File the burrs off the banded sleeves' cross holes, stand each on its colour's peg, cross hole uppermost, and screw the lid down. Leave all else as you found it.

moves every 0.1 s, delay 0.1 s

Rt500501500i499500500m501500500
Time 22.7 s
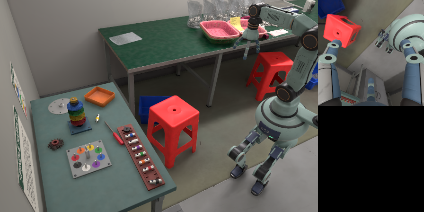C539 R640671599499600500565501424142t500418647i571541647m429541647e690614527

R497501498500497500500t500512500i490494500m510494500
R493502496500491500500
R486504491500482499500t500510499i491495499m509495499
R479506486500473499500t500507499i491495499m509495499
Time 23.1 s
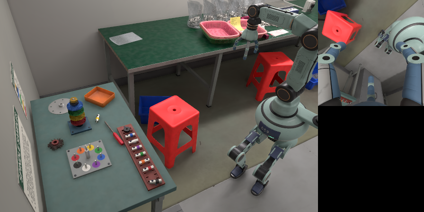C539 R638671597499600500572501431125t500429647i561535647m439535647e690614527

R474507483499466499500t500506500i490494500m510495500
R472507481499463499500t500505500i490494500m510494500
R471508481499462500500t500506500i489494500m511494500
R471508481499463500500t500507500i490494500m510494500
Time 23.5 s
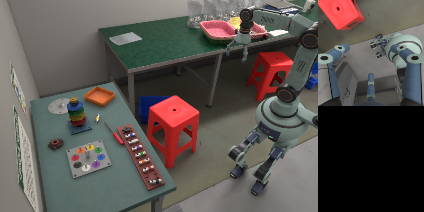C539 R626674590502600500597498475103t500437647i550529647m450529647e689614530

R471508480499462499500t500508500i490494500m510494500
R470508480499462499500t500509500i496497500m504497500
R471509481499462500500t500509500i496498500m504497500
R472508481499462500500t500509500i497499500m503498500
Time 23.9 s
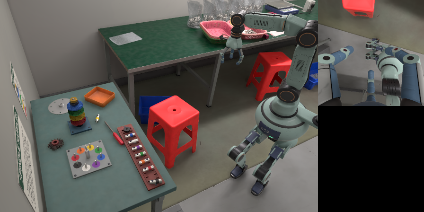C539 R613678582503600501595496531081t500447646i540523647m460523647e685614534

R471508480499462499500t500501500i498499500m502499500
R471508481498463499500t500510499i485491497m515492497
R470508481498462499500t500504500i499499500m501500500
R470508480499462500500t500512499i489494498m511494498
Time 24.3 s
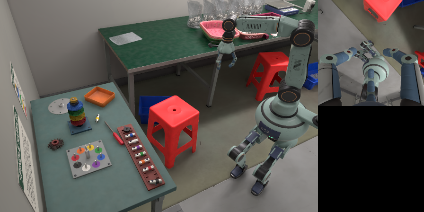C539 R601682574505600502563496578062t500457646i532518646m468518646e678615538

R472508481499463500500t500499500i506504501m494503501
R474508482499465499500
R479507485499472499500m493504501
R484505489499480500500
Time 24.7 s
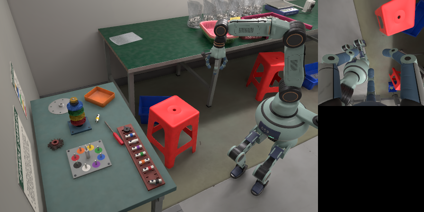C539 R588685566505600504514496599066t500458646i535521646m465520646e670617540

R492502495499489500500
R497500498500496500500
hold
R500500500500500501500
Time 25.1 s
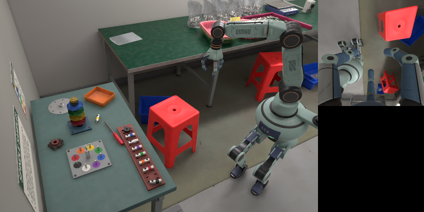C539 R585686564505600504499496600069t500457646i537522646m463521646e666618540

hold
hold
B502499499
B509498497
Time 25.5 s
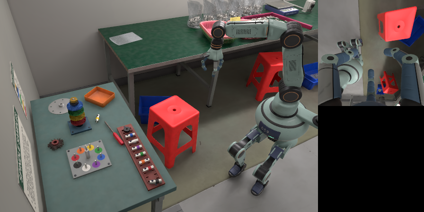C539 R585686564504600504499496600069t500457646i537522646m463521646e667618540

B517496495
B526493492
B534491489
B543489487
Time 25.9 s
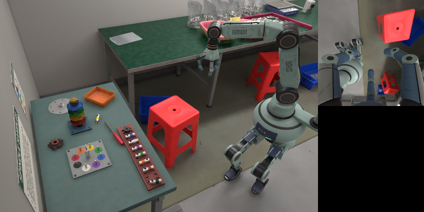C539 R578686563504600504501496600069t500457646i537522646m463521646e661618537

B548487485
B554485483
B559484481
B564483480
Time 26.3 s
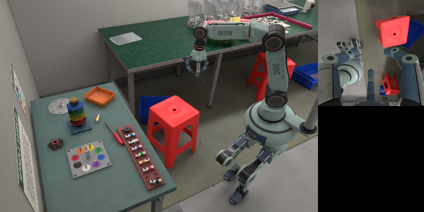C539 R559686559504600503506496600069t500457646i537522646m463521646e642618530

B565483480
B568482479
B568481478
B568481478
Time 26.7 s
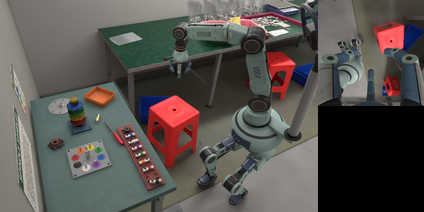C539 R533686555504600503512496599069t500457646i537522646m463521646e614618521

B565482480
B563483481
B559485482
B554486482
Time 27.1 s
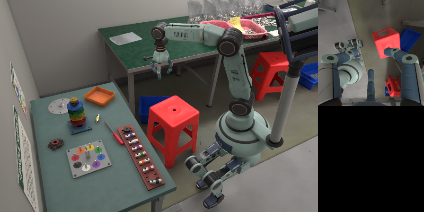C539 R507686552504600503518496598069t500457646i537522646m463521646e586618514

B549487484
B542489487
B534491489
B526493492
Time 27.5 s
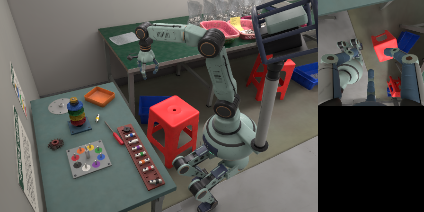C539 R488686552505600503523496597069t500457646i537522646m463521646e564618509

B519495494
B510497497
hold
hold
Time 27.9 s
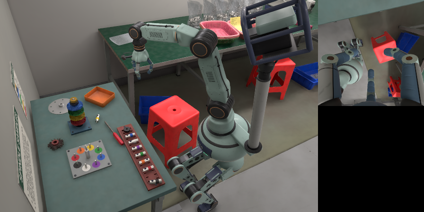C539 R482686552505600503524496597069t500457646i537522646m463521646e556618508

hold
hold
hold
hold
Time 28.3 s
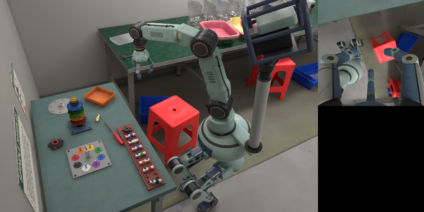C539 R483686552505600503524496597069t500457646i537522646m463521646e556618508

R497502494500495500500
R494504487499488499500
R490507477498479499500
R485509469498471498500
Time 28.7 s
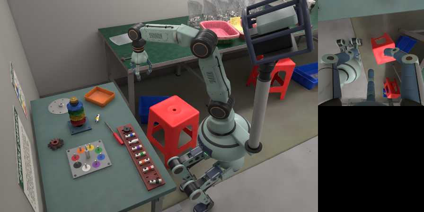C539 R481687548505600503512497599069t500457646i537522646m463521646e555618508

R483511463498466498500
R482511461497464499500
R482511460496463499500
R482512460497464499500
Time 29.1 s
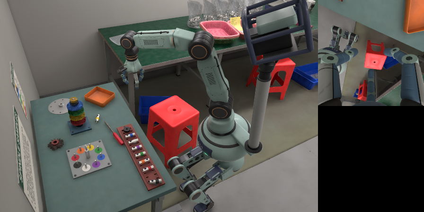C539 R473692532506600503462500592069t500457646i537522646m463521646e552620506

R482513459497464499500
R482512459497464499500
R482512460497464499500
R481512459496464500500
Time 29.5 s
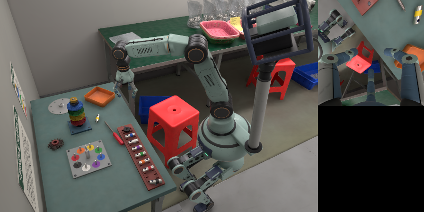C539 R464697515507600503419504559070t500457646i537522646m463521646e547623503

R482512459496464501500
R481512458497463501500
R481512458497464501500
R481513458497464501500
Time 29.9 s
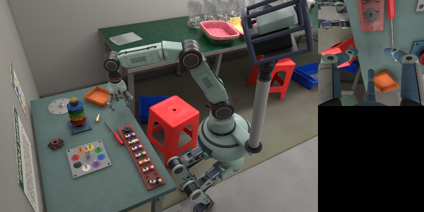C539 R455702497505600502400505508070t500457646i537522646m463521646e540627499

R481513458498464502500
R482514458498465503500
R485516464498471502500
R489517473498478502500
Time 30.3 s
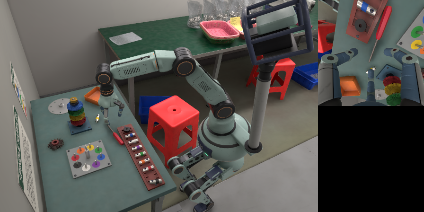C539 R447708479502600501410502456070t500457646i537522646m463521646e532634493

R493516485498487501500
R497512494499495501500
R499506499
hold
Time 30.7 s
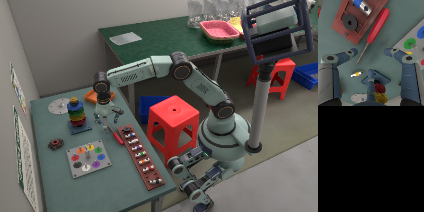C539 R444714474500600500418500442070t500457646i537522646m463521646e528638490

R501500500500500500500
R500500500
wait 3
Ri488493501m512493501
Ri491495503m509495503
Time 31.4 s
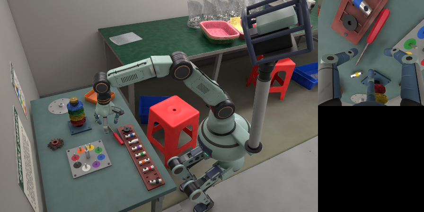C539 R444714474500600500418500442070t500457646i537522646m463521646e528638490

Ri491495503m509495503
Ri491495502m509495502
Ri489493500m511493500
Ri487492499m513492499
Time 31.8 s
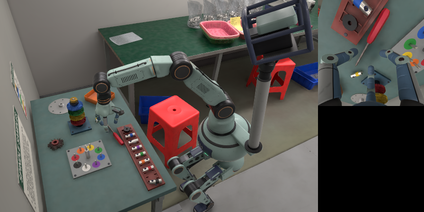C539 R444714474500600500418500442053t500457646i526515650m474515650e528638490

Ri486492497m514492497
Ri488493497m512493497
hold
Rm504498499
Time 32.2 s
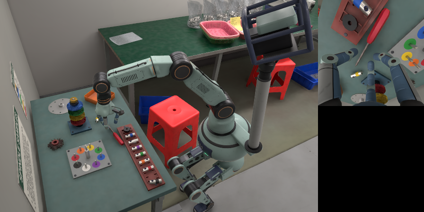C539 R444714474500600500418500442029t500457646i511506648m489506648e528638490

hold
hold
R498502502
R496506505
R492511509
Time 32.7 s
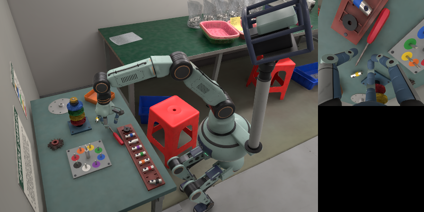C539 R444715474500600500418500442024t500457646i508504647m493504647e528638491

R490515511
R492517510500499500500
R495517507
R497515503
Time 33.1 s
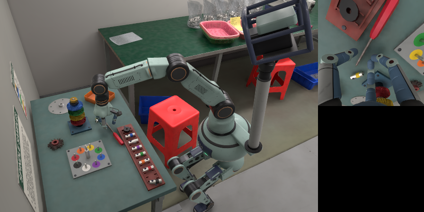C539 R440720478500600500419500442024t500457646i508504647m493504647e525641492

R499510501
R500504500
R500501500
hold
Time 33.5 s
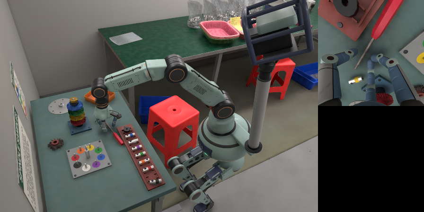C539 R440725479500600500419500442024t500457646i508504647m493504647e524642492

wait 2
R500501500
R500503500
R500504500
R500504500
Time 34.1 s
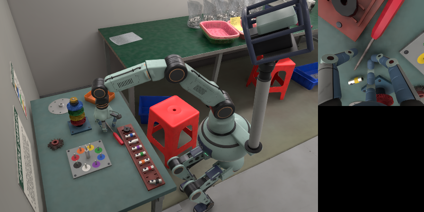C539 R440726479500600500419500442024t500457646i508504647m493504647e524642492

R500504500
R500500500
Ri499500500
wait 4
R501500500
hold
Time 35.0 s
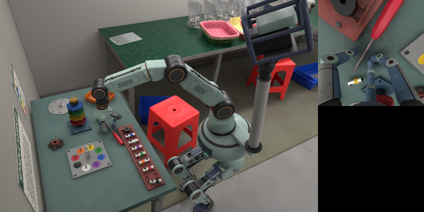C539 R440726479500600500419500442024t500457646i507504647m493504647e523643492

hold
hold
R498500499
R495500497
R493500493500498500500
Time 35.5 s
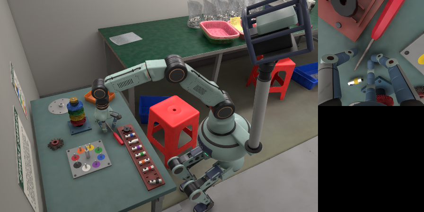C539 R440726479500600500419500442024t500457646i507504647m493504647e523643492

R492500491499495500500
R490500488499491500500
R490500486500487500500
R490500484500486500500t500500501
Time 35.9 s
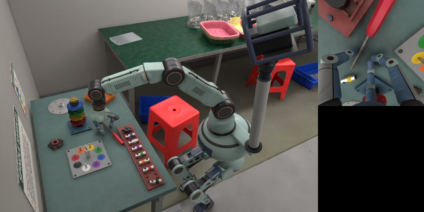C539 R436726475500600499423500436024t500457646i507504647m493504647e520647490

R491500485500486500500
R493500488500489500500
R495500490500492500500
R498500495500495500500
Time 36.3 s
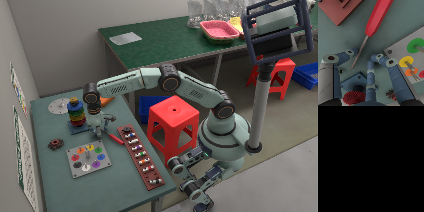C539 R432726469500600500437500422024t500456647i507504647m493504647e516653488

hold
R500500500t500501499
hold
R500500500
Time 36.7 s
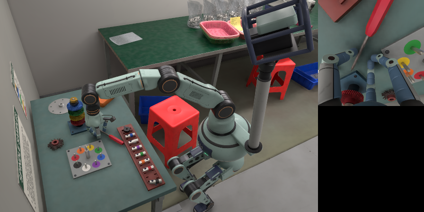C539 R432726468500600500441500419024t500457647i507504647m493504647e516654487

R501497502
R502493503
R504488503
R506483502
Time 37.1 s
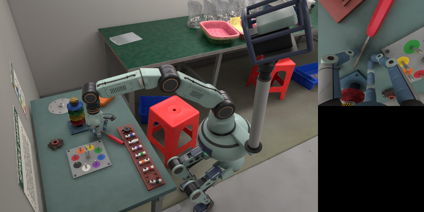C539 R432724469500600500441500419024t500457646i507504647m493504647e516653487

R513479496
R520478490
R526480484
R529484481
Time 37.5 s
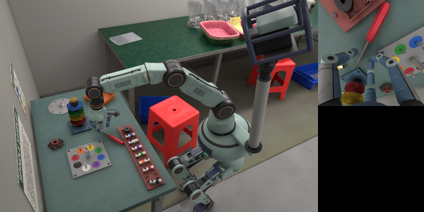C539 R439715466500600500441500419024t500457646i507504647m493504647e521646487

R525492484
R518499488
R510505494
R504508498
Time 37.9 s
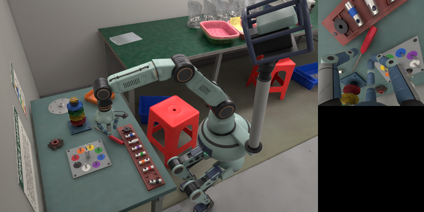C539 R448713459500600500441500419024t500457646i507504647m493504647e530638485

hold
R500502500
hold
R500500500
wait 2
R500505500500499500500
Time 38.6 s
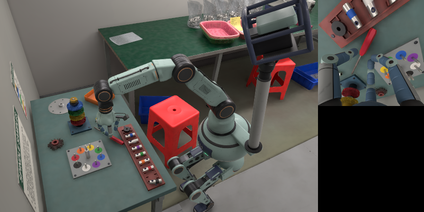C539 R448715459500600500441500419024t500457646i507504647m493504647e530638485

R500511501500498500500
R500518501500497500500
R501522501500497500500
R501520500
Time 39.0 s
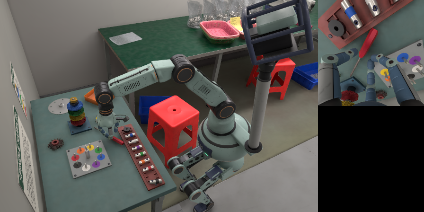C539 R448719459500600500443500418024t500457646i507504647m493504647e529639485

R500514500
hold
R500502500
hold
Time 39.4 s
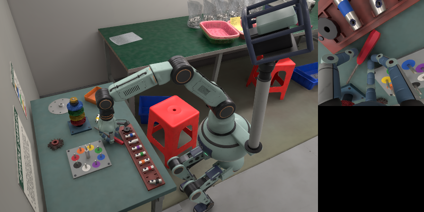C539 R449725459500600500444500417024t500457646i507504647m493504647e528640485

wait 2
R500501501
R500502501
R500504500
R500505500
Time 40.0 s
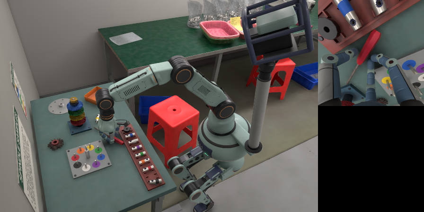C539 R449726460500600500444500417024t500457646i507504647m493504647e528640485

R500500500
hold
Rm501501499
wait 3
Ri499500499
hold
hold
R500499500
hold
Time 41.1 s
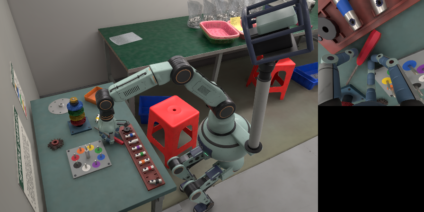C539 R449726459500600500444500417024t500457646i507504646m493504646e528640485

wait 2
Rt500504500i496498500m503498500
hold
Rt500504500m504498500
Rt500504500
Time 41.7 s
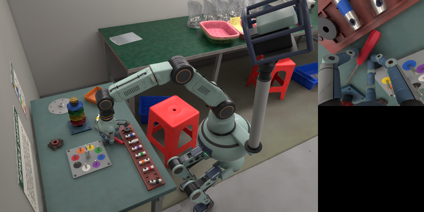C539 R449726459500600500444500417021t500460646i507503647m493504647e528640485

Rt500504500
Rt500504500m503499499
Rt500504500
Rt500504500
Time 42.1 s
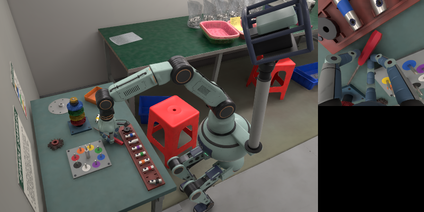C539 R449726459500600500444500417017t500464646i507503648m494503648e528640485

Rt500504500
Rt500505498i490495494m510495494
Rt500518493i475486480m525486480
Rt500530486i463480464m536480464
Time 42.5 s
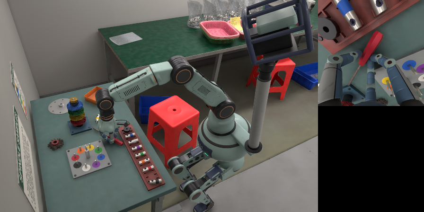C539 R449726459500600500444500417014t500468646i506502647m494502647e528640485

Rt500533483i461480458m539479458
Rm538480459
hold
Ri462481460
R500500500
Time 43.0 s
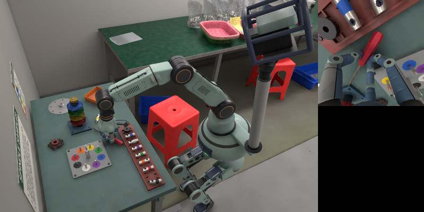C539 R449726459500600500444500417010t500470645i505500646m496500646e528640485

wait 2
R500495500
R500490500500500501500
R499483502500503504500
R499479504501508507500
R499480508501515514500
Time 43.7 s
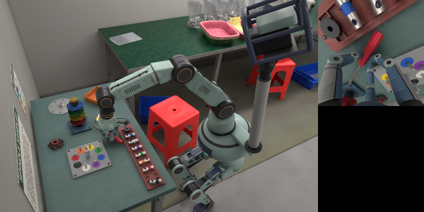C539 R448722460498600500443499418010t500470645i505500646m496500646e530638485

R498483511500520520500
R498483514496524525500
R497485515492524526500
R497485516487523526500
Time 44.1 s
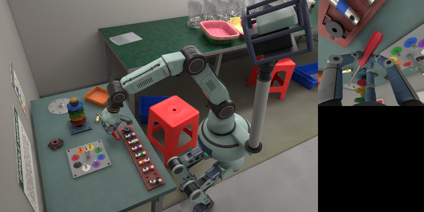C539 R447714464471596504425480437010t500470645i505500646m496500646e543627489

R497485516483521525500
R497485516478519523500
R497486515475516520500
R498490510480511514500
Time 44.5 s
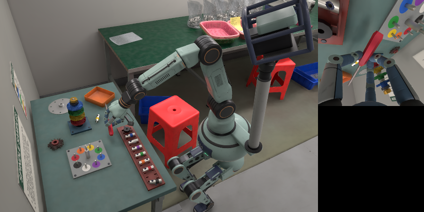C539 R445707471438579498425440472010t500470645i505500646m496500646e558618494

R499494505488506507500
R498497503492503504500
R499497503493502503500
R499497503493502504500
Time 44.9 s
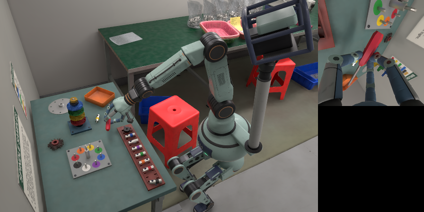C539 R444704474427567489433426495010t500470645i505500646m496500646e563616496

R499497503495502503500
hold
hold
hold
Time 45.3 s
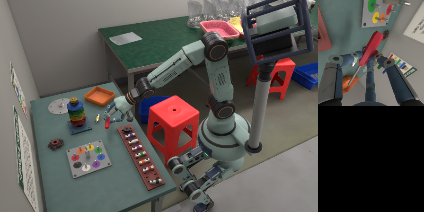C539 R443703475424563487436423501010t500470645i505500646m496500646e564616497

hold
R499497502496501502500
R497494505491503505500
R496492509483505508500
R496490512476506509500
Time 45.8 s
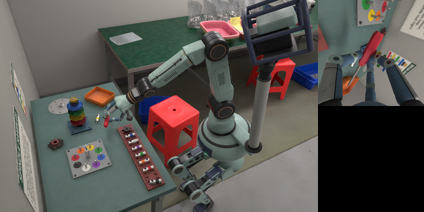C539 R443701477420557484441420511010t500470645i505500646m496500646e564616497

R497489513472505508500
R497488514469503506500
R496488514467500504500
R495488514466498501500
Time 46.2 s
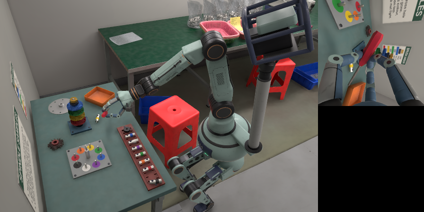C539 R441695482412537469452426547010t500470645i505500646m496500646e563616498

R495488514467496498500
R496488513468493496500
R496488513469490494500
R495489513470488493500
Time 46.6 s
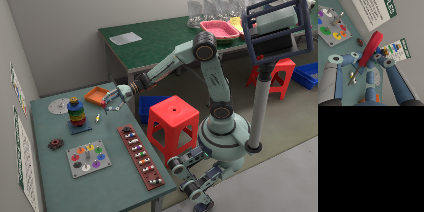C539 R440690487417519448446457572010t500470645i505500646m496500646e555619501

R495490513472487491500
R495491512476486491500
R497493508482488493500
R499496506489492495500
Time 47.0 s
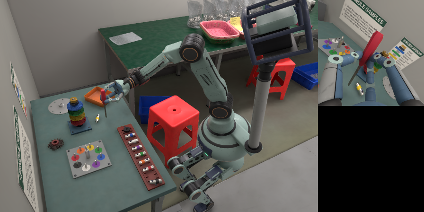C539 R438685492430504429429493570010t500470645i505500646m496500646e543625508

R500498503494496497500
hold
hold
hold
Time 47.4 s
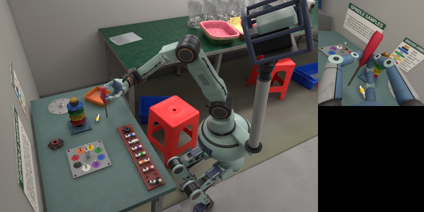C539 R439684493434500425425501566010t500470645i505500646m496500646e539627511

hold
R493501504
R486503510
R478506517
R473507520
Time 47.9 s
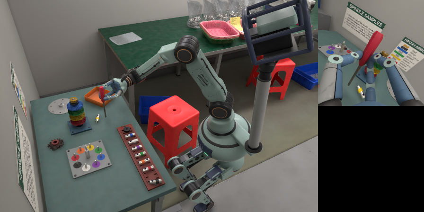C539 R436685495434500425425500566010t500470645i505500646m496500646e537629513

R476507518499500501500
R483505514
R492502507
hold
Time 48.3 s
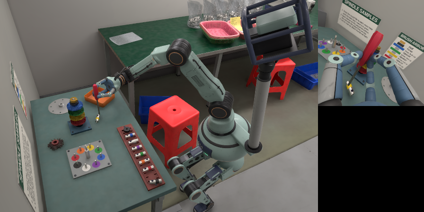C539 R426687503435499424424500565010t500470645i505500646m496500646e529636518

hold
hold
hold
R497502502
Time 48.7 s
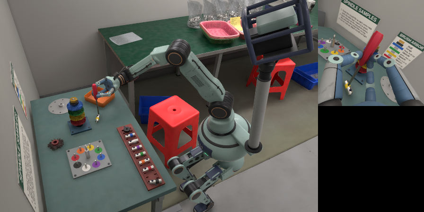C539 R426688504434499425425500566010t500470645i505500646m496500646e529636518

R495504505
R494504507
R495504506
R497503503
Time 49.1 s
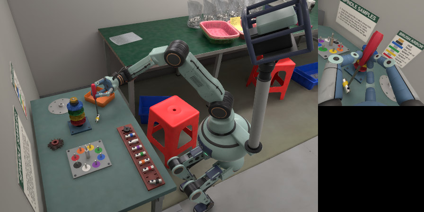C539 R424689506434499424424500566010t500470645i505500646m496500646e527638520

R499501501
hold
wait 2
R499502500
R499504500
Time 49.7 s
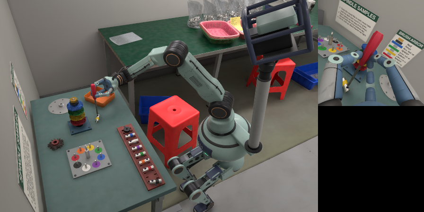C539 R423690506434499425425500566010t500470645i505500646m496500646e526639520

R500505501
R500505501
R500506500
R500506499
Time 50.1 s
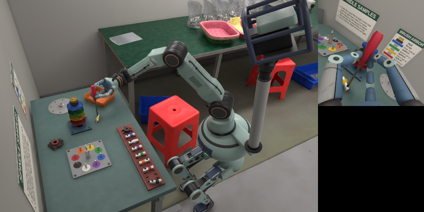C539 R423692507434499425425500566010t500470645i505500646m496500646e525640521

R500505500
R500505500
R500500500m538481460
hold
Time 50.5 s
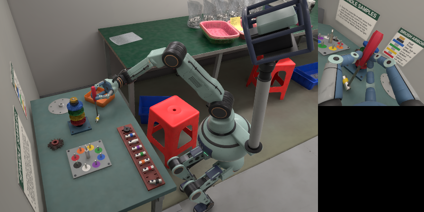C539 R423693506434499425425500566010t500470645i505500646m496500646e524641521

hold
hold
hold
hold
R502501500500512500500
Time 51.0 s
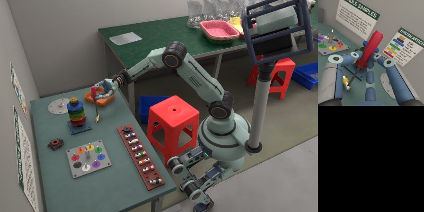C539 R423693506434499425425500566010t500470645i505500646m496500646e525640521

R505501499500524500500
R508501497501528500500
R506501498501528500500
R505502498500529500500
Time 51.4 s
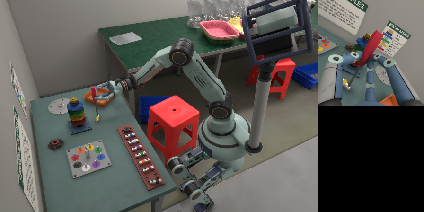C539 R425693507413499450450500587010t500470645i505500646m496500646e532633513

R505501497500529499500
R505501496501529499500
R504501496501529500500
R504501495500529500500
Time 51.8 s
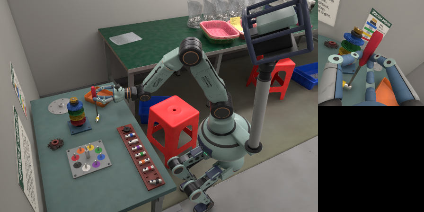C539 R426693507400499491491500600010t500470645i505500646m496500646e541626503

R503501494500529500500
R502501494500529500500
R501501494500529500500
R501500494501529500500
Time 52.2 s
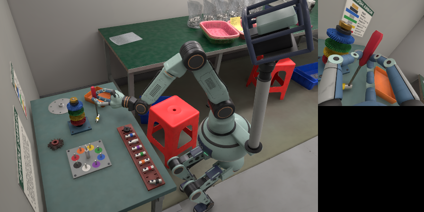C539 R428693506405499532532500595010t500470645i505500646m496500646e542626494

R500500493501529500500
R499500493500530500500
R499501494500526501500
R500501498500506501500
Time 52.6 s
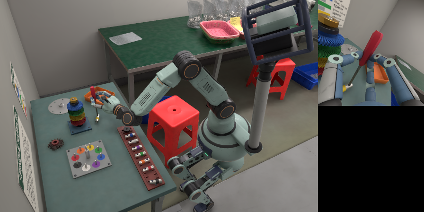C539 R429694504427499569569500573010t500470645i505500646m496500646e535633485

R500500503500484500500
R500500507500473500500
R499500507500471500500
R498501506500471500500
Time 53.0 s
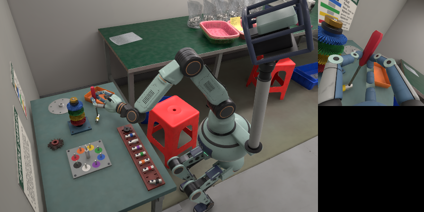C539 R428693505414499551551500586010t500470645i505499646m496500646e538631487

R498501505500471500500
R498501505500470499500
R497501505500470499500
R496501505500470499500
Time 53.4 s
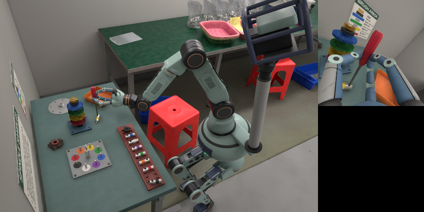C539 R427693506401499511511500599010t500470645i505499646m496500646e543626496

R495501504500471500500
R495501504500471500500
R494501504500470500500
R494501504500470499500
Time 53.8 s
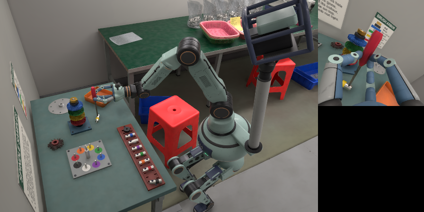C539 R425693507405499469469500595010t500470645i505499646m496500646e539627505

R494501503500470499500
R494501502500470500500
R494502501500472500500
R497502501500482500500
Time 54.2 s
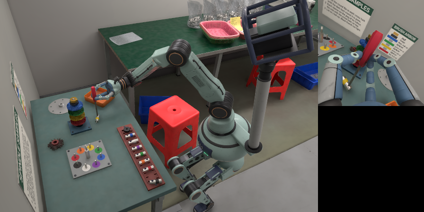C539 R424693506427499432432500573010t500470645i505499646m496500646e529635517

hold
hold
hold
R501501500500511500500
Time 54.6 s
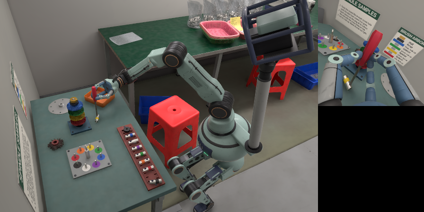C539 R424693506434499425425501566010t500470645i505499646m496500646e525640521

R504501499500523500500
R507501497501529500500
R506501498501529500500
R505501498501529500500
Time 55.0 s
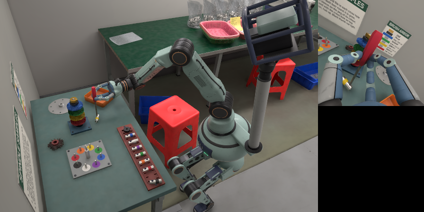C539 R425693507413499450450500587010t500470645i505499646m496500646e532633513

R505501497501529500500
R505501496500529500500
R504501496500529500500
R503501495501529500500
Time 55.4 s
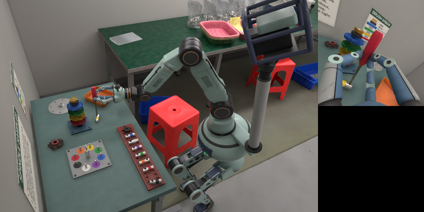C539 R426693507401499490490501600010t500470645i505499646m496500646e541626503

R503501494501530500500
R502500494500530500500
R501500494500529500500
R501500494500529500500
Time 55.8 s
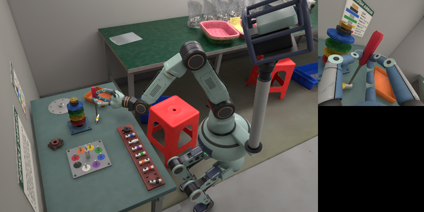C539 R428693506405499532532500595010t500470645i505499646m496500646e542626494

R500500494501529500500
R499500493501530500500
R499500494500526500500
R500501498500506501500
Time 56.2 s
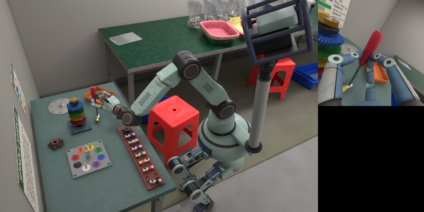C539 R429694504427499569569500573010t500470645i505499646m496500646e535634485

R500500504500484501500
R500500507500473500500
R500500506500471500500
R499501505500471500500
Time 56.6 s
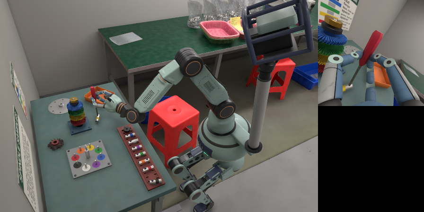C539 R428693505414499551551500586010t500470645i505499646m496500646e538631487

R498501505500471499500
R498501506500470499500
R497501505500471499500
R496501505500471499500
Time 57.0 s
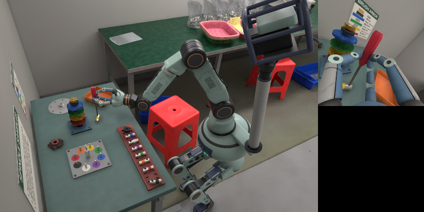C539 R427693506401499511511500599010t500470645i505499646m496500646e543626496

R495501505500470500500
R495501504499470500500
R495501504500470499500
R495501503500470499500
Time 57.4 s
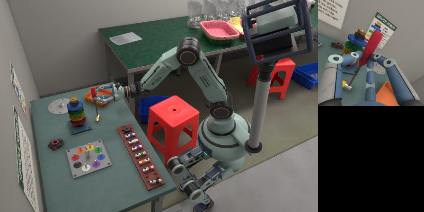C539 R425693507405499469469500595010t500470645i505499646m496500646e539627505

R494501503500470500500
R493501502500470500500
R494502502500472500500
R497502501500482500500
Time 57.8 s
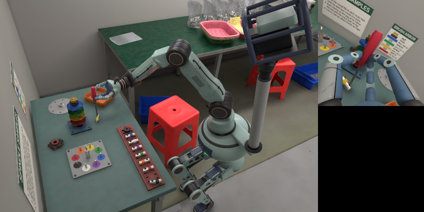C539 R423693506427499432432500573010t500470645i505499646m496500646e529635517

hold
hold
hold
R500496501
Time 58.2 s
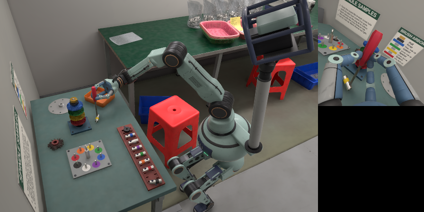C539 R423693506434499425425500566010t500470645i505499646m496500646e525640521

R500491500
R501489497500499500500
R504492493
R511492484500497500500
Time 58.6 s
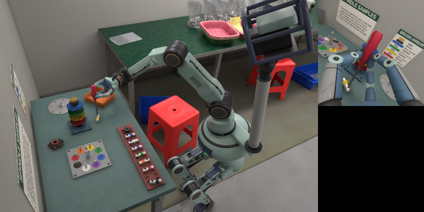C539 R424690505435500424424501565010t500470645i505499646m496500646e526639520

R518491474500496500500
R523492465500495500500
R526493461500494500500
R527493459500493500500
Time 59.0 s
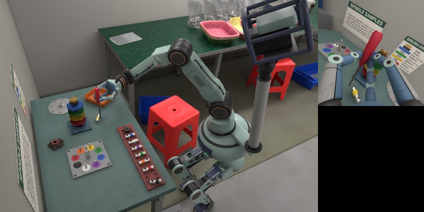C539 R432687493439500421421501561010t500470645i505499646m496500646e531634515

R528493459500493500500
R528494459500493500500
R528494459500493500500
R527493459500493500500
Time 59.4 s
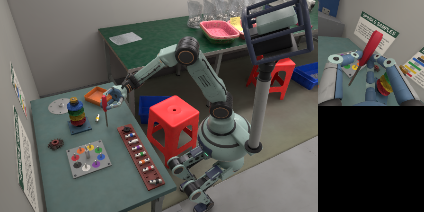C539 R443684474447499415415501553010t500470645i505499646m496500646e538628508

R527493460500494500500
R527494461500494500500
R525494464500494500500
R518496473500495500500
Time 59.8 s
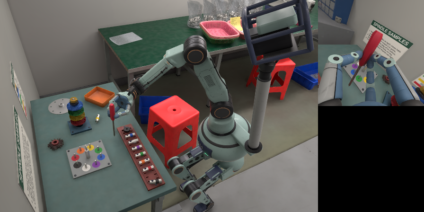C539 R454681457454499411411501546010t500470645i505499646m496500646e545624502

R512497482500496500500
R506499491
hold
hold
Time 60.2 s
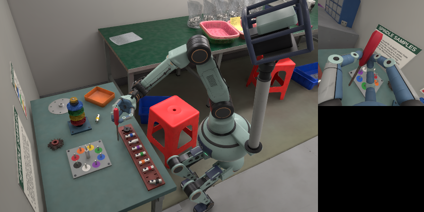C539 R459680450458499409409501542010t500470645i505499646m496500646e549622499

hold
B496498500
B485492500
B472484500
B462479500
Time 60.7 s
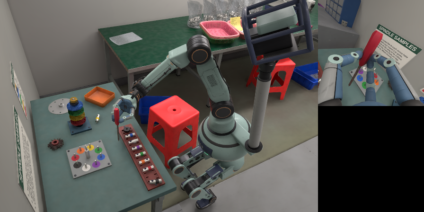C539 R460681451458500409409501542010t500470645i505499646m496500646e550622502

B461479500
B469483500
B484491500
hold
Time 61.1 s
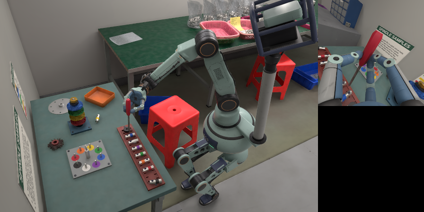C539 R471680467458499409409500542010t500470645i505499646m496500646e560622516

hold
hold
hold
hold
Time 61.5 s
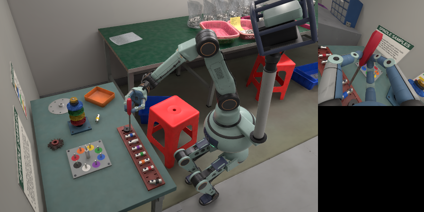C539 R471681467458499409409501542010t500470645i505499646m496500646e561622517

hold
R500502500
R500504499
R500508498
R500510498
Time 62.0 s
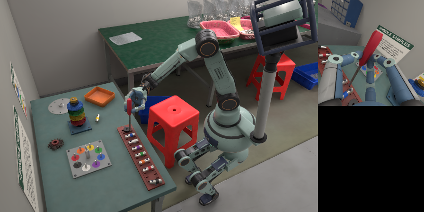C539 R471681467458499409409501542010t500470645i505499646m496500646e560622517

R500508499
R500505499500501500500
hold
R500501500
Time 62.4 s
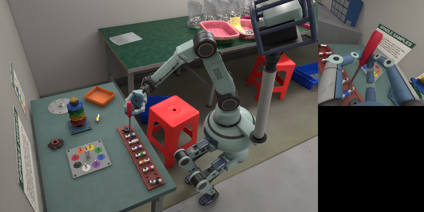C539 R471685466458499409409501542010t500470645i505499646m496500646e558623517

hold
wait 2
R497502501
R493503502
R491504503
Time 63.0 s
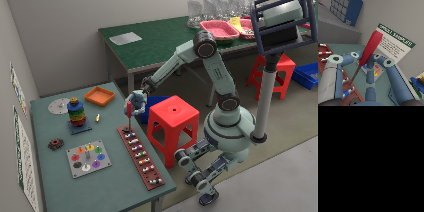C539 R470685467458499409409500542010t500470645i505499646m496500646e558624517

R492504503
hold
hold
hold
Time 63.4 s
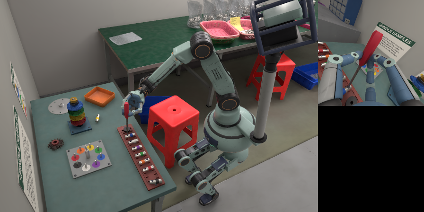C539 R467687468458499409409501542010t500470645i505499646m496500646e555625517

R499501500
R499502500
R500503500
R500505500
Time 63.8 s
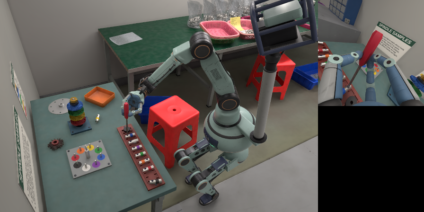C539 R467687468458499409409500542010t500470645i505499646m496500646e554626517

R500506500
R500505500
R500505500
R500506500
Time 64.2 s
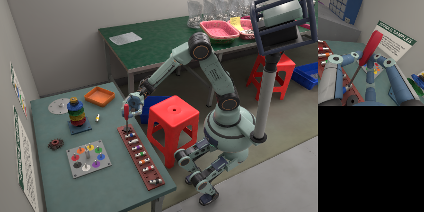C539 R467690468457499409409501543010t500470645i505499646m496500646e553626517

R500505500
R501504500
R500500500
hold
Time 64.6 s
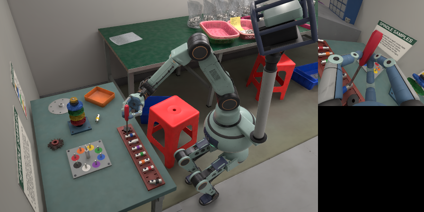C539 R467691468458499409409501542010t500470645i506499646m496500646e552627517

hold
hold
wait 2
R502501499500512500500
R505502499500524500500
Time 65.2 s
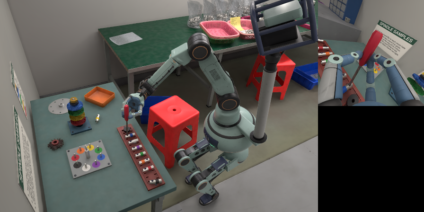C539 R467691468458499409409501542010t500470645i505499646m496500646e552627517

R507501499501528500500
R506501500501528500500
R505501499500529500500
R506501498500529500500
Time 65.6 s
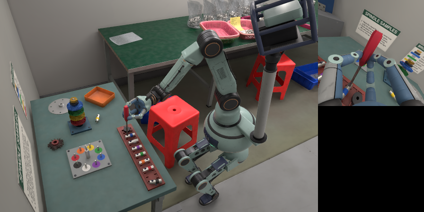C539 R468691468427499432432500573010t500470645i505499646m496500646e564621513

R505501497500529500500
R505501497500529499500
R504501497501529499500
R504500496501529500500
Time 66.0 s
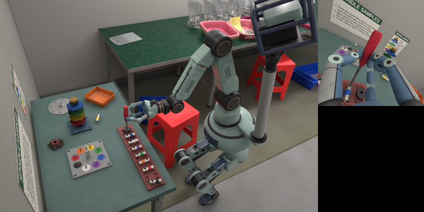C539 R469691468405499468468501595010t500470645i506499646m496500646e571618509

R503501495500530500500
R502501494500530500500
R502500494500530500500
R502500494500529501500
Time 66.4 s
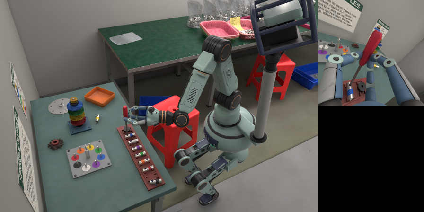C539 R471691468401500511511501599010t500470645i506499646m496500646e568622500

R501500494500529501500
R500500495501525500500
R500500499500506500500
R499500503500484500500
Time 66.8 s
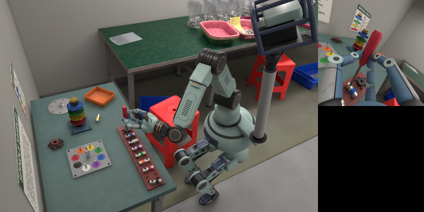C539 R472691467413500549549500587010t500470645i505499646m496500646e562630487

R499500507500473500500
R499501506500471500500
R498501505500471500500
R498501505499471500500
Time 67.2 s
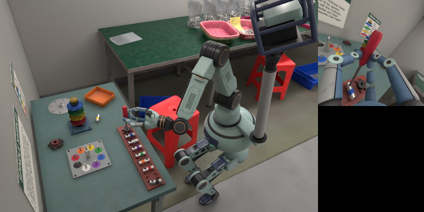C539 R471691468402499520520500598010t500470645i505499646m496500646e567624497

R497501504499471499500
R496501504500471499500
R496501504500471500500
R496501503500471500500
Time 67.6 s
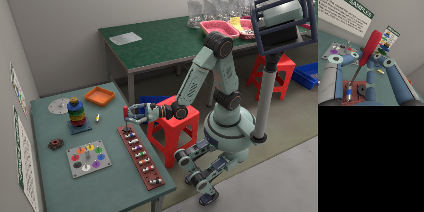C539 R470691468403499478478501597010t500470645i506499646m496500646e571619508

R495501503500471500500
R494501503500470500500
R493501502500471499500
R493501501501471499500
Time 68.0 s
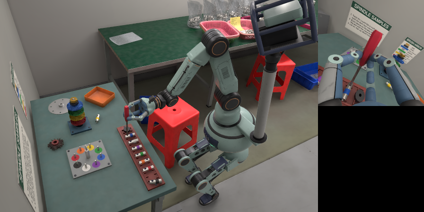C539 R469691468421499439439501579010t500470645i506499646m497500645e567620512

R493501500500471500500
R493501500500472500500
R496502501500482500500
hold
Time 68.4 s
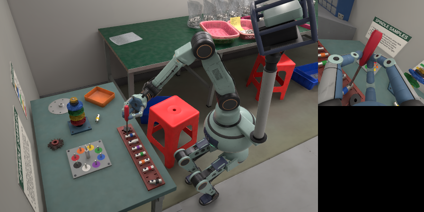C539 R467691468452500412412501548010t500470645i506499646m497500645e554626517

hold
hold
R500501499500511501500
R503501499500523501500
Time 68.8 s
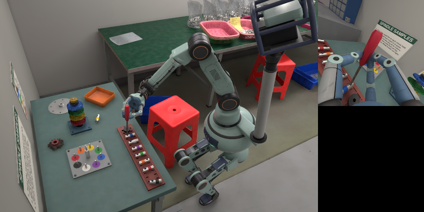C539 R467691468457500410410501543010t500470645i506499646m497500645e552627517

R506501498500529501500
R505501499501529500500
R504501499501529500500
R505501498501530501500
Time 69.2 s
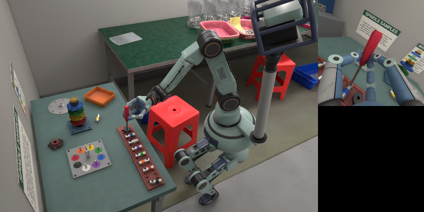C539 R468691468427499431431501573010t500470645i506499646m497500645e564621513

R505501497500530500500
R504501497500529500500
R503500496501530500500
R503500496501530500500
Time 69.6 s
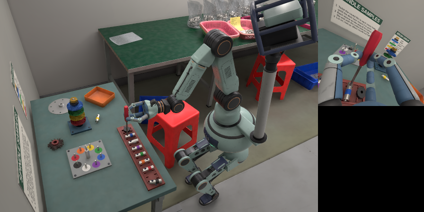C539 R470691468405499468468501595010t500470645i506499646m497500645e571618509

R503501495500530500500
R503501495500530500500
R502500495500530500500
R502500494501529500500
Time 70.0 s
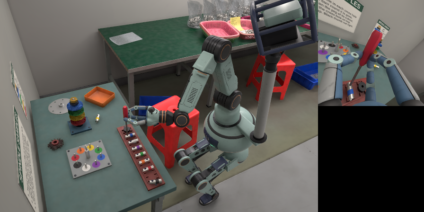C539 R471691468401500510510501599010t500470645i506499646m496500646e568622500

R501500493501529500500
R501500494500526500500
R501501499500506501500
R500500504500484501500
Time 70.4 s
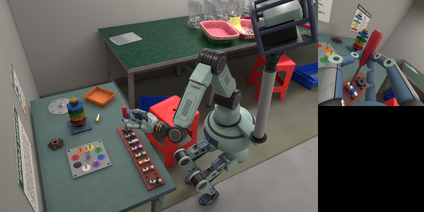C539 R472691466413500549549500587010t500470645i506499646m496500646e562630487

R500500507500473500500
R499501506500470499500
R498501505500471499500
R498501505499471499500
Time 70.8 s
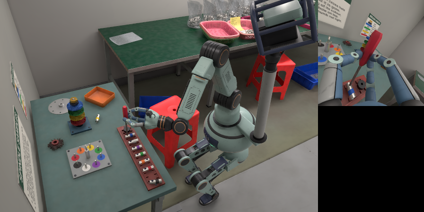C539 R471691468402499520520500598010t500470645i505499646m496500646e567624497

R497501504499471500500
R497501504500471500500
R496501504500471499500
R496501503500472499500
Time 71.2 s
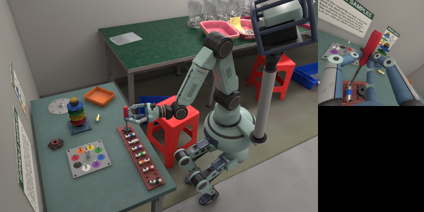C539 R470691468403499477477501597010t500470645i506499646m496500645e571619508

R495501503500472500500
R494501502500471500500
R493501502500470500500
R493501501500470500500
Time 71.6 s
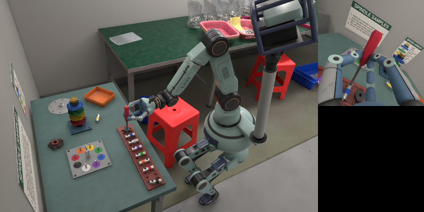C539 R469691468420499439439501580010t500470645i506499646m497500645e567620512

R493501501500471500500
R494501500500473500500
R496502500500482500500
hold
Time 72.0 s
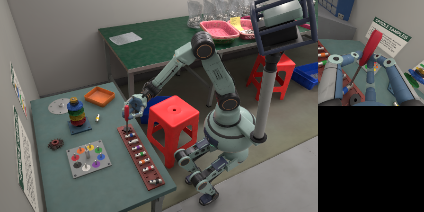C539 R467691468452499412412501548010t500470645i506499646m497500645e554626517

hold
hold
R498496500
R499491499
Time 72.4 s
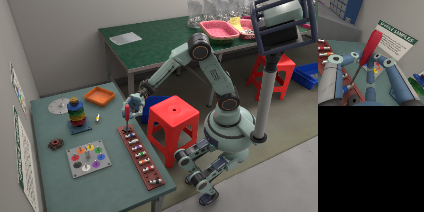C539 R468691468458500409409501542010t500470645i506499646m497500645e552627517

R501489497
R504491494500499500500
R509494486500497499500
R514496478499496499500
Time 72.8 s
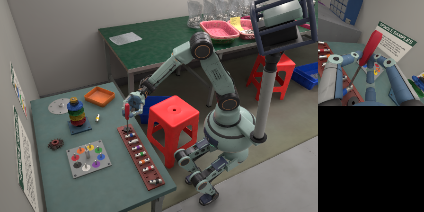C539 R468688466458500409409501542010t500470645i505499646m496500646e555625517

R515497478499496499500
R512499484500497499500
R507500492500498500500
R502500497
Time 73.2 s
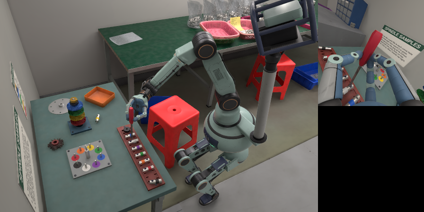C539 R474687458463500407407503537010t500470645i505499646m496500646e557624515

hold
hold
hold
R497501501
R494503501
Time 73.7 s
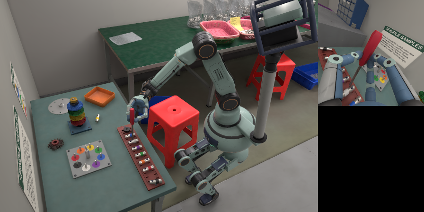C539 R474687457464500407407503536010t500470645i505499646m496500646e557624515

R493503501
R494503501
R496502501
hold
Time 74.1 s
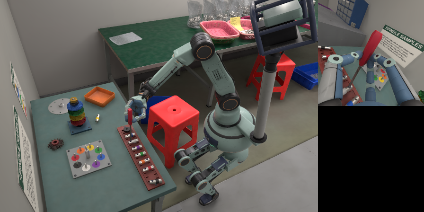C539 R472688458464500407407503536010t500470645i505499646m496500646e555626515

hold
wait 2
R501502500
R501504500
R500505500
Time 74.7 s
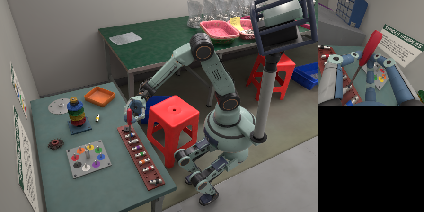C539 R471688458464500407407503536010t500470645i505499646m496500646e554626515

R500505500
R500504500
R500502500
R500501500
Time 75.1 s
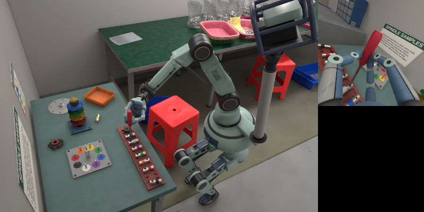C539 R471690458464500407407503536010t500470645i505499646m496500646e553627515

hold
hold
R502501500500512500500
R505502500500524500500
R508501499500528500500
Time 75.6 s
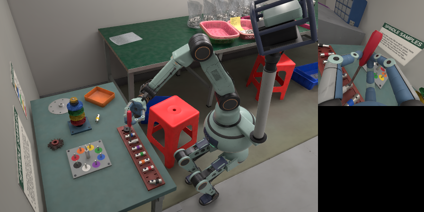C539 R471691458458499409409503542010t500470645i505499646m496500646e555626514

R506501500500529500500
R505501500500529500500
R506501499501529500500
R506501497501529499500
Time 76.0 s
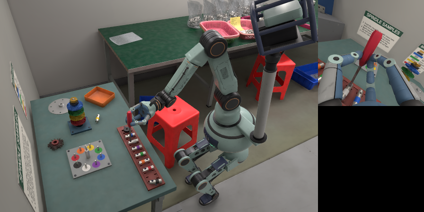C539 R473691458424499435435503576010t500470645i506499646m497500645e568620511

R506501497500529499500
R505500496500529500500
R504500496500529500500
R503500495500529500500
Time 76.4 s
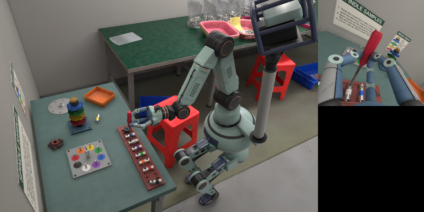C539 R474691459404500472472503596010t500470645i506499646m496500645e572619507

R503500495500529500500
R502500494500529501500
R502500493500529501500
R501500493501529500500
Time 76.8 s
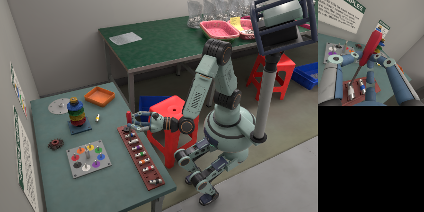C539 R476691458401500515515503599010t500470645i506499646m497500645e568624495

R501500495500526500500
R500500498500506501500
R499500503500484501500
R498500506500473501500
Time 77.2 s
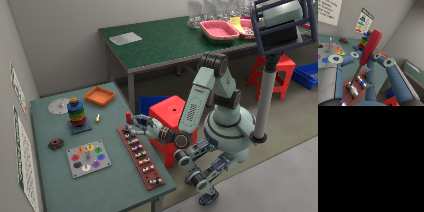C539 R477691457409500542542502591010t500470645i506499646m497500645e564630485

R497500506500471500500
R497500504500471500500
R497500505499471500500
R496500504499471499500
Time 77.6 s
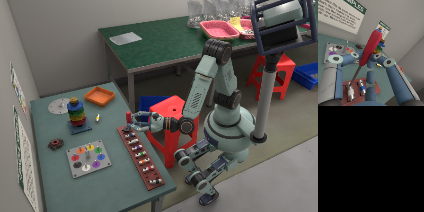C539 R475691458400499503503502600010t500470645i506499646m497500645e569622499

R496500504500471499500
R496501503500471500500
R495501503500471500500
R494501502500471500500
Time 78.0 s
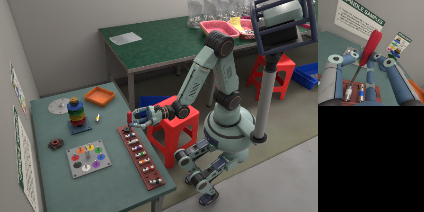C539 R474691458408499460460503592010t500470645i506499646m497500645e572618508

R494501502500471500500
R493501501500471500500
R493501500500471500500
R493501500500470500500
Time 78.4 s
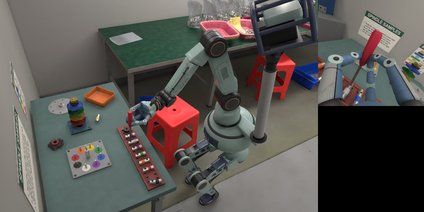C539 R473691458432499426426503568010t500470645i506499646m497500645e565621512

R493501500500473500500
R495501500500483500500
hold
hold
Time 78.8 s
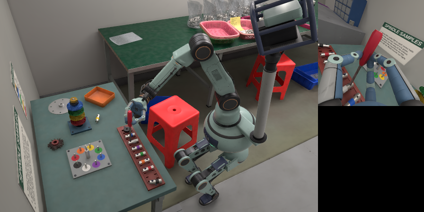C539 R471691458463500407407503537010t500470645i506499646m497500645e553626515

hold
R501501499500511501500
R503501499500523501500
R506501499500529501500
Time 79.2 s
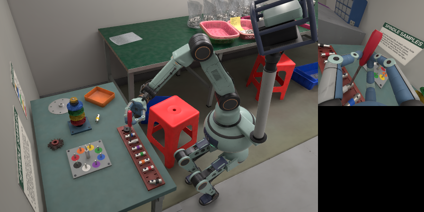C539 R471691458458500409409503542010t500470645i506499646m497500645e555626514

R505501499500530500500
R505500499500530500500
R505500498500529500500
R505500497500529500500
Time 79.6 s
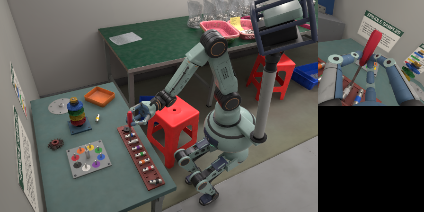C539 R473691458425499434434503575010t500470645i506499646m497500645e568619511

R505500497501530500500
R504500497501530500500
R503500496500530500500
R503500495500530501500
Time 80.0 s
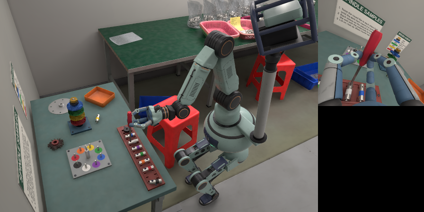C539 R475691459404500472472503596010t500470645i506499646m497500645e572619507

R503500495500530501500
R503500495500530500500
R503500494500530500500
R503500494501529500500
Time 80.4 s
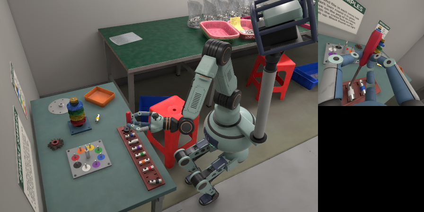C539 R476691458401500515515503599010t500470645i506499646m497500645e568624495

R502500495500526500500
R501500498500506500500
R500500503500484500500
R499500507500473500500
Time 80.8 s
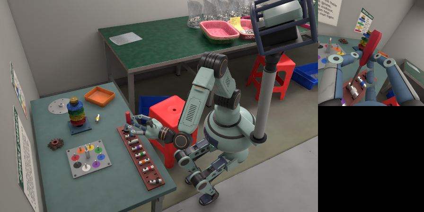C539 R476691457410500543543502590010t500470645i506499646m497500645e564630485

R498500506500471500500
R497501504500470500500
R497501505499471500500
R497501505499471499500
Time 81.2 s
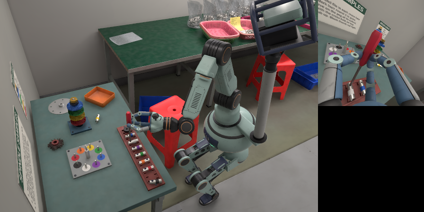C539 R475691458400499502502502600010t500470645i506499646m497500645e569622499

R497500504500471499500
R496500503500471500500
R495501502500471500500
R494501502500471500500
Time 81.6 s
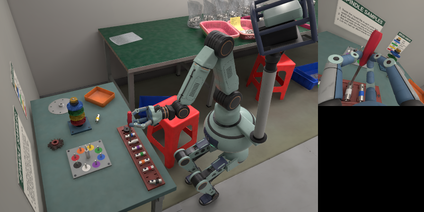C539 R474691459408499461461503592010t500470645i506499646m497500645e572618508

R494501502500471500500
R494501501500471500500
R493501500500470500500
R493501499500470500500
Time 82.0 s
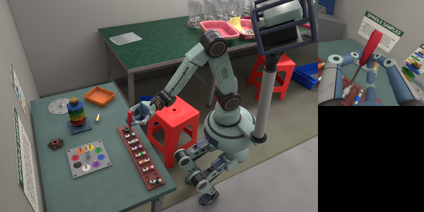C539 R473691458432499426426503568010t500470645i506499646m497500645e565621512

R494501499500472500500
R496501499500483501500
R498501499500494501500
hold
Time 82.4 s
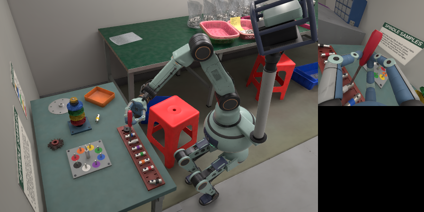C539 R471691458463500407407503537010t500470645i506499646m497500645e553627515

hold
R499501499
R499500499
R499496499
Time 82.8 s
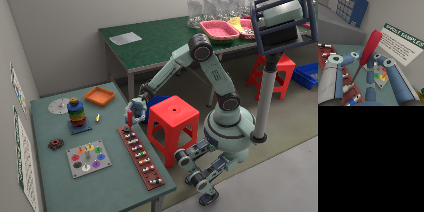C539 R472691458464500407407503536010t500470645i506499646m497500645e553627515

R499491498
R501489496500499500500
R505491493500498500500
R511494485500497500500
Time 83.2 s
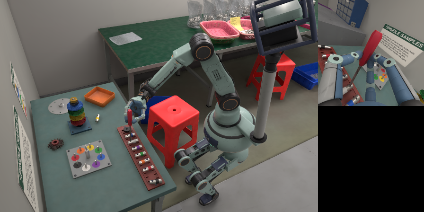C539 R472688457464500407407503536010t500470645i505499646m496500645e555626515

R516495478499496499500
R516497479499496499500
R513499483500496499500
R507500491
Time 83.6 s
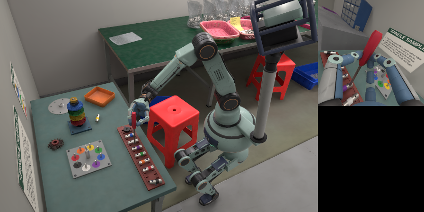C539 R477686449469500405405504531010t500470645i505499646m496500645e558624513

hold
hold
hold
hold
R496501501
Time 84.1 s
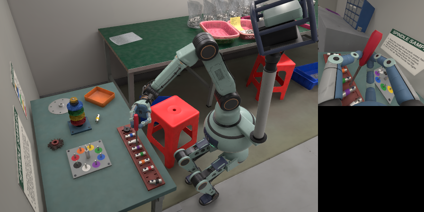C539 R479686447471500404404505529010t500470645i505499646m496500645e558624512

R492503501
R491504502
R492503502
R495501501
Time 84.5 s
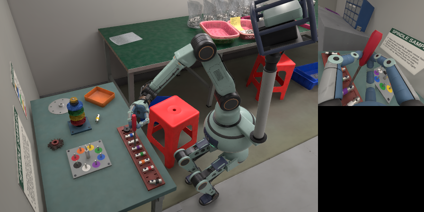C539 R477688448471500404404505529010t500470645i505499646m496500645e556625512

R498501500
hold
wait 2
R500501500
R501503500
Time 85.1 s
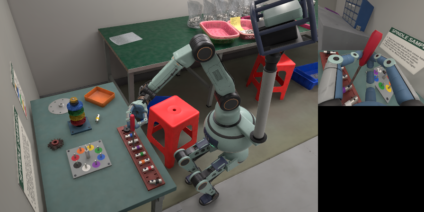C539 R475688448471500404404505529010t500470645i505499646m496500645e555626512

R501505500
R500505499
R500504499
R500503500
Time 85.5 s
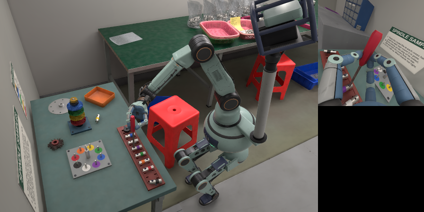C539 R475690448471500404404505529010t500470645i505499646m496500645e554627512

hold
R500501500
hold
hold
R502501501500512500500
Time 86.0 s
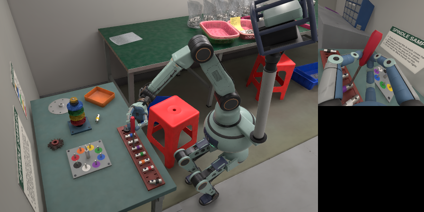C539 R475691448471500404404505529010t500470645i505499646m496500645e553627512

R505502501500524500500
R507501501500528501500
R506501501500529500500
R506501501500529500500
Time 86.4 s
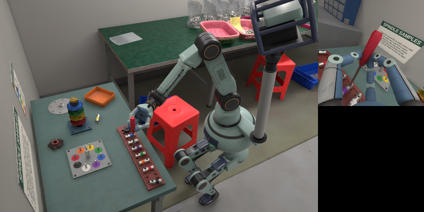C539 R476691448446499416416504554010t500470645i506499646m496500645e562622511

R507501500500529500500
R506501499500529500500
R505500498500529500500
R505500497500529500500
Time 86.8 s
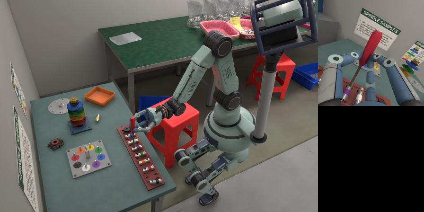C539 R478691449416499446446505584010t500470645i506499646m497500645e571619508

R505500496500529500500
R505500495500529500500
R504500495500529500500
R503500495500530500500
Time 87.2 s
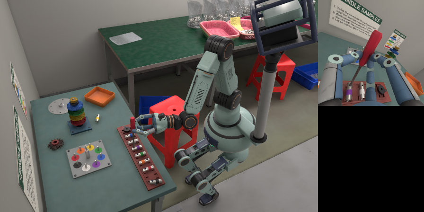C539 R479691449401500485485505599010t500470645i506499646m497500645e571621500

R502500494500530500500
R502500494500530500500
R502500494500525501500
R500500498500505501500
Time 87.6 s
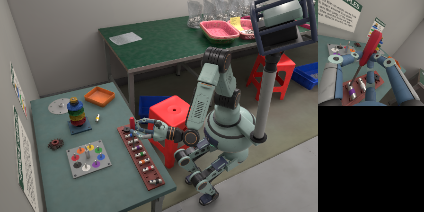C539 R481691449404501528528505596010t500470645i506499646m497500645e567628486

R498500503500484501500
R497499507500474500500
R496500505500472500500
R496500504500471500500
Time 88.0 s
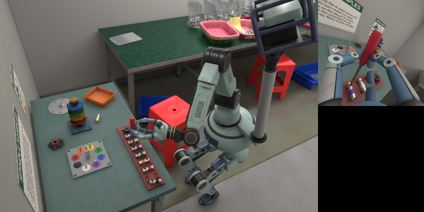C539 R481691449401500517517505599010t500470645i506499646m497500645e568626490

R496500504499470500500
R496500504500471500500
R495500503500471500500
R495500503500472500500
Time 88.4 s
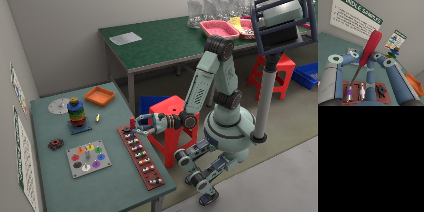C539 R479691449404500474474505596010t500470645i506499646m497500645e572620503

R494501502500471500500
R493500501500471500500
R493500501500470499500
R493501501500470500500
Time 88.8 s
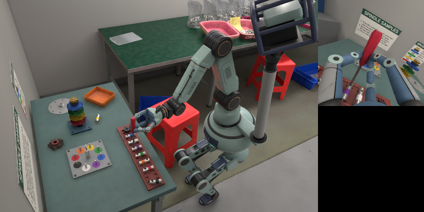C539 R477691449423499437437504577010t500470645i506499646m497500645e570619509

R493501500500471500500
R492500499500471500500
R493501498500473500500
R495501499500483500500
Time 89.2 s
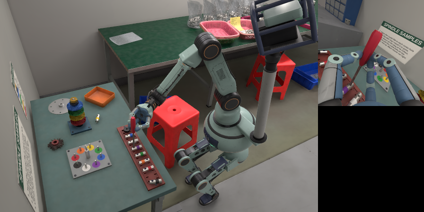C539 R476691448457500410410505543010t500470645i506499646m497500645e558624511

hold
hold
hold
R501501500500511501500
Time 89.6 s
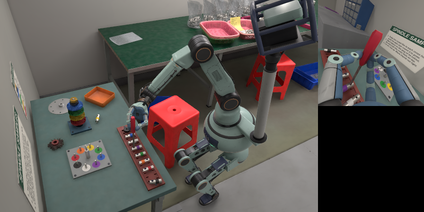C539 R476691448471500404405505529010t500470645i506499646m497500645e553627512

R504500500500523501500
R507500500500529501500
R505500500500530501500
R505500500500529500500
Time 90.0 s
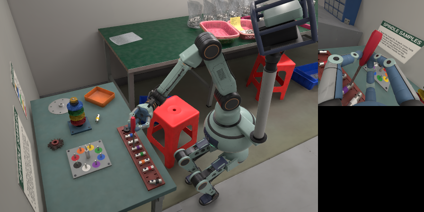C539 R476691448451500413413505549010t500470645i506499646m497500645e562622511

R506500499500529500500
R506500498500530500500
R505500498500530500500
R504500497500529500500
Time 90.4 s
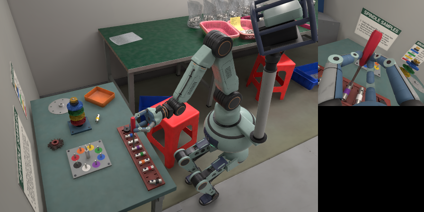C539 R478691449416500446446505584010t500470645i506499646m497500645e571619508

R504500496500530500500
R504500496500529501500
R504500495500530501500
R503500495500530500500
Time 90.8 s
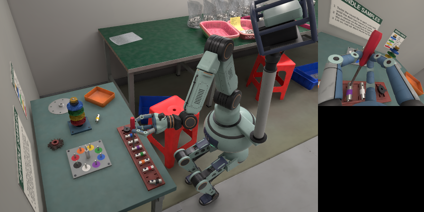C539 R479691449401500485485505599010t500470645i506499646m497500645e571621500

R503499495500530500500
R503499494500530500500
R503500494500526500500
R501500498500505500500
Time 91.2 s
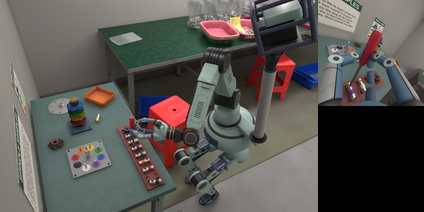C539 R481691449404500529529505596010t500470645i506499646m497500645e567629485

R499500503500484501500
R498500507500473501500
R497500506500471500500
R496500505500471499500
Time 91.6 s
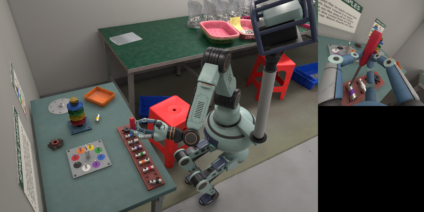C539 R481691449401499516516505599010t500470645i506499646m497500645e568626490

R496500504500471500500
R496501504500471500500
R496501503500471499500
R495500503500471499500
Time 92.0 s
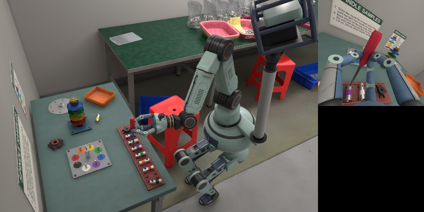C539 R479691449403499474474505596010t500470645i506499646m497500645e571620503

R494500503500471500500
R494500502500471500500
R493500501500471500500
R493501500500471500500
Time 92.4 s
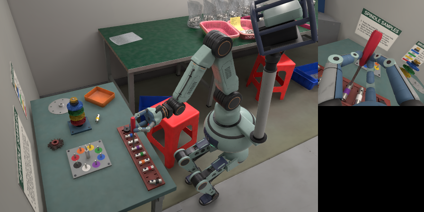C539 R477691449423500436436505577010t500470645i506499646m497500645e570619509

R493501499500471500500
R493500499500470500500
R493500499500473500500
R495501500500483500500
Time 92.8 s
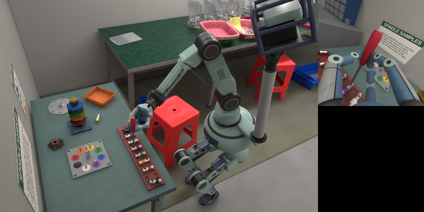C539 R476691448456500410410505544010t500470645i506499646m497500645e559624511

R498501500500493500500
hold
hold
R499495499
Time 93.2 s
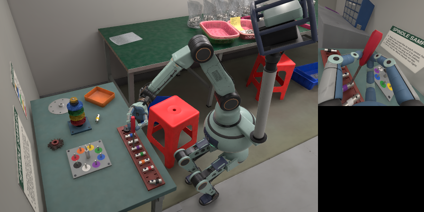C539 R476691448471501404404505529010t500470645i506499646m497500645e553627512

R500491498
R500490498
R501492497
R506494492499498500500
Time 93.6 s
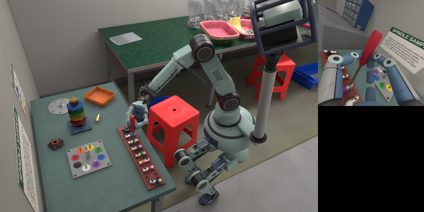C539 R476688448471501404404505529010t500470645i506499646m497500645e555626512

R511494487499497500500
R515496482500497501500
R516498480500497501500
R514500483500497500500
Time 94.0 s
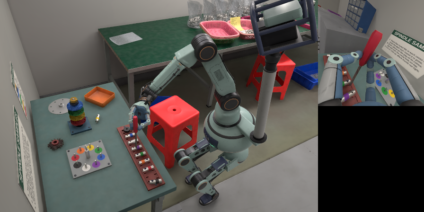C539 R480686443474500403404504526010t500470645i506499646m497500645e557625511

R509500489500497500500
hold
R501500499
hold
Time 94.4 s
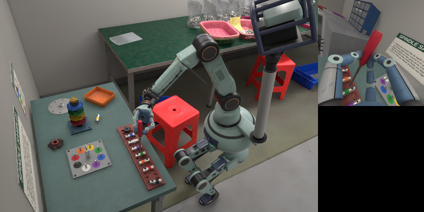C539 R484686437478500403403504522010t500470645i506499646m497500645e558624510

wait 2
R497501500
R494503501
R492504501
R493503501
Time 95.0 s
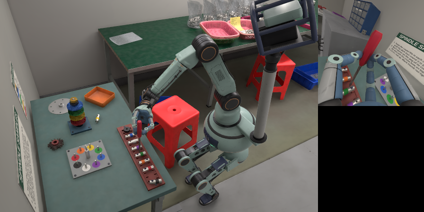C539 R483687437478500403403504522010t500470645i506499646m497500645e557625510

R496502501
hold
hold
hold
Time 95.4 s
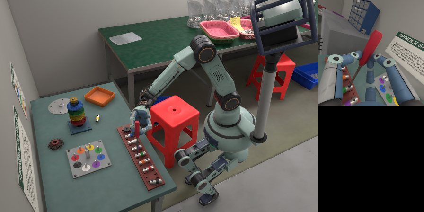C539 R481688438478500403403504522010t500470645i506499646m497500645e555626510

R500501500
R500502500
R499504500
R500505500
R500504500
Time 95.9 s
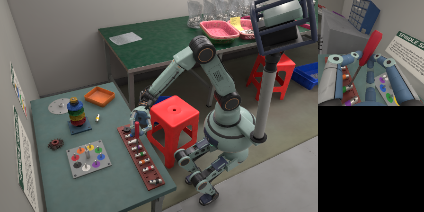C539 R480689438478500403403504522010t500470645i506499646m497500645e554627510

R500504500
hold
hold
hold
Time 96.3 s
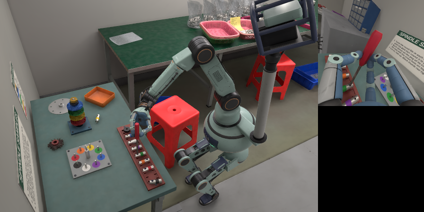C539 R480691438478500403403504522010t500470645i506499646m497500645e553627509

R503501500500512500500
R505502500500524500500
R508501501500529500500
R506501501500529500500
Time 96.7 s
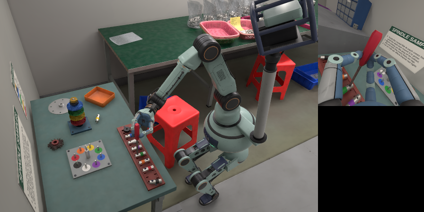C539 R481691438456499410410504544010t500470645i506499646m496500645e559624509

R506501501500529500500
R506500500500528500500
R506500499500529499500
R506500498500529499500
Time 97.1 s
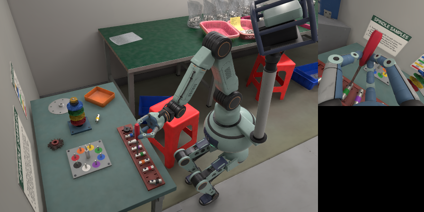C539 R482691439423499436436504577010t500470645i506499646m497500645e570619507

R506500497500529500500
R504500497501529500500
R504500496501529500500
R504500495500529500500
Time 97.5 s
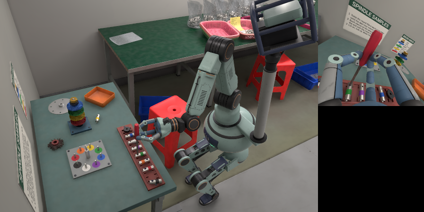C539 R484691439403500474474504596010t500470645i506499646m496500645e572620501

R504500495500529501500
R503500495500529501500
R502499494500530500500
R502500494500526500500
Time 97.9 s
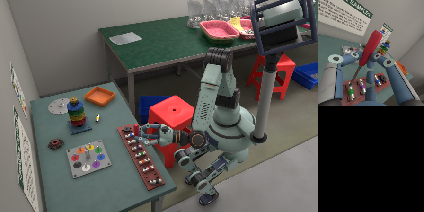C539 R486691439401500517517504599010t500470645i506499646m497500645e569627487

R501500499500505501500
R499500504499483501500
R497500507499473500500
R497500506500471500500
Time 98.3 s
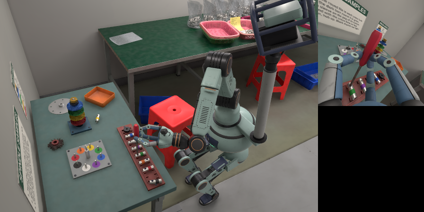C539 R486691439401500515515504599010t500470645i506499646m497500645e569629483

R496500504500471500500
R496500505500471500500
R496501504500471499500
R496501503500471499500
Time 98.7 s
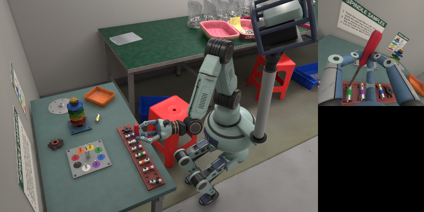C539 R484691439404499473473504596010t500470645i506499646m497500645e571622498

R495500503500471500500
R494501502500471500500
R494501502500471500500
R494501501500471500500
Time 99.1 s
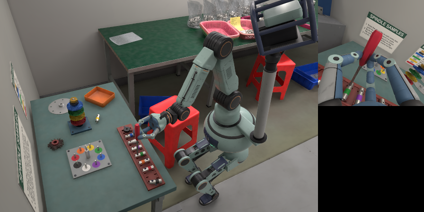C539 R483691439424499435435504576010t500470645i506499646m497500645e571619506

R493501500500471500500
R493501499500471500500
R493501499500470500500
R493501499500472500500
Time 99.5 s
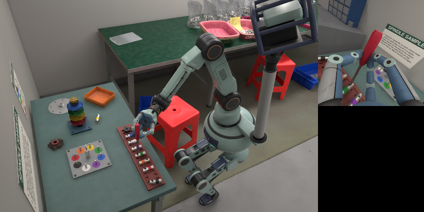C539 R481691438458499409409504542010t500470645i506499646m497500645e562623509

R495501500500483499500
hold
R500501499
hold
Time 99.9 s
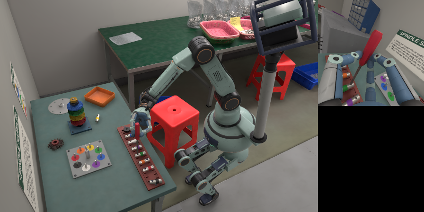C539 R481691438477500403403505523010t500470645i506499646m497500645e553627509

R499501499500502501500
R501501499500512501500
R504501500500522500500
R506501500500528500500
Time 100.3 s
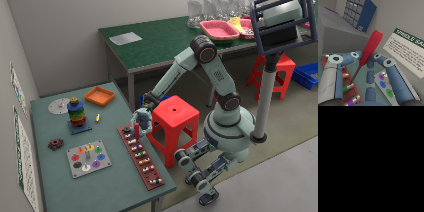C539 R481691438466500406406505534010t500470645i506499646m497500645e556626509

R506501500500529501500
R505501500501529501500
R505500500501530500500
R506500499500530500500
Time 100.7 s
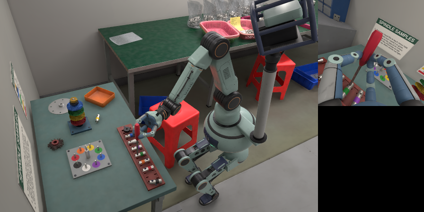C539 R482691439431499428428504569010t500470645i506499646m497500645e568620508

R506501498500530500500
R505500498500530500500
R504500497500530500500
R504500496500530500500
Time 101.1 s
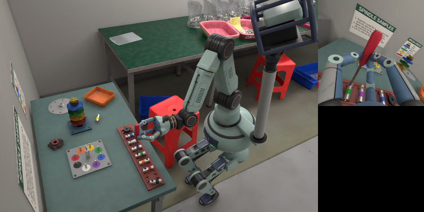C539 R484691439407500464464505593010t500470645i506499646m497500645e572620503

R504500496500529500500
R504500495500530500500
R504500495501530500500
R504500494501530500500
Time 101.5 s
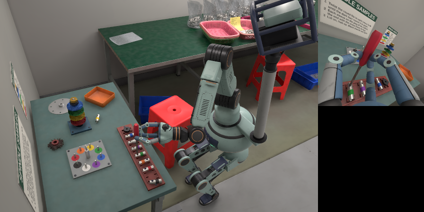C539 R485691439400500506506505600010t500470645i506499646m497500645e570625491

R503500495500526500500
R501501499500505500500
R499501504500484500500
R498500507499473500500
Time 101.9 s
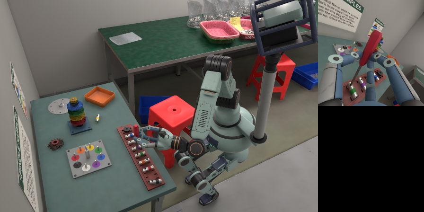C539 R486691438403500525525504597010t500470645i506499646m497500645e568631479

R497500505499471500500
R496501504500471500500
R496501504500471500500
R496501504500471500500
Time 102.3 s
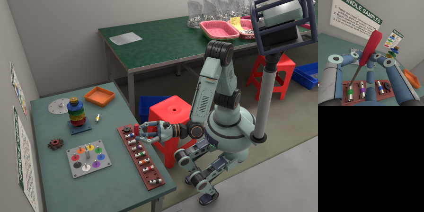C539 R484691439401500484484504599010t500470645i506499646m497500645e571623494

R496501504500471500500
R495501503500471499500
R494501502500471499500
R494501502501471500500
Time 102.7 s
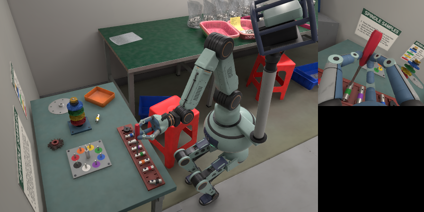C539 R483691439417499444444505583010t500470645i506499646m497500645e572619505

R494501501501471500500
R493501500500471500500
R493501499500471500500
R493501499500471500500
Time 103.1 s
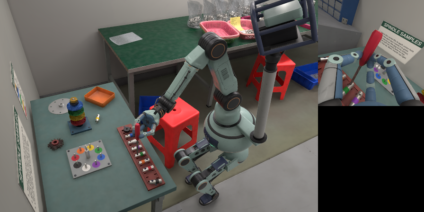C539 R482691439448499414414504552010t500470645i506499646m497500645e565621508

R494502499500473500500
R496502499500483500500
R498502499500493500500
hold
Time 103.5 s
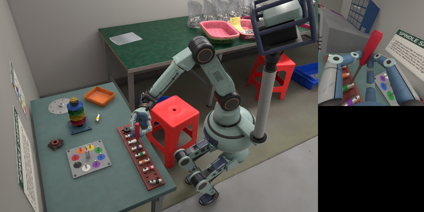C539 R481691438477500403403504523010t500470645i506499646m497500645e554627509

hold
R498496500
R499492499
R500490499
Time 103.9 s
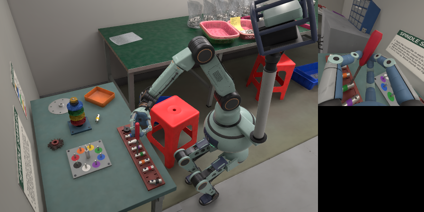C539 R481690438478500403403505522010t500470645i506499646m497500645e553627509

R502491497
R508493493500499500500
R515495488500498500500
R521497484500497500500
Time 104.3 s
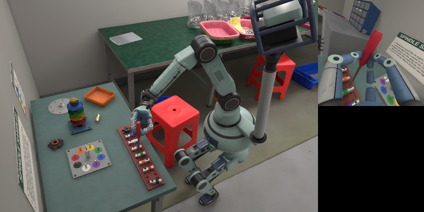C539 R483687436479500402402504521010t500470645i506499646m497500645e556626509

R523499482500496500500
R519500485500496500500
R513500490
R506500496
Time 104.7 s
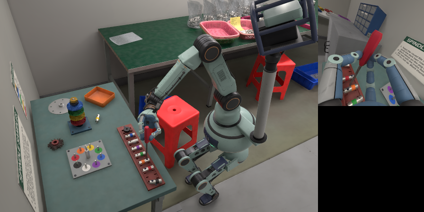C539 R491687429483500401401504517010t500470645i506499646m497500645e559624508

hold
hold
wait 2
R499501502
R498502505
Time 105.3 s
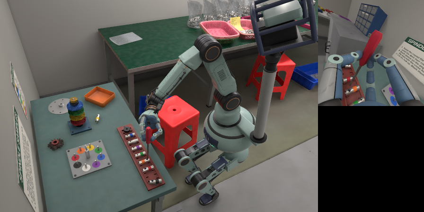C539 R492687428484500401401504516010t500470645i506499646m497500645e560624508

R497503506
R497503506
hold
hold
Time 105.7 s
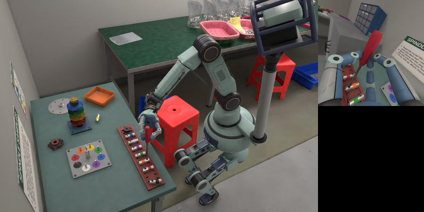C539 R491688431484500401401504516010t500470645i506499646m497500645e559624508

hold
R500501500
R500502500
R500503500
R500505500
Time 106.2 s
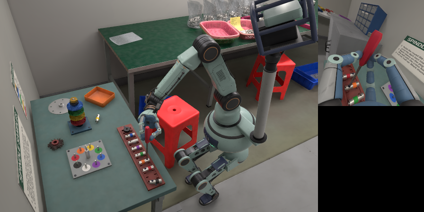C539 R491689431484500401401504516010t500470645i506499646m497500645e559625508

R500505500
R500504500
R500502500
R500501500
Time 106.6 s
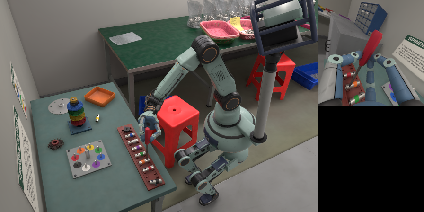C539 R491691431484500401401504516010t500470645i506499646m497500645e557625508

hold
hold
R502501501500511500500
R504502501500523500500
R507501502500529500500
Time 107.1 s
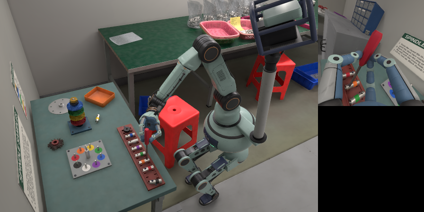C539 R491691431473500404404504527010t500470645i506499646m497500645e559624508

R507501502500530500500
R506501501501529500500
R506501500501529500500
R506501500500528500500
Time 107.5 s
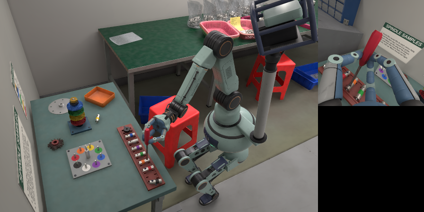C539 R493691432435500424424504565010t500470645i506499646m497500645e571619508

R506501499500529500500
R506500498500529500500
R506500497500529500500
R505500496500529500500
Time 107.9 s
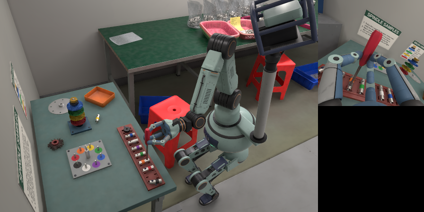C539 R495691433410500457457505590010t500470645i506499646m497500645e574619503

R504500495500530500500
R504500495500530500500
R504500495500529500500
R503500494500529501500
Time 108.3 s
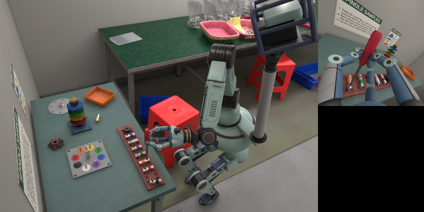C539 R496691432400501499499505600010t500470645i506499646m497500645e573624490

R502500494501526501500
R501500498500505500500
R498500503500484500500
R496500507500473501500
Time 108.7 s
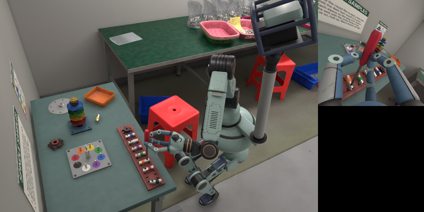C539 R497691432402501518518504598010t500470645i506499646m497500645e572630479

R496500505500471500500
R496500504500471500500
R496500504500471500500
R495501503500471499500
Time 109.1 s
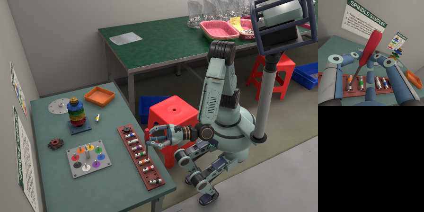C539 R495691432403500477477504597010t500470645i506499646m497500645e573622494

R495501503500471499500
R495500502500471500500
R494501501500471500500
R493501501500471499500
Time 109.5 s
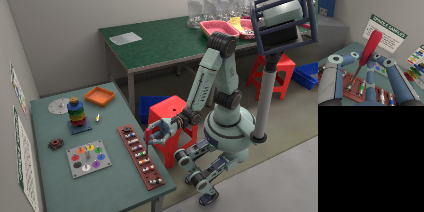C539 R494691432422500438438504578010t500470645i506499646m497500645e574618506

R493501500500472499500
R493501499500471500500
R493501499500471500500
R493501498500471500500
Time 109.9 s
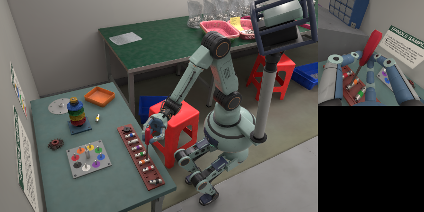C539 R492691432454500411411505546010t500470645i506499646m497500645e569620508

R494501498500473500500
R495501499500483500500
hold
hold
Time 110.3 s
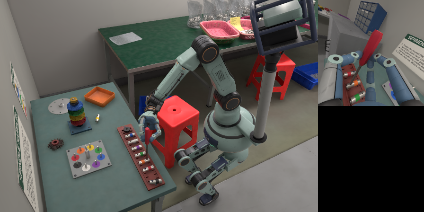C539 R491691431483501401402505517010t500470645i506499646m497500645e558625508

R502501499500511501500
R503501500500523501500
R506500501500528500500
R505500501500529500500
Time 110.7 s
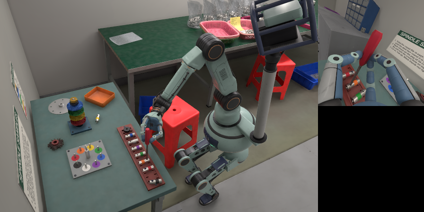C539 R492691431463500407407505537010t500470645i506499646m497500645e563622508

R505500501500530501500
R506500500500530501500
R506500499500529500500
R505500498500529500500
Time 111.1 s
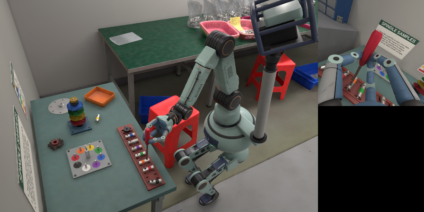C539 R493691432428500431431505572010t500470645i506499646m497500645e573618508

R505500498500530500500
R505500497500530500500
R504500497501530500500
R504500496501529500500
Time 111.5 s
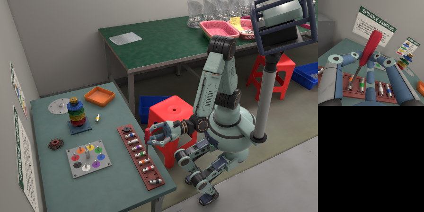C539 R495691433406500467467505594010t500470645i506499646m497500645e574619501

R504500495500529501500
R504500495500530501500
R504500494500530500500
R503500495500526500500
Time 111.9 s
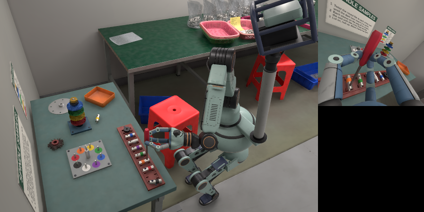C539 R496691432401501510510504599010t500470645i506499646m497500645e573626486

R501500499500505501500
R498500503500484501500
R497500506500473500500
R496500505500471500500
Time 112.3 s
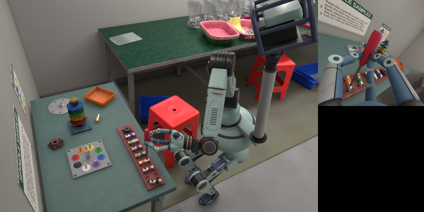C539 R496691432400500509509504600010t500470645i506499646m497500645e572628482

R496500504500471499500
R496500504500470499500
R496500504500471500500
R495501503500471500500
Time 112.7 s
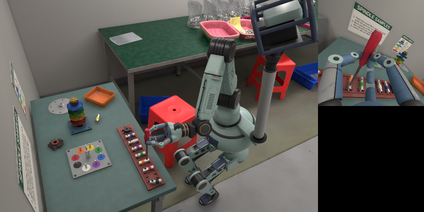C539 R495691433406500466466504594010t500470645i506499646m497500645e574620498

R494501502500471499500
R494500502500471499500
R494500501500471500500
R493501500500471500500
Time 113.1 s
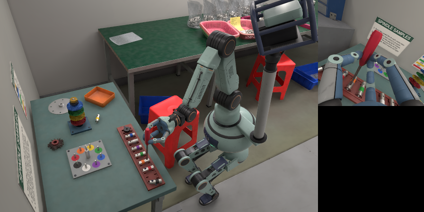C539 R493691432428500430430505571010t500470645i506499646m497500645e574618507

R493501500500471500500
R493501499500471500500
R493501498500471500500
R494501498500473500500
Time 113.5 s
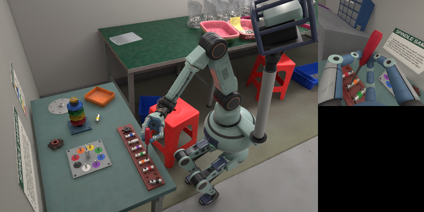C539 R492691431464500407407504536010t500470645i506499646m497500645e566621508

R496501499500483500500
R498501499500493500500
hold
hold
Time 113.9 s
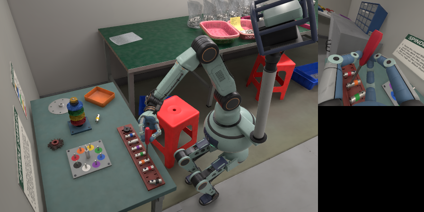C539 R491691431484501401401505516010t500470645i506499646m497500645e557625508

R499496499
R499491498
R500489498
R500491496
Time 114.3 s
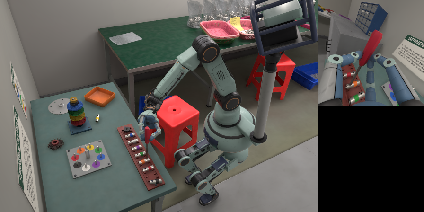C539 R491689431484501401401505516010t500470645i506499646m497500645e558625508

R501494489
R503495481
R505496475
R505498473
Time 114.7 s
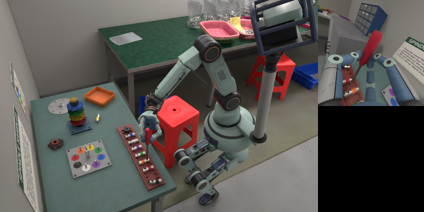C539 R492686425484500401401505516010t500470645i506499646m497500645e560624507

R504500477
R503500485
R502500493
R501500498
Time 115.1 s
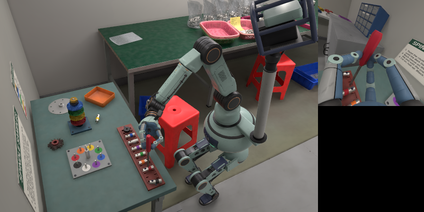C539 R493686417484500401401505516010t500470645i506499646m497500645e560625504

hold
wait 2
R497502501
R493503502
R492504503
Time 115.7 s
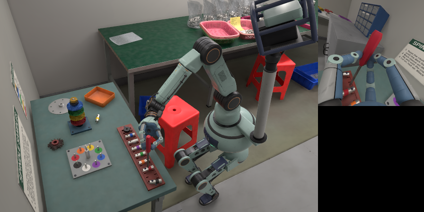C539 R492687417484500401401505516010t500470645i506499646m497500645e559625504

R493503503
R496502501
R498501500
hold
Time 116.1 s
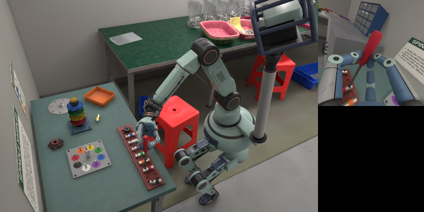C539 R490688418484500401401505516010t500470645i506499646m497500645e557627504

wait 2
R500501500
R500503500
R500505500
R500505500
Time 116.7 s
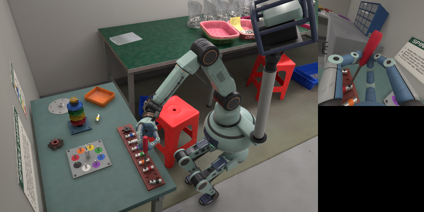C539 R490689418484500401401505516010t500470645i506499646m497500645e556627504

R500504500
R500504500
hold
hold
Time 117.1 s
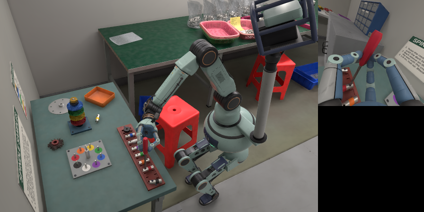C539 R490691418484500401401505516010t500470645i506499646m497500645e555628503

hold
R503501501499512500500
R505502502499524500500
R508501502500528500500
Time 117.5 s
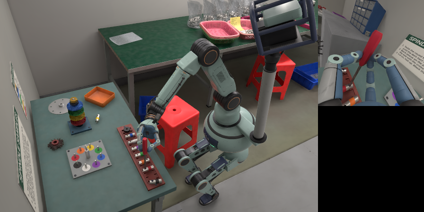C539 R490691418472499404404505528010t500470645i506499646m497500645e557627503

R506501501501528500500
R506501501501529500500
R507501500500529500500
R506501499500529500500
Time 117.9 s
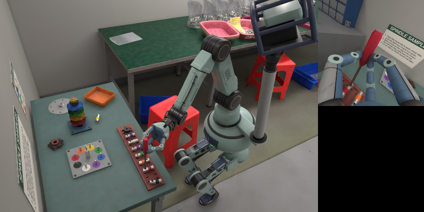C539 R492691419436499423423505564010t500470645i506499646m497500645e568621503

R505501499500530500500
R506501498500530500500
R506501497500530500500
R505500496500529500500
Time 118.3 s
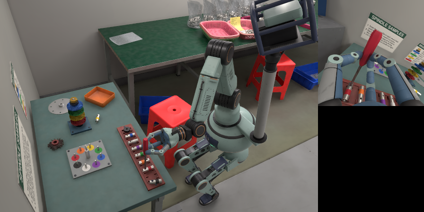C539 R493691420410499457457505590010t500470645i506499646m497500645e571622496

R504500496500529500500
R504500495500529500500
R504500495500530500500
R504500494500530500500
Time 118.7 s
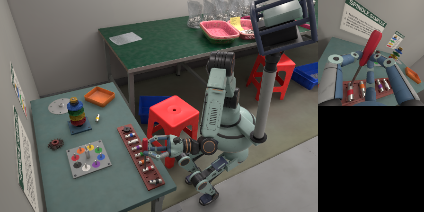C539 R495691419400500499499505600010t500470645i506499646m497500645e572628482

R503500495500525500500
R501500498500505501500
R498500503500483501500
R496500506500473500500
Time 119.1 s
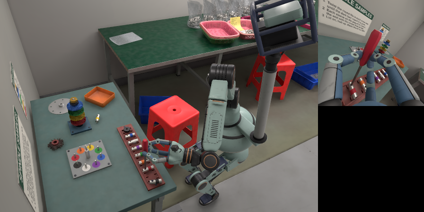C539 R496691418402500519519505598010t500470645i506499646m497500645e572636470

R496500506500471500500
R496501504500471500500
R496501504500471499500
R495500503500471499500
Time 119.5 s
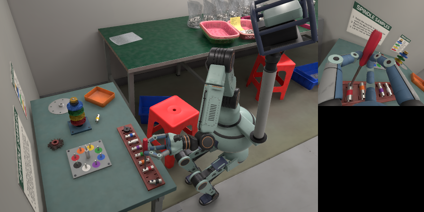C539 R494691419403500477477505597010t500470645i506499646m497500645e572626486

R495501503500471500500
R495501502500471500500
R494501501500471500500
R494501501500471500500
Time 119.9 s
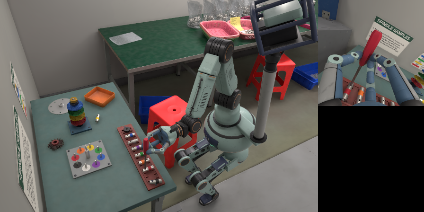C539 R492691419422499438438505578010t500470645i506499646m497500645e571621499

R493501500500471500500
R493501499500471500500
R493501498501471500500
R493501498501471500500
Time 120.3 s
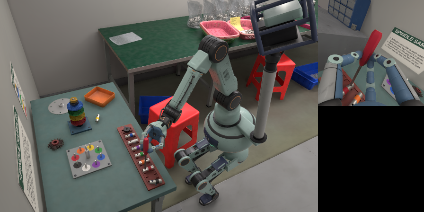C539 R491691418454499411411505546010t500470645i506499646m497500645e566622503

R493501498500472500500
R495502499500482500500
hold
R500501499500499500500
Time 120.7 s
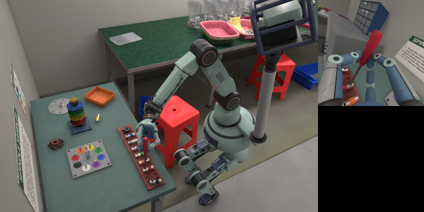C539 R490691418484500401401505516010t500470645i506499646m497500645e555628503

hold
hold
R501501499499512501500
R503501500499524501500
R507501501500529500500
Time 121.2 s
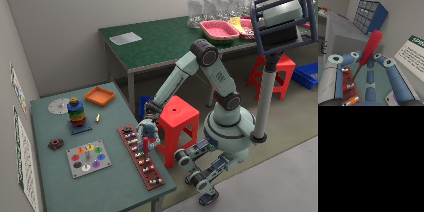C539 R490691418478500402403505522010t500470645i506499646m497500645e557627503

R506501501501529500500
R505500500501530500500
R505500499500530500500
R505501499500529500500
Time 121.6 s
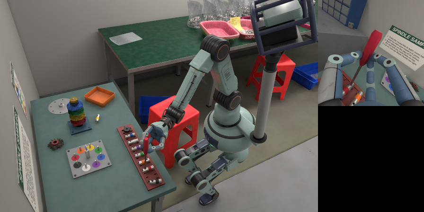C539 R492691419440500420420505560010t500470645i506499646m497500645e568621503

R505500498500530500500
R505500497500530501500
R505500497500530501500
R505500497500530500500
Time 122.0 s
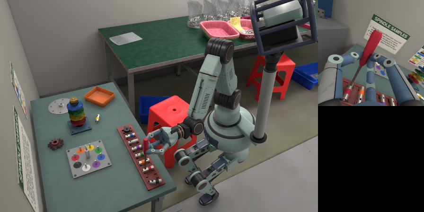C539 R493691419412500452452505588010t500470645i506499646m497500645e571622496

R505500496500530500500
R504500496500530500500
R504500495500530500500
R504500494500530500500
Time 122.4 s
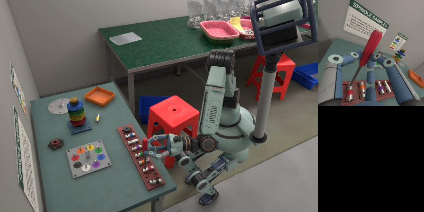C539 R494691419400500493493505600010t500470645i506499646m497500645e572628482

R504500495500526500500
R502501499500505500500
R498500504500484500500
R497500507500473500500
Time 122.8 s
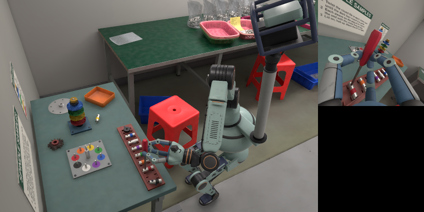C539 R496691418402500522522505597010t500470645i506499646m497500645e572636471

R497500505500471500500
R497501504500471500500
R496501504500471500500
R495500503500471500500
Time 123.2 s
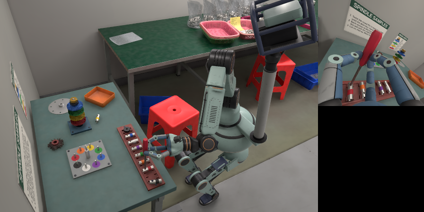C539 R494691419402500482482505598010t500470645i506499646m497500645e572626486

R495500503500471500500
R495501502500471499500
R494501502500471499500
R493501501500471500500
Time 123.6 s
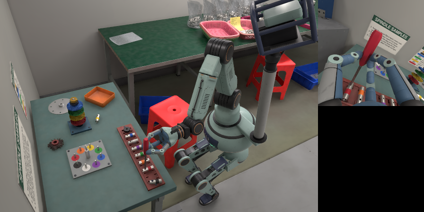C539 R493691419418499442442505581010t500470645i506499646m497500645e571621499

R493500500500471500500
R493500499501471500500
R493501499500471500500
R493501498500471500500
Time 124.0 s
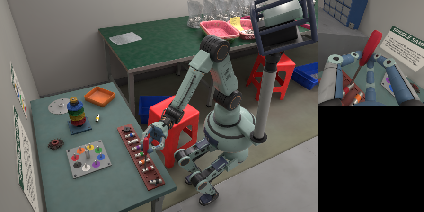C539 R491691418450500413414505550010t500470645i506499646m497500645e566622503

R494501498500473500500
R496501499500483500500
R498501500500494500500
hold
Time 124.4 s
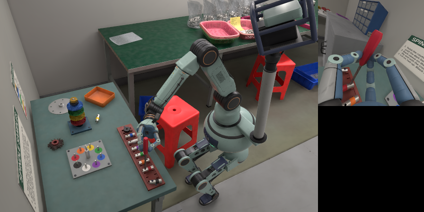C539 R490691418483500401402505517010t500470645i506499646m497500645e556628503

hold
R498496498
R499491498
R501489497
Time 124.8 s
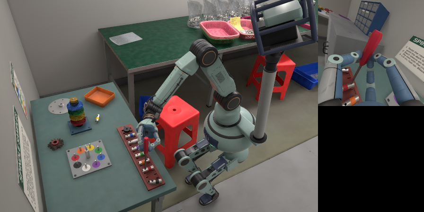C539 R490691418484500401401505516010t500470645i506499646m497500645e555628503

R503492495
R509493487500498500500
R516494478500497500500
R522497472500496500500
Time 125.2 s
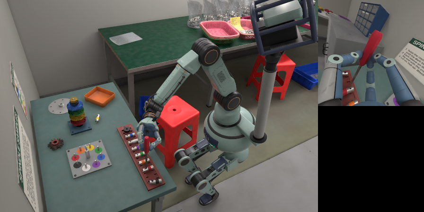C539 R492687415485500401401505515010t500470645i506499646m497500645e558626503

R524499470500496501500
R519500476500497500500
R512499485500498500500
R506499493
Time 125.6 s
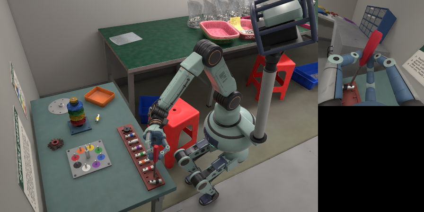C539 R501686403490500400401505510010t500470645i506499646m497500645e560626500

hold
hold
R500500500
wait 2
R496502501
R492504502
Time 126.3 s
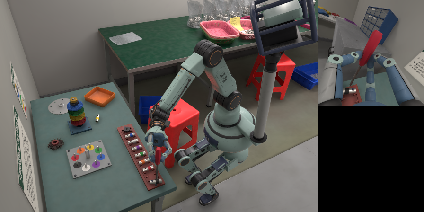C539 R502686401491500400400504509010t500470645i506499646m497500645e560626500

R490504503
R491503503
hold
hold
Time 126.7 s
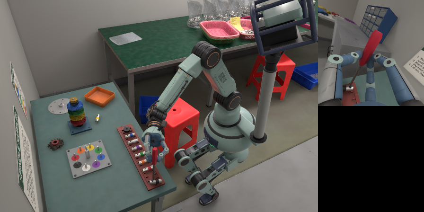C539 R499688402491500400400504509010t500470645i506499646m497500645e557628499

R500500500
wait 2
R500501500
R500503500
R500504500
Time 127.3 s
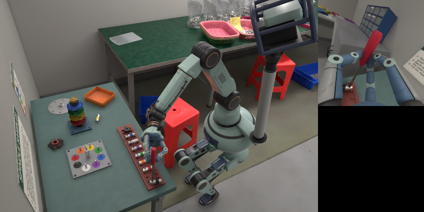C539 R498688402491500400400504509010t500470645i506499646m497500645e557628499

R500505500
R500505500
R500504500
hold
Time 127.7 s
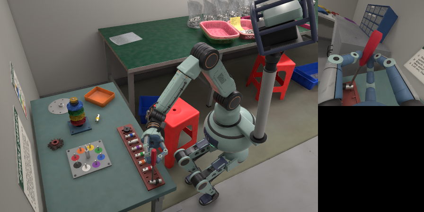C539 R498690402491500400400504509010t500470645i506499646m497500645e556629498

hold
hold
R502501500499512500500
R504502501499524500500
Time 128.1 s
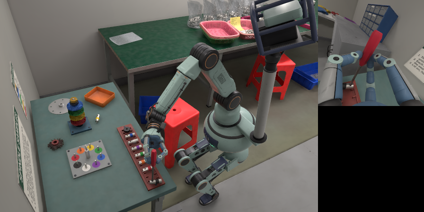C539 R498691402489500401401504511010t500470645i506499646m497500645e556629498

R507501502500528500500
R506501502501529500500
R506501502501529500500
R507501501500529500500
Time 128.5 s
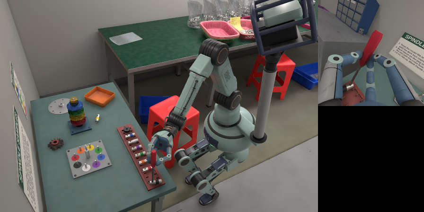C539 R499691403450499414414505550010t500470645i506499646m497500645e565624498

R506501500500529500500
R505500499500529500500
R505500498500529500500
R505500497500529500500
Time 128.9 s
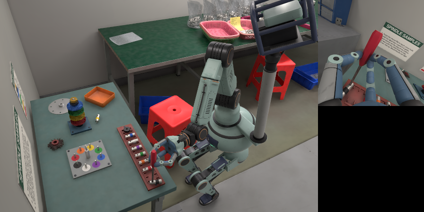C539 R500691404418500442442505581010t500470645i506499646m497500645e571623493

R505500497500529500500
R505500497500529500500
R505500496500529500500
R504500495500529500500
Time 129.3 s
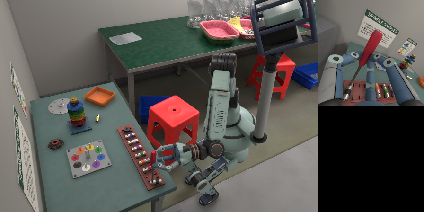C539 R502691404402500481481505598010t500470645i506499646m497500645e574629479

R503500494500530500500
R503500495500526501500
R501500499500505501500
R498500504500483501500
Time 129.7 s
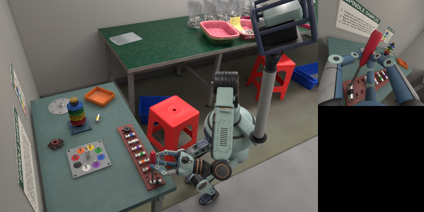C539 R504692403402501518518505598010t500470645i506499646m497500645e575641463

R496500507500473500500
R496500505500471500500
R496500503500471500500
R496500504500471499500
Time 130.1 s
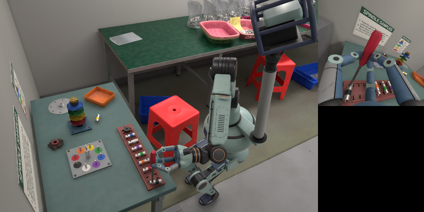C539 R502691404402499480480505598010t500470645i506499646m497500645e574632475

R495500504500471499500
R495500503500471500500
R495501501500471500500
R494501501500471500500
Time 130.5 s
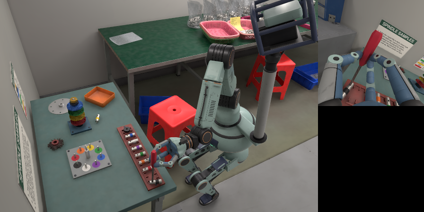C539 R501691404416500445445505584010t500470645i506499646m497500645e572624490

R494500501500471500500
R494500500501471500500
R493501499501471500500
R493501499500471500500
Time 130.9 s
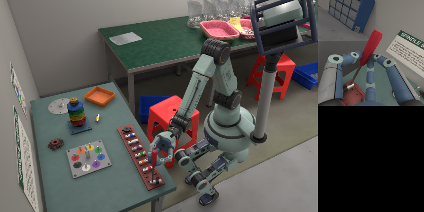C539 R500691403447499415416504553010t500470645i506499646m497500645e567623498

R494501498500471499500
R494501498500472499500
R496501499500482500500
hold
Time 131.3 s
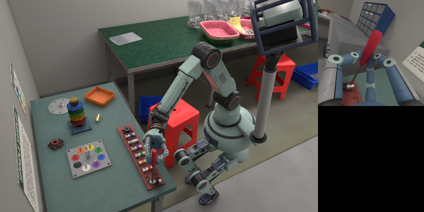C539 R498691403489500401401505511010t500470645i506499646m497500645e557628498

hold
R499501499
R499501499500502500500
R501501499500512500500
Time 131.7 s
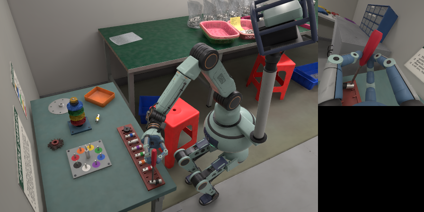C539 R498691403491500400401505509010t500470645i506499646m497500645e556629498

R504500500500522501500
R506500501500528501500
R505500501500529500500
R505500501500530500500
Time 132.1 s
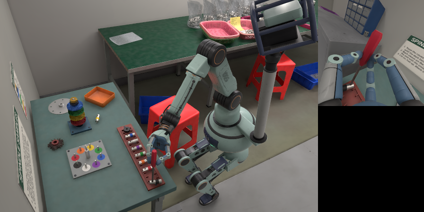C539 R499691403460499408408505540010t500470645i506499646m497500645e563625499

R506500500500530500500
R506500499500530500500
R505500499500529500500
R505500498500529500500
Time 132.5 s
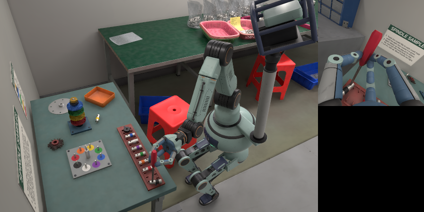C539 R500691404425500433433505574010t500470645i506499646m497500645e570623495

R505500497500530500500
R505500497500530500500
R504500497500530500500
R504500496500530500500
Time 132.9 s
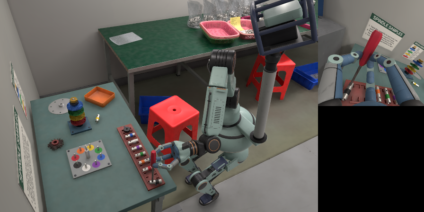C539 R502691404405500470470505595010t500470645i506499646m497500645e573627483

R504500495500530500500
R504499495500529500500
R503500495500525501500
R501500499500506501500
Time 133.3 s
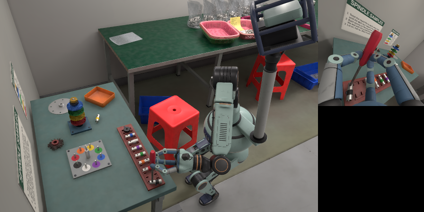C539 R503691404401501513513505599010t500470645i506499646m497500645e575637467

R498500503500484500500
R497500507500473500500
R497500505500470500500
R496501504500471500500
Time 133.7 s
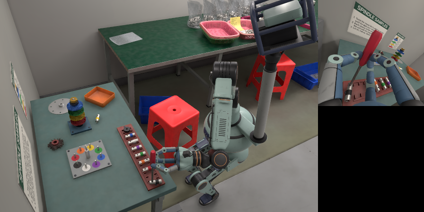C539 R503691404400500491491505599010t500470645i506499646m497500645e575634471

R496500504500471500500
R495500503500471500500
R495500503500471499500
R495500502500471499500
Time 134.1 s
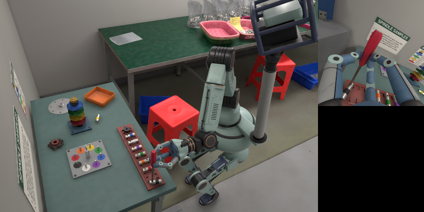C539 R501691404413499450450505587010t500470645i506499646m497500645e572625487

R494500501500471500500
R494501500500471500500
R494501500501471500500
R493500500501471500500
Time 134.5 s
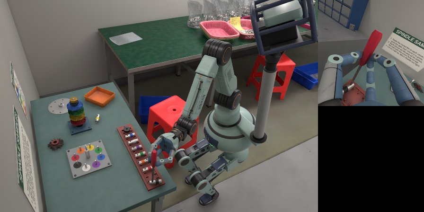C539 R500691404442500419419505558010t500470645i506499646m497500645e569623497

R493500499500470500500
R493501498500470500500
R494501497500473500500
R496501499500483500500
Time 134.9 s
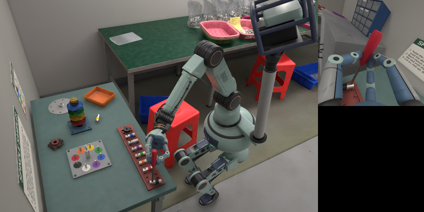C539 R499691403481500402402504519010t500470645i506499646m497500645e560626499

R498501499500493500500
hold
hold
R499496499
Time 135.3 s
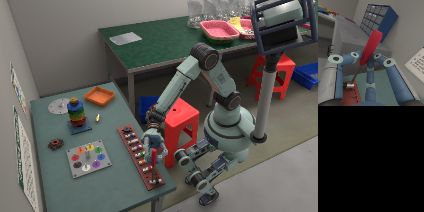C539 R498691403492500400400505508010t500470645i506499646m497500645e556629498

R499491499
R497490499500502502500
R495493500502504504500
R488497502507509509500
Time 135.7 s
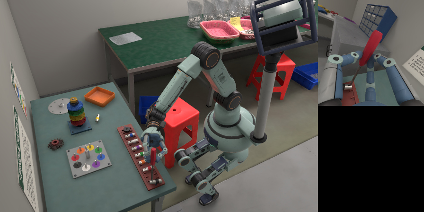C539 R497688403490501401401503510010t500470645i506499646m497500645e557628499

R480502504512514514500
R473506507518517519500
R468511510523519521500
R466513513527518521500
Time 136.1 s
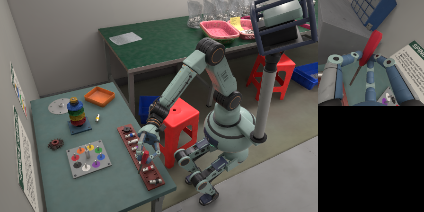C539 R487690405468517407407477528010t500470645i506499646m497500645e562624501

R466515514531516519500
R468515516532513514500
R470514517532510511500
R477511514526507507500
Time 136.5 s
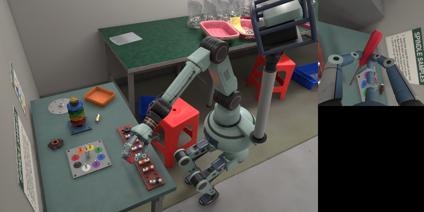C539 R473698413443544431423443528010t500470645i506499646m497500645e566623502

R484508511519504503500
R489506509514503501500
R489505509513502500500
R489504508513502500500
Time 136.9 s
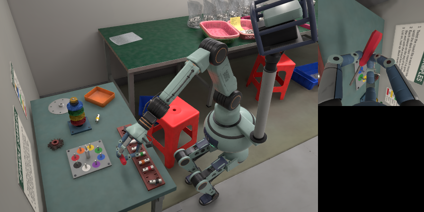C539 R466702418437559449426434515010t500470645i506499646m497500645e565624500

R488504508513501500500
R483508515519501498500
R475514525529501494500
R472518533534498488500
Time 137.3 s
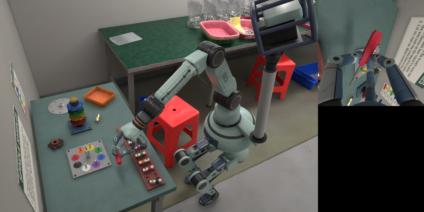C539 R460705425439572467424435499010t500470645i506499646m497500645e562626497

R473519537532494481500
R476520541527490476500
R478521542520486472500
R482520540512484473500
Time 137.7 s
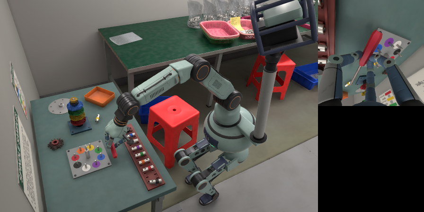C539 R451715442467594497411468467010t500470645i506499646m497500645e547639490

R487520536506484476500
R493517527503488483500
R496514516501493490500
R499508507500497496500
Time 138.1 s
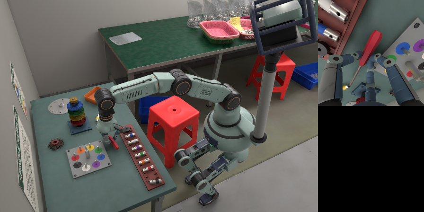C539 R447723455498600500415498447010t500470645i506499646m497500645e529660491

hold
R500500501
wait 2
R500501500
R500502500
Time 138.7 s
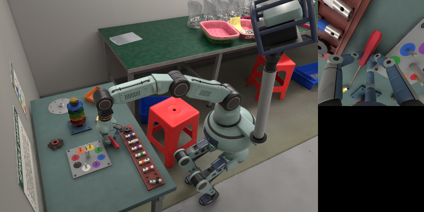C539 R447724457500600500416500446010t500470645i506499646m497500645e527663491

R500504501
R500505501
R500505500
R500505500
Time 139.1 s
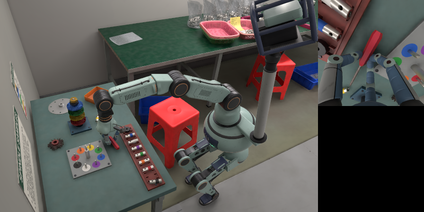C539 R447726457500600500416500446010t500470645i506499646m497500645e527662492

R500505500
R500500500
hold
hold
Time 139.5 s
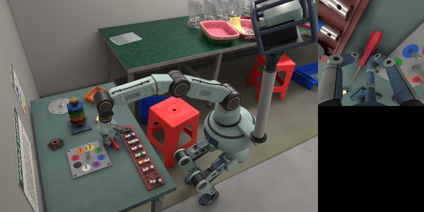C539 R447726457500600500416500446010t500470645i506499646m497500645e527663491

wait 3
Rt500504497i479492483m519491484
Rt500480499i507508500m492507500
Rt500477499
Rt500477499i508510502m490509502
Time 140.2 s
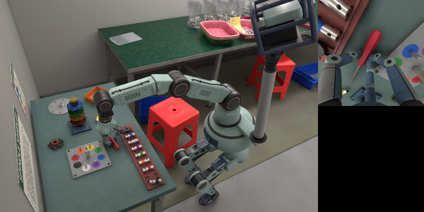C539 R447726457500600500416500446016t500464645i506498645m495499644e527662491

Rt500498501m493505502
Rt500509502
Rt500511502i502501500
Rt500506501
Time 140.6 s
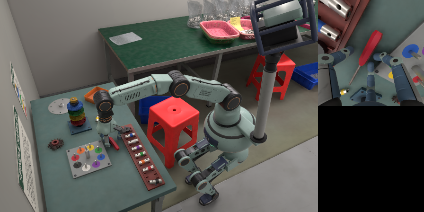C539 R447726457500600500416500446038t500450646i514508647m486508646e527662491

hold
Rt500501500
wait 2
R500494500t500512500i510506500m489506500
R500488500
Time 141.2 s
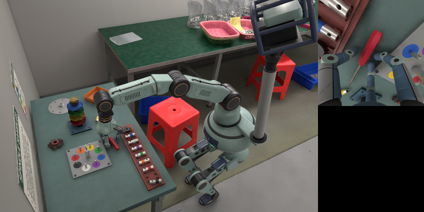C539 R447726457500600500416500446036t500457646i515508646m486508646e527662491

R500487500t500512500
R501488501
R505486506501500499500
R511483512501501498500
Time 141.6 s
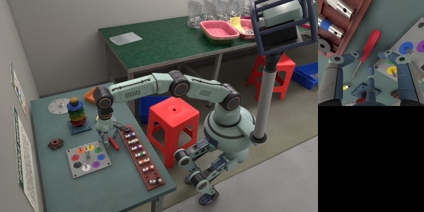C539 R447721457500600500416500446041t500470647i524514646m475514646e527662492

R518483520500503498500
R525486526500505499500
R530488530500505500500
R529490530500505501500
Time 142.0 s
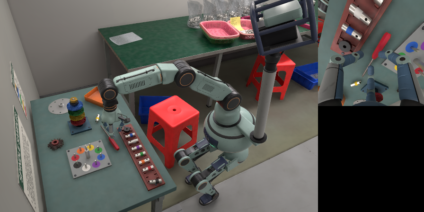C539 R455715465502600500414502450042t500471647i525514646m475514646e535648497

R524497524500504501500
R519504518500503500500
R510508510
R503508504500501500500
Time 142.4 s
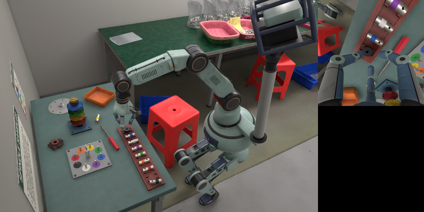C539 R466713475500600500411500455042t500471647i525514646m475514646e547634503

R500505500
hold
R500500500
hold
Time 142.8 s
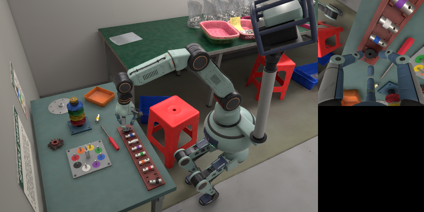C539 R467715476500600500410500456042t500471647i525514646m475514646e547633503

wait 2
R501501500
R502502500
R501503501
R501505501
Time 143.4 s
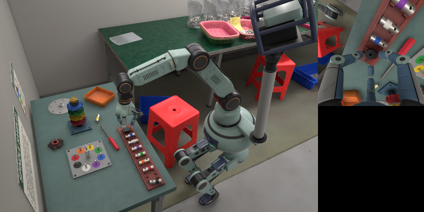C539 R467716476500600500410500456042t500471647i525514646m475514646e548633504

R501506500
R501506500
R500506500
R499505500
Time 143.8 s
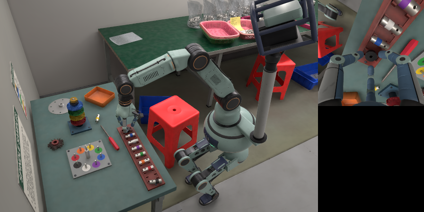C539 R468718476500600500410500456042t500471647i525514646m475514646e547633503

R500505500
R500506500
R500506500
R500506500
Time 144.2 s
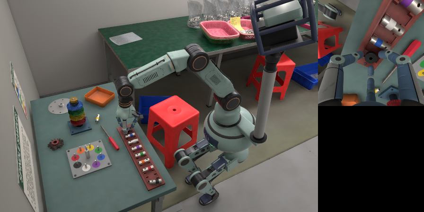C539 R468721476500600500410500456042t500471647i525514646m475514646e547634503

R500505500
R500504500
R500503500
hold
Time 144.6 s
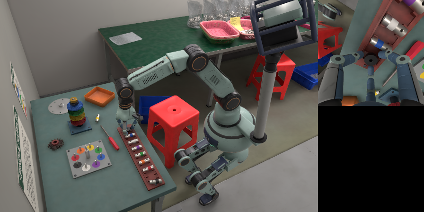C539 R468723476500600500410500456041t500471647i525514646m475514646e546634503

hold
Ri501501501
hold
R500500500501500500500t500505500i497498501m504498500
hold
Rt500505500i496497500m504498500
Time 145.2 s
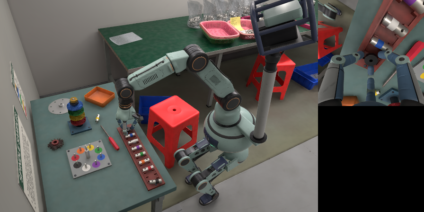C539 R468723476500600500410500456037t500474647i523513647m476513647e546634503

Rt500505500i495497500m504498500
Rm504498500
Rt500503499i495497498m505498498
Rt500509495i487493493m513493493
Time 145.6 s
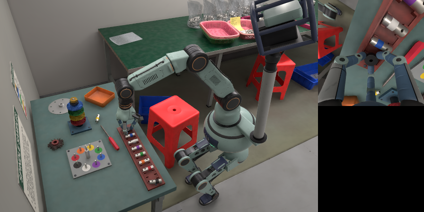C539 R468723476500600500410500456030t500478647i520511647m479512647e546634503

Rt500515492i480489488m519489489
Rm519489490
Rt500515493i480489489m519489490
Rt500515493m520488489
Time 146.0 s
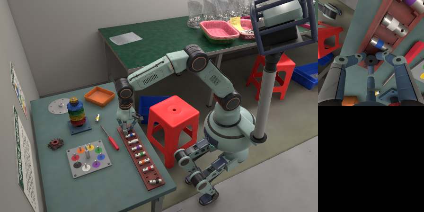C539 R468723476500600500410500456027t500479646i518510646m480511646e546634503

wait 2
R500494500
R500489500
R500488500
R498490502
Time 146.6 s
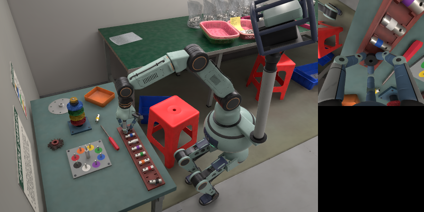C539 R468721476500600500410500456027t500479646i518511646m480511646e547634503

R492491506500501500500
R485493512500503499500
R477497519500504499500
R470502524500504500500
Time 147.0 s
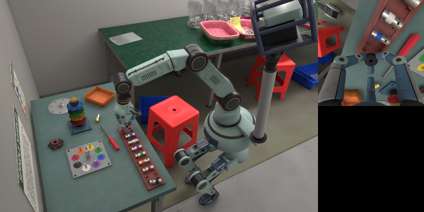C539 R464716479500600500410501457027t500479646i518511646m480511646e545635504

R467505527500504500500
R468507526500503500500
R474510521500503501500
R482513515
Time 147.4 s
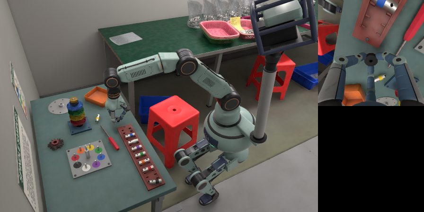C539 R452718490501600500407501462027t500479646i518511646m480511646e535643507

R491512508
R496510503
R499506501
hold
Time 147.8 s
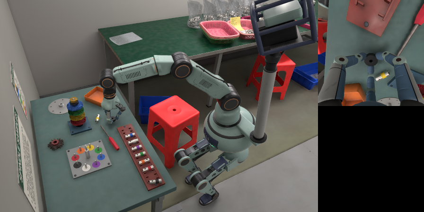C539 R447723495500600500407500464027t500479646i518511646m480511646e531648509

hold
hold
R501502499i481488489m520489489
R501504499500501500500
R501505500
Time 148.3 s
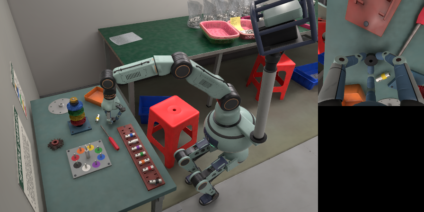C539 R447724495500600500407500464027t500479646i518510646m480511646e531648509

R500505500
R500505500
R500504500
R500500500
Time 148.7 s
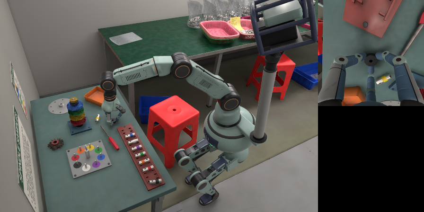C539 R447726495500600500406500465027t500479646i519510646m481511646e531648509

hold
R500500500
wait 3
Rt500510496i487492493m513492494
Rt500502499i497498499m503498499
Rt500498500i501501500m499501500
Rt500497500i503502500m497502500
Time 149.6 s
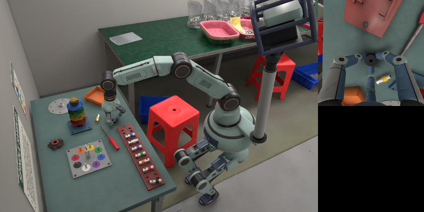C539 R447726495500600500406500465029t500478646i520510646m480511646e531648509

Rt500496500i504502500m496502500
hold
Rt500497500i503502500
Rm499501500
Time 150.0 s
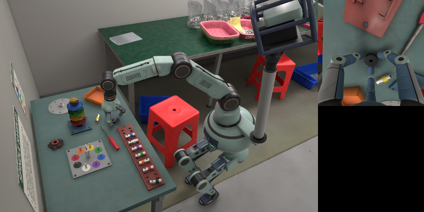C539 R447726495500600500406500465038t500473646i524513646m476514646e531648509

Rt500498500
Ri501501500
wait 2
R500494500
R500488500
R501487499499499501500
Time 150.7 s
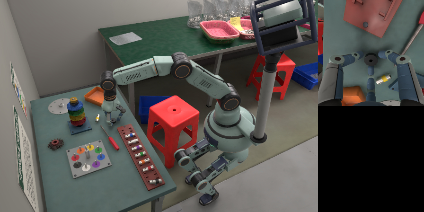C539 R447725495500600500406500465041t500471646i525514646m476514646e531648509

R502489497497499501500
R508488491491497502500
R515486483484494504500
R522485473477493509500
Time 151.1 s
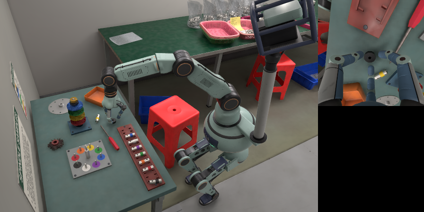C539 R448720493498600494407496463041t500471646i525514646m476514646e534644509

R527488466474494512500
R530490462475496515500
R530491462478499517500
R531492462482502518500
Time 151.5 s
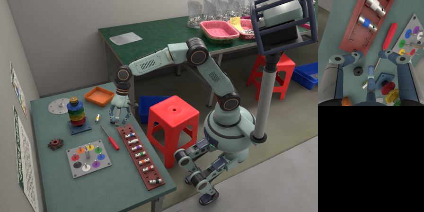C539 R458714478482590461414466461041t500471646i525514646m476514646e551629512

R531493461486504518500
R531494461491504517500
R531496462496505516500
R530498463500505513500
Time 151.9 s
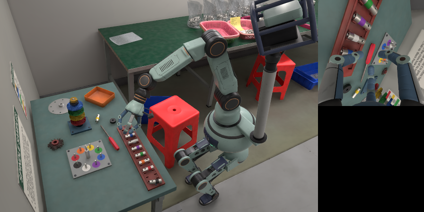C539 R469710460458573446426438474041t500471646i525514646m476514646e568619512

R530499462503505511500
R530499462506504508500
R530500463508504506500
R527500463508504505500
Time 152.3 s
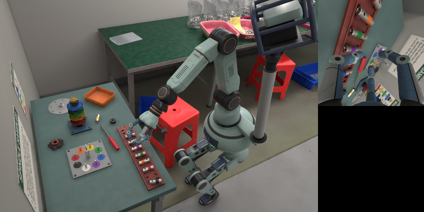C539 R482710444442567454436428475041t500471646i525514646m476514646e577616511

R525501464509503504500
R521502473508502502500
R515502483505501500500
R507501493
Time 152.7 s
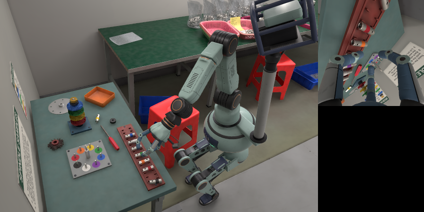C539 R492710429437569466438428469041t500471646i525514646m476514646e576617507

R501500498501500500500
hold
hold
R500500500t500507501i494497500m505497500
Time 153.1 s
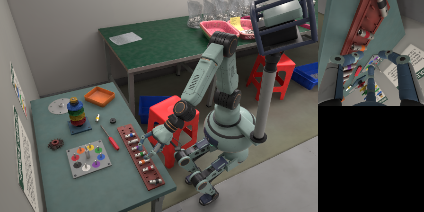C539 R494710427437570467438429467041t500471646i525514646m476514646e576617506

hold
Rt500515495
Rt500519491i498499500
Rt500518490
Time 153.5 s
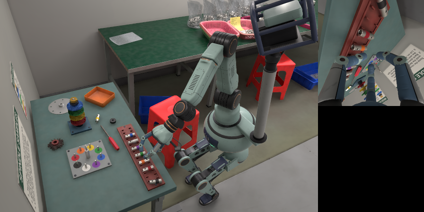C539 R494710427437570467438429467025t500484644i520511646m480512646e576617506

Rt500517488
Rt500515488
Rt500513489
Rt500510491
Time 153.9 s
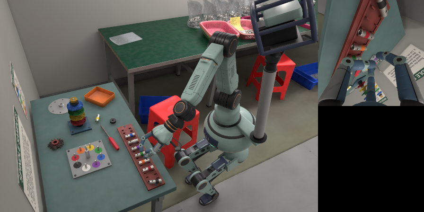C539 R494710427437570467438429467018t500506629i520511646m480511646e576617506

Rt500509493
Rt500510487
Rt500510489
Rt500509489
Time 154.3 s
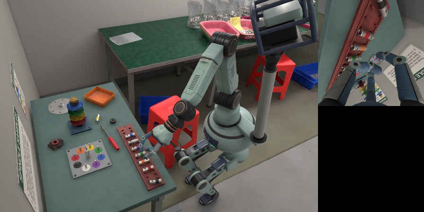C539 R494710427437570467438429467027t500519616i520511646m480511646e576617506

R500504500t500505492
R500509500500500499500t500503495
R500514499t500501496
R499518499t500501496
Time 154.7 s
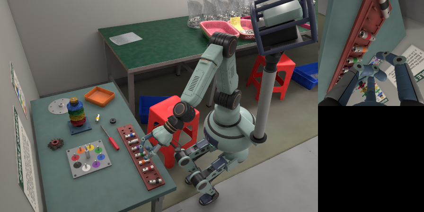C539 R494713427437571467437429468032t500526607i520511646m481511646e576618505

R499516500500501500500
R500511500t500500497
R501505500t500500497
Rt500500496
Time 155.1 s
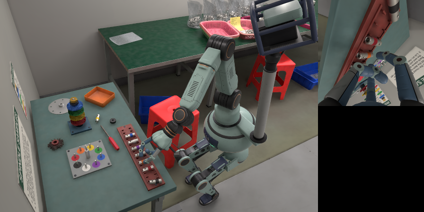C539 R494719427437571468437429468032t500527602i520511646m481511646e573620502

R500500500
Rt500500499
hold
Rt500501501
Rt500501502
Rt500501502
Rt500501502
R500502502
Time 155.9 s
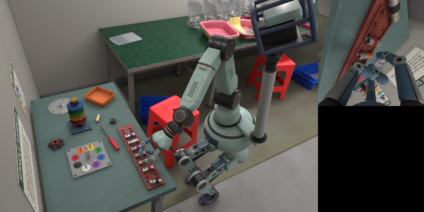C539 R494719427437571468437429468033t500528601i520511646m481511646e573620502

R500504503500501500500t500500501
R501504503500502500500
R501505502
R500506501
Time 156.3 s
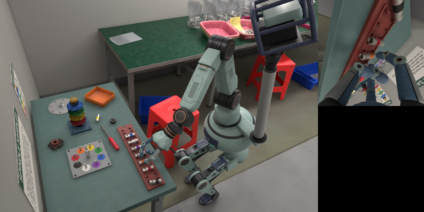C539 R494720428437571469436429469033t500528603i520511646m481511646e573620502

R500506500
R500506500
R500506500
R500505500
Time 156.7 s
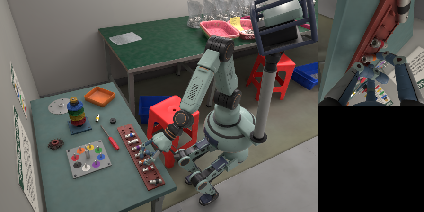C539 R494723428437571469436429469033t500529603i520511646m481511646e572620500

R501505500
R501506500
R500506500
R500506500
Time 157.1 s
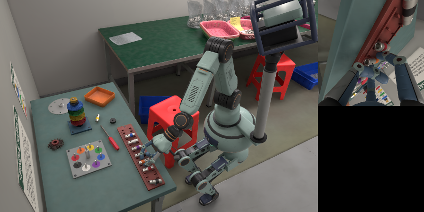C539 R494725428437571469436429469033t500528603i520511646m481511646e571621499

R500506500
R500500500m500500501
Ri501498500m499498501
Ri501497500m499497501
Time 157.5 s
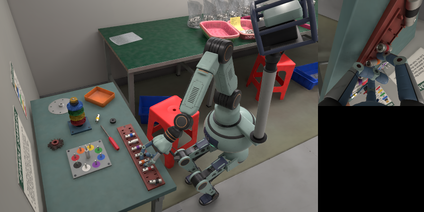C539 R494726428436571469436429469034t500529603i520512647m480512647e570621499

Ri500499500
hold
Rm499497499
hold
R500499500m499497498
R500498500
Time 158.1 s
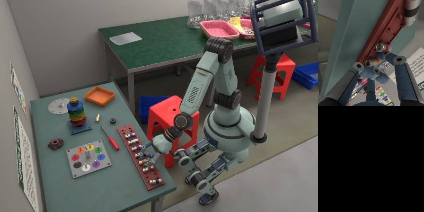C539 R494726428436571469436429469034t500529603i520511647m480511646e570621499

Ri500501500
Rm500501501
Rm501502501
Rm501502501
Ri495497500m505499501
Ri496497501m505498501
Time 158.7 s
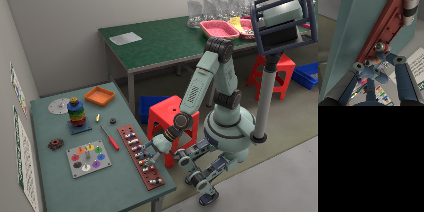C539 R494726428437571469436429469033t500529603i520512647m480511646e571621499

Ri495497501m505498501
Ri495497500m506497500
Ri494496499
Ri493496498m506497499
Ri492496498m507496498
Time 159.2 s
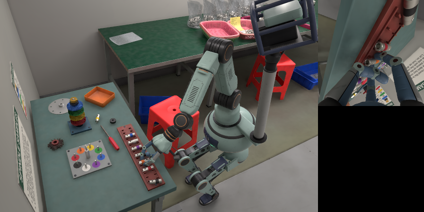C539 R494725428436571469436429469026t500528603i515508648m484509649e571621499

hold
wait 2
R500497500
R500492500
R499488500
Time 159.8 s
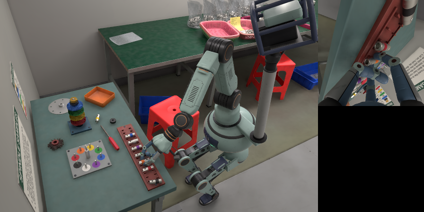C539 R494725428436571469436429469025t500528603i514507649m484507649e571621500

R498487500499501500500
R493484501494505498500
R487482502488509495500
R479484504481514491500
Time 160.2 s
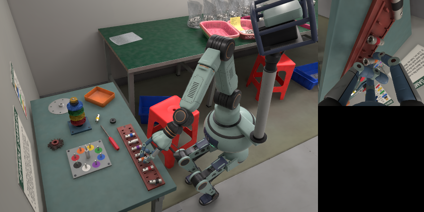C539 R493719428436570468435429474024t500529603i514505648m484506649e573620502

R472488505475519488500
R468490506472521486500
R467492506472521484500
R467492506473520483500
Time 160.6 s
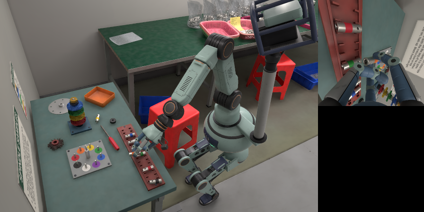C539 R482714431438567460423438516024t500528603i514505648m484506649e571620504

R467492505474520482500
R465492505473520481500
R464492506474519479500
R464493506475519478500
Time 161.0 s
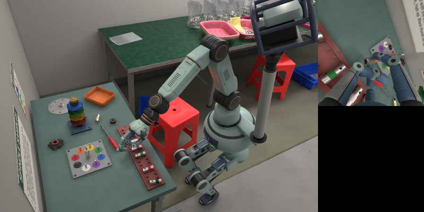C539 R467710433441564451423474559024t500529603i514505648m484506649e565622504

R464493506476519477500
R463494505477519475500
R464496506479518475500
R464497506481518474500
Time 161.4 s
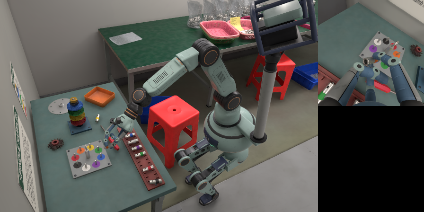C539 R452708436448563442442524578024t500528603i514505648m484506649e555628503

R464497506482518474500
R464498506485518474500
R464498505487518474500
R463499505488519475500
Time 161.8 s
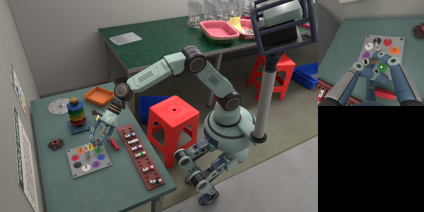C539 R437707439456565437480561577024t500528603i514505648m484506649e543637503

R464500505490520476500
R467503506493519479500
R472506505494517483500
R481507503496512489500
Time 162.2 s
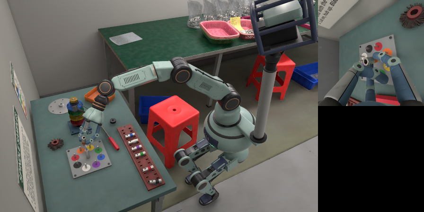C539 R422707442463569438523571566024t500529603i514505648m484506649e529653503

R490506502498507494500
R497503500499503498500
R499501500
hold
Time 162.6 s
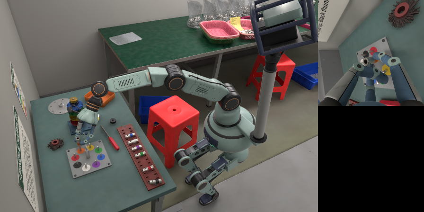C539 R417710444464571440539570559024t500528603i514505648m484506649e524661503

hold
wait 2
R500502500
R499504500
R499505500
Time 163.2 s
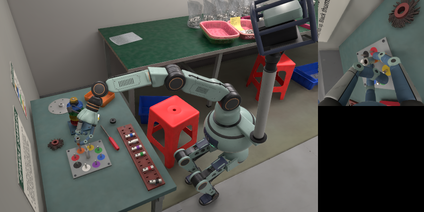C539 R417711444463571440539571559024t500528603i514505648m484506649e524661503

R500505500
R500506500
R500506500
R500506500
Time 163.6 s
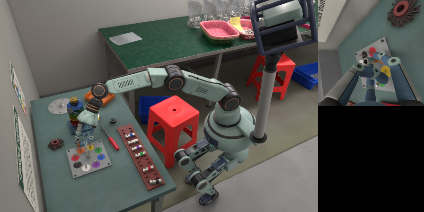C539 R416713444463571440539571559024t500529603i514505648m484506649e523662503

R500505500
R500505500
R500505500
R500506500
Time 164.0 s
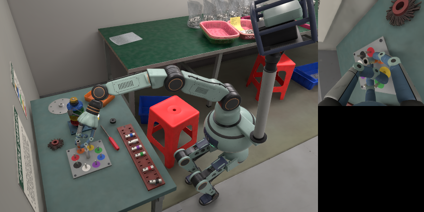C539 R416715444463571440539571559024t500528603i514505648m484506649e523662503

R501506500
R501506500
R500505500
R500505500
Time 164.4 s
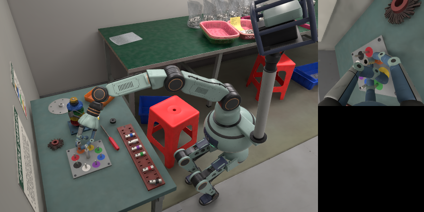C539 R416718444463571440539571559024t500529603i514505648m484506649e523662502

R500504500
R500502500
hold
hold
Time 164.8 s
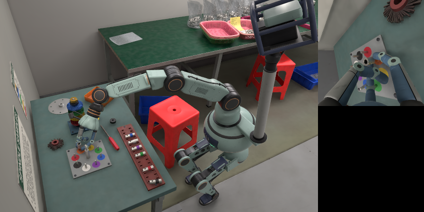C539 R416719444463571440539571559024t500528603i514505648m484506649e523663502

Ri505503500m495503500
hold
hold
Ri504503500m497502500
Ri502503499m500502499
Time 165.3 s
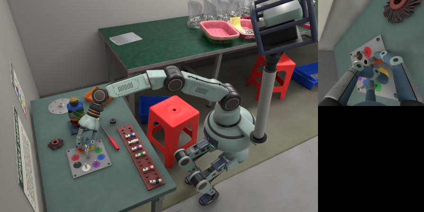C539 R416719444463571440539571559031t500528603i518508648m480508649e523663502

hold
Ri500502499m501502499
Rm500501499
Rm500501499
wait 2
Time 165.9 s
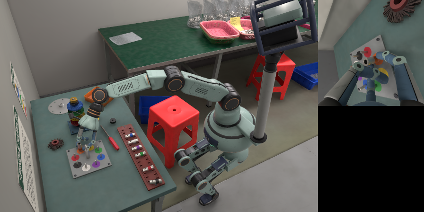C539 R416719444463571440539571559033t500528603i520511647m481511647e523663502

R501497502
R502493504
R503489507
R504486508
R505487507
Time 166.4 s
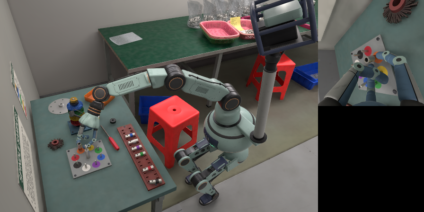C539 R417717445463571440539571559033t500529603i520511647m480511647e524660503

R505490507502500501500
R507491512508499505500
R511492518515497509500
R515495523523494514500
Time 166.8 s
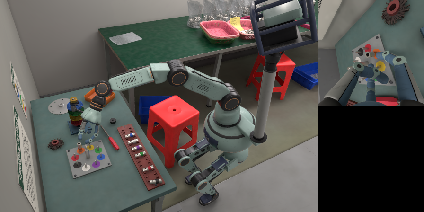C539 R420712449461572443536569563033t500528603i520511647m480511647e528654504

R516499526528491518500
R517500526530488520500
R517501527531486521500
R517501527529484520500
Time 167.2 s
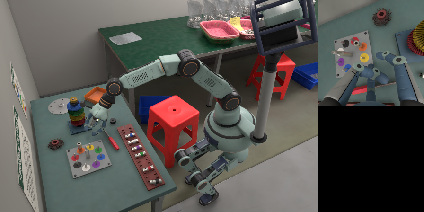C539 R426711460449579467513545588033t500529603i520511647m480511647e540640504

R517502527528481519500
R517502528528478518500
R516502528527477517500
R516502527524478515500
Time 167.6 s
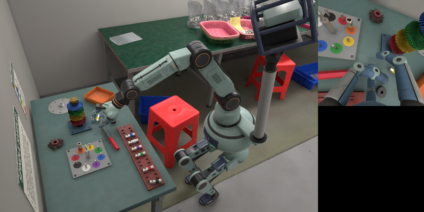C539 R434712472434573484479503598033t500528603i520511647m480511647e551630506

R516503526522477514500
R517503529524474515500
R517502534526473516500
R517502535526473516500
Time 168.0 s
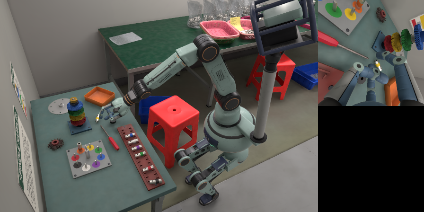C539 R441712484424563483450462578033t500529603i520511647m480511647e559624510

R517502535525473515500
R517502534522472514500
R519502535521470513500
R519502535520469511500
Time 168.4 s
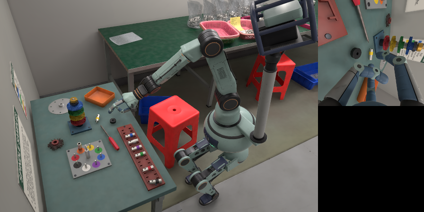C539 R449713498420554472440427533033t500528603i520511647m480511647e564621515

R519503535519467509500
R519503536517466507500
R519503536516465505500
R517502534515464502500
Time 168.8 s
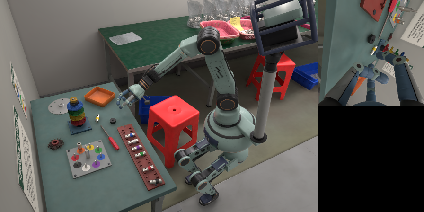C539 R459714513432554451447417482033t500528603i520511647m480511647e562621522

R516502533515464501500
R515502532515464499500
R514502530515464497500
R512501528515466496500
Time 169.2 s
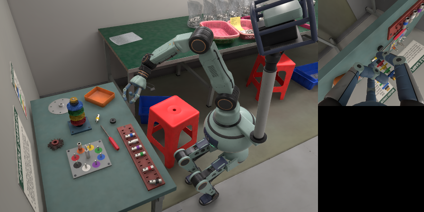C539 R468715526462566436470425441033t500529603i520511647m480511647e555625530

R509501525513470495500
R506500519511477495500
R503500512508485496500
R501500505504492498500
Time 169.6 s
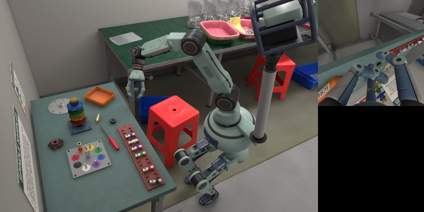C539 R475716537495580440496440420033t500528603i520511647m480511647e547631536

hold
hold
hold
hold
hold
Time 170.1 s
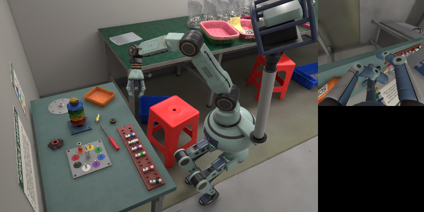C539 R475716538501582443500443418033t500528603i520511647m480511647e546632536

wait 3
B503501500
B513503500
B527505500
B541508500
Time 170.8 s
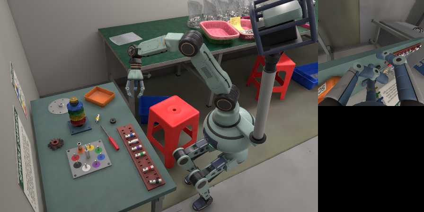C539 R473716536500582442501442418033t500529603i520511647m480511647e544632535

R498501498 B551511500
B558512500
B560512500
B558512500
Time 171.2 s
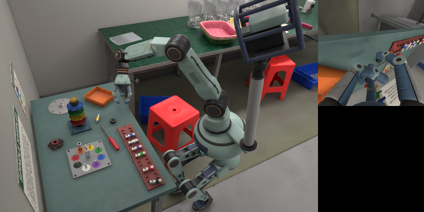C539 R455716522501582443501443418033t500528603i520511647m480511647e528632522

B552511500
B543509500
B532506500
B518503500
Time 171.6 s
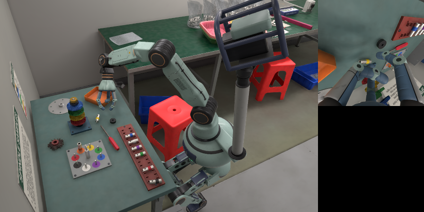C539 R437716508501582443500443418033t500528603i520511647m480511647e509632507

hold
hold
hold
hold
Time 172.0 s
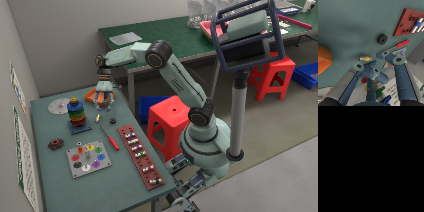C539 R435716507501582443500443418033t500529603i520511647m480511647e506632505

hold
hold
R496502498
R491505495
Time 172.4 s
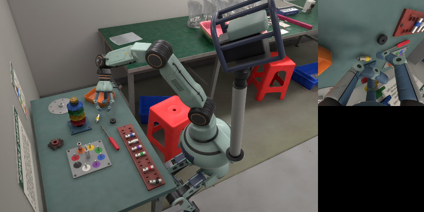C539 R435716507501582443500443418033t500528603i520511647m480511647e506632505

R484509491
R480511489
R483510491
R489507493
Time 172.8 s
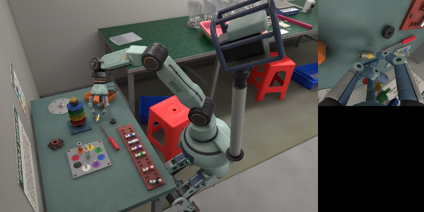C539 R428720503501582443501443418033t500529603i520511647m480511647e501636505

R494503497500500501500
hold
R500500500
hold
hold
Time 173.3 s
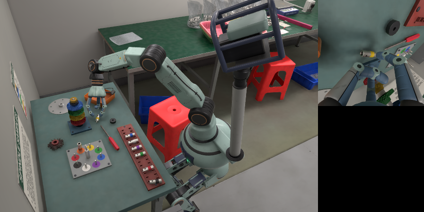C539 R425721502501582443501443418033t500528603i520511647m480511647e499638505

hold
hold
R501500501
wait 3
R500501500
R500503500
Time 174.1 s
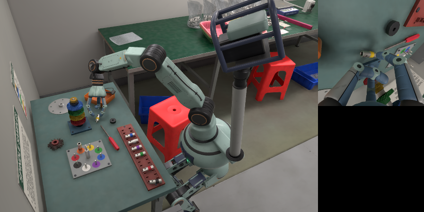C539 R426721502501582443501443418033t500529603i520511647m480511647e499637505

R500505500
R500505500
R500505500
R500506500
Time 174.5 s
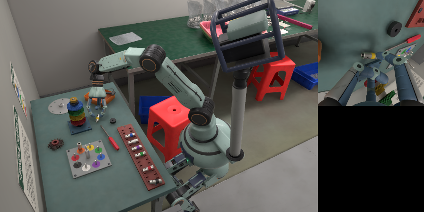C539 R426723502501582443501443418033t500528603i520511647m480511647e499638505

R500506500
R500506500
R500505500
R500505499
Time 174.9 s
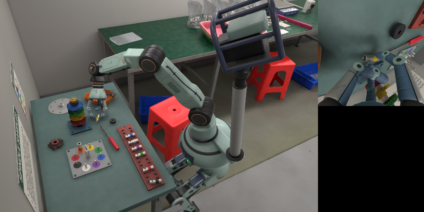C539 R426725502501582443501443418033t500529603i520511647m480511647e498639505

R500506499
R500506500
R500506501
R500506500
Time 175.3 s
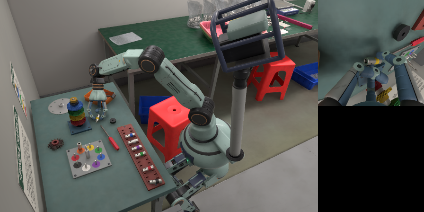C539 R426728502501582443501443418033t500528603i520511647m480511647e497639505

R500499500
R500499499i501497499m500497500
hold
Ri500499500m500499500
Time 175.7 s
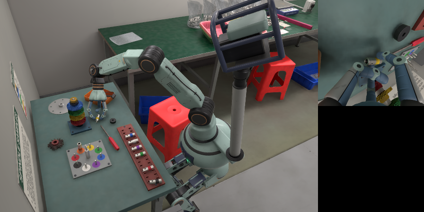C539 R426728502501582443501443418034t500529603i520511647m480511647e497639506

Ri500501501
Rm500501500
R500500501i499502500m501501499
R500498501
hold
Ri500499500m499500501
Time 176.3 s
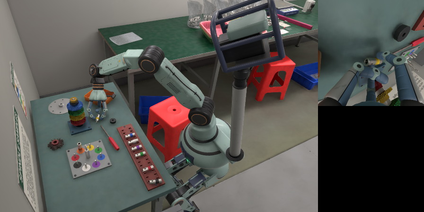C539 R426727502501582443501443418033t500529603i519512647m481512646e497639506

hold
hold
Ri499499500
Ri495497501m504497501
hold
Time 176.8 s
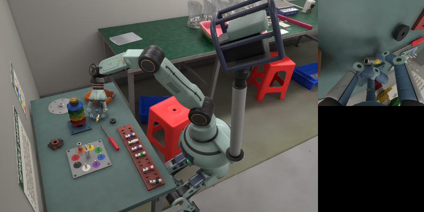C539 R426727502501582443501443418033t500528603i519511647m480512647e497639506

Ri495497500m505497500
Ri493496499m507496499
Ri493496499m507496499
Ri493496498m507496498
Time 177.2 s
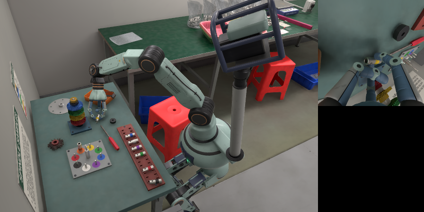C539 R426727502501582443501443418026t500528603i514508648m484509648e497639506

Ri492495497m509496497
hold
Rm508497497
Ri492497496m508498497
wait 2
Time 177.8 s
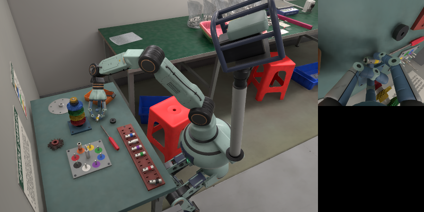C539 R426727502501582443501443418025t500529603i514507648m485507649e498639506

R500497500
R500492500
R500488500
R500487499501499501500
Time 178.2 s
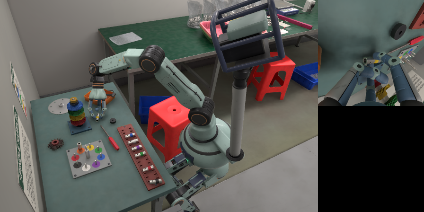C539 R426725502501582443501443418024t500528603i514505648m485507649e498639505

R500485494502497505500
R501484488505494510500
R503486480509490517500
R504489473512486523500
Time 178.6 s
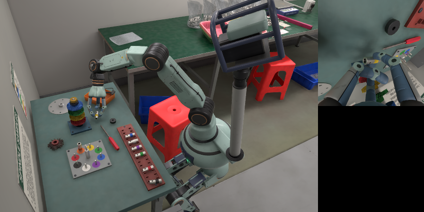C539 R426719499495585448512448415024t500528603i514505648m485507649e502634502

R504491470513483526500
R504493469515481526500
R504494469516480525500
R504493469517480525500
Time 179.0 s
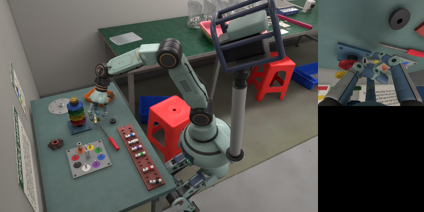C539 R426716486474589463549479415024t500529603i514505648m485507649e517624491

R504493470517480524500
R505494469517479524500
R504494470517479523500
R504494470518479522500
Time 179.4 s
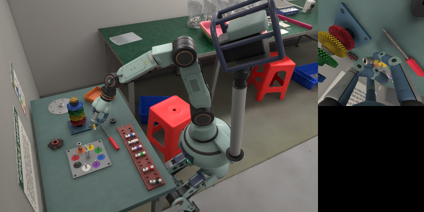C539 R427713473453585475572521434024t500528603i514505648m485507649e531617485

R503494469519480522500
R503494469520480522500
R504494469521480522500
R504495469520481521500
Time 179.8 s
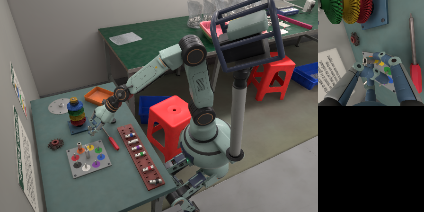C539 R427710460434573482574560471024t500529603i514505648m485507649e539615484

R503497472519484519500
R503499477516488516500
R502503484511492510500
R501505491505495505500
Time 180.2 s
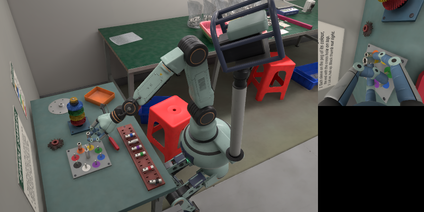C539 R428709449421559485559580505024t500528603i514505648m485507649e539615483

hold
hold
hold
hold
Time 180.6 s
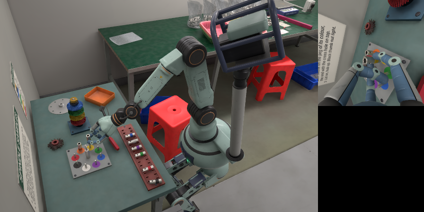C539 R428711448420558484557582509024t500529603i514505648m485507649e538616482

hold
R500500500
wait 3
R500500500500501500500
R500500499499503500500
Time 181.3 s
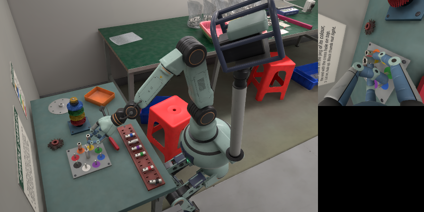C539 R428711448420558484557582509024t500529603i514505648m485507649e538616482

R500500499498505500500
R500501499497505500500
R500501500497505500500
R500501500498504500500
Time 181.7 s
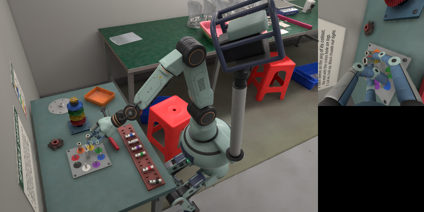C539 R428711448419557488557582502024t500528603i514505648m485507649e537616481

hold
hold
hold
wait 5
R499499499
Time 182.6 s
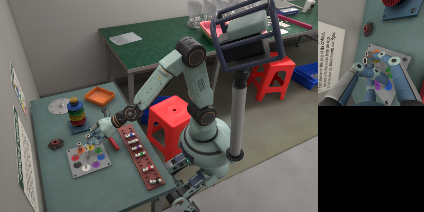C539 R428711448418557489557582500024t500529603i514505648m485507649e537616481

hold
R500500500
hold
hold
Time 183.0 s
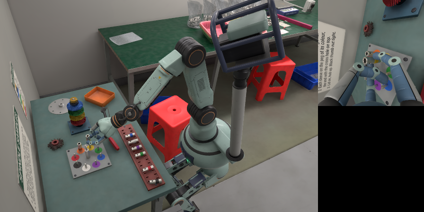C539 R428711448418557489557582500024t500528603i514505648m485507649e537616481

hold
R500502501499500500500
R500504502
R500505502499500499500
R500505501
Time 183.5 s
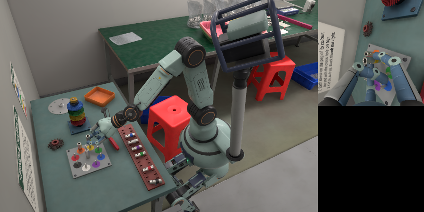C539 R428712448418557489557582499024t500528603i514505648m485507649e536616481

R500505500
R500506500
R500506500
R500506500
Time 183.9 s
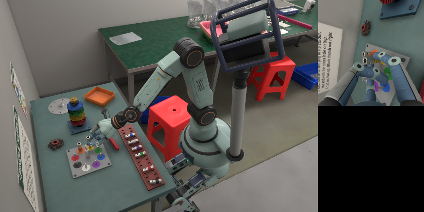C539 R428714448419557488558582499024t500529603i514505648m485507649e535617480

R500506500
R500506500
R500505500
R501505500
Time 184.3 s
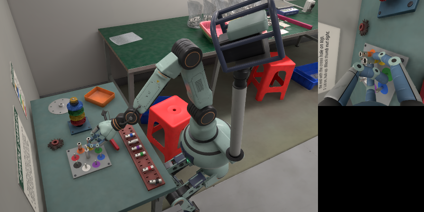C539 R428717448419557488558582499024t500528603i514505648m485507649e533617480

R501506500
R500506500
R500505500
R500503500
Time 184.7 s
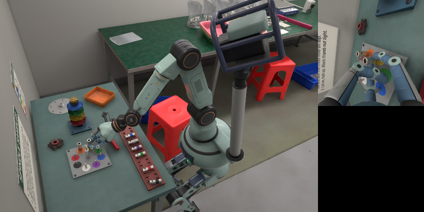C539 R428719448419557488558582499024t500529603i514505648m485507649e532618479

hold
hold
hold
Ri505503499m496503500
Rm495503500
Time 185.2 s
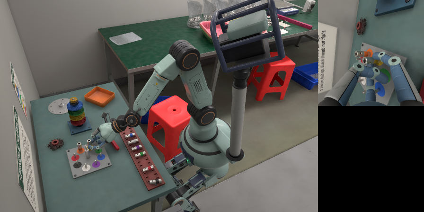C539 R428720448419557488558582499024t500528603i514505647m485507649e531618479

hold
Ri506504501m497502500
Ri503503501m499502499
Ri501503500
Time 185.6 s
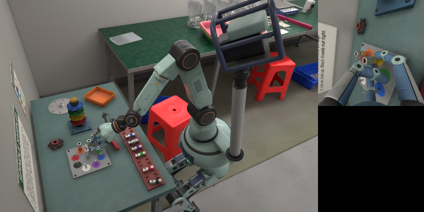C539 R428720448419557488558582499032t500528603i519508647m480510648e531618479

Rm500501499
hold
Ri499501500
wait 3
R502497500
R504493501
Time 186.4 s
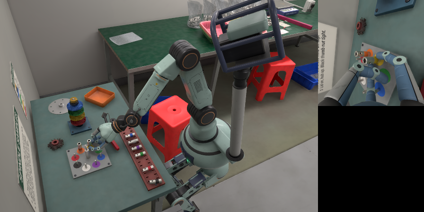C539 R428720448419557488558582499033t500528603i520512647m480511647e531618479

R507489501
R509487502
R509487501
R509489500501500501500
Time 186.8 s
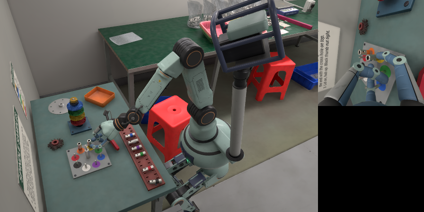C539 R431716449419557488558582499033t500529603i520512647m480511647e536616481

R515490495504500502500
R522490489507501503500
R530494484512502503500
R535499482518504501500
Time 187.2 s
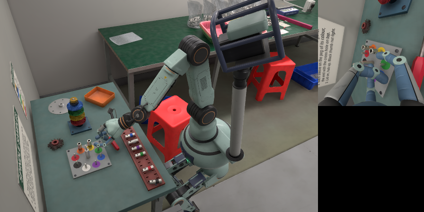C539 R437711446417556492556583503033t500528603i520512647m480511647e542614483

R537501481522505496500
R537502481524506491500
R538503481524508485500
R539503480524510478500
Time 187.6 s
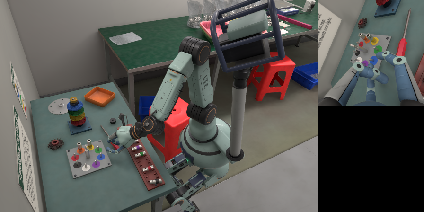C539 R452711438421559514561576523033t500529603i520512647m480511647e541615481

R537502480521510472500
R535502481517509468500
R532502482513508464500
R529502482509507462500
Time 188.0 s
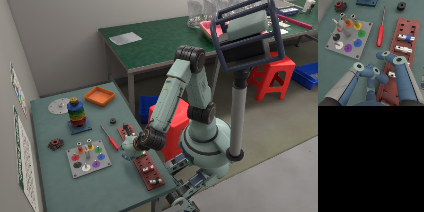C539 R469712430451576543587538531033t500528603i519512647m480511647e535619469

R524502484504506463500
R522502487501505463500
R520502488498503462500
R518502488495501463500
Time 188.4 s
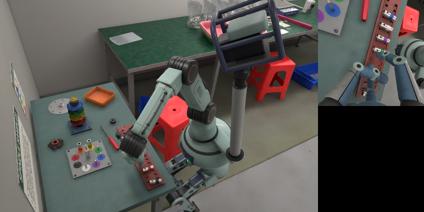C539 R483713423501587550595484525033t500528603i519512647m480511647e527626459

R516503490493501464500
R515504491492501466500
R511508492493500472500
R508511494494500478500
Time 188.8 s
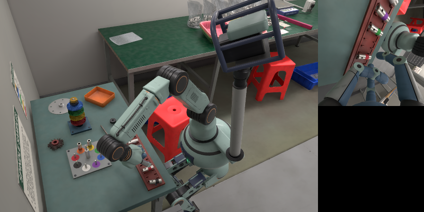C539 R492714418546579540575441530033t500529603i519512647m480511647e517634454

R505512497496500488500
R502510500498501495500
R500506501
R499502500500500500500
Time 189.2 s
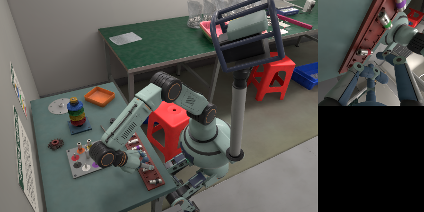C539 R495718416562570535561429535033t500528603i519512647m480511647e512639451

hold
R500500500
hold
hold
hold
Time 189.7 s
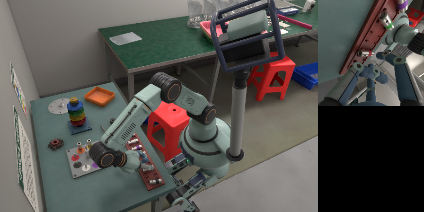C539 R495719416562570535561429535033t500529603i519512647m480511647e512640451

hold
R499502500500502500500
R497503500500503500500
R496504501500504500500
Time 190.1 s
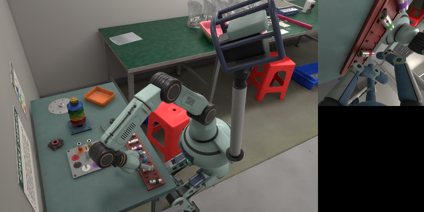C539 R495719416562570534562429534033t500528603i519512647m480511647e512640451

R496505501
R497505501500503501500
R498506500
R499506500500501500500
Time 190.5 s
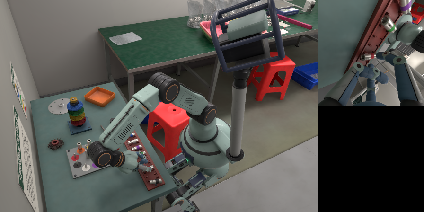C539 R493721416563571531564429531033t500528603i519512647m480511647e511640451

R500506500
R500505500
R500505500
R500506500
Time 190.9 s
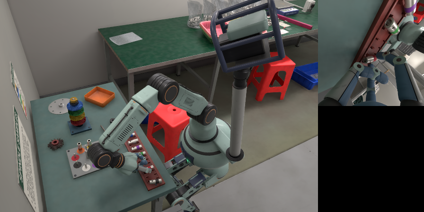C539 R493723416564571531564429531033t500529603i519512647m480511647e510641451

R500506500
R500505500
R500505500
R500505500
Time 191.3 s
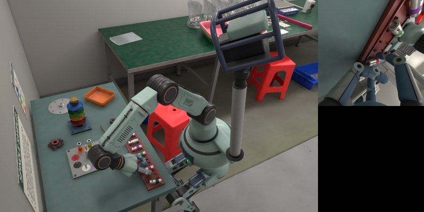C539 R493726416564571531564429531033t500528603i519512647m480511647e509642450

R500506500
R500499500m500499499
Ri501497500m500496499
hold
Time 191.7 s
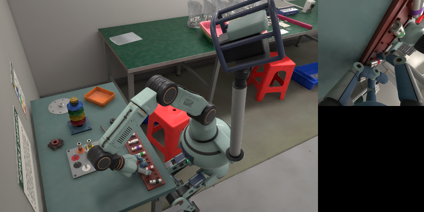C539 R493726416564571531564429531034t500529603i519512647m480512647e509643450

Ri500499500m501499500
Ri500501500m501501500
hold
hold
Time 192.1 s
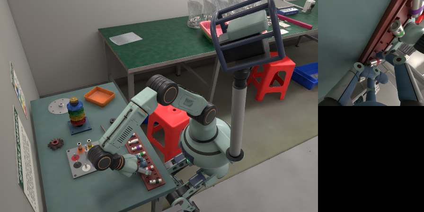C539 R493726416564571531564429531033t500528603i520511647m480511646e509642450

R500498500
hold
hold
hold
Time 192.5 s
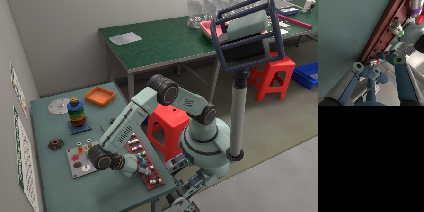C539 R493726416564571531564429531034t500529603i520511647m480511646e509642450

Ri495497500m505497501
Ri495497501
hold
Ri494497500m505497501
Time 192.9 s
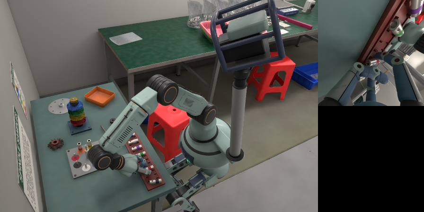C539 R493726416564571531564429531029t500528603i516509648m482510648e509642450

R500500501i493496499
Ri492496498m506497500
Ri491495496m508497498
hold
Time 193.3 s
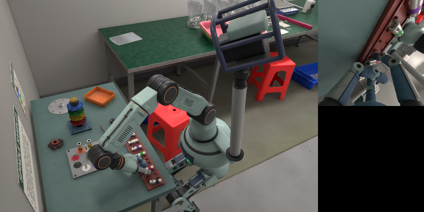C539 R493725416564571531564429531026t500528603i512507648m482509650e509642450

hold
R500496500i493497497
R500491500
R500488500
R498487499500500501500
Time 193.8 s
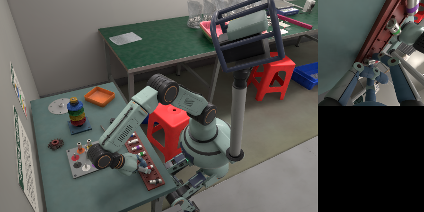C539 R493724416564571531564429530024t500529603i512505647m482508650e510641451

R491483496502502506500
R482477493504504512500
R470475490507508520500
R461477488510512527500
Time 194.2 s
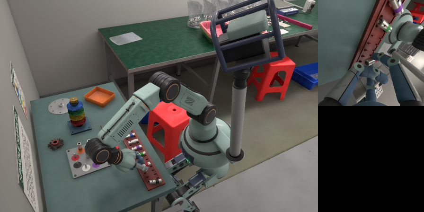C539 R489716415558575531571435526024t500528603i512504647m482508650e511639452

R454479488511516531500
R452481490510519532500
R452484495510522531500
R451486498510524531500
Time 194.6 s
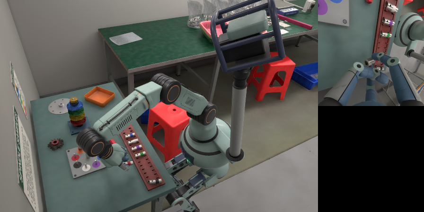C539 R469707411531589535594467499024t500529603i512504647m482508650e511641450

R452489502509525531500
R454492506509525530500
R454494510508525529500
R454497513508526530500
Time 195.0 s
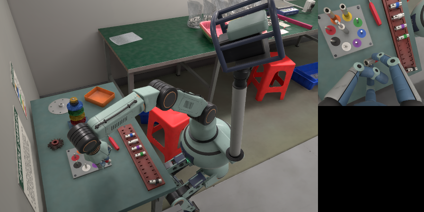C539 R448702413505591542591513461024t500528603i512504647m482508650e508647446

R455499517508526529500
R456502520507527529500
R456505524507526529500
R460509525507524528500
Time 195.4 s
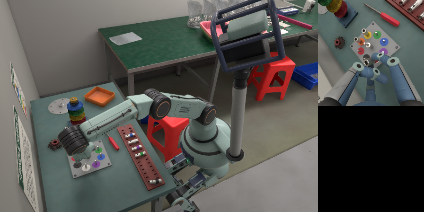C539 R429701421488583555557551435024t500528603i512504647m482508650e502656443

R469516521506519523500
R479521515504512516500
R489520509502506509500
R496515503
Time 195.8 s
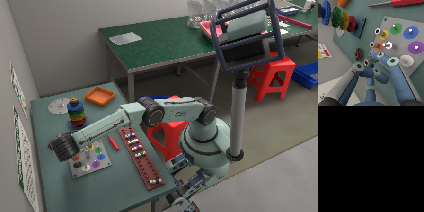C539 R415706430480572566517569430024t500529603i512504647m482508650e496665443

R500508500
hold
hold
hold
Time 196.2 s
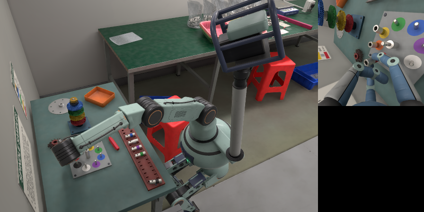C539 R414711431479571567514570430024t500528603i512504647m482508650e496665443

hold
R500500500500500502500
R500501501499500506500
R501503501498500508500
R501504501498500507500
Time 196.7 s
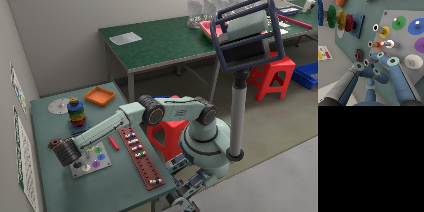C539 R414711431476570567511570430024t500529603i512504647m482509650e497662444

R500505500499500504500
R500505500
R500506500
R500505500
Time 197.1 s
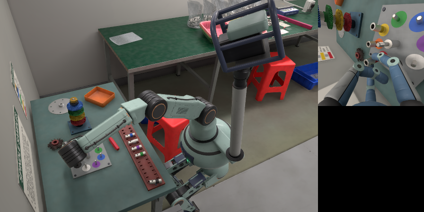C539 R414713432472570566506570429024t500528603i512504647m482509650e499658445

R500505500
R500506500
R500506500
R500505500
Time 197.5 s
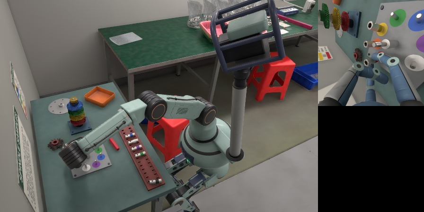C539 R414715432472570566506570429024t500528603i512504647m482509650e499659445

R500505500
R500506500
R500505500
R500504500
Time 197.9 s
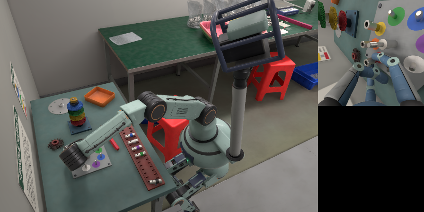C539 R414718432472570566506570429024t500529603i512504647m482509650e498659444

hold
R500501500
hold
hold
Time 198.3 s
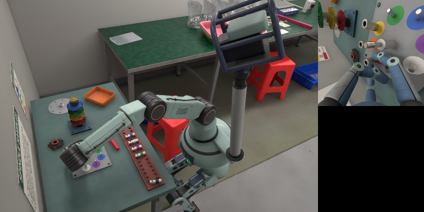C539 R414719432472570566506570429024t500528603i512504647m482508650e498659444

Ri505503500m497505500
Rm497506500
Rm498507500
Ri504503499m496504499
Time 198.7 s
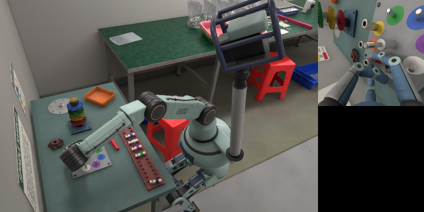C539 R414719432472570566506570429028t500529603i514505647m481512650e498659444

Ri504504500m496501499
Ri504504500m498499499
Ri502503500m501497498
Ri501502500
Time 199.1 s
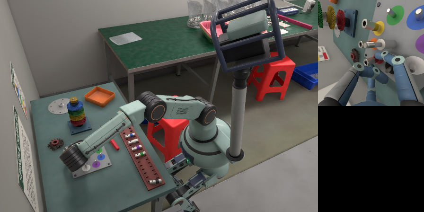C539 R414719432472570566506570429035t500528603i519509647m477514649e498659444

Rm502498498
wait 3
R501497498
R502493496
R503489493
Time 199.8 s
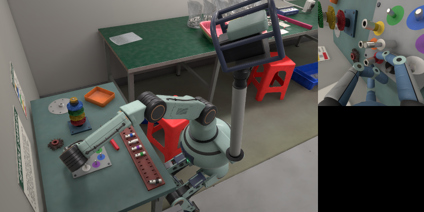C539 R414719431472570566506570429033t500528603i520511647m480512647e498659444

R504487492
R505488493
R506490493500499499500
R513490491498495494500
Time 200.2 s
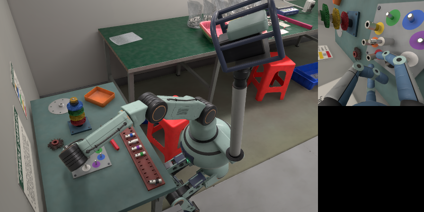C539 R416714428472570566506570429033t500529603i520511647m480512647e499659443

R523490489495490489500
R535494489493484484500
R543498489491480479500
R547500489490479477500
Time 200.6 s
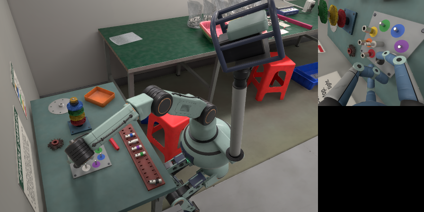C539 R425710423473578557527563427033t500528603i520511647m480512647e505649446

R547501489489478476500
R547502489489478475500
R547502489489478475500
R547502488489477475500
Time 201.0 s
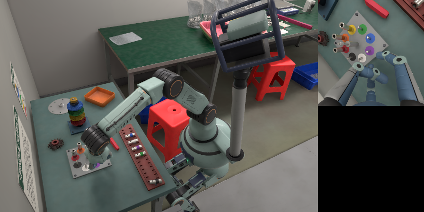C539 R446711417487592536567535434033t500528603i520511647m480512647e515636454

R547502488489477475500
R547502488490478475500
R547502488490478475500
R546502488489478475500
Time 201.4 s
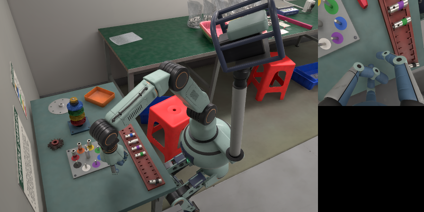C539 R467712411511597520591498459034t500529603i520511647m480512647e519630458

R545503488489478475500
R546503487490477475500
R545504487490478476500
R536508489491482480500
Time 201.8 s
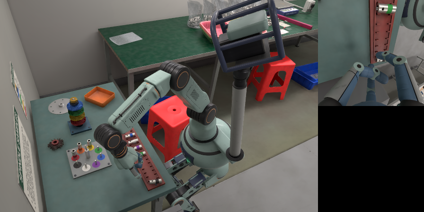C539 R488713404539591512592462494033t500528603i520511647m480512647e520630458

R526512492494487485500
R515512495497493491500
R507511498498497495500
R502506500
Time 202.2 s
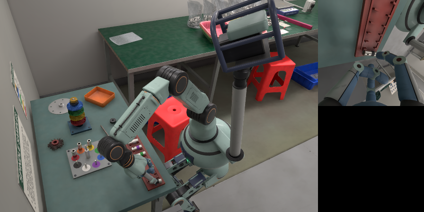C539 R500717400555583513581444517034t500529603i520511647m480512647e518633454

hold
hold
hold
hold
R501502501500502500500
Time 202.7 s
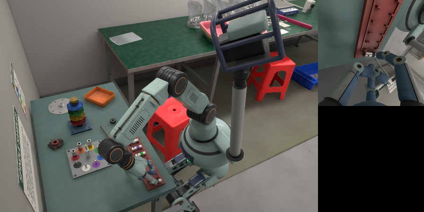C539 R500718400556582513580442518034t500528603i520511647m480512647e518634453

R503504501501504501500
R502507501
R501509501500502500500
R500511500
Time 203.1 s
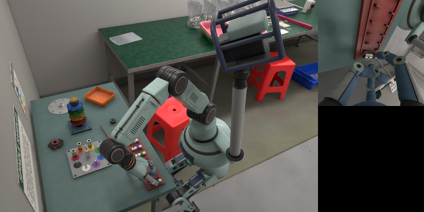C539 R501721401556582511581443515033t500528603i520511647m480512647e518634454

R500510500
R500509500
R500507500
R500504500
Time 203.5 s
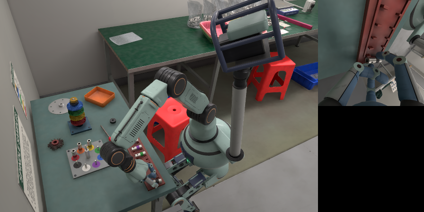C539 R501725400556582510581443514034t500529603i520511647m480512647e517635453

hold
hold
Ri495498501m505497501
hold
Ri495497501
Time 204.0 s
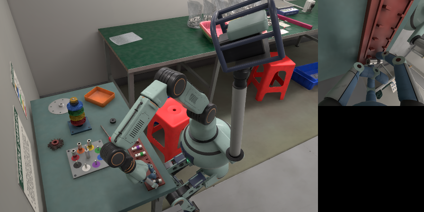C539 R501725400556582510581443514031t500528603i518510647m482511648e517635453

Ri494496499m506496500
Ri493496498
Ri492495497m506495499
Rm507495498
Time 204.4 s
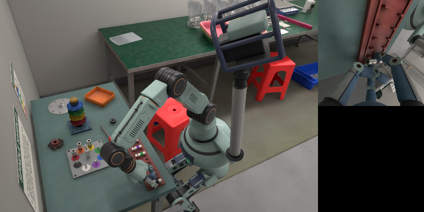C539 R501725400557582510581443514026t500529603i514508648m484509649e517635453

Ri494498498
hold
Ri494499498m507495497
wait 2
R500497500
R500492500i494499498
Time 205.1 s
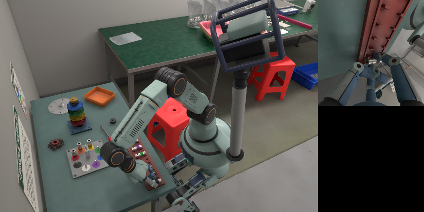C539 R501725400557582510581442514026t500529603i514507648m484509650e517635453

R500489500i494500498
R498488501501500502500
R490485502504502506500m506499498
R481483504507504511500m506498498
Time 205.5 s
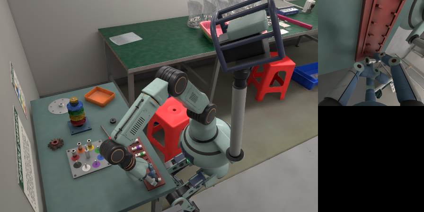C539 R501721401556582511581443514025t500528603i514507648m484505649e518633454

R469486506510508518500i494499498
R458490509513511525500
R452492510514513529500
R450493510513513530500
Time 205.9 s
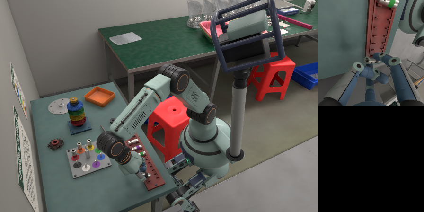C539 R488715404536591519593464497024t500528603i514507648m484504649e520632455

R449494510512514531500
R449494510511515531500
R449494510510514531500
R449495510509514531500
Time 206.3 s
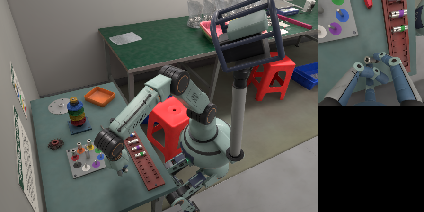C539 R465712410500594534596509473024t500529603i514507648m484504649e519633453

R450495509507513531500
R449495510506512532500
R448495510505511532500
R449496510504510532500
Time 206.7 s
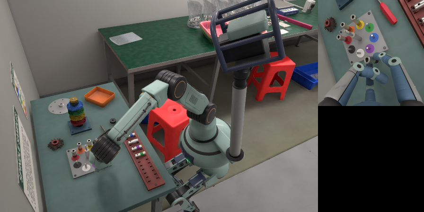C539 R443709415469582548575552459024t500528603i514507648m484504649e517637450

R454499509503508529500
R463502507502506523500
R475505504501503516500
R487506502501501509500
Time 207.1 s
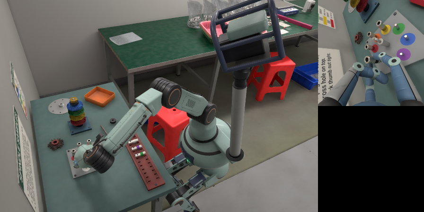C539 R423708420447562558542578455024t500529603i514507648m484504649e512643446

R495504502
R499502501500500501500
R500501500
hold
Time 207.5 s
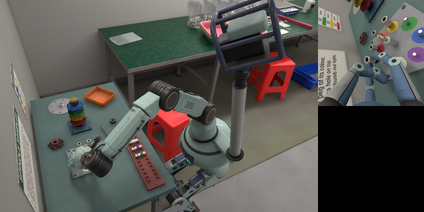C539 R419710421443557559536582455024t500528603i514507648m484504649e510645445

hold
hold
R500500500501500498500
R499501500504500494500
R498502500505500492500
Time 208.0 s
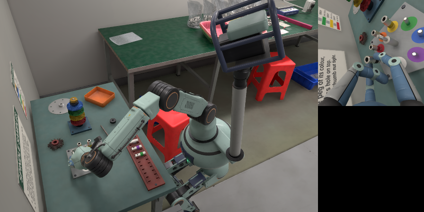C539 R419710421444557559537582456024t500528603i514507648m484504649e510646445

R497503500505500492500
R498505500504500494500
R499505500
R500505500
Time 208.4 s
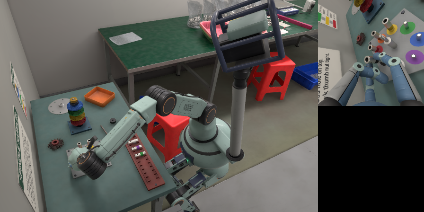C539 R419711421450559563546580461024t500529603i514507648m484504649e507650443

R501505500
R500506500
R500506500
R500506500
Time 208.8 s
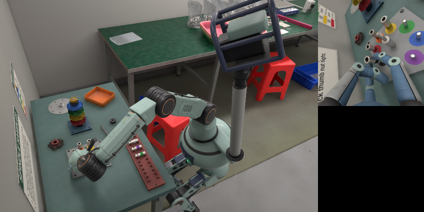C539 R419714421450559563546580461024t500528603i514507648m484504649e507651442

R500506500
R500505500
R500506500
R500506500
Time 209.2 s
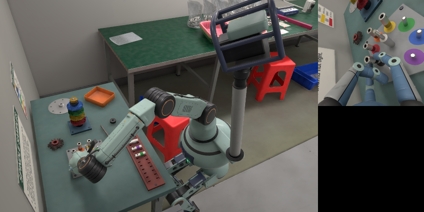C539 R419716421450559563546580461024t500529603i514507648m484504649e506652442

R500506500
R500505500
R500504500
R500503500
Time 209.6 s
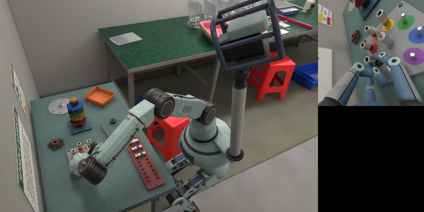C539 R419719421450559563546580461024t500528603i514507648m484504649e506653441

hold
R500500500
hold
hold
hold
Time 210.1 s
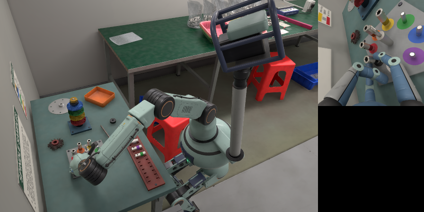C539 R419719421450559563546580461024t500528603i514506648m484503649e506653441

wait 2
Ri499500500m501501500
Ri505503500m494503501
Rm495503500
Rm495503500
Ri504503499m498504499
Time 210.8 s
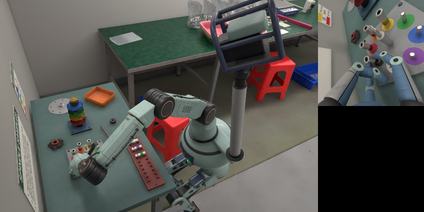C539 R419719421450559563546580461030t500528603i518508648m480506649e506653441

Ri502503499m500504499
Ri501502499m501504499
Rm501502499
Rm501501499
hold
Rm500501499
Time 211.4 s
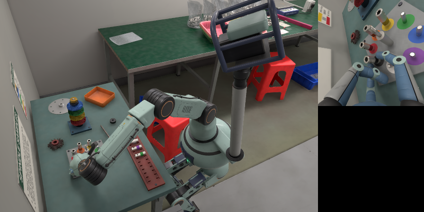C539 R419719421450559563546580461033t500528603i520511647m480511647e506653441

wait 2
R501497498
R503493496
R505489494
R506487494
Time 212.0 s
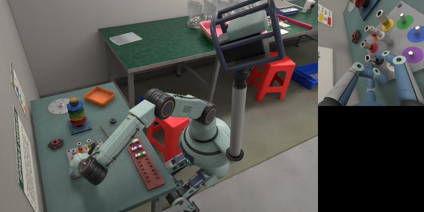C539 R419717420450559563546580461033t500529603i520511647m480511647e506653441

R505487495499501501500
R504486497498503502500
R504481503495508505500
R505474511490513508500
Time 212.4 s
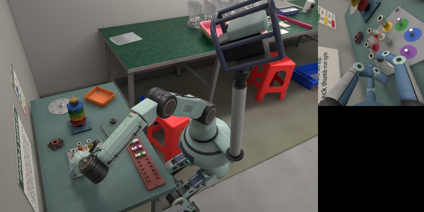C539 R422711418451560564543580458033t500528603i520511647m480511647e508651441

R504469521485520513500
R502469529483526517500
R501472534482530518500
R501476534482531518500
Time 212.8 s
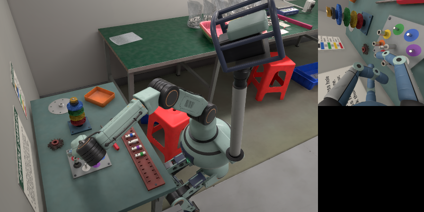C539 R424698428458564565507573433033t500529603i520511647m480511647e510644447

R501481534484532518500
R500484534485533519500
R500489534487533518500
R501493535488534518500
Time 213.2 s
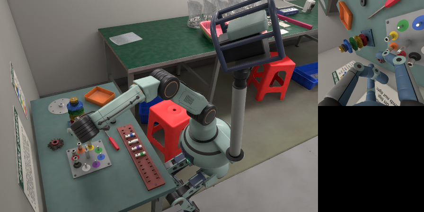C539 R425691443471569566454551427033t500529603i520511647m480511647e510638455

R501498534490534517500
R501503534492535517500
R500508535494536517500
R500512535496535516500
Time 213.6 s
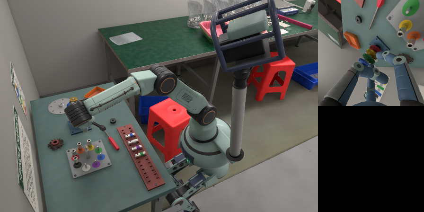C539 R426691458488573568413525458033t500528603i520511647m480511647e508637461

R500515534497535515500
R500517531499533513500
R500515524500525510500
R501511516501517506500
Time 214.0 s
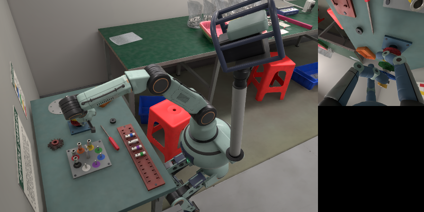C539 R427697472506574567400504505033t500529603i520511647m480511647e503640465

R501505507500508503500
R500502502500503501500
hold
hold
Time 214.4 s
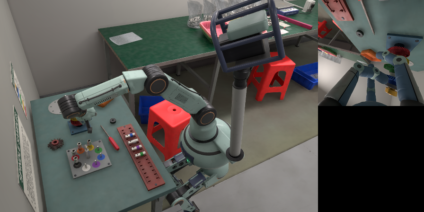C539 R428699475511574566401500517033t500528603i520511647m480511647e500641466

hold
B500503500
B500508500
R500500499 B500513500
B500519500
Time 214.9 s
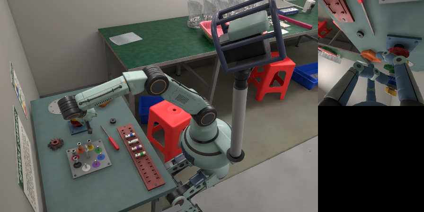C539 R429699473511574566401500516033t500529603i520511647m480511647e501641465

B501524500
B501528500
B501531500
B500533500
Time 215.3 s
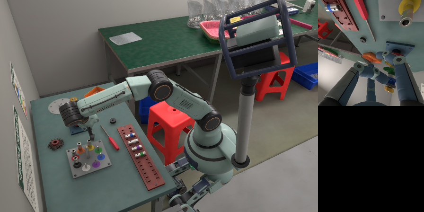C539 R433699463511574567401500516033t500528603i520511647m480511647e505641456

B500535500
B501536500
B501536500
B501536500
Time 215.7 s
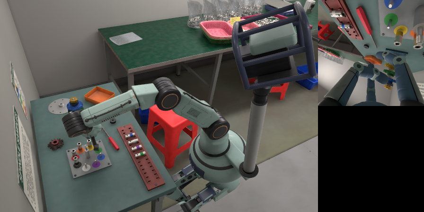C539 R440699450511574567401500516033t500528603i520511647m480511647e512641443

B500534500
B500531500
B500528500
B501524500
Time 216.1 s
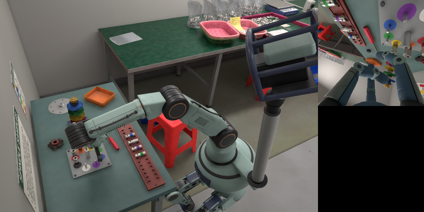C539 R446699437511574567401500516033t500529603i520511647m480511647e518641430

B501520500
B500515500
B500509500
hold
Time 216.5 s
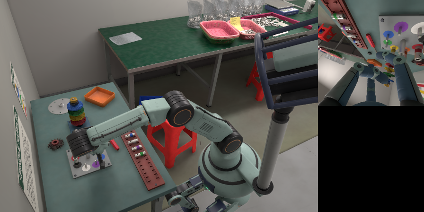C539 R449699429511574567401500516033t500528603i520511647m480511647e522641421

hold
hold
hold
hold
hold
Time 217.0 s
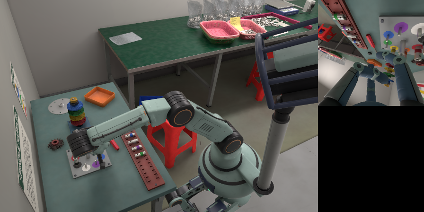C539 R449699429511574567401500516033t500529603i520511647m480511647e522641421

R502501504500505503500
R504503508500512507500
R506505514500520511500
R508507518500528515500
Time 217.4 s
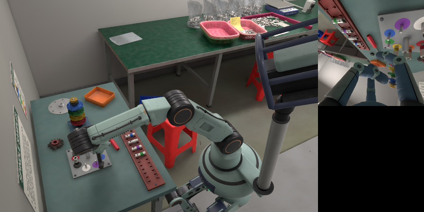C539 R451700432514575565404493528033t500529603i520511647m480511647e522641422

R510508521502533517500
R511508523503535518500
R510508523504535518500
R511508523504536517500
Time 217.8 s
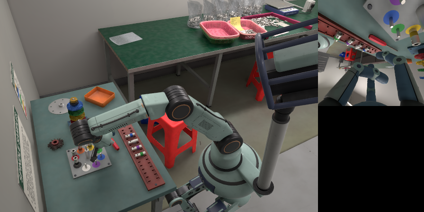C539 R456704441525577558433470568033t500528603i520511647m480511647e522639426

R511508522505537516500
R510508522506537516500
R510508522508536515500
R510508522508536513500
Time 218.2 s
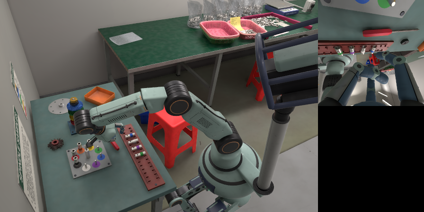C539 R461707450536580548487453587033t500529603i520511647m480511647e522638432

R510508522509537513500
R510508522510537512500
R510508521510537511500
R510509520510535510500
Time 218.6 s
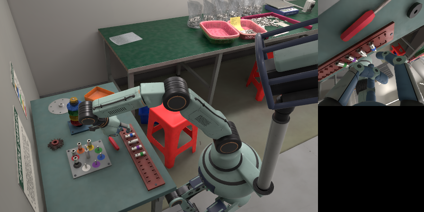C539 R466711459546581537542444571033t500528603i520511647m480511647e521637437

R508512518510530508500
R506514513508523506500
R504514507504514503500
R502511503502506501500
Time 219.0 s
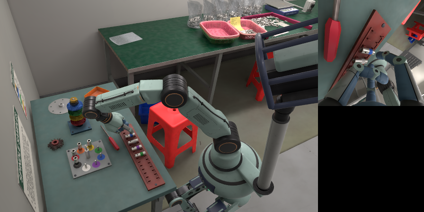C539 R470716465551582527571442540033t500529603i520511647m480511647e520638442

R500506501
R500502500
hold
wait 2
R499503500
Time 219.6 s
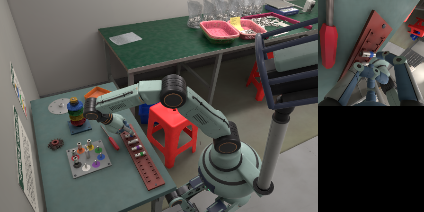C539 R470719466551582527572442538033t500529603i520511647m480511647e520638443

R498507500499501501500
R498510499
R499512499
R500512500
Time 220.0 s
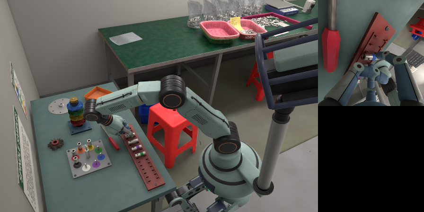C539 R469722465551582526573443537033t500528603i520511647m480511647e519639443

R500509500
R500505500
hold
hold
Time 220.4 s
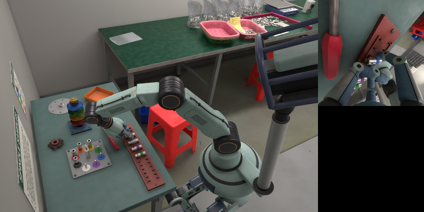C539 R469725465551582526573443538033t500529603i520511647m480511647e518640443

hold
Ri495498501m505497501
hold
Ri495498501
Ri493496499m506497500
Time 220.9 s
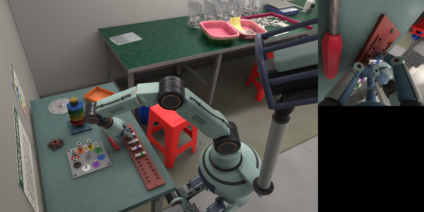C539 R469725465551582526573443538028t500528603i516509648m483509648e518640443

Ri493496498m506497499
Ri492495497m507497499
Ri492496497m508497498
hold
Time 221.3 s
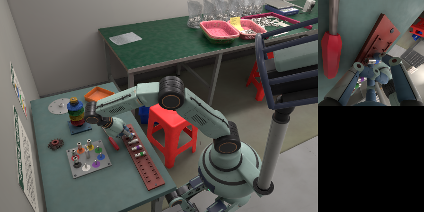C539 R469725465551582526573443537025t500528603i514507648m484508649e518640443

Rm508497497
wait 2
R500497500
R500492500
R499489500
R499488500499500501500
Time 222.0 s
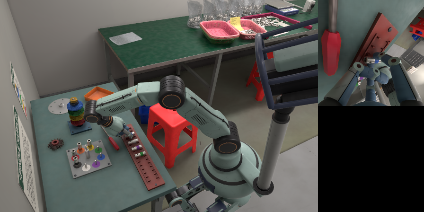C539 R469723465551582526573443538024t500528603i514506648m484507649e518640443

R499486498496501505500
R498484496491501510500
R496487492486503517500
R494492488482505524500
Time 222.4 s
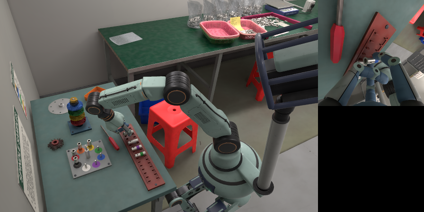C539 R468717464541590517580456541024t500529603i514505648m484507649e523635444

R492494485480507528500
R491494483480509531500
R489495482483511531500
R488495479486514532500
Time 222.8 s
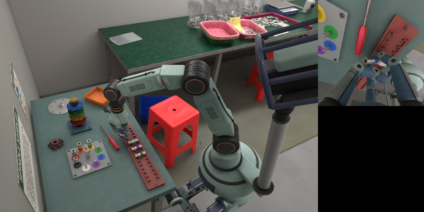C539 R463715456500599490593504537024t500528603i514505648m484507649e540623444

R487495478489516532500
R485495477491517532500
R484495476495519530500
R484495476498521527500
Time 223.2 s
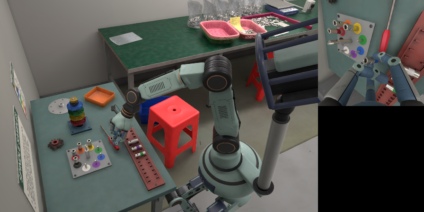C539 R455712447451586483585551511024t500529603i514505648m484507649e557616440

R484495475501522524500
R484495475503523520500
R486497476504521516500
R489500479504518512500
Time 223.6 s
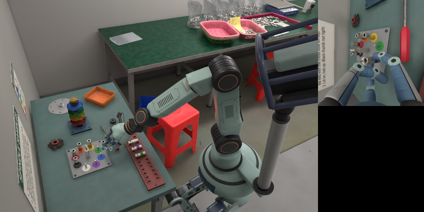C539 R447710438425565507564576489024t500528603i514505648m484507649e563614439

R494503486503512508500
R497505492502506504500
hold
R499501499
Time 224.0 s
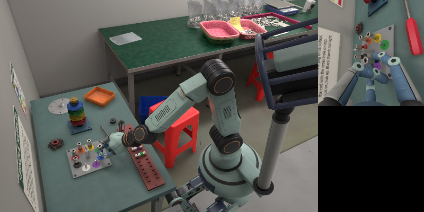C539 R444711433421557522555582483024t500529603i514505648m484507649e557616436

hold
hold
hold
R500501501499500501500
R499503502498500502500
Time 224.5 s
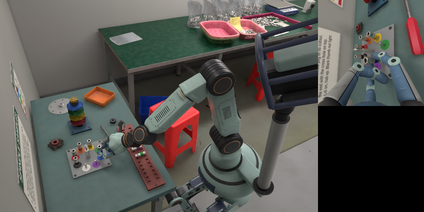C539 R444711433421557522555582483024t500529603i514505648m484507649e556617436

R498504503497500502500
R498504503497500501500
R499505502
R499506501499500500500
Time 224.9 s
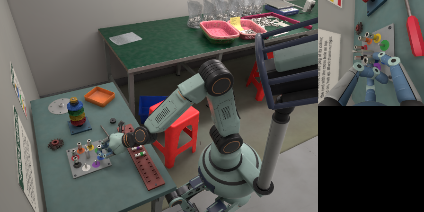C539 R443713435420556520553583480024t500528603i514505648m484507649e555617436

R500506501
R500505500
R500505500
R500506500
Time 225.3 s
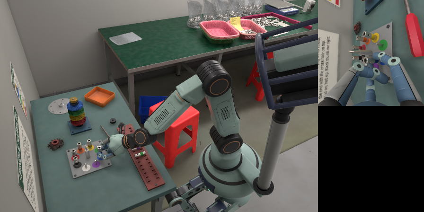C539 R443715435420556519553583479024t500529603i514505648m484507649e553618436

R500506500
R500506500
R500506500
R500505500
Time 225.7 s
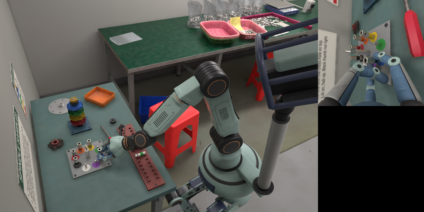C539 R443718435420556519553582479024t500528603i514505648m484507649e551618435

R500504500
hold
R500501500
hold
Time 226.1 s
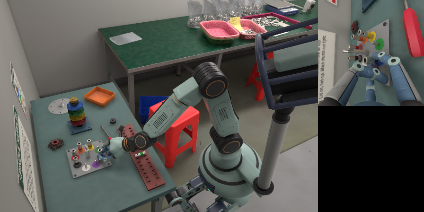C539 R443719435419556519553583479024t500529603i514505648m484506649e550619435

hold
hold
Ri505503499m494503500
Rm495503500
hold
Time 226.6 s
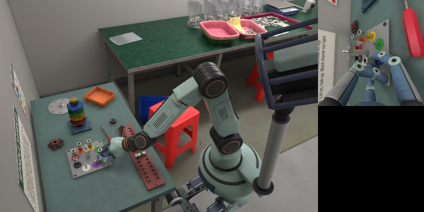C539 R443719435420556519553583479027t500529603i515505647m482507649e550619435

Ri506504501m498502500
Ri503504500m500502499
Ri501503500
Rm501502499
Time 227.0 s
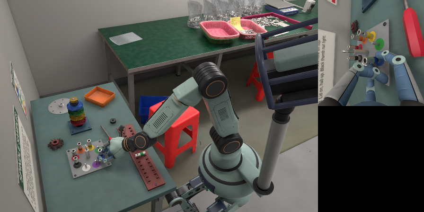C539 R443719435420556519553583479033t500528603i520510647m480510648e550619435

Rm500501499
Ri500501500m500501499
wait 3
R503497500
R505493499
R507489498
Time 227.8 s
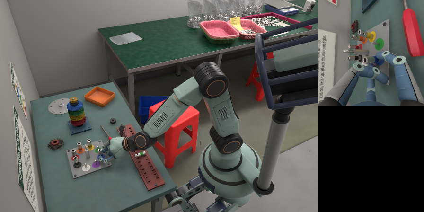C539 R444718435420556519553583479034t500528603i520511647m480511647e551619435

R509487498
R509488499
R508489500499499499500
R508491504498495496500
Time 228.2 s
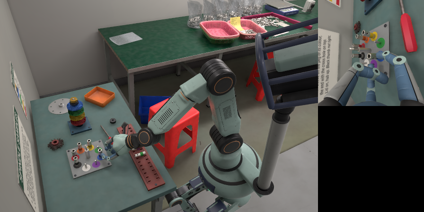C539 R447713434420556519553582479034t500529603i520511647m480511647e557616436

R511492508497490493500
R514495513496486487500
R517499516496483482500
R516500516496480479500
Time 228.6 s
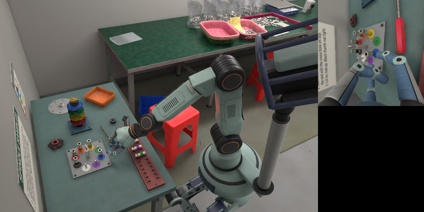C539 R453711437426568503567573485034t500529603i520511647m480511647e565614439

R516502517498480476500
R516503518501481472500
R516503518504481469500
R515503518507483468500
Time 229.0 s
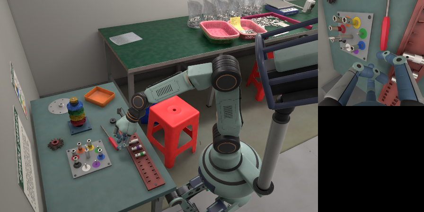C539 R461712443458589483590544507034t500528603i520511647m480511647e564614439

R514503518510484466500
R512503516513486466500
R510503514516487467500
R509504512518489468500
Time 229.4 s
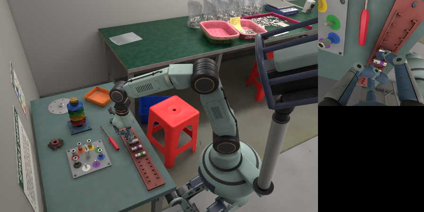C539 R469713451508599492595494531034t500529603i520511647m480511647e547620442

R508505510519491469500
R506508507517494475500
R504512504514496482500
R502513502508498489500
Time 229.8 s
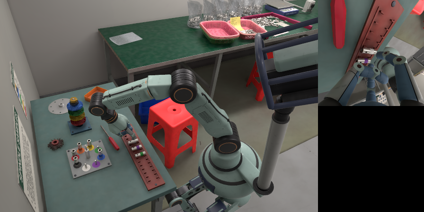C539 R474715456547587517580450534034t500528603i520511647m480511647e528631441

R501512500504499495500
R500507500
hold
hold
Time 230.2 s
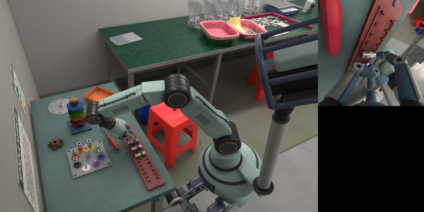C539 R474719456552582523576443532034t500529603i520511647m480511647e522636440

hold
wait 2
R500504499500499500500
R500507498500497499500
R500510499
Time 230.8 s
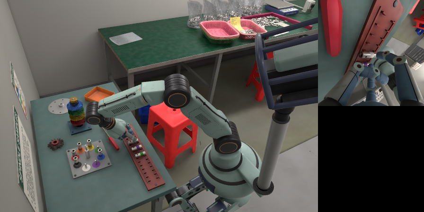C539 R474719456552582523575443533034t500529603i520511647m480511647e522636440

R500512500
R500511500
R500509499
hold
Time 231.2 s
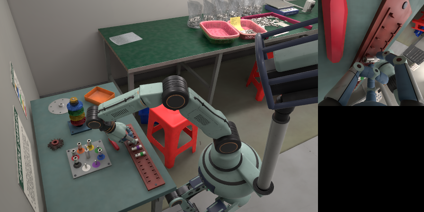C539 R474724456553582524574442534034t500528603i520511647m480511647e521637440

R500502500
hold
hold
Ri495497501m505497501
hold
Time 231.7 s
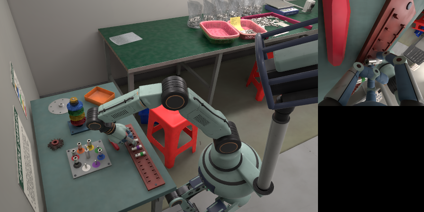C539 R474725456552582524574442534034t500529603i520511647m480511647e520638440

Ri495497500m505497500
Ri493496499m507496499
Ri493496498m507496498
Ri493496498m507496498
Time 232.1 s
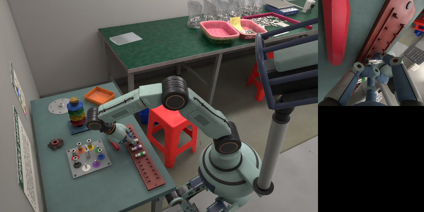C539 R474725456553582524574442534027t500528603i515509648m484509649e520638440

hold
hold
R499501500
hold
Ri495497498
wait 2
R499496500
R499491500
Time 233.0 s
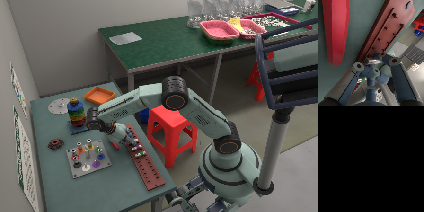C539 R474725456553582524574442534026t500529603i514508648m484508649e520638440

R500489500499500501500
R500488499498500502500i495499498
R500485496495501506500i494500498m506499498
R500483492490502511500
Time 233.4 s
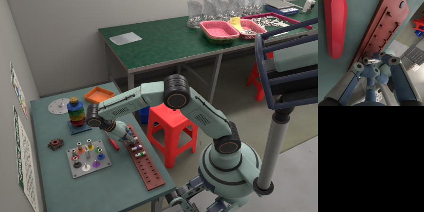C539 R474721455551583523575444535025t500528603i515506648m485506648e522636440

R500485486483504519500
R499488480478506526500
R498490476478508530500
R495491473479511533500
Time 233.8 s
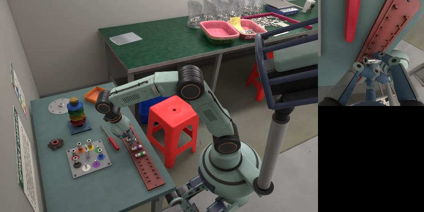C539 R473715449528596501588474539025t500529603i515506648m485506649e537625441

R493492472481514534500
R490493472484516535500
R487493472488518535500
R485492472491520533500
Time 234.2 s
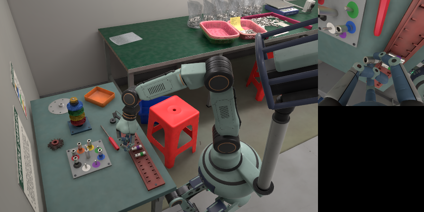C539 R467711437475594476593530521025t500528603i515506648m485507649e561615439

R483494476495522528500
R480496479499523524500
R476496479502524521500
R472495479504527519500
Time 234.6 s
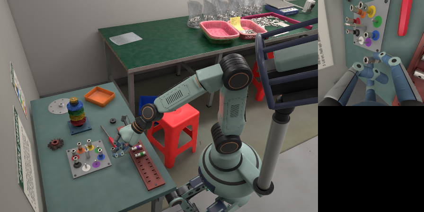C539 R458708427432572487573567492025t500528603i515507648m485507649e572613439

R469494480507530515500
R469496482509531510500
R471499486509533505500
R472500488507534503500
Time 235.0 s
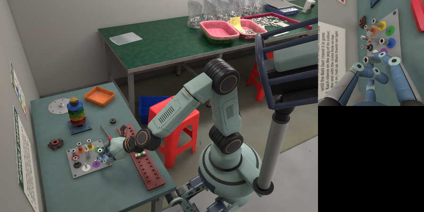C539 R445706421421556526549583473025t500529603i514507648m485507649e556617434

R473501490505535500500
R473502492502536498500
R477506494498532497500
R482508496496526498500
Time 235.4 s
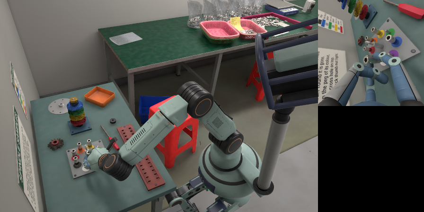C539 R434706419446553566532585458025t500528603i514507648m485507649e534633418

R488508499497516499500
R493507500498508500500
hold
R500501500500501501500
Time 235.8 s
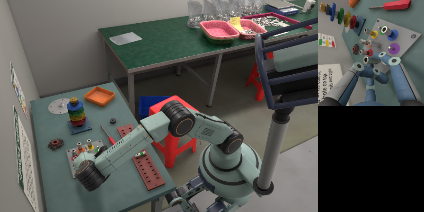C539 R430710418467558575522582446025t500529603i514507648m485507649e522646413

hold
hold
hold
hold
R499501500501500498500
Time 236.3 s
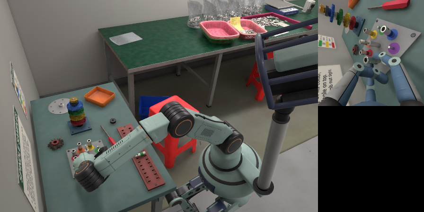C539 R430710418467558575521582446025t500528603i514507648m485507649e521647412

R499503500502500497500
R499505500502500498500
R500505500
R500505500
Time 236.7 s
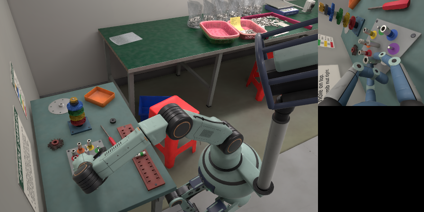C539 R429712418469557576523582448025t500528603i514507648m485507649e520648412

R500505500
R500506500
R500506500
R500505500
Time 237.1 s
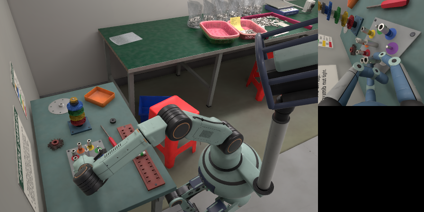C539 R429714418469557576523582448025t500529603i514507648m485507649e520649411

R500505500
R500506500
R500506500
R500506500
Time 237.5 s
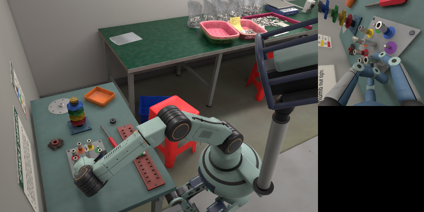C539 R429717418469557576523582448025t500528603i514507648m485507649e519650411

R500506500
R500505500
R500504500
R500503500
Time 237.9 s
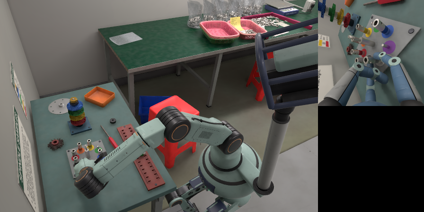C539 R429719418469557576523582448025t500529603i515507648m485507649e519651411

hold
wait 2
Ri504502500m496502500
Ri505503500m495503500
hold
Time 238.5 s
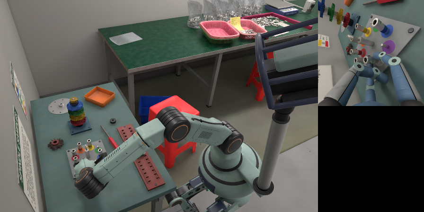C539 R429720418469557576523582448026t500529603i515507648m484506648e518651411

Ri503503500m497503500
Ri501502499m499502499
Rm500502499
Ri500501499
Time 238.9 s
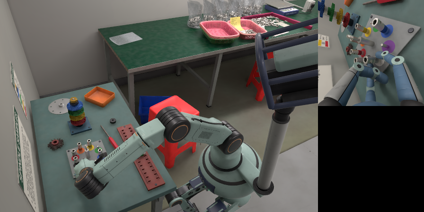C539 R429720418469557576523582448032t500528603i519510648m480510648e518651411

Rm500501499
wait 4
R501497498
R502493496
R503489493
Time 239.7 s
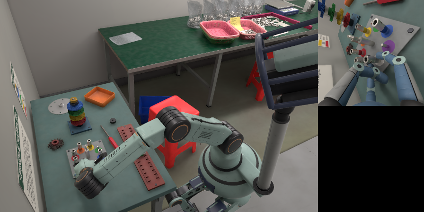C539 R430719418469557576523582448033t500528603i519511647m480511647e519651411

R503487492
R503488493501499500500
R504489495501498500500
R506489497502493501500
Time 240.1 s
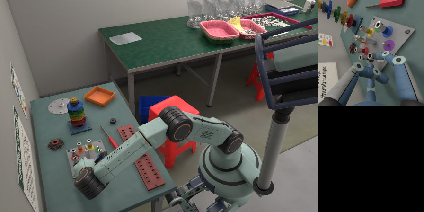C539 R431714415468556576524583449033t500529603i519511647m480511647e520650410

R509490500504486502500
R513493506504477503500
R515497512502471503500
R518500515499468502500
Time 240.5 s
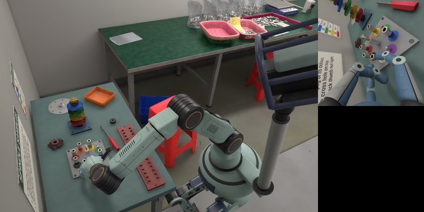C539 R434710415448551568532586460033t500529603i519511647m480511647e529639414

R520502516496468500500
R521502516493468498500
R522502517491469495500
R524503518491471491500
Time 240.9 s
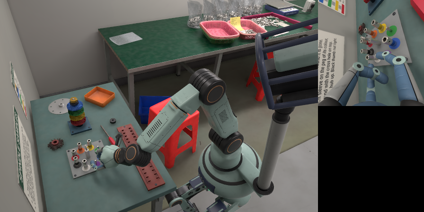C539 R442710421422554533547584474033t500528603i519511647m480511647e547622428

R524504518492474489500
R517503512494483490500
R510502507497491493500
R506502504499494495500
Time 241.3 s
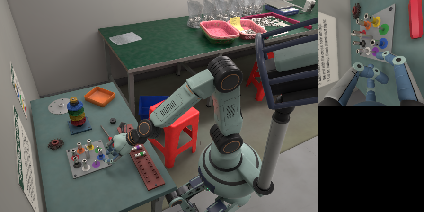C539 R450711426425566502564574483033t500529603i519511647m480511647e563615438

R505502504499495495500
R503499503498495497500
R503498502498494497500
R506501504499495496500
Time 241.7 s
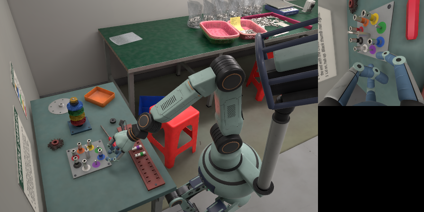C539 R452711427428570494570571487033t500528603i519511647m480511647e565614439

R507503507500496495500
R506502506500495494500
R509500508500489489500
R516500512500482482500
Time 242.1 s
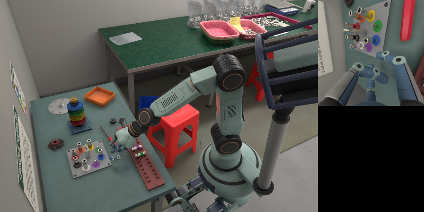C539 R456712429435575487576565492033t500529603i519511647m480511647e567614439

R521501516502479475500
R522501517505479471500
R520501518510481468500
R518501517514482468500
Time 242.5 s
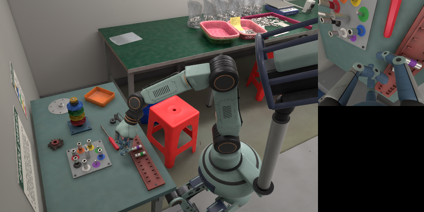C539 R466713435472593476593533519033t500528603i519511647m480511647e562615439

R515501515517484469500
R514501513519486470500
R512502511521488470500
R511503508522489472500
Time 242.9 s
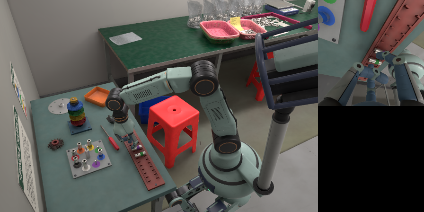C539 R474713442520598498589482541033t500529603i519511647m480511647e545621440

R508506505520491477500
R506510503516494483500
R504512502511497489500
R502511501
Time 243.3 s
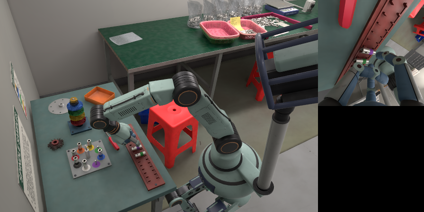C539 R479716445549584526573445541033t500529603i519511647m480511647e530630436

R501507500501499499500
hold
hold
hold
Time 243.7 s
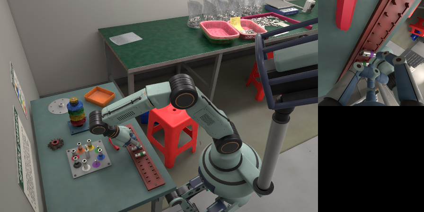C539 R479718445550582528571442540033t500528603i519511647m480511647e527633435

hold
R500502500500504500500
R499504501500507500500
R499507501500505500500
R499509501500503500500
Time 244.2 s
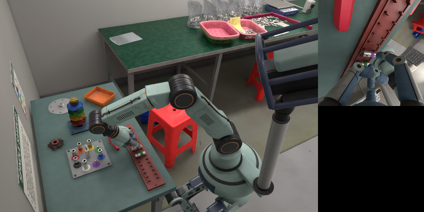C539 R479719446552582526573442536033t500529603i519511647m480511647e526633436

R500510500
R500511500
R500510500
R500508500
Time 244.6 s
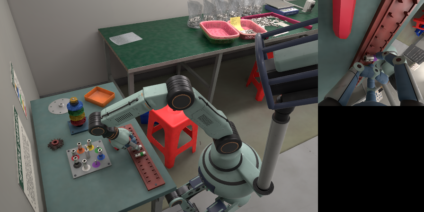C539 R479723446552582524574442534033t500528603i519511647m480511647e524635436

R500504500
hold
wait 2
Ri495497501m505498501
hold
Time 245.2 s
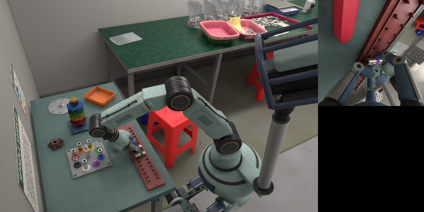C539 R479725446552582524574442534033t500528603i519511647m480511647e524635436

Ri494497500m505497501
Ri493496498m506496499
Ri492495498m507496499
Rm507496498
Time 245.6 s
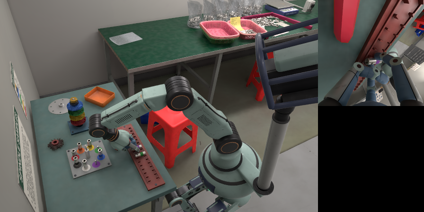C539 R479725446552582524574442534027t500529603i515509648m484509649e524635436

Rm507496498
Ri494497497
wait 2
R500497500
R500492500
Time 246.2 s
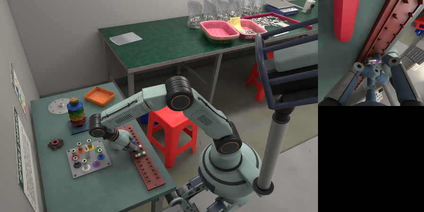C539 R479725446552582524574442534026t500529603i514508648m484509649e524635436

R500489500
R499488500499500501500m506499498
R498486499495502505500
R496485498490504510500i494500498
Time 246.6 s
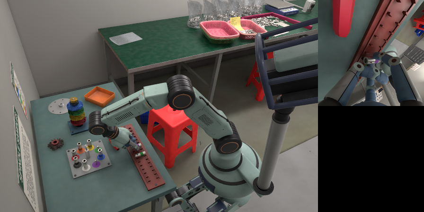C539 R479721446552582524575443535025t500528603i514506648m484506649e526634436

R494488496483506516500
R491492493478508523500
R488494491478511528500
R487495490480513530500
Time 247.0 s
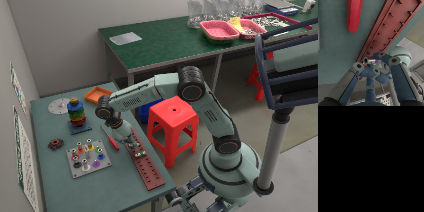C539 R475716443531595500588471537025t500529603i514506648m484506649e537625440

R485496488482514531500
R483496486484516533500
R480495485488518533500
R479494484492520533500
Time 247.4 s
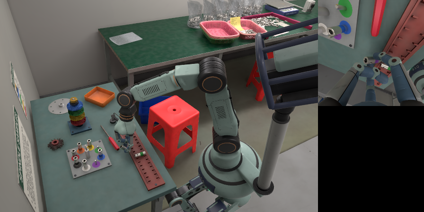C539 R467714438483595474596522519025t500528603i514506648m484506649e555617440

R478495485498522530500
R479496487502523526500
R485498491503517517500
R491498493502510509500
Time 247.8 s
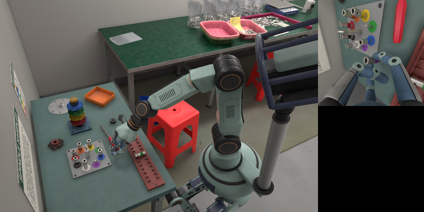C539 R456711432437576485578562490025t500529603i514507648m484507649e566614439

R491496492501506507500
R493498494502506505500
R495500496503506504500
R494498495502507504500
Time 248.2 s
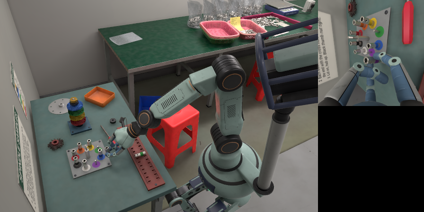C539 R452711431428569496569571483025t500528603i514507648m484507649e566614439

R493497494502507504500
R488496492504510506500
R480494488507519508500
R478495484509525507500
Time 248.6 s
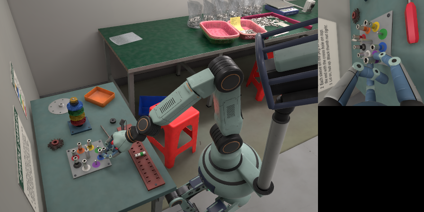C539 R448709429424564508562576479025t500528603i514507648m484507649e562615438

R483501485509525503500
R490505489507520500500
R495507493504512499500
R498505497502506500500
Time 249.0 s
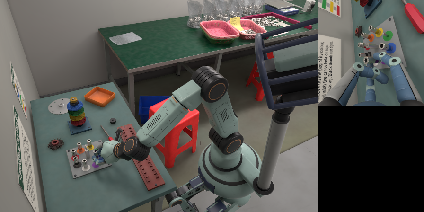C539 R441709424430558541549582469025t500529603i514507648m484507649e548621430

R499502499
hold
hold
hold
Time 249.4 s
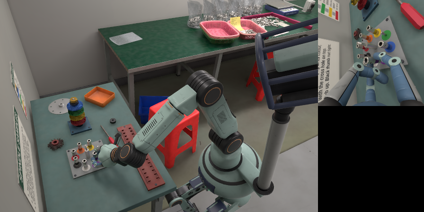C539 R441711423432557546548582468025t500528603i514507648m484507649e545623427

hold
R500501501
R498503502499500500500
R497504502498500499500
R497504501
R498505501
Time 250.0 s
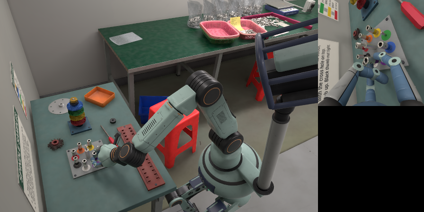C539 R440712424432558545548581467025t500528603i514507648m484507649e544623428

R499505500
R500505500
R501505500
R500506500
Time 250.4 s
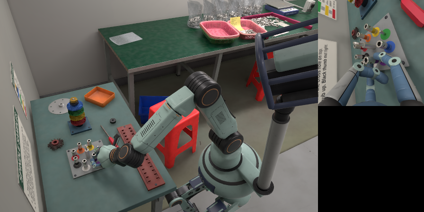C539 R439714424432559545548581467025t500528603i514507648m484507649e543624427

R500506500
R500506500
R500505500
R500505500
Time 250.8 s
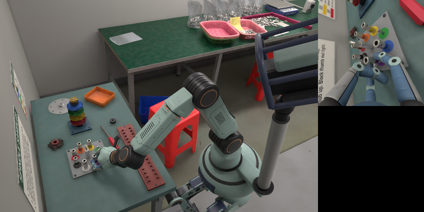C539 R440717424432558545548581467025t500528603i514507648m484507649e542625426

R500505500
R500505500
R500504500
hold
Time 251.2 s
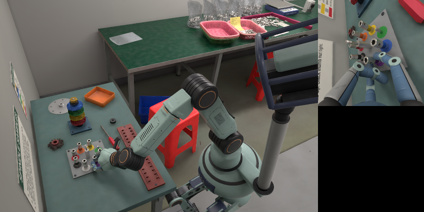C539 R439719424432558545548581467025t500529603i514507648m484507649e541626426

hold
R500500500
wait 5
Ri505503499m494503500
Rm495503500
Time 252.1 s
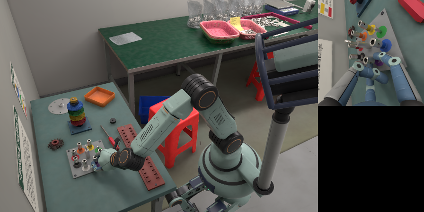C539 R440719424432558545548581467025t500528603i514506648m484506649e541626426

Rm495503499
Ri504503500m498502499
Ri502502500m500502499
Ri501502500m501502499
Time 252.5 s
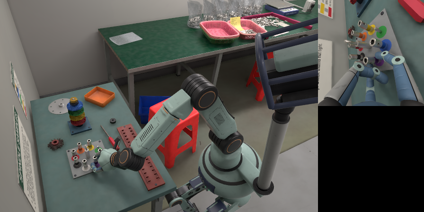C539 R440719424432558545548581467032t500529603i519509647m479509648e541626426

hold
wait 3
R502497499m500501500
R504493498
R506489496
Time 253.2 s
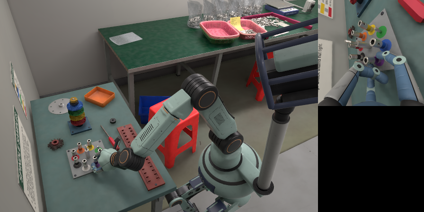C539 R440719424432558545548581467033t500529603i520511647m480511647e541625426

R508486495
R508487496500499500500
R507489498499497501500
R509490501497492501500
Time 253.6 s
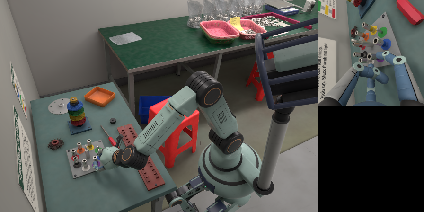C539 R443713422432558544548581467033t500528603i520511647m480512647e545623427

R512489504495485501500
R518493508492476499500
R524499510490471496500
R529504512490471490500
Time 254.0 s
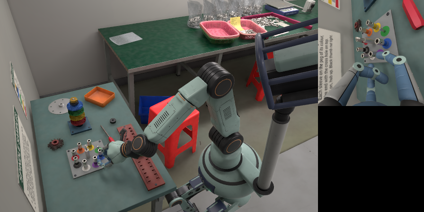C539 R447710423424560524554580473033t500529603i520511647m480512647e557617435

R529505512492472485500
R525503510494474483500
R522503508496476482500
R522503508500478478500
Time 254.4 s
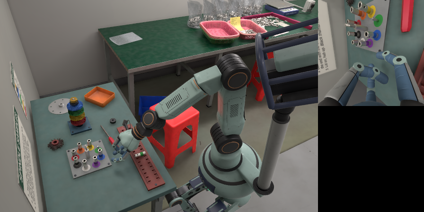C539 R459711426433573485574566490033t500528603i520511647m480512647e571613439

R522502509504477473500
R522503511509477470500
R519503512513479468500
R517502510517481468500
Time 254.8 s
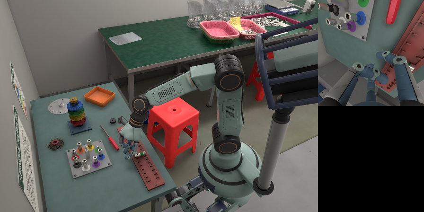C539 R471713429472592472592534520033t500529603i520511647m480512647e565614439

R514502508520482469500
R512502506523484472500
R511503504525485474500
R510505502525487476500
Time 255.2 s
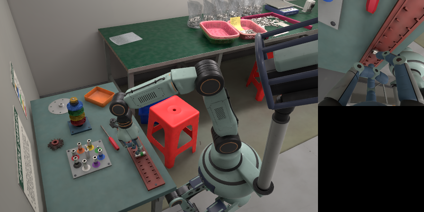C539 R480714434522598497587482545033t500528603i520511647m480512647e547620438

R506510500521491482500
R504512499515494488500
R502512499508497494500
R501509499
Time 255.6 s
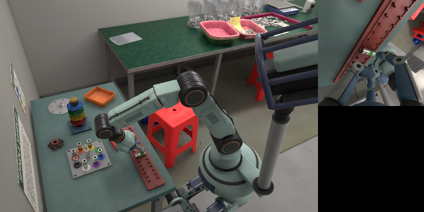C539 R484716435546584529570446546033t500528603i520511647m480512647e533629432

hold
R500501500
hold
hold
hold
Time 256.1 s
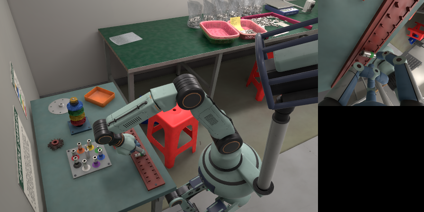C539 R484719436547582532569443545034t500529603i520511647m480512647e532630432

hold
R500501500500504499500
R500503500500507499500
R499505501500508500500
R500507501500507500500
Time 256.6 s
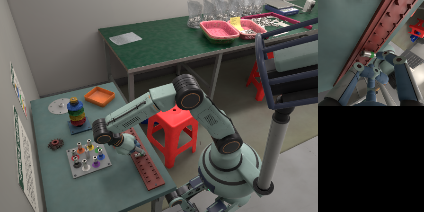C539 R484719435550582529570442542033t500528603i520511647m480512647e530631432

R500510500
R500511500
R500510500
R500508500
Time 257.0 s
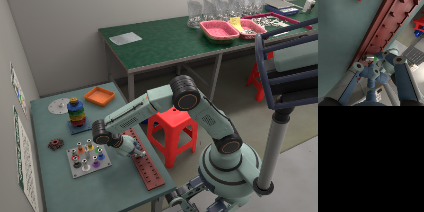C539 R484723436552582526573442537033t500528603i520511647m480512647e528632432

R500505500
hold
hold
Ri495497501m505497501
hold
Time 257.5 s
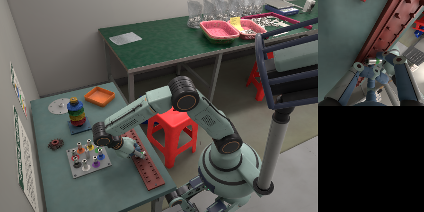C539 R484725436551582526573442537034t500529603i520511647m480512647e528633432

Ri495497500m505497500
Ri493496499m507496499
Ri493496499m507495498
Ri493496498
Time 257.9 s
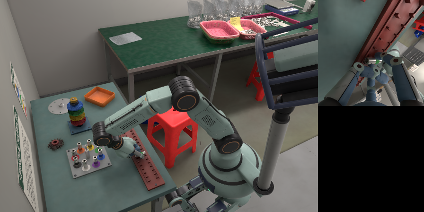C539 R484725436551582526573442537027t500528603i516509648m485509648e528633432

hold
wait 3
R500497500
R500492500
R499488500i494498498m506498498
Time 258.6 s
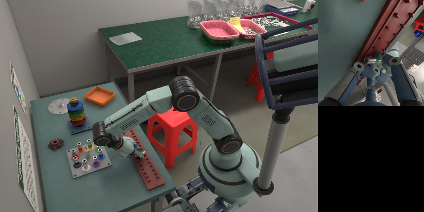C539 R484725436552582526573442537026t500528603i515508649m485508649e528633432

R498488500499500501500m506500498
R494486502496500506500
R488483503491499511500
R479485505485497518500
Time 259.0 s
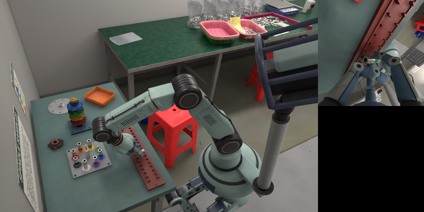C539 R483719436548584524575446538025t500529603i515506649m485506648e531630433

R472490507481496524500
R468492508478496529500
R467493507477496530500
R466493507477496530500
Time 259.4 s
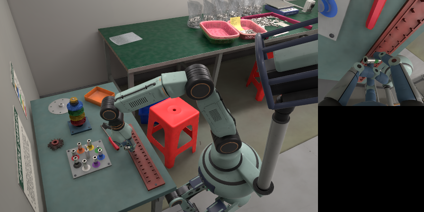C539 R471715438516599502584485551025t500528603i515507649m485507648e542622438

R466493508478496529500
R468494508479496528500
R470494508481497527500
R472496508482498525500
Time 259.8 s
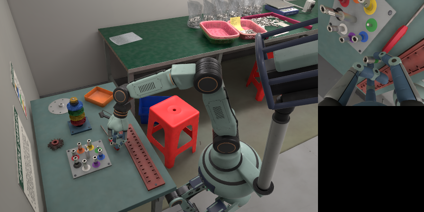C539 R456711441474592472576537553025t500528603i515507649m485507648e550618442

R473497507483498523500
R474499507485498522500
R478502507487498519500
R485504505491499513500
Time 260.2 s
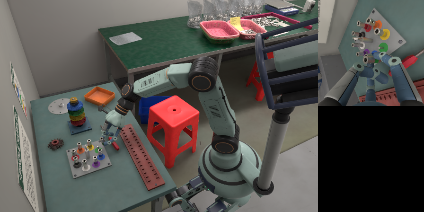C539 R443709444447570452555572543025t500529603i515507649m485507649e545620446

R491505503495500508500
R497504501
R500502501499500501500
hold
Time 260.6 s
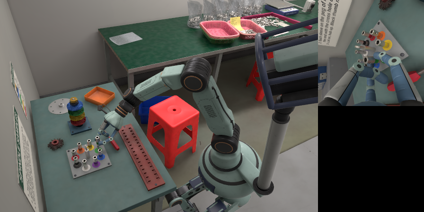C539 R439711446439558446544582537025t500528603i515507649m485507649e540623449

hold
hold
R499501499
R498502498500500501500
R498504498501500502500
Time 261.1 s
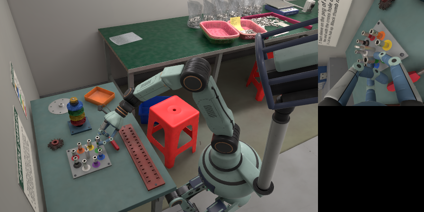C539 R439711446439557446544582537025t500529603i515507649m485507649e540623449

R498505498
R498505498
R499505499
R500506500
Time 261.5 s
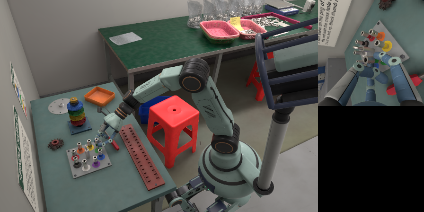C539 R438713445438557446543582538025t500528603i515507649m485507649e539624449

R500506500
R500506500
R500505500
R500505500
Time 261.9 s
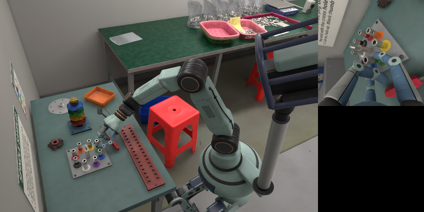C539 R438716445438557446543582538025t500528603i515507649m485507649e537624450

R500505500
R500506500
R500506500
R500505500
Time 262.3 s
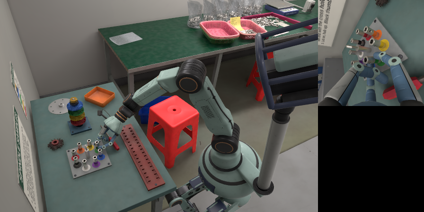C539 R438718445438557446543582538025t500529603i515507649m485507649e536625450

R501504500
hold
hold
hold
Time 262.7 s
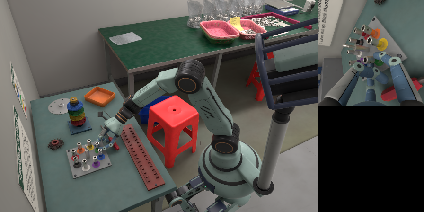C539 R438720445438557446543582538025t500528603i515506649m485507648e535626450

Ri505503500m495503500
hold
hold
Ri503502500m497502500
Ri501502499m499501499
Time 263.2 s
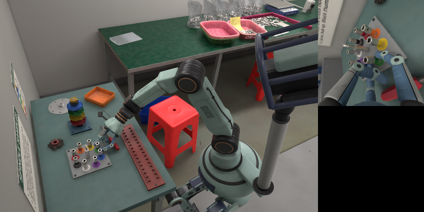C539 R438720445438557446543582538032t500528603i520509649m481510648e535626450

Rm500501499
Ri499501499m500501499
Rm500501499
Ri500501499
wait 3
R501497501
R503493503
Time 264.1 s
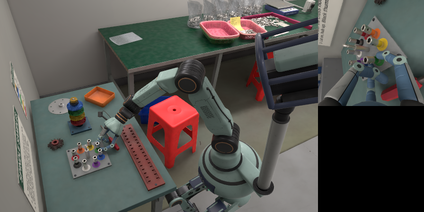C539 R438720445438557446543582538033t500528603i520511647m481511647e535626450

R505489505
R506487506
R506487506
R505487505
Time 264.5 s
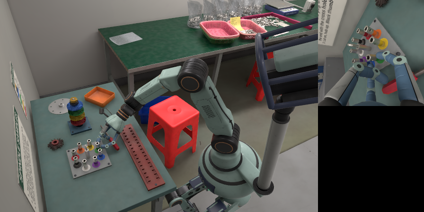C539 R440715447438557446543582538033t500529603i520511647m480511647e538624450

R505480504
R504473504
R503474503
R501481501
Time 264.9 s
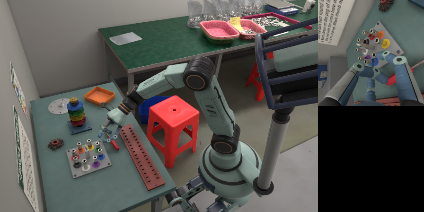C539 R442707449437557446543582537033t500528603i520511647m480511647e544621449

R500490500
R500497500
hold
hold
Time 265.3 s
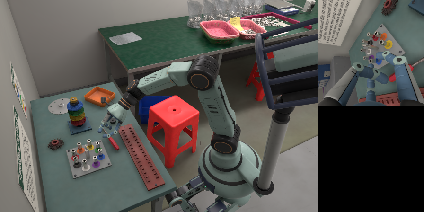C539 R442701449438557446543582538033t500529603i520511647m480511647e546620448

R499496501502496502500t500488519i499500500
R497490502506490505500t500454541i507504500m493504500
R496483503510483509500t500449538
R494477504514477512500t500459521
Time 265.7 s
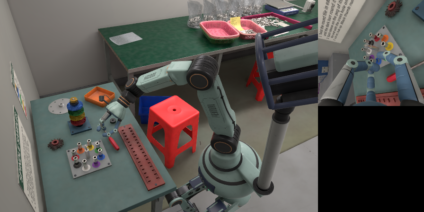C539 R442698450440557444535582546020t500501634i523513647m477513647e546620448

R494473505516473513500t500478506
R494471505517472514500
R494471506517472514500
R493470505518471514500
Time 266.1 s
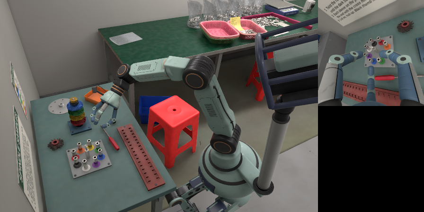C539 R440687452453562438496569572045t500470646i527515647m474515647e543621451

R493471505518471514500
R493471505517472514500
R494470505517471514500
R494471504517472514500
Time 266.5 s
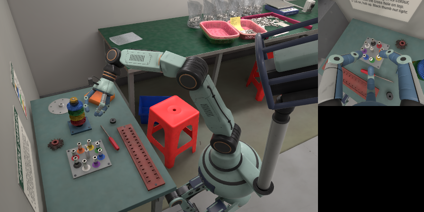C539 R437674454466572439451542577045t500469646i527515647m474515647e537624454

R494472503516473513500
R494475503515475512500
R496481503511481509500
R498487502507488506500
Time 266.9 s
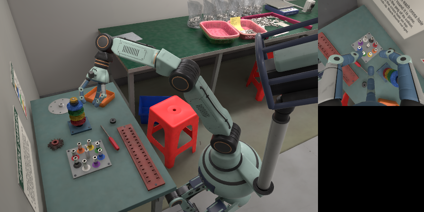C539 R435663456475581447419513558045t500469646i527515647m474515647e531629457

R499494501503494503500
R499498500501498501500
hold
hold
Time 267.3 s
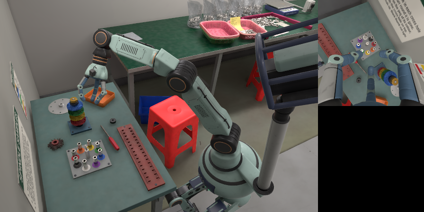C539 R435660456477583449414507551045t500469646i527515647m474515647e528631458

hold
B501498500
B502494500
B503489500
B504484500
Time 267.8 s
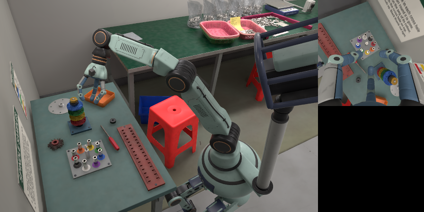C539 R434660457476583449415507551045t500469646i527515647m474515647e527631459

B506479500
B507476501
B508473501
B509470500
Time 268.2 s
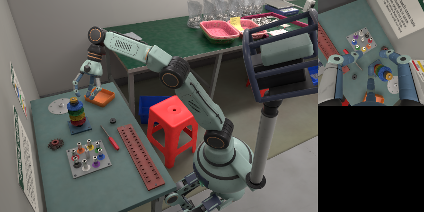C539 R427661464477583449415507551045t500469646i527515647m474515647e522631465

B510467500
B510465500
B511463501
B511463501
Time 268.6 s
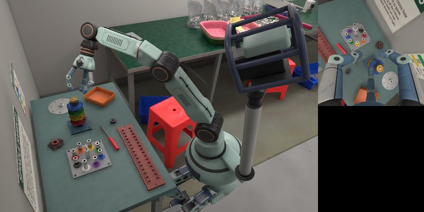C539 R417661476477583449415507551045t500469646i527515647m474515647e512631476

B511462500
B511462500
B511463500
B510465501
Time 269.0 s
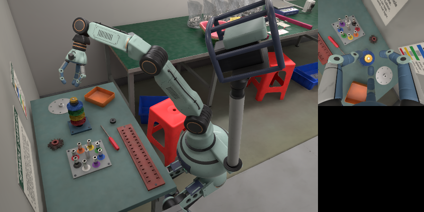C539 R405660488477583449414507551045t500469646i527515647m474515647e500631488

B509467501
B509469501
B509472500
B508475500
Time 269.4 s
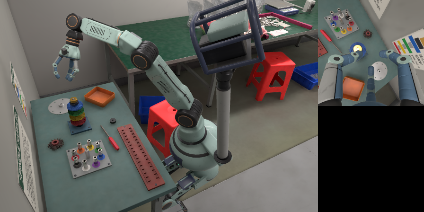C539 R395661498477583449414507551045t500469646i527515647m474515647e490631500

B506479500
B504483500
B503488500
B503492500
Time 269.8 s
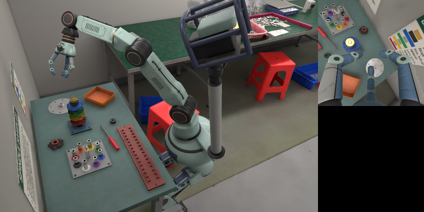C539 R389661505477583449414507551045t500469646i527515647m474515647e483631507

hold
hold
hold
hold
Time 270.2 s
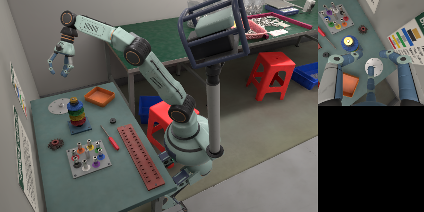C539 R388660506477583449414507551045t500469646i527515647m474515647e481631508

hold
hold
R497506502502496501500
R494515505505490502500
R489527509509483503500
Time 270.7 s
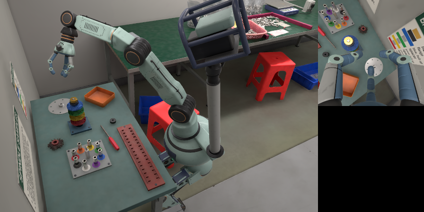C539 R388661506477583450413506549045t500469646i527515647m474515647e481632508

R485536512513477504500
R482541513515473504500
R482544514515471504500
R482545514516470505500
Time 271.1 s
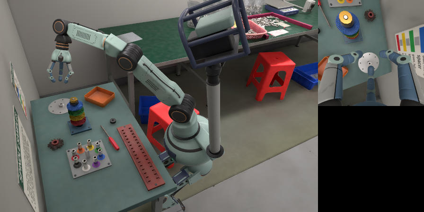C539 R382676511488591460402496519045t500469646i527515647m474515647e470642512

R483546514516470505500
R483545514516470505500
R482545514516470505500
R483543513515472505500
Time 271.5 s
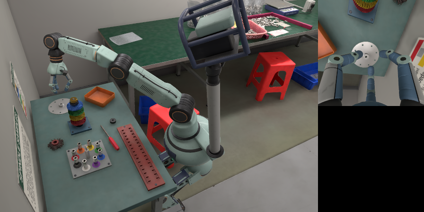C539 R375696518496598479404491473045t500469646i527515647m474515647e460656512

R485540513514474504500
R489529509511480503500
R492519506508486503500
R497509503
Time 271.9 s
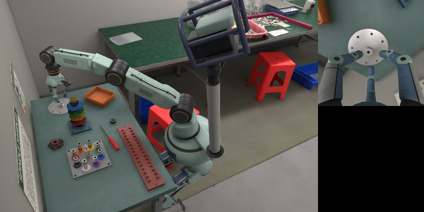C539 R369712524496600497421495438045t500469646i527515647m474515647e456661509

R499502501
R500500500500500500500
R500500500
hold
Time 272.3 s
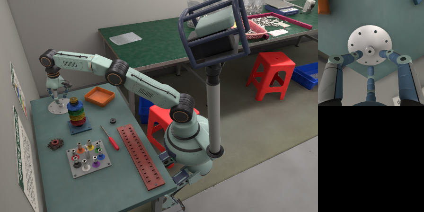C539 R368715525495600500425496434045t500469646i527515647m474515647e457660508

hold
hold
R500504500
R501509500
R501514501501500500500
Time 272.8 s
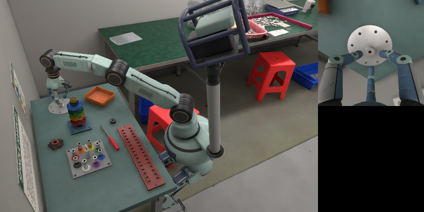C539 R368716525495600500425496434045t500469646i527515647m474515647e457660508

R501517501
R501517501
R500513501
R500509500
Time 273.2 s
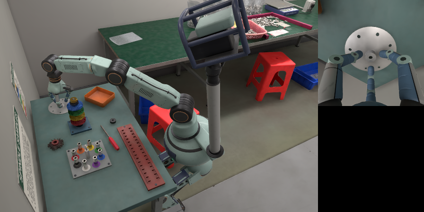C539 R369723525495600501425497434045t500469646i527515647m474515647e457659508

R500505500
R500502500
hold
hold
hold
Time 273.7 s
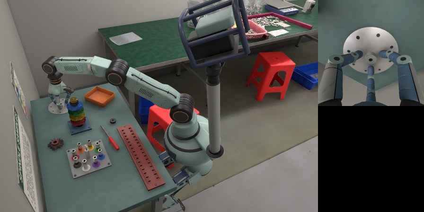C539 R369725525495600501425497434045t500469646i527515647m474515647e457659507

Rt500511501i489494500m511494500
hold
Rt500508500i493496500m507496500
Rt500506498i493496497m507496497
Rt500511494i486492492m514492492
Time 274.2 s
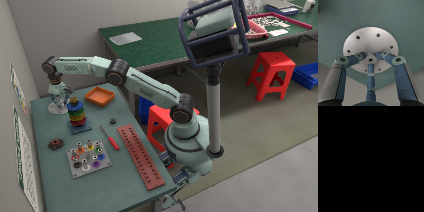C539 R369725526495600501425497434027t500478647i519511647m482511647e457659507

Rt500517491i479488487m521488487
hold
Rm520488488
hold
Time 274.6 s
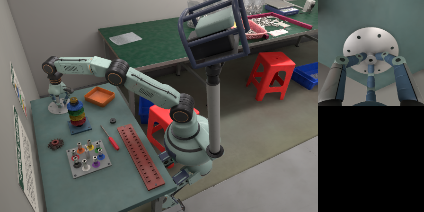C539 R369725525495600501425497434023t500480646i517510646m483510646e457659507

hold
R500496500
R500492500
R500489500
R500486498500500501500
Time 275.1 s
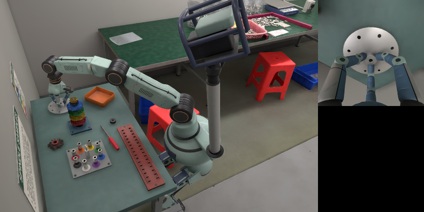C539 R369723525495600501425497434023t500480646i517510646m483510646e457659507

R502476494500500502500
R503466488501499502500
R504459480501498504500
R506456474501497505500
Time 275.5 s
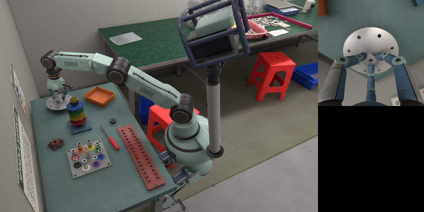C539 R369713523493600502426496433023t500480646i517510646m483510646e459655506

R508454471501497506500
R509455470501497506500
R510456469501496506500i481487489
R511458469500496506500
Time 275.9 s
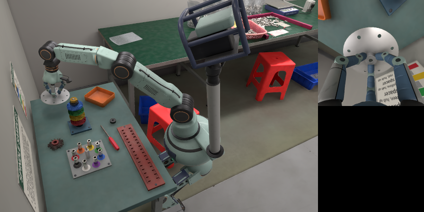C539 R371694511484599503429491430023t500480646i517510646m483510646e467644499

R512459467500496507500
R514460465500496507500
R516462464500496506500
R518464463499495505500
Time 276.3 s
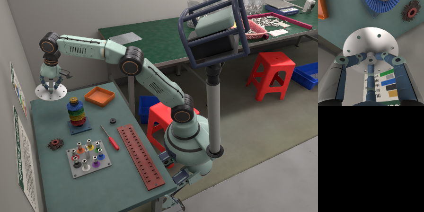C539 R376677496474596503435485426023t500480646i517510646m483510646e477634493

R520469462499494505500
R523474461499494504500
R526479458498494503500
R529485457498493502500
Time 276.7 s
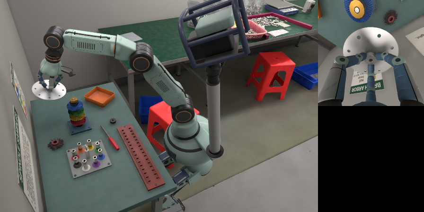C539 R384663479467594500442480421023t500480646i517510646m483510646e488627487

R531494458499493499500
R533502461499493497500
R533511463499492496500
R534517466500492494500
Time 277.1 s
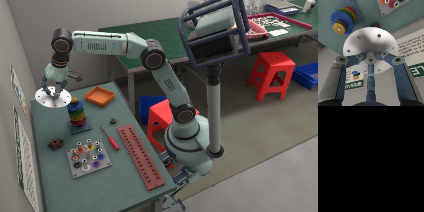C539 R396660460467594495451478416023t500480646i517510646m483510646e499621484

R533524468501493493500
R533529470502493492500
R532532474502493491500
R531535476503493491500
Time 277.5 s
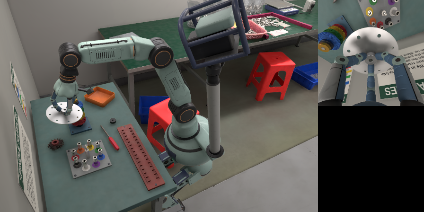C539 R410670446476597493458484411023t500480646i517510646m483510646e505619483

R529538479504494491500
R527539481504494491500
R520538486503495493500
R514536491502497495500
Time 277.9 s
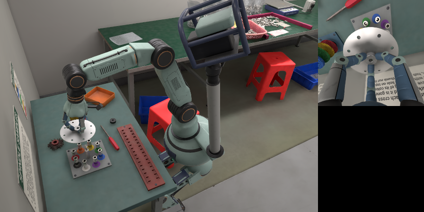C539 R423686436490599497465493406023t500480646i517510646m483510646e505619481

R508527496501499497500
R503517499
R500508501
hold
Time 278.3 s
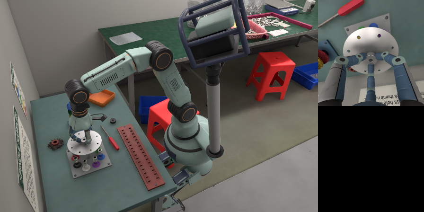C539 R427699433495600499468497405023t500480646i517510646m483510646e503620479

hold
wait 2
R501500499500500499500
R501501498
R501503498501500499500
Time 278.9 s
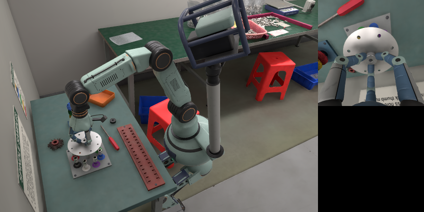C539 R427699433495600498468497405023t500480646i517510646m483510646e503620479

R501504499501500499500
R500505499500500499500
R500505500
R500505500
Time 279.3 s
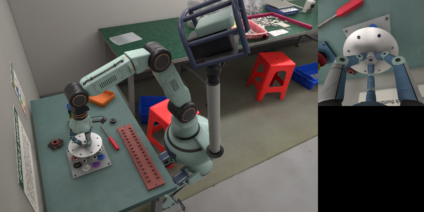C539 R427701433497600499468498405023t500480646i517510646m483510646e502621478

R500505500
R500505500
R500505500
R500505500
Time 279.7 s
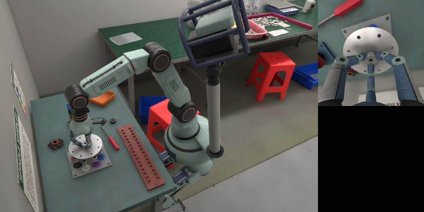C539 R427704433497600499468498405023t500480646i517510646m483510646e502621478

R500506500
R500506501
R500505501
R500505500
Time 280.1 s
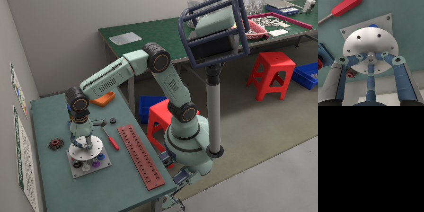C539 R427706433497600499468498405023t500480646i517510646m483510646e501622477

R500505500
R501505500
R501505500
R500505500
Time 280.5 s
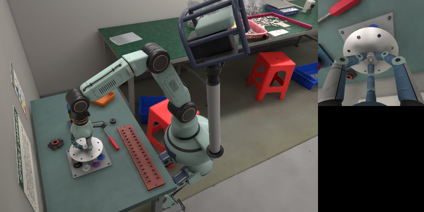C539 R427709433497600499467498405023t500480646i517510646m483510646e501622477

R500504500
R500503500
hold
R500500500
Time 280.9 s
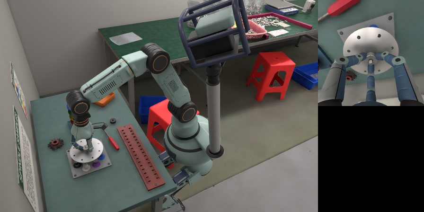C539 R427710433497600499468498405023t500480646i517510646m483510646e500622477

hold
hold
R500500500
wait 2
Rt500513494i484490491m516490491
Rt500505498i494496497m506496497
Rt500499500i501500500m499500500
Rt500497500i502501500m498502500
Rt500496500i504502500m496502500
Rt500491500i509505500m491505500
hold
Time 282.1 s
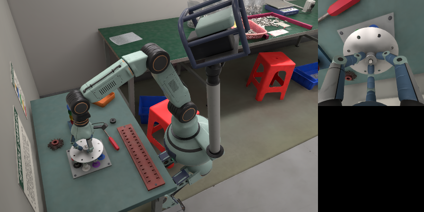C539 R428710433497600499467498405031t500475646i520512646m480511646e500622477

Rt500495500i505503500
hold
hold
R500496500t500502500i498499500m502499500
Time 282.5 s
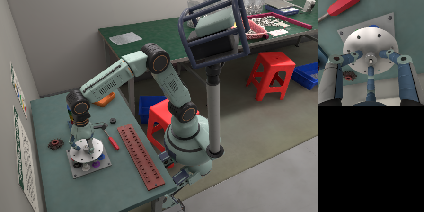C539 R428710433497600499467498405046t500469646i527515646m473515646e500622477

R500492500t500504499i495497499m505497499
R500488500t500502500i499499500m502499500
R500486500t500506499i493496498m507496498
R500487501500499500500t500499500i500500501m500500501
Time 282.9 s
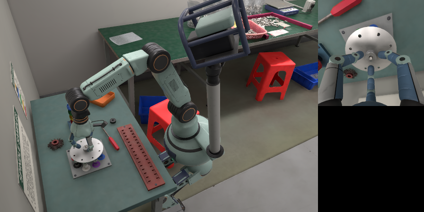C539 R427706433497600499467498405040t500472646i524514646m476514646e501622477

R501490503t500498501i502501501m498501501
R503492513500496500500
R506495524501492499500
R509501535501489499500
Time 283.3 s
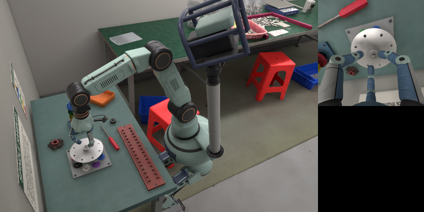C539 R429702437497600499472498404041t500471647i524514646m476514646e503620479

R511507542500487499500
R512509546500485499500
R512509546501485499500
R513510547501485500500
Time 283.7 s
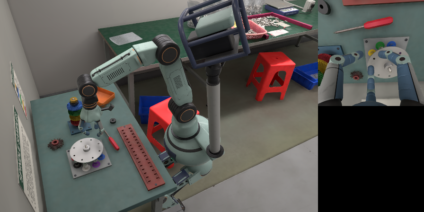C539 R434705455498600499492498400042t500471647i525514646m475514646e511616485

R513509546501485500500
R512509546501485499500
R512510546501485499500
R512510546501485499500
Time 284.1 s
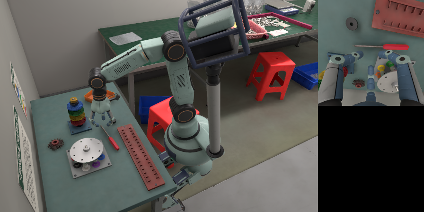C539 R440709475499600499514499401042t500471647i525514646m475514646e519614489

R512510544502485499500
R510513536502488499500
R508516528501491500500
R504514515501495500500
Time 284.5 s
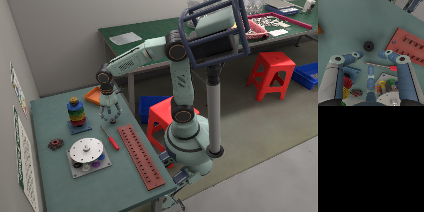C539 R445714492500600500533500406042t500471647i525514646m475514646e523613489

R502511506501498500500
R500506501
hold
hold
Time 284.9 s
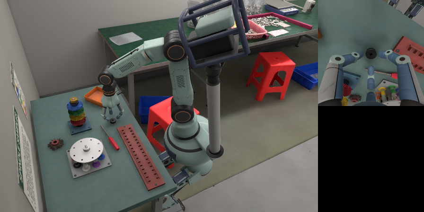C539 R446718495500600500536500407042t500471647i525514646m475514646e522613488

R500500500
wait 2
R500503500
R500507500
R501511501499499499500
R501513501
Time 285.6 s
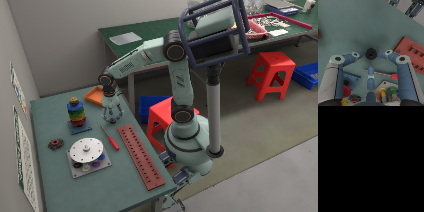C539 R446720495500600500536501407042t500471647i525514646m475514646e522613489

R501512501500500500500
R501510500
R500507500
R500504500
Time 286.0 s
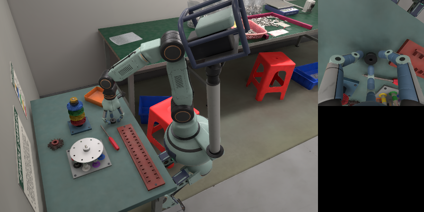C539 R447725495500600500537500407042t500471647i525514646m475514646e519614489

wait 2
R500500500
hold
Rt500505500i496498500m504498500
hold
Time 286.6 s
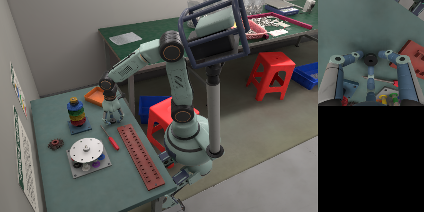C539 R447726495500600500537500407042t500471647i525514646m475514646e518614489

Rt500505500i496498500m504498500
Rt500505500i496498500m504498500
Rt500504500i496498500m504498500
Rt500504498i496498498m504497498
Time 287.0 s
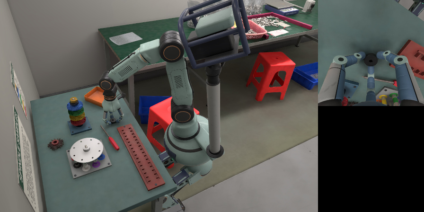C539 R447726495500600500537500407032t500477647i521512647m479512647e518614489

Rt500508496i489494495m511493495
Rt500513494i483490491m517490491
Rt500514494i483490491m518490491
Rt500511495i487492493m514492493
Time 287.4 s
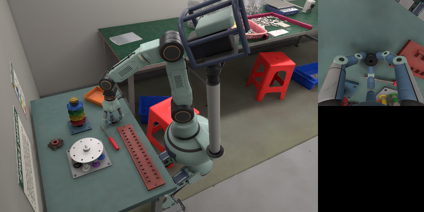C539 R447726495500600500537500407028t500478646i519511646m481511646e518614489

hold
hold
R500494500
R500489500
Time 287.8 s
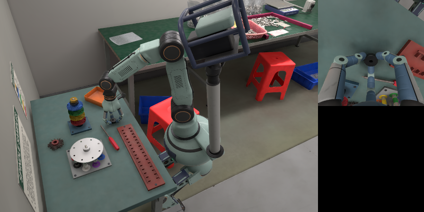C539 R447726495500600500537500407028t500479646i519511646m481511646e518614489

R500488499
R498488497500498500500
R496486489499491499500
R494484479499483499500
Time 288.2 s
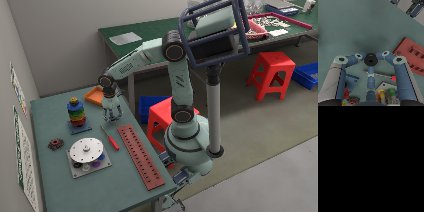C539 R446720494500600500539500408028t500479646i519511646m481511646e521613489

R491483467499475499500
R488484459499470499500
R487485456499468499500t500511495i485492493m515490492
R488485455499467499500t500513494i483492491m517489490
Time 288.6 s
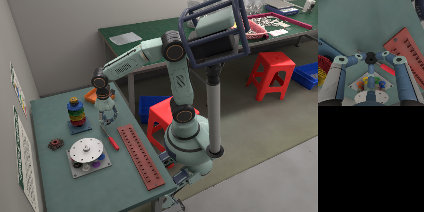C539 R442713479502600500571498430027t500479646i519510646m481512646e519614489

R488485455498468500500t500514493i481491490m518488489
R488486455498469500500t500515493i481490489m519487488
R488486455499469500500t500515493i485491491m518487489
R488486456499470500500
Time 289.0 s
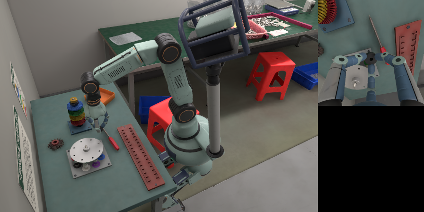C539 R436707460503600500596497471024t500479645i516510645m482511645e513615487

R487485455498471501500
R488486455498472501500
R490490460499475501500
R492495467499480502500m517486489
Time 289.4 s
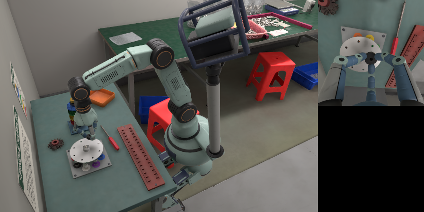C539 R430700441502600500599498514024t500479645i516509645m482511645e505619481

R495500480499488501500
R498503490499494501500
R499503496500497500500
R500502499500499500500
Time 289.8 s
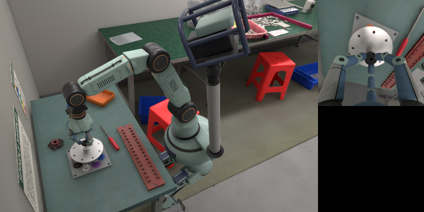C539 R428701433500600500595500530024t500479645i516509645m482511645e501622477

hold
R500500501m517485489
hold
hold
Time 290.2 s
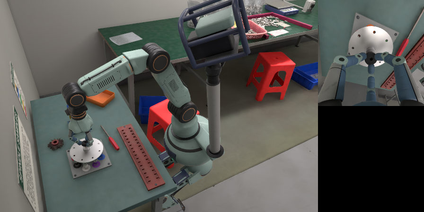C539 R428701433500600500595500530024t500479646i516509645m482511645e501622477

hold
R500501499
R501503498
R502504497m516485490
R500500499
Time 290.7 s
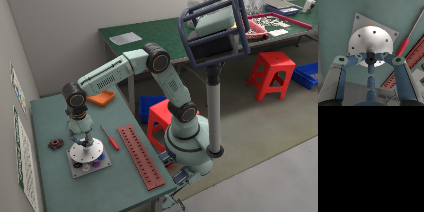C539 R428701433500600500595500530024t500479645i516509645m482511645e501622477

hold
hold
Ri486490492m517485489
hold
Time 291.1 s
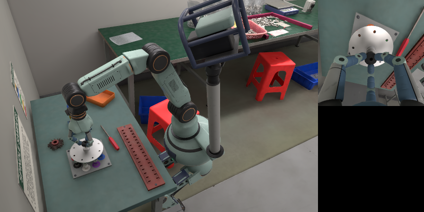C539 R428701432500600500595500530024t500479646i516510645m482510645e501622477

hold
R501499499
R501498499
hold
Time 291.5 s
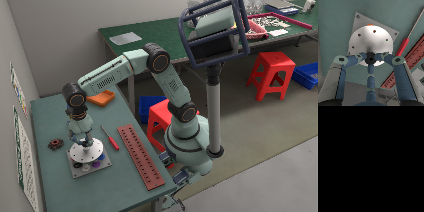C539 R428700432500600500595500530024t500479646i515509645m482510645e501622477

R500498500
R500498500
hold
hold
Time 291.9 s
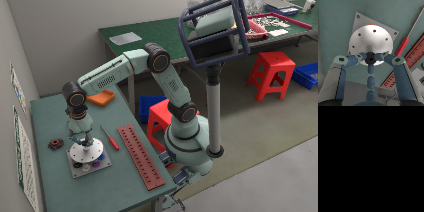C539 R428700432500600500595500530024t500479646i515509645m482510645e501622477

hold
Rt499516492i487490492m516484489
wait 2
R500501499
R501502499
R501503499
R501505499t499516493i488490493
R501506499
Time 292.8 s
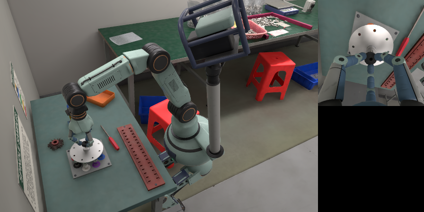C539 R428700432500600500595500530024t500479646i515509645m481510645e501622477

R500500500
hold
hold
hold
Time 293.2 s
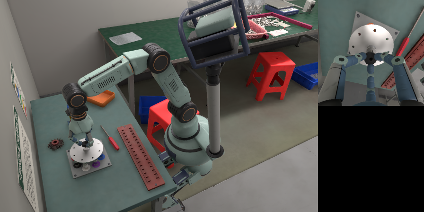C539 R428701432500600500595500530024t500479646i515509645m482510645e501622477

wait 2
Rt499516493i489491493
R500501500
hold
R500502500t499517492i490491493
hold
R500501500
R500500500
hold
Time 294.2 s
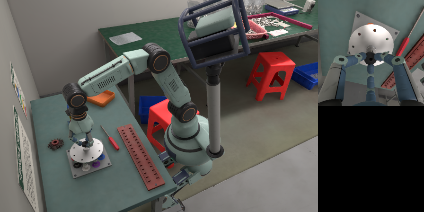C539 R428701432500600500595500530024t500479646i515509645m482510645e501622477

R499500500
R500498501
R501499501
R501501501t499517492i491490494
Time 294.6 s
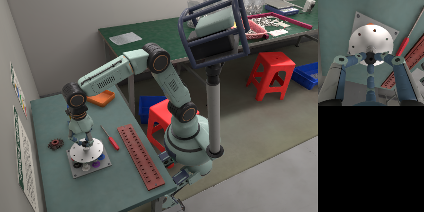C539 R428700432500600500595500530024t500479646i515509645m482510645e501622477

R501502500
R500502500
hold
R500502499
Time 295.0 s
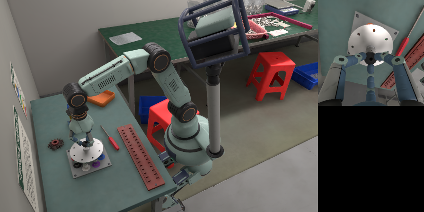C539 R429701432500600500595500530024t500478646i516509645m482510645e501622477

hold
R499501498
R499500497
hold
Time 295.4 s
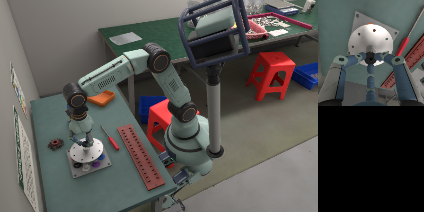C539 R429701432500600500595500530024t500479646i516509645m482510645e501622477

R500499499
hold
R499501500
R499502500t499517492i492491494m516484489
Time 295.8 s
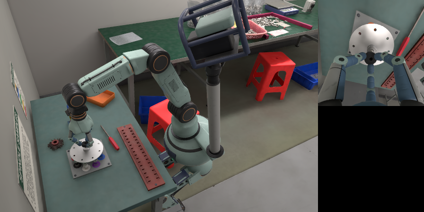C539 R428700431500600500595500530024t500478646i516509645m482510645e501622477

R500502500
R500502501
hold
Rt499517492
R499500501t499517492i493491495
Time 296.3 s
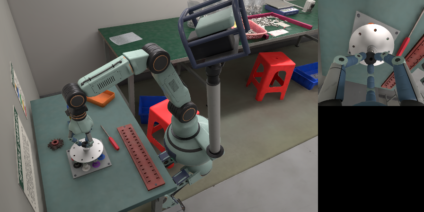C539 R428701431500600500595500530024t500478646i516509645m482509645e501622477

R499500502t499517492
R499500502t499517492
R500499502t499517492
R500500501t499517492
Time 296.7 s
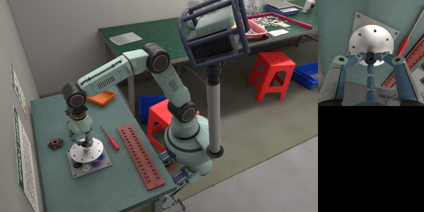C539 R428701432500600500595500530024t500478646i516508645m482509645e501622477

R500501500t499517492
R500502500t499517492
R500502500t499517492
Rt499517492m516483489
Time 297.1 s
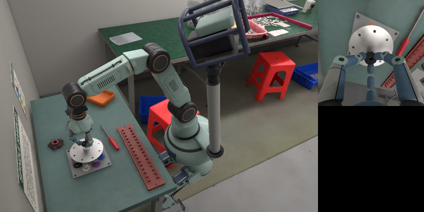C539 R428701432500600500595500530024t500478646i516508645m482509645e501622477

R500502499t499517492
R501501500t499517492
R501500500t499517492
R501500500t499517492m515483489
R502499500t499517492
Rt499517492
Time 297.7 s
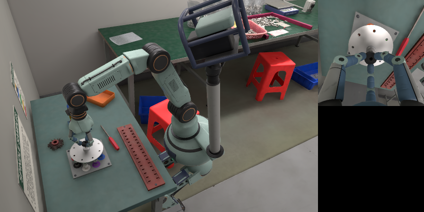C539 R428701432500600500595500530024t500478646i517508645m482509645e501622477

R501500500t499517492
R500502500t499517491
R500502500t499517491
R500502500t499517492
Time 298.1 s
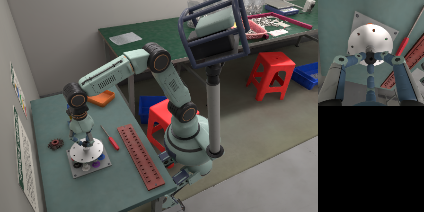C539 R429701432500600500595500530024t500478646i517508645m482509645e501621477

R499502500t499517492i492493495
R499503500t499517492
Rt499517492
Rt499517492
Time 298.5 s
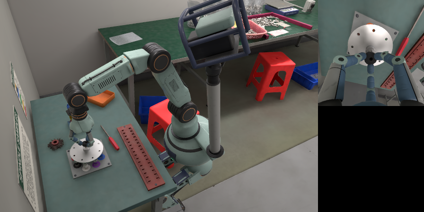C539 R429701432500600500595500530024t500478645i516508645m482509645e501621477

R499502500t499517492
Rt499517492
R500502500t499517492
Rt499517492
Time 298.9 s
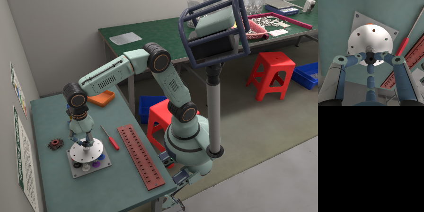C539 R429701432500600500595500530024t500478645i516508645m482509645e501621477

Rt499517492
R499502499t499517492
R499501499t499517492
R500500499t499517492
Rt499517492
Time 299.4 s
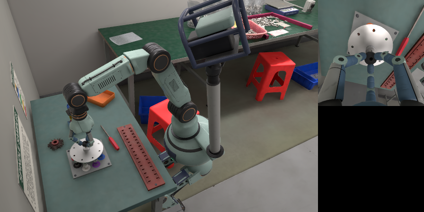C539 R429701432500600500595500530024t500478645i517508645m482509645e501622477

R500499498
R501499498
R501500499
R500502500
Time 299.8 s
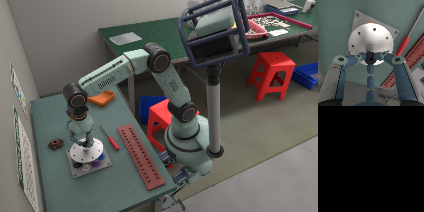C539 R429700432500600500595500530024t500478645i517508645m482509645e501622477

hold
R500502500
hold
R499502500
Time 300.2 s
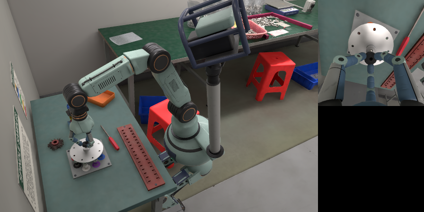C539 R429701432500600500595500530024t500478645i517508645m482509645e501622477

R498500499
R499501499
R499500500
R499499499
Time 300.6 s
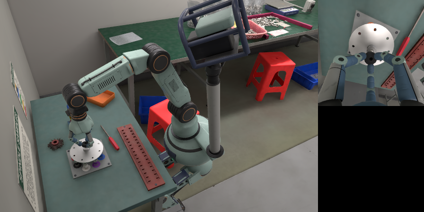C539 R429701431500600500595500530024t500478645i517508645m482509645e501622477

hold
R500499500
R499499501
hold
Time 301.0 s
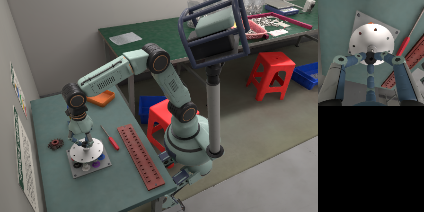C539 R428700431500600500595500530024t500478645i517508645m482509645e501622477

R500501500
R500502500
R500502500
R500502500
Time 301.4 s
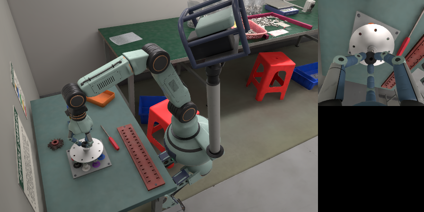C539 R428701431500600500595500530024t500478645i517508645m482509645e500622477

R500503500
R500502500
R500501500
R499500500
R498500500
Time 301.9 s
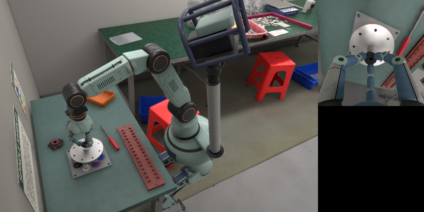C539 R428701431500600500595500530024t500478645i517508645m482509645e500622477

R499499502
R499499502
R500500501
R500502500
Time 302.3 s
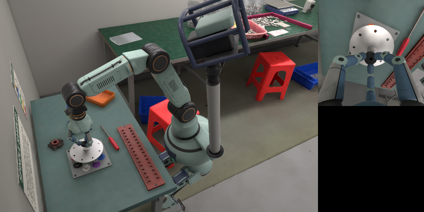C539 R428700432500600500595500530024t500478645i517508645m482509645e500622477

R500502500
R500503500
hold
R500502499
R500500500
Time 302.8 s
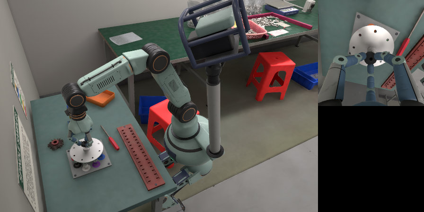C539 R428701432500600500595500530024t500478645i516508645m482509645e500622477

R500500501
hold
R501499502
hold
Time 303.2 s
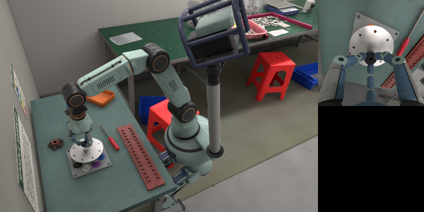C539 R428701432500600500595500530024t500478645i517508645m482509645e500622477

R501501501
R500502500
R500502500
hold
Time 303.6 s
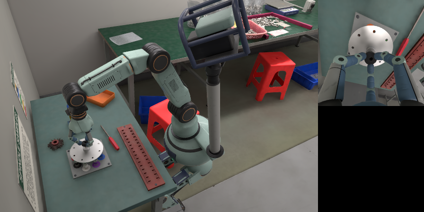C539 R428701433500600500595500530024t500478645i517508645m482509645e501622477

R499502499
hold
R500500500t499517492i492494496
Rt499518492
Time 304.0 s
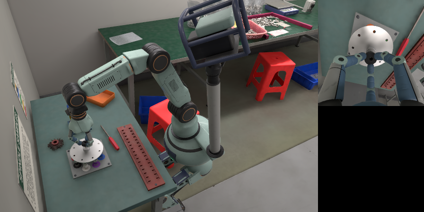C539 R428701433500600500595500530024t500478645i517508645m482509645e501622477

R501500499t499518492
R502499500t499518492
Rt499517492
R501501501t499517492
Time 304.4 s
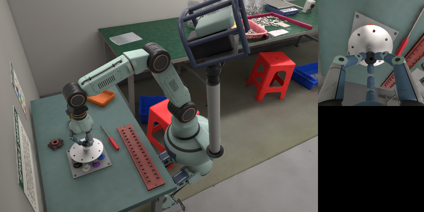C539 R429700433500600500595500530024t500479646i517508645m482509645e501622477

R500502500t499518492
R500502500t499517492
Rt499517492
R499502499
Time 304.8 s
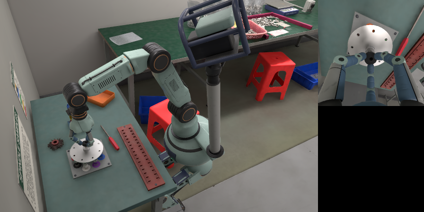C539 R429701433500600500595500530024t500479646i516508645m482509645e501621478

R499501499
R501500499t499518491
hold
R501499499t499517492
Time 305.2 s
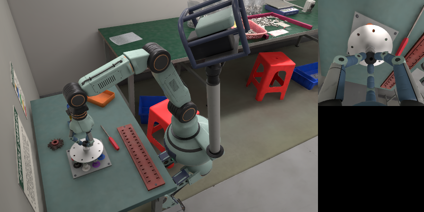C539 R429701432500600500595500530024t500479646i517508645m482509645e501621477

R501499499
R501500499t499517492
R501502499t499517492
Rt499517492
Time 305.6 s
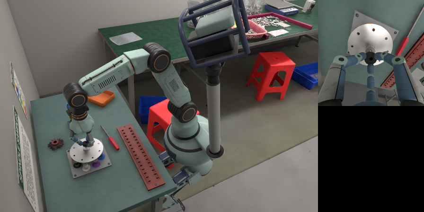C539 R429701432500600500595500530024t500479646i517508645m482509645e501621477

R500502500
hold
hold
R500500500
R500500499
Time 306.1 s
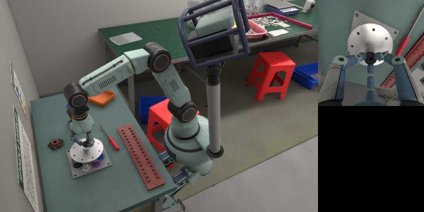C539 R429701432500600500595500530024t500479646i516508645m482509645e502621477

R500500498
R500499498t499517492i491494495
R500500499t499517492
R500501500t499517492
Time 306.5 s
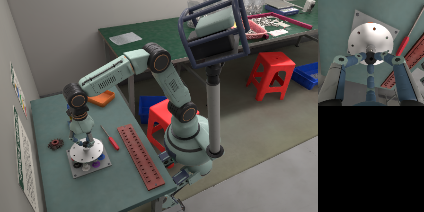C539 R429700431500600500595500530024t500479646i516508645m482509645e501621477

R500502500t499517492
R499502500t499517492
R500502501
R500502501t499517492m514484490
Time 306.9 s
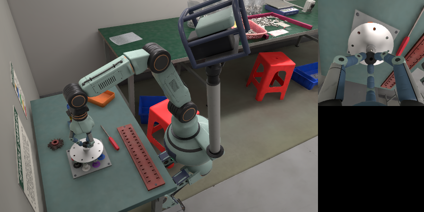C539 R429701431500600500595500530024t500479645i516508645m482509645e501622477

R499501500
R498500499
Rt499518491m516483489
hold
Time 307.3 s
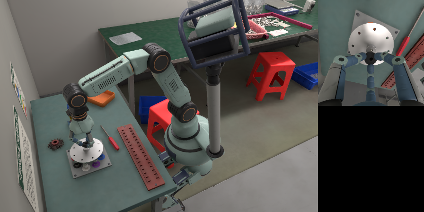C539 R429701431500600500595500530024t500479645i516508645m482509645e501622477

R500499499
R499500499t499517492
R500502500
R500502500
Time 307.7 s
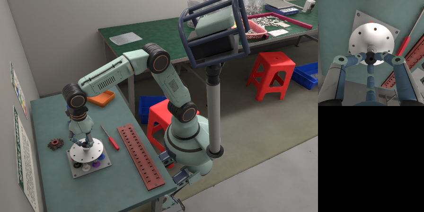C539 R429701431500600500595500530024t500479645i516508645m482509645e501622477

R500502500
hold
R500502501
R500502501
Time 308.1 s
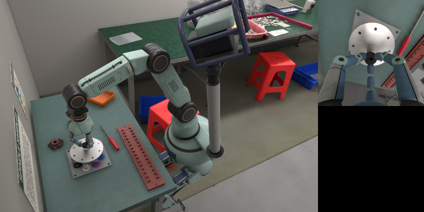C539 R429701431500600500595500530024t500479645i516508645m482509645e501622477

R500502500t499517492m515484490
R500502500500500499500
R500503500499500499500t499517492m516483489
hold
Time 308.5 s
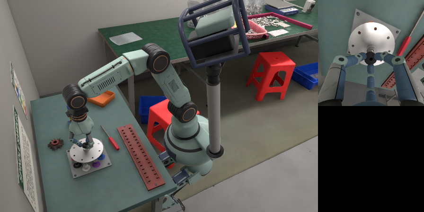C539 R429702431501600499595499530024t500479645i516508645m481509645e501622477

hold
R500502500
hold
R499500500
Rt499517492i492494496
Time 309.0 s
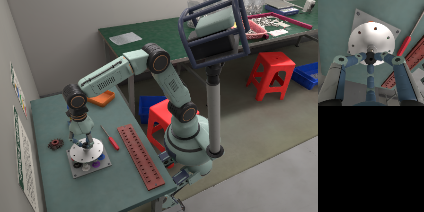C539 R429702431501600499595499530024t500479645i516508645m481509645e501622477

R500500500t499517492m517483488
R501499501t499518492
R502499501t499517491
R501500501t499517492
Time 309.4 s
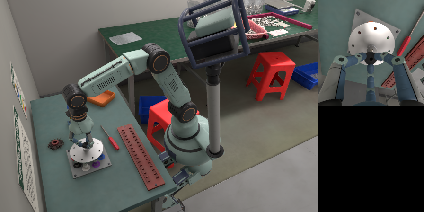C539 R429701431501600499595499530024t500479645i516508645m481509645e501622477

R500502500t499517492
hold
R500502500t499517492
R499502500t499517492
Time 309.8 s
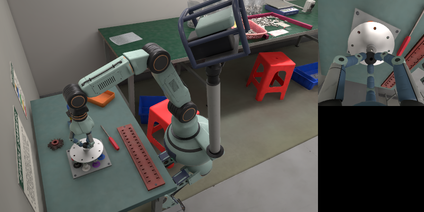C539 R429702431501600499595499530024t500479645i516508645m481509645e501622477

Rt499516492m516483488
Rt499517492m516483489
Rt499517492
Rt499517492
Rt499517492
Rt499517492
R499503500501500501500t499517492
R499505500t499517492
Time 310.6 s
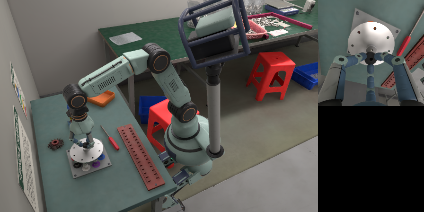C539 R429702431501600499595499530024t500479645i516509645m481509645e501622477

R499507500501500501500t499517492i493493495m515484489
R499500500500500500500t499516492
Rt499516493m516483489
Rt499517492m518482488
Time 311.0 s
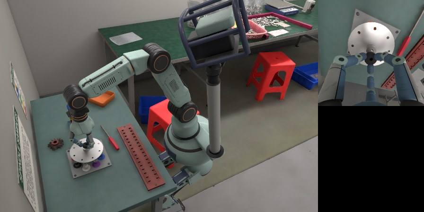C539 R429702431500600500595500530024t500479645i516508645m481510645e501622477

Rt499517492
Rt499516492i492494496
Rt499516493m517483488
Rt499516492
R499501500t499517492m518483488
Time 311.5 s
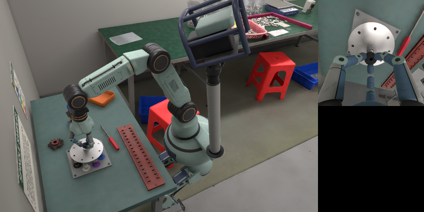C539 R429702431500600500595500530024t500479645i516508645m481509645e501622477

R499502500t499517492
Rt499517492m517483488
Rt499516492m516483489
Rt499516493
R499500500t499517492m517483488
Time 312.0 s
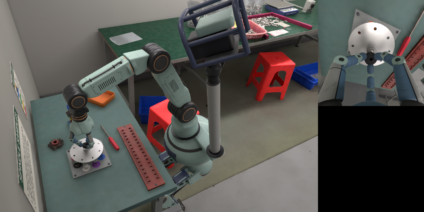C539 R429702431500600500595500530024t500479645i516508645m481509645e501622477

Rt499516492
R499499500t499517492
Rt499517492
R500500501t499517492m518482487
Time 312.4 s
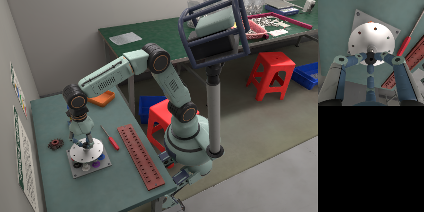C539 R429701431500600500595500530024t500479645i516508645m481509645e501622477

Rt499516492
R500501501t499516493m517483489
R500502501501500500500t499516493m517483488
R500503500t499516493
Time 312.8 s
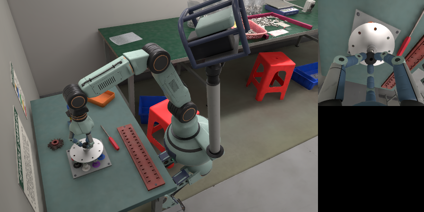C539 R429701431500600499595500530024t500479645i516508645m481509645e501622477

Rt499516493i492495496
R500503500t499516493
Rt499516492
Rt499516492
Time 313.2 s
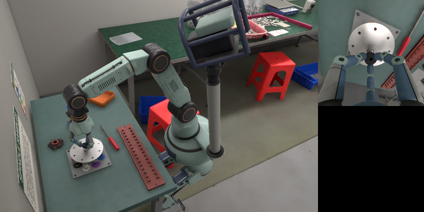C539 R429702431500600500595500530024t500479645i516508645m481509645e501622477

R500501501t499516492
R501500501t499516493
Rt499516493
R502500501t499516493
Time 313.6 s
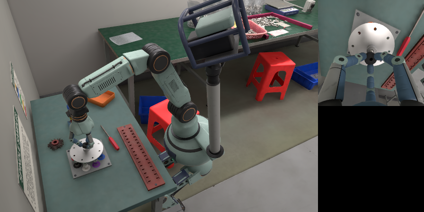C539 R429702431500600500595500530024t500479645i516508645m481509645e501622477

R500499500t499516492m518483487
R499500499t499517492m519482487
R499502499t499517491
R500502500t499517492m517483488
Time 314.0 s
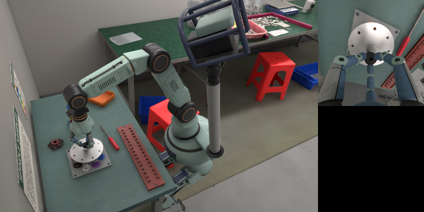C539 R429701431500600500595500530024t500479645i516508645m481509645e501622477

R500502500t499516492
Rt499515493m517483489
R500501499t499515493
R500501498t499516493m517483488
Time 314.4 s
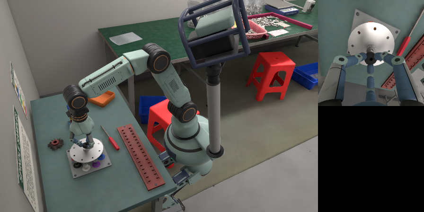C539 R429702431500600500595500530024t500479645i516508645m481509645e501622477

R499500498t499516492m519482486
R499499498t499517492i491495495
R498500499t499517492m519483487
R499501500t499516493m517483488
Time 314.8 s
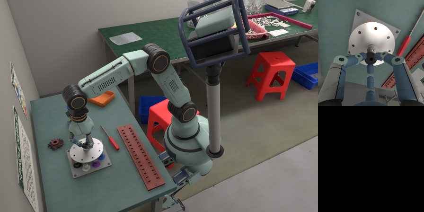C539 R429701430500600501595500530024t500479645i516508645m481509645e501622476

Rt499516493m516484489
R501502501t499516492
Rt499517492m518483488
R499500501t499516493
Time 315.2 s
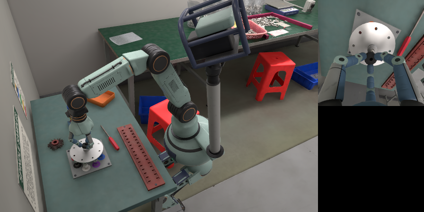C539 R429701430500600500595500530024t500479645i516508645m481509645e500622476

R498499501t499515493
R499500501t499516492
R501499502t499517492
Rt499517492
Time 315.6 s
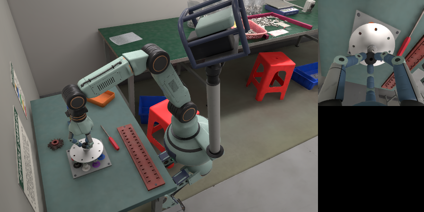C539 R428701431500600500595500530024t500479645i516508645m481509645e500622477

Rt499516492m517484488
R500501501t499516493
R500502500t499516492m518483488
R499502500t499516492m517484488
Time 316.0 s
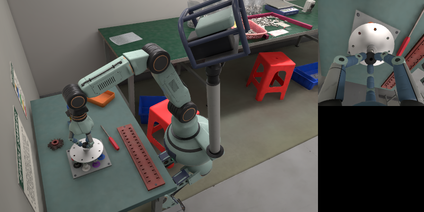C539 R429701431500600500595500530024t500479645i516508645m481509645e501622477

R499503500t499516492
Rt499517492m517484489
R500503500t499516493
Rt499516493
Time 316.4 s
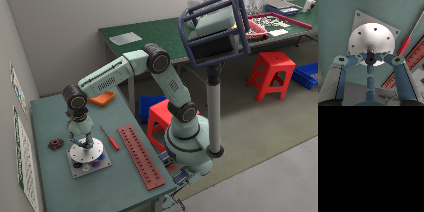C539 R429702431500600500595500530024t500480645i516509645m480509645e500622477

Rt499515493
R500502500t499515493m518484488
R499501501t499516493
R500500502t499516493
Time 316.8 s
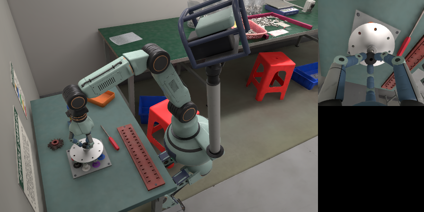C539 R429702431500600500595500530024t500479645i516508645m480509645e501622477

Rt499516493
R501500503t499516492
R501499502t499516492
R500500500t499516492i484492490m519486488
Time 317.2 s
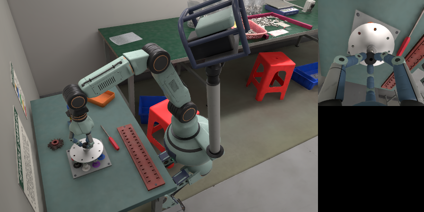C539 R429701431500600500595500530024t500479645i515508645m480509645e501622477

Rt499517492i491495494m521484486
R500502499t499517492i495497497m520484487
R500502500t499516492i499500500m517483488
R500503501t499515493m515482489
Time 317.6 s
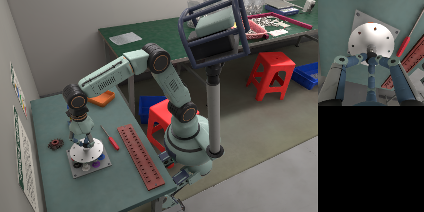C539 R429701431500600500595500530011t500481645i501500636m484512645e501622477

R500502502
R501500502t499514494m514482490
R501501501
R500502499t499515492m517480487
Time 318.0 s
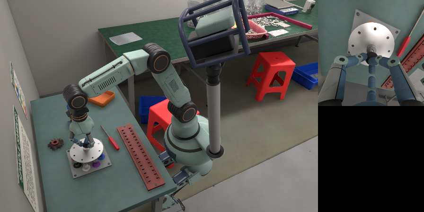C539 R429701431500600500595500530011t500481645i501501637m484512645e501622477

Rt499516492m515481488
R500502500t499514493i501500501m512482491
hold
R500502501t499513494i506503504m511481491
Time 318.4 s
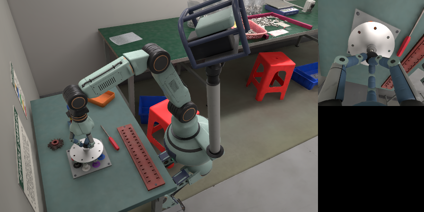C539 R429702431500600500595500530011t500481645i501501637m484512645e501622477

R500502500t499514494i501501501m513482490
R500503500t499513494i505503503m512482490
hold
Rt499512495m511483491
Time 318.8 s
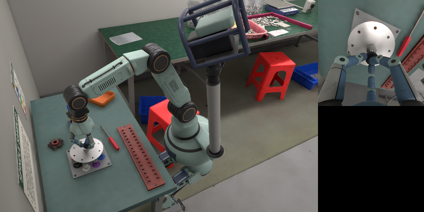C539 R429702431500600500595500530013t500481645i503502638m483511645e501622477

R500503500t499513494m513483490
Rt499514494i502502502m515482489
R499501500
R499501500500500501500
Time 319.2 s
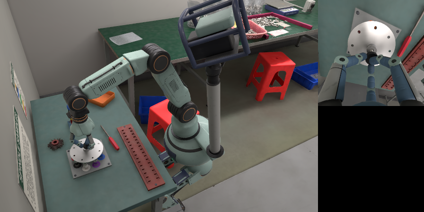C539 R430703430500600500595500530014t500480645i504502638m482511645e501622477

R500502500t499514493i502501501m513483490
R500501501t499513494i502501502m512484491
R499500501t499512495
Rt499513494
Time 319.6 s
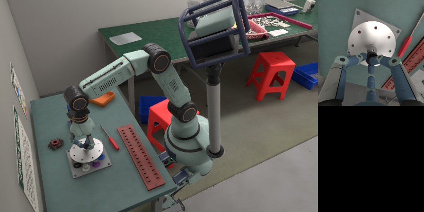C539 R429703430499600500595501530014t500481646i504502638m482511645e501622477

R500500501
R501499501t499512494m511485492
R500500500t499511494
R500502500t499509496i504502502m510487493
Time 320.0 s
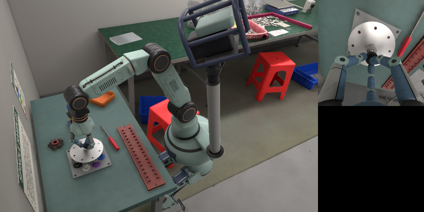C539 R430702431499600500595501530014t500481646i504503638m482511645e501622477

Rt499506497i505503503m508490495
R500502500t499508497i504502502m509488494
Rt499511495i499500500m512486492
R500501500t499513494i496498498m515485490
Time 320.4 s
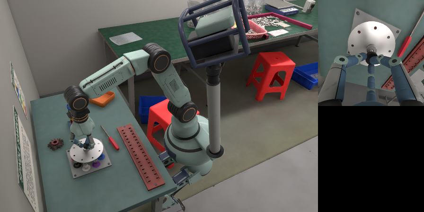C539 R430702430499600500595501530015t500480646i504503638m482511645e501622477

R500500500t499514493i495497497m516485489
R500500499t499516493i495497497m517484489
R500501499t499512496i504502504m512487493
Rt500507498i511506508m507490497
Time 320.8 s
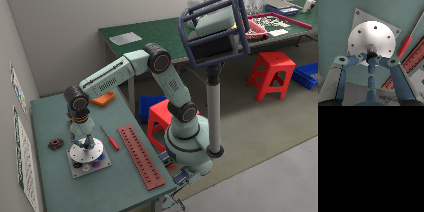C539 R430702430499600500595501530010t500481645i500500636m484511645e501622477

R500502501t500504499m504491498
R500502501i510506506m504490497
R500503500m505491496
Rt500504498m504493497
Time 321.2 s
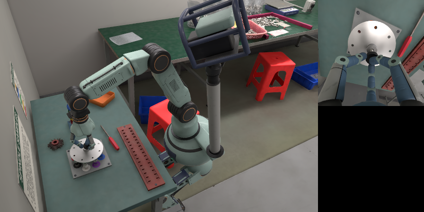C539 R430703430499600500595501530015t500480647i504502638m482511646e501622477

hold
R500502500
R500501500501499500500t500505498m506493497
R500502500t500506498i506503504m507492496
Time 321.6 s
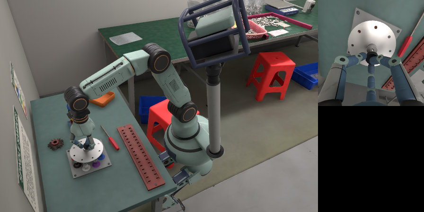C539 R430703430499600500595501530015t500479646i504503638m482511646e501622477

Ri505503504
R499501500t500507497i504502503m508491496
R499500501
R500500500t500506498m507492497
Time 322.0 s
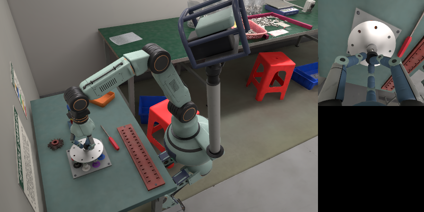C539 R430703430499600501595501531015t500480646i504503638m482511646e501622476

R501499501
Rm506493496
R500501500t500503499i507504505m503495498
R500502499i507504505m502496498
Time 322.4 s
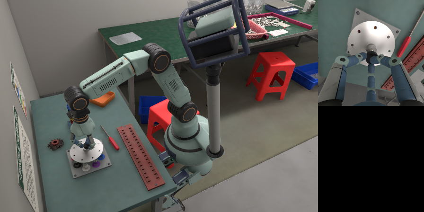C539 R430702430499600501595501531016t500480647i505503639m482511647e501622477

hold
hold
R500500500t500503499i508504505m503497499
R500500499
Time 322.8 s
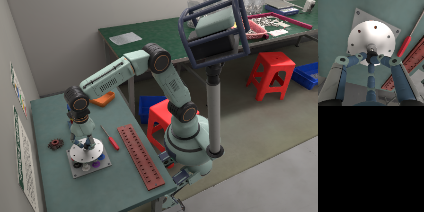C539 R430702430499600501595501531017t500479647i506504640m482511647e501622477

hold
R499500499m502498499
R498500499t500501500i506503504m501500500
R498500500t500501500i507503504m501499499
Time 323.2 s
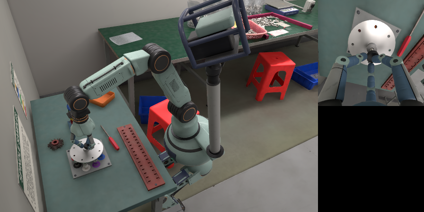C539 R430702430499600501595500531017t500481646i508506642m483510646e501622476

R497500501
R497500502t500498500i509503504m499500500
R499500502i511504505m499500501
R500500499i511503505
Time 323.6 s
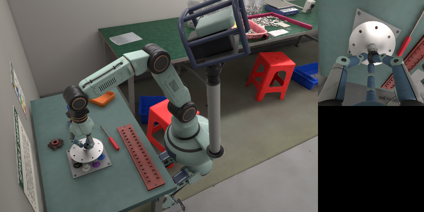C539 R429701430499600501595500531019t500482646i511508643m483510646e501622476

Ri509503504
Ri505501502
R500500500i500499500
Ri497499499
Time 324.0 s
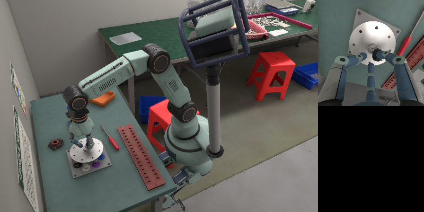C539 R429701430499600501595500531027t500480646i522512648m482510647e501622476

Ri496499498
hold
Ri497499499
Ri497498499
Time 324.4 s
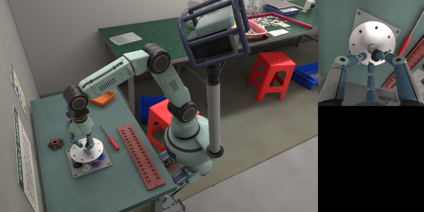C539 R429701430499600501595500531026t500480646i519511647m482510647e501622476

hold
hold
hold
R500501500
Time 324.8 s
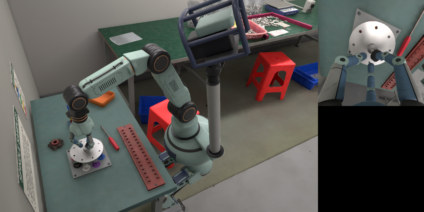C539 R429701430499600501595500531025t500480646i518511647m482510647e501622476

R501502500i497497499
R503502500
R504503500
R503503500
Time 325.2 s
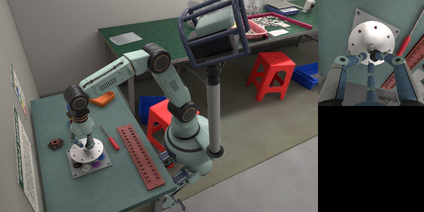C539 R430701430499600501595500531024t500480646i517510646m482510647e501622477

R503503500
R503503500
R504503500i499499500
R503502500i500499500
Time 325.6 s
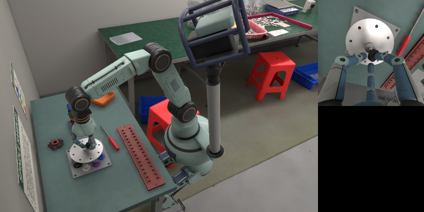C539 R431703430499600501595500531023t500480646i516509646m482510647e502621477

R502501500i501500500
hold
hold
Ri501501500
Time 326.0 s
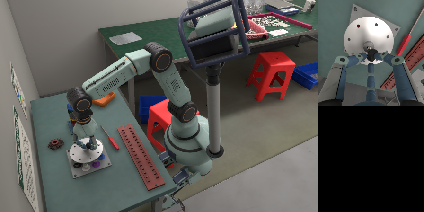C539 R432703430499600501595500531023t500480646i516509646m482510647e503621477

hold
hold
hold
hold
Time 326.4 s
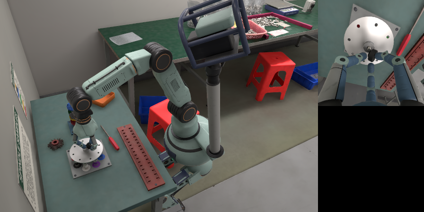C539 R432703430499600501595500531024t500480646i517510646m482510647e503621477

hold
hold
R499500499
R498499498
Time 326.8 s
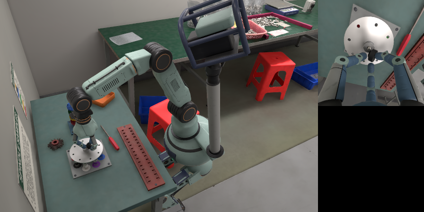C539 R432703430499600501595500531024t500480646i517510646m482510647e503621477

R498499497
R498500497
R498500497
R498500496i500499501
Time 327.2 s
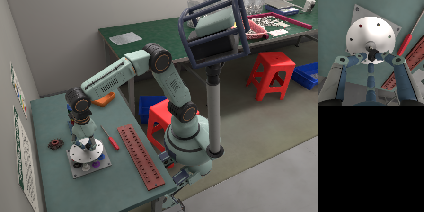C539 R431703429499600501595500531025t500480646i517511646m482510647e502621477

R499500496
R499500497
R499500498
Ri501497500
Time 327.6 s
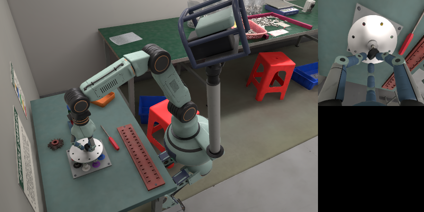C539 R431702427499600501595500531025t500480646i517512647m482510647e501622476

Ri501496499
hold
Ri501496499
hold
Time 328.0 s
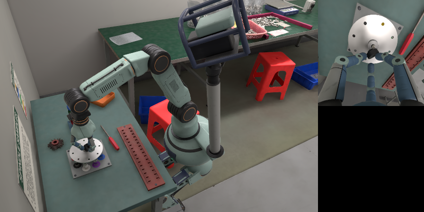C539 R431703427499600501595500531024t500480646i516511646m482510647e501622476

Ri502496500
Ri503496500
hold
hold
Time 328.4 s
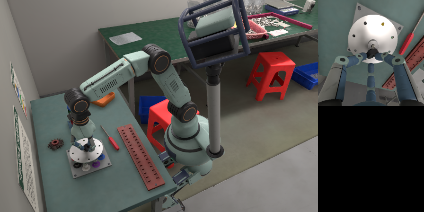C539 R431702427499600501595500531024t500480646i516510646m482510647e501622476

R499501499
R500501499i504496501
R500501498
R500502497
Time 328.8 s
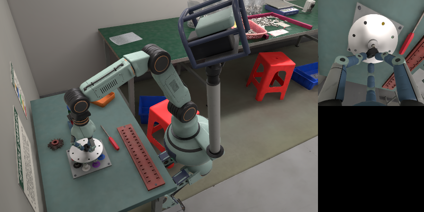C539 R431702427499600501595500531024t500480646i517510646m482510647e501622476

R500502497
R501502497
R501502497
hold
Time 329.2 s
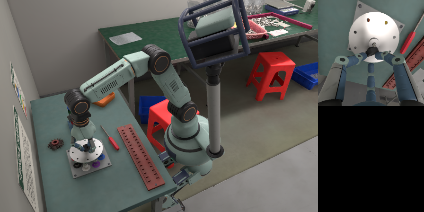C539 R432703426499600501595500531024t500480646i518509647m482510647e501622475

R500502498
Ri502499501
R500502499
Ri501500501
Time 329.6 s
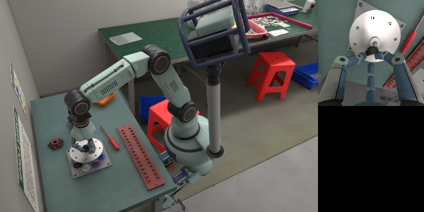C539 R432703425499600501595500531025t500479646i518508646m482510647e501622475

hold
Rt500501501i501501501
hold
hold
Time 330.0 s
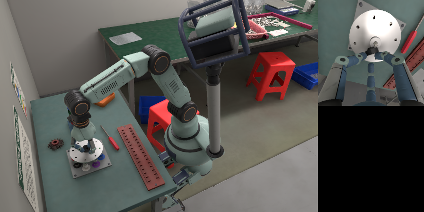C539 R432703425499600501595501531024t500480647i517509647m482510647e501622475

Rt500501500i502501501
hold
Rt500501499
R500501500
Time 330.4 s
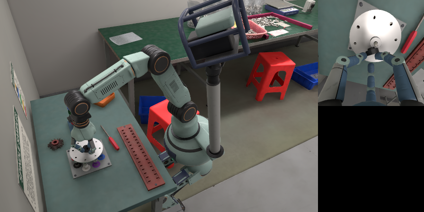C539 R432703425499600501595501531024t500480647i517509647m482510647e501622475

hold
R500500498
R499499498
R498499497t500499500i502500500
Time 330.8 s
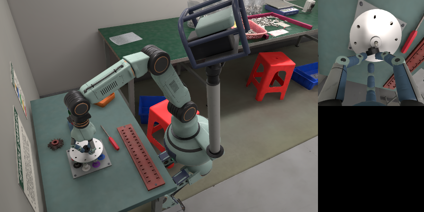C539 R432703424499600501595500531024t500481646i518510647m482510647e501623475

hold
R498500497
R497500497
R497500497
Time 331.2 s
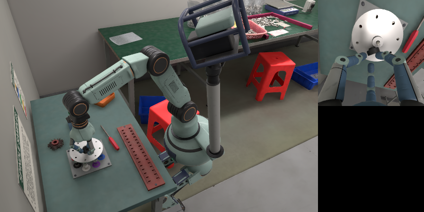C539 R431703423499600501595500531025t500480647i519510647m482510647e500623474

R498500498i500500499
R498500498i499500500
hold
Ri499500500
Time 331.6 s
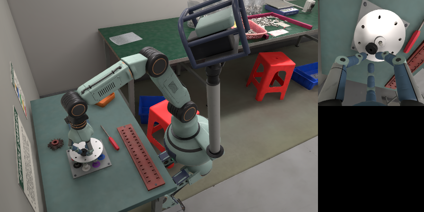C539 R430703422499600501595500531025t500480647i518510647m482510647e499624473

hold
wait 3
R499500500500505500500t500491500i507505500m492504500
R498499501500512500500
R498499502500518500500m494504500
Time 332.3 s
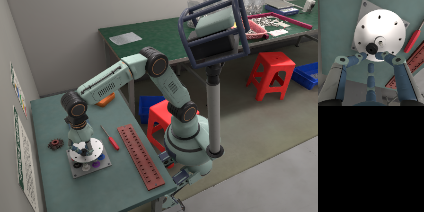C539 R430703422499600501596500529028t500478647i519511646m481511647e499624473

R498500503500523500500
R497500503500525500500
R497500503500525500500
R497500503500525500500
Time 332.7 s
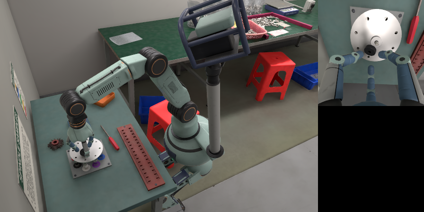C539 R429703424500600501600500497042t500471647i525515647m475515647e498624473

R497499503500526500500
R497499503499526501500
R498500503499525501500
R498502503500521500500
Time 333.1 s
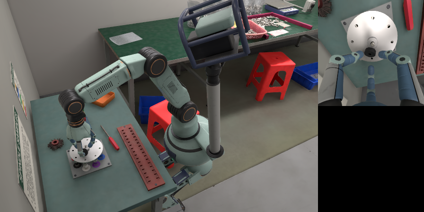C539 R427702425500600500591500460042t500471647i525515647m475515647e498624474

R498504502500517500500
R499507501500510500500
R500510501500504500500
R500513500
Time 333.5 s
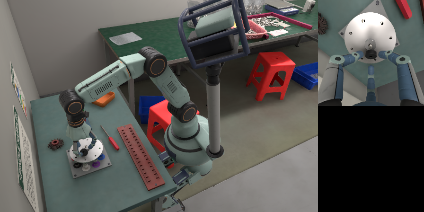C539 R427704426500600500578500438042t500471647i525515647m475515647e497624474

R500513500
R500510500
R500507500
hold
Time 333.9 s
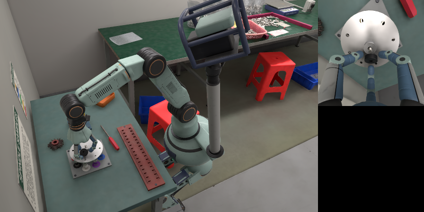C539 R427709426500600500578500437042t500471647i525515647m475515647e497625473

R500501500
hold
hold
Rt500504500i497498500m503498500
Rt500505499i494496498m506496498
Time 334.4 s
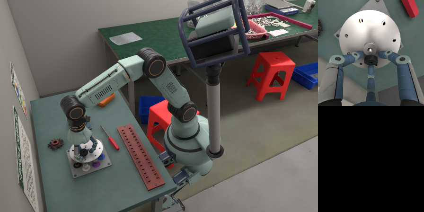C539 R427710426500600500578500437042t500471647i525515647m475515647e496625473

Rt500503500i497498500m503498500
Rt500505498i493496497m507496497
Rt500509497i489494496m512493495
hold
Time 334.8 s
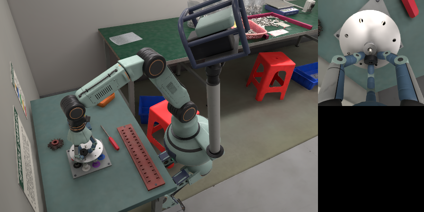C539 R427710426500600500578500437032t500476646i520512646m479512646e496625473

Rt500507498i492495497m509495496
R500500498t500505498i494496497m508496497
R500500496t500504499i496497499m506497498
R500500495t500503499i497498499m504498499
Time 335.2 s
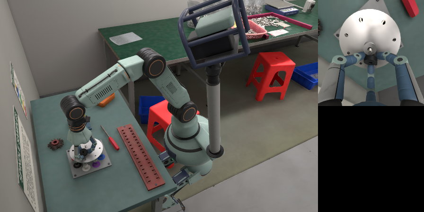C539 R427710425500600500578500437031t500476646i520512645m480511646e496625473

R499500494t500502499i498498499
R499500493t500502499i498499499m503499499
R500500493t500501499i499499499m502499499
R500500495
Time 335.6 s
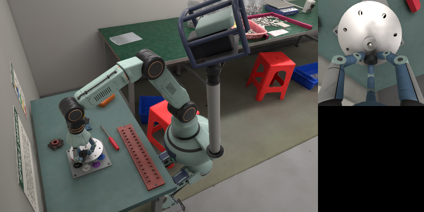C539 R426710423500600500578500437032t500475646i521512646m480512646e495626472

R500500496t500503499i497498499m503498499
Rt500506498i493496497m507496497
Rt500508497i490495496m510494495
Ri491495497m509494496
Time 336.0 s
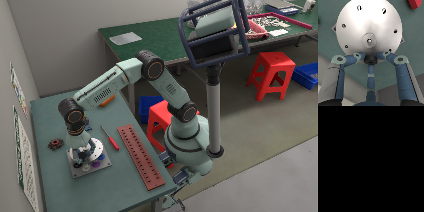C539 R426710421500600500578500437031t500476646i520511645m480512646e495627471

Rt500506498i493495497m508495496
Rt500505499i495497498m506497498
R500500501t500502499i498499499m502499499
R500500502t500499500i501501500m499501500
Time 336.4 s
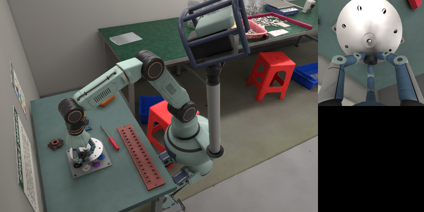C539 R426710421500600500578500437031t500476646i520511645m480511646e495627471

R500500503t500497500i502501500m498501500
R500501503t500498500
hold
Ri502501500m498501500
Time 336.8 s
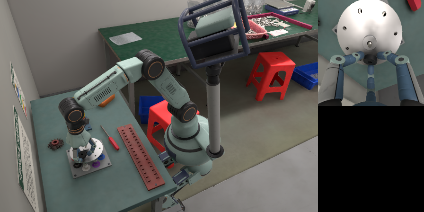C539 R426710422500600500578500437035t500473646i521513645m478512646e495626471

Rt500499500i503501500m498502500
Ri503501501m498502501
Rt500498501i502501501
hold
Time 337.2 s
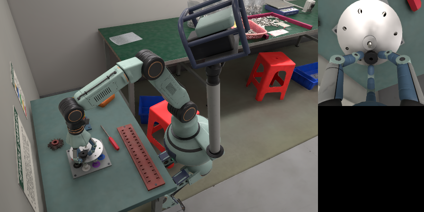C539 R426710422500600500578500437041t500471647i525514646m475514647e495626471

Rm499500500
hold
R500500501t500506500i496498500m505497500
R500500504m505498500
R501500506t500506500i496498500m505498500
Rt500501500i500499500
Rt500506497i493495497m507496497
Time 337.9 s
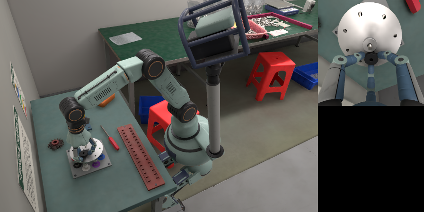C539 R427710424500600500578500437033t500476647i522513647m479512647e496626472

Rt500511495i486491493m513492493
Rt500516493i480488490m517490490
Rt500512495i484489492m512493494
Rt500511495i487490493m510495495
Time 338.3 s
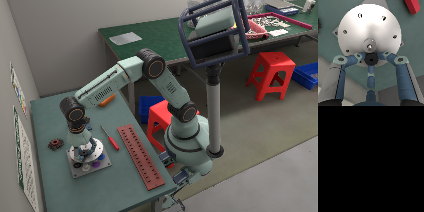C539 R427710424500600500578500437028t500477646i520513646m484509645e496626472

R499499501i487489493
R500494501
R500489500
R500487500500499500500
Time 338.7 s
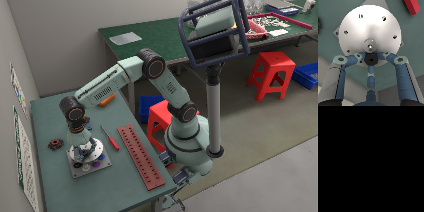C539 R427709424500600500578500437028t500477646i520513646m484510645e496626472

R500488500500497500500
R500487502500491500500
R500485505500484500500
R501488508500474499500
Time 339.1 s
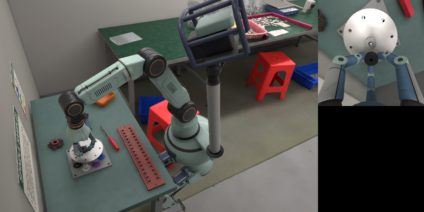C539 R427704424500600500582500442028t500477646i520513646m484510645e497625473

R501492510500466499500i487488493m510495496
R501494511500463500500t500513495i486488492m511495495
R502494511500463500500t500514494i484487491m513493494
R502497510500466500500t500516493i482486489m515492492
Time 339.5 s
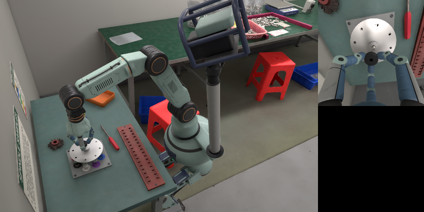C539 R427700429500600500599500485028t500477646i520512646m484510645e499623475

R501501508500471499500t500517493i481485489
R501504505500481499500t500517492
R500506502500490500500
R500504501t500514494i484486491m511493494
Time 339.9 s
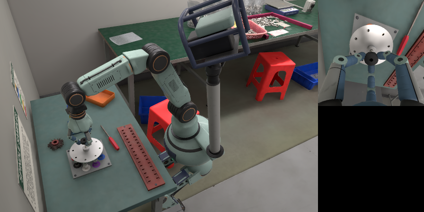C539 R428700432501600500596499527027t500477646i521512646m485510645e500622477

R500501501500499500500t500511495i487488493m508495496
hold
R500500500t500512495
hold
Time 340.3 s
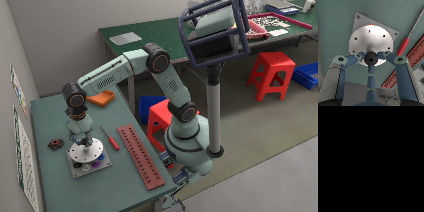C539 R428701432500600500595500530028t500477646i521512646m484509645e501622477

hold
R500501500
R500502499
R500504499
R500505500
R500506500
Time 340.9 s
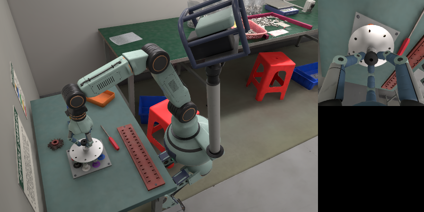C539 R428702432500600500595500530028t500477646i521512646m484509645e500622477

R500506500
R500506500
R500505500
R500506500i487488492m508496497
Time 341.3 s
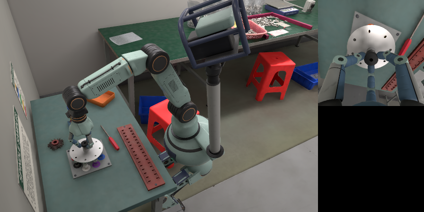C539 R428704432500600500595500530028t500477646i521512646m484509645e500622477

R500505500
R500503500
R499501500i486487492m509495496
Rt500513494m509494495
Ri485486491m510494495
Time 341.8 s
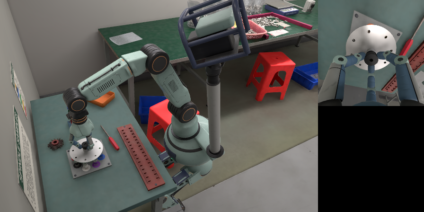C539 R428706432500600500595500530028t500477646i521512646m484510645e500622476

Rt501515494i483485490m512492494
R499501500500506500500t501519491i477482485m518489489
R499501500500525501500t501520490i476481484m519488488
R498501500500543501500
R498500500500552500500
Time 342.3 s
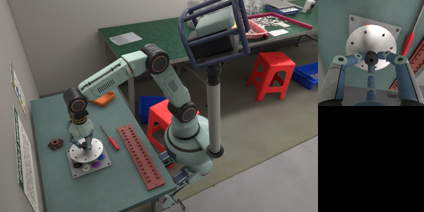C539 R428706432500600500599500515027t500478646i521512646m485510645e500622477

R498500500500553500500t501520490
R498501500500552500500t501520490m518489489
R499501501500553501500
R499500501500552500500
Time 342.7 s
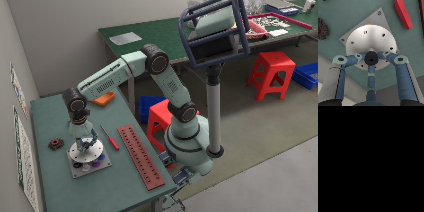C539 R427706432500600500575500434027t500478646i521512645m485510645e499623476

R499500501500552500500
R499501501500552500500
R500501502500553500500
R500500502500553500500
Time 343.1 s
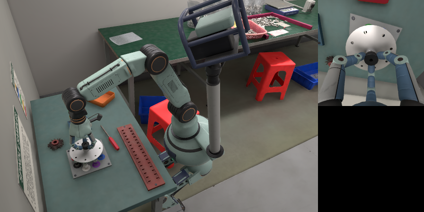C539 R426706432500600500507500400027t500478646i521511645m485510645e499623476

R500500501500552500500
R501501501500552501500
R501501501501552501500
R501500501500552500500
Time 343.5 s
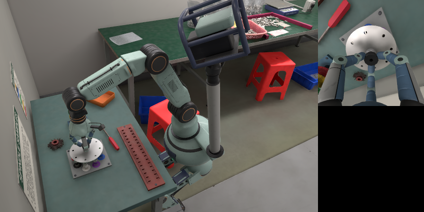C539 R426706433499600500436500424027t500478646i521512645m485510645e499623477

R501500500500552500500
R502501500500552500500
R502501500500552501500t501520490i475482484m517489490
R502500499500552501500
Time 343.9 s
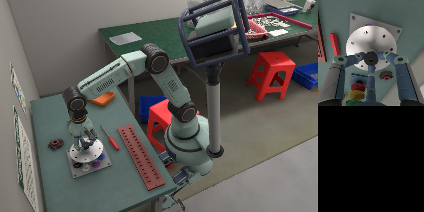C539 R427706434500600500400500491027t500478646i521512645m485510645e499623477

R502500499500552500500
R501501499500552500500t501521490
R501501499500551501500
R501501498500552501500
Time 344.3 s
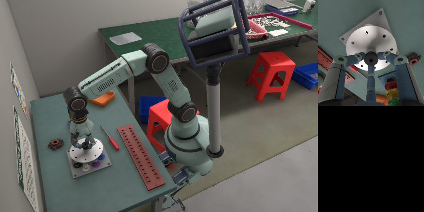C539 R428706434500600500422500563027t500478646i520512645m484510645e500622477

R501501498500553500500
R500501498500552500500
R500501498500552501500
R500501498500553501500
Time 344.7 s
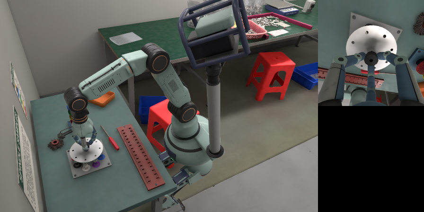C539 R428706433500600500489500599027t500478646i520512645m484510645e500622477

R500501498500552500500
R499501498500552500500
R499501498500545500500t501521490i477481484m517489490
R499501499500527500500
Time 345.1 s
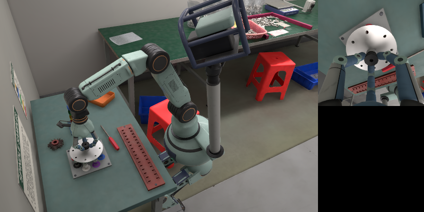C539 R428706433500600500561500579027t500478646i520512645m484510645e500622477

hold
hold
Rt501519491i478484486m515490491
Rt500509497i490491495m507495497
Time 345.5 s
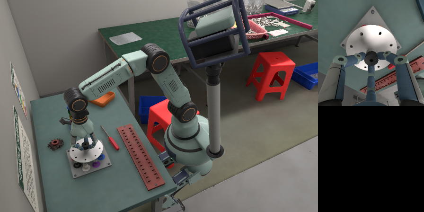C539 R428706432500600500572500569027t500478646i520512645m484510645e500622477

Rt500499500i501500500m499500500
Rt500497500i502501500m498501500
Rt500496500i503501500m497502500
Ri502501500
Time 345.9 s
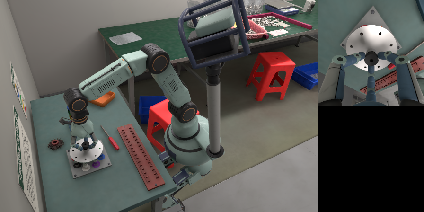C539 R428706432500600500572500569032t500475646i522514646m482511645e500622477

Rt500499500
Rt500499500m496502500
Rt500499500m496502500
R499499500500484500500t500498501i501500501m496502501
R497500501500463500500m497501501
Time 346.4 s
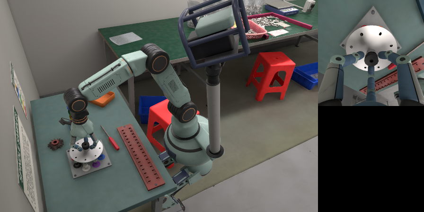C539 R428707432500600500572500569038t500473646i524515646m478513645e500622477

R497500501500452500500m498501501
R498500500500449500500
R500500500500448500500
R500500500500447500500
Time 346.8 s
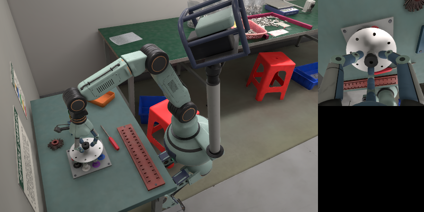C539 R427707433500600500516500599041t500471647i525515647m476514646e499623477

R500500500500447500500
R500500499500448499500
R501500499500448499500
R501500500500449500500
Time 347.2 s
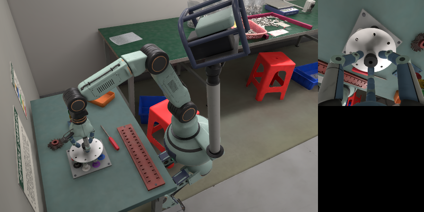C539 R427707433500600500441500581041t500471647i525515647m475514646e499623476

R501500500500448500500
R500500500500448499500
R500500500500449499500
R500500501500447500500
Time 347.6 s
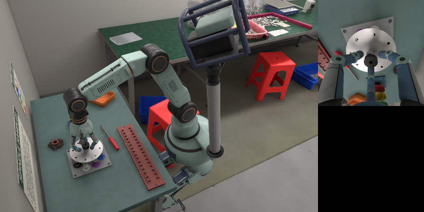C539 R427707432500600500401500517041t500471647i525515647m475514646e500623477

R501500501500447500500
R500500500500447499500
R500500500500448499500
R500500500500448500500
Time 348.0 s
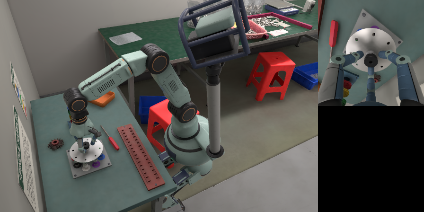C539 R428707433500600500419500442041t500471647i525515647m475514646e500622477

R500500501500447500500
R500500500500448500500
R500500500500448499500
R500500500500448499500
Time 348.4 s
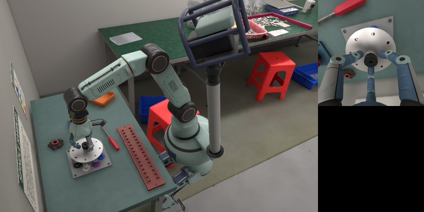C539 R427707433500600500482500402041t500471647i525515647m475514646e500622477

R500500501500447500500
R500500501500447500500
R500500500500447500500
R499500500500448500500
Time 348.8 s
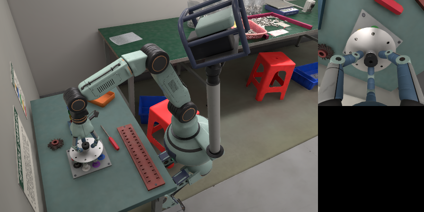C539 R428706433500600500557500418041t500471647i525515647m475514646e500622477

R499500500500448500500
R499500500500447500500
R500500500500447499500
R500500500500449499500
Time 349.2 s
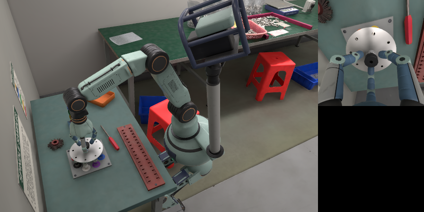C539 R427707433500600500598500483041t500471647i525515647m475514646e500622477

R500500500500463500500
R500500500500484500500
R500500500500497500500
hold
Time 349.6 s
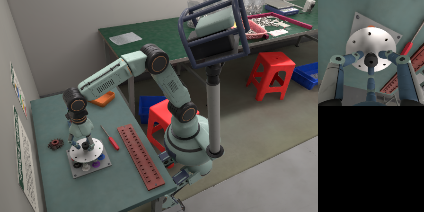C539 R427707433500600500594500534041t500471647i525515647m475514646e499623477

Rt500503500i498499500m502499500
Rt500506500i496497500m504498500
R500500500500502500500t500506500i496497500
R500500500500517500500t500505500i496497500m504497500
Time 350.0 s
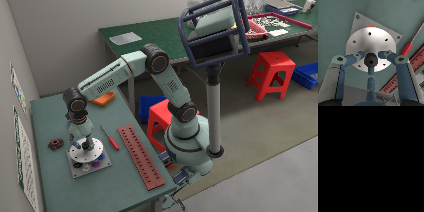C539 R427707433500600500594500534035t500475647i522513647m478513647e499623477

R500500500500536500500t500502499i498499499m501499499
R500500500500548501500t500508497i491495496m509494496
R500500500500551501500t500513494i484491492m515490492
R501500500500552500500t500518491i478488488m522487488
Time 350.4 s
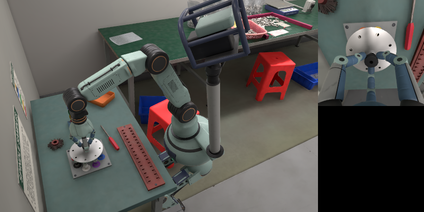C539 R427707433500600500598500480029t500478647i520511646m480512646e500622477

R501499500500553500500t500520490i476487486m523486486
R500499500500552500500
R501499500500553501500
R501499500500553501500
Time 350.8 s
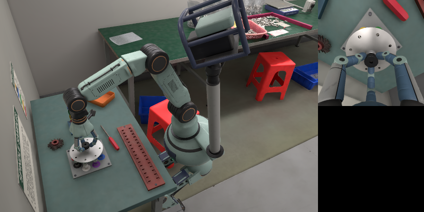C539 R427707433500600500555500417027t500479646i519511646m481511646e500622477

R500499499500552500500i478487487
R500499499500552500500
R500499499500553500500
R500499499500552500500
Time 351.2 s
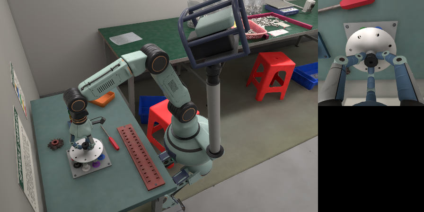C539 R427707433500600500481500402027t500479646i519510646m481511646e500622477

R500499499500553500500
R500499499500553501500
R500499499500553501500
R500499499500552501500
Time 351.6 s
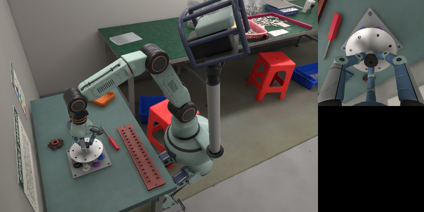C539 R428707433500600500417500444027t500479646i519510646m481511646e500622477

R499499499500552500500
R499499499500553500500
R499499499500552501500
R499499499500553501500
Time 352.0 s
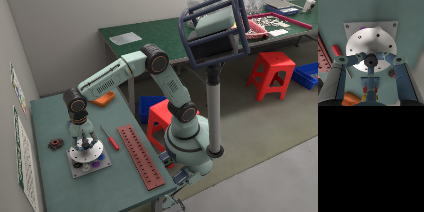C539 R427707433500600500402500519027t500479646i518510646m481511646e499623476

R499499500500552501500
R499499500500553501500
R499499500500553500500
R499499500500552500500
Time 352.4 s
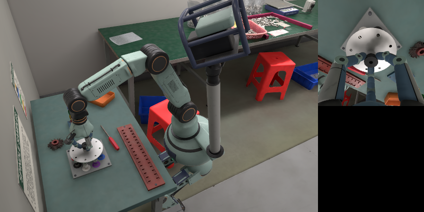C539 R427707433500600500444500583027t500479646i518511646m481511646e500622477

R499499500500553501500
R499499500501553501500
R499499500500552500500
R500499500500553500500
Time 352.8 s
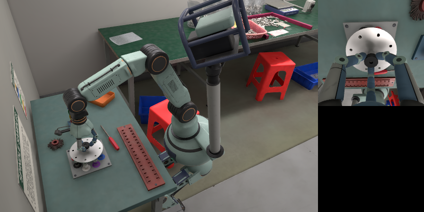C539 R427707433500600500518500598027t500479646i518511646m481511646e499623476

R500499501500552501500
R500499500501537501500
R500499500500516500500
Rt500515493i483489490m518489490
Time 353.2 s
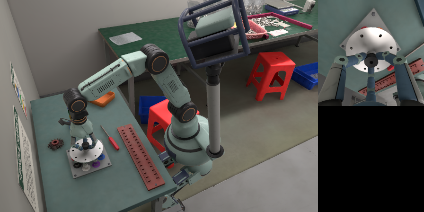C539 R427707433499600500572500569027t500479646i519511646m481511646e499622477

Rt500512494i486490492m515491492
hold
Rt500513494i485490492m516490492
Rt500509496i490493495m511493495
Rt500502499i497498499m503498499
Rt500499500i501501500m499501500
Rt500497500i503502500m497502500
Rt500496500i504502500m496502500
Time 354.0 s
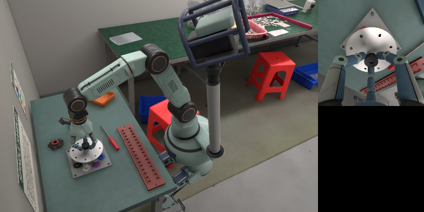C539 R427707433500600500573500569031t500477646i520512646m479512646e499622477

hold
Rt500497500m499501500
Rt500497500m499500500
R500500500500494500500i501501500m499500500
R500500500500474500500
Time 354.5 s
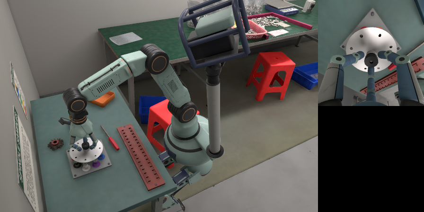C539 R427707433500600500573500569039t500473646i524514646m476514646e499622477

R500500500500456500500
R500500500500449500500
R500500500500448499500
R500500499500448499500
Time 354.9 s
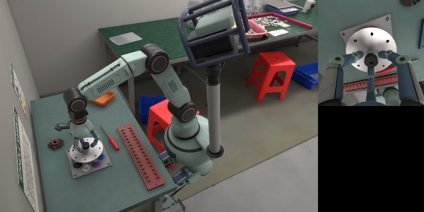C539 R427707433499600500526500596041t500471646i525514646m475514646e500622477

R500501499500448500500
R500500500500448500500
R501500500500448500500
R500500500500447499500
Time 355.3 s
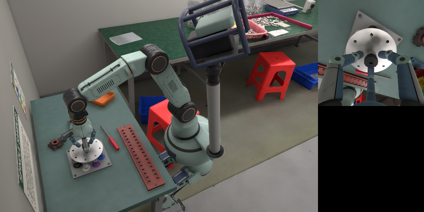C539 R427707433500600500451500587041t500471646i525514646m475514646e499623476

R500500500500448499500
R500500500500448500500
R501500500500448500500
R501500500500449499500
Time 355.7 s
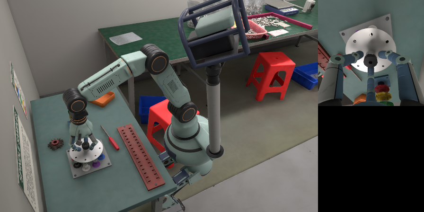C539 R427707433499600500403499526041t500471646i525514646m475514646e499623477

R500500500500447499500
R500500500500447499500
R500500501500448500500
R500500501500448500500
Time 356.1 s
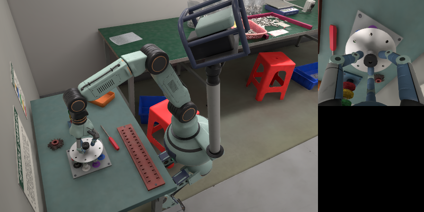C539 R427707433500600500413500451041t500471646i525514646m475514646e499623476

R500500500500447500500
R500500500500447499500
R500500500500447499500
R500500501500448500500
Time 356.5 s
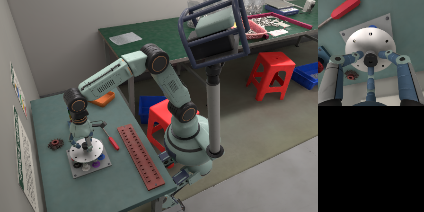C539 R428707433500600500473500404041t500471646i525514646m475514646e500622477

R500500501500448500500
R500500500500448500500
R500500500500448499500
R500500500500448499500
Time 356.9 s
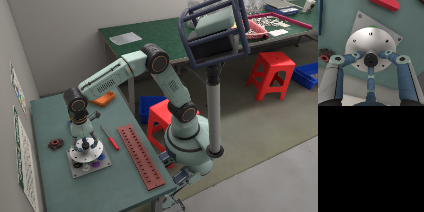C539 R427707433500600500548500413041t500471646i525514646m475514646e500622477

R499500500500448500500
R499500500500448500500
R500500500500448500500
R500500500500448500500
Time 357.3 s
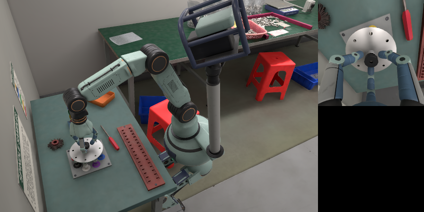C539 R427707433500600500596500472041t500471646i525514646m475514646e499623477

R500500500500454500500
R500500500500473500500
hold
hold
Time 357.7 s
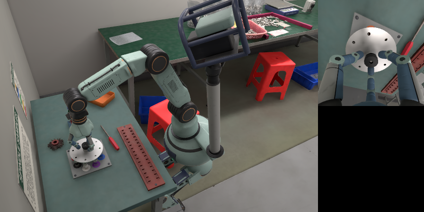C539 R427707433500600500594500533041t500471646i525514646m475514646e500622477

R500500500500501500500t500501500i499499500m502499500
R500500500500505500500t500504500i496498500m504498500
R500500500500522500500
R500500500500541500500t500504500i496498500m504498500
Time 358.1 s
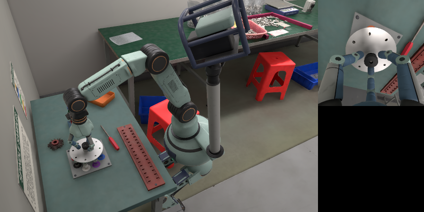C539 R427707433499600500595500531038t500473646i523514646m477513646e500622477

R500500500500550500500t500504500i496498500m504498500
R500500500500552500500t500504500i497498500
R500500500500552501500t500504498i494496497m506496497
R500500500500553501500t500511494i484491491m516490491
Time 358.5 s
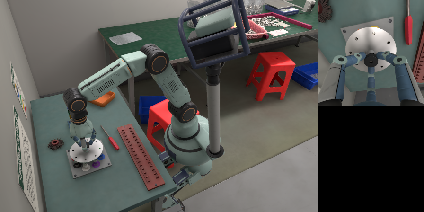C539 R427707433500600500594500465031t500477647i520512647m480512647e499622477

R501500500500552500500t500518491i475486485m524485485
R500500500500552500500t500519491i475487485m524485485
R500499500500552500500
R500499500500553500500
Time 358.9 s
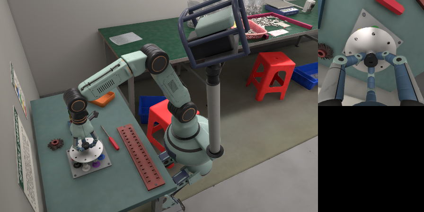C539 R427707433500600500541500409027t500479645i519510645m482511646e500622477

R500500500500553500500
R500499500500552501500
R500499500500553501500
R500500500500552500500
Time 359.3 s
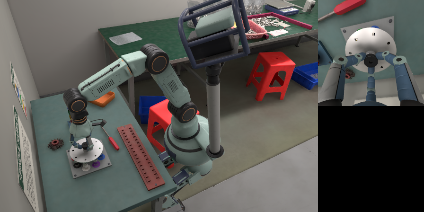C539 R427707433500600500465500406027t500479645i519510645m482511646e500622477

R500500499500552500500
R500499499500553500500
R500499499500553501500
R500500500500553501500
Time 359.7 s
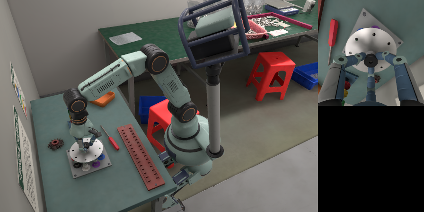C539 R427707433500600500409500458027t500479645i518510645m481511646e499623477

R500500500500553500500
R500499499500553500500
R500499499500553501500
R500500500500552501500
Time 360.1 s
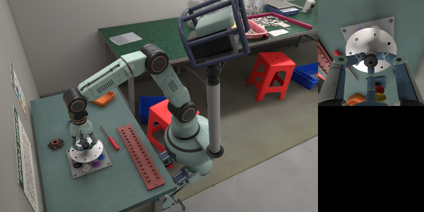C539 R427707433500600500406500534027t500479645i518510645m481511646e499623476

R500500500500553500500
R499499500500553500500
R499499500500553501500
R500500500500553501500
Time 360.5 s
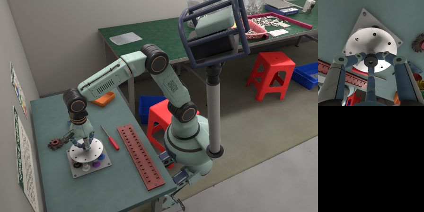C539 R427707433500600500457500590027t500479645i518510645m481511646e499623476

R500500500500553501500
R499500500500553500500
R500500500500552500500
R500500500501549500500
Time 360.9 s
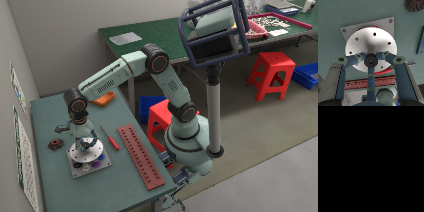C539 R427707433499600500524500597027t500479645i518510645m481511646e499623477

R500499500501531500500
R499499500500511500500
hold
hold
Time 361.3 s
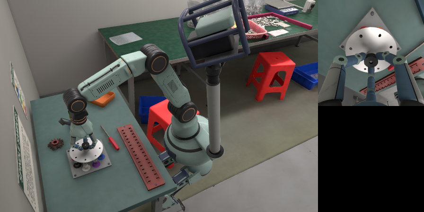C539 R427707433500600500573500569027t500479645i518511645m481511646e499623477

Rt500509496i487494494m513492494
Rt500499500i499500500m501500500
R500500500t500498500i502501500m498501500
R500500500t500496500i503501500m497502500
Ri503501500
Ri502501500
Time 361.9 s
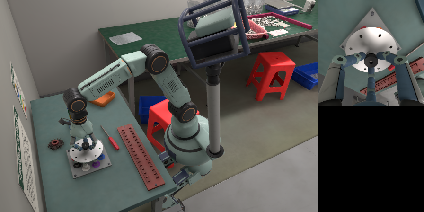C539 R427707433500600500573500569032t500476646i520512646m479513646e499623477

Rt500498500i502501500m498501500
Rt500498501i502501500
R500500500500489500500t500498501i502501500m498500500
R500500500500468500500t500498501
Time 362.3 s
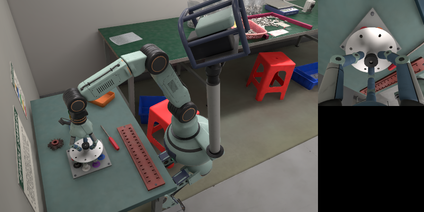C539 R427707433500600500571500570038t500473646i523513646m476514646e499623477

R500500499500453500500m499500500
R500500499500448500500i501501500
R500500500500447500500
R500500500500448499500
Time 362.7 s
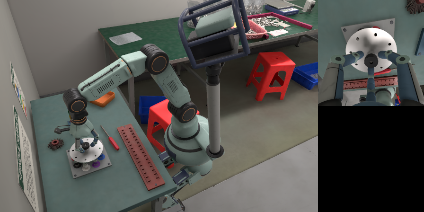C539 R427707433499600500511500599041t500472647i525514646m475514646e499623476

R500500500500448499500
R500500499500448500500
R501500500500447500500
R501500500500447499500
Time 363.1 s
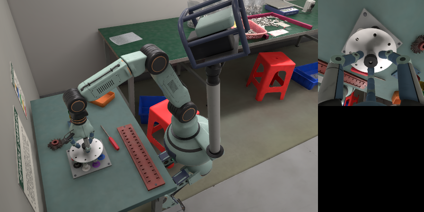C539 R427707433499600500438499579041t500472647i525515646m475514646e499623476

R500500500500447499500
R500500500500448499500
R501500500500448500500
R501500500500448500500
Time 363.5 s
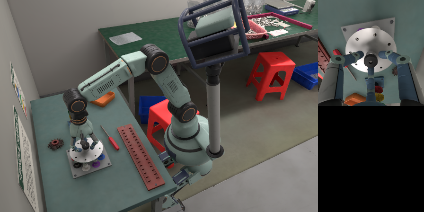C539 R427707433500600500401500512041t500472647i525515646m475514646e499623476

R500500500500448499500
R500500500500447499500
R500500500500447499500
R500500501500447500500
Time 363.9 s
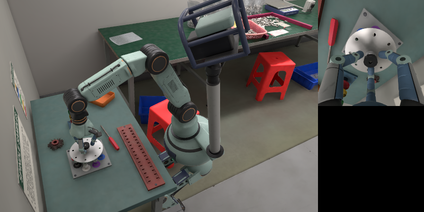C539 R428707433500600500421500439041t500472647i525515646m475514646e499623477

R500500501500447500500
R500500500500447499500
R500500500500448499500
R500500500500449500500
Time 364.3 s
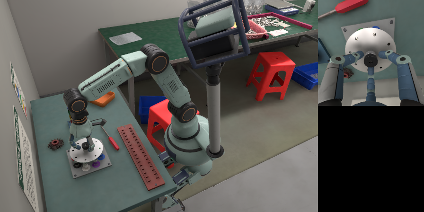C539 R428707433500600500488500401041t500472647i525515646m475514646e500622477

R500500501500448500500
R500500501500448500500
R499500500500448499500
R499500500500448499500
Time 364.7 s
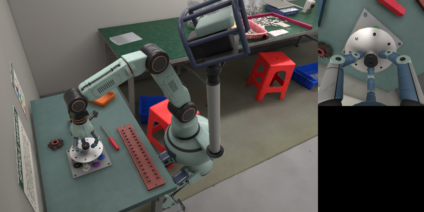C539 R428707433500600500561500421041t500472647i525515646m475514646e500622477

R500500500500448500500
R500500500500448500500
R500500500500449500500
R499500500500447500500
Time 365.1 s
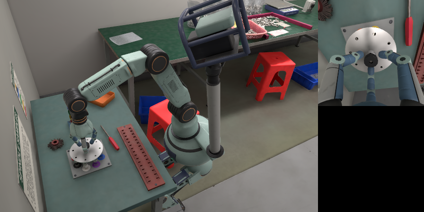C539 R427707433500600500599500487041t500472647i525515646m475514646e499622477

R500500500500460500500
R500500500500480500500
hold
hold
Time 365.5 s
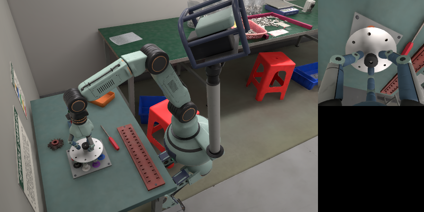C539 R427707433499600500594500533041t500472647i525515646m475514646e500622477

Rt500505500i497498500m504498500
R500500500500505500500
R500500500500522500500t500505500i497498500m504498500
R500500500500541500500t500504500i497498500m504498500
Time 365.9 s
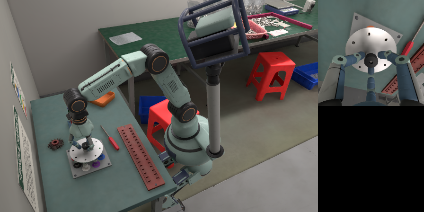C539 R427707433499600500596501526034t500476647i523513646m478513646e500622477

R500500500500550500500t500503500i497498500m504498500
R500500500500551500500t500500499i497498501m499499500
R501501500500552500500t500506498i494497498m507495497
R501501500500553501500t500517492i481490490m520487489
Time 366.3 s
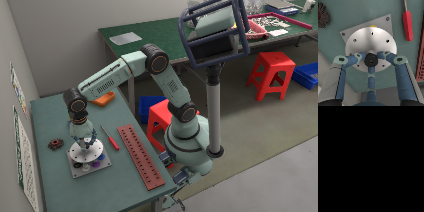C539 R427707433500600500589500455031t500477647i521512647m480513647e499623477

R500500500500552501500t500526487i472484481m529482480
R500500500500552500500t500523488i475485483m527484482
R500500500500552500500t500521490i477486486m525485485
R501499500500553500500t500520490i478487487m523485486
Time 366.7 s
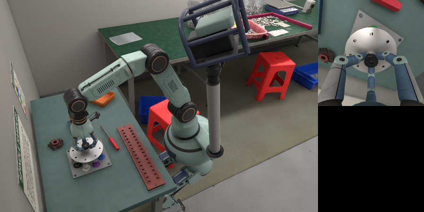C539 R427708433500600500532500405027t500479646i519511645m482512646e500622477

R501499499500552500500i478488487m522485486
R500500499500552500500t500519491i479488488m522486487
R500500499500552501500t500516492i482490490m519488489
R501500499500553501500t500518492i480490489m520486488
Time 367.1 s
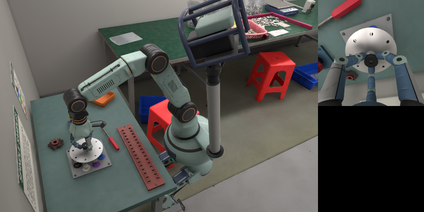C539 R427708433500600500456500410027t500479646i520510646m482513646e499623477

R501500499500553500500t500519491i478491488m519483487
R500500499500552500500i476494488m518480487
R500500499500553501500m517479487
R500500498500550501500i474497488m515478488
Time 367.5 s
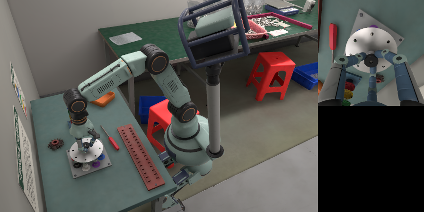C539 R427708433500600501406500466027t500479646i522506645m485515646e499623476

R500499499499539500500
R500499499499526500500t500518492i474498489m515478488
R500500499500519500500
R500500500500492500500i474499488m514476488
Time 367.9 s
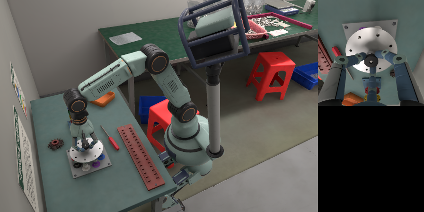C539 R428708433500600500401500517027t500479646i521506645m485515646e499623477

R500500500500485500500
Ri474499488m514475487
hold
hold
R500499500500509500500t500526486i466492480m525472478
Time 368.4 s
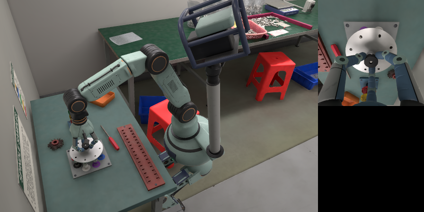C539 R428708433500600500400500506027t500479646i520509645m482514646e499623476

R499498500500516500500t500532480i460488471m532469469
R499498500500519500500t500532479i459488470m532468467
R499498500500519501500i460490471m532468468
R499498500500515501500t501532480m531467469
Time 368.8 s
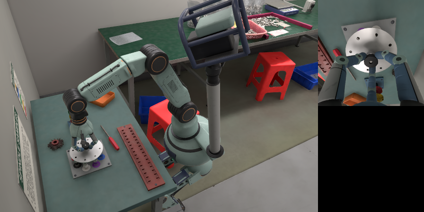C539 R427708433500600500402500520026t500480646i520508645m483514646e499623476

R499498500499510500500t501532480i459491471m530466468
R499498500499508500500
R500500500500500500500
Rt501532480i458493471m530465467
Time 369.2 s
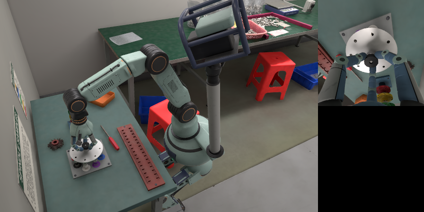C539 R428708433501600500408501538026t500480646i520507645m485515646e499623477

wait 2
Rt501532479i458493471m530464466
hold
R499499500500504500500
R499498500500508501500t501531480i457494471m529463467
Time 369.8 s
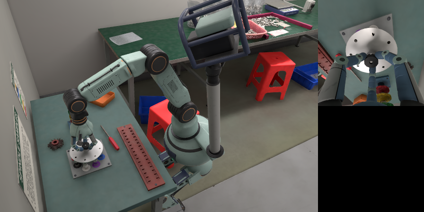C539 R428708433501600500406500535026t500480646i520508645m484514646e499623476

R499498499500510501500t501532480m529463466
R499498499500511500500t501532480m529462465
R498498500500510500500t501532480i457495471m528462466
R500500500500499500500t501532480
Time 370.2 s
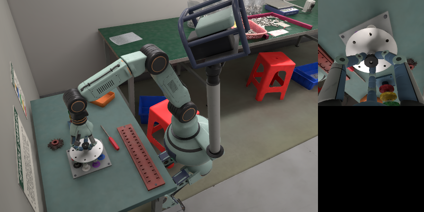C539 R428708433500600500411500546026t500480646i520508645m484514646e499623476

Rt501532480i457496471m529462465
Rt501532480m528462467
Rt501532480
Rt501532480
Rt501532480
R499499500500505500500t501532480
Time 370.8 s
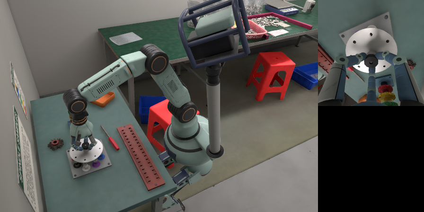C539 R428708433500600500409500542026t500480646i519509645m483513646e499623476

R499498500500509501500t501532480i458495472m528462466
R499498500499511501500t502532480
R499498500499512500500t502532480m528461466
R499498500500510500500t502532480
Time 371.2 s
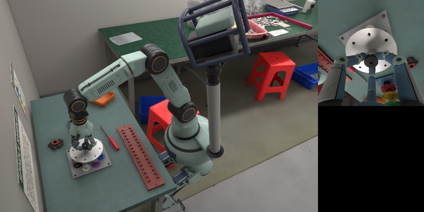C539 R427708433500600500414500550026t500480646i519510645m483513646e499623477

R499498500500507501500t502532480
R499498500500506501500t502532480i458496472
R499498500500506500500t502532480
R500500500500499500500t502532480
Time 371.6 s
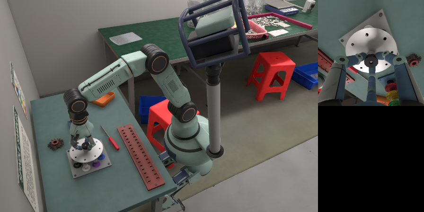C539 R428708433500600500417500556026t500480646i519510645m483513646e499623477

Rt502532480
Rt502532480
Rt502531480
Rt502532480
Rt501517492i475493487m521477484
Rt500501500i499500500m501500500
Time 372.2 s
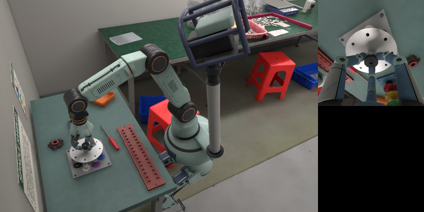C539 R428708433500600500415500553026t500480646i518511645m483513646e499623477

Rt500498500i501501500m498501500
Rt500497500i502503500m496501500
Rt500490500i507507500m490502500
Rt500489500i509508500m488502500
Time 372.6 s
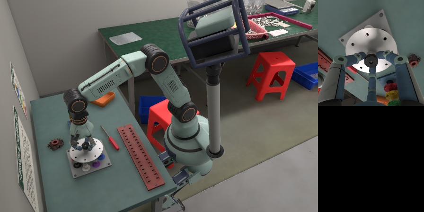C539 R427708433500600500416500555033t500476646i522511646m480516646e500622477

Rt500493500i506504501m492501500
Rm497500500
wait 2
R500496500t500490500i508505500m491505500
R500491500
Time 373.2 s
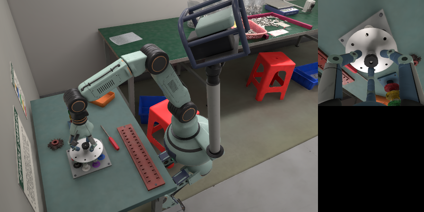C539 R428708433500600500417500555050t500467646i529517647m471517646e499622477

R503483502i507504500
R506476504
R511471506
R514471507
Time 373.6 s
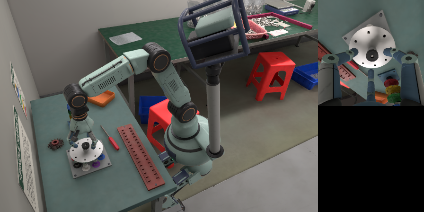C539 R429701434500600500417500555069t500457646i537521647m463522646e502621478

R513477506
R509485504
R504492502
hold
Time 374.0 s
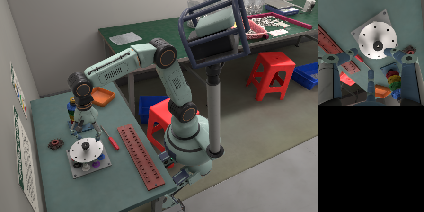C539 R434691436499600500417500555070t500457646i537521647m463522646e508618482

hold
hold
hold
hold
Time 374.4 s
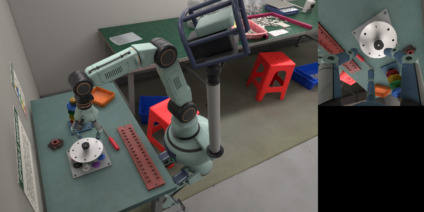C539 R434690436500600500417500555070t500457646i537521647m463522646e508618482

hold
hold
hold
hold
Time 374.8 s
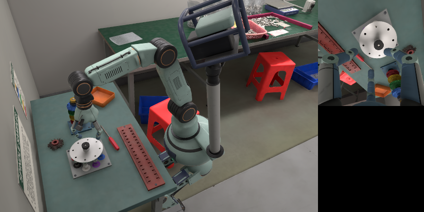C539 R434690436500600500417500555070t500457646i537521647m463522646e508618482

hold
hold
hold
hold
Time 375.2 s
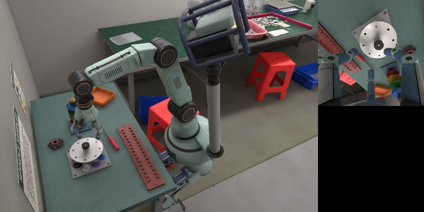C539 R434690436500600500417500555070t500457646i537521647m463522646e508618482

done
